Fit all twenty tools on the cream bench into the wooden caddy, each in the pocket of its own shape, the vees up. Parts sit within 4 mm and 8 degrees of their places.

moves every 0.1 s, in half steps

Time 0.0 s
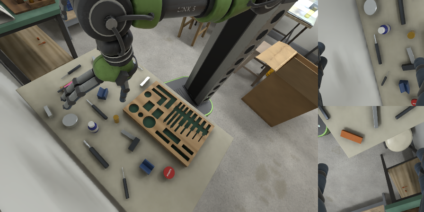C560 R441590394500600500412500452126t500425646i512574647m488574647e494504430 L473589300458588477577548542126t500575645i512426647m488426647e560526347

R507496505 L502498502
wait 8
Rt500501500i500499500m500499500 L504498501t500499500i500501500m500501500
R505502505498496502500t500509500i500491500m500491500 L508502501498502500500t500491500i500509500m500509500
R505510505497492505500t500512500i500488500m500488500 L518508497496508501500t500488500i500512500m500512500
R502532512491478509500t500511500i500489500m500489500 L542522494492518501500t500489500i500511500m500511500
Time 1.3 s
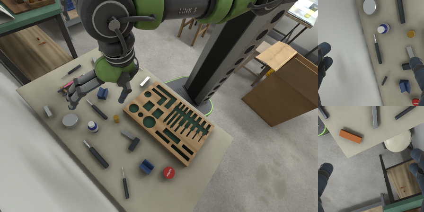C560 R441591394499600499413499450111t500435646i512563647m488563647e495505430 L474590299457588477578548540112t500565646i512436647m488436647e560527347

R503554518488462514500t500510499i500490499m500490499 L569536490488530502500t500489500i500511500m500511500
R506572527485444518500t500511500i500489500m500489500 L602548489482544499500t500489500i500511500m500511500
R513580536485432520500t500511500i500489500m500489500 L626552490479552497500t500489500i500511500m500511500
R523578547487424520500t500512500i500488500m500488500 L643552493476556491500t500489500i500511500m500511500
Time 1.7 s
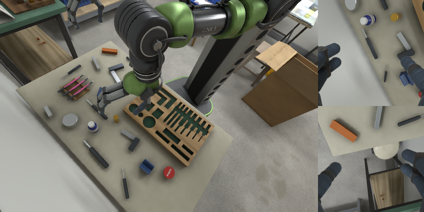C560 R441603398492599489433486427086t500448646i512551647m488551647e503518435 L490597297453586480585550515087t500553646i512449647m488449647e573536351

R532570554492420517500t500511497i500489496m500489496 L647548499478558489500t500489500i500511500m500511500
R544556562498418512500t500511492i500489491m500489491 L650544502479558483500t500489500i500511500m500511500
R552544567501416508500t500513486i500487485m500487485 L652538500481560479500t500489500i500511500m500511500
R561534572505418505500t500512487i500488488m500488488 L651536498484560474500t500493500i500506500m500506500
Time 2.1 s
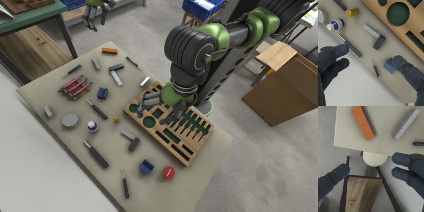C560 R448612408492598483473481405054t500463636i512534636m488534636e517533445 L514604297455588486588543481061t500540646i512461647m488461647e592546359

R568528575507418503500t500511491i500489492m500489492 L651534494485560470500t500493499i500506499m500506499
R572524576507416503500t500510496i500490497m500490497 L650532492487558470500t500497500i500503500m500503500
R574522576507414505500t500509499i500490499m500490499 L652530492487556468500t500493498i500505499m500505499
R578520576509412507500t500513500i500488500m500488500 L655528495489556467500t500483496i500513498m500513498
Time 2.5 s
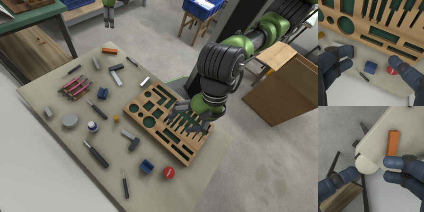C560 R459616419498599484520484403030t500475630i512522631m488522631e534544456 L539610296466594493583526450049t500533645i512466646m488466646e605550367

R582518575511410508500t500503499i500498500m500498500 L656526499491556465500t500497500i500503500m500503500
R586514574515408508500t500508496i500494498m500494498 L656528503494556462500t500504502i500499501m500499501
R587510570517410508500t500503499i500498499m500498499 L652532502496556460500
R582506565519416505500t500508497i500494498m500494498 L637534500498552462500
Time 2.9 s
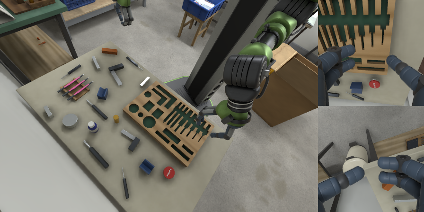C560 R473619431500600491565493424016t500483628i512517630m488517630e554550468 L564615296485599498566509425047t500533646i512468647m488468647e615551376

R573502556519426503500t500500502i500498501m500498501 L617532499501546464500t500502500
R552500539515446504500t500502500i500498500m500498500 L585524498502534473500
R532498526510464503500t500507497i500494498m500494498 L553516500501522482500
Rt500502500i500499500m500499500 L526508500
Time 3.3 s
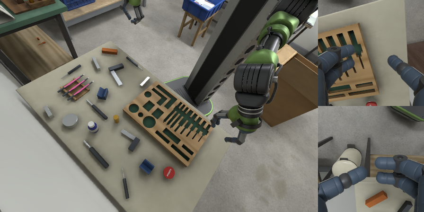C560 R481619438500600500585500447007t500488627i512512629m488512629e566551476 L578619295499600500551501414049t500534646i512468647m488468647e618551380

R507500505t500504498i500496499m500496499
Rt500495503i500503502m500503502
hold
hold
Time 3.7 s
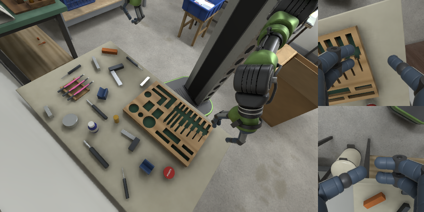C560 R482619438500600500586500449011t500485629i512514630m488514630e567551477 L579619295500600500551500414049t500534646i512468647m488468647e618551381

hold
hold
hold
R503498504 L502498502
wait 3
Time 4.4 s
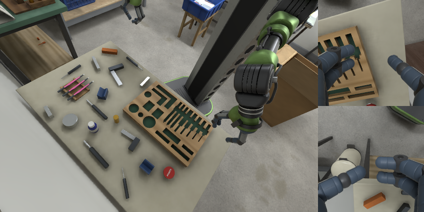C560 R482619438500600500586500449013t500484629i512514631m488514631e568551477 L579619295500600500551500414049t500534646i512468647m488468647e618551381

hold
R499490510500504500500 L505490503
R496482525500508500500 L507480507
R487474552500516500500 L509472509
R483472575500522500500 L509470509
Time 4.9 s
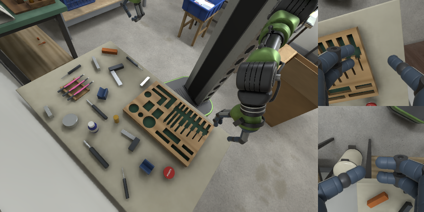C560 R481617441500600500584500445013t500484629i512514631m488514631e568551477 L579617296500600500551500414049t500534646i512468647m488468647e619551382

R483478575500522500500 L507478505
R488486558500518500500 L505486503
R493494533
R498498514500506502500
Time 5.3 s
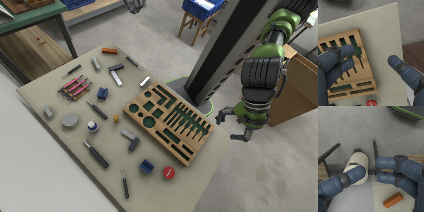C560 R479614451500600500577499437013t500484629i512514631m488514631e570550477 L580614297500600500551500414049t500534646i512468647m488468647e620550383

hold
hold
hold
hold
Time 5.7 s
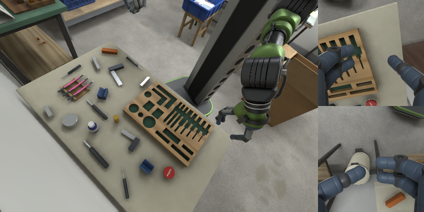C560 R478614452500600500577500436013t500484629i512514631m488514631e570550477 L580614297500600500551500414049t500534646i512468647m488468647e620550383

R500492502e498492498 L502492500e500492500
R500482502e498484498 L502482500e500484500
R500476502e498478498 L502476500e500478500
hold
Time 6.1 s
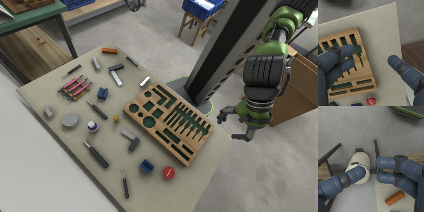C560 R478612452500600500577500436013t500484629i512514631m488514631e570549477 L580612296500600500551500414049t500534646i512468647m488468647e620549383

hold
hold
L500498502
hold
hold
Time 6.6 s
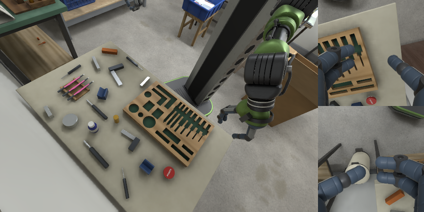C560 R478611452500600500577500436013t500484629i512514631m488514631e570548477 L580611296500600500551500414049t500534646i512468647m488468647e620548383

B502500501
B510501506
B521502512
B532503518
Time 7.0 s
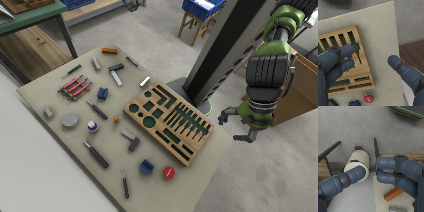C560 R475610447499600499578500438013t500484629i512514631m488514631e566548474 L580610294499600500553500415049t500534646i512468647m488468647e617548381

B542503523
B550504528
B556505531
R500500498 B558506533
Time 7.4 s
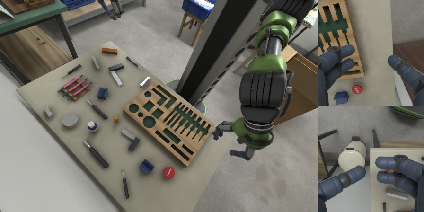C560 R455611424500600500583500444013t500484629i512514631m488514631e547548460 L573611279500600500559500419049t500534646i512468647m488468647e605548371

B559506534
B558506533
B554505531
B548505527
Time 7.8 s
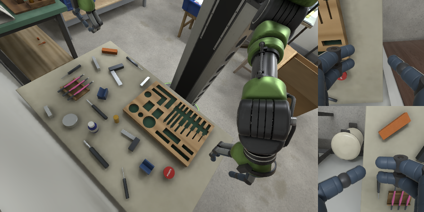C560 R438611396500600500588500452013t500484629i512514631m488514631e526548441 L568611263500600500566500425049t500534646i512468647m488468647e592548357

B540504523
R505498505500500500500 B531503517
B520501511
B509500505
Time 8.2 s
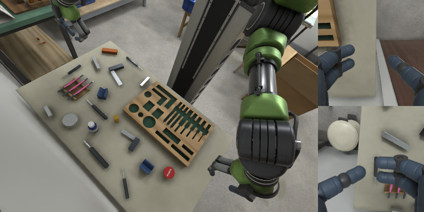C560 R431611382500600500590500456013t500484629i512514631m488514631e515547429 L566611255500600500570500428049t500534646i512468647m488468647e585548349

hold
hold
hold
hold
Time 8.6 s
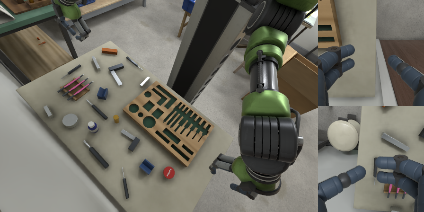C560 R431611383500600500590500456013t500484629i512514631m488514631e514547429 L567611256500600500570500428049t500534646i512468647m488468647e585548349

hold
hold
hold
hold
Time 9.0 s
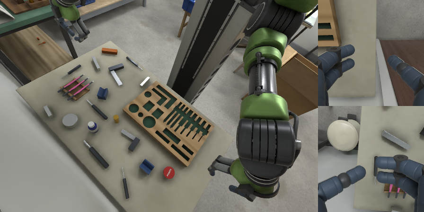C560 R431611382500600500590500456013t500484629i512514631m488514631e514548429 L566611255500600500570500428049t500534646i512468647m488468647e584548349

R503498504
hold
hold
hold
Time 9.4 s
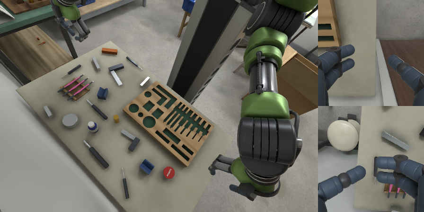C560 R431611383500600500590500456013t500484629i512514631m488514631e514548429 L567611256500600500570500428049t500534646i512468647m488468647e584548349

L486500502500490500500
L467506507500474500500
L421526514500442500500
L377552518500410500500
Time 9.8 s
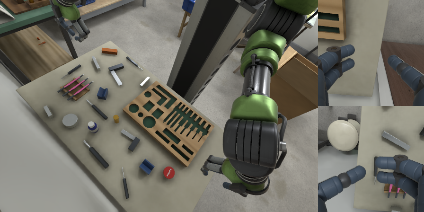C560 R431611383500600500590500456013t500484629i512514631m488514631e514548429 L559613257500600500582500442049t500534646i512468647m488468647e584548346

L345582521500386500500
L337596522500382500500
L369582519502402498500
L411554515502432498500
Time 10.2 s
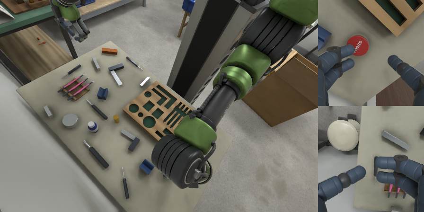C560 R431611382500600500590500456013t500484629i512514631m488514631e514548429 L535628260500600499600500498049t500534646i512468647m488468647e570546327

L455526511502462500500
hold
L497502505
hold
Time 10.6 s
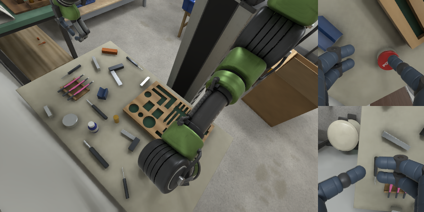C560 R431611383500600500590500456013t500484629i512514631m488514631e514548429 L531630261501600500600499510049t500534646i512468647m488468647e565544322

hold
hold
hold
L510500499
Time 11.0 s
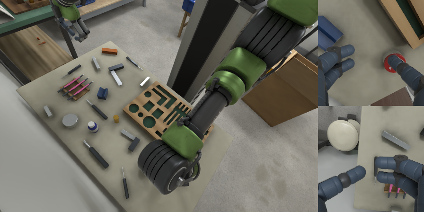C560 R431611382500600500590500456013t500484629i512514631m488514631e514548429 L531630261500600500600500510049t500534646i512468647m488468647e565544322

L523498495
L547500487
L564500483
L564500483
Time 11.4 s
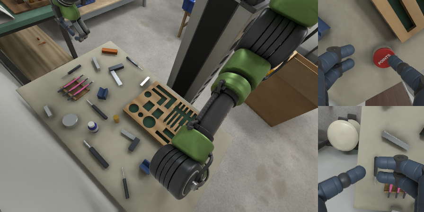C560 R431611383500600500590500456013t500484629i512514631m488514631e514548429 L538630258500600500600500510049t500534646i512468647m488468647e567545322

L551498487
L529498494
L514498498498498500500
hold
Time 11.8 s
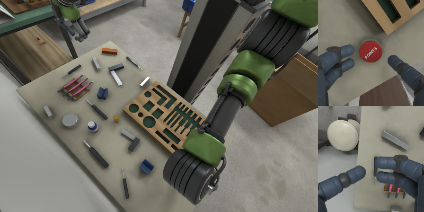C560 R431611383500600500590500456013t500484629i512514631m488514631e514548429 L543630257500600500599500510049t500534646i512468647m488468647e570545324

hold
L500500502500500500500
hold
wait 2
L502504502
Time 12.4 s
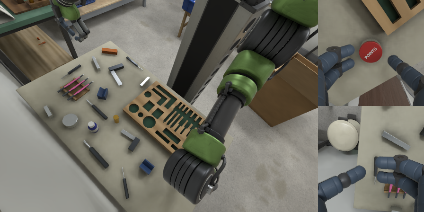C560 R431611383500600500590500456013t500484629i512514631m488514631e514548429 L543630257500600500599500510049t500534646i512468647m488468647e570545324

L502512502
L502522502
L500526502t500496500i500503500m500503500
L500524502t500494499i500504499m500504499
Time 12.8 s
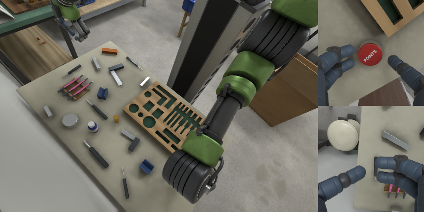C560 R431611383500600500590500456013t500484629i512514631m488514631e514548429 L543633257500600500599500510048t500533646i512468647m488468647e569545323

L500518502t500497500i500503500m500503500
L502512502t500495500i500505500m500505500
Lt500495500
Lt500495500i500505500m500505500
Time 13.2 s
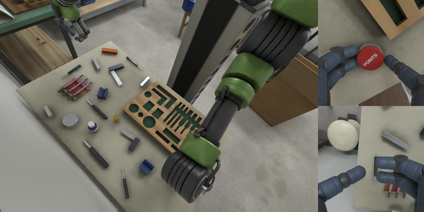C560 R431611383500600500590500456013t500484629i512514631m488514631e514548429 L543636257500600500599500510037t500527646i512473647m488473647e569545322

Lt500495500i500505500m500505500
Lt500501500i500501500m500502500
Lt500492497i500506498m500506498
L500500502t500484494i500512496m500512496
Lt500478492i500516495m500516495
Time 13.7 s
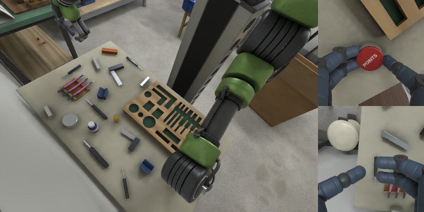C560 R431611383500600500590500456013t500484629i512514631m488514631e514548429 L543636257500600500599500510031t500524645i512476646m488476646e569545322

L497492507500504500500
L488482518500508500500i500516495m500516495
L468466543500520500500
L441450577500538502500
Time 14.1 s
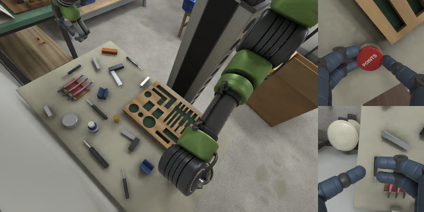C560 R431611382500600500590500456013t500484629i512514631m488514631e514548429 L540633261500600500600500504030t500523644i512476646m488476646e570545324

L415448611500554502500
L400462634500564502500
L392480645500568502500
L388494648500570502500
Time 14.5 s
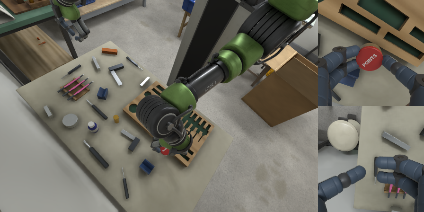C560 R431611383500600500590500456013t500484629i512514631m488514631e514548429 L524627281499600500595500470030t500523644i512476646m488476646e574547336

L388498648503572504500
L388500648503572504500
L390498646503570504500
L391498641503568504500
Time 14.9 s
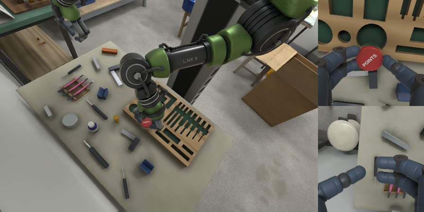C560 R431611383500600500590500456013t500484629i512514631m488514631e514548429 L506627305499600500576501435030t500523644i512476646m488476646e574547339

L407498621502558502500
L432500589502542502500
L459504554502526502500
L481508525
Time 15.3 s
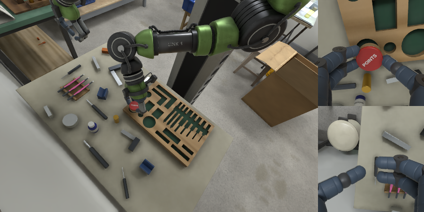C560 R431611383500600500590500456013t500484629i512514631m488514631e514548429 L496627319499600501559502419030t500523644i512476646m488476646e569547341

L495510509
hold
hold
hold
hold
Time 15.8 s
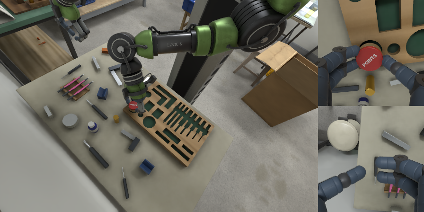C560 R431611383500600500590500456013t500484629i512514631m488514631e514548429 L495629320498600502558503419030t500523644i512476646m488476646e568547341

L502500502
L502504500
L502508500
L502514500
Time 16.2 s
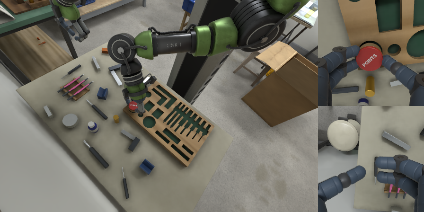C560 R431611383500600500590500456013t500484629i512514631m488514631e514548429 L495630319498600502558503419030t500523644i512476646m488476646e568547341

L502514502
L502514502t500485495i500512496m500513496
L502510502t500495499i500504499m500504499
Lt500501500i500499500m500499500
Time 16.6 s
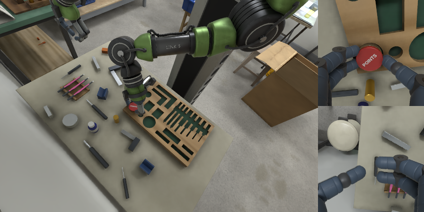C560 R431611383500600500590500456013t500484629i512514631m488514631e514548429 L495632320498600502558503419032t500524645i512475646m488475646e567547341

Lt500502500i500498500m500498500
Lt500503500i500497500m500497500
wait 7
L502500500
hold
hold
L502490498t500500499i500501500m500501500
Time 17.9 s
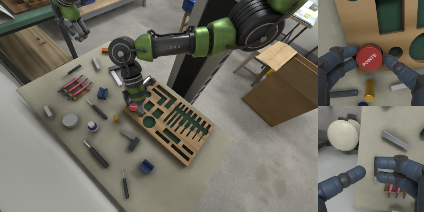C560 R431611383500600500590500456013t500484629i512514631m488514631e514548429 L495632320498600502558503419038t500527645i512472646m488472647e567547341

L497480494500504498500t500497500i500504500m500504500
L481472481498520498500t500497501m500505500
L459468466498540498500i500504500
L435476445498564498500t500499500i500502500
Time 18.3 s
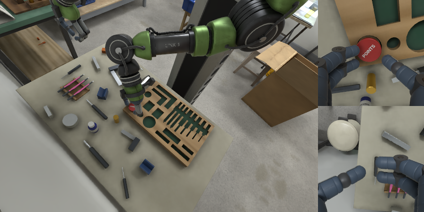C560 R431611383500600500590500456013t500484629i512514631m488514631e514548429 L493629317499600502551502414032t500525645i512476646m488476646e566546340

L421486433498576498500t500494498i500506499m500505499
L430494437496568499500t500499500i500501500m500501500
L449498455496550501500t500496499i500502499m500503499
L474498475498528500500t500502501i500499500m500499500
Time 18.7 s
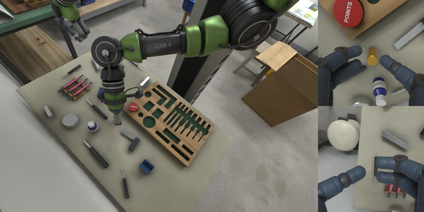C560 R430611383500600500590500456013t500484629i512514631m488514631e514548429 L481627307501600501516500401026t500522645i512479646m488479646e559545338

Li500499501
Lm500498501
hold
hold
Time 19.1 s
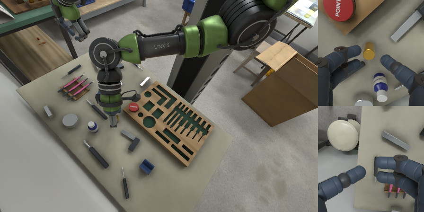C560 R431611383500600500590500456013t500484629i512514631m488514631e514548429 L480627306501600500511500401029t500523645i512477647m488477647e558545338

hold
L500508502498500502500
L500516502498502502500
L503526504
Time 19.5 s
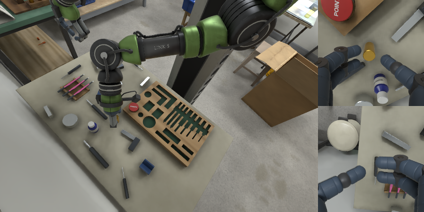C560 R431611383500600500590500456013t500484629i512514631m488514631e514548429 L480628306500600500510500401029t500523645i512477647m488477647e558545338

L502530502t500497500i500504500m500505500
L502528502500500502500t500498499i500503499m500502499
L502520500t500494498i500506498m500505498
L502512500t500494501i500505500m500505500
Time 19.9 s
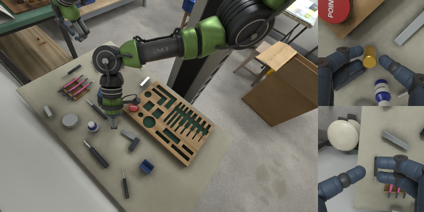C560 R431611383500600500590500456013t500484629i512514631m488514631e514548429 L480633306500600500510500400021t500519644i512482646m488481646e557544338

L500506500t500492501
Lt500498501i500503501
Lt500496500i500505500m500504500
Lt500499500i500501500m500501500
Lt500494498i500503499m500503499
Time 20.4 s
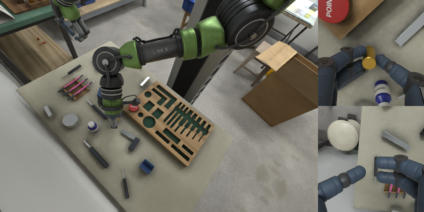C560 R431611383500600500590500456013t500484629i512514631m488514631e514548429 L479633306499600500510500400013t500515646i512485647m488485647e557544338

Lt500490496i500506497m500506497
Lt500488495i500508497m500508497
L506496501500504500500i500508497
L515488504500508500500t500492497i500507498m500506498
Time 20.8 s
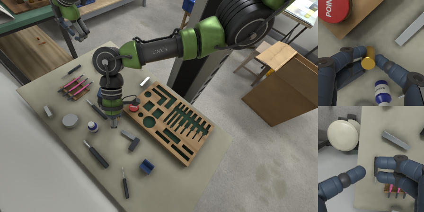C560 R431611383500600500590500456013t500484629i512514631m488514631e514548429 L479633306499600500510500400010t500513645i512485646m488485646e557544338

L540472512502524500500m500507498
L574452521504546499500
L603438529506566499500i500507497
L616438532508574499500t500491497i500508497m500508497
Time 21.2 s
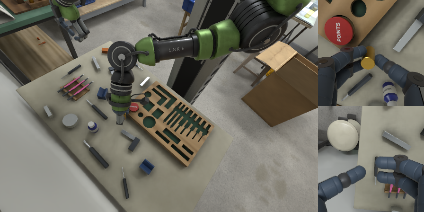C560 R430611383500600500590500456013t500484629i512514631m488514631e514548429 L488628309500600502489502401010t500513645i512485647m488485646e572547340

L601458528506566499500t500490496i500509497m500509497
L569488518504546499500t500489495i500510496m500510496
L538514509502526500500
L515524504
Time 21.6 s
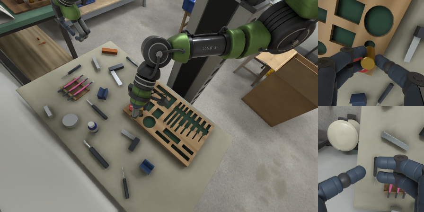C560 R431611383500600500590500456013t500484629i512514631m488514631e514548429 L502624312501600504460504408010t500512645i512486646m488486646e590547344

L505522503
L502514502
hold
hold
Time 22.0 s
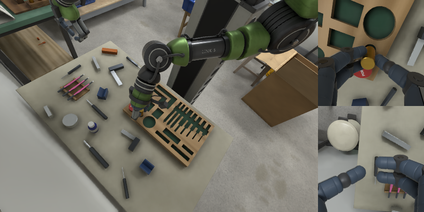C560 R431611383500600500590500456013t500484629i512514631m488514631e514548429 L502627312502600504459505409010t500512645i512486646m488486646e590547344

hold
hold
L500500500
L500502500
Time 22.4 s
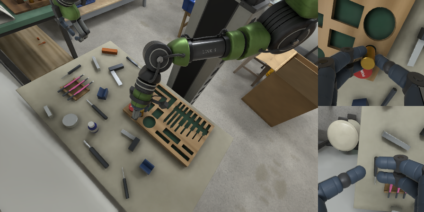C560 R431611383500600500590500456013t500484629i512514631m488514631e514548429 L502627312502600504459505409010t500512645i512486646m488486646e590547344

L502508500
L502514500
L502516500
L502516502t500492497i500508497m500507497
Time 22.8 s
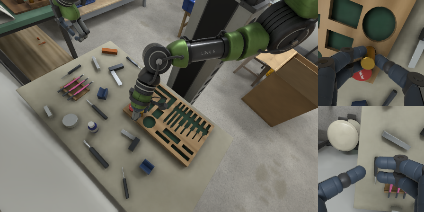C560 R431611383500600500590500456013t500484629i512514631m488514631e514548429 L502629312502600504459505409010t500512645i512486646m488486646e589548344

L502510502t500497499i500503499m500502499
Lt500501500i500499500m500499500
Lt500502500i500498500m500498500
Lt500502500i500498500m500498500
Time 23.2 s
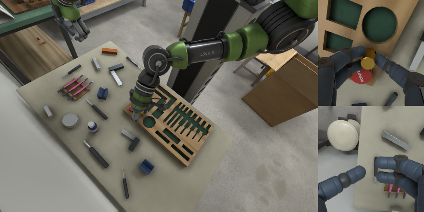C560 R431611383500600500590500456013t500484629i512514631m488514631e514548429 L502630312502600504459505409013t500514645i512484647m488484646e589548344

hold
Li500499500m500499500
hold
hold
L500488500t500499500i500501500m500502500
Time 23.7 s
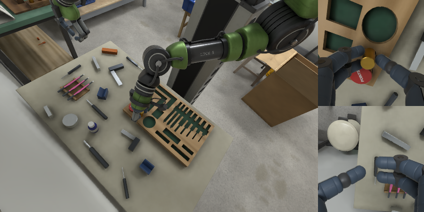C560 R431611383500600500590500456013t500484629i512514631m488514631e514548429 L502630312502600504459505409016t500515645i512482647m488482646e589548344

L500476500500498500500t500505500i500497500m500497500
L492460497t500512500i500490500m500490500
L478452491500494500500t500512500
L440460476498488500500
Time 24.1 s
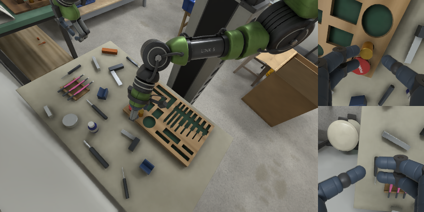C560 R431611383500600500590500456013t500484629i512514631m488514631e514548429 L500624312502600504460505408034t500526645i512474647m488475646e589548344

L401476462496482501500t500504500
L365490449496476503500
L348496441496474503500
L346496440496472501500
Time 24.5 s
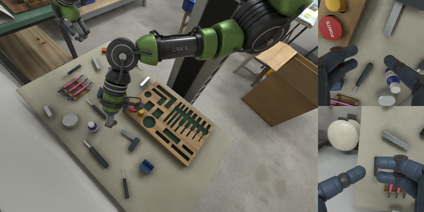C560 R431611383500600500590500456013t500484629i512514631m488514631e514548429 L479623303500600503472503404039t500528645i512473647m488473646e569547339

L356496442494474501500
L391494457494480501500
L429494472496486503500
L466494487
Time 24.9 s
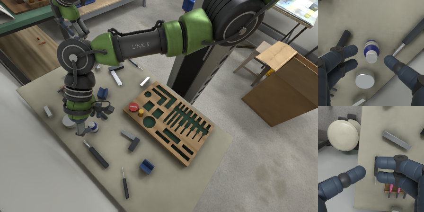C560 R430611383500600500590500456013t500484629i512514631m488514631e514548429 L461622297500600501483501401039t500528645i512473647m488473646e545540333

hold
L498498498
hold
hold
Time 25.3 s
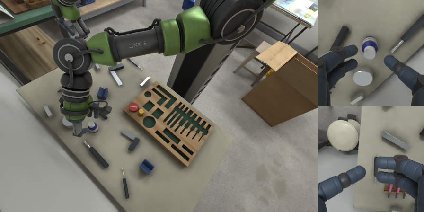C560 R431611383500600500590500456013t500484629i512514631m488514631e514548429 L460622296499600500484500401039t500528645i512473647m488473646e543539333

hold
L502512502
L502526502500500498500
L502544502
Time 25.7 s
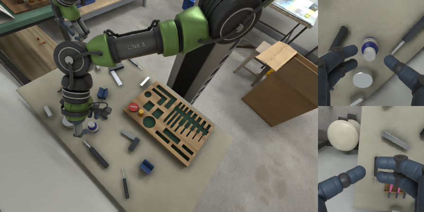C560 R431611383500600500590500456013t500484629i512514631m488514631e514548429 L460625296500600500484500401039t500528645i512473647m488473646e542539333

L502552502t500497501i500504500m500503500
L502546502t500498500i500503500m500502500
L502534502t500498500i500503500m500503500
L502518500t500495500i500505500m500505500
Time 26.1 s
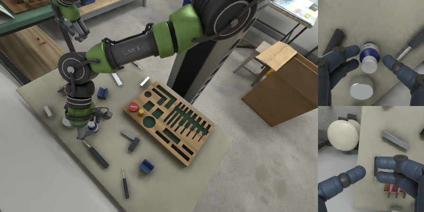C560 R431611383500600500590500456013t500484629i512514631m488514631e514548429 L460632296501600500484500401034t500526645i512476647m488475646e537536332

L504510499i500505500
Lt500496500i500505500m500505500
Lt500495500i500505500m500505500
Lt500499500i500501500m500501500
Lt500495498i500504498m500503499
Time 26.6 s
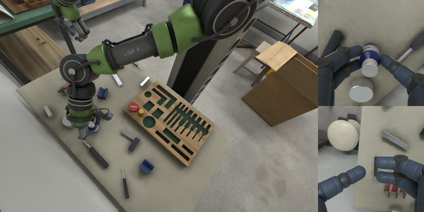C560 R431611383500600500590500456013t500484629i512514631m488514631e514548429 L460633296500600500484500401024t500521646i512480647m488480647e537535331

Lt500490496i500508497m500506497
Lt500488495i500510496m500509497
L507492505500502500500
L516482514500506500500i500511497
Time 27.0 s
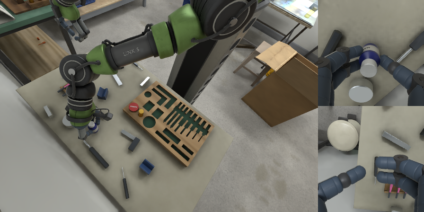C560 R431611383500600500590500456013t500484629i512514631m488514631e514548429 L460633296500600500484500401022t500519644i512480646m488481646e537536331

L537466533500512500500
L565448555500520500500
L590436576502526500500
L613442597502534500500
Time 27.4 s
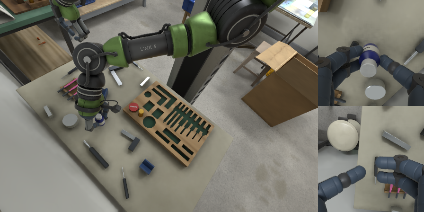C560 R431611383500600500590500456013t500484629i512514631m488514631e514548429 L468626303501600500475500403021t500519644i512481647m488481646e553543336

L629458610502538500500
L639476619504542499500
L641488621504544497500
L637496619504544497500
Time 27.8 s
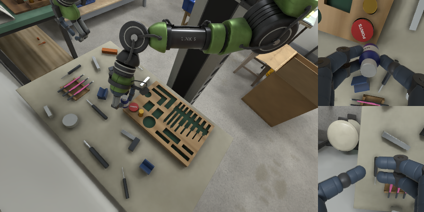C560 R431611383500600500590500456013t500484629i512514631m488514631e514548429 L489621321501600501455501411021t500519644i512481647m488481646e581548342

L629500610504540497500
L602508586504532499500
L569518559504522499500
L537526533
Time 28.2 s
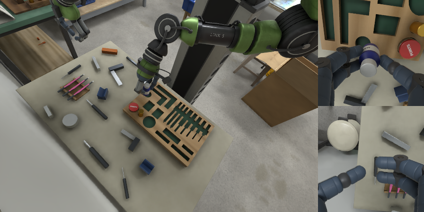C560 R431611383500600500590500456013t500484629i512514631m488514631e514548429 L506621336502600502438502421021t500519644i512481647m488481646e600546340

L516530516
L505522505
L502512502
hold
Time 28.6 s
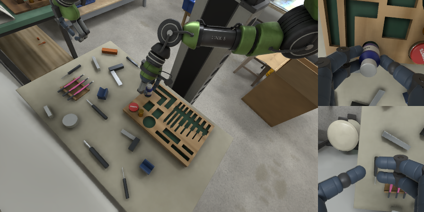C560 R431611383500600500590500456013t500484629i512514631m488514631e514548429 L508625338502600503437503423021t500519644i512481647m488481646e601546340

hold
L502500502
hold
L500500502498500498500
L500502502497500496500
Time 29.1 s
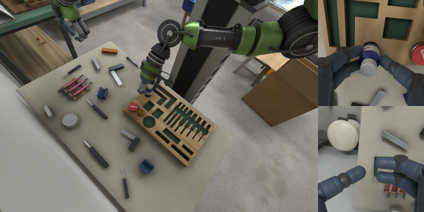C560 R431611383500600500590500456013t500484629i512514631m488514631e514548429 L508626338503600502437503423021t500519644i512481647m488481646e601546340

L500508502497500496500
L500514502497500496500
L500518502
L502518502
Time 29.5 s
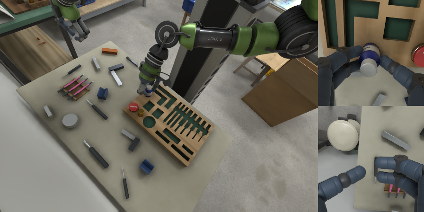C560 R431611383500600500590500456013t500484629i512514631m488514631e514548429 L508628338504600501437504423021t500519644i512481647m488481646e599546340

L502514502t500495499i500506498m500504499
Lt500499500i500501500m500501500
L502504500t500501500i500498500m500498500
Lt500502500i500498500m500498500
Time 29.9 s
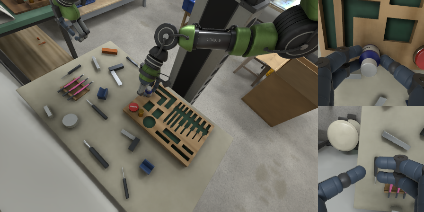C560 R431611383500600500590500456013t500484629i512514631m488514631e514548429 L508630338505600501437504423025t500521645i512479647m488480646e598546340

hold
Lm500499500
hold
Lt500499500
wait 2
R501500492 L502490502
R499502478500502500500 L502478500
R496516442500506500500 L507450493500496500500
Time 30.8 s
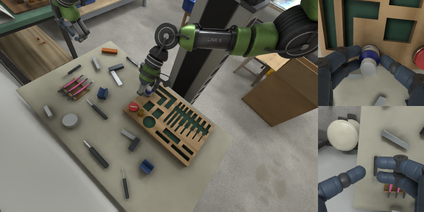C560 R431611381500600500590500456013t500484629i512514631m488514631e513548428 L508629338504600501437504423026t500521645i512478647m488478646e598546340

R490534406500512500500 L517428479500490500500
R485564373500516500500 L539420448500474502500t500501500i500499500
R483584355500518500500 L562428416500456502500t500502500m500499500
R482592351500518500500 L584452387498442502500
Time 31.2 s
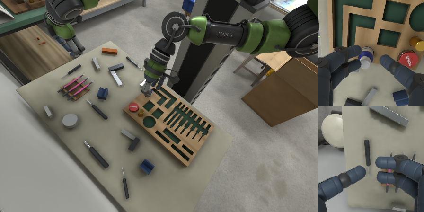C560 R428620364500600500586500449013t500484629i512514631m488514631e501547417 L513617332503600502446503416027t500522645i512478647m488478646e605545341

R486586363500516500500 L596474369498432500500t500502501i500499500
R491562398498512500500 L603490362498428500500m500499500
R497540436 L605498359498426500500
R500518472498504500500 L607498359496426501500
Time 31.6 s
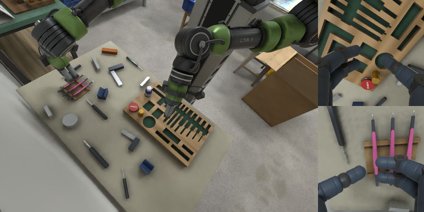C560 R426632345500600501582500443013t500484629i512514631m488514631e488542398 L528614310502600503482504402030t500524646i512477647m488477646e611543352

R501506490 L607500361496428501500
L607500359494428501500
L604500357496426499500
R500500500 L604500355496426499500
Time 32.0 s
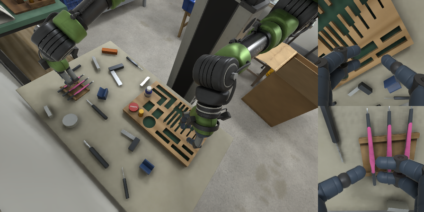C560 R426633344500600500581500442013t500484629i512514631m488514631e487541396 L545614287499600503522503402030t500524646i512477647m488477646e602543362

L604500355496426499500
L603500362496430499500
L595500373495434497500t500504500i500496500m500496500
L575498402495450497500
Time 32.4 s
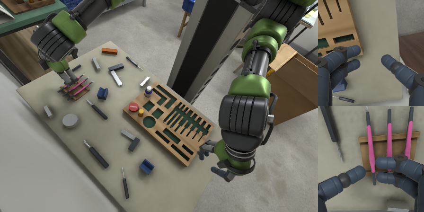C560 R426633343500600500582500442013t500484629i512514631m488514631e487541396 L560614264498600501558502418031t500525646i512476647m488476646e588547356

L551498436497466496500t500504500
L527498466
L512498486498492498500
hold
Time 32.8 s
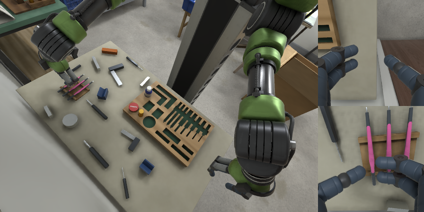C560 R426633343500600500582500442013t500484629i512514631m488514631e487541396 L567614256499600500569501428038t500528646i512473647m488473646e584548349

hold
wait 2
L500500502
L498500502
hold
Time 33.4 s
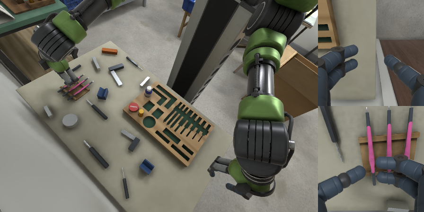C560 R426633343500600500582500442013t500484629i512514631m488514631e487541396 L567614256500600500570500428039t500529646i512473647m488473646e585548349

hold
hold
R502506502
R504514501
R504522501
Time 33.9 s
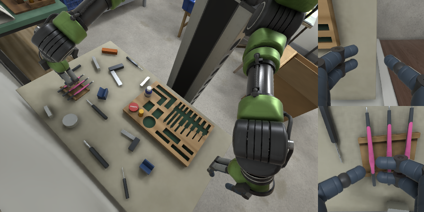C560 R426634343500600500582500442013t500484629i512514631m488514631e487541396 L566614256500600500569500428039t500529646i512473647m488473646e585548349

R505526503
R502524502
R502518502
R500510502
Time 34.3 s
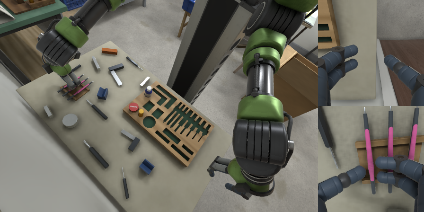C560 R426638343500600500581500442013t500484629i512514631m488514631e486540394 L566614256500600500569500428039t500529646i512473647m488473646e585548349

R500504502
hold
Rt500504500i500496500m500496500
Rt500505500i500495500m500495500
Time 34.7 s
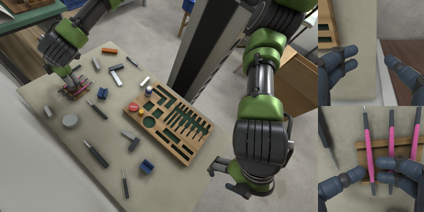C560 R426639343500600500582500442012t500485629i512514631m488514631e485540394 L566614256500600500569500428039t500529646i512473647m488473646e585548349

Ri500495500m500495500
Rt500505500i500495500m500495500
Rt500505500i500495500m500495500
Rt500505500i500495500m500495500
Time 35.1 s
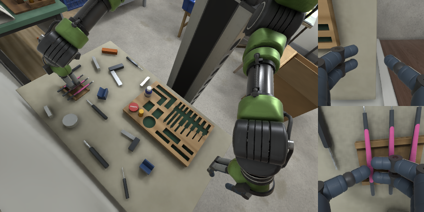C560 R426639343500600500582500442000t500491629i512508631m488508631e485540394 L566614256500600500569500428039t500529646i512473647m488473646e585548349

Rt500500499i500499499m500499499
Rt500502498i500498498m500498498
Rt500503497i500497497m500497497
Rt500505498i500496498m500496498
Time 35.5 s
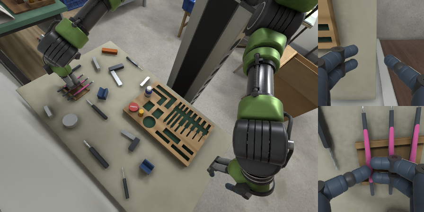C560 R426639343500600500582500442000t500491629i512508631m488508631e485540394 L566614256500600500569500428039t500529646i512473647m488473646e585548349

Rt500505497
Ri500496498
Rm500495497
hold
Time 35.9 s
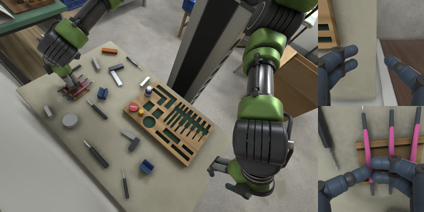C560 R426639343500600500582500442000t500491629i512508631m488508631e485540394 L566614256500600500569500428039t500529646i512473647m488473646e585548349

R500496502
R502490502498500500500
R502480502496500503500
R514468500493500507500
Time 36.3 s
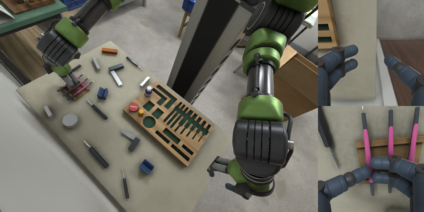C560 R426637343500600499581500442000t500491629i512508631m488508631e486541395 L566614256500600500569500428039t500529646i512473647m488473646e585548349

R532452495491498509500
R558440494489500510500
R583430486489500508500
R601430483489500506500
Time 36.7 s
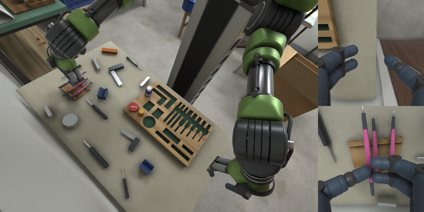C560 R433629342494600494582501442000t500491629i512508631m488508631e495545404 L566614256500600500569500428039t500529646i512473647m488473646e585548349

R610434480489500506500
R614446479486502504500
R614458479486508502500
R614472479484524498500
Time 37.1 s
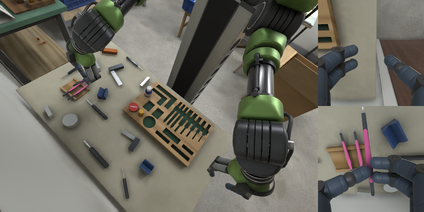C560 R451619338491599487581500441000t500491629i512508631m488508631e503547413 L566614256500600500569500428039t500529646i512473647m488473646e585548349

R614484479483548492500
R614492479480574485500
R614498479477594479500
R614498479476610473500
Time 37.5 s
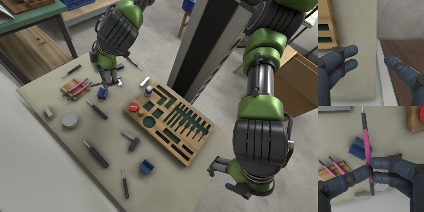C560 R469617334490597479557488418000t500491629i512508631m488508631e505547414 L566614256500600500569500428039t500529646i512473647m488473646e585548349

R614500479477620467500
R612498479482630462500
R612500479490638457500
R612498478499642454500
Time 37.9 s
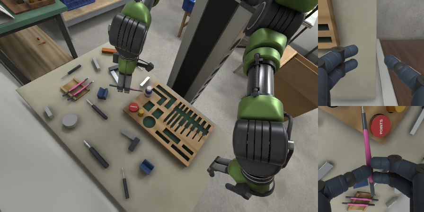C560 R487617330491596474488473404000t500491629i512508631m488508631e506547412 L566614256500600500569500428039t500529646i512473647m488473646e584548349

R612498478505646453500
R614498477507648454500
R614498479510648456500
R614498481510646460500
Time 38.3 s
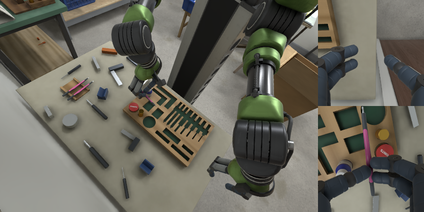C560 R505618326495598481418486445000t500491629i512507631m488508631e506547411 L566614256500600500569500428039t500529646i512473647m488473646e584548349

R614498481513640464500
R614500479514634470500
R616500477515626476500
R614512477513612480500
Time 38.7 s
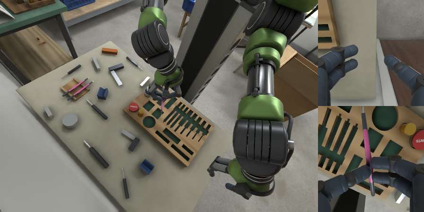C560 R523618323500600490401502516000t500491629i512507631m488508631e508547416 L566614256500600500569500428039t500529646i512473647m488473646e585548349

R610530478512596486500
R592556482511574490500
R569578486510550497500
R541582492510528499500
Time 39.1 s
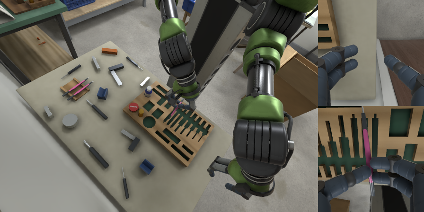C560 R537623320503600496417504556000t500491629i512507631m488508631e510547414 L566614256500600500569500428039t500529646i512473647m488473646e584548349

R520566497510514501500
R506540501508506501500
R502518502
R501506504502500502500
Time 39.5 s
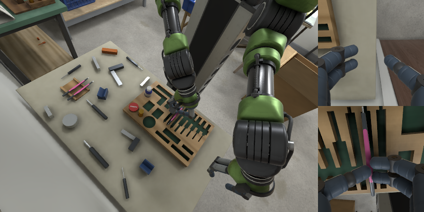C560 R541633319502600502423501563000t500491629i512507631m488508631e511546408 L566614256500600500569500428039t500529646i512473647m488473646e584548349

hold
hold
hold
R500502500498500500500
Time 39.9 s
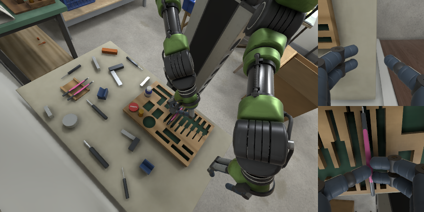C560 R541634319502600503423500563000t500491629i512507631m488508631e511546408 L566614256500600500569500428039t500529646i512473647m488473646e584548349

R498504500
R498506502
R499508504
R501510504
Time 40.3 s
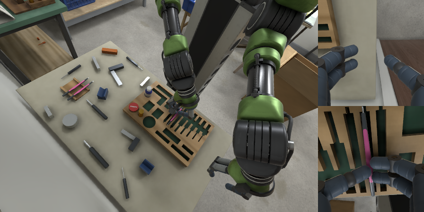C560 R541635319502600502423500563000t500491629i512507631m488508631e511546407 L566614256500600500569500428039t500529646i512473647m488473646e584548349

R500510502t500504498i500497498m500497498
Rt500501499i500499499m500499499
Rt500499500i500501500m500501500
Rt500498500i500502500m500502500
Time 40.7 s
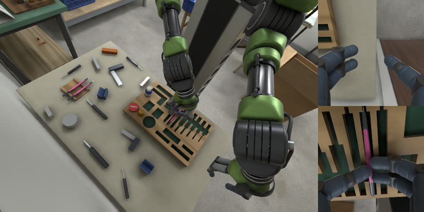C560 R541636319502600502423500563000t500491629i512508631m488508631e511546407 L566614256500600500569500428039t500529646i512473647m488473646e584548349

R501500504t500496500i500504500m500504500
Rt500494500i500506500m500506500
hold
Rt500496501
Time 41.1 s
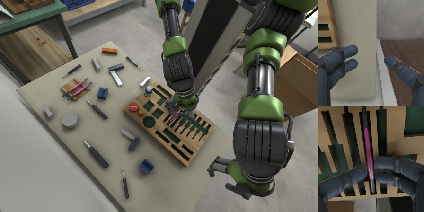C560 R541636319502600502423500563010t500486629i512513631m488513631e511546407 L566614256500600500569500428039t500529646i512473647m488473646e584548349

Rt500497501
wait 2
R487488506
R467474509t500501500
R422464518498498500500
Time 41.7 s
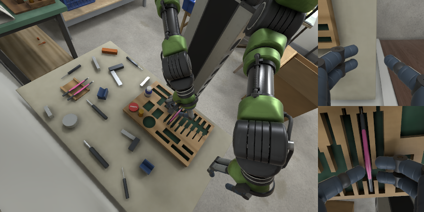C560 R539635319502600502423500563013t500484630i512514631m488514631e511546408 L566614256500600500569500428039t500529646i512473647m488473646e584548349

R378460524
R343472533
R325482536500498502500
R317494537500496502500
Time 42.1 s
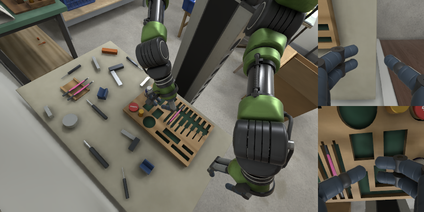C560 R517630323502600501422501563012t500485630i512514631m488514631e507547416 L566614256500600500569500428039t500529646i512473647m488473646e584548349

R313498537
R313500536498496502500
R313500536499496504500
R313498536
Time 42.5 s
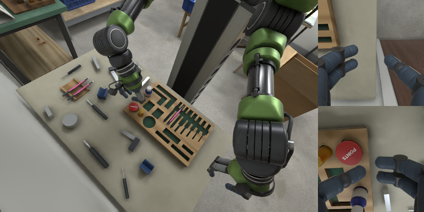C560 R487630329502600500421501561012t500485629i512514631m488514631e504547415 L566614256500600500569500428039t500529646i512473647m488473646e584548349

R313498537501496504500
R313498537
R313500537500496502500
R317502537500496502500
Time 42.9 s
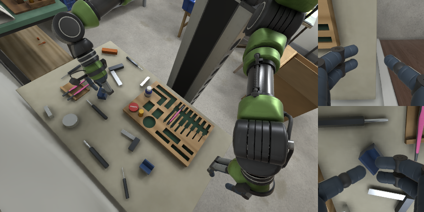C560 R461630334501600500420501560012t500485629i512514631m488514631e495546408 L566614256500600500569500428039t500529646i512473647m488473646e585548349

R329506533500496502500
R367512528
R410516519
R455512511
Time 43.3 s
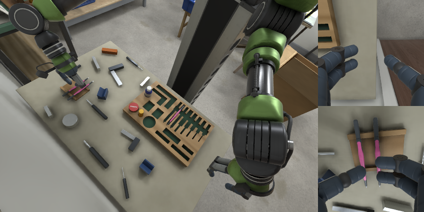C560 R435631339501600499419501558012t500485629i512514631m488514631e480540400 L566614256500600500569500428039t500529646i512473647m488473646e585548349

hold
hold
hold
R500500502
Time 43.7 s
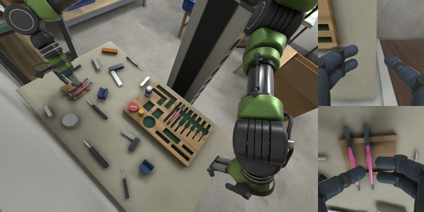C560 R431632340500600500419500558012t500485629i512514631m488514631e477539399 L566614256500600500569500428039t500529646i512473647m488473646e585548349

hold
hold
R502506500
R504514499500498502500
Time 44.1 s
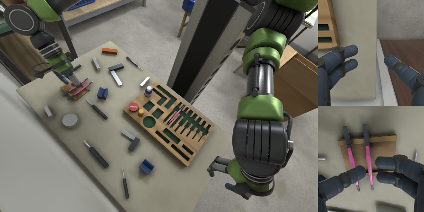C560 R431633340500600500419500558012t500485629i512514631m488514631e477539399 L566614256500600500569500428039t500529646i512473647m488473646e585548349

R504524497
R504530499
R502528500
R502520502
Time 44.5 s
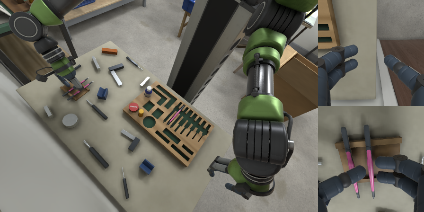C560 R432637339500600500418500557012t500485629i512514631m488514631e475538397 L566614256500600500569500428039t500529646i512473647m488473646e585548349

hold
hold
hold
Rt500504500i500496500m500496500
Rt500505500i500495500m500495500
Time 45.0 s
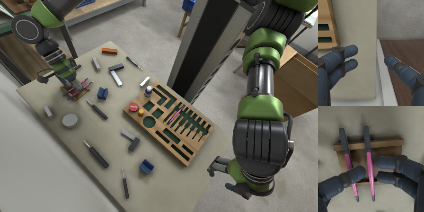C560 R432639339499600500418499557011t500485630i512513631m488514631e474537396 L566614256500600500569500428039t500529646i512473647m488473646e585548349

Rt500505500i500495500m500495500
Rt500505500i500495500m500495500
Rt500505500i500495500m500495500
Rt500501500i500499500m500499500
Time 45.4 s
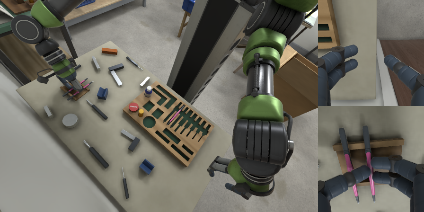C560 R432639339499600500418499557000t500491630i512508631m488508631e474537396 L566614256500600500569500428039t500529646i512473647m488473646e585548349

Rt500502498i500498498m500499498
Rm500498497
Rt500502498m500498498
Rt500504498i500496498m500496499
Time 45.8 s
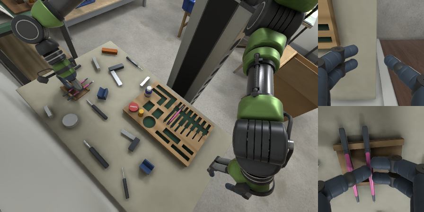C560 R432639339499600500418499557000t500491629i512508631m488508630e474537396 L566614256500600500569500428039t500529646i512473647m488473646e585548349

hold
Rt500505498
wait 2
R500498502t500505497i500495497m500495498
R502494502
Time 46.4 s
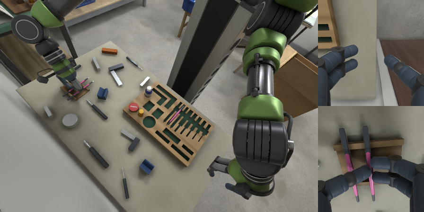C560 R432639339499600500418499557000t500492629i512508631m488508631e474537396 L566614256500600500569500428039t500529646i512473647m488473646e585548349

R512484500496492503500
R530470498495478505500
R568454492491448507500
R603440487491416509500
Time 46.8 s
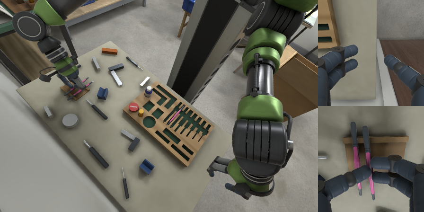C560 R435635339497600497412499548000t500492629i512508631m488508631e480540400 L566614256500600500569500428039t500529646i512473647m488473646e585548349

R635434482492390511500
R653434480494376513500
R660444476494370513500
R660458476494366513500
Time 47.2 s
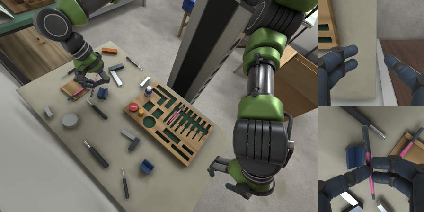C560 R458625335494599490401492487000t500492629i512508631m488508631e494545405 L566614256500600500569500428039t500529646i512473647m488473646e585548349

R660474476494366513500
R661486478494366515500
R663494478494368515500
R661498478492368515500
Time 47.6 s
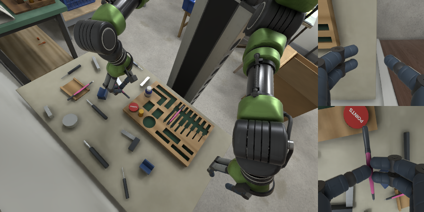C560 R484621330495598482438483424000t500492629i512508631m488508631e502546407 L566614256500600500569500428039t500529646i512473647m488473646e585548349

R661498478494368515500
R659500479498368514500
R660498476504368514500
R658502475510368515500
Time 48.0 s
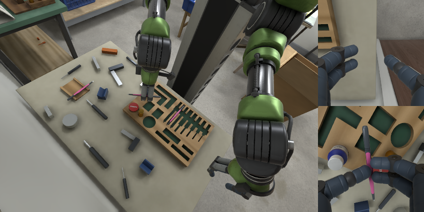C560 R509621326501598479507479402000t500492629i512508631m488508631e508546405 L566614256500600500569500428039t500529646i512473647m488473646e584548349

R654508475514372514500
R644520477520382513500
R613544483522410511500
R575566489524438509500
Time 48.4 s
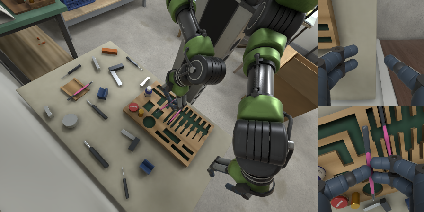C560 R533625322504600491568491427000t500492629i512508631m488508631e518542393 L566614256500600500569500428039t500529646i512473647m488473646e584548349

R538566494519468505500
R514552500515486504500
R503528504
R501512504504500501500m500495496
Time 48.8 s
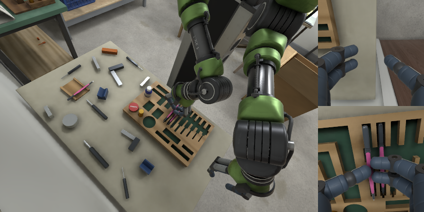C560 R538634321501600501578500437000t500492629i512508631m488508631e524535380 L566614256500600500569500428039t500529646i512473647m488473646e585548349

hold
hold
hold
hold
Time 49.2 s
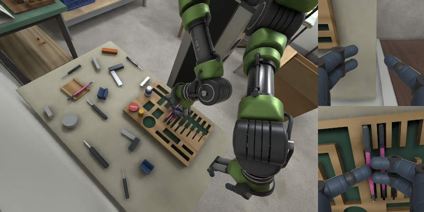C560 R538635322501600502578501437000t500491630i512507631m488507630e525534379 L566614256500600500569500428039t500529646i512473647m488473646e585548349

R500500502498500500500
R500502502496500501500
R501504504
R501506504
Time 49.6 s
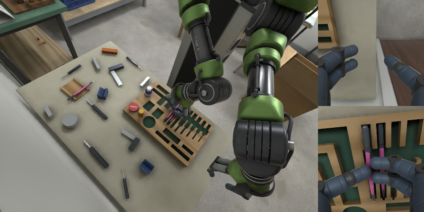C560 R538635321501600501578500437000t500491630i512507631m488507630e525535379 L566614256500600500569500428039t500529646i512473647m488473646e585548349

R501506504
R500506502t500504497i500497498m500497498
Rt500501499i500499499m500499499
Rt500499500i500501500m500501500
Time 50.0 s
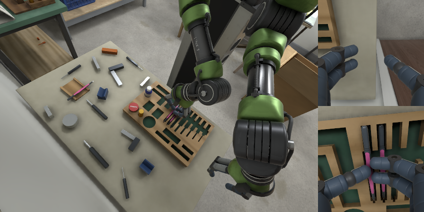C560 R538636322501600501578500437000t500491629i512507630m488507630e525534379 L566614256500600500569500428039t500529646i512473647m488473646e585548349

Rt500498500i500503500m500503500
Rt500496500i500504500m500504500
Rt500495500i500505500m500505500
Rt500494500i500505500m500505500
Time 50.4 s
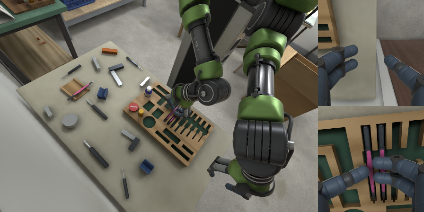C560 R538636321501600501578500437005t500488629i512511630m488511630e525534379 L566614256500600500569500428039t500529646i512473647m488473646e585548349

Rt500494500
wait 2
Rt500498501
Rt500499501
Rt500500501
hold
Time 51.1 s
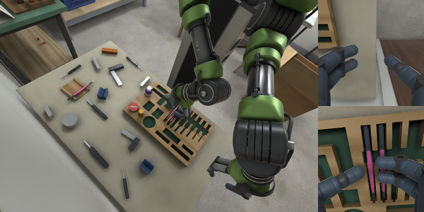C560 R538636321501600501578500437014t500483629i512514630m488514630e525534379 L566614256500600500569500428039t500529646i512473647m488473646e585548349

Rt500501501
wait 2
R488490504t500501500
R473482506
R431474512500498500500t500501500
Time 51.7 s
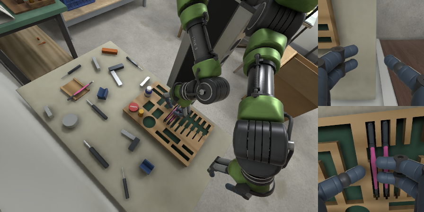C560 R535634322501600501578500437013t500484630i512514630m488514630e524536380 L567614256500600500569500428039t500529646i512473647m488473646e584548349

R393470516
R358478523498496502500
R338486524
R330496525498496502500
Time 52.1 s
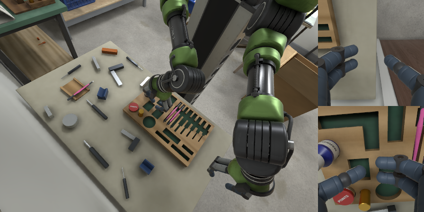C560 R513631325501600500579500438013t500485630i512514630m488514630e515542391 L566614256500600500569500428039t500529646i512473647m488473646e585548349

R328498525
R328498525500496502500
R328498525
R328498525498496502500
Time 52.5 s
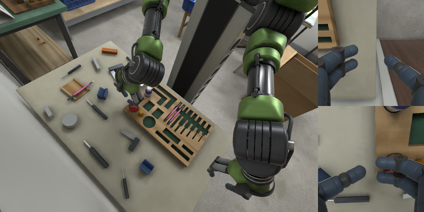C560 R489631328501600500580499440013t500485630i512514630m488514630e507544398 L566614256500600500569500428039t500529646i512473647m488473646e584548349

R326500526
R326498526498496502500
R326498524
R333500522501496504500
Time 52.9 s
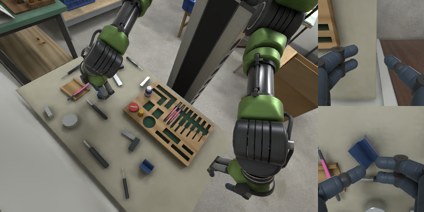C560 R458631332501600500581499441013t500485630i512514630m488514630e500544398 L566614256500600500569500428039t500529646i512473647m488473646e585548349

R346502523
R381504517
R421508512498498502500
R460506506
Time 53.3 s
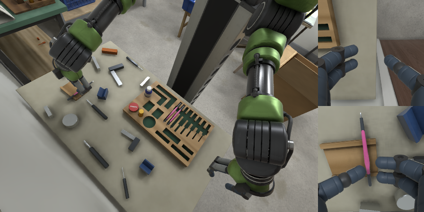C560 R439632335501600500582500442013t500485630i512514630m488514630e492542394 L566614256500600500569500428039t500529646i512473647m488473646e585548349

R484504502
hold
hold
hold
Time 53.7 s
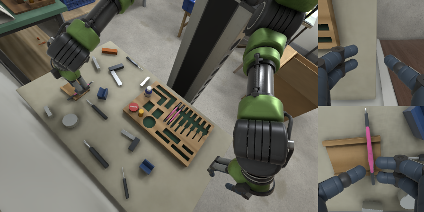C560 R438632335500600500582500442013t500485630i512514630m488514630e491541394 L566614256500600500569500428039t500529646i512473647m488473646e585548349

R500506502
R500514502
R500524502
R500530502
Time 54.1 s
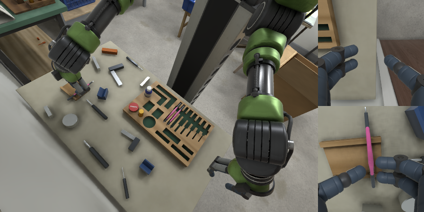C560 R438635335500600500582500442013t500485630i512514630m488514630e490541393 L566614256500600500569500428039t500529646i512473647m488473646e585548349

R500528502
R500520502
hold
hold
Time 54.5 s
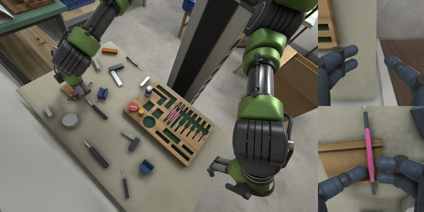C560 R437638335500600500582500442013t500485630i512514630m488514630e489540391 L566614256500600500569500428039t500529646i512473647m488473646e585548349

hold
Rt500505499i500496500m500496500
Ri500495500m500495500
Rt500505500
Rt500505500i500495500m500495500
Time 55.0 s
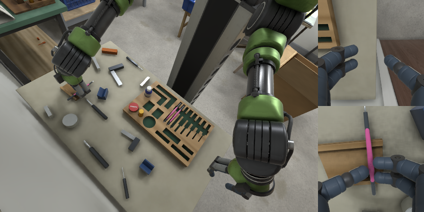C560 R438638335500600500582500442004t500489629i512510630m488510630e489540391 L566614256500600500569500428039t500529646i512473647m488473646e585548349

Rt500504500i500495500m500495500
Rt500505500i500495500m500495500
Rt500501499i500500499m500500499
Rt500503498i500499498m500499499
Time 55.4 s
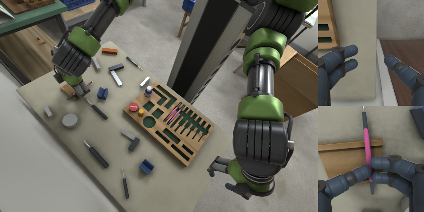C560 R438638335500600500582500442000t500492630i512508631m488507631e489540391 L566614256500600500569500428039t500529646i512473647m488473646e585548349

Rt500504496i500497497m500499498
Rt500503498i500498499m500499500
Rm500498500
Rt500502499i500499500m500498500
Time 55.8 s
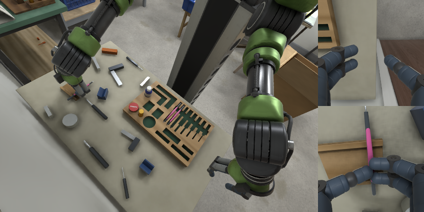C560 R438638335500600500582500442000t500494628i512506629m488507629e489540391 L566614256500600500569500428039t500529646i512473647m488473646e585548349

Rt500503499i500498500
Rt500501499i500499500
Rt500497500i500503500m500503500
Rt500492501i500507501m500507501
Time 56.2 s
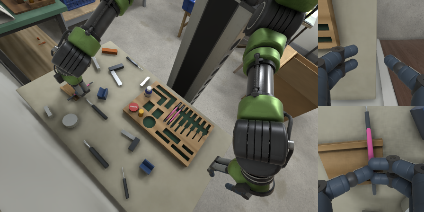C560 R438638335500600500582500442000t500494628i512506629m488506629e489540391 L566614256500600500569500428039t500529646i512473647m488473646e585548349

Rt500491501i500509501m500509501
Rt500493501
Ri500505501
Ri500502501
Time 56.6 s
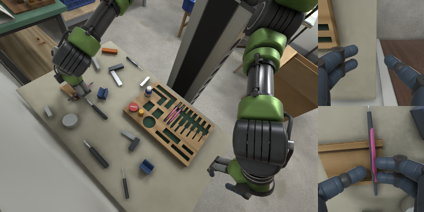C560 R438639335500600500582500442012t500485629i512514630m488514630e489540391 L566614256500600500569500428039t500529646i512473647m488473646e585548349

hold
R500496502
R500490502i500499500
R500482502
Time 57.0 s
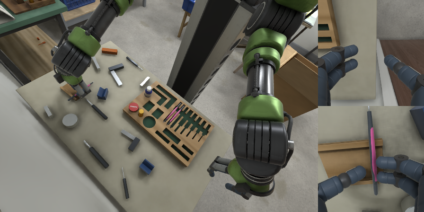C560 R438638335500600500582500442013t500485629i512515631m488515630e489540391 L566614256500600500569500428039t500529646i512473647m488473646e585548349

R502474502
R502470502
R502472502
R500478502
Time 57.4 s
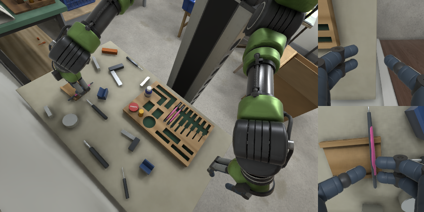C560 R438634335500600500582500442013t500485629i512514631m488515630e491541393 L566614256500600500569500428039t500529646i512473647m488473646e585548349

hold
hold
hold
hold
R502506500
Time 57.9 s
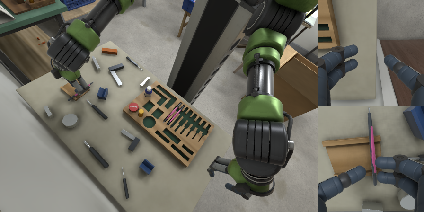C560 R438633335500600500582500442013t500485629i512514631m488515630e491541394 L566614256500600500569500428039t500529646i512473647m488473646e585548349

R504516497502502500500
R506526497
R504530499
R504526499
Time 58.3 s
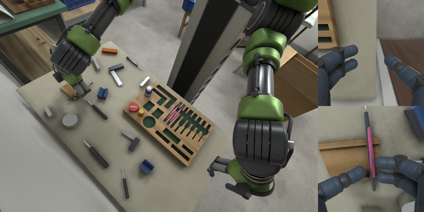C560 R438637335500600501581500442013t500485629i512514631m488515630e490540391 L566614256500600500569500428039t500529646i512473647m488473646e585548349

R502518502
R502510502
hold
hold
Rt500504500i500496500m500496500
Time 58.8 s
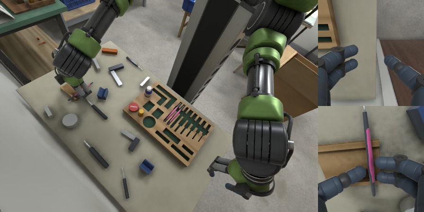C560 R438639335500600501581500442013t500485629i512514631m488515630e489539389 L566614256500600500569500428039t500529646i512473647m488473646e585548349

Ri500495500m500495500
Rt500504500i500495500
Rt500504500i500495500m500495500
Rt500504500i500495500m500495500
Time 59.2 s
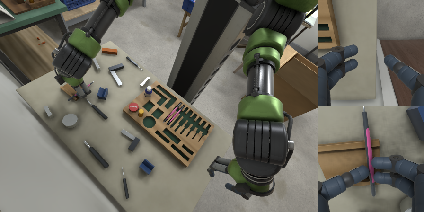C560 R438639334500600501581500442003t500489629i512509631m488510630e489539389 L566614256500600500569500428039t500529646i512473647m488473646e585548349

Rt500504500i500495500m500495500
Rt500500499i500499499m500500499
Rt500502498i500497497m500499498
Rt500504497i500496496m500497497
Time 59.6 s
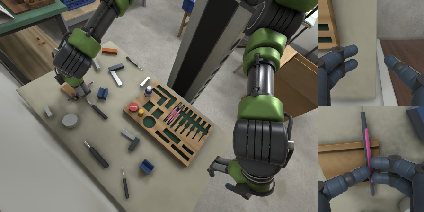C560 R438639334500600501581500442000t500491629i512508631m488508630e489539389 L566614256500600500569500428039t500529646i512473647m488473646e585548349

Rt500502499i500497498m500498499
hold
Rt500502499
Rt500503499i500497499m500498499
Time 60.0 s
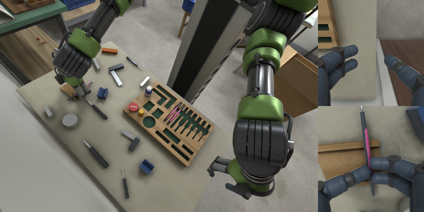C560 R438639334500600501581500442000t500491628i512507630m488507630e489539389 L566614256500600500569500428039t500529646i512473647m488473646e585548349

Rt500504498m500497499
Ri500496498
hold
hold
R500498502 Lt500498500i500501500
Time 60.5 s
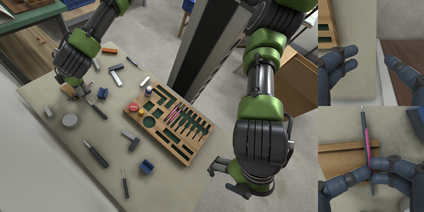C560 R438639334500600501581500442000t500492628i512507630m488507630e489539389 L566614256500600500569500428039t500529646i512473647m488473646e585548349

R500494502 Lt500495499i500504499m500503500
R500484502496500503500 Lt500496500i500504500
R500472502493500505500 Lt500496499i500503499
R505456503491502507500 Lt500492498i500506499m500506499
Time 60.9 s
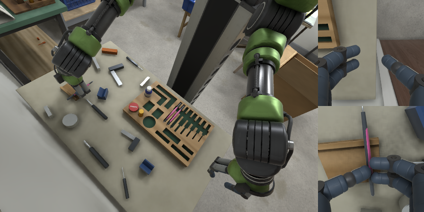C560 R438637334499600499581500442000t500492628i512507630m488507630e490540392 L566614256500600500569500428031t500524645i512476646m488475646e585548349

R514444502491508507500 Lt500498500i500501500m500501500
R540436498489532506500 Lt500495499i500504499m500504499
R572434492486560504500 Lt500503502i500499501m500499501
R605442485484590498500 Lt500503501
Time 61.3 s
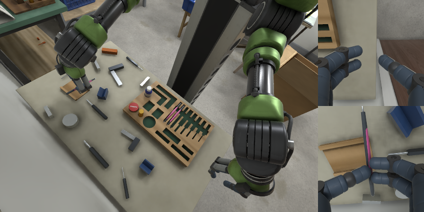C560 R443627334495600493572499431000t500492628i512507630m488507630e495543399 L566614256500600500569500428024t500520645i512479646m488479646e585548349

R631454481481610493500
R644470479480622489500 Li500499500
R651482482479626483500
R651492482481628479500
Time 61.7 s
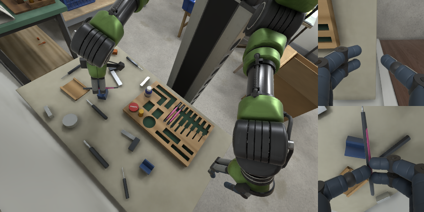C560 R465621330491599485517487402000t500492628i512506630m488506630e500544400 L566614256500600500569500428029t500523646i512478647m488477647e585548349

R651496482480628475500
R651500482488628471500
R651500480495630468500
R652500478503630467500
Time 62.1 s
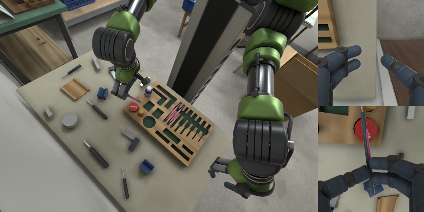C560 R489621326492598482448481417000t500492628i512506630m488506630e503545404 L566614256500600500569500428029t500523646i512477647m488477647e585548349

R652500478507630467500
R652500478510630470500
R652500478512630472500
R652500478513632476500
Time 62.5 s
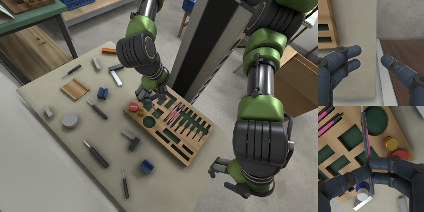C560 R513621322497599490404494472000t500492628i512506630m488506630e506546406 L566614256500600500569500428029t500523646i512477647m488477647e585548349

R653502480511630480500
R647508480512626486500
R637520482511616490500i500497499m500497498
R605546485509590495500
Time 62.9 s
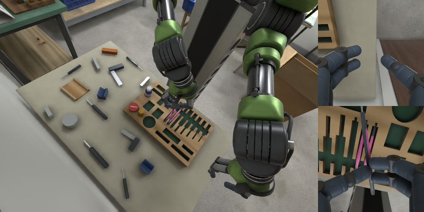C560 R536622318500600499409500541000t500492628i512506630m488506630e510547409 L566614256500600500569500428029t500523646i512477647m488477647e585548349

R571568490508560497500
R536568495506532499500
R516552500i500495497m500499500
R504530501
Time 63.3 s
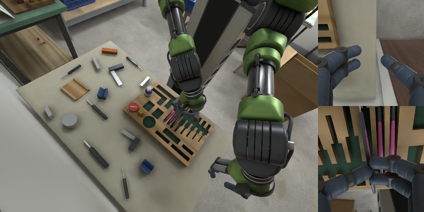C560 R545632317501600504423499563000t500492628i512507631m488504628e512546405 L566614256500600500569500428029t500523646i512477647m488477647e584548349

hold
hold
Rt500504499
hold
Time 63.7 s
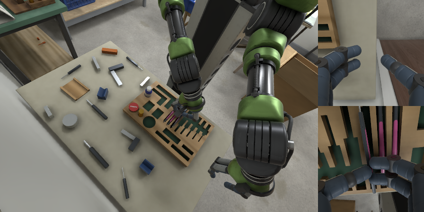C560 R545634317501600503423499564000t500492628i512507631m488504628e513546404 L566614256500600500569500428029t500523646i512477647m488477647e584548349

hold
R502500502498498500500
R504502501496496499500
R504504501
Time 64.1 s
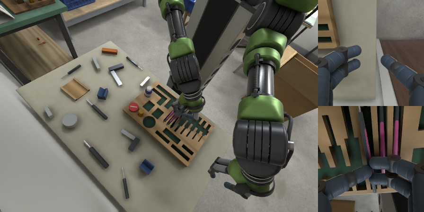C560 R545634316501600503422499563000t500492629i512507631m488504629e513546404 L566614256500600500569500428029t500523646i512477647m488477647e584548349

R503508504496496501500
R500508502498498500500
R500510502t500503498i500495498m500499500
Rt500501500i500498500
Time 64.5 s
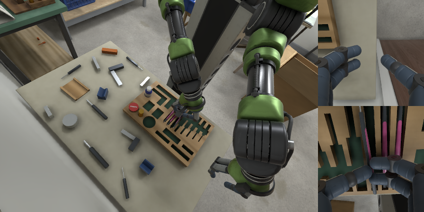C560 R546635316502600501421501562000t500493629i512507631m488504629e513545404 L566614256500600500569500428029t500523646i512477647m488477647e584548349

R499508504t500499500i500500501m500501500
R499508504t500497500i500502500m500503500
Rt500496501i500503500m500504501
Rt500494501i500505500m500506501
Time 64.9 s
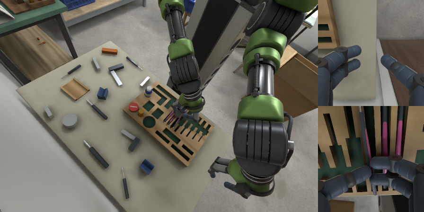C560 R546636316502600501421501562000t500491628i512509631m488505627e513546404 L566614256500600500569500428029t500523646i512477647m488477647e584548349

Rt500492501i500506500m500510503
Rt500495501m500511504
Rm500511505
Rm500505502
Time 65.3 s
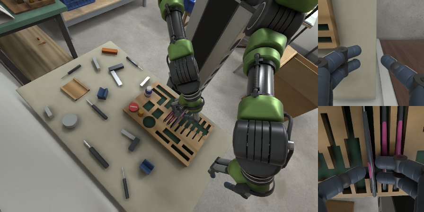C560 R546636317502600501421500562013t500484630i512514631m488515630e513546404 L566614256500600500569500428029t500523646i512477647m488477647e584548349

Rm500500501
Rm500498500
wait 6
Rt500506500i500495500m500494500
hold
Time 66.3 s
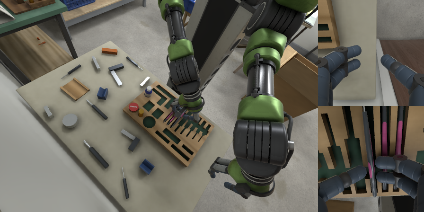C560 R546636316502600501421500562009t500487630i512513631m488513631e513545404 L566614256500600500569500428029t500523646i512477647m488477647e584548349

Rt500506500i500495500
R499498504t500501499i500494499m500494499
Rt500502499i500499500m500499500
Rt500504497i500499499m500499499
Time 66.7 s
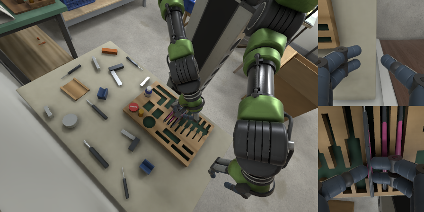C560 R546636316502600501421500562004t500487631i512508631m488508631e513546404 L566614256500600500569500428029t500523646i512477647m488477647e584548349

Rt500507496i500499499m500499499
Rt500509494i500498498m500498498
Rt500508495i500498499
hold
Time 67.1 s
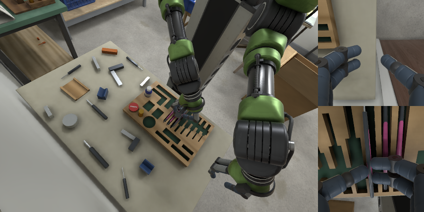C560 R546636316502600501421500562002t500488630i512508629m488507629e513545404 L567614256500600500569500428029t500523646i512477647m488477647e585548349

hold
R497498507m500499500
R493494509500498502500
R473484524503490504500
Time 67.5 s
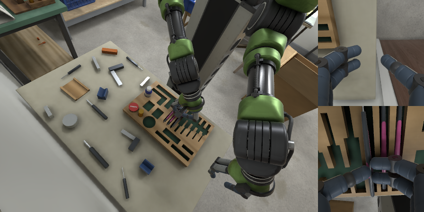C560 R545636317501600502421500561000t500491628i512508630m488508630e513546404 L566614256500600500569500428029t500523646i512477647m488477647e585548349

R451470540505482509500t500504498m500498499
R419454565508470515500i500497498m500496498
R393444584511462521500
R375438601512454525500
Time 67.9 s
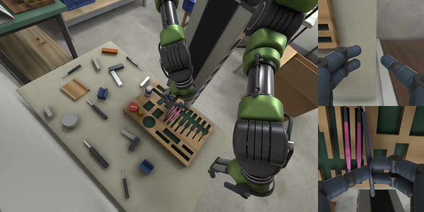C560 R532629327493600505412491548000t500492628i512508630m488508630e510547413 L566614256500600500569500428029t500523646i512477647m488477647e584548349

R368438608512452527500
R365448611510450529500
R364460609508450529500
R364480609506450529500
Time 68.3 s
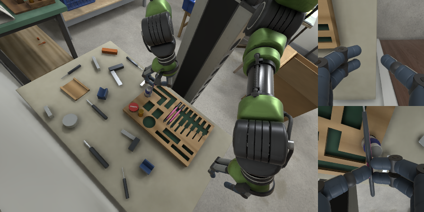C560 R510621344477597505405476521000t500492628i512508630m488508630e508548429 L566614256500600500569500428029t500523646i512477647m488477647e584548349

R366500609504452530500
R372534606504454530500
R385562598502458528500
R414586575501468522500
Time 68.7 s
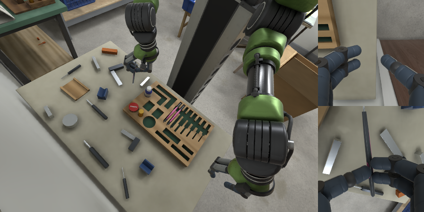C560 R489626361462592499408462497000t500492628i512508630m488508630e511546442 L566614256500600500569500428029t500523646i512477647m488477647e584548349

R444592549500478514500
R471576524
R487554510
R496534503
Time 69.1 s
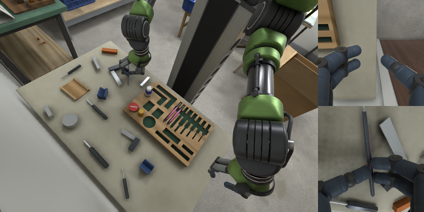C560 R484638365458591496410458491000t500492628i512508630m488508630e513546442 L566614256500600500569500428029t500523646i512477647m488477647e584548349

R500522502t500503499i500496498
R502514502
R502510502
hold
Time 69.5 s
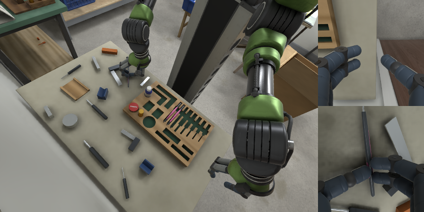C560 R484640365458591496410458491000t500492629i512508630m488508630e513546441 L566614256500600500569500428029t500523646i512477647m488477647e584548349

Rt500502499i500497498m500497498
R500500502t500501500i500499500m500499500
R500498502t500499500i500501500m500501500
Rt500498500i500502500m500502500
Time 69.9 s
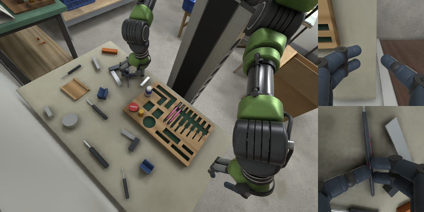C560 R484640365458591496410458491000t500491629i512509630m488508631e513546441 L566614256500600500569500428029t500523646i512477647m488477647e584548349

Rt500496500i500504500m500504500
Rt500495500i500505500m500505500
hold
Rt500497500m500503500
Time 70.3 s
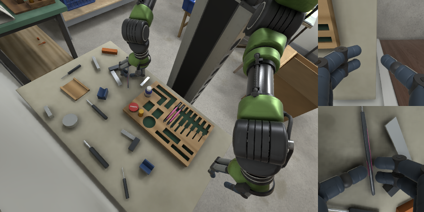C560 R484640365458591496410458491011t500486629i512514630m488514631e513546441 L566614256500600500569500428029t500523646i512477647m488477647e584548349

Rt500498501
R500498502
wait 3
R500496502502498486500
R498494500504498469500
R496492499504498457500
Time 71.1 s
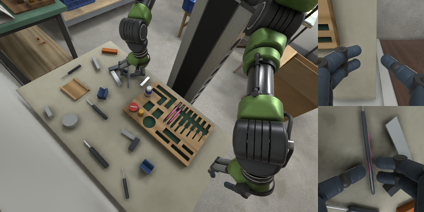C560 R484640365464593496408463490012t500485630i512514630m488514631e513546440 L566614256500600500569500428029t500523646i512477647m488477647e584548349

R496494499505500451500
R496498499505500449500
R496500501505500451500
R498500502505500463500
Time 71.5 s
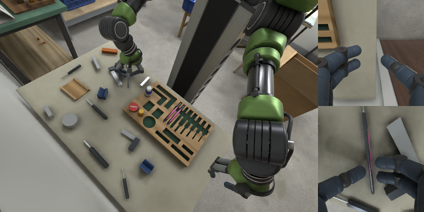C560 R484640365491600499401491489012t500485630i512514630m488514631e512547431 L566614256500600500569500428029t500523646i512477647m488477647e584548349

R502500502
R508500503
R513500504
R515500504
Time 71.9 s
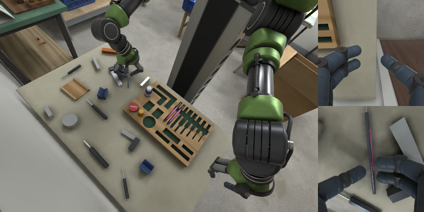C560 R485640365500600500401500489012t500485630i512514630m488514631e511548428 L566614256500600500569500428029t500523646i512477647m488477647e584548349

R515500504
R515500504
R512500502
R507494503
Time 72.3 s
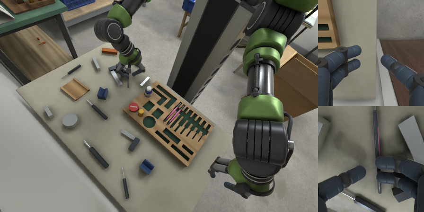C560 R487640365500600500401500489012t500485630i512514630m488514631e511548430 L566614256500600500569500428029t500523646i512477647m488477647e584548349

R500490500
R494486501
R490486499
R490490501
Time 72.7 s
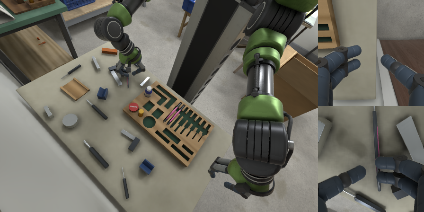C560 R487638365500600500401500489012t500485630i512514630m488514631e512548430 L566614256500600500569500428029t500523646i512477647m488477647e584548349

hold
hold
hold
hold
R496504501
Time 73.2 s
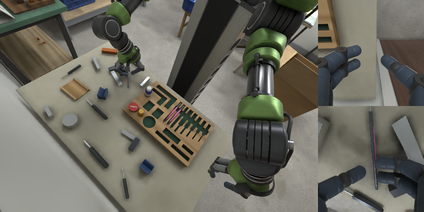C560 R486638365500600500401500489012t500485630i512514630m488514631e511548430 L566614256500600500569500428029t500523646i512477647m488477647e584548349

R492510499
R490514499
R492514501
R498510502
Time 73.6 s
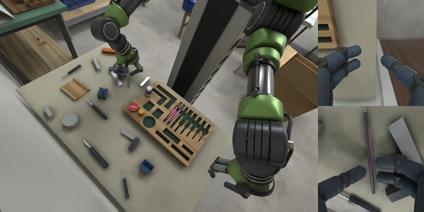C560 R484640365500600500401500489012t500485630i512514630m488514631e511548428 L566614256500600500569500428029t500523646i512477647m488477647e584548349

R504508501
R508504503
R512500502
R513500504
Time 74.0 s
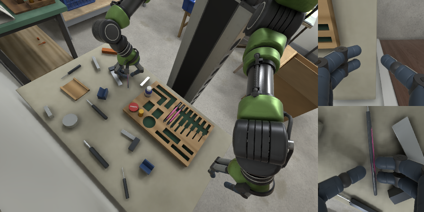C560 R485641365500600500401500489012t500485630i512514630m488514631e510548428 L566614256500600500569500428029t500523646i512477647m488477647e584548349

R512498502
R512500502
R510498503
R508498503
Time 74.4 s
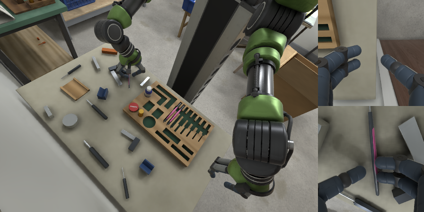C560 R487641365500600500401500489012t500485630i512514630m488514631e511548429 L566614256500600500569500428029t500523646i512477647m488477647e584548349

R505496503
R500492502
R496488503
R494486501
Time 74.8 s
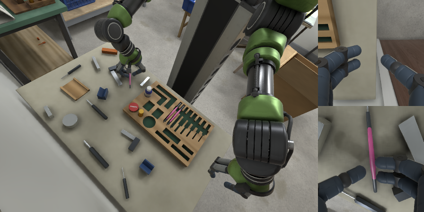C560 R487639365500600500401500489012t500485630i512514630m488514631e511548430 L566614256500600500569500428029t500523646i512477647m488477647e584548349

R492486501
R494490501
hold
hold
hold
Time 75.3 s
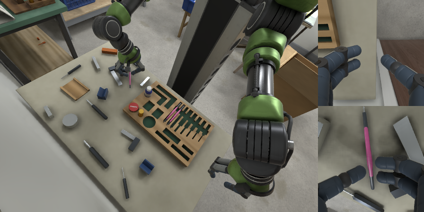C560 R486638365500600500401500489012t500485630i512514630m488514631e511548430 L566614256500600500569500428029t500523646i512477647m488477647e584548349

R502504500
R502510500
R502514500
R502516500
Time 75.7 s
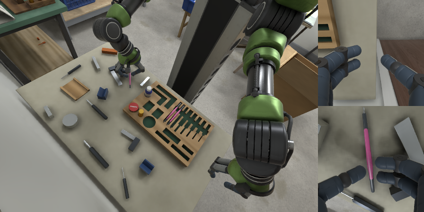C560 R486640365500600500401500489012t500485630i512514630m488514631e511548429 L566614256500600500569500428029t500523646i512477647m488477647e584548349

R502512502
R502510502
hold
hold
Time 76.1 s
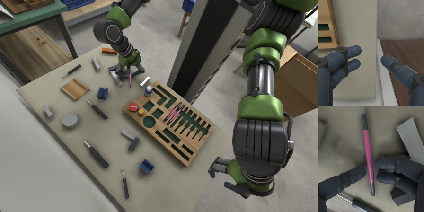C560 R486641365500600500401500489012t500485630i512514630m488514631e511548428 L566614256500600500569500428029t500523646i512477647m488477647e584548349

hold
Rt500504500i500496500m500496500
Rt500505500i500495500m500495500
Rt500505500m500495500
Rt500505500i500495500m500495500
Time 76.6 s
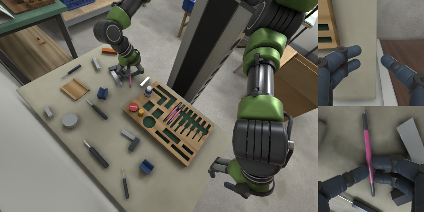C560 R486641365500600500401500489002t500490630i512509630m488509631e511548428 L566614256500600500569500428029t500523646i512477647m488477647e584548349

Rt500505500i500495500m500495500
Rt500505500i500495500m500495500
Rt500502498i500499499m500499499
Rt500503496i500498497m500498497
Rt500502497
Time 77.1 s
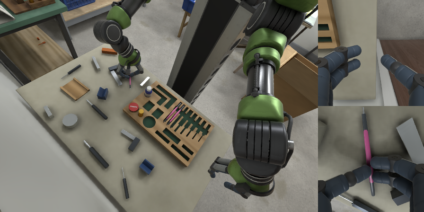C560 R486641365500600500401500489000t500492630i512508632m488508632e511548428 L566614256500600500569500428029t500523646i512477647m488477647e584548349

Rt500505498i500495498m500495498
Rm500495498
hold
Rt500506497i500494497m500494497
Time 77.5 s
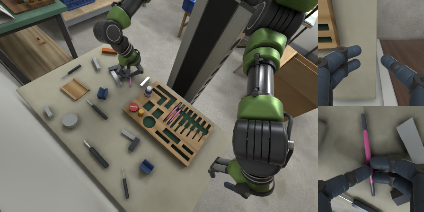C560 R486641365500600500401500489000t500492630i512508631m488508631e511548428 L566614256500600500569500428029t500523646i512477647m488477647e584548349

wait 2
R500500502
R500496502
R500488502
R500478502
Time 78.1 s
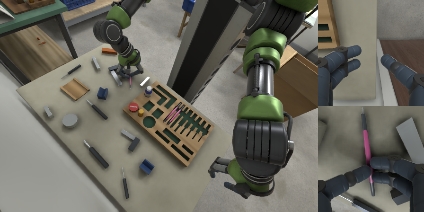C560 R486641365500600500401500489000t500492630i512508631m488508631e511548428 L566614256500600500569500428029t500523646i512477647m488477647e584548349

R500462502
R502450502
R509436495498504500500
R524430484500508500500
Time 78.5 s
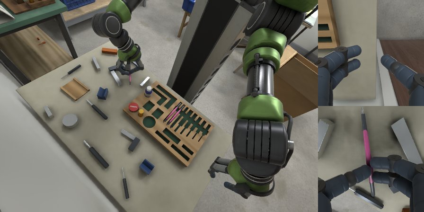C560 R486633364500600500401500490000t500492630i512508631m488508631e512547431 L566614256500600500569500428029t500523646i512477647m488477647e584548349

R554428458500520500500
R587430431502532500500
R616438406502544498500
R632450394502552498500
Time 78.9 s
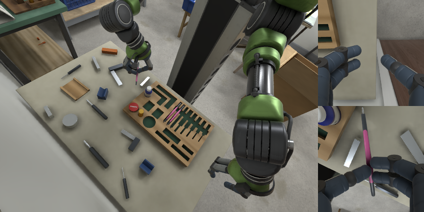C560 R497622355499600501400499504000t500492630i512508631m488508631e512547434 L566614256500600500569500428029t500523646i512477647m488477647e584548349

R639464389500554498500
R643478386499556496500
R645488386499556496500
R643498384499556496500
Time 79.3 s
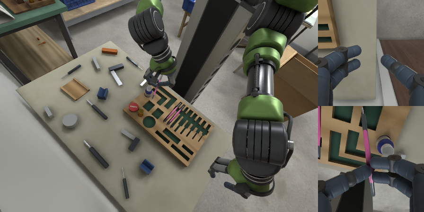C560 R516618339499600502405499530000t500492630i512507631m488508631e508548427 L566614256500600500569500428029t500523646i512477647m488477647e584548349

R639518387499554496500
R628540396497550496500
R600568421497538496500
R567584448498526498500
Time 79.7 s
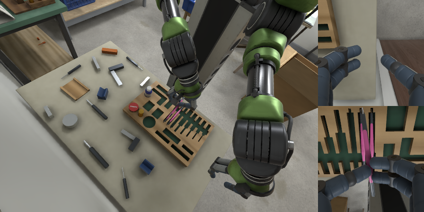C560 R540623319501600503419499559000t500491630i512507631m488508631e510547411 L566614256500600500569500428029t500523646i512477647m488477647e584548349

R535576475
R515556492
R502530500
hold
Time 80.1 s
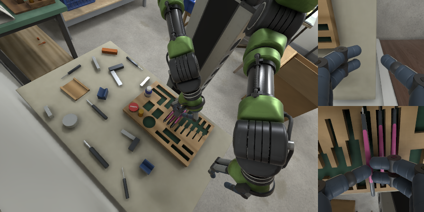C560 R544633316502600503423500563000t500491630i512507631m488507631e512546404 L566614256500600500569500428029t500523646i512477647m488477647e585548349

hold
hold
hold
R500502502
R498502502500502498500
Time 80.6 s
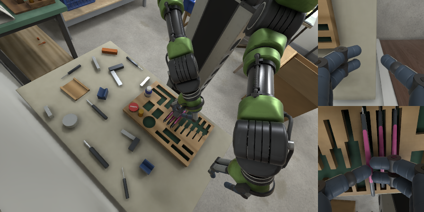C560 R544634316502600502423500563000t500491630i512507631m488507631e512546404 L566614256500600500569500428029t500523646i512477647m488477647e584548349

R498506502
R498508502
R500510502
R500510502t500505497i500496497m500496497
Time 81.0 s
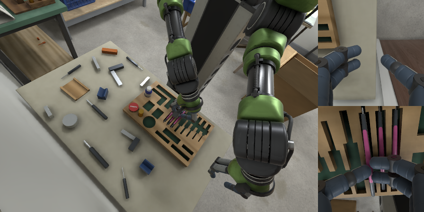C560 R544635316503600502423501564000t500491630i512507631m488507631e512545403 L566614256500600500569500428029t500523646i512477647m488477647e584548349

Rt500502499i500499499m500499499
Rt500499500i500501500m500501500
Rt500497500i500502500m500502500
Rt500496500i500504500m500504500
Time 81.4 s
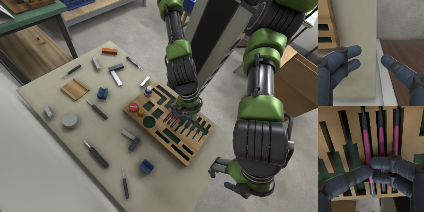C560 R544636316503600502423501564000t500491629i512508631m488508631e512545403 L566614256500600500569500428029t500523646i512477647m488477647e584548349

Rt500494501i500505500m500505500
Rt500492501i500506500m500505500
Rt500492501i500504500
hold
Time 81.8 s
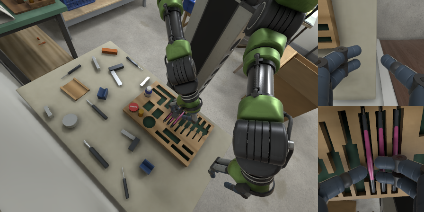C560 R544636316503600502423501564011t500485629i512514631m488514631e512545403 L566614256500600500569500428029t500523646i512477647m488477647e584548349

hold
Rt500499500
Rt500502500
hold
Rt500502500
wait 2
R489492508
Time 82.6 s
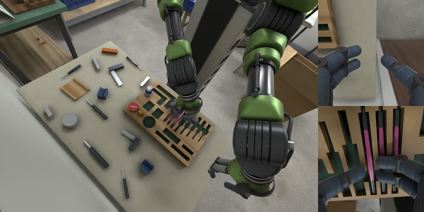C560 R544636316503600502423501564013t500484630i512514631m488514631e512545403 L566614256500600500569500428029t500523646i512477647m488477647e584548349

R474478514500498500500t500497500i500503500m500503500
R435452528
R399426543500496500500
R367416556500496502500
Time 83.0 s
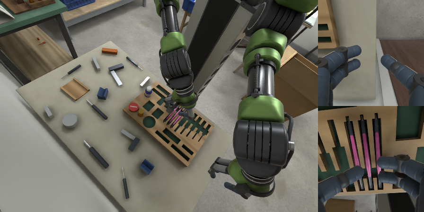C560 R536630319503600502422501563018t500481630i512517631m488517631e510547410 L567614256500600500569500428029t500523646i512477647m488477647e584548349

R348420565500494502500
R340444568
R338468568500494502500
R336486569500494502500
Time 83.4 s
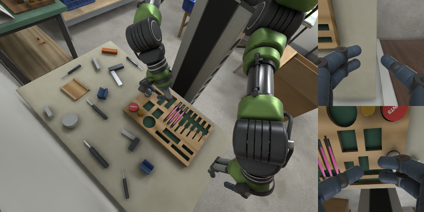C560 R511620329503600502421501561019t500481630i512517631m488517631e508548423 L566614256500600500569500428029t500523646i512477647m488477647e584548349

R338494568500494502500
R336498569501494504500
R336500569
R336500569501494504500
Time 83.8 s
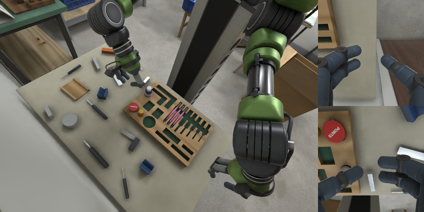C560 R485619340502600501419501559019t500481630i512517631m488517631e508548425 L566614256500600500569500428029t500523646i512477647m488477647e584548349

R336500569
R336500567500494502500
R336506569500494502500
R334522567501494504500
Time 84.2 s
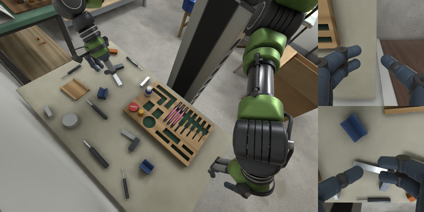C560 R459619350502600500417501556019t500481630i512517631m488517631e504548420 L566614256500600500569500428029t500523646i512477647m488477647e584548349

R336544567501494504500
R342570566
R355584562500496502500
R388574549500496502500
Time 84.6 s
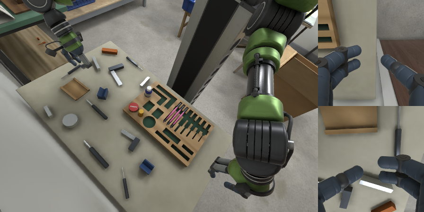C560 R433629361501600500416501554019t500481630i512517631m488517631e488545412 L566614256500600500569500428029t500523646i512477647m488477647e585548349

R426552533
R462526518
hold
hold
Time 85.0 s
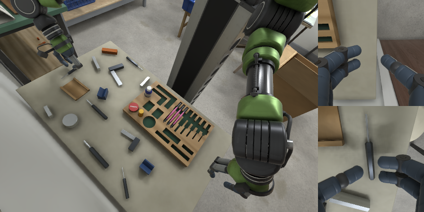C560 R424636365501600500415500553019t500481630i512517631m488517631e478542409 L566614256500600500569500428029t500523646i512477647m488477647e585548349

hold
hold
hold
hold
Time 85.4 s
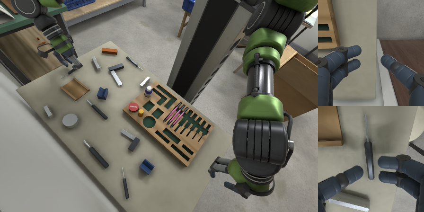C560 R424636365500600500415500553019t500481630i512517631m488517631e478542409 L566614256500600500569500428029t500523646i512477647m488477647e585548349

hold
hold
R502500500
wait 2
R500498500
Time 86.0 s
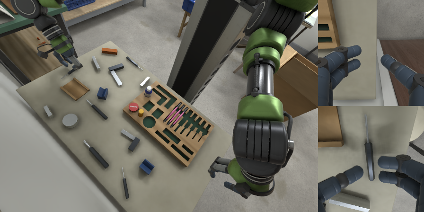C560 R424636364500600500415500553019t500481630i512517631m488517631e478541409 L566614256500600500569500428029t500523646i512477647m488477647e585548349

hold
hold
R502506502
R505516503500502500500
R505526503
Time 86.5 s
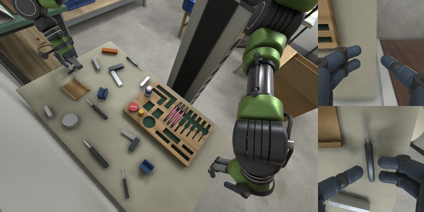C560 R424637365500600500415500553019t500481630i512517631m488517631e477541408 L566614256500600500569500428029t500523646i512477647m488477647e585548349

R504530501
R502528502
R502520502498500502500
R502510502
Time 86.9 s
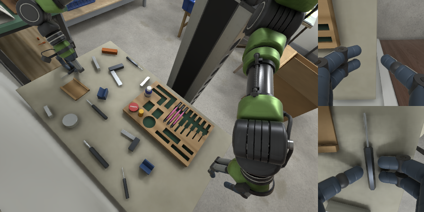C560 R424642365500600500416500554019t500481630i512517631m488517631e475540407 L566614256500600500569500428029t500523646i512477647m488477647e585548349

R502504502
hold
Rt500504500i500495499m500495499
Ri500495500
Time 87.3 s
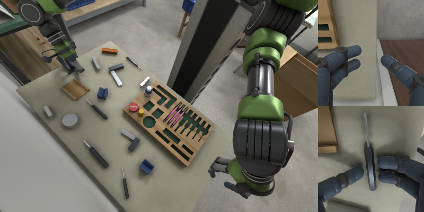C560 R424642365499600500416500554015t500483629i512515631m488515631e475540407 L566614256500600500569500428029t500523646i512477647m488477647e585548349

Rt500505501i500495500m500495500
Rt500504500i500495500m500495500
Rt500504501i500495500m500495500
Rt500505500i500495500m500495500
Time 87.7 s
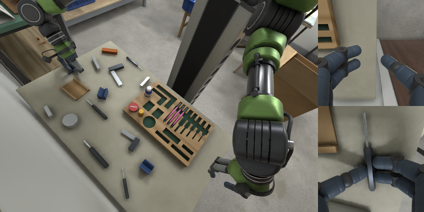C560 R424642364499600500416500554006t500487629i512511631m488510631e475540407 L566614256500600500569500428029t500523646i512477647m488477647e585548349

Rt500501499i500499499m500499499
Rt500503498i500498498m500498498
hold
R502496502t500504498i500496498m500496498
R502492502
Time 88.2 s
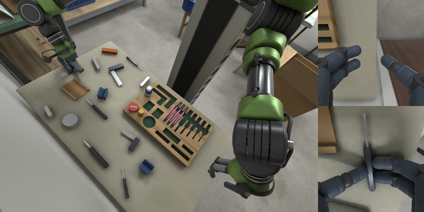C560 R424642365499600500416500554005t500488629i512510631m488510630e475540407 L566614256500600500569500428029t500523646i512477647m488477647e585548349

R502490502
hold
hold
hold
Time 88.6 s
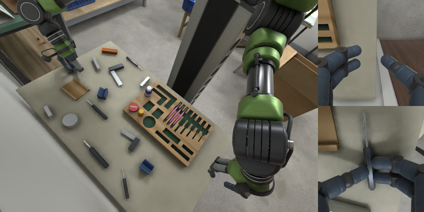C560 R424641365499600500416500554003t500489629i512509630m488509630e476541408 L566614256500600500569500428029t500523646i512477647m488477647e585548349

Rt500504498
hold
Rt500505497i500496498m500496498 Lt500506500i500494500m500494500
R500496500t500505497i500495497m500495497
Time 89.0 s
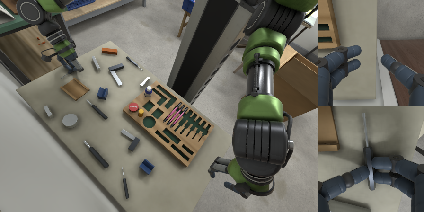C560 R424641365499600500416500554003t500489628i512509630m488509630e476541408 L566614256500600500569500428031t500525646i512477647m488476647e585548349

R508490499t500506497
R519482493i500494497m500494497
R552468482500502500500
R592454464
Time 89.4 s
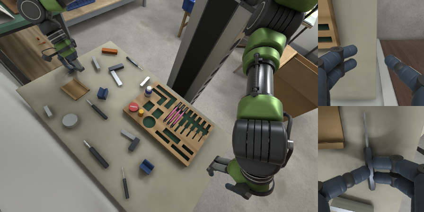C560 R426639363499600500416500554002t500490628i512509631m488509631e479542409 L566614256500600500569500428041t500529646i512472647m488471647e585548349

R632440448500504500500
R656430437
R670426433500504500500
R674426430500504498500
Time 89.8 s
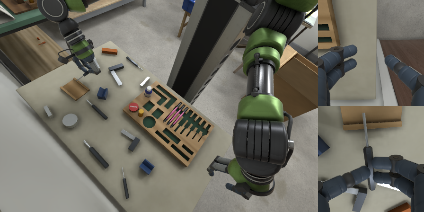C560 R449628354499600500417499555002t500490628i512509631m488509631e498547416 L566614256500600500569500428041t500529646i512472647m488471647e585548349

R674436432500504498500
R674448430498504498500
R674464432498504498500
R674476430498504498500
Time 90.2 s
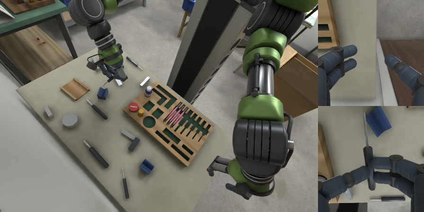C560 R476619342498600501418498557002t500490628i512509631m488509631e508548424 L566614256500600500569500428041t500529646i512472647m488471647e584548349

R674488432497504496500
R674494430497504496500
R674498430497504496500t500504498i500494496
R675498428498504498500
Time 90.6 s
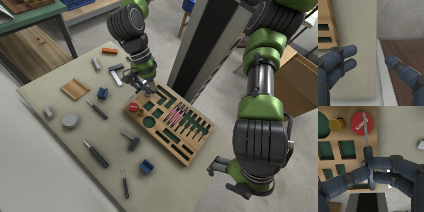C560 R500618332499600501419499559002t500490628i512509631m488509631e508548424 L566614256500600500569500428041t500529646i512472647m488471647e584548349

R675500428500504498500
R676500430504504499500
R676500430504504499500
R676500430498504498500
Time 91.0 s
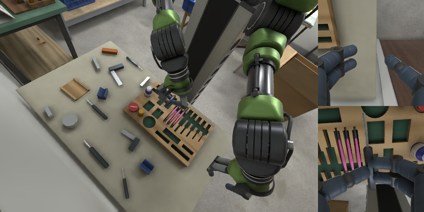C560 R531618319498600503421497561002t500490628i512509631m488509631e509547413 L566614256500600500569500428041t500529646i512472647m488471647e584548349

R672510432493504497500
R666528433493504497500
R641552445495504497500
R603578459
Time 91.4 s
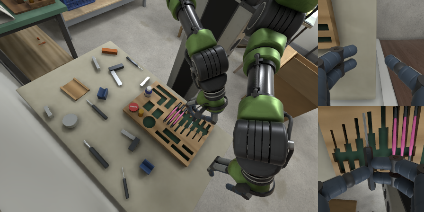C560 R558622308499600501422499562002t500490628i512509631m488509631e517544398 L566614256500600500569500428041t500529646i512472647m488471647e585548349

R561582477498502498500
R529568490
R510542499
R502520502
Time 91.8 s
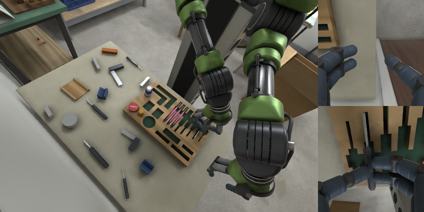C560 R566634305500600501422499563002t500490628i512509631m488509631e523539388 L566614256500600500569500428041t500529646i512472647m488471647e585548349

Rt500504499m500494496
hold
hold
R500500500
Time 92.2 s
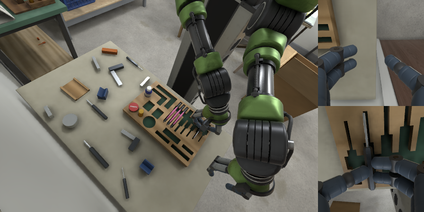C560 R566635305500600500422500563002t500490628i512509631m488509631e523539387 L566614256500600500569500428041t500529646i512472647m488471647e585548349

R500502500
R498504500
R498506502
R498506502
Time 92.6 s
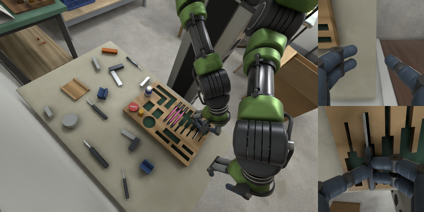C560 R566635305500600500422500563002t500490628i512509631m488509631e523539386 L566614256500600500569500428041t500529646i512472647m488471647e585548349

R501506504t500503499i500495497m500495497
Rt500501500i500498499m500498499
Rt500499500i500501500m500501500
R500500502t500498500i500502500m500502500
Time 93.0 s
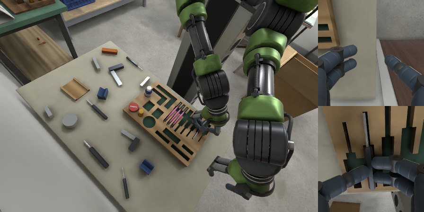C560 R566636305500600500422500563003t500489629i512510631m488510631e524538386 L566614256500600500569500428041t500529646i512472647m488471647e585548349

Rt500497500i500504500m500504500
Rt500496500i500505500m500505500
Rt500496500i500505500m500505500
Rm500504500
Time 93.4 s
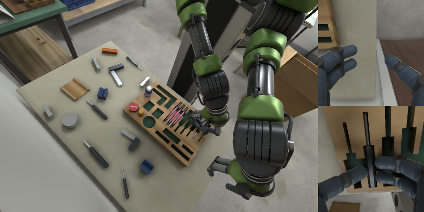C560 R566636305500600500422500563012t500485629i512514631m488514631e524538386 L566614256500600500569500428041t500529646i512472647m488471647e585548349

Rm500503500
Rm500501500
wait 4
R501498504
hold
hold
hold
R499492504496500499500 L489498506500508500500
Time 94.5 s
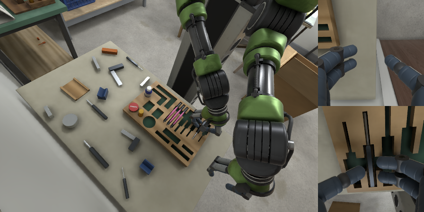C560 R566636305500600500422500563015t500484629i512516631m488516631e524538386 L566614256500600500569500428041t500529646i512472647m488471647e585548349

R491478507492496497500 L473498508500518500500
R465450525490478497500 L437498513500546500500
R434420544488456498500 L400498519500572500500
R395398570486430502500 L366498526500598500500
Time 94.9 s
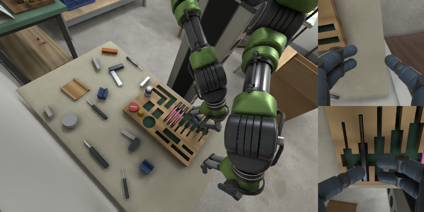C560 R562630307501600495417504555015t500484629i512516631m488516631e519543395 L559614257500600500554500416041t500529646i512472647m488471647e585547350

R365392588486410504500 L345500529500610500500
R349412599485398508500 L337512530498618500500
R343440602486394512500 L334530528498620502500
R343468602486392516500 L340554527500616502500
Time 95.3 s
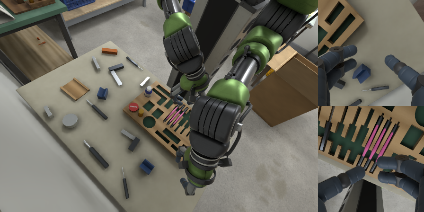C560 R539615322502599487400503507015t500484629i512516631m488516631e509547414 L533616261501600500493500400041t500529646i512472647m488471647e586548347

R341486602487392520500 L354570525501606504500
R341496602486392526500 L390564520501580504500
R341500604482394531500 L427548513499554504500
R343500604483396539500 L463524507499528504500
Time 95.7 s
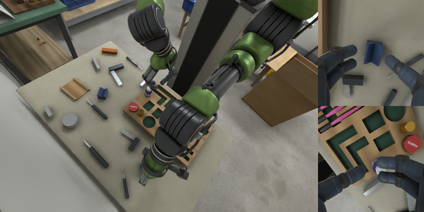C560 R513614337500597477414488450015t500484629i512516631m488516631e508548426 L513626265501600500446501416041t500529646i512472647m488471647e580548340

R344500606486398544500 L484510504
R346498606497398549500 L497502505500504502500
R345498604508398551500 L500500502
R343498600523398549500
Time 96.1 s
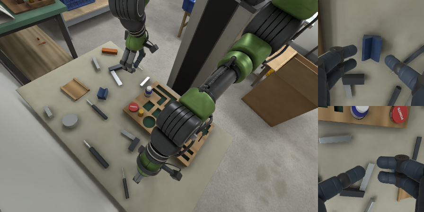C560 R488614353492595469460469414015t500484629i512516631m488516631e512547437 L511628265500600500442500419041t500529646i512472647m488471647e579548339

R341500598535398543500
R339500598543398534500
R341500600546398524500
R339498600543396516500
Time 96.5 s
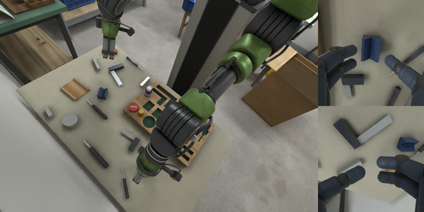C560 R462614369488597481519483403015t500484629i512516631m488516631e515547437 L511628265500600500442500419041t500529646i512472647m488471647e579548339

R341498602540394508500
R343498602535396501500
R354498596530402496500t500498501i500501500m500501500
R384498576521424493500
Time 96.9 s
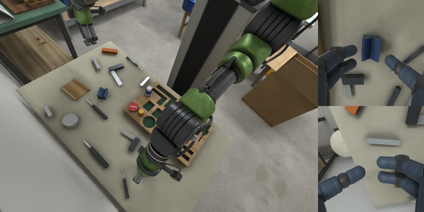C560 R438614385495600494569499428015t500483629i512516631m488516631e517547432 L511628265500600500442500419041t500529646i512472647m488471647e579548339

R419498552513446494500t500498500
R456498529508470497500t500499500i500501500
R480498513
hold
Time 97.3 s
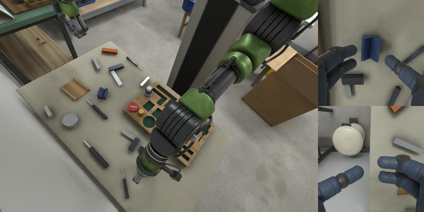C560 R427613391500600499584499446018t500482630i512517631m488517631e515547428 L511628265500600500442500419041t500529646i512472647m488471647e579548339

hold
hold
hold
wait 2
R502500500
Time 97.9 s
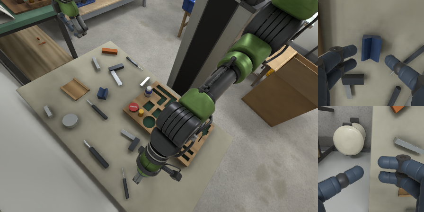C560 R427614391499600499585500447018t500482630i512517631m488517631e515547428 L511628265500600500442500419041t500529646i512472647m488471647e579548339

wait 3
Rm500501500
Rt500493507i500506506m500507506
Rt500475516i500524515m500524515
Rt500456517i500544517m500544517
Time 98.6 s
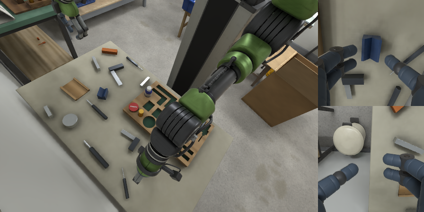C560 R427614391499600499585500447047t500467641i512531642m488531642e515547428 L511628265500600500442500419041t500529646i512472647m488471647e579548339

R502498502t500455509i500548509m500548509
Ri500534501
Rt500484498m500517498
Rt500492498i500506498
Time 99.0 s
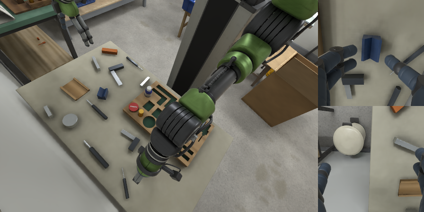C560 R427613391499600499585500447126t500428646i512572647m488573647e515547428 L511628265500600500442500419041t500529646i512472647m488471647e579548339

Rt500496499i500502499
L502500502
L502506502
L504516501
L504524499
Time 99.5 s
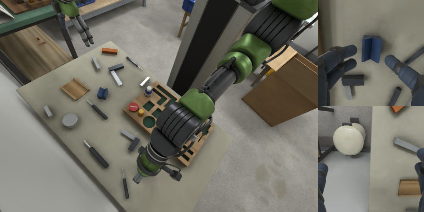C560 R427613391499600499585500447126t500425645i512574646m488574647e515547428 L511629265500600500442500419041t500529646i512472647m488471647e579548339

L502530500t500499500m500501500
L502526500t500496499i500503499m500504499
L500520500t500496500i500503500m500504500
L500512500t500495500i500505500m500506500
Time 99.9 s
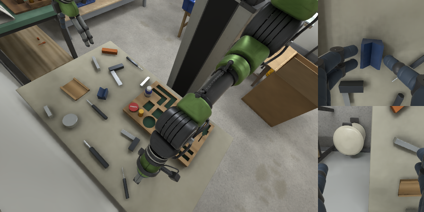C560 R427614391499600499585500447126t500425645i512574646m488574647e515547428 L511633265500600500442500419036t500527645i512473646m488474647e578548338

Lt500496500m500505500
L502502502t500495500i500504500m500505500
L502500502t500499500i500505500m500501500
Lt500493498i500505499m500506498
Lt500485494i500510497m500512496
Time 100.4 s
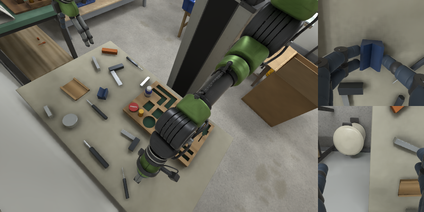C560 R427613391499600499585500447126t500425645i512574646m488574647e515547428 L511634265500600500442500419028t500523645i512478647m488478647e578548338

Lt500480492i500513495m500516495
Lt500482493m500514496
Rt500509500i500491500m500491500 L503494506500496500500t500482493i500514495m500516495
Rt500512500i500488500m500488500 L504484516500486500500
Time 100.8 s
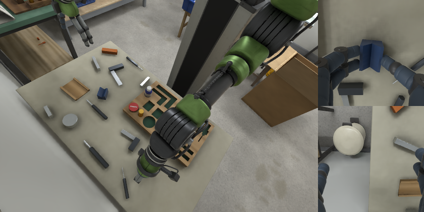C560 R427614391499600499585500447122t500430646i512569647m488569648e515547428 L511634265500600500443500418026t500522645i512478646m488478646e578548338

Rt500511500i500488500m500490499 L508470541500468500500t500481493
Rt500511500i500489500m500491499 L511454573502442498500
Rt500511500i500489500m500490500 L517448603502418498500
Rt500511500i500489500m500489500 L521456626502394500500
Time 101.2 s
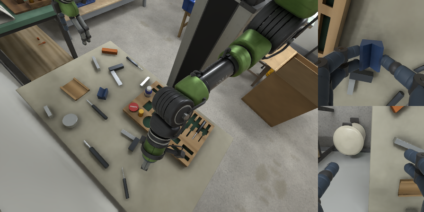C560 R427613391499600499585500447094t500444646i512554647m488556647e515547428 L513628277501600502471502404026t500521645i512478646m488478646e583548343

Rt500511500i500489500m500488500 L525472640500380500500
Rt500511500i500489500m500489500 L526486648500372500500
Rt500511500i500488500m500489500 L526494648500370500500
Rt500511500i500488500m500488500 L525498642502376500500
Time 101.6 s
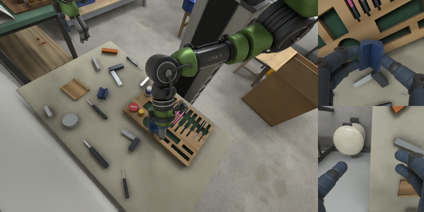C560 R427613391499600499585500447068t500457646i512541647m488543647e515547428 L517625301498600501540502408026t500521645i512478646m488478646e589547345

Rt500511500i500488500m500488500 L523498630502390500500
Rt500512500i500488500m500488500 L520500596504418497500
Rt500512500i500488500m500488500 L513502563504448497500
Rt500502499i500498499m500498499 L509506533504474497500
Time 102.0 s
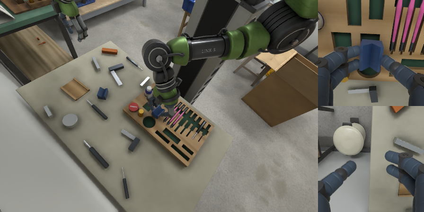C560 R427614391499600499585500447040t500471646i512527647m488529647e515547428 L520626315497600500576502435026t500521645i512478646m488478646e590547344

Rt500506498i500495499m500495499 L504508516
Rt500504500i500497500m500495500 L503506506
Rt500505500i500497500m500497500
Rt500507499i500494499m500495499
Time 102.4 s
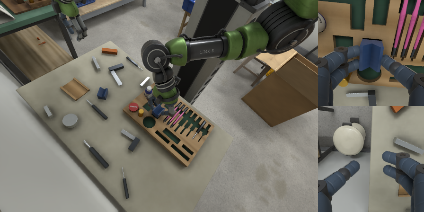C560 R427614391499600499585500447033t500475645i512524646m488525646e515547428 L520627316498600501577502436026t500521645i512478646m488478646e589548344

Rt500500501i500500501m500500501 Lt500482494
Rt500503499i500497499m500497499
Rt500498501i500501501m500500501
Rm500499500 L500500500
L500502500
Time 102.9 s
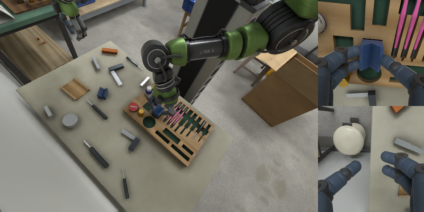C560 R427614391499600499585500447030t500476645i512523647m488524647e515547428 L520627317498600501577502436026t500521645i512478646m488478646e589548344

L500508500
L502512500498498502500t500483494m500515495
L502514500
L502516502t500485495i500512497m500514496
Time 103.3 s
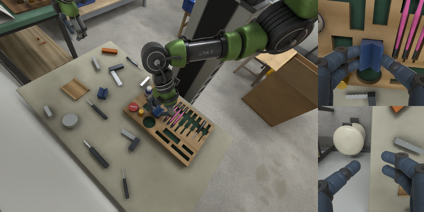C560 R427614391499600499585500447031t500476646i512523647m488524647e515547428 L520629316497600501578502437026t500522645i512478646m488478646e589548343

L502514502500500500500t500493498i500505499m500506499
Lt500499500i500499501m500499501
Lt500501500i500498500m500498500
Lt500503500i500497500m500497500
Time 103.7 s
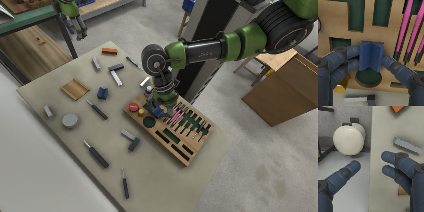C560 R427614391499600499585500447031t500476646i512523647m488524647e515548428 L520631316498600501578502437030t500523645i512476647m488476647e588548343

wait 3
Lt500501500
hold
Lt500501500
Lt500501500
hold
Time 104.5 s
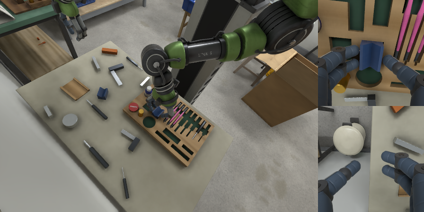C560 R427614391499600499585500447031t500476646i512523647m488524647e515547428 L520631316498600501578502437035t500527645i512474647m488475647e588548343

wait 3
L502500500
hold
hold
R508500503500508500500 L504492499
R521500507500518500500 L508480497
R547502517500546500500 L521454479500502500500
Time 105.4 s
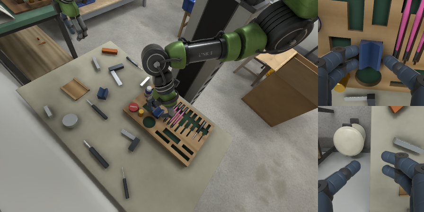C560 R428614391499600499583500444031t500476646i512523647m488524647e515547429 L520630316498600501578502437035t500527645i512474647m488474647e588548343

R574508525500572500500 L538430456
R598530534500596500500 L563418422500504498500
R611552538500610498500 L584420395498506498500
R613574540500612498500 L599442376498508498500
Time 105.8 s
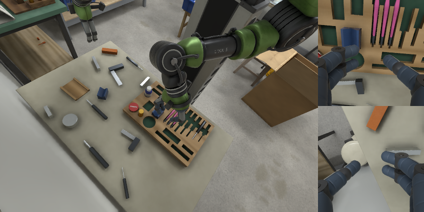C560 R441618396499600499549500413031t500476646i512523647m488524647e519547432 L528618306498600501576503435036t500527645i512474647m488474647e595547347

R605582537500604498500 L604466369498508498500
R579570531502580498500 L606486367498508498500
R552548521502554498500 L608494367497508496500
R526524510 L608498365495508497500
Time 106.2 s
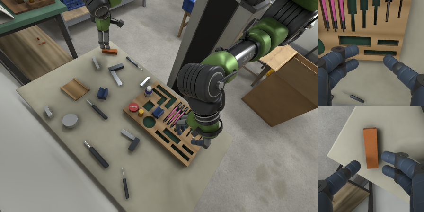C560 R456629401499600500502500400031t500476646i512523647m488524647e521546434 L544614285498600502573503432036t500527645i512474647m488474647e595546354

L606498365495508497500
L602500372495508497500
L594500381t500503500i500497500m500497500
L574500410497506496500
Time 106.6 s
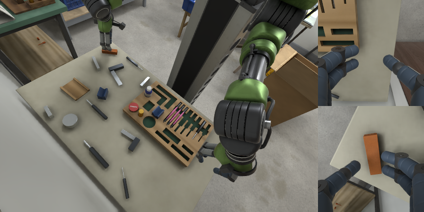C560 R457630401500600500497500400031t500476646i512523647m488524647e521546434 L560614264499600501570502429037t500527645i512474647m488474647e587547352

L550500440i500498500
L526500470
L512500488
hold
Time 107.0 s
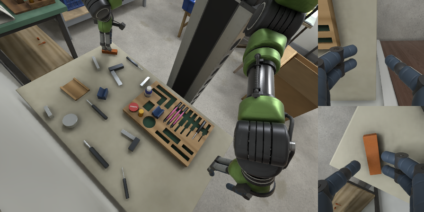C560 R457630401500600500497500400031t500476646i512523647m488524647e521546434 L567614256500600501569501428041t500530645i512472647m488471647e584548348

L500498500498500500500
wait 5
L500498502
hold
hold
R502508498500496500500
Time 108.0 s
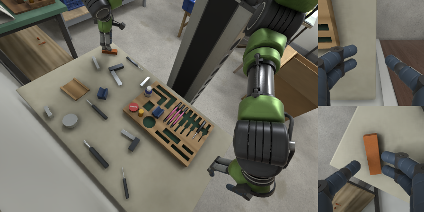C560 R457630401500600500497500400031t500476646i512523647m488524647e521546434 L567614256500600500569500428041t500530645i512472647m488471647e584548348

R503516495500492500500
R503526493500490500500
R503530495t500501500i500499500
R502528498t500504499i500496499m500497500
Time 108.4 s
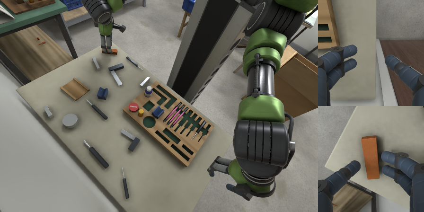C560 R457634400500600500501500400031t500476646i512523647m488524647e520547434 L567614256500600500569500428041t500530645i512472647m488471647e584548348

R500520500t500504500i500496500
R500512502t500505500i500494500m500495500
R500506502t500504500i500495500m500495500
R502504502t500505500i500495500m500495500
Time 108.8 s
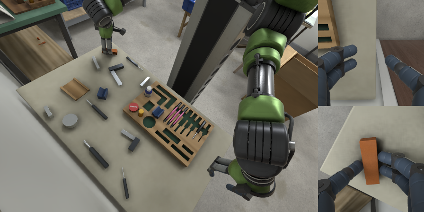C560 R457637400500600500502500400021t500481646i512518647m488519647e519547433 L566614256500600500569500428041t500530645i512472647m488471647e584548348

Rt500501500i500499500m500498500
Rt500506498i500495498m500496499
Rt500512495i500490496m500492497
Rt500516493i500488495m500489496
hold
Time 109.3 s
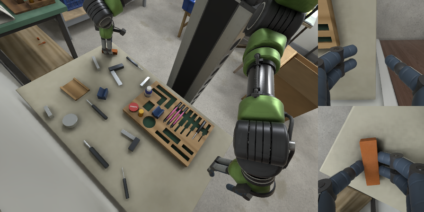C560 R457637400500600500502500400017t500483645i512517646m488517646e519547433 L566614256500600500569500428041t500530645i512472647m488471647e584548348

R506496497500496500500t500515494i500487496m500489496 Lt500495500i500505500m500506500
R512490488500490500500
R529470461500474500500i500487495 Li500505500
R552442428498452500500 Lm500503499
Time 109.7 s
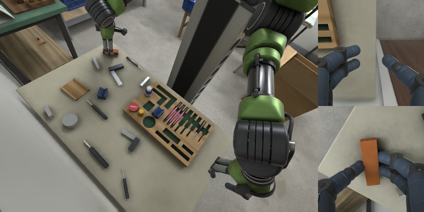C560 R460635397500600500510500400017t500483645i512517647m488517646e519547434 L566614256500600500569500428032t500525645i512476647m488477647e584548348

R575418394498430500500 Lt500493498i500506498m500507498
R593404373498416500500 Lt500498499i500502499m500502499
R603410364498408498500 Lt500500501i500499500m500499500
R607432359498406498500 Lt500502501i500498501m500497501
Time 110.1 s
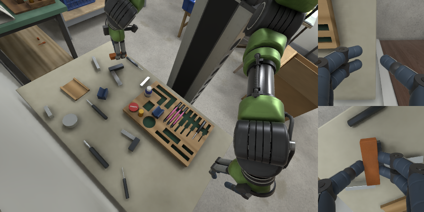C560 R474620377499600500552500415017t500483645i512517646m488517646e515546440 L567614256500600500569500428027t500523645i512478646m488479646e584548348

R606458357497404496500
R606478355499404496500
R606490355499404496500
R606496355497404496500
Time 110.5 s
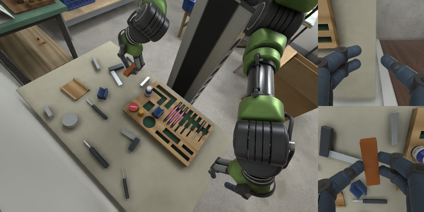C560 R490617353501600500588499453016t500483645i512517646m488517646e508547432 L566614255500600500569500428029t500523645i512478646m488478647e584548348

R606498355497406496500
R606498355497406496500
R606496355498404498500
R606496355500404498500
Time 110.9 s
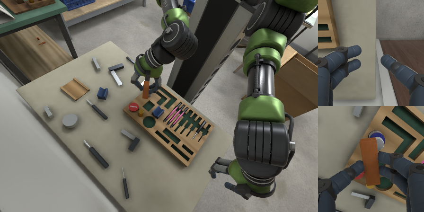C560 R507617330502600500600498504016t500483645i512517646m488517646e509548417 L567614255500600500569500428029t500523645i512478646m488478647e584548349

R606496355500404498500
R606496353500404498500
R602502358498406498500
R597510364498410498500
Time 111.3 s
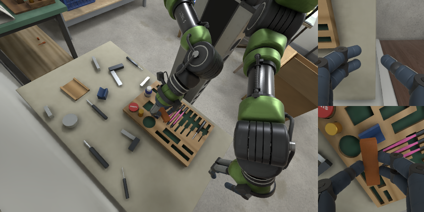C560 R524617307502600503584497554016t500483645i512517646m488517646e515544399 L567614255500600500569500428029t500523645i512478646m488478647e584548349

R580532387498426498500
R557556419498448498500
R531566453498468498500
R513558480
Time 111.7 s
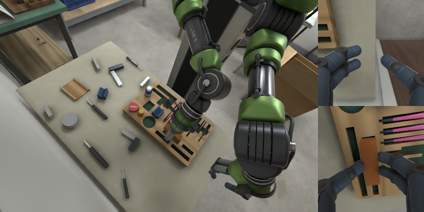C560 R533626293501600503565497576016t500483645i512517646m488517646e520537383 L567614255500600500569500428029t500523645i512478646m488478647e584548349

R503538495
hold
hold
R500500502
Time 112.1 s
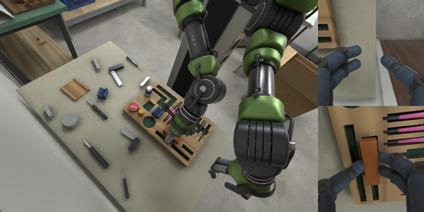C560 R533630293502600503564497577016t500483645i512517646m488517646e521536380 L567614256500600500569500428029t500523645i512478646m488478647e584548349

hold
Rt500514495m500488495
hold
R500500502
R503502504502502500500
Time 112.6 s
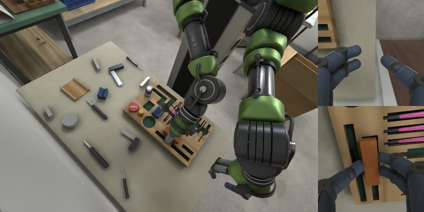C560 R534630293502600503564497577017t500483645i512516646m488517646e521536380 L567614255500600500569500428029t500523645i512478646m488478647e584548349

R503504504
R503506504
R500508502
R500508502t500511496i500490496m500491497
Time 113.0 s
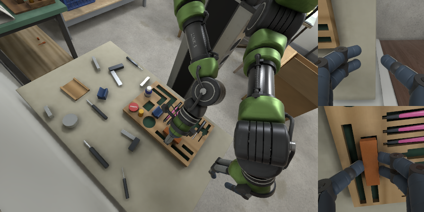C560 R534631293502600504564496577017t500483645i512516646m488517646e522535378 L567614255500600500569500428029t500523645i512478646m488478647e584548349

Rt500504499i500497499m500497499
Rt500499500i500501500m500501500
Rt500498500i500502500m500502500
Rt500497500i500502500m500502500
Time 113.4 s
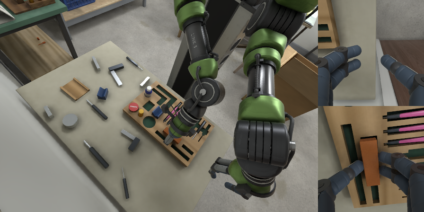C560 R534632293502600503564496577021t500481645i512519647m488519646e522534378 L567614255500600500569500428029t500523645i512478646m488478647e584548349

hold
hold
Ri500502500
Rt500499500m500501500
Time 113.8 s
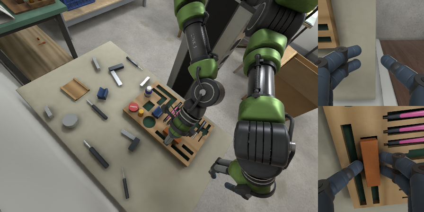C560 R534632293502600504564496577024t500479645i512520647m488520646e522534378 L567614255500600500569500428029t500523645i512478646m488478647e584548349

hold
hold
hold
hold
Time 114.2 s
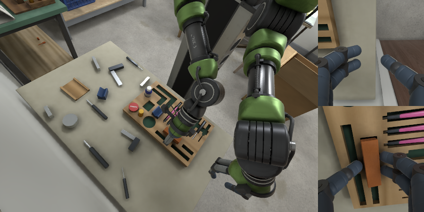C560 R534632293502600504564496577025t500479645i512521647m488521646e522534378 L567614255500600500569500428029t500523645i512478646m488478647e584548349

hold
hold
R499498504
hold
hold
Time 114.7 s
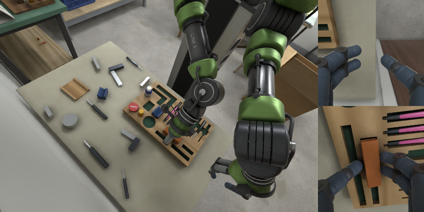C560 R534632293502600504564496577025t500479645i512521647m488521646e522535378 L567614255500600500569500428029t500523645i512478646m488478647e584548349

hold
hold
R500498502t500504500i500495500m500496500
hold
Ri500495500m500496500
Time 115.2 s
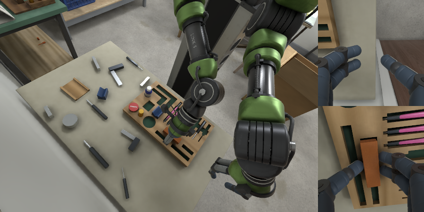C560 R534632293502600504564496577020t500481645i512518647m488519646e522535378 L567614255500600500569500428029t500523645i512478646m488478647e584548349

Rt500499500i500499500m500499500
Rt500503499i500497499m500498499
Rt500506498i500495498m500496498
Rt500509497i500494498m500494498
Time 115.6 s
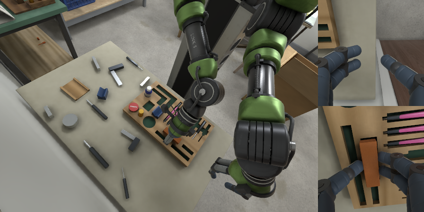C560 R534632293502600504564496577019t500481645i512517647m488518646e522535378 L567614255500600500569500428029t500523645i512478646m488478647e584548349

Rt500508497
Ri500494498
R500498502t500507498
R500498500m500494498
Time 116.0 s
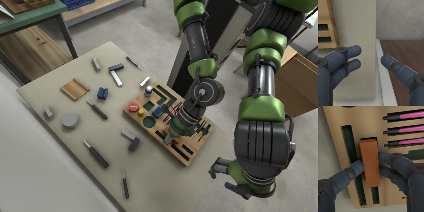C560 R534632293502600504564496577018t500482644i512517647m488518646e522535378 L567614255500600500569500428029t500523645i512478646m488478647e584548349

hold
R500498500t500504499i500497499m500497499
Rt500500499i500500501m500500501
Rt500499500i500502500m500502500
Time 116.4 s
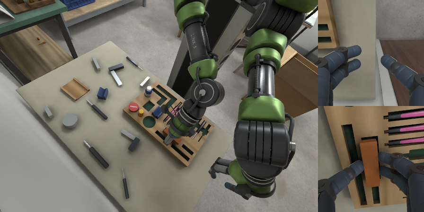C560 R534632293502600504564496577019t500482645i512518647m488518646e522534377 L567614255500600500569500428029t500523645i512478646m488478647e584548349

Rt500498500i500502500m500502500
hold
hold
Ri500502500
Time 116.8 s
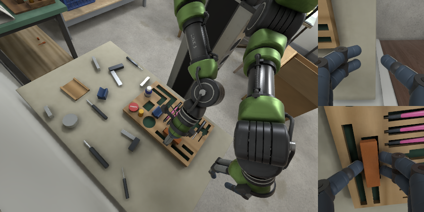C560 R534632293502600504564496577022t500480645i512519647m488520646e522534377 L567614255500600500569500428029t500523645i512478646m488478647e584548349

Rt500499500m500501500
hold
Rt500499501
Rt500499501
hold
Rt500504500i500495500m500496500
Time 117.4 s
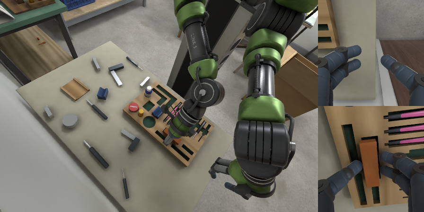C560 R534632293502600504564496577025t500478646i512521647m488521646e522534377 L567614255500600500569500428029t500523645i512478646m488478647e584548349

Rt500506500i500494500m500495500
hold
Rt500502499i500499499m500499499
Rt500505497i500497498m500497498
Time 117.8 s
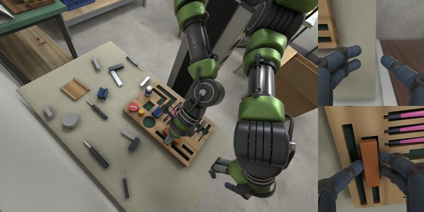C560 R534632293502600504564496577019t500481646i512518647m488518647e522534377 L567614255500600500569500428029t500523645i512478646m488478647e584548349

Rt500508496i500494497m500495498
Rt500508497i500493498m500494498
R501498504
R501498506
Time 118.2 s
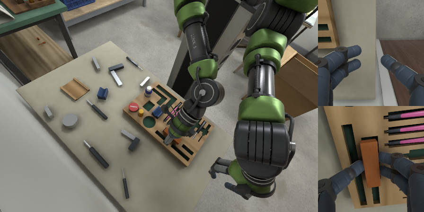C560 R534632293502600504564496577018t500483645i512517646m488518646e522534377 L567614255500600500569500428029t500523645i512478646m488478647e584548349

R501498508
R499498508t500505499i500495499m500495499
Rt500502500i500498500m500498500
Rt500499500i500501500m500501500
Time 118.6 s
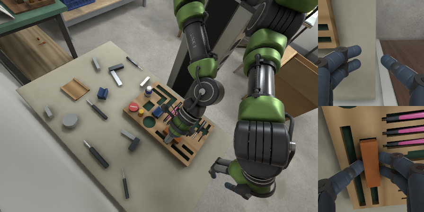C560 R534632294502600504564496577019t500482645i512517647m488518646e522535378 L567614255500600500569500428029t500523645i512478646m488478647e584548349

Rt500498500i500502500m500503500
Ri500502499
hold
Rt500499500i500502500
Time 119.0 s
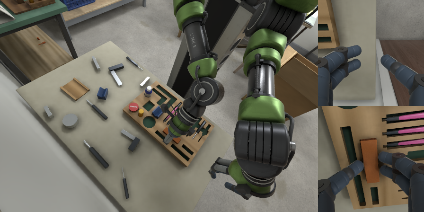C560 R534632294502600504564496577023t500480645i512520646m488521646e522535379 L567614255500600500569500428029t500523645i512478646m488478647e584548349

Rt500498500
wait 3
R491488507500504500500
R478476515500508500500t500496500i500505500m500504500
R444454534500522500500t500492500i500508500m500508500
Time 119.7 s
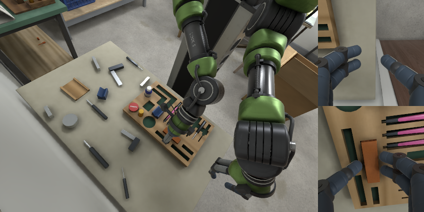C560 R532630294502600504566496575027t500478645i512521647m488521646e521536380 L567614255500600500569500428029t500523645i512478646m488478647e584548349

R411438555498534502500
R379440572498546502500
R363454585498552502500
R355474588498554502500
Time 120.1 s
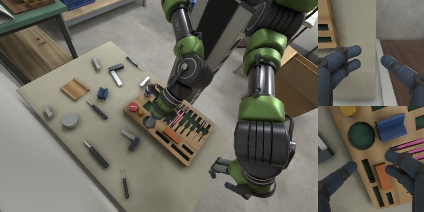C560 R516622304502600502580497560041t500470645i512528647m488528646e513543395 L567614256500600500569500428029t500523645i512478646m488478647e584548349

R353488588498556502500
R353496588501556504500
R351498589501556504500
R351498589501556504500
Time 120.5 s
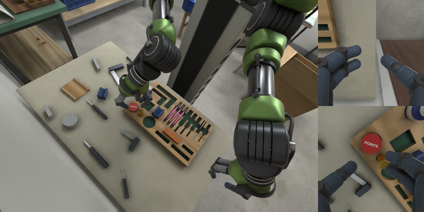C560 R492620317502600501595498532041t500470645i512528647m488529646e508546407 L567614255500600500569500428029t500523645i512478646m488478647e584548349

R353502588501556504500
R359518585501554504500
R370534578501550504500
R402542561501538504500
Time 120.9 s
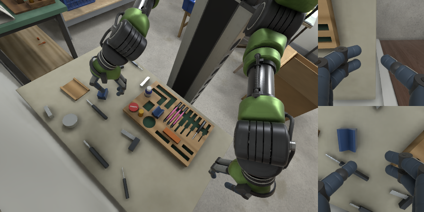C560 R470622331501600500600499503041t500470645i512529647m488529646e505547413 L567614256500600500569500428029t500523645i512478646m488478647e584548349

R435538540501526504500
R467526521
hold
hold
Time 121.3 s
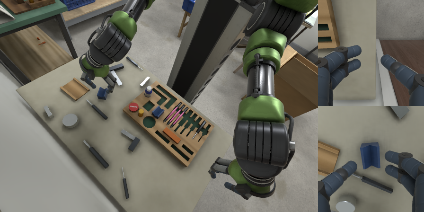C560 R461627336500600501600500491041t500470645i512529647m488529646e504547413 L567614255500600500569500428029t500523645i512478646m488478647e584548349

hold
hold
R500508500498500500500
R500516500
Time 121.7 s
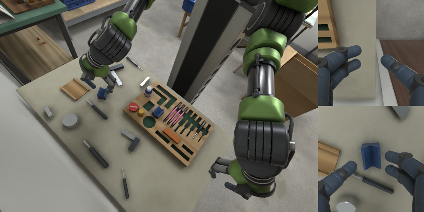C560 R461628336500600500600500491041t500470645i512529647m488529646e504547413 L567614256500600500569500428029t500523645i512478646m488478647e584548349

R500528500
R500532500
R502530502t500504499i500497499m500497499
R502522502t500503500i500496500m500497500
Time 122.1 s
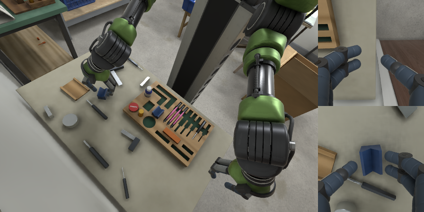C560 R461633336500600500600500491038t500472645i512527646m488527646e504547411 L567614255500600500569500428029t500523645i512478646m488478647e584548349

R502512502t500504500i500495500m500496500
R500506502t500504501m500496501
Rt500504500i500495500m500496500
Rt500505500i500495500m500495500
Rt500504499i500497499m500497499
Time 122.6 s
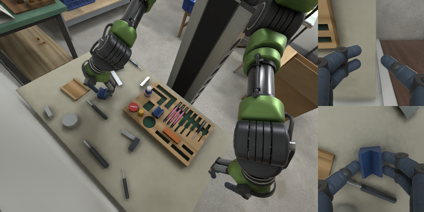C560 R461634336500600500600500491029t500477646i512523647m488523647e504547411 L567614255500600500569500428029t500523645i512478646m488478647e584548349

Rt500511496i500492497m500492497
Rt500518492i500486495m500486495
Rt500519492i500485495m500486495
R508492501500502500500t500519493i500484495m500484495
R522482497500508500500t500519493i500483495
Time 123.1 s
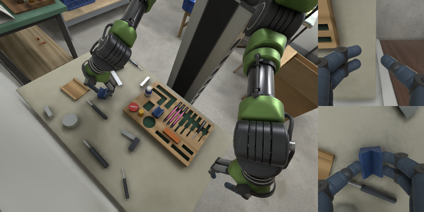C560 R461634336500600500600500491026t500479644i512522646m488522646e504547411 L566614255500600500569500428029t500523645i512478646m488478647e584548349

R555462490500518498500
R598438480498534498500i500483494
R639428471499548496500
R667440465499558496500
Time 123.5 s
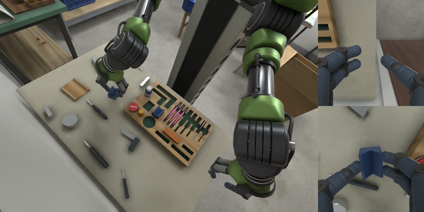C560 R477625332500600499596499472026t500479644i512522646m488522646e506547411 L566614256500600500569500428029t500523645i512478646m488478647e584548349

R679462464499562496500
R679482464499562496500
R653496469499552496500
R612508479502540498500
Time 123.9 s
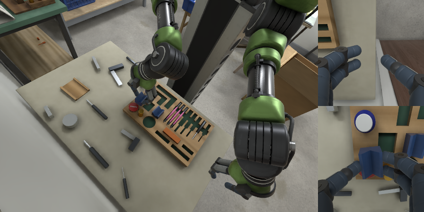C560 R504622326501600498582498443026t500479644i512522646m488522646e510545402 L567614255500600500569500428029t500523645i512478646m488478647e584548349

R569518490502524498500
R534526497
R512524500
R502516502500502498500
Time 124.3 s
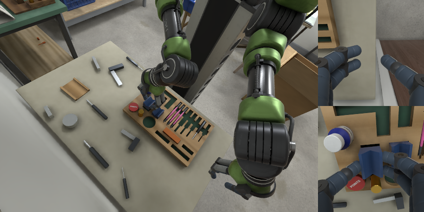C560 R510627325501600498578498437026t500479644i512522646m488522646e512544396 L567614255500600500569500428029t500523645i512478646m488478647e584548349

hold
hold
hold
hold
R501502504500500498500
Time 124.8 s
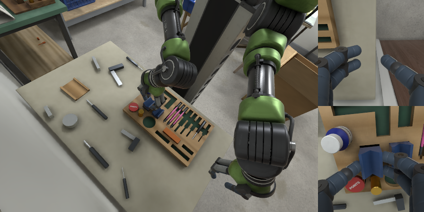C560 R510627324502600498577497437026t500479644i512522646m488522646e512543396 L567614255500600500569500428029t500523645i512478646m488478647e584548349

R501506504
R501510504
R500510502
R500510502t500514495i500487495m500487496
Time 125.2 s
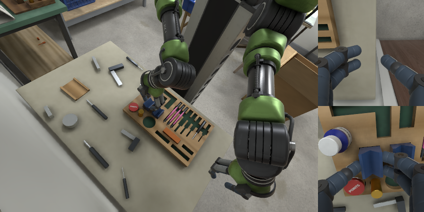C560 R510629325503600498577497437026t500479644i512522646m488522646e512543395 L567614255500600500569500428029t500523645i512478646m488478647e584548349

R500508502t500505499i500495499m500496499
Rt500499500i500501500m500501500
Rt500498500i500502500m500502500
Rt500499499i500503500m500503500
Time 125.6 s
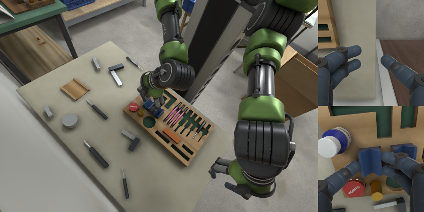C560 R510630325503600498577497437030t500476645i512523646m488523646e512543395 L567614255500600500569500428029t500523645i512478646m488478647e584548349

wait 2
Rm500502500
Ri500503500
Rm500503500
hold
Ri500503501
Ri500503501m500503501
R500494502i500504501 L495498505
R500486502m500503501 L483498509500498500500
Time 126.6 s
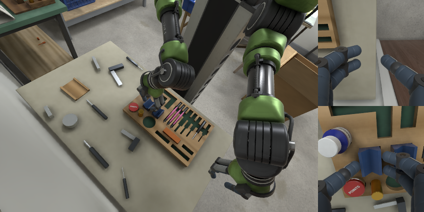C560 R510629325503600498577497437033t500476644i512525646m488526646e512543395 L566614256500600500569500428029t500523645i512478646m488478647e584548349

R488466512t500500501 L454498519500494500500
R466440529i500501500m500499500 L416498533500490500500
R435424554500498502500t500499501i500499500m500499500 L380498548500486500500
R403420581500496502500t500498500 L353498560500482500500
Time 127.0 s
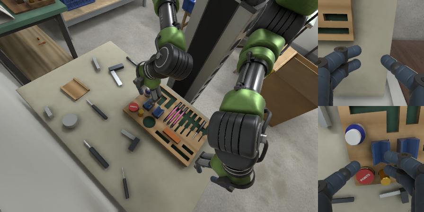C560 R506622328503600498578497437034t500475645i512527647m488526647e510545401 L556614259500600500572500431029t500523645i512478646m488478647e584548347

R381436598500494502500t500498500 L340500566500480500500
R368460608500494502500 L336500567500480500500
R365482611502494502500 L336514567500480500500
R365494611502494502500 L336536565502480502500
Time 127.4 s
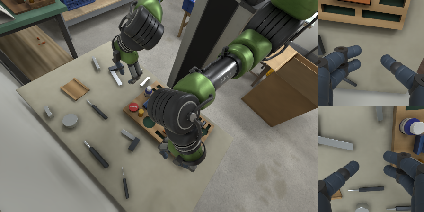C560 R483614346503600498580497440035t500474645i512526647m488526647e507548419 L526615271501600499580499441029t500523645i512478646m488478647e578548339

R365498611503494504500 L340562564502480502500
R365498611501494504500 L345582561502480502500
R365500611501494504500 L370582551500484502500
R365500613501494504500 L407562538500488502500
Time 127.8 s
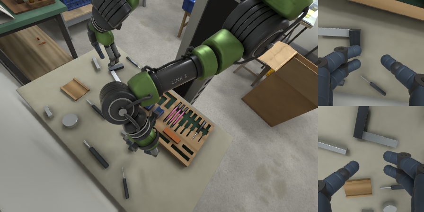C560 R461614363502600499582497443035t500474645i512526647m488526647e511548431 L502627280501600499586499449029t500523645i512478646m488478647e560545330

R365500613503494504500 L445538524
R367500613503494506500 L476518514502496502500
R368498608503494506500
R376498603
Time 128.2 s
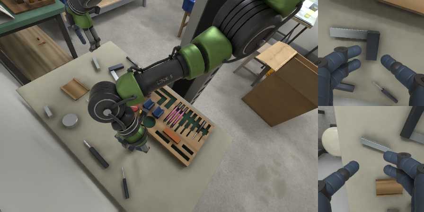C560 R442614378502600499584498445035t500474645i512526647m488526647e515547432 L497631282500600500587499451029t500523645i512478646m488478647e553542327

R393498586501496504500t500497500i500502500m500502500 L502498500
R422500564501496504500
R453500539m500502500
hold
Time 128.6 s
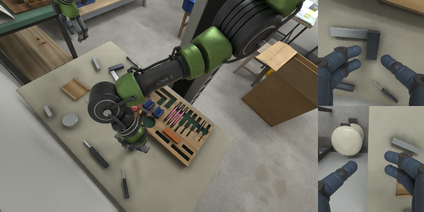C560 R427614390501600499585499447040t500471645i512528647m488528647e514548428 L497631282500600500587500451029t500523645i512478646m488478647e553542327

hold
hold
hold
hold
hold
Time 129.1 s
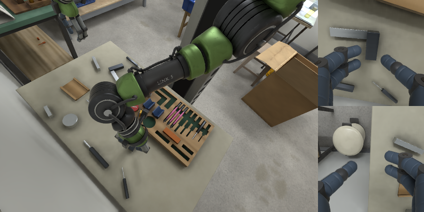C560 R427614391500600500585500447040t500471645i512528647m488528647e514548428 L497631282500600500587500451029t500523645i512478646m488478647e553542327

R502500500
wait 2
L502506500
R502498500 L502516500
L502524498
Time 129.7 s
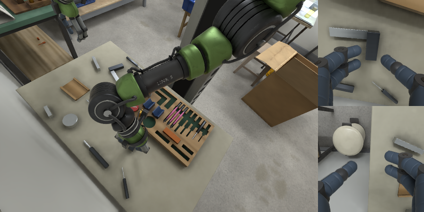C560 R427614391500600500585500447040t500471645i512528647m488528647e514548428 L497632282500600500587500451029t500523645i512478646m488478647e553542327

L504530499
L502526500t500496499i500503499m500503499
L502520500t500497500i500503500m500503500
Lt500496500i500504500m500505500
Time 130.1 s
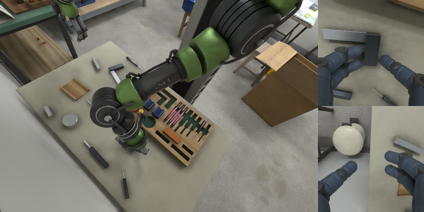C560 R427614391500600500585500447040t500471645i512528647m488528647e514548428 L497636282500600500587500451025t500521645i512479646m488479646e550541326

L502506502t500497501i500504501
Lt500496500i500504500m500505500
Lt500496500i500505500m500505500
Lt500496499i500504499m500503499
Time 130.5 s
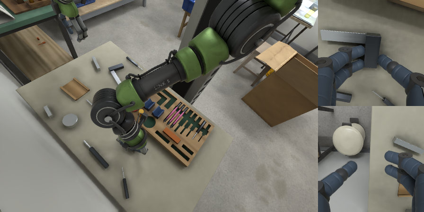C560 R427614391500600500585500447040t500471645i512528647m488528647e514548428 L497637282500600500587500451017t500518646i512483647m488484647e550541326

Lt500488495i500509496m500509496
Lt500481491i500514494m500514494
hold
Lt500481491i500515494m500515494
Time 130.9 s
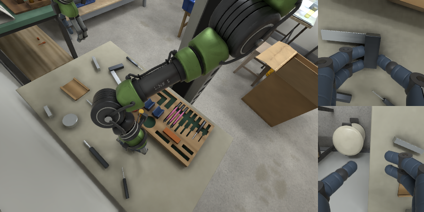C560 R427614391500600500585500447040t500471645i512528647m488528647e514548428 L497637282500600500587500451014t500516644i512484646m488484646e550541326

Lt500482492m500516494
L502496500
Li500516494
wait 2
Rt500495500i500505500m500505500 L504492501
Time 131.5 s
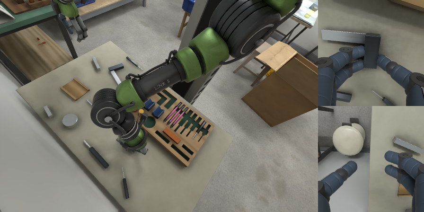C560 R427614391500600500585500447041t500471645i512528647m488528647e514548428 L497637282500600500587500451014t500516644i512484646m488484646e550541326

Rt500487500i500513500m500513500 L507482509
Rt500482500i500519500m500519500 L519458534500504502500
Ri500515500m500515500 L534432566500506502500
L556404605501510504500
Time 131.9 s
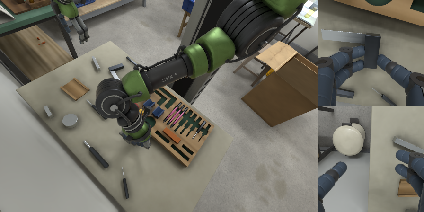C560 R427614390500600500585500447075t500454645i512546647m488545647e514548428 L500630287500600500586500449014t500516644i512484646m488484646e557544330

L572392635501514504500
L583402654501516508500
L586426661501518510500
R502500500 L586474657501516508500
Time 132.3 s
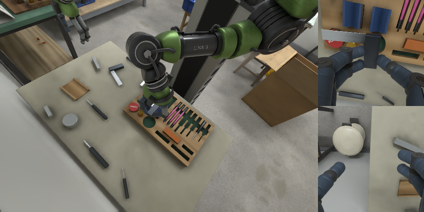C560 R427614391500600500585500447078t500452645i512547647m488547647e514548428 L513615312495600500581504442014t500516644i512484646m488484646e581548342

L578518644503516506500
L561560610504512499500
L539582573505508495500
L522576539
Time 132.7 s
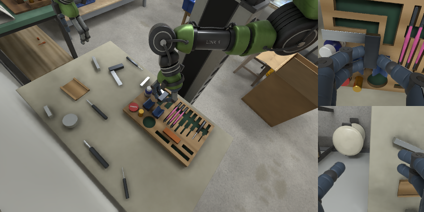C560 R427614391500600500585500447078t500452645i512547647m488547647e514548428 L522624329495600501578504437014t500516644i512484646m488484646e595547343

L509556519
L503530508
hold
hold
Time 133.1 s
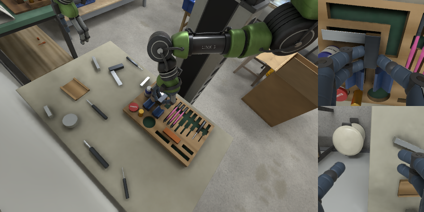C560 R427614390500600500585500447078t500452645i512547647m488547647e514548428 L523630330496600502577504437014t500516644i512484646m488484646e593547342

hold
hold
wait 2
L502500500504502499500
hold
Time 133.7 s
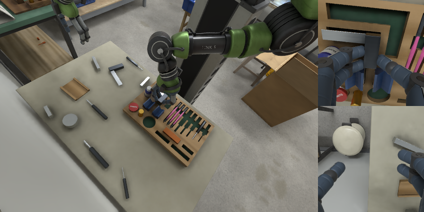C560 R427614391500600500585500447078t500452645i512547647m488547647e514548428 L523630330496600503577505437014t500516644i512484646m488484646e593547342

L502504498504502497500
L500506500
L500508500
L500506502t500487495i500512495m500513495
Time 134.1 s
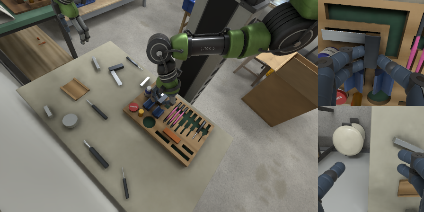C560 R427614391500600500585500447078t500452645i512547647m488547647e514548428 L523631330497600504577505436014t500516644i512484646m488484646e592547343

Lt500495499i500504499m500504499
Lt500501500i500499500m500499500
L502500500t500502500i500498500m500498500
Li500498500m500498500
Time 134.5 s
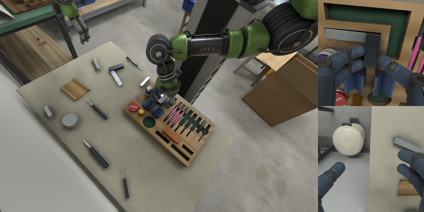C560 R427614391500600500585500447078t500452645i512547647m488547647e514548428 L523632330497600504577505436018t500518645i512483647m488483647e592547343

hold
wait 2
Lt500497501i500505500m500505500
hold
Lt500501501i500502500m500502500
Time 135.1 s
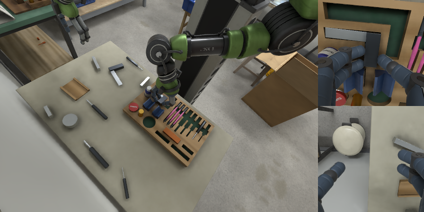C560 R427614391500600500585500447078t500452645i512547647m488547647e514548428 L523632330497600504577505436017t500518646i512483647m488483647e592547343

Lt500498499i500502499m500502499
Lt500494497i500504498m500504498
Lt500492496i500505497m500505497
Li500505498m500505498
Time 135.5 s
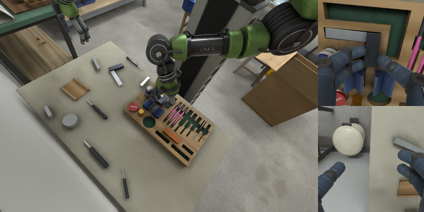C560 R427614391500600500585500447078t500452645i512547647m488547647e514548428 L523632330497600504577505436016t500517645i512484646m488484646e592547343

L503498504500498500500t500492497i500507498m500507498
Lt500493498
L503498504500496500500
Lt500496499i500503499m500503499
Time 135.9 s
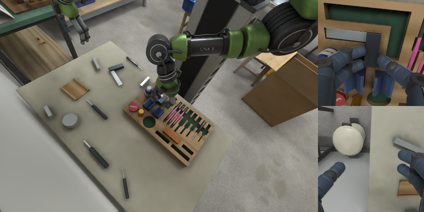C560 R427614391500600500585500447078t500452645i512547647m488547647e514548428 L523632330498600504578505437016t500517645i512484646m488484646e592547343

Lt500499500i500499500m500499500
Lt500501500i500498500m500498500
Li500498500m500498500
hold
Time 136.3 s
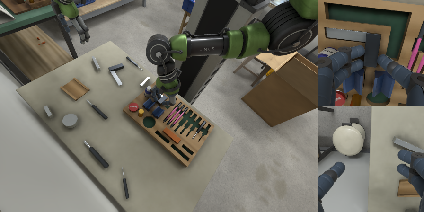C560 R427614391500600500585500447078t500452645i512547647m488547647e514548428 L523632330497600504578505438019t500518645i512482647m488482647e592547343

Li500498500
Lt500501500
hold
Lt500501500m500499500
Lt500502500
hold
Lt500502501
L502498502
L502492502
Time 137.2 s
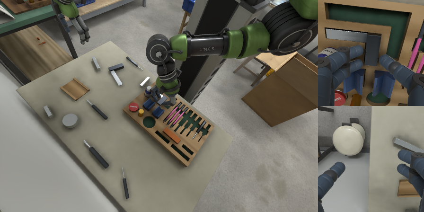C560 R427614391500600500585500447078t500452645i512547647m488547647e514548428 L523632330497600504578505438024t500521645i512480647m488481647e592547343

L502478502
L499452506500508500500
L492424515500520500500t500504500i500496500m500496500
L477412536498548500500t500512500i500488500m500487500
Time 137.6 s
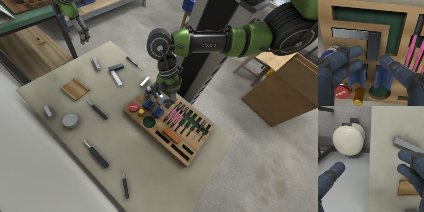C560 R427614391500600500585500447078t500452645i512547647m488547647e514548428 L522625331498600504576505435025t500522646i512480647m488480647e594547342

L460414558498578500500t500520500i500480500m500480500
L447440577496604501500t500520500i500479500m500479500
L438468588496620501500
L435506592494626501500
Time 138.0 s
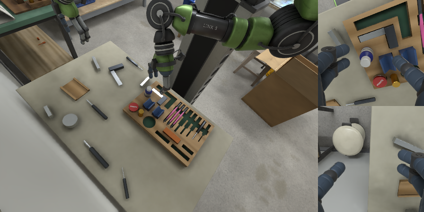C560 R427614391500600500585500447078t500452645i512547647m488547647e514548428 L515614341499600503535503406067t500543646i512459647m488459647e593547340

L437538592494624501500
L445568583496610503500
L455584567498590502500
L472576543500558502500
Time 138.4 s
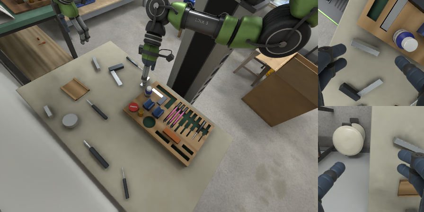C560 R427614391500600500585500447078t500452645i512547647m488547647e514548428 L505623355501600500472500404072t500545646i512456647m488456647e587548340

L485554524501532504500
L497530508
hold
hold
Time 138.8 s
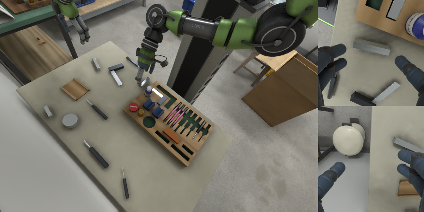C560 R427614391500600500585500447078t500452645i512547647m488547647e514548428 L503630358500600500459500409072t500545646i512456647m488456647e586548340

hold
hold
hold
L502506500500500498500
L502516500
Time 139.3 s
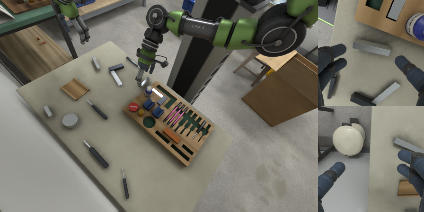C560 R427614391500600500585500447078t500452645i512547647m488547647e514548428 L503630358499600500459500409072t500545646i512456647m488456647e586548340

L500524500
L500530500
L500526500t500497500i500503500m500503500
L502520500
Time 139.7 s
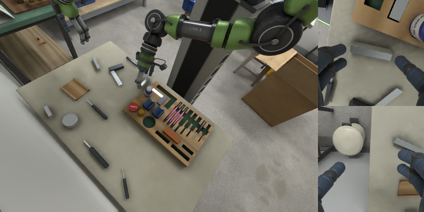C560 R427614391500600500585500447078t500452645i512547647m488547647e514548428 L503634358500600500459500409071t500545646i512456647m488456647e584548341

L502512500t500496500i500505500m500505500
Lt500495500i500505500m500505500
L502504502t500495500i500505500m500505500
Lt500495500i500505500m500505500
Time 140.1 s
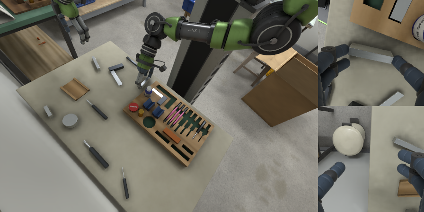C560 R427614391500600500585500447078t500452645i512547647m488547647e514548428 L503636357500600500459500409061t500540646i512461647m488462647e583548342

Lt500498500i500502500m500501500
L502500500t500495499i500504500m500503500
Lt500492498i500506499m500504499
hold
Lt500491499i500510499m500506499
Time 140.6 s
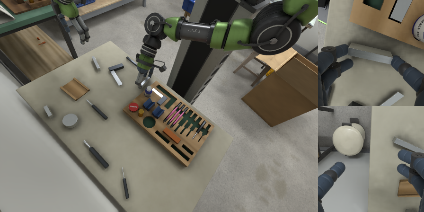C560 R427614391500600500585500447078t500452645i512547647m488547647e514548428 L503636357500600500459500409056t500537645i512461647m488467646e583548342

Li500512499
L504500501
Lt500493499i500510499m500501500
Lt500495499i500508499m500499500
Lt500496500m500498501
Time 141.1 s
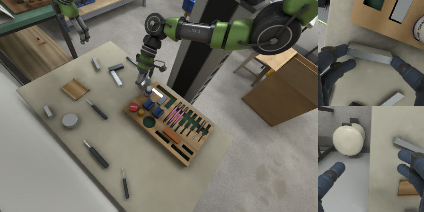C560 R427614391500600500585500447078t500452645i512547647m488547647e514548428 L503636358500600500459500409054t500537645i512461647m488470646e583548342

Lt500497500i500507500m500497501
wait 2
L502494500t500495499i500508499
L502482500m500500499
L502456500
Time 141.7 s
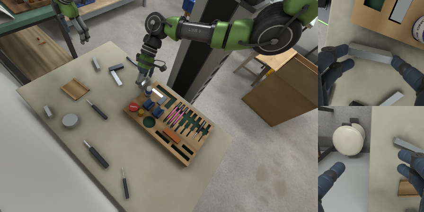C560 R427614391500600500585500447078t500452645i512547647m488547647e514548428 L503635357500600500459500409055t500537645i512461647m488468646e584548341

L502428500m500501500
L504408497500498500500t500494500i500509499
L506402487500492500500m500501500
L516420455500472500500
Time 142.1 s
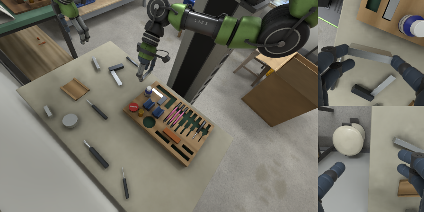C560 R427614391500600500585500447078t500452645i512547647m488547647e514548428 L504621356500600500461500408055t500537646i512461647m488469646e588548340

L529446419500448500500t500495499i500508499
L541472379500424500500i500507499m500499500
L551488351500408498500t500496499
L555496336500398498500
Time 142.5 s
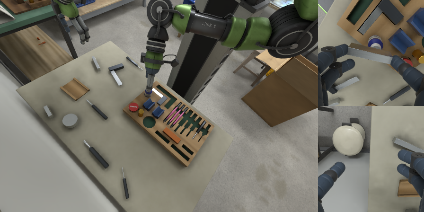C560 R427614391500600500585500447078t500452645i512547647m488547647e514548428 L509616337500600501501501400055t500537645i512461647m488469646e593547340

L558498332500394498500i500508499
L560500329498392500500t500495500i500509499
L558500330498392500500
L557508336498396498500m500501500
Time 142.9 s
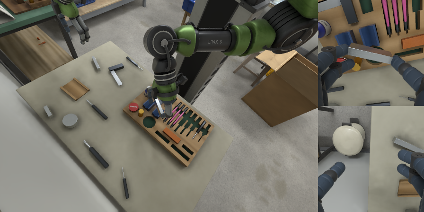C560 R427614391500600500585500447078t500452645i512547647m488547647e514548428 L518616310499600502557502418055t500537646i512461647m488468646e592547344

L553520349498404498500t500494499
L541546383498426498500
L529568421498452498500
L516568459498474498500t500496499i500507499m500499500
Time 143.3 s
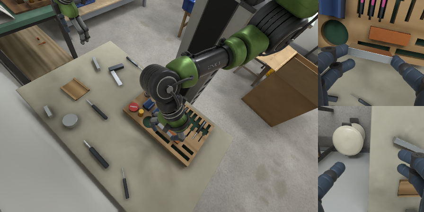C560 R427614390500600500585500447078t500452645i512547647m488547647e514548428 L524624291499600502585502447055t500537645i512461647m488469646e583548343

L508552485
L503528495
L502512502498500500500t500496500i500508499
Lt500495500i500509499
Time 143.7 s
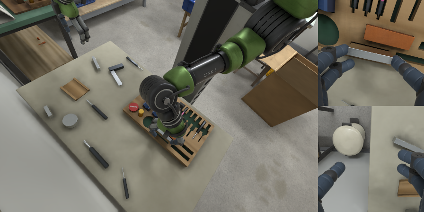C560 R427614391500600500585500447078t500452645i512547647m488547647e514548428 L525629290499600501586501449056t500537645i512461647m488468646e581548341

Lt500494500m500501500
Li500509499
Lt500494499
L502500502t500495499i500508499
L500502502498500502500m500499500
L500504502496500503500t500496499i500507499
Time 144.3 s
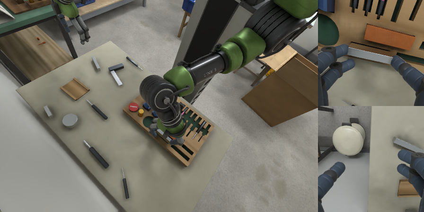C560 R427614390500600500585500447078t500452645i512547647m488547647e514548428 L525629290499600500586501449055t500537645i512461647m488469646e581548342

L500508500
L500510500t500496500i500508499
L500510500t500495500i500509499m500501500
L500506500t500494500
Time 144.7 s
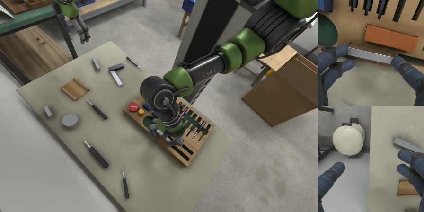C560 R427614391500600500585500447078t500452645i512547647m488547647e514548428 L524631290498600499586501449055t500537646i512461647m488468646e581548342

Lt500493499i500509499
L502500502t500494499
Lt500495499i500508499
Lm500499500
Lt500496499i500507499
hold
L500500500t500496500i500508499
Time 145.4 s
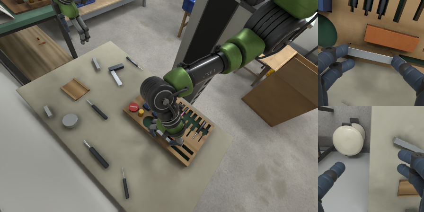C560 R427614391500600500585500447078t500452645i512547647m488547647e514548428 L525632290498600499586501449055t500537645i512461647m488468646e581548342

L500504500i500506499
Lt500499500i500502500
L502502502t500501500i500499500
L502500502t500502500i500498500m500498500
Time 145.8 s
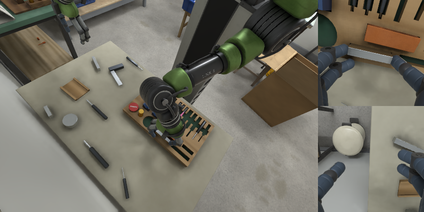C560 R427614391500600500585500447078t500452645i512547647m488547647e514548428 L524632290498600499586501449057t500538645i512460647m488468646e580548341

Lt500504500i500497500m500496500
Lt500505500i500496500m500495500
Lt500506500i500496500m500491500
Lt500505500i500499500
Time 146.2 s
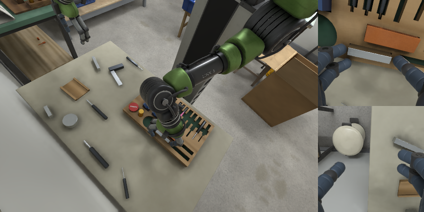C560 R427614391500600500585500447078t500452645i512547647m488547647e514548428 L524632290498600499586501449067t500543645i512456647m488462646e581548341

Li500501500m500494501
Lt500501500
Lt500499500
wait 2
R512498496500492500500 L502490500
R529498490500478500500 L507478495500502500500
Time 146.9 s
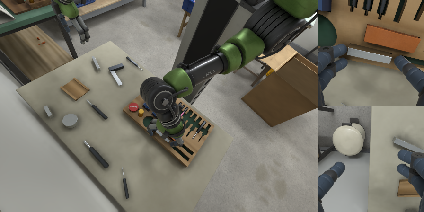C560 R427614391500600500585500447078t500452645i512547647m488547647e514548428 L524632290498600499586501449070t500544645i512457647m488457647e581548341

R567500476500450500500 L529450478500506500500
R606506462500420500500 L556424457500510500500
R640526449500394500500 L593410430500516500500
R658548445500380500500 L618414408500520498500
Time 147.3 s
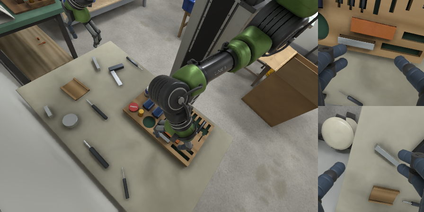C560 R441615385500600501598500482078t500452645i512547647m488547647e523546437 L531622284498600500584502445070t500544645i512457647m488457647e586548345

R659574442498378500500 L634438393500524498500
R648586446498386500500 L639464389499526496500
R613578457498412500500 L638484391499524496500
R575556473498440498500 L628494396497522496500t500502500i500499500m500498500
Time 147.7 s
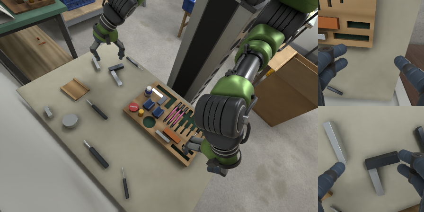C560 R464627376499600501590500544078t500452645i512547647m488547647e525542451 L553614267498600501575502434070t500544645i512457647m488457647e587547350

R540530486498468498500 L599498419497518496500
L567500446
L536500472498508498500i500499500
hold
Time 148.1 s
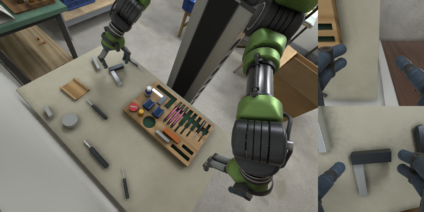C560 R469631374499600501583500556078t500452645i512547647m488547647e524542453 L566614256499600501570501429073t500546645i512456647m488456647e584548348

hold
hold
hold
hold
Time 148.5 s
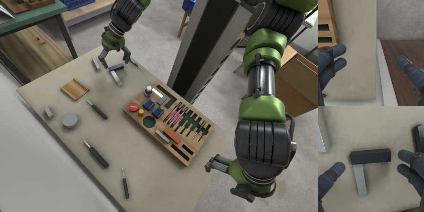C560 R469631374500600500583500556078t500452645i512547647m488547647e524542453 L567614256499600500569501428073t500546645i512456647m488456647e584548348

hold
L498500502
hold
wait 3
Lt500502500i500498500m500498500
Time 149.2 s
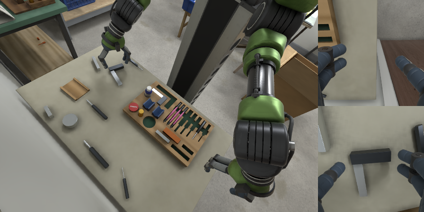C560 R469631374500600500583500556078t500452645i512547647m488547647e525542453 L566614256500600500569501428073t500546645i512456647m488455647e584548348

Lt500509502i500491502m500491502
Lt500517503i500481502m500484502
Lt500522501i500479501m500476500
Lt500520498i500480498m500483499
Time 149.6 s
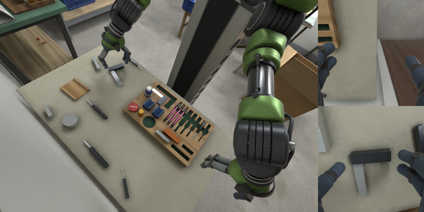C560 R469631374500600500583500556078t500452645i512547647m488547647e524542452 L566614256499600500569501428113t500565648i512436649m488435649e584548348

Lt500513498i500487498m500486498
Lt500507498
Li500497499
hold
R500504502
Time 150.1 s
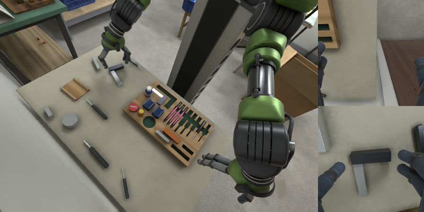C560 R469631374500600500583500556078t500452645i512547647m488547647e524542452 L566614256499600500569501428126t500575645i512426647m488425647e584548348

R500510502
R500520502498500498500
R500526502
R500528502t500503500i500499500m500498500
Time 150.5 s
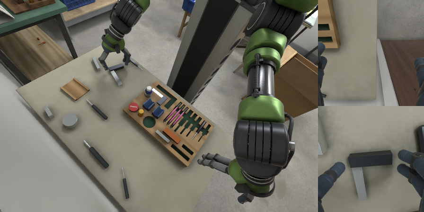C560 R469634374500600500583500556078t500452645i512547647m488547647e524542452 L566614256499600500569501428126t500575645i512426647m488425647e584548348

R500524502t500507500i500496500m500496500
R500516502t500506501i500495500m500495500
R500510500t500506501i500495500m500495500
Rt500500501i500495500m500495500
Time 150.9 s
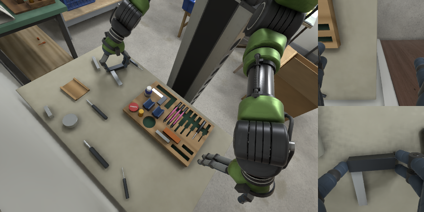C560 R469637374500600499583500556068t500458646i512543647m488543647e524543450 L566614256499600500569501428126t500575645i512426646m488425647e584548348

Rt500501500i500499500m500499500
Rt500510498i500493499m500493499
Rt500519497i500487499m500487499
Rt500524495i500483498m500483498
Rt500520496i500484498m500485498
R502498502t500518497i500485499 Lt500495500i500504500m500505500
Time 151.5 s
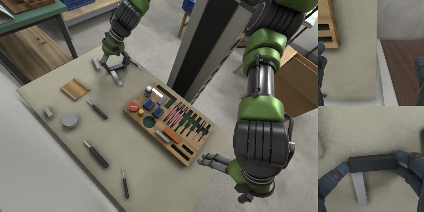C560 R469637374501600499583500556064t500460645i512542646m488541646e524543450 L566614256499600500569501428126t500575645i512426647m488426647e584548348

R508494499496508503500t500515498i500487499m500487499 Lt500488500i500512500m500513500
R519484493495518505500t500514498i500488499m500488499 Lt500488500i500512500
R538464480491542505500t500513498m500489499 Lt500489500i500511500m500510499
R556440466488566504500t500512499i500489499 Lt500489500i500511500m500510499
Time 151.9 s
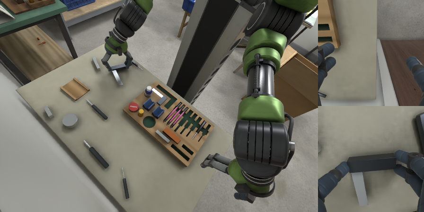C560 R473634372499600497590503544064t500460645i512542647m488541647e522542453 L566614256499600500569501428104t500561646i512440647m488440647e584548348

R572418453486592500500 Lt500488500i500511500m500511500
R585406443485610496500 Lt500489500i500511500m500512500
R594412438484620490500t500513498 Lt500489498i500511498m500512498
R600432435484624484500 Lt500489493i500511494m500512494
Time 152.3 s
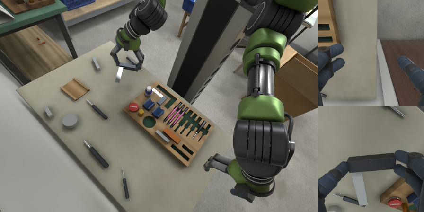C560 R486621363497599489599502486065t500460645i512542647m488541647e510544452 L566614256500600500569501428075t500547645i512454646m488455646e584548348

R604458434483624480500 Lt500488489i500512489m500512488
R604478436484624476500 Lt500487486i500513486m500512486
R604490436484624472500 Lt500488490i500511490m500511490
R602496439483624466500 Lt500489494i500510494m500510495
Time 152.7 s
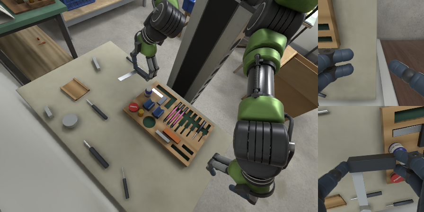C560 R502617352498598480567486427065t500460645i512542647m488541647e507547437 L566614256500600500569501428044t500531631i512470632m488470632e584548348

R600498439482622462500 Lt500490498i500509498m500510498
R600498439486622458500 Lt500488499i500512499m500512499
R602496437496622458500 Lt500498499i500502499m500502499
R602496435510622460500 Lt500499500i500501500m500501500
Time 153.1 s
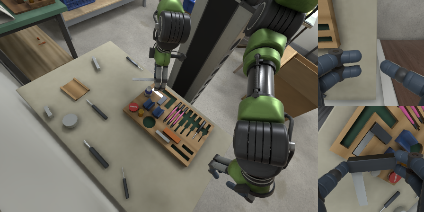C560 R518617342501596472502472404065t500460645i512542647m488541647e508548427 L566614256500600500569501428026t500522629i512479630m488479630e584548348

R600504435521618467500 Lt500499500i500501500m500501500
R592516438526612472500 Lt500496499i500503500m500503500
R574538451528588482500 Lt500499500i500501500m500501500
R552560466527562490500 Lt500499500
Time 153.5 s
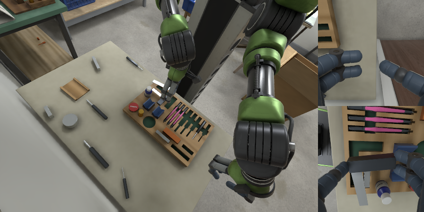C560 R532621332501599485445488417065t500460645i512542647m488541647e510547412 L566614255499600501569501428023t500520629i512480630m488481630e584548348

R530564482524534498500 Lt500498499i500502499m500502499
R515552492522516501500 Lt500500501i500501500m500500501
R506530497516506502500 Lt500499500i500502500m500502500
R502514500 L500498502t500500501i500500501m500500501
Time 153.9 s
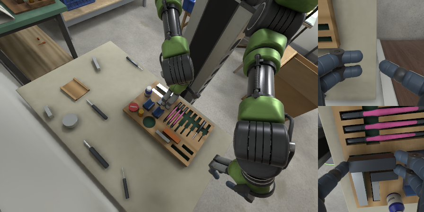C560 R535630331499600498437498423065t500460645i512542647m488541647e512545400 L566614255499600501569501428021t500519629i512481630m488481631e584548348

Lt500499500i500501500m500501500
hold
R500498502500500500500 Lt500499499m500501499
Lt500497498i500503499m500503499
Lt500495497i500504498m500504498
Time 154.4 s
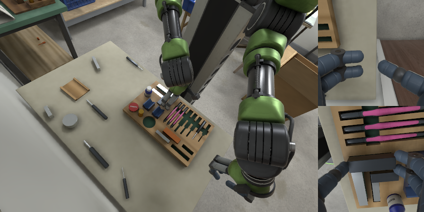C560 R535630331499600499437499423065t500460645i512542647m488541647e512544398 L566614255499600501569501428017t500517628i512483630m488483630e584548348

Lt500495498
Lt500502502i500500501m500499501
R499496504 L501498504
hold
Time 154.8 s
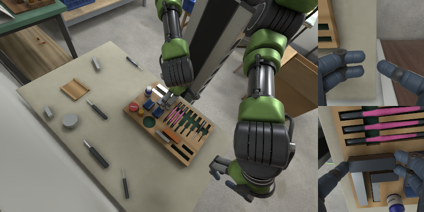C560 R535630331499600499437499423065t500460645i512542647m488541647e512544398 L566614255499600501569501428016t500517629i512484630m488484630e584548348

hold
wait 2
R499500504
R499502504502502498500
R499506504
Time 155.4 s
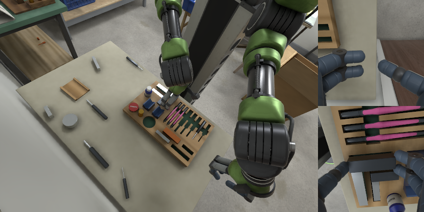C560 R534630331500600499437499423065t500460645i512542647m488541647e512544399 L566614256499600501569501428017t500518629i512484630m488483631e584548349

R500508502
R500508502
R500508502t500509499i500492499m500492499
R501506504t500503500i500497500m500497500
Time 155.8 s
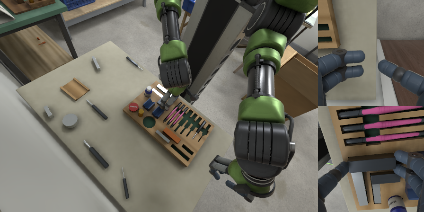C560 R534632331500600499436500423065t500460645i512542647m488541647e512544397 L566614256499600501569501428017t500518629i512484630m488483631e584548349

Rt500499500i500501500m500501500
Rt500498500i500502500m500502500
Rt500497500i500504500m500504500
hold
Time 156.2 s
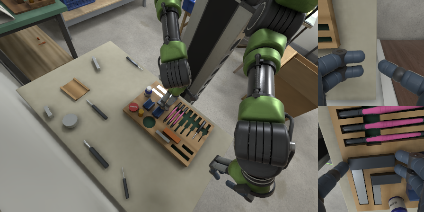C560 R534632331500600499436500423069t500457645i512544647m488543647e512544397 L566614256499600500569501428017t500518629i512484630m488483631e584548349

Rt500497500i500501500m500502500
hold
Rt500498500
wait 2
R499492504492500497500 L494496503496490501500
R493480507485498496500 L486496504490476501500
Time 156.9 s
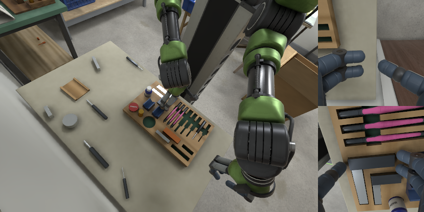C560 R534632331501600499436499423074t500454645i512545647m488545647e512544398 L566614256499600500570501428017t500518629i512484630m488483631e584548348

R471454520475488496500 L468498503486444504500
R443426537467474497500 L450498503483414509500
R405412558462458504500 L433498500482388515500
R376414575463446511500 L425498501483376521500
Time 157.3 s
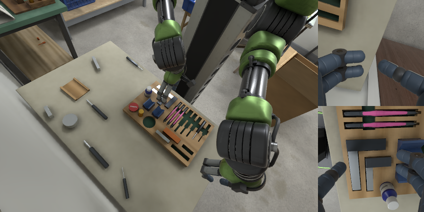C560 R527623335504598483445488417074t500454645i512545647m488545647e509547414 L559614255497600491592499461017t500518629i512484630m488483631e583548344

R357436586471438522500 L423498497486370528500
R349460589480436531500 L423498497491368534500
R350482591491434538500 L425498497494368539500
R349494589500434540500 L425498499498368543500
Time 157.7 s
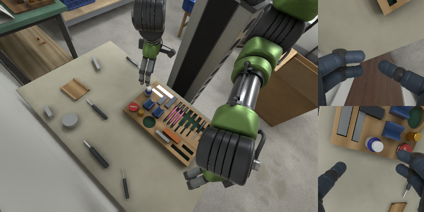C560 R503614348500595469479470407074t500454645i512545647m488545647e509547434 L546614254491597478594516532017t500518629i512484630m488483631e578548335

R347498589514434538500 L425498499506370544500
R347498587525434535500 L425498497517370544500
R345500585533434530500 L422498495526372541500
R345500585536434523500 L422498495532372538500
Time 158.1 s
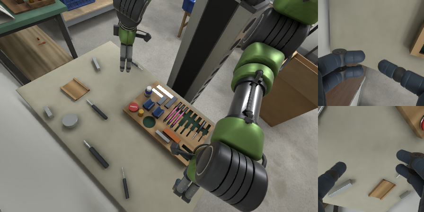C560 R479614362492597476519478404074t500454645i512545647m488545647e513546440 L534614254486596475543529585017t500518629i512484630m488483631e575547329

R345500585537432515500 L422496493535370533500
R345500587533432507500 L420496494538370527500
R345498587529430504500 L421496495539368520500
R345498589523430503500 L421498495537368517500
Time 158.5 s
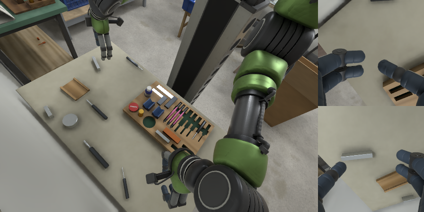C560 R454614375494599491555495416074t500454645i512545647m488545647e516547436 L521614253487598484472512595017t500518629i512484630m488483631e572545322

R351500587518432501500 L421504495533366515500
R362500581514438498500t500498500i500502500m500503500 L421516495526364514500
R392500562512452496500 L419544496522364513500
R425498543509468495500t500498500m500502500 L421574497518364510500
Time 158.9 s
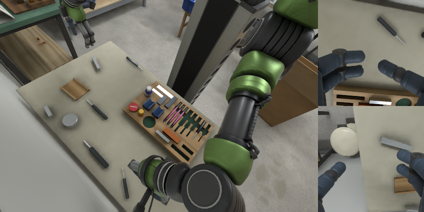C560 R432614388499600497580499440077t500453645i512546647m488547647e516547430 L508617252491599492414496551017t500518629i512484630m488483631e570545322

R459498524506482497500 L422596495515368506500
Ri500501500 L428600494510376503500
L445580496508404501500
L461554498504434499500
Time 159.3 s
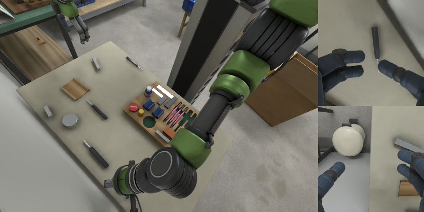C560 R427614391501600500585499447078t500452645i512547647m488547647e514548428 L497632252495600496401495484017t500518629i512484630m488483631e565544320

L480526499502464500500
hold
hold
hold
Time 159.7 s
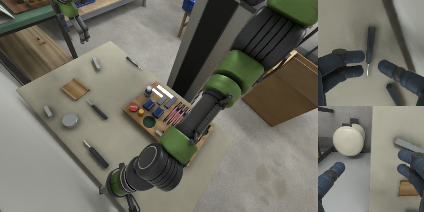C560 R427614391500600500585500447078t500452645i512547647m488547647e514548428 L494635252496600497405495469017t500518629i512484630m488483631e563543319

hold
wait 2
L502500500
L504500499
hold
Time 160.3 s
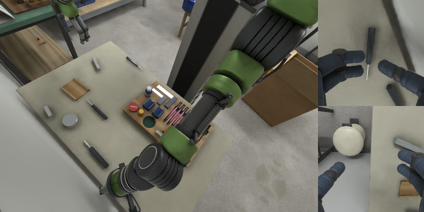C560 R427614391500600500585500447078t500452645i512547647m488547647e514548428 L494636251496600496405495469017t500518629i512484630m488483631e563543319

hold
hold
L502506500500500498500
L504516499
L502526500
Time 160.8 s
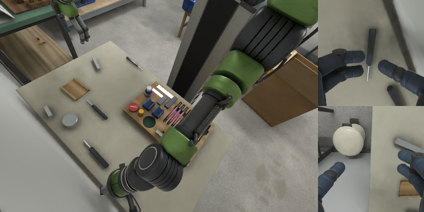C560 R427614391500600500585500447078t500452645i512547647m488547647e514548428 L494637251497600496405496469017t500518629i512484630m488483631e562543318

L502530502
L502526500
L502520502
hold
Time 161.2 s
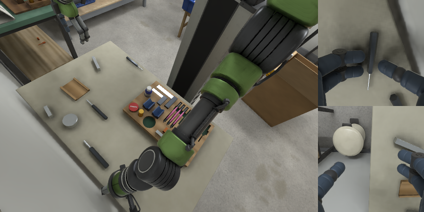C560 R427614391500600500585500447078t500452645i512547647m488547647e514548428 L495641251497600496405496469017t500518629i512484630m488483631e560541316

hold
hold
Lt500496500i500504500m500504500
Lt500495500i500505500m500505500
Lt500495500i500505500m500505500
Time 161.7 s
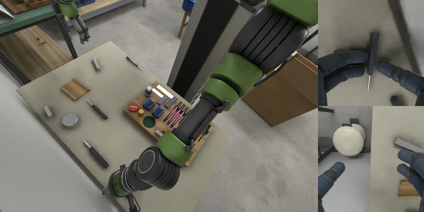C560 R427614391500600500585500447078t500452645i512547647m488547647e514548428 L495642251497600496405496469012t500515629i512486631m488486631e560541316

Lt500495500i500505500m500505500
Lt500495500i500505500m500505500
Lt500495500i500505500m500505500
L502500502t500499499i500501499m500501499
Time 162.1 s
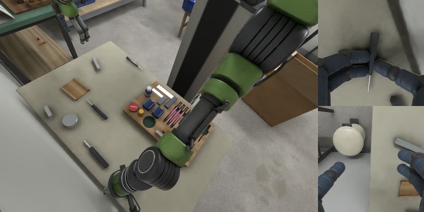C560 R427614391500600500585500447078t500452645i512547647m488547647e514548428 L494642251497600496405496469004t500511630i512490631m488490631e560541316

Lt500497497i500502498m500502498
hold
L500496502t500495498i500504499m500503499
L500490502
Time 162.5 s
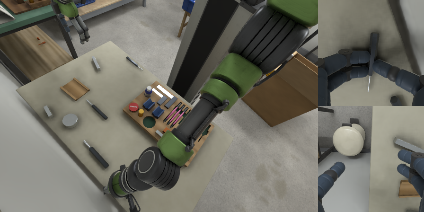C560 R427614391500600500585500447078t500452645i512547647m488547647e514548428 L495642251497600496405496469003t500511629i512490631m488490630e560541316

L502490502
hold
Li500504497m500504498
hold
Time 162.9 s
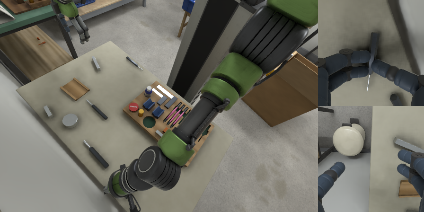C560 R427614391500600500585500447078t500452645i512547647m488547647e514548428 L495641251497600496405496469001t500509629i512491631m488490631e561542316

Lt500496498i500505497m500505498
hold
Rt500509500i500492500m500492500 L500496502500502500500t500495497i500506496m500506497
Rt500512500i500488500m500488500 L502492502
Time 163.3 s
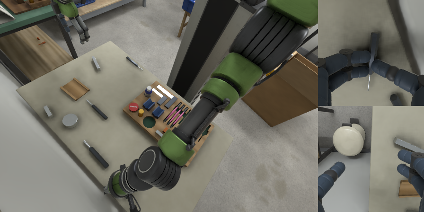C560 R427614391500600500585500447076t500453645i512546647m488546647e514548428 L495641251497600496405496469001t500509629i512491631m488491631e561542316

Rt500512500i500488500m500488500 L511480508500518500500t500494497i500507496m500506496
Rt500512500i500488500m500488500 L527466518500540500500
Rt500512500i500488500m500488500 L547452531500572500500
Rt500512500i500488500m500488500 L565444543500602500500
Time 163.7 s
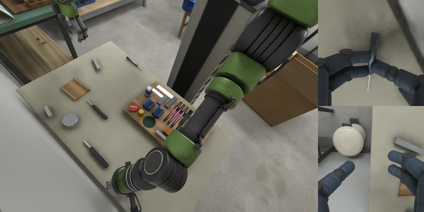C560 R427614391500600500585500447045t500469646i512531647m488531647e514548428 L498637253497600497401496487000t500508628i512491631m488491631e564543319

Rt500512500i500488500m500488500 L580448551498622500500
Rt500504499i500497499m500497499 L585462554496634503500
Rt500510497i500492498m500492498 L587476556492638503500
R500500500t500502500i500499500m500499500 L587488558490638503500
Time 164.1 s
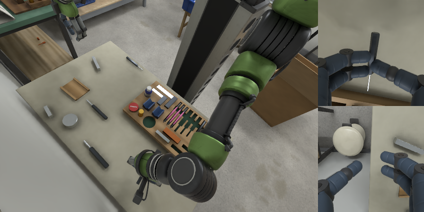C560 R427614391500600500585500447025t500479645i512522646m488522646e514548428 L511630261494600497416497554000t500508628i512491631m488491631e571545323

Rt500508498i500493499m500493499 L588494560490638501500i500508495m500507496
Rt500498502i500499501m500499501 L588498560488638498500
Rt500503499i500497499m500497499 L588498560487638494500
Rt500496502i500501501m500501501 L588500560485638492500
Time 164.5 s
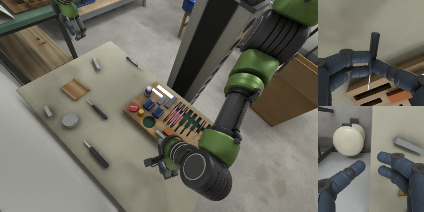C560 R427614391500600500585500447018t500483645i512518646m488518646e514548428 L525629270490599495477503597000t500508628i512491631m488491631e574546328

L588500560482636490500
Rt500497501 L588500560480636487500
L588500560484636484500
L586498560489636479500
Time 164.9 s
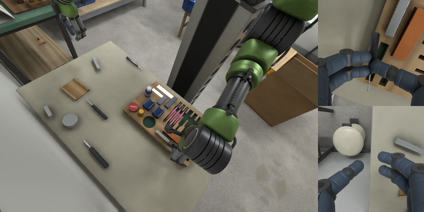C560 R427614391500600500585500447021t500480646i512519647m488519647e514548428 L538629279490599491550513586000t500508628i512491631m488491631e580548339

L585498558494636475500t500496498i500508494
L587498558496636474500
L587500556500638474500
L589500556500638476500
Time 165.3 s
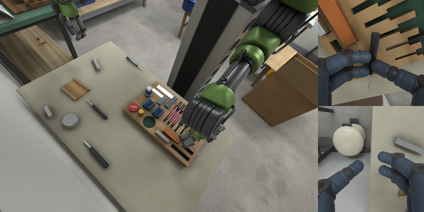C560 R427614391500600500585500447021t500480645i512519647m488519647e514548428 L552629289497600494596505527000t500509628i512492631m488491631e589547351

L587500556503636479500
L585498556506632483500
L572502548506612487500
L554510535509582491500
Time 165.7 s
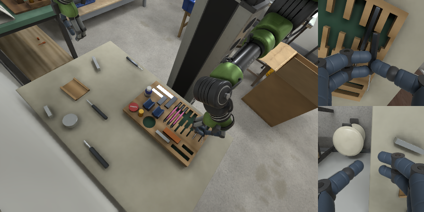C560 R427614391500600500585500447021t500480645i512519647m488519647e514548428 L564629296503600497593496462000t500509628i512492631m488491631e604542365

L531520520507550495500
L516528510
L507526503
L502518502
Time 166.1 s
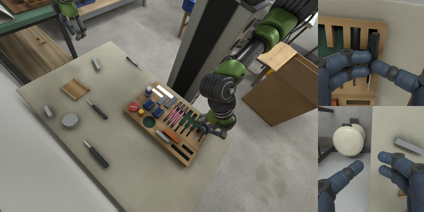C560 R427614391500600500585500447021t500480645i512519647m488519647e514548428 L570633300505600499577495437000t500509628i512492631m488491631e606541368

hold
Lt500496499m500507495
hold
hold
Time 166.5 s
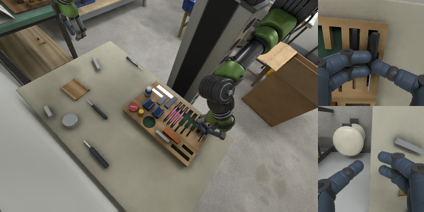C560 R427614391500600500585500447021t500480645i512519647m488519647e514548428 L570634300505600499577495437001t500509629i512492631m488491631e606541368

L500500500
L500502500498498502500
L500506500
L500508502
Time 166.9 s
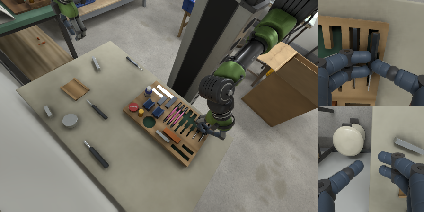C560 R427614391500600500585500447021t500480645i512519647m488519647e514548428 L570634300505600499578496437001t500509629i512492631m488491631e606541368

L500508502498498500500
L500508502t500497499i500506495m500505496
Lt500499500i500502499m500502499
Lt500501500i500499500m500499500
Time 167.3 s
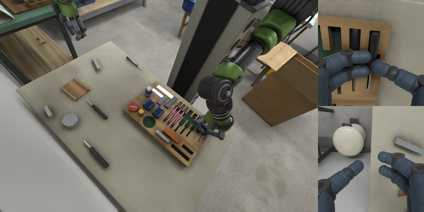C560 R427614391500600500585500447021t500480645i512519647m488519647e514548428 L570636300505600498578495438001t500509629i512491631m488491631e606541367

Lt500502500i500498500m500498500
Lt500503500i500496500m500496500
Lt500504500i500495500m500495500
L502500500t500505500i500495500m500495500
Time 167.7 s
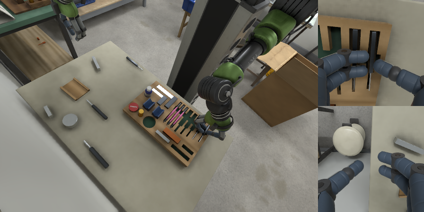C560 R427614391500600500585500447021t500480645i512519647m488519647e514548428 L569636300505600498578495438008t500513629i512488631m488488631e606541367

hold
hold
Li500499499
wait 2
L500500502503504506500m500500499
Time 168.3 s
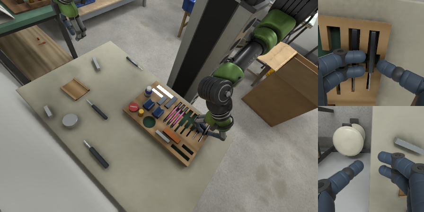C560 R427614391500600500585500447021t500480645i512519647m488519647e514548428 L570636300505600498578495438015t500516629i512485630m488485631e606541367

L500500502505506509500t500496500i500504500m500505499
Lt500495500i500505500m500505500
Lt500495500m500505500
Lt500495500i500505500m500505500
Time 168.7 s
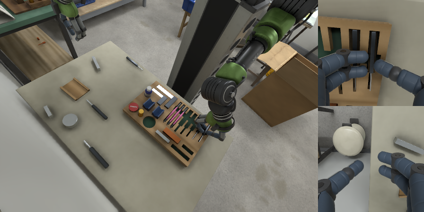C560 R427614391500600500585500447021t500480645i512519647m488519647e514548428 L569636300501600500577500436006t500512629i512488630m488489631e605541369

L500498502500500502500t500495500i500505500m500505500
Lt500495500i500505500m500505500
Lt500496500i500505500m500504500
Lt500498499i500501499m500502499
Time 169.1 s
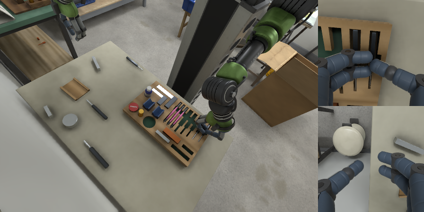C560 R427614391500600500585500447021t500480645i512519647m488519647e514548428 L569636300500600501577500436000t500506629i512494631m488494631e605541370

Lt500497498i500502499m500503499
Lt500497498i500502499
hold
Lt500499500i500501500m500501500
hold
L497494505500498500500
L488484514500494500500
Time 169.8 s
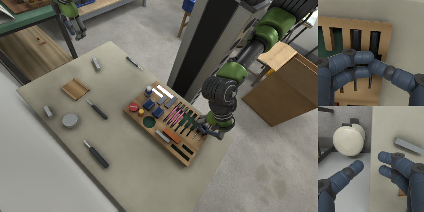C560 R427614391500600500585500447021t500480645i512519647m488519647e514548428 L569636300500600501577500436000t500505629i512495630m488496631e605541370

L467476537500482500500t500500499i500499500m500500499
L437472566500468500500t500505500i500495500m500494500
L413478594498454502500t500511500i500489500m500489500
L392486615499444506500t500513501i500488501m500488501
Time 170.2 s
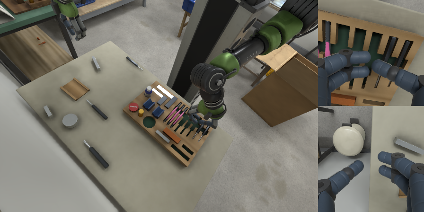C560 R427614391500600500585500447021t500480645i512519647m488519647e514548428 L559632311499600499587500451006t500512629i512489630m488489630e611541362

L385494628499438508500m500491500
L380496633502434512500i500496500
L378498635506434513500m500498500
L378498635510434513500
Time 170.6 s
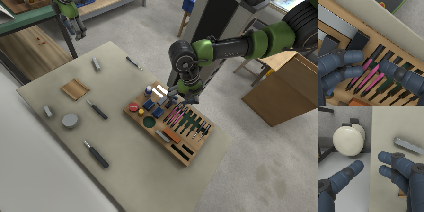C560 R427614391500600500585500447021t500480645i512519647m488519647e514548428 L539631331493600497599507485019t500519630i512483630m488483630e608544346

L378498635514434510500
L376498635514432502500
L374498636514432496500
L372498636511432490500
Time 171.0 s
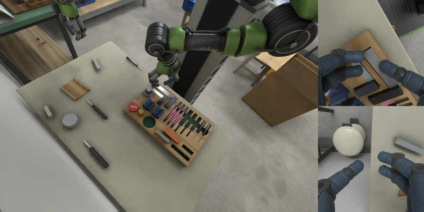C560 R427614391500600500585500447021t500480645i512519647m488519647e514548428 L520631353492600499597508522020t500519630i512483630m488482631e591547341

L374498636508434489500
L374498636504434487500
L376502633503434490500
L379510629503436493500
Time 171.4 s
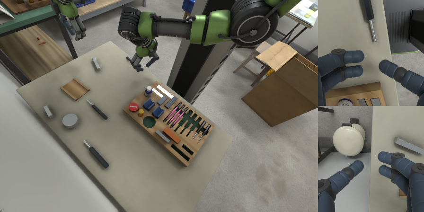C560 R426614391500600500585500447021t500480645i512519647m488519647e514548428 L499632375499600498583502556020t500519630i512483630m488482631e567547346

L397518610504444497500
L425524582502458500500
L455524549502472502500
R504498499
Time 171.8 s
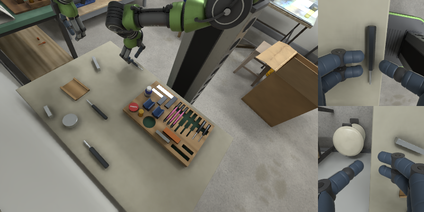C560 R426614391500600500585500447021t500480645i512519647m488519647e514548428 L487636388501600499568500573020t500519630i512483630m488482631e550542352

hold
L498500502
hold
hold
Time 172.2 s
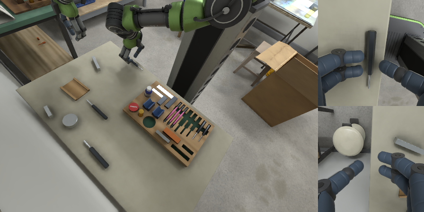C560 R427614391500600500585500447021t500480645i512519647m488519647e514548428 L487636388500600500567500574020t500519630i512483630m488482631e549541353

L502508500500498500500
L502516498500494500500
L502526498
L502530498502494500500
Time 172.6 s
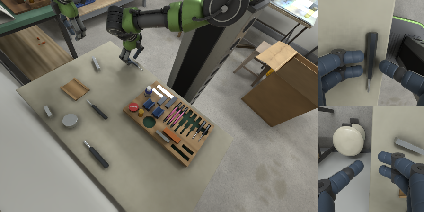C560 R427614391500600500585500447021t500480645i512519647m488519647e514548428 L487639388500600500565500576020t500519630i512483630m488482631e547541353

L502526500
L502518500
L502510502
hold
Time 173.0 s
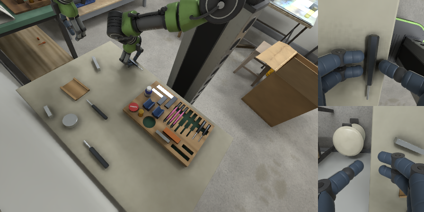C560 R427614391500600500585500447021t500480645i512519647m488519647e514548428 L487642388500600501565499576019t500519629i512483630m488482631e545539353

hold
Lt500497501i500504500m500504500
Lt500496501i500505500m500505500
Lm500505500
Lt500496501i500505500m500505500
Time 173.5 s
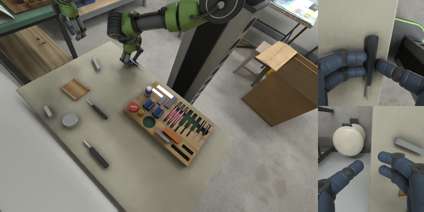C560 R427614391500600500585500447021t500480645i512519647m488519647e514548428 L487642388500600501565499576012t500515629i512487630m488486631e545539353

Lt500496501i500505500m500505500
Lt500496501i500505500m500505500
Lt500499499i500501499m500501499
L504504497t500497498i500502498m500502498
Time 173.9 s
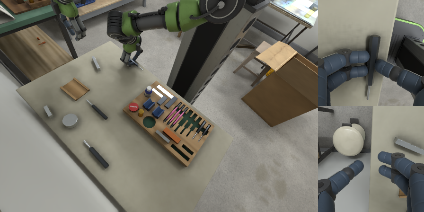C560 R427614391500600500585500447021t500480645i512519647m488519647e514548428 L487642388500600501565499576007t500513629i512489631m488489631e545539353

hold
L504498497t500496499i500503499m500504499
L504494497t500496499
L504492497
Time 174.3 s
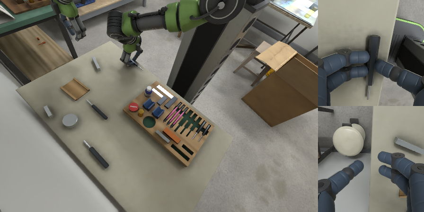C560 R426614391500600500585500447021t500480645i512519647m488519647e514548428 L487642388500600501565499576007t500513629i512489631m488489631e545540353

hold
hold
hold
Lt500496498i500504498m500503498
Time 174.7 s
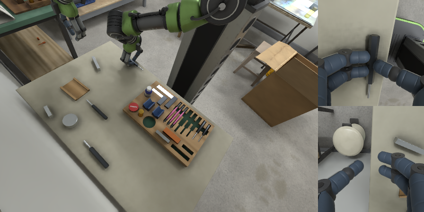C560 R427614391500600500585500447021t500480645i512519647m488519647e514548428 L487641388500600500565499576004t500512629i512490631m488490631e546540353

Lm500504498
Lt500495497m500504497
L504494499i500505497m500505497
L516484486500508502500t500495497
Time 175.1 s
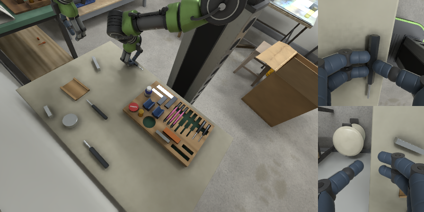C560 R427614391500600500585500447021t500480645i512519647m488519647e514548428 L487641388500600500565499576003t500511628i512490631m488490631e546540353

L535470465500520502500t500495497i500506497m500506497
L561458436501536504500
L589448406499552506500
L610448385499562508500
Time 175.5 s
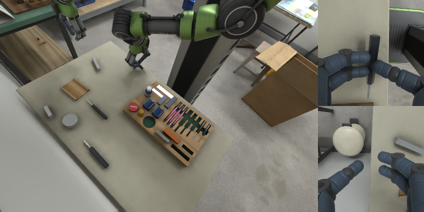C560 R427614391500600500585499447021t500480645i512519647m488519647e514548428 L496634377498600501579501562003t500510628i512490631m488491631e558545348

L621456373497570510500
L625468371496572511500
L625482371494574513500
L625492371491572509500
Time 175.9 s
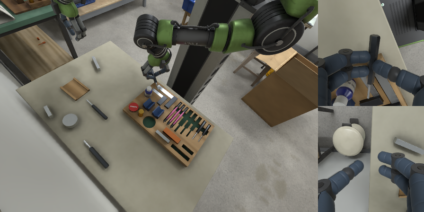C560 R427614391500600500585500447021t500480645i512519647m488519647e514548428 L515629356491600502596508526003t500510628i512490631m488491631e583548342

L625498371489572506500
L625500371486572500500
L625500371485574494500
L623500371486574490500
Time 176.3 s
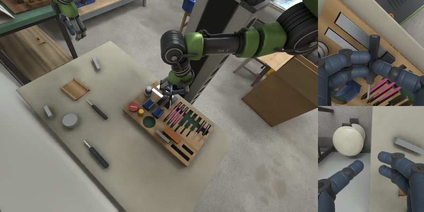C560 R427614391500600500585500447021t500480645i512519647m488519647e514548428 L535629335490600501599510486003t500510628i512490631m488491631e603546343

L623500371488574486500t500495499i500506496m500506496
L619500373492572485500
L614500378496570486500
L596504399498558488500
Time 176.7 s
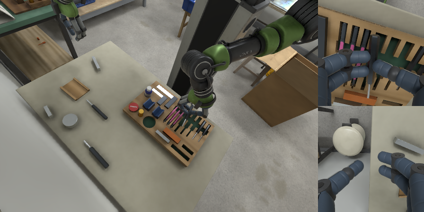C560 R427614391500600500585500447021t500480645i512519647m488519647e514548428 L553629315497600501586503449003t500511629i512490631m488491631e613542354

L570512429499542492500
L543522459497524494500
L519528481
L509526493
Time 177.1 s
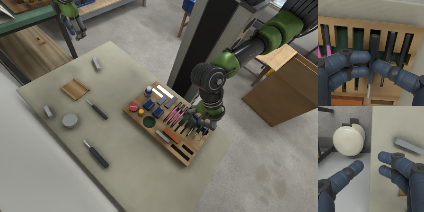C560 R427614391500600500585500447021t500480645i512519647m488519647e514548428 L560633308500600501578501437003t500511629i512490631m488491631e612541362

L504518497498502500500
hold
hold
hold
hold
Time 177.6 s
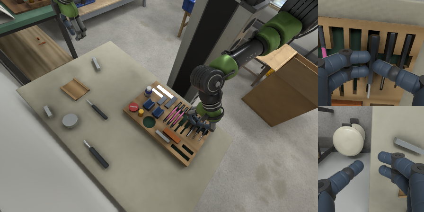C560 R427614391500600500585500447021t500480645i512519647m488519647e514548428 L560634308500600500577500437003t500511629i512490631m488491631e611541362

L500500502496500501500
L503502504494502503500
L503504504
L502506502
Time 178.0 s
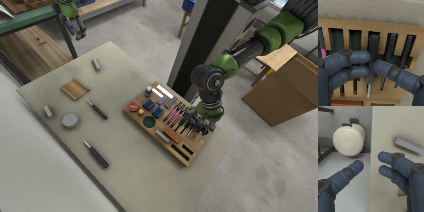C560 R427614391500600500585500447021t500480645i512519647m488519647e514548428 L560635308499600498577500436003t500511629i512490631m488491631e613541362

L502508502
L502508502t500496498i500505496m500505496
Lt500499499i500502499m500502499
L500502500t500501500i500499500m500499500
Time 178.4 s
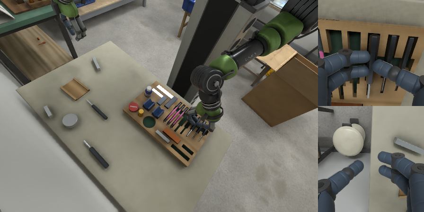C560 R427614391500600500585500447021t500480645i512519647m488519647e514548428 L561636308499600498577500436004t500511629i512490631m488490631e612541362

Lt500502500i500498500m500498500
Lt500503500i500496500m500496500
Lt500505500i500495500m500495500
Li500495500m500495500
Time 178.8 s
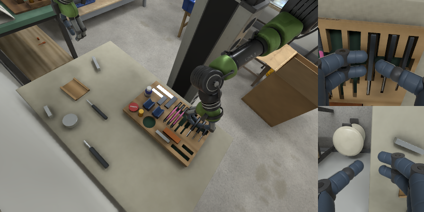C560 R427614391500600500585500447021t500480645i512519647m488519647e514548428 L560636308499600498577500436012t500515629i512486631m488486631e612541361

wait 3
Lm500500499
hold
hold
L502492500
L503482493
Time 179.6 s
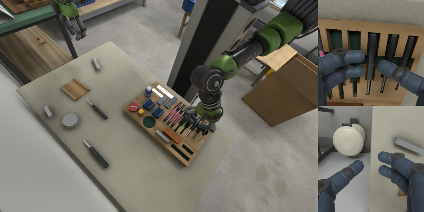C560 R427614391500600500585500447021t500480645i512519647m488519647e514548428 L561636308499600498577500436016t500517629i512484631m488484630e612541362

L505454467500502500500
L509428436500504500500
L513404393502506500500
L518396360502508498500
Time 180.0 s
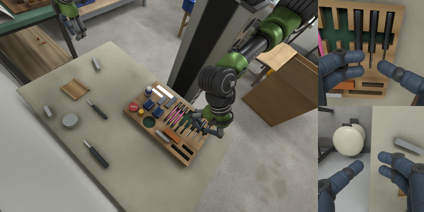C560 R427614391500600500585500447021t500480645i512519647m488519647e514548428 L562624297498600499575501434016t500517629i512484631m488484630e608541366

L522410335500510498500
L525434327499510496500
L525464328499510496500
L523482341500510498500
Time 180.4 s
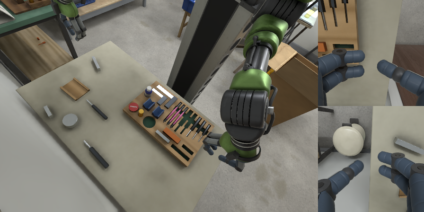C560 R427614391500600500585500447021t500480645i512519647m488519647e514548428 L565614270499600500572501430016t500517629i512483631m488484630e592545361

L518494376500508498500
L512496417
L506498459
hold
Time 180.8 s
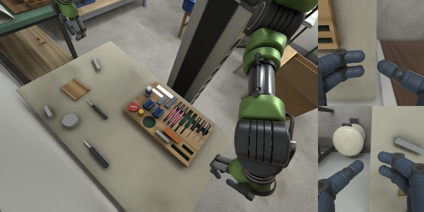C560 R427614391500600500585500447021t500480645i512519647m488519647e514548428 L567614256500600501570501428016t500517629i512483631m488484630e585548349

hold
hold
hold
hold
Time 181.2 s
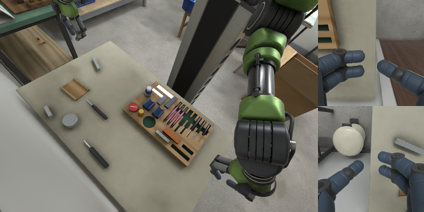C560 R427614391500600500585500447021t500480645i512519647m488519647e514548428 L567614256500600500570500428016t500517629i512483631m488484630e584548349

hold
hold
L500500502
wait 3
L500498502
hold
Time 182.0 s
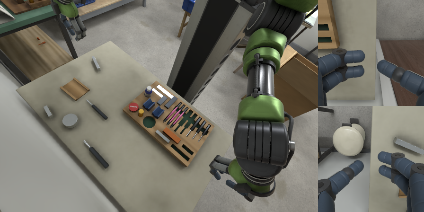C560 R427614391500600500585500447021t500480645i512519647m488519647e514548428 L567614256500600500570500428016t500517629i512483631m488484630e584548349

Re500510500 L500496502e500510502
R502498502e500520500 Le500520502
Re502530502 Le500530502
R500496502e502538502 Le500538502
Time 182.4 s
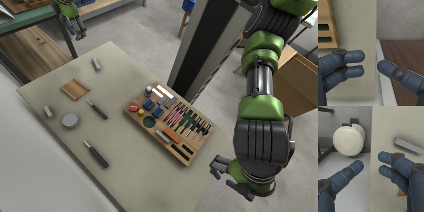C560 R427614391500600500585500447021t500480645i512519647m488519647e514550428 L567614256500600500570500428016t500517629i512483631m488484630e584550349

Re500542500 Le500542502
Re500548500 Le500548502
Re500552500 Le500552500
Re500556500 Le500556498
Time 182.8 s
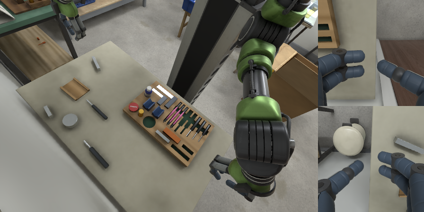C560 R427614391500600500585500447021t500480645i512519647m488519647e514557428 L567614256500600500570500428016t500517629i512483631m488484630e585557349

Re498556498 Le500556498
Re496554499 Le499554496
R502500502e495550497 Le497550494
Re495546497 Le497546494
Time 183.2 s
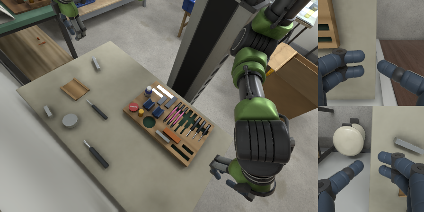C560 R427614391500600500585500447021t500480645i512519647m488519647e514566428 L567614256500600500570500428016t500517629i512483631m488484630e584566349

Re493540497 Le497540494
Re493532497 L502502502e497532494
R500500500 Le499522496
hold
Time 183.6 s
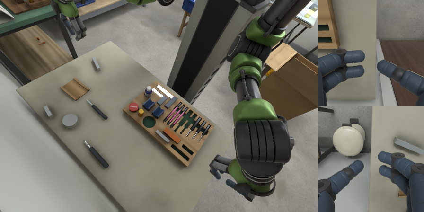C560 R427614391500600500585500447021t500480645i512519647m488519647e514572428 L567614256500600500570500428016t500517629i512483631m488484630e584572348

L500500500
hold
hold
hold
L490498503t500502500i500498499m500498500
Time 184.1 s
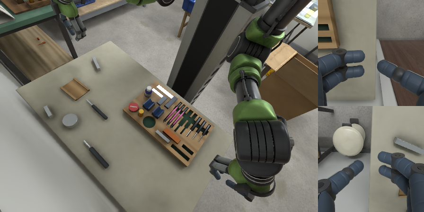C560 R427614391500600500585500447021t500480645i512519647m488519647e513572428 L567614256500600500570500428016t500517629i512483631m488484630e584572348

L472498504
L432498506500498500500i500499500
L394500509
L358500511500496500500
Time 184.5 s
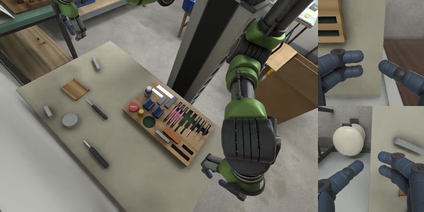C560 R427614391500600500585500447021t500480645i512519647m488519647e513572427 L560614256500600500570500429019t500519629i512482630m488482630e583572345

L340500513
L330498515500496502500
L328500515500496502500
L326504515500494502500
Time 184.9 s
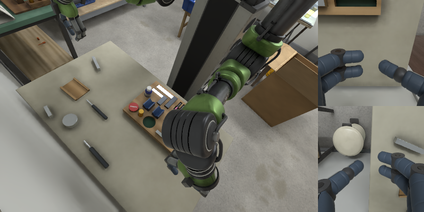C560 R427614391500600500585500447021t500480645i512519647m488519647e513572428 L531614258500600499572499430020t500519629i512482631m488482630e575572335

L326514515
L326540515502496502500
L328566515502496502500
L334588514500496502500
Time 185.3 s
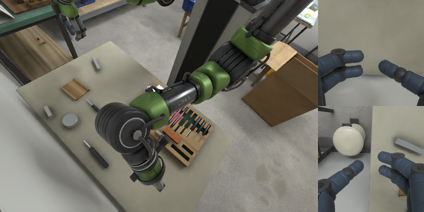C560 R427614391500600500585500447021t500480645i512519647m488519647e513572428 L503619261501600500573499432020t500519629i512482631m488482630e559568325

L348592512500496502500
L384574511
L424550507500498502500
L462526506
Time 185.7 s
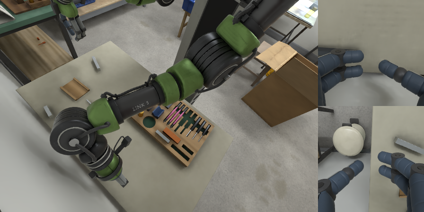C560 R426614391500600500585500447021t500480645i512519647m488519647e514572428 L482632262501600500575499433020t500519629i512482631m488482630e541560318

L486510502
hold
hold
hold
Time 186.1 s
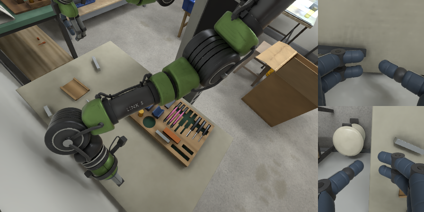C560 R427614391500600500585500447021t500480645i512519647m488519647e514572428 L480634263500600500575500434020t500519629i512482631m488482630e539558317

hold
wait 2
L504498499
hold
hold
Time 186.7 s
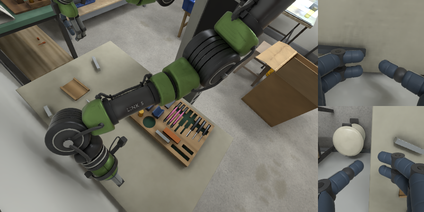C560 R427614391500600500585500447021t500480645i512519647m488519647e514572428 L480634262500600500575500434020t500519629i512482631m488482630e539558317

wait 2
L502504500
L502510500
L502520500
L502528502500498502500
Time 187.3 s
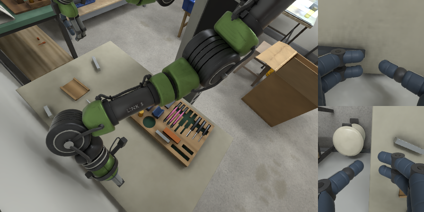C560 R427614391500600500585500447021t500480645i512519647m488519647e514572428 L480635262500600500575500434020t500519629i512482631m488482630e539558317

L502528502
L502522502
L505514503500496500500
L507506507500490500500
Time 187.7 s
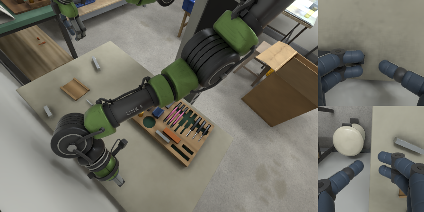C560 R427614391500600500585500447021t500480645i512519647m488519647e514572428 L480639262500600500576500435020t500519629i512482631m488482630e538557316

L514502516500478500500
L520500525500466500500
L523498533500456500500
L521498535500454500500
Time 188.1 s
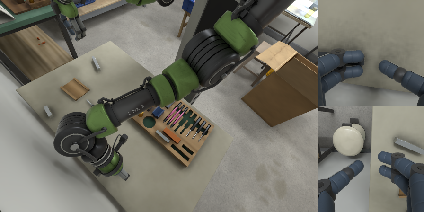C560 R427614391500600500585500447021t500480645i512519647m488519647e514572428 L482640265500600500585500447019t500519629i512482631m488482630e539558317

L516498528500462500500
L511498521500474500500
L506492511
L503482508
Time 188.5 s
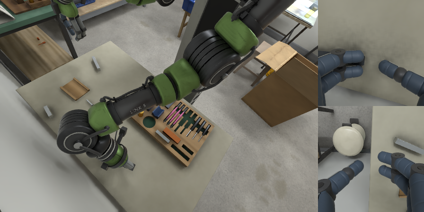C560 R427614391500600500585500447021t500480645i512519647m488519647e514572428 L484639269499600500593500463019t500519629i512482631m488482630e540559318

L503470504
L502462502
L502468500
L502480500
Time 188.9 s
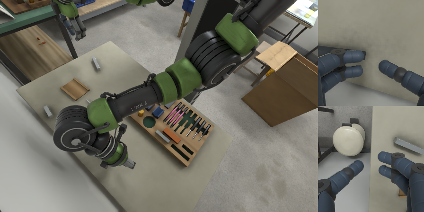C560 R427614391500600500585500447021t500480645i512519647m488519647e514572428 L484634270499600500593500464019t500519629i512482631m488482630e541560319

hold
hold
hold
L498498502500510500500
L494498503500524500500
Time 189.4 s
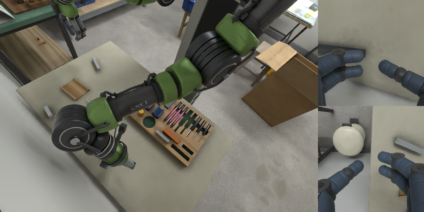C560 R427614391500600500585500447021t500480645i512519647m488519647e513572428 L484634269500600500593500463019t500519629i512482631m488482630e542560319

L485498508500554500500
L477500509500586500500t500502500i500498500m500498500
L470500513500612500500
L466498513500626500500
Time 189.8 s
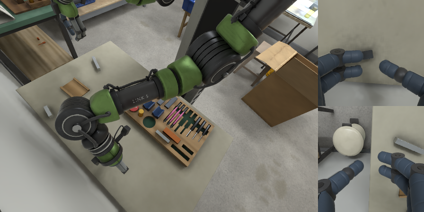C560 R427614391500600500585500447021t500480645i512519647m488519647e514572428 L481634271500600501571501430022t500520629i512481631m488481630e544562322

L464498515500632500500
L464498515498634500500
L466500515498630502500
L468502513498622502500
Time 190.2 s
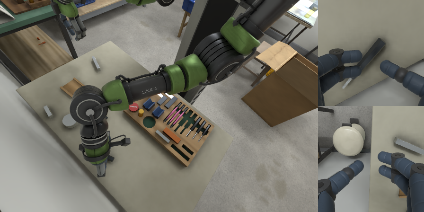C560 R427614391500600500585500447021t500480645i512519647m488519647e513572428 L475634273501600501505501400023t500521629i512480631m488480630e551566327

L475506510498594502500
L482510505499564504500
L492510503499534504500
hold
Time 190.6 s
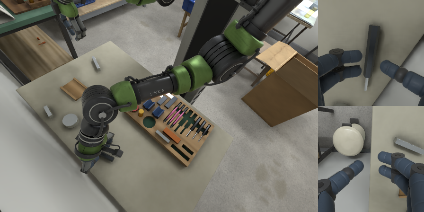C560 R427614391500600500585500447021t500480645i512519647m488519647e513572428 L471635274501600500462500407023t500521629i512480631m488480630e554567329

hold
hold
hold
L502508502
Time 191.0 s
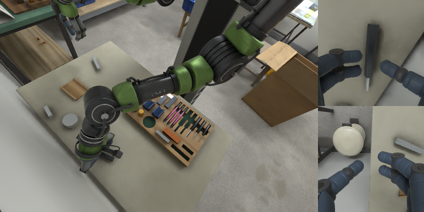C560 R427614391500600500585500447021t500480645i512519647m488519647e513572428 L471636274500600500460500408023t500521629i512480631m488480630e555568329

L502518502502500500500
L503528504
L502532502
L502528502500502500500
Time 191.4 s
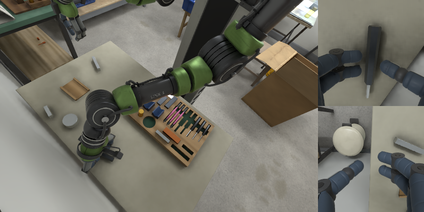C560 R427614391500600500585500447021t500480645i512519647m488519647e513572428 L471640275500600501460501408023t500521629i512480631m488480630e554567328

L502520502
L502512502
hold
Lt500500501
Lt500497501i500504500m500504500
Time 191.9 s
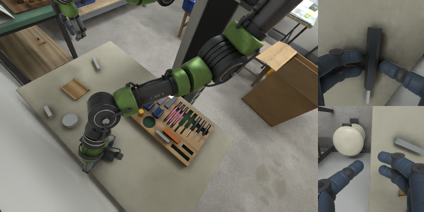C560 R427614391500600500585500447021t500480645i512519647m488519647e513572428 L471642275500600500460500409023t500520629i512480631m488480630e554567328

Lt500496501i500505500m500505500
L502502502t500496501i500505500
Lt500496501i500505500m500505500
Lt500496501i500505500m500505500
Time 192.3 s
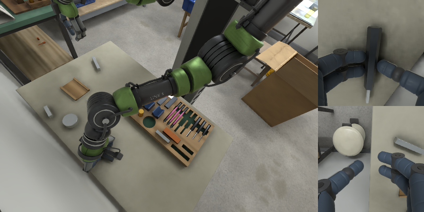C560 R427614391500600500585500447021t500480645i512519647m488519647e513572428 L471642275500600500459500409014t500516629i512485631m488485631e554567328

Lt500498500i500501499m500505500
Lt500497498i500502498m500502499
Lt500494496i500505497m500504497
Lt500496498i500503499m500502498
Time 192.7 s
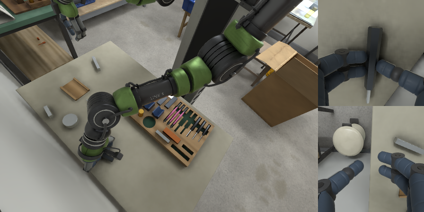C560 R427614391500600500585500447021t500480645i512519647m488519647e513572428 L471642275500600500459500409011t500515629i512487630m488487630e554567328

L502498502t500498499i500502500m500501499
L502494502
L502490502
L502488502
Lt500497499i500502499m500502499
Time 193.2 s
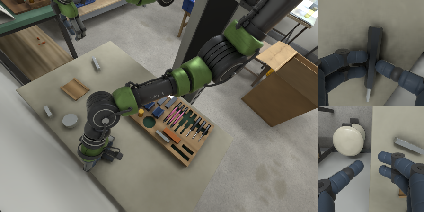C560 R427614391500600500585500447021t500480645i512519647m488519647e513572428 L471641275500600501460501409010t500514628i512487631m488487630e554567328

hold
Lt500497500i500502499m500502500
L502498500
Li500502499
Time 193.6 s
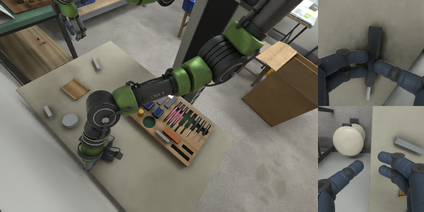C560 R427614391500600500585500447021t500480645i512519647m488519647e513572428 L471640275500600501459501409007t500512629i512488630m488488630e554567328

Lt500498499i500503499m500502499
L502496502m500503499
L504494501500498500500
L522482511500490500500
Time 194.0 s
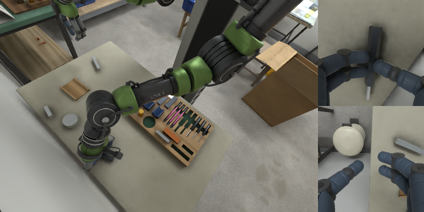C560 R427614391500600500585500447021t500480645i512519647m488519647e513572428 L471640275500600501460501409005t500512628i512489630m488489630e554567328

L552468527500476500500t500498499
L594454547500458500500i500502500
L629444566500440500500t500498500m500501500
L655446576500428500500t500498500i500502500m500501500
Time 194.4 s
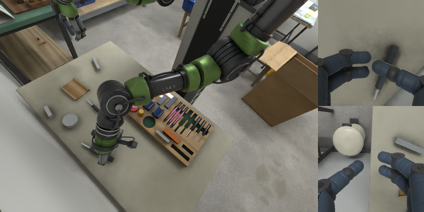C560 R426614391500600500585500447021t500480645i512519647m488519647e513572428 L483634281500600501477500403001t500510628i512492630m488491629e565571334

L666458583500422498500t500499502i500502501m500502501
L670474584500420498500t500497502i500504501m500503501
L670488584502418498500m500504501
L662494581502422498500t500499499i500501499m500501499
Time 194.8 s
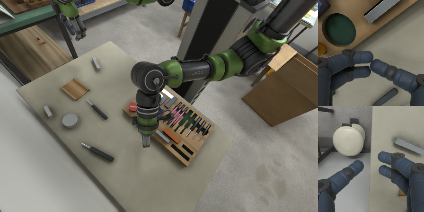C560 R427614391500600500585500447021t500480645i512519647m488519647e513572428 L509628294499600500521500402000t500507629i512495631m488494630e586572344

L616498558502444498500t500495497i500504498m500504498
L565498533t500491494i500507496m500506496
L524500511m500507497
Lt500496498i500504499m500503499
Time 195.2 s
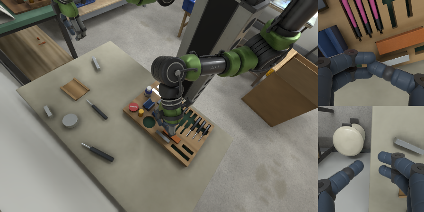C560 R427614391500600500585500447021t500480645i512519647m488519647e513572427 L524628301499600500544501410000t500503627i512497629m488497629e597571348

Lt500500501i500500501m500500501
L500500500500500500500t500501501
L502498502
L502498502
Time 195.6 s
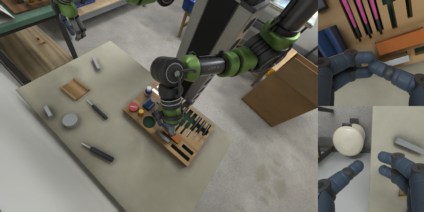C560 R427614391500600500585500447021t500480645i512519647m488519647e513572427 L524628301500600501544501410000t500505629i512496630m488496630e597571348

hold
hold
hold
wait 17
L488494504500506500500
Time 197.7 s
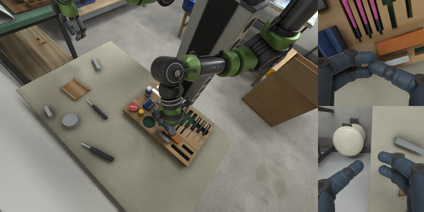C560 R427614391500600500585500447021t500480645i512519647m488519647e513572427 L524628301500600501544501410000t500505629i512496630m488496630e597571348

L469490509500518500500
L426488517500540500500
L383492527500562500500
L347494535500580500500
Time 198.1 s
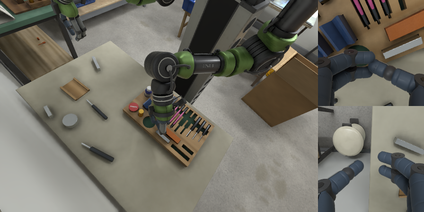C560 R427614391500600500585500447021t500480645i512519647m488519647e513572427 L515627303500600501528501404000t500505629i512496630m488496630e592572345

L330496539498590500500
L322498542498594502500t500503500i500497500m500497500
L320502543500596502500t500509501i500490501m500490501
L324522542500594502500t500513501i500488500m500488501
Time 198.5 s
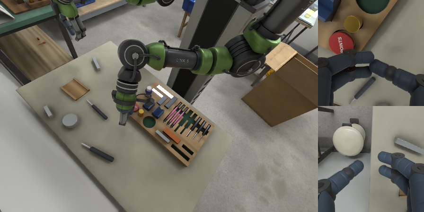C560 R427614391500600500585500447021t500480645i512519647m488519647e513572428 L486627309501600500477500403000t500508629i512494631m488493630e575572341

L336540538500588502500t500511501i500488500m500488501
L373550531501568504500t500507500m500493500
L414544521501546504500
L457528510501524504500
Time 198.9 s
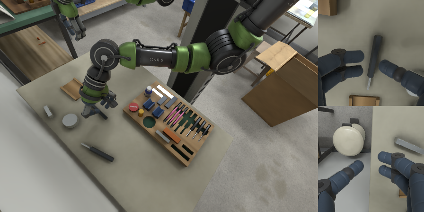C560 R426614391500600500585500447021t500480645i512519647m488519647e513572428 L463634315501600500440500420020t500519630i512482631m488482631e559570339

L484514504
hold
hold
L502500500
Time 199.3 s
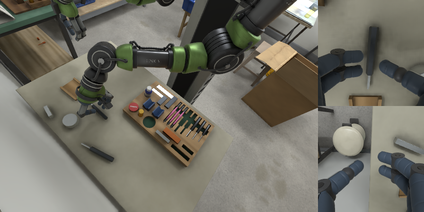C560 R427614391500600500585500447021t500480645i512519647m488519647e513572428 L461636315500600500436500423021t500520630i512482631m488482631e558569339

hold
L502504500
L502512500
L504522499
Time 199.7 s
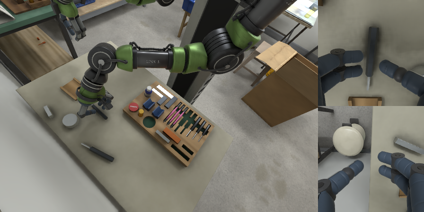C560 R427614391500600500585500447021t500480645i512519647m488519647e513572428 L461637315500600500436500423021t500520630i512482631m488482631e558569339

L502530500
L504530499
L502524500
L502516500
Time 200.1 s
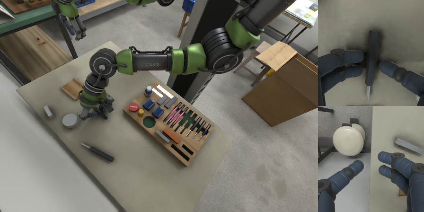C560 R427614391500600500585500447021t500480645i512519647m488519647e513572428 L461642315500600500436500423021t500520630i512482631m488482631e557569339

hold
hold
hold
Lt500496501i500505500m500505500
hold
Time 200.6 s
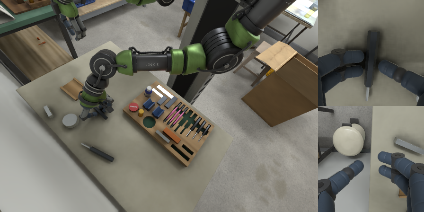C560 R427614391500600500585500447021t500480645i512519647m488519647e513572428 L461642315499600500436499423017t500517629i512484631m488484631e557569339

Lt500496501i500505500m500505500
Lt500495500i500505500m500505500
Lt500495500i500505500m500505500
Lt500500501i500501500m500501500
Lt500498498i500502498m500502498
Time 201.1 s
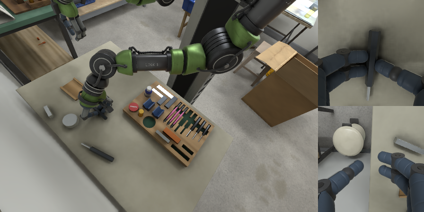C560 R427614391500600500585500447021t500480645i512519647m488519647e513572428 L461642315499600500436499423009t500514630i512488631m488488631e557569339

hold
L504502501t500496498i500504498m500504498
L504496501i500503499m500503499
L504492501
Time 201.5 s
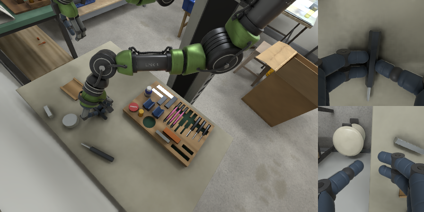C560 R427614391500600500585500447021t500480645i512519647m488519647e513572428 L461642315500600500436500423008t500514629i512488630m488488630e557569339

L502488500
L502488500
hold
Lt500497499i500503499m500503499
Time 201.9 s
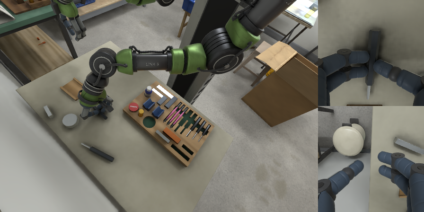C560 R427614391500600500585500447021t500480645i512519647m488519647e513572428 L461641315500600500436500423006t500512629i512489630m488489630e557569339

hold
Lt500496498i500504498m500504498
Lt500495498
Lt500495497i500505497m500505497
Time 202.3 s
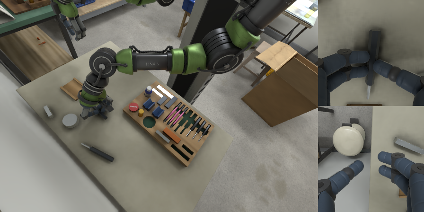C560 R427614391500600500585500447021t500480645i512519647m488519647e513572428 L461640315500600500436500423005t500511628i512489631m488489631e557569339

L502496500t500495497
L502492500t500495497i500506497m500506497
L502482500t500494497
L508470501500498500500i500507496m500507496
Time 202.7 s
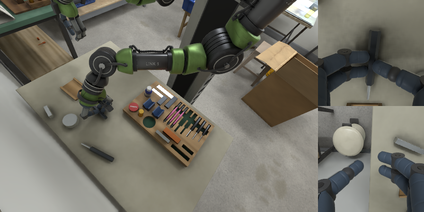C560 R427614391500600500585500447021t500480645i512519647m488519647e513572428 L461639315500600500436500423004t500511628i512489631m488489631e557569339

L532454499500486500500
L564442499502470500500t500494497i500508495m500508495
L609436496502450500500
L643438493500432500500
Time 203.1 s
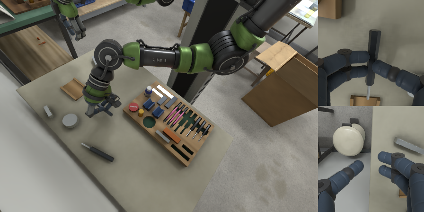C560 R426614391500600500585500447021t500480645i512519647m488519647e513572428 L469631315500600500447500415004t500510628i512489631m488490631e565571340

L667448492500422500500
L677462492500416498500
L681476492500414498500
L681488492500412498500
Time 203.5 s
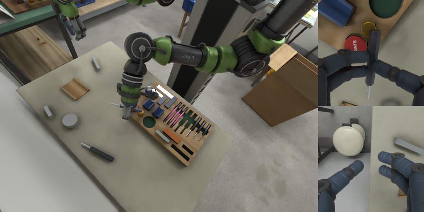C560 R427614391500600500585500447021t500480645i512519647m488519647e513572428 L496624313499600500488500401004t500510628i512489631m488490631e584572342

L679496492500412498500
L679498492500414498500
L681500492502414498500
L679500492500414498500
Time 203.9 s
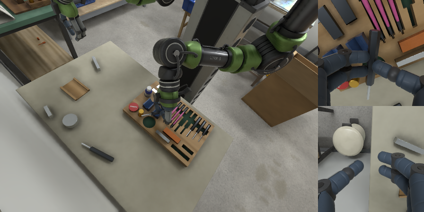C560 R427614391500600500585500447021t500480645i512519647m488519647e513572428 L521624312499600500530501405004t500510628i512489631m488490631e603570347

L673504495500416498500
L657510495500424498500
L621530496500442498500
L581550498500462498500
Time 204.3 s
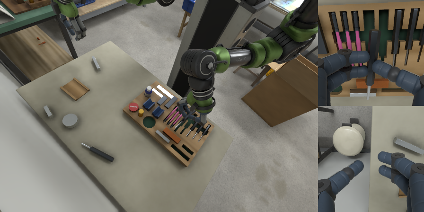C560 R427614391500600500585500447021t500480645i512519647m488519647e513572427 L550625310498600500571501430004t500510628i512489631m488490631e617564358

L540556500500480498500
L518548501
L506528501
Lt500495498i500509494m500509494
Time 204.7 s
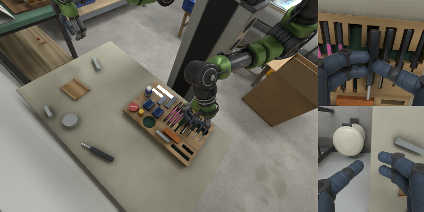C560 R427614391500600500585500447021t500480645i512519647m488519647e513572427 L555633310499600500577501436004t500510628i512489631m488490631e618564361

hold
L500500500
hold
hold
L500500502500500498500
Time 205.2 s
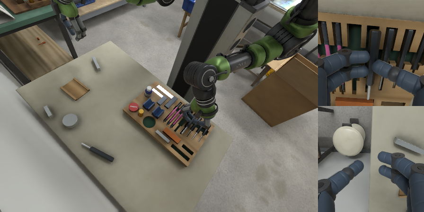C560 R427614391500600500585500447021t500480645i512519647m488519647e513572427 L555634310499600500577501436004t500510628i512490631m488490631e617564360

L501502504
L501506504
L501508504
L500510502
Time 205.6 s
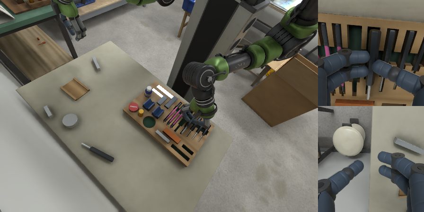C560 R427614391500600500585500447021t500480645i512519647m488519647e513572427 L555635311500600500577500436004t500510628i512490631m488490631e617564360

L500508502t500496499i500507496m500507496
Lt500499500i500502499m500502499
Lt500501500i500499500m500499500
Lt500502500i500498500m500498500
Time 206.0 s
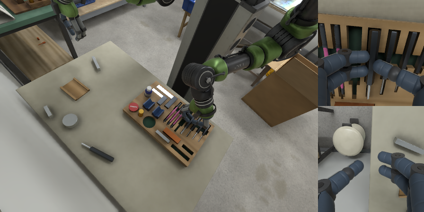C560 R427614391500600500585500447021t500480645i512519647m488519647e513572427 L555636311500600500577500436005t500511629i512489631m488489631e617564360

Lt500503499i500496499m500496499
Lt500505500i500494500m500494500
Lm500495500
Lt500503501i500497500
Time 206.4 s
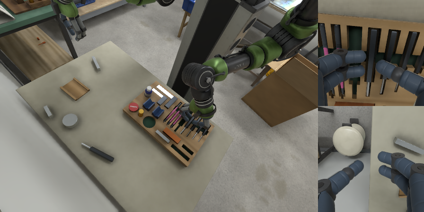C560 R427614391500600500585500447021t500480645i512519647m488519647e513572427 L555636311500600500577500436015t500516628i512484631m488484631e617564360

Lt500502501
hold
hold
L489490496500506500500
L472480488500514500500t500503500i500497500m500498500
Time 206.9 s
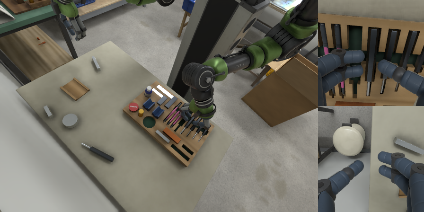C560 R427614391500600500585500447021t500480645i512519647m488519647e513572427 L554635310500600500576500435018t500518629i512483631m488483631e617564360

L433470471500530500500
L394470455500546500500i500498500m500498500
L362478439500560500500
L344488432500570500500
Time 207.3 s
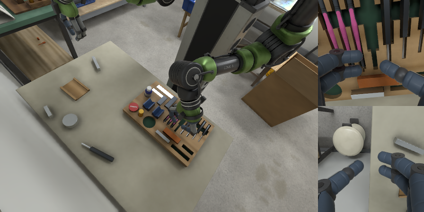C560 R427614391500600500585500447021t500480645i512519647m488519647e513572427 L538631303501600500558500418023t500520629i512481631m488481631e608568354

L338494429500574500500
L336496429500574502500
L336498427498574502500
L336498427498574502500
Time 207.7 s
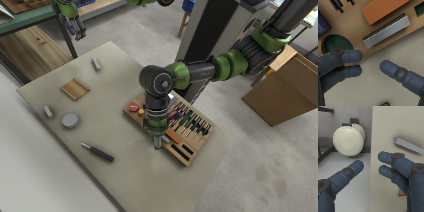C560 R427614391500600500585500447021t500480645i512519647m488519647e513572427 L511631292501600501520500402023t500520629i512481631m488481631e588572345

L334498427498576502500
L336498429500574502500
L340506430501572504500
L353516437501566504500
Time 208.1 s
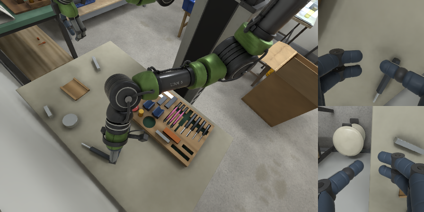C560 R427614391500600500585500447021t500480645i512519647m488519647e513572428 L484632280501600501478501402023t500520629i512481631m488481631e567571335

L388524450499552504500
L424526467499536504500
L463520483
hold
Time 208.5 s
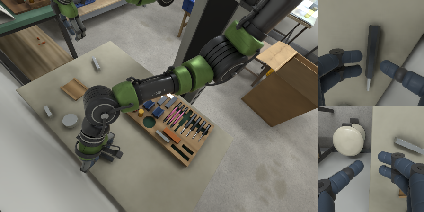C560 R427614391500600500585500447021t500480645i512519647m488519647e513572428 L471635274501600500459500409023t500520629i512481631m488481631e555568329

L498504500
hold
L502502502500500500500
hold
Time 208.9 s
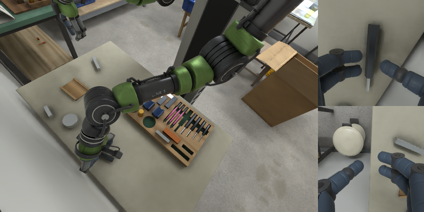C560 R427614391500600500585500447021t500480645i512519647m488519647e513572428 L471636274500600500459500409023t500520629i512481631m488481631e555568329

hold
L502506502
L502514502
L502526502
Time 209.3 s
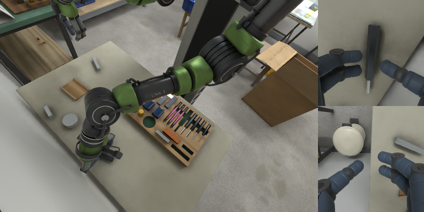C560 R427614391500600500585500447021t500480645i512519647m488519647e513572428 L471637275500600500459500409023t500520629i512481631m488481631e555568329

L502532500
L502528500
L502520500
hold
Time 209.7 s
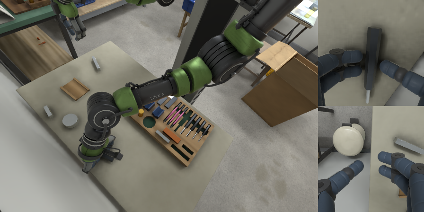C560 R427614391500600500585500447021t500480645i512519647m488519647e513572428 L471642274500600500459500409022t500520629i512481631m488481631e554567328

hold
L502502502
Lt500497501i500504500m500505500
Lt500496501i500505500
Li500505500m500505500
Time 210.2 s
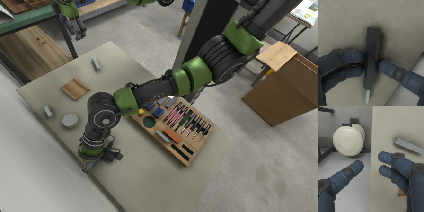C560 R427614391500600500585500447021t500480645i512519647m488519647e513572428 L471642274500600500459500409018t500518629i512483631m488484631e554567328

Lt500495501i500505500m500506500
Lt500495500i500505500m500500499
Lt500499500i500501500m500501499
Lt500496497i500503497m500504497
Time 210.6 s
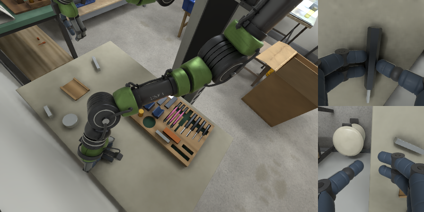C560 R427614391500600500585500447021t500480645i512519647m488519647e513572428 L471642274500600500459500409012t500515630i512486631m488486631e554567328

Lt500495497i500504497m500506498
Lm500505498
L502498502t500497499i500502499m500503499
L502496502
L502494502
L502492502
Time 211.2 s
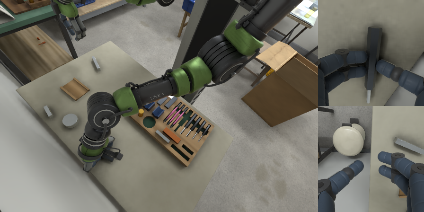C560 R427614391500600500585500447021t500480645i512519647m488519647e513572428 L471642274500600500459500409011t500515629i512487630m488487630e554567328

L502490502
L502490502
L502490500i500502500m500502500
L500490500t500497499
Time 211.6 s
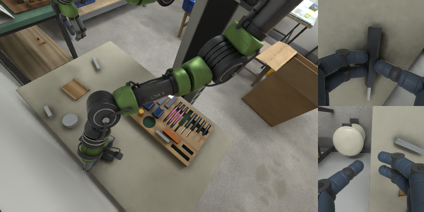C560 R427614391500600500585500447021t500480645i512519647m488519647e513572428 L471640275500600500459500409008t500513628i512488630m488488631e554567328

Lt500497498i500503499m500503499
Lt500496498i500504498m500504498
Li500505498m500505498
hold
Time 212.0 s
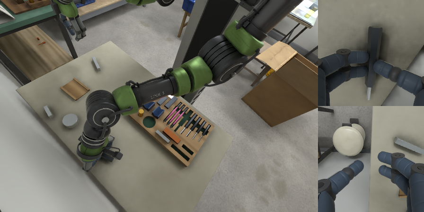C560 R427614391500600500585500447021t500480645i512519647m488519647e513572428 L471640274500600500459500409007t500512628i512488630m488489631e554567328

Lt500496498m500505497
Lt500495498i500506497m500506497
L504496501500498500500t500494497m500506496
L504492501i500507496m500507496
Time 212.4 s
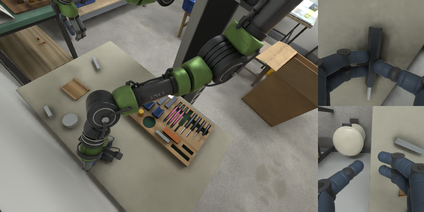C560 R427614391500600500585500447021t500480645i512519647m488519647e513572428 L471640274500600500459500409006t500512628i512488631m488489631e554567328

L524480511500490500500
L552464527500476500500t500493496i500508495m500508495
L592452547500458500500
L629444566500440500500
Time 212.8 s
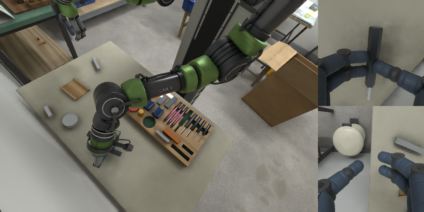C560 R426614391500600500585500447021t500480645i512519647m488519647e513572428 L480634279500600500473500404006t500512628i512489631m488489631e561569332

L655450576500428500500t500492496i500509495m500509495
L668464583500422500500
L670478584500420498500t500491495i500510494m500510494
L670490586502418498500
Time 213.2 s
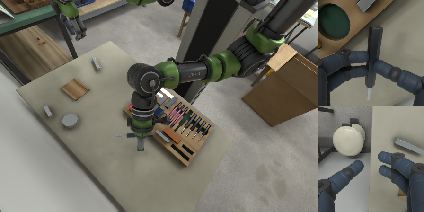C560 R427614391500600500585500447021t500480645i512519647m488519647e513572428 L506629292499600500515500401006t500512628i512489631m488489631e581573342

L670496586502418498500
L670498586502418498500
L668500584502420498500
L664500581502422498500
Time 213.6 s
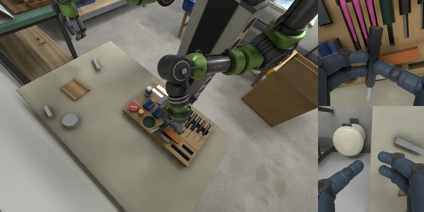C560 R427614391500600500585500447021t500480645i512519647m488519647e513572428 L533628305499600500557501418006t500512628i512489631m488489631e602570350

L642504570502434498500
L605512551500452498500
L563520533500470498500
L531528516
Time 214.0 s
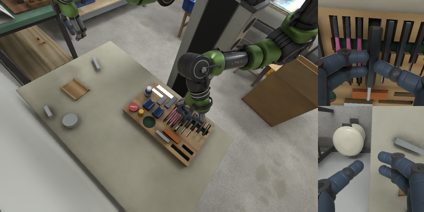C560 R427614391500600500585500447021t500480645i512519647m488519647e513572427 L549630313499600499576500435006t500512628i512489631m488489631e616565355

L513526506
L505518503502498498500
hold
hold
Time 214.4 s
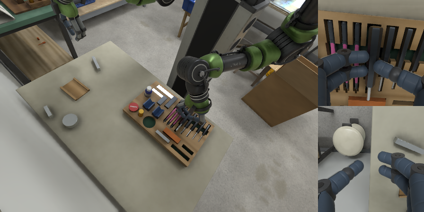C560 R427614391500600500585500447021t500480645i512519647m488519647e513572427 L550633314500600500578500437006t500512628i512489631m488489631e616565355

hold
hold
L500500500498500502500t500491496i500510493m500511493
L500502500498502502500
L500506502
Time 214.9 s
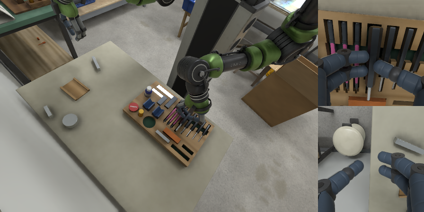C560 R427614391500600500585500447021t500480645i512519647m488519647e513572427 L550634314500600500577500436006t500512628i512489631m488489631e616565355

L500510502498502502500
L500512502
L500510502t500494497i500508495m500508495
L500506500t500498499i500503498m500503498
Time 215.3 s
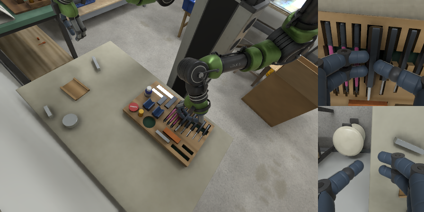C560 R427614391500600500585500447021t500480645i512519647m488519647e513572427 L550636314499600499577500436006t500512628i512489631m488489631e617565355

Lt500501500i500499500m500499500
Lt500502500i500498500m500498500
Lt500504500i500496500m500496500
Lt500506500i500494500m500493500
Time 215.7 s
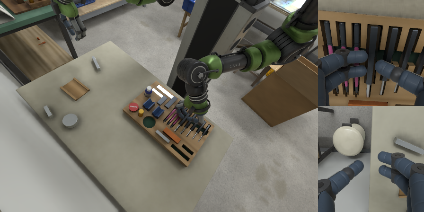C560 R427614391500600500585500447021t500480645i512519647m488519647e513572427 L550636314499600499577500436012t500515628i512486631m488486631e617565355

L502500502t500504501
Lt500503501
Lm500499499
hold
Lt500501501
Lt500502501
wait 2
L502494500
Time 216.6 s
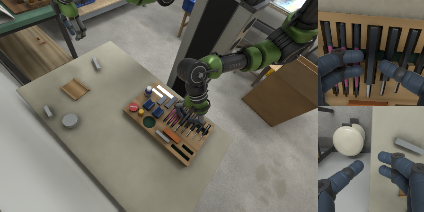C560 R427614391500600500585500447021t500480645i512519647m488519647e513572427 L550636314499600499577500436020t500519629i512482631m488482630e617565355

L501484494
L496458470500506500500
L489430441500514500500
L481408400500524500500t500499500
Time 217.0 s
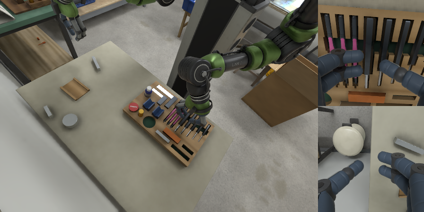C560 R427614391500600500585500447021t500480645i512519647m488519647e513572427 L549631310499600499575501434021t500520630i512482631m488482630e615565357

L477398368500532498500
L475412342500538498500
L474434334500540498500
L476460336498540498500
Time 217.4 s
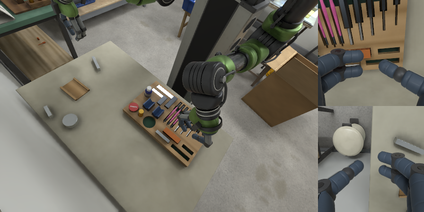C560 R427614391500600500585500447021t500480645i512519647m488519647e513572427 L545616288499600501561501421020t500519630i512482631m488482630e599570357

L478480348498538498500
L483492383498528498500
L489498423498520498500
L494498462
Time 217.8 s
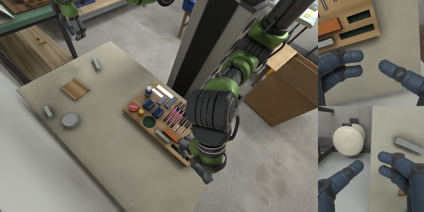C560 R427614391500600500585500447021t500480645i512519647m488519647e513572428 L542614267500600501547501412020t500519630i512482631m488482630e587572348

hold
hold
hold
hold
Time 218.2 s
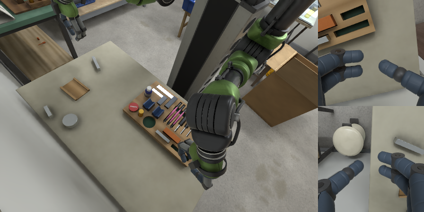C560 R427614391500600500585500447021t500480645i512519647m488519647e513572428 L541614265500600500545500411020t500519630i512482631m488482630e586572347

hold
hold
L500500502
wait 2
L500500502 B498499504
B492497515
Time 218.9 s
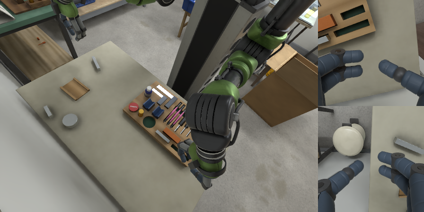C560 R427614391500600500585500447021t500480645i512519647m488519647e513572428 L541614265500600500545500411020t500519630i512482631m488482630e586572347

B483494531
B475491548
B468489561
B464487569
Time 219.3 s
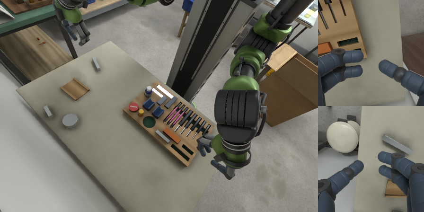C560 R433614383500600500591500458021t500480645i512519647m488519647e515572431 L562614272500600500556500417020t500519630i512482631m488482630e597572360

B462486573
B463485572
B465486568
B470489558
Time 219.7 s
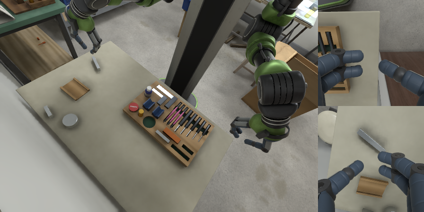C560 R445614373500600500597500477021t500480645i512519647m488519647e515572435 L594614290500600500571500430020t500519630i512482631m488482630e610572383

B477492545
B486495529
hold
hold
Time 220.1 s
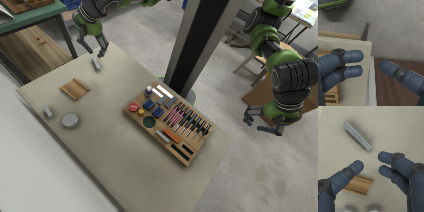C560 R451614369500600500599500486021t500480645i512519647m488519647e515572437 L607614301500600500577500437020t500519630i512482631m488482630e614572394

hold
hold
hold
hold
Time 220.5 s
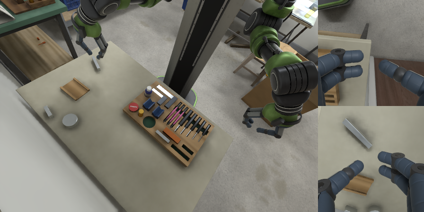C560 R451614368500600500599500486021t500480645i512519647m488519647e515572437 L607614299500600500577500437020t500519630i512482631m488482630e614572393

R499500508500494500500
R495506509500482500500
R488526518500456500500
R482546529500432500500
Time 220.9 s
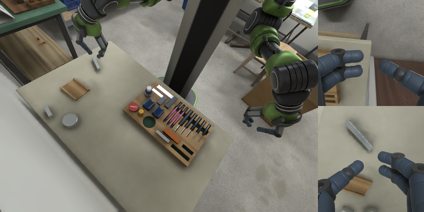C560 R450615369501600500600499494021t500480645i512519647m488519647e516572438 L607614300500600500577500437020t500519630i512482631m488482630e614572393

R478568540500414500500
R476576544498410502500
R481566535498426502500
R485546524496450503500
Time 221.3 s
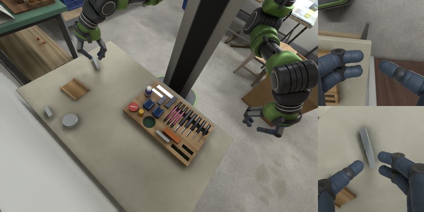C560 R447627375501600501592499540021t500480645i512519647m488519647e523571443 L607614300500600500577500437020t500519630i512482631m488482630e614572393

R492524511496474503500
hold
hold
hold
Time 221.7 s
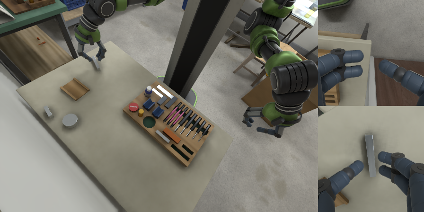C560 R445630377500600500586500550021t500480645i512519647m488519647e525571444 L607614300500600500577500437020t500519630i512482631m488482630e614572393

R503500504500500500500
hold
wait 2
R502500500
hold
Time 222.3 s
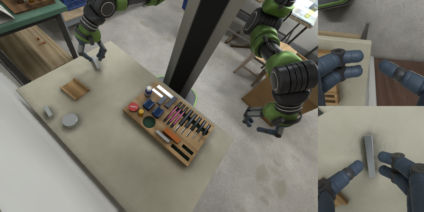C560 R446630377500600500586500550021t500480645i512519647m488519647e525571444 L607614300500600500577500437020t500519630i512482631m488482630e614572393

hold
hold
R500506502
R500514500
R500524500
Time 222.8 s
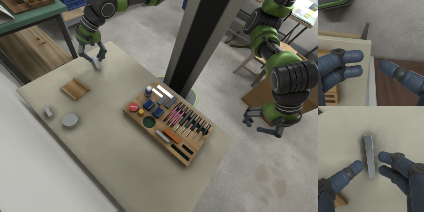C560 R446631377500600500586500550021t500480645i512519647m488519647e525571444 L607614300500600500577500437020t500519630i512482631m488482630e614572393

R500528500
R502524502t500504499i500497499m500497499
R502518502t500503500i500496500m500497500
R500510502t500505500i500495500m500495500
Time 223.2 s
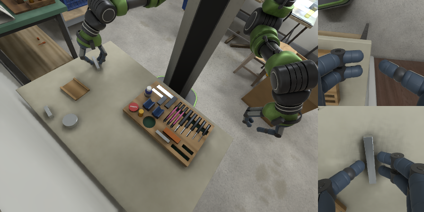C560 R446635376500600500586500550017t500483645i512517646m488517646e524571443 L607614300500600500577500437020t500519630i512482631m488482630e614572393

R500508502t500504500i500496500
Rt500504500i500495500m500495500
Rt500504500i500495500m500495500
Rt500504499i500497499m500497499
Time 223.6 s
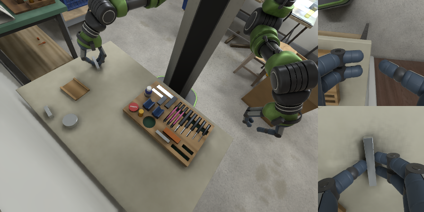C560 R446636376500600500586500550009t500486646i512512647m488513647e524571443 L607614300500600500577500437020t500519630i512482631m488482630e614572393

Rt500510495i500493496m500493496
Rt500514493i500489495m500490495
hold
R506494497t500514494i500488496m500488496
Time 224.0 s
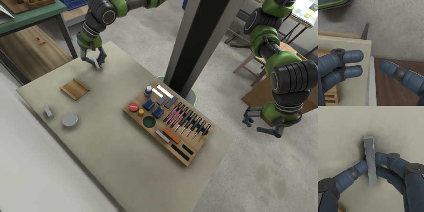C560 R446636376500600500586500550007t500488644i512512646m488512646e524571443 L607614300500600500577500437020t500519630i512482631m488482630e614572393

R514484488500498500500i500488495
R537464464502496500500t500513494
R569436433502492500500m500488495
R599418403502490500500
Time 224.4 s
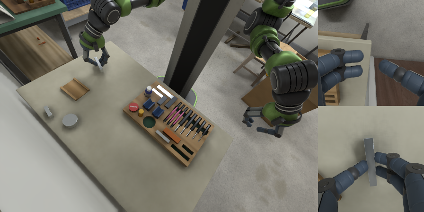C560 R452630370500600501585500553007t500488644i512512646m488512646e523571444 L607614300500600500577500437020t500519630i512482631m488482630e614572393

R618412384500488498500
R627428374500486498500
R630454370499486496500
R630476370501486496500
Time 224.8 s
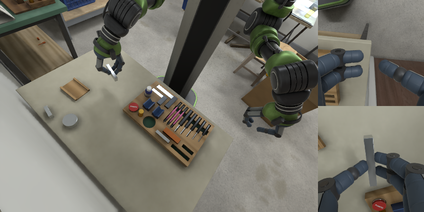C560 R472620349500600501581499559007t500488644i512512646m488512646e516572442 L607614300500600500577500437020t500519630i512482631m488482630e614572393

R630490370501486496500
R632496369501486496500
R632498369501486496500
R632498367499486496500
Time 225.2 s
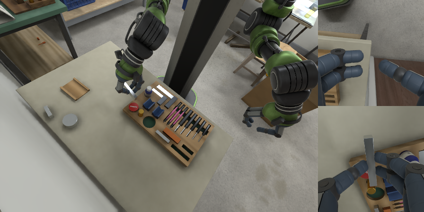C560 R493619328501600503576497565007t500488644i512512646m488512646e511572426 L607614300500600500577500437020t500519630i512482631m488482630e614572393

R632498367499486496500
R632498367500486498500
R630496370502486498500
R630496370502486498500
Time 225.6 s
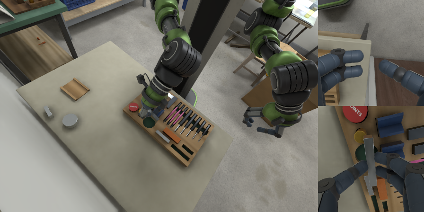C560 R514620306502600504571496570007t500488644i512512646m488512646e514569405 L607614300500600500577500437020t500519630i512482631m488482630e614572393

R630496370501486496500
R629498372499486496500
R623500377499486496500
R604512398500488498500
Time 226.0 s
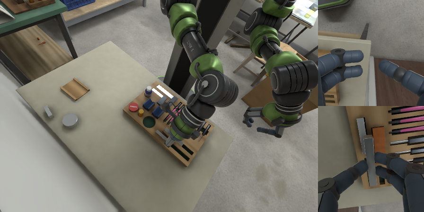C560 R534620285503600505565494576007t500488644i512512646m488512646e523558383 L607614300500600500577500437020t500519630i512482631m488482630e614572393

R574536426
R542550457
R517552481498498498500
R505536495
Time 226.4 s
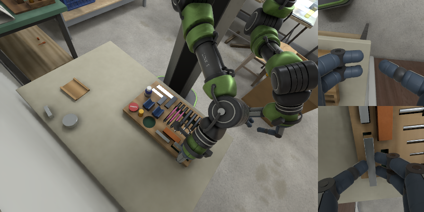C560 R542628278503600505563494577007t500488644i512512646m488512646e529546369 L607614300500600500577500437020t500519630i512482631m488482630e614572394

R500520502
R498506502
hold
hold
hold
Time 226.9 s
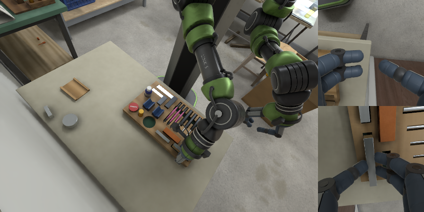C560 R542629278503600505563494578007t500488644i512512646m488512646e529545368 L607614300500600500577500437020t500519630i512482631m488482630e614572394

hold
R497496505 L498498502
hold
hold
R498496502
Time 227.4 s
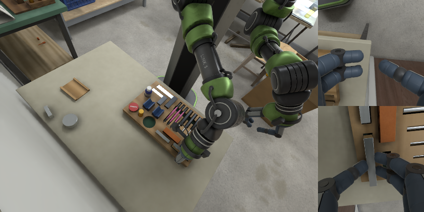C560 R542629278503600505563494578007t500488644i512512646m488512646e529546368 L607614300500600500577500437020t500519630i512482631m488482630e614572394

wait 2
R498498502498500498500
R497500505497502496500
R497504505
R497508505t500512495i500487495
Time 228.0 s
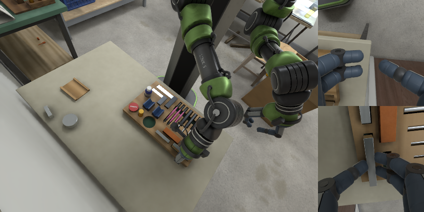C560 R542630278505600504563494577007t500488644i512512646m488512646e529547369 L607614300500600500577500437020t500519630i512482631m488482630e614572393

R498508502
R498508502
hold
hold
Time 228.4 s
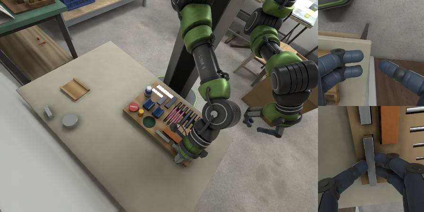C560 R542631278505600504563494577007t500488644i512512646m488512646e529546368 L607614300500600500577500437020t500519630i512482631m488482630e614572393

hold
hold
Rt500506498i500494498m500494498
Rt500501500i500499500m500499500
Rt500499500i500501500m500502500
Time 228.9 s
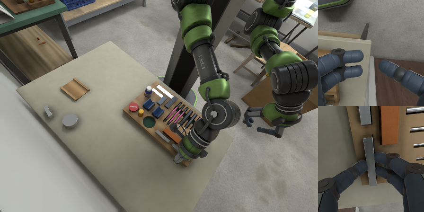C560 R541632278505600504563494577009t500487645i512512647m488513647e529546368 L607614300500600500577500437020t500519630i512482631m488482630e614572394

Rt500498500i500503500m500503500
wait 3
Rt500499500i500501500m500501500
Rt500498500
hold
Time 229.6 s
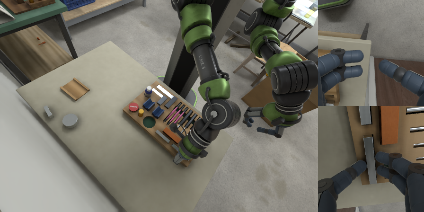C560 R541631278505600504563494577014t500484645i512515647m488516647e529546368 L607614300500600500577500437020t500519630i512482631m488482630e614572393

hold
hold
R499490504
R493480505t500495501i500505500m500504500
R469472511498500500500t500487501i500513500m500513500
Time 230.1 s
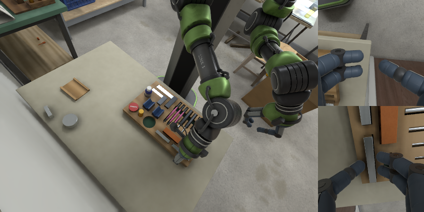C560 R541630278505600504563494577019t500481645i512518647m488518647e529547369 L607614300500600500577500437020t500519630i512482631m488482630e614572393

R438470517t500479500i500521500m500521500
R397478527
R365488534498500502500
R342496539
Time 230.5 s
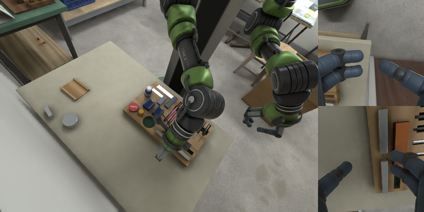C560 R525627282504600503564495577057t500462645i512536647m488536647e522554377 L607614300500600500577500437020t500519630i512482631m488482630e614572393

R334498542498500502500
R330498543498500502500
R332498543498500502500
R332500543
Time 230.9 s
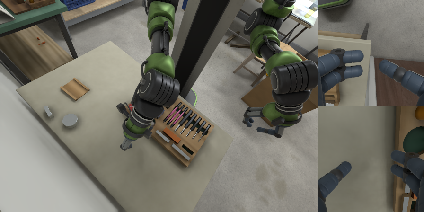C560 R498627288504600502563496577058t500462645i512537647m488537647e511561386 L607614300500600500577500437020t500519630i512482631m488482630e614572393

R332500543499498504500
R332500543
R332500543497500505500
R330498541
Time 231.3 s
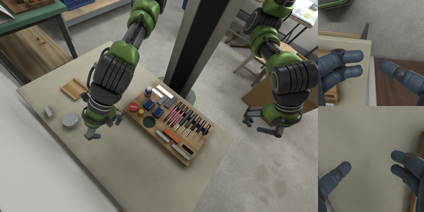C560 R471627295502600501563498578058t500462645i512537647m488537647e503563391 L607614300500600500577500437020t500519630i512482631m488482630e614572393

R332498541
R338502540499500504500
R352506538
R387512529
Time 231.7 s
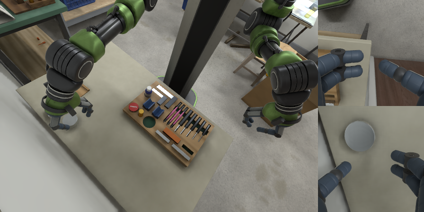C560 R445628301501600500563499578058t500462645i512537647m488537647e494562392 L607614300500600500577500437020t500519630i512482631m488482630e614572393

R426516521498500502500
R463514511
hold
hold
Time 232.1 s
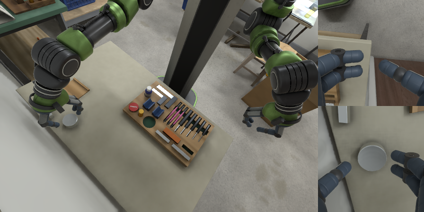C560 R438630303500600500563500578058t500462645i512537647m488537647e490561392 L607614300500600500577500437020t500519630i512482631m488482630e614572394

hold
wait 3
R504498499
hold
hold
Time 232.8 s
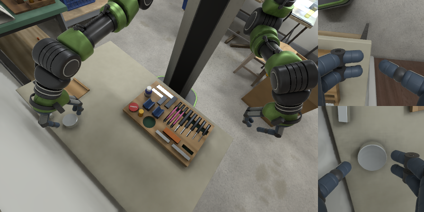C560 R438630302500600499563500578058t500462645i512537647m488537647e490561392 L607614300500600500577500437020t500519630i512482631m488482630e614572393

hold
hold
R501506504
R503514504
R503522504
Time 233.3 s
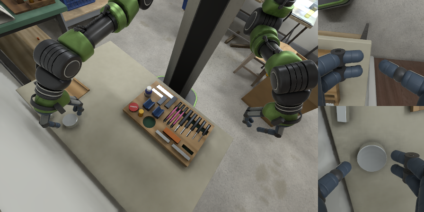C560 R438631303500600500563500578058t500462645i512537647m488537647e490561392 L607614300500600500577500437020t500519630i512482631m488482630e614572393

R503526504t500503500i500497500m500497500
R500522502t500505500i500496500m500496500
R500518502t500503500m500497500
R500510502t500505500i500495500m500495500
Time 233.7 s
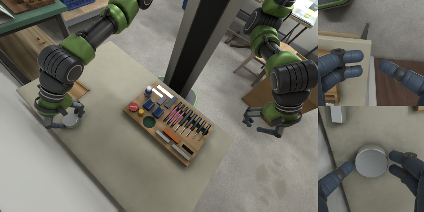C560 R438635302500600500563500578052t500465645i512534647m488534647e490560391 L607614300500600500577500437020t500519630i512482631m488482630e614572393

R500506502t500505500i500495500m500495500
Ri500495500m500495500
Rt500505500i500494500m500495500
Rt500503499i500497499m500497499
Rt500511497i500492498m500492498
Rt500519494i500486496m500486496
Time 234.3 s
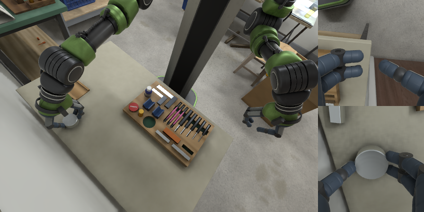C560 R438636303500600500563500578040t500471645i512529646m488528646e490560391 L607614300500600500577500437020t500519630i512482631m488482630e614572394

Rt500521493i500484495m500484495
R508494503500502500500t500521493i500483495m500483495
R519486503500506500500m500483496
R549466505500520500500
R590438505502536500500t500520494
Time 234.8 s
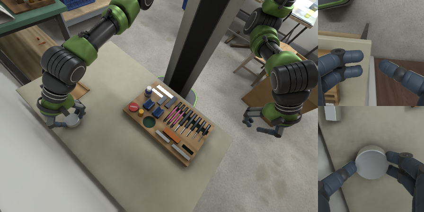C560 R441635303500600500566500575039t500472644i512528646m488528646e491561392 L607614300500600500577500437020t500519630i512482631m488482630e614572394

R630416507502552500500
R657410509502564500500
R671424511500572500500
R675448511500574500500
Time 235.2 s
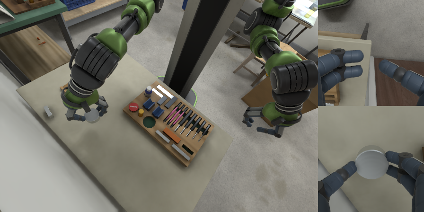C560 R463622304501600500586499551039t500472644i512528646m488528646e502565396 L607614300500600500577500437020t500519630i512482631m488482630e614572394

R677472510500574500500
R675486511502574498500
R671496511502572498500t500519495i500484496m500485496
R663500510502568498500
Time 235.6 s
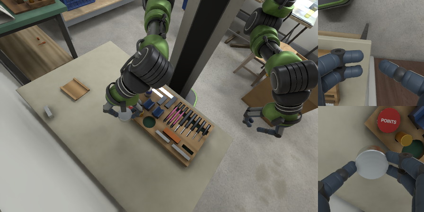C560 R492619305501600499599499513039t500472644i512528646m488528646e511565394 L607614300500600500577500437020t500519630i512482631m488482630e614572393

R637516510502558498500
R598538508502540498500
R557552506502524498500
R525550504t500517495i500485496
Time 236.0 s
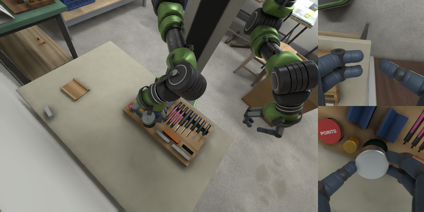C560 R510624306501600500599499486039t500472645i512528646m488528646e517563390 L607614300500600500577500437020t500519630i512482631m488482630e614572393

R508534503m500486496
R503518504
R501506504
hold
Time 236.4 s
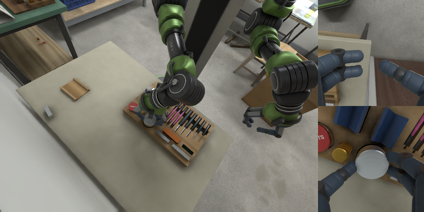C560 R511629306502600500599498484040t500472645i512528646m488528646e517562389 L607614300500600500577500437020t500519630i512482631m488482630e614572393

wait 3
R498496502
hold
R498496502
hold
hold
R498498502500502502500
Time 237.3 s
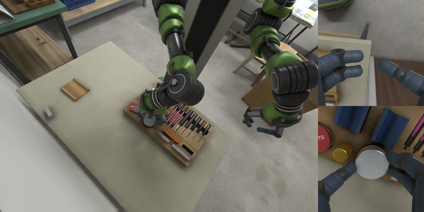C560 R511629306502600500599498484040t500472645i512528646m488528646e517562389 L607614300500600500577500437020t500519630i512482631m488482630e614572393

R498500502499502504500
R500506500
R500510502
R500512502
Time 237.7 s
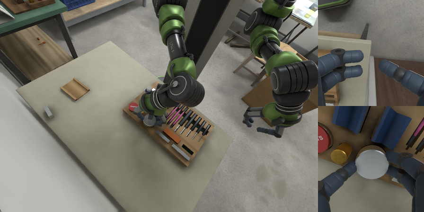C560 R511630306500600500599500484040t500472645i512528646m488528646e517562389 L607614300500600500577500437020t500519630i512482631m488482630e614572393

R498512502500500500500t500513497i500489498m500489498
Rt500504499i500496499m500496499
Rt500499500i500501500m500501500
Rt500498500i500502500m500502500
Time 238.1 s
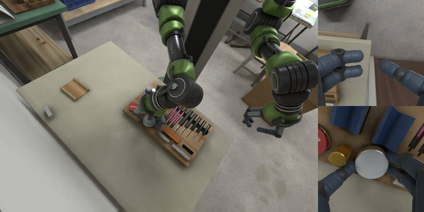C560 R511632306500600500599500484043t500470645i512530647m488530647e517562388 L607614300500600500577500437020t500519630i512482631m488482630e614572393

R500498502t500497500i500503500m500503500
Rt500497500i500503500m500503500
Ri500503500m500503500
Rt500498500
hold
Rm500501500
Rt500499501
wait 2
R498488502
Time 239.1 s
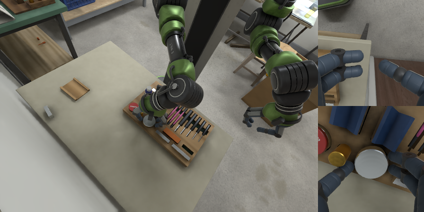C560 R511632306500600500599500484051t500465646i512533647m488533647e517562388 L607614300500600500577500437020t500519630i512482631m488482630e614572393

R496474503t500498500i500502500m500502500
R488448504500496500500
R470432504500492502500
R430436506501480504500
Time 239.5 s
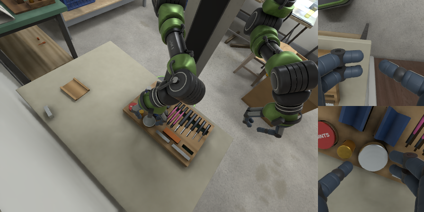C560 R509626306500600500599500485054t500464646i512535647m488535647e517562390 L607614300500600500577500437020t500519630i512482631m488482630e614572393

R388454510499470506500
R350476512499460508500
R330490515497454508500
R322496514497452508500
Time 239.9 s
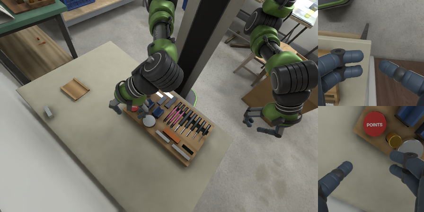C560 R489620308497600499600503504054t500464646i512535647m488535647e511565395 L607614300500600500577500437020t500519630i512482631m488482630e614572393

R320498516497450510500
R320498516496450511500
R318498517496450511500
R318500517493450509500
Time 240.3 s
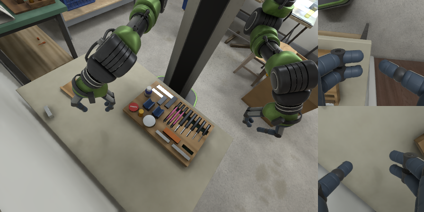C560 R460620310493600497595508532054t500464646i512535647m488535647e503567401 L607614300500600500577500437020t500519630i512482631m488482630e614572393

R320508514493452509500
R326528513491452509500
R338548514491456507500
R374554512493466507500
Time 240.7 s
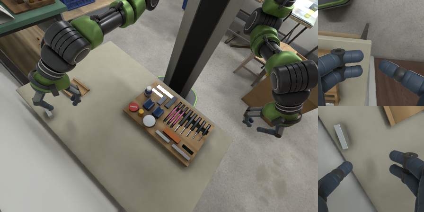C560 R431624312491599491582512556054t500464646i512535647m488535647e494566401 L607614300500600500577500437020t500519630i512482631m488482630e614572393

R414546509495478505500
R456530504
hold
R496504501498498500500
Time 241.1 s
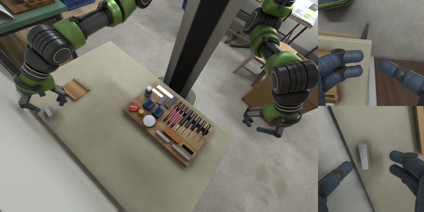C560 R420630313490599489576515563054t500463646i512535647m488535647e489564400 L607614300500600500577500437020t500519630i512482631m488482630e614572393

hold
hold
R502498502
R502502502
R505510503
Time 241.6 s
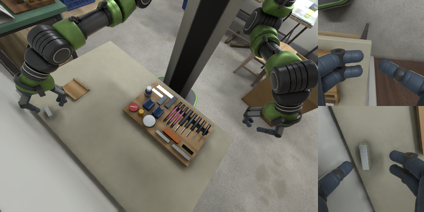C560 R420630313490599488576515563054t500463646i512535647m488535647e489564400 L607614300500600500577500437020t500519630i512482631m488482630e614572393

R505518503
R503526504500498502500
R503528504
R501524504
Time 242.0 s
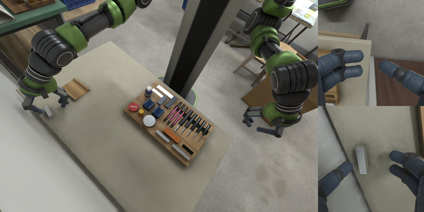C560 R421634313490599488575515564054t500463646i512535647m488535647e489564400 L607614300500600500577500437020t500519630i512482631m488482630e614572393

R500514502
hold
hold
hold
Rt500505500i500495500m500495500
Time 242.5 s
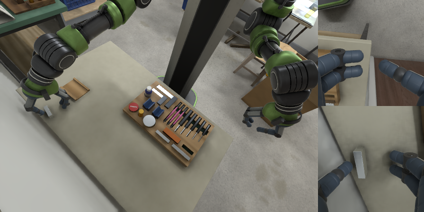C560 R420636313490599488575516564054t500464646i512535647m488535647e489564400 L607614300500600500577500437020t500519630i512482631m488482630e614572393

hold
Rt500505500i500495500m500495500
Rt500506500i500495500m500495500
Rt500506500i500495500m500495500
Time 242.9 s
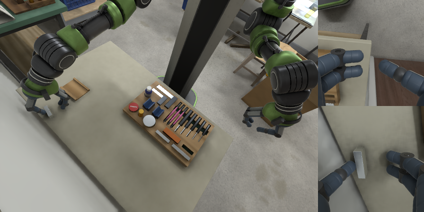C560 R420636313490599488575516564044t500469646i512530647m488530647e489564400 L607614300500600500577500437020t500519630i512482631m488482630e614572393

Rt500501500i500495500m500495500
Ri500495500m500495500
Ri500495500m500495500
Ri500495500m500495500
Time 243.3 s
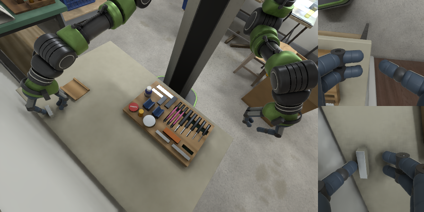C560 R420636313490599488575516564036t500470646i512524647m488524647e489564400 L607614300500600500577500437020t500519630i512482631m488482630e614572393

Ri500495500m500495500
Ri500495500m500495500
Ri500495500m500495500
Ri500495500m500495500
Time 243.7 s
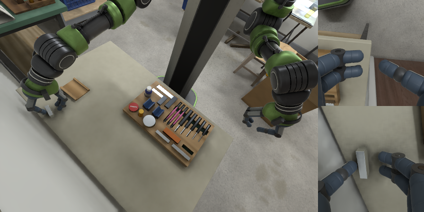C560 R420636313490599488575516564031t500470646i512518647m488518647e489564400 L607614300500600500577500437020t500519630i512482631m488482630e614572393

Ri500495500m500495500
Ri500495500m500495500
Ri500495500m500495500
Rt500503499i500499499m500499499
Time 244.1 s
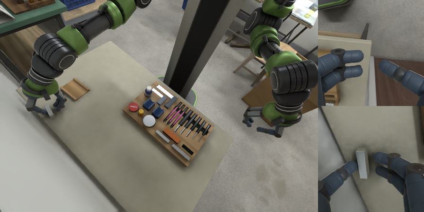C560 R420636313490599488575516564025t500470646i512513647m488513647e489564400 L607614300500600500577500437020t500519630i512482631m488482630e614572393

Rt500509498i500496498m500496498
Rt500506500i500498500m500498500
Rt500500501i500501501m500501501
Rt500504499i500497499m500497499
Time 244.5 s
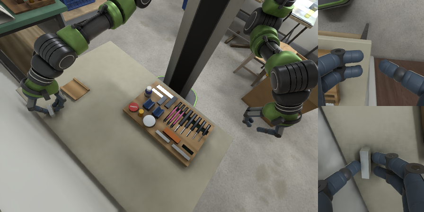C560 R420636313490599488575516564018t500476645i512510646m488511646e489564400 L607614300500600500577500437020t500519630i512482631m488482630e614572393

Rt500512496i500491497m500490497
Rt500516494i500487495m500487495
Ri500490496
Rt500511496i500490496m500491496
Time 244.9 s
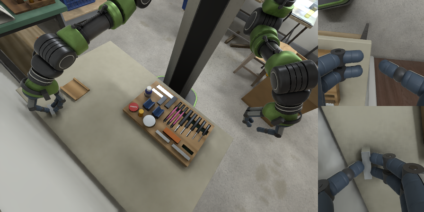C560 R420636313490599488575516564007t500482643i512506645m488506645e489564400 L607614300500600500577500437020t500519630i512482631m488482630e614572393

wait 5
R502498500
hold
hold
R502498502
hold
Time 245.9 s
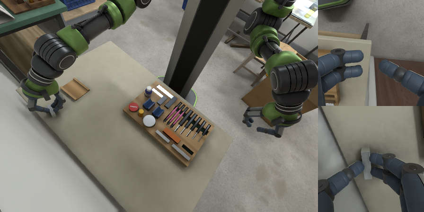C560 R421636313490599488575516564007t500482643i512506645m488506645e489564399 L607614300500600500577500437020t500519630i512482631m488482630e614572393

hold
R514488500
R532476495
R570452484500498500500
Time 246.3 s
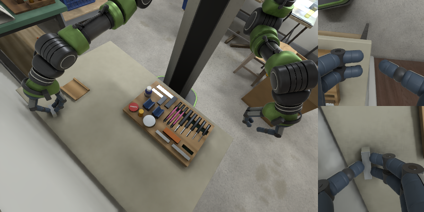C560 R422635313490599488575516564007t500482643i512506645m488506645e490564400 L607614300500600500577500437020t500519630i512482631m488482630e614572393

R611434474500496498500
R647434466500494498500
R664448464502494498500
R672472463502492498500
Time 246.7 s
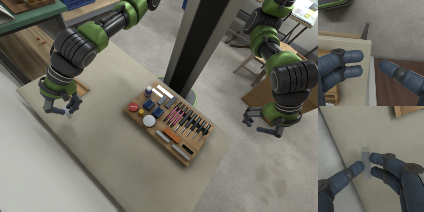C560 R442625308490599488574515566007t500482643i512506645m488506645e498567404 L607614300500600500577500437020t500519630i512482631m488482630e614572393

R674488460502492498500
R674496460502492498500
R674498460502492498500
R674498458502494498500
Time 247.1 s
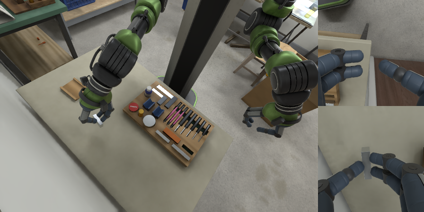C560 R470624301491599489571514569007t500482643i512506645m488506645e506568404 L607614300500600500577500437020t500519630i512482631m488482630e614572393

R676498458502492498500
R676498458502492498500
R674500460501492496500
R674498460501494496500
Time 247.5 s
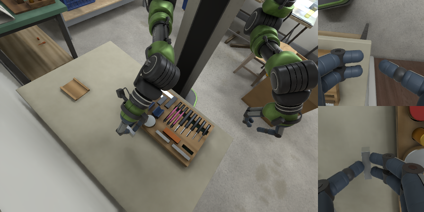C560 R499624294493599489568513572007t500482643i512506645m488506645e513567399 L607614300500600500577500437020t500519630i512482631m488482630e614572393

R672500463501494496500t500510497i500489495m500490496
R674498460502492498500
R672498461502492498500
R666498461502492498500
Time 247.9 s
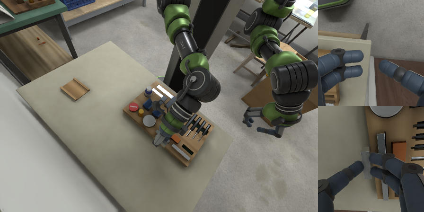C560 R527624287494599490565511575007t500481644i512505645m488505645e522562389 L607614300500600500577500437020t500519630i512482631m488482630e614572393

R653498465502494498500
R618506475
R577514485500496498500
R538524494
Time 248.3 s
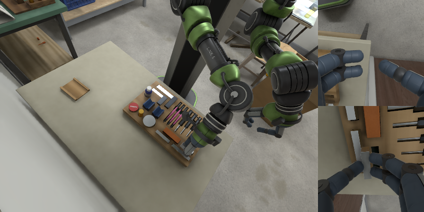C560 R548625281495599491563510577007t500481644i512505645m488505645e532554379 L607614299500600500577500437020t500519630i512482631m488482630e614572393

R514526500
R503518504
hold
R498502502
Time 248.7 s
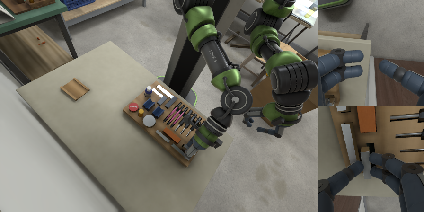C560 R550629281496599491563510577007t500481644i512505645m488505645e533553378 L607614300500600500577500437020t500519630i512482631m488482630e614572393

hold
hold
hold
R499498506502502498500
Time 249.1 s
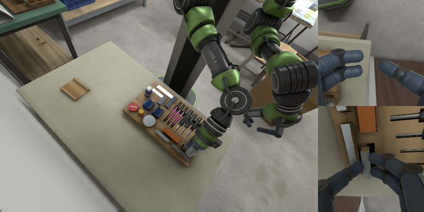C560 R550629281496599491563510577007t500481644i512505645m488505645e533553378 L607614300500600500577500437020t500519630i512482631m488482630e614572393

R499498508
R499498510504504497500
R501500508504504497500
R501504506
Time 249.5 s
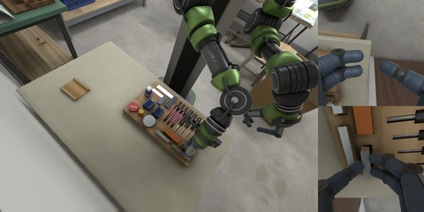C560 R550630282497600493564508576007t500481644i512505645m488505645e533553378 L607614300500600500577500437020t500519630i512482631m488482630e614572393

R501506504
R499508504
R499506504
hold
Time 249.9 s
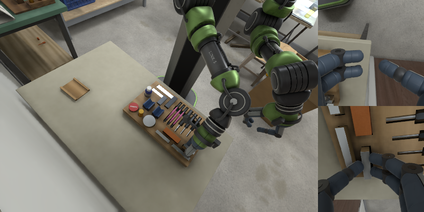C560 R550631282497600493565507576007t500481644i512505645m488505645e533552377 L607614300500600500577500437020t500519630i512482631m488482630e614572393

hold
hold
hold
hold
hold
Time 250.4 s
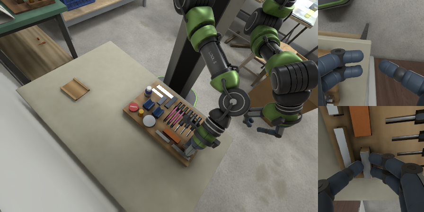C560 R550631282497600493565507576007t500481644i512505645m488505645e533552377 L607614300500600500577500437020t500519630i512482631m488482630e614572393

R498498502
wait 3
R498500502t500509497i500493497m500493496
Rt500503499i500498499m500497499
Rt500499500i500501500m500501500
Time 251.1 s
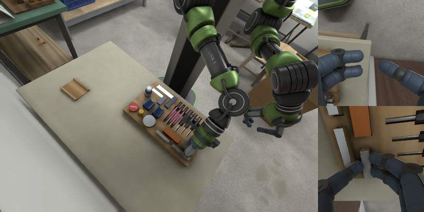C560 R550631282497600493565507576008t500481644i512505645m488505645e533552377 L607614300500600500577500437020t500519630i512482631m488482630e614572393

hold
R498498502
hold
hold
R497494505
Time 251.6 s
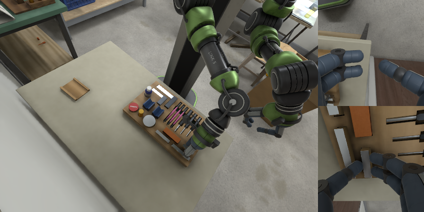C560 R550631282497600493565507576010t500479644i512506645m488506645e533552377 L607614300500600500577500437020t500519630i512482631m488482630e614572393

R491486507t500496500i500503500m500504500
R469462525502506498500t500486501i500520501m500521501
R442436547502514498500t500482501i500523501m500523501
R406402572504522497500t500488501i500522501m500521501
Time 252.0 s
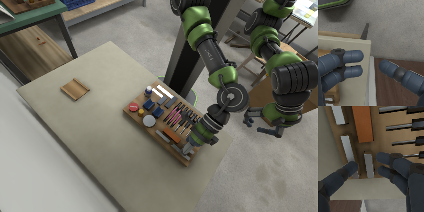C560 R546627285498600494567506574035t500468645i512520646m488521646e530556382 L607614299500600500577500437020t500519630i512482631m488482630e614572393

R378380595504528497500t500496500
R360372609506532497500t500502500m500506500
R355378616506534499500
R353404617508534499500
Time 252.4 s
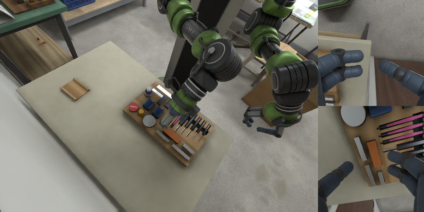C560 R526608301499600495578504562050t500465645i512532646m488532646e520566397 L607614300500600500577500437020t500519630i512482631m488482630e614572393

R355432614508534499500
R359462612508534497500
R368482604506532497500
R397494582504524499500
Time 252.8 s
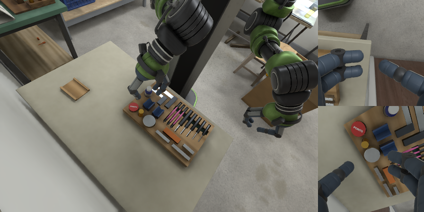C560 R503599318500600499588501547050t500466645i512532646m488533646e513570410 L607614300500600500577500437020t500519630i512482631m488482630e614572393

R430498557504516499500
R462498530
hold
hold
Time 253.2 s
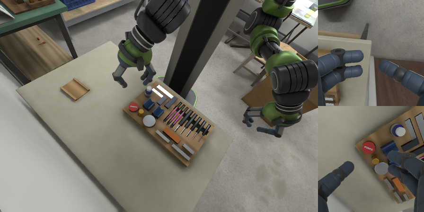C560 R494599325501600500591499541050t500466645i512532646m488533646e511571414 L607614300500600500577500437020t500519630i512482631m488482630e614572393

R500500502
hold
hold
hold
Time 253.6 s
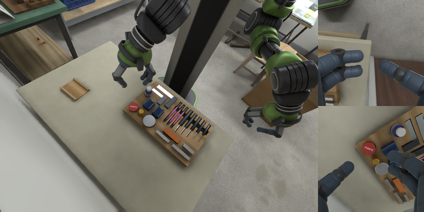C560 R494599325500600500591499541050t500466645i512532646m488533646e511571414 L607614300500600500577500437020t500519630i512482631m488482630e614572393

hold
R500500502
hold
hold
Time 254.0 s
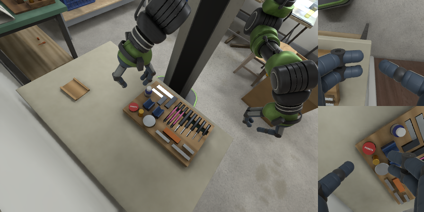C560 R494599325500600500591500541050t500466645i512532646m488533646e511571414 L607614300500600500577500437020t500519630i512482631m488482630e614572393

hold
hold
hold
hold
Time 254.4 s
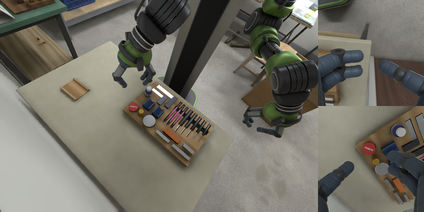C560 R494599325500600500591500541050t500466645i512532646m488533646e511571414 L607614300500600500577500437020t500519630i512482631m488482630e614572393

done
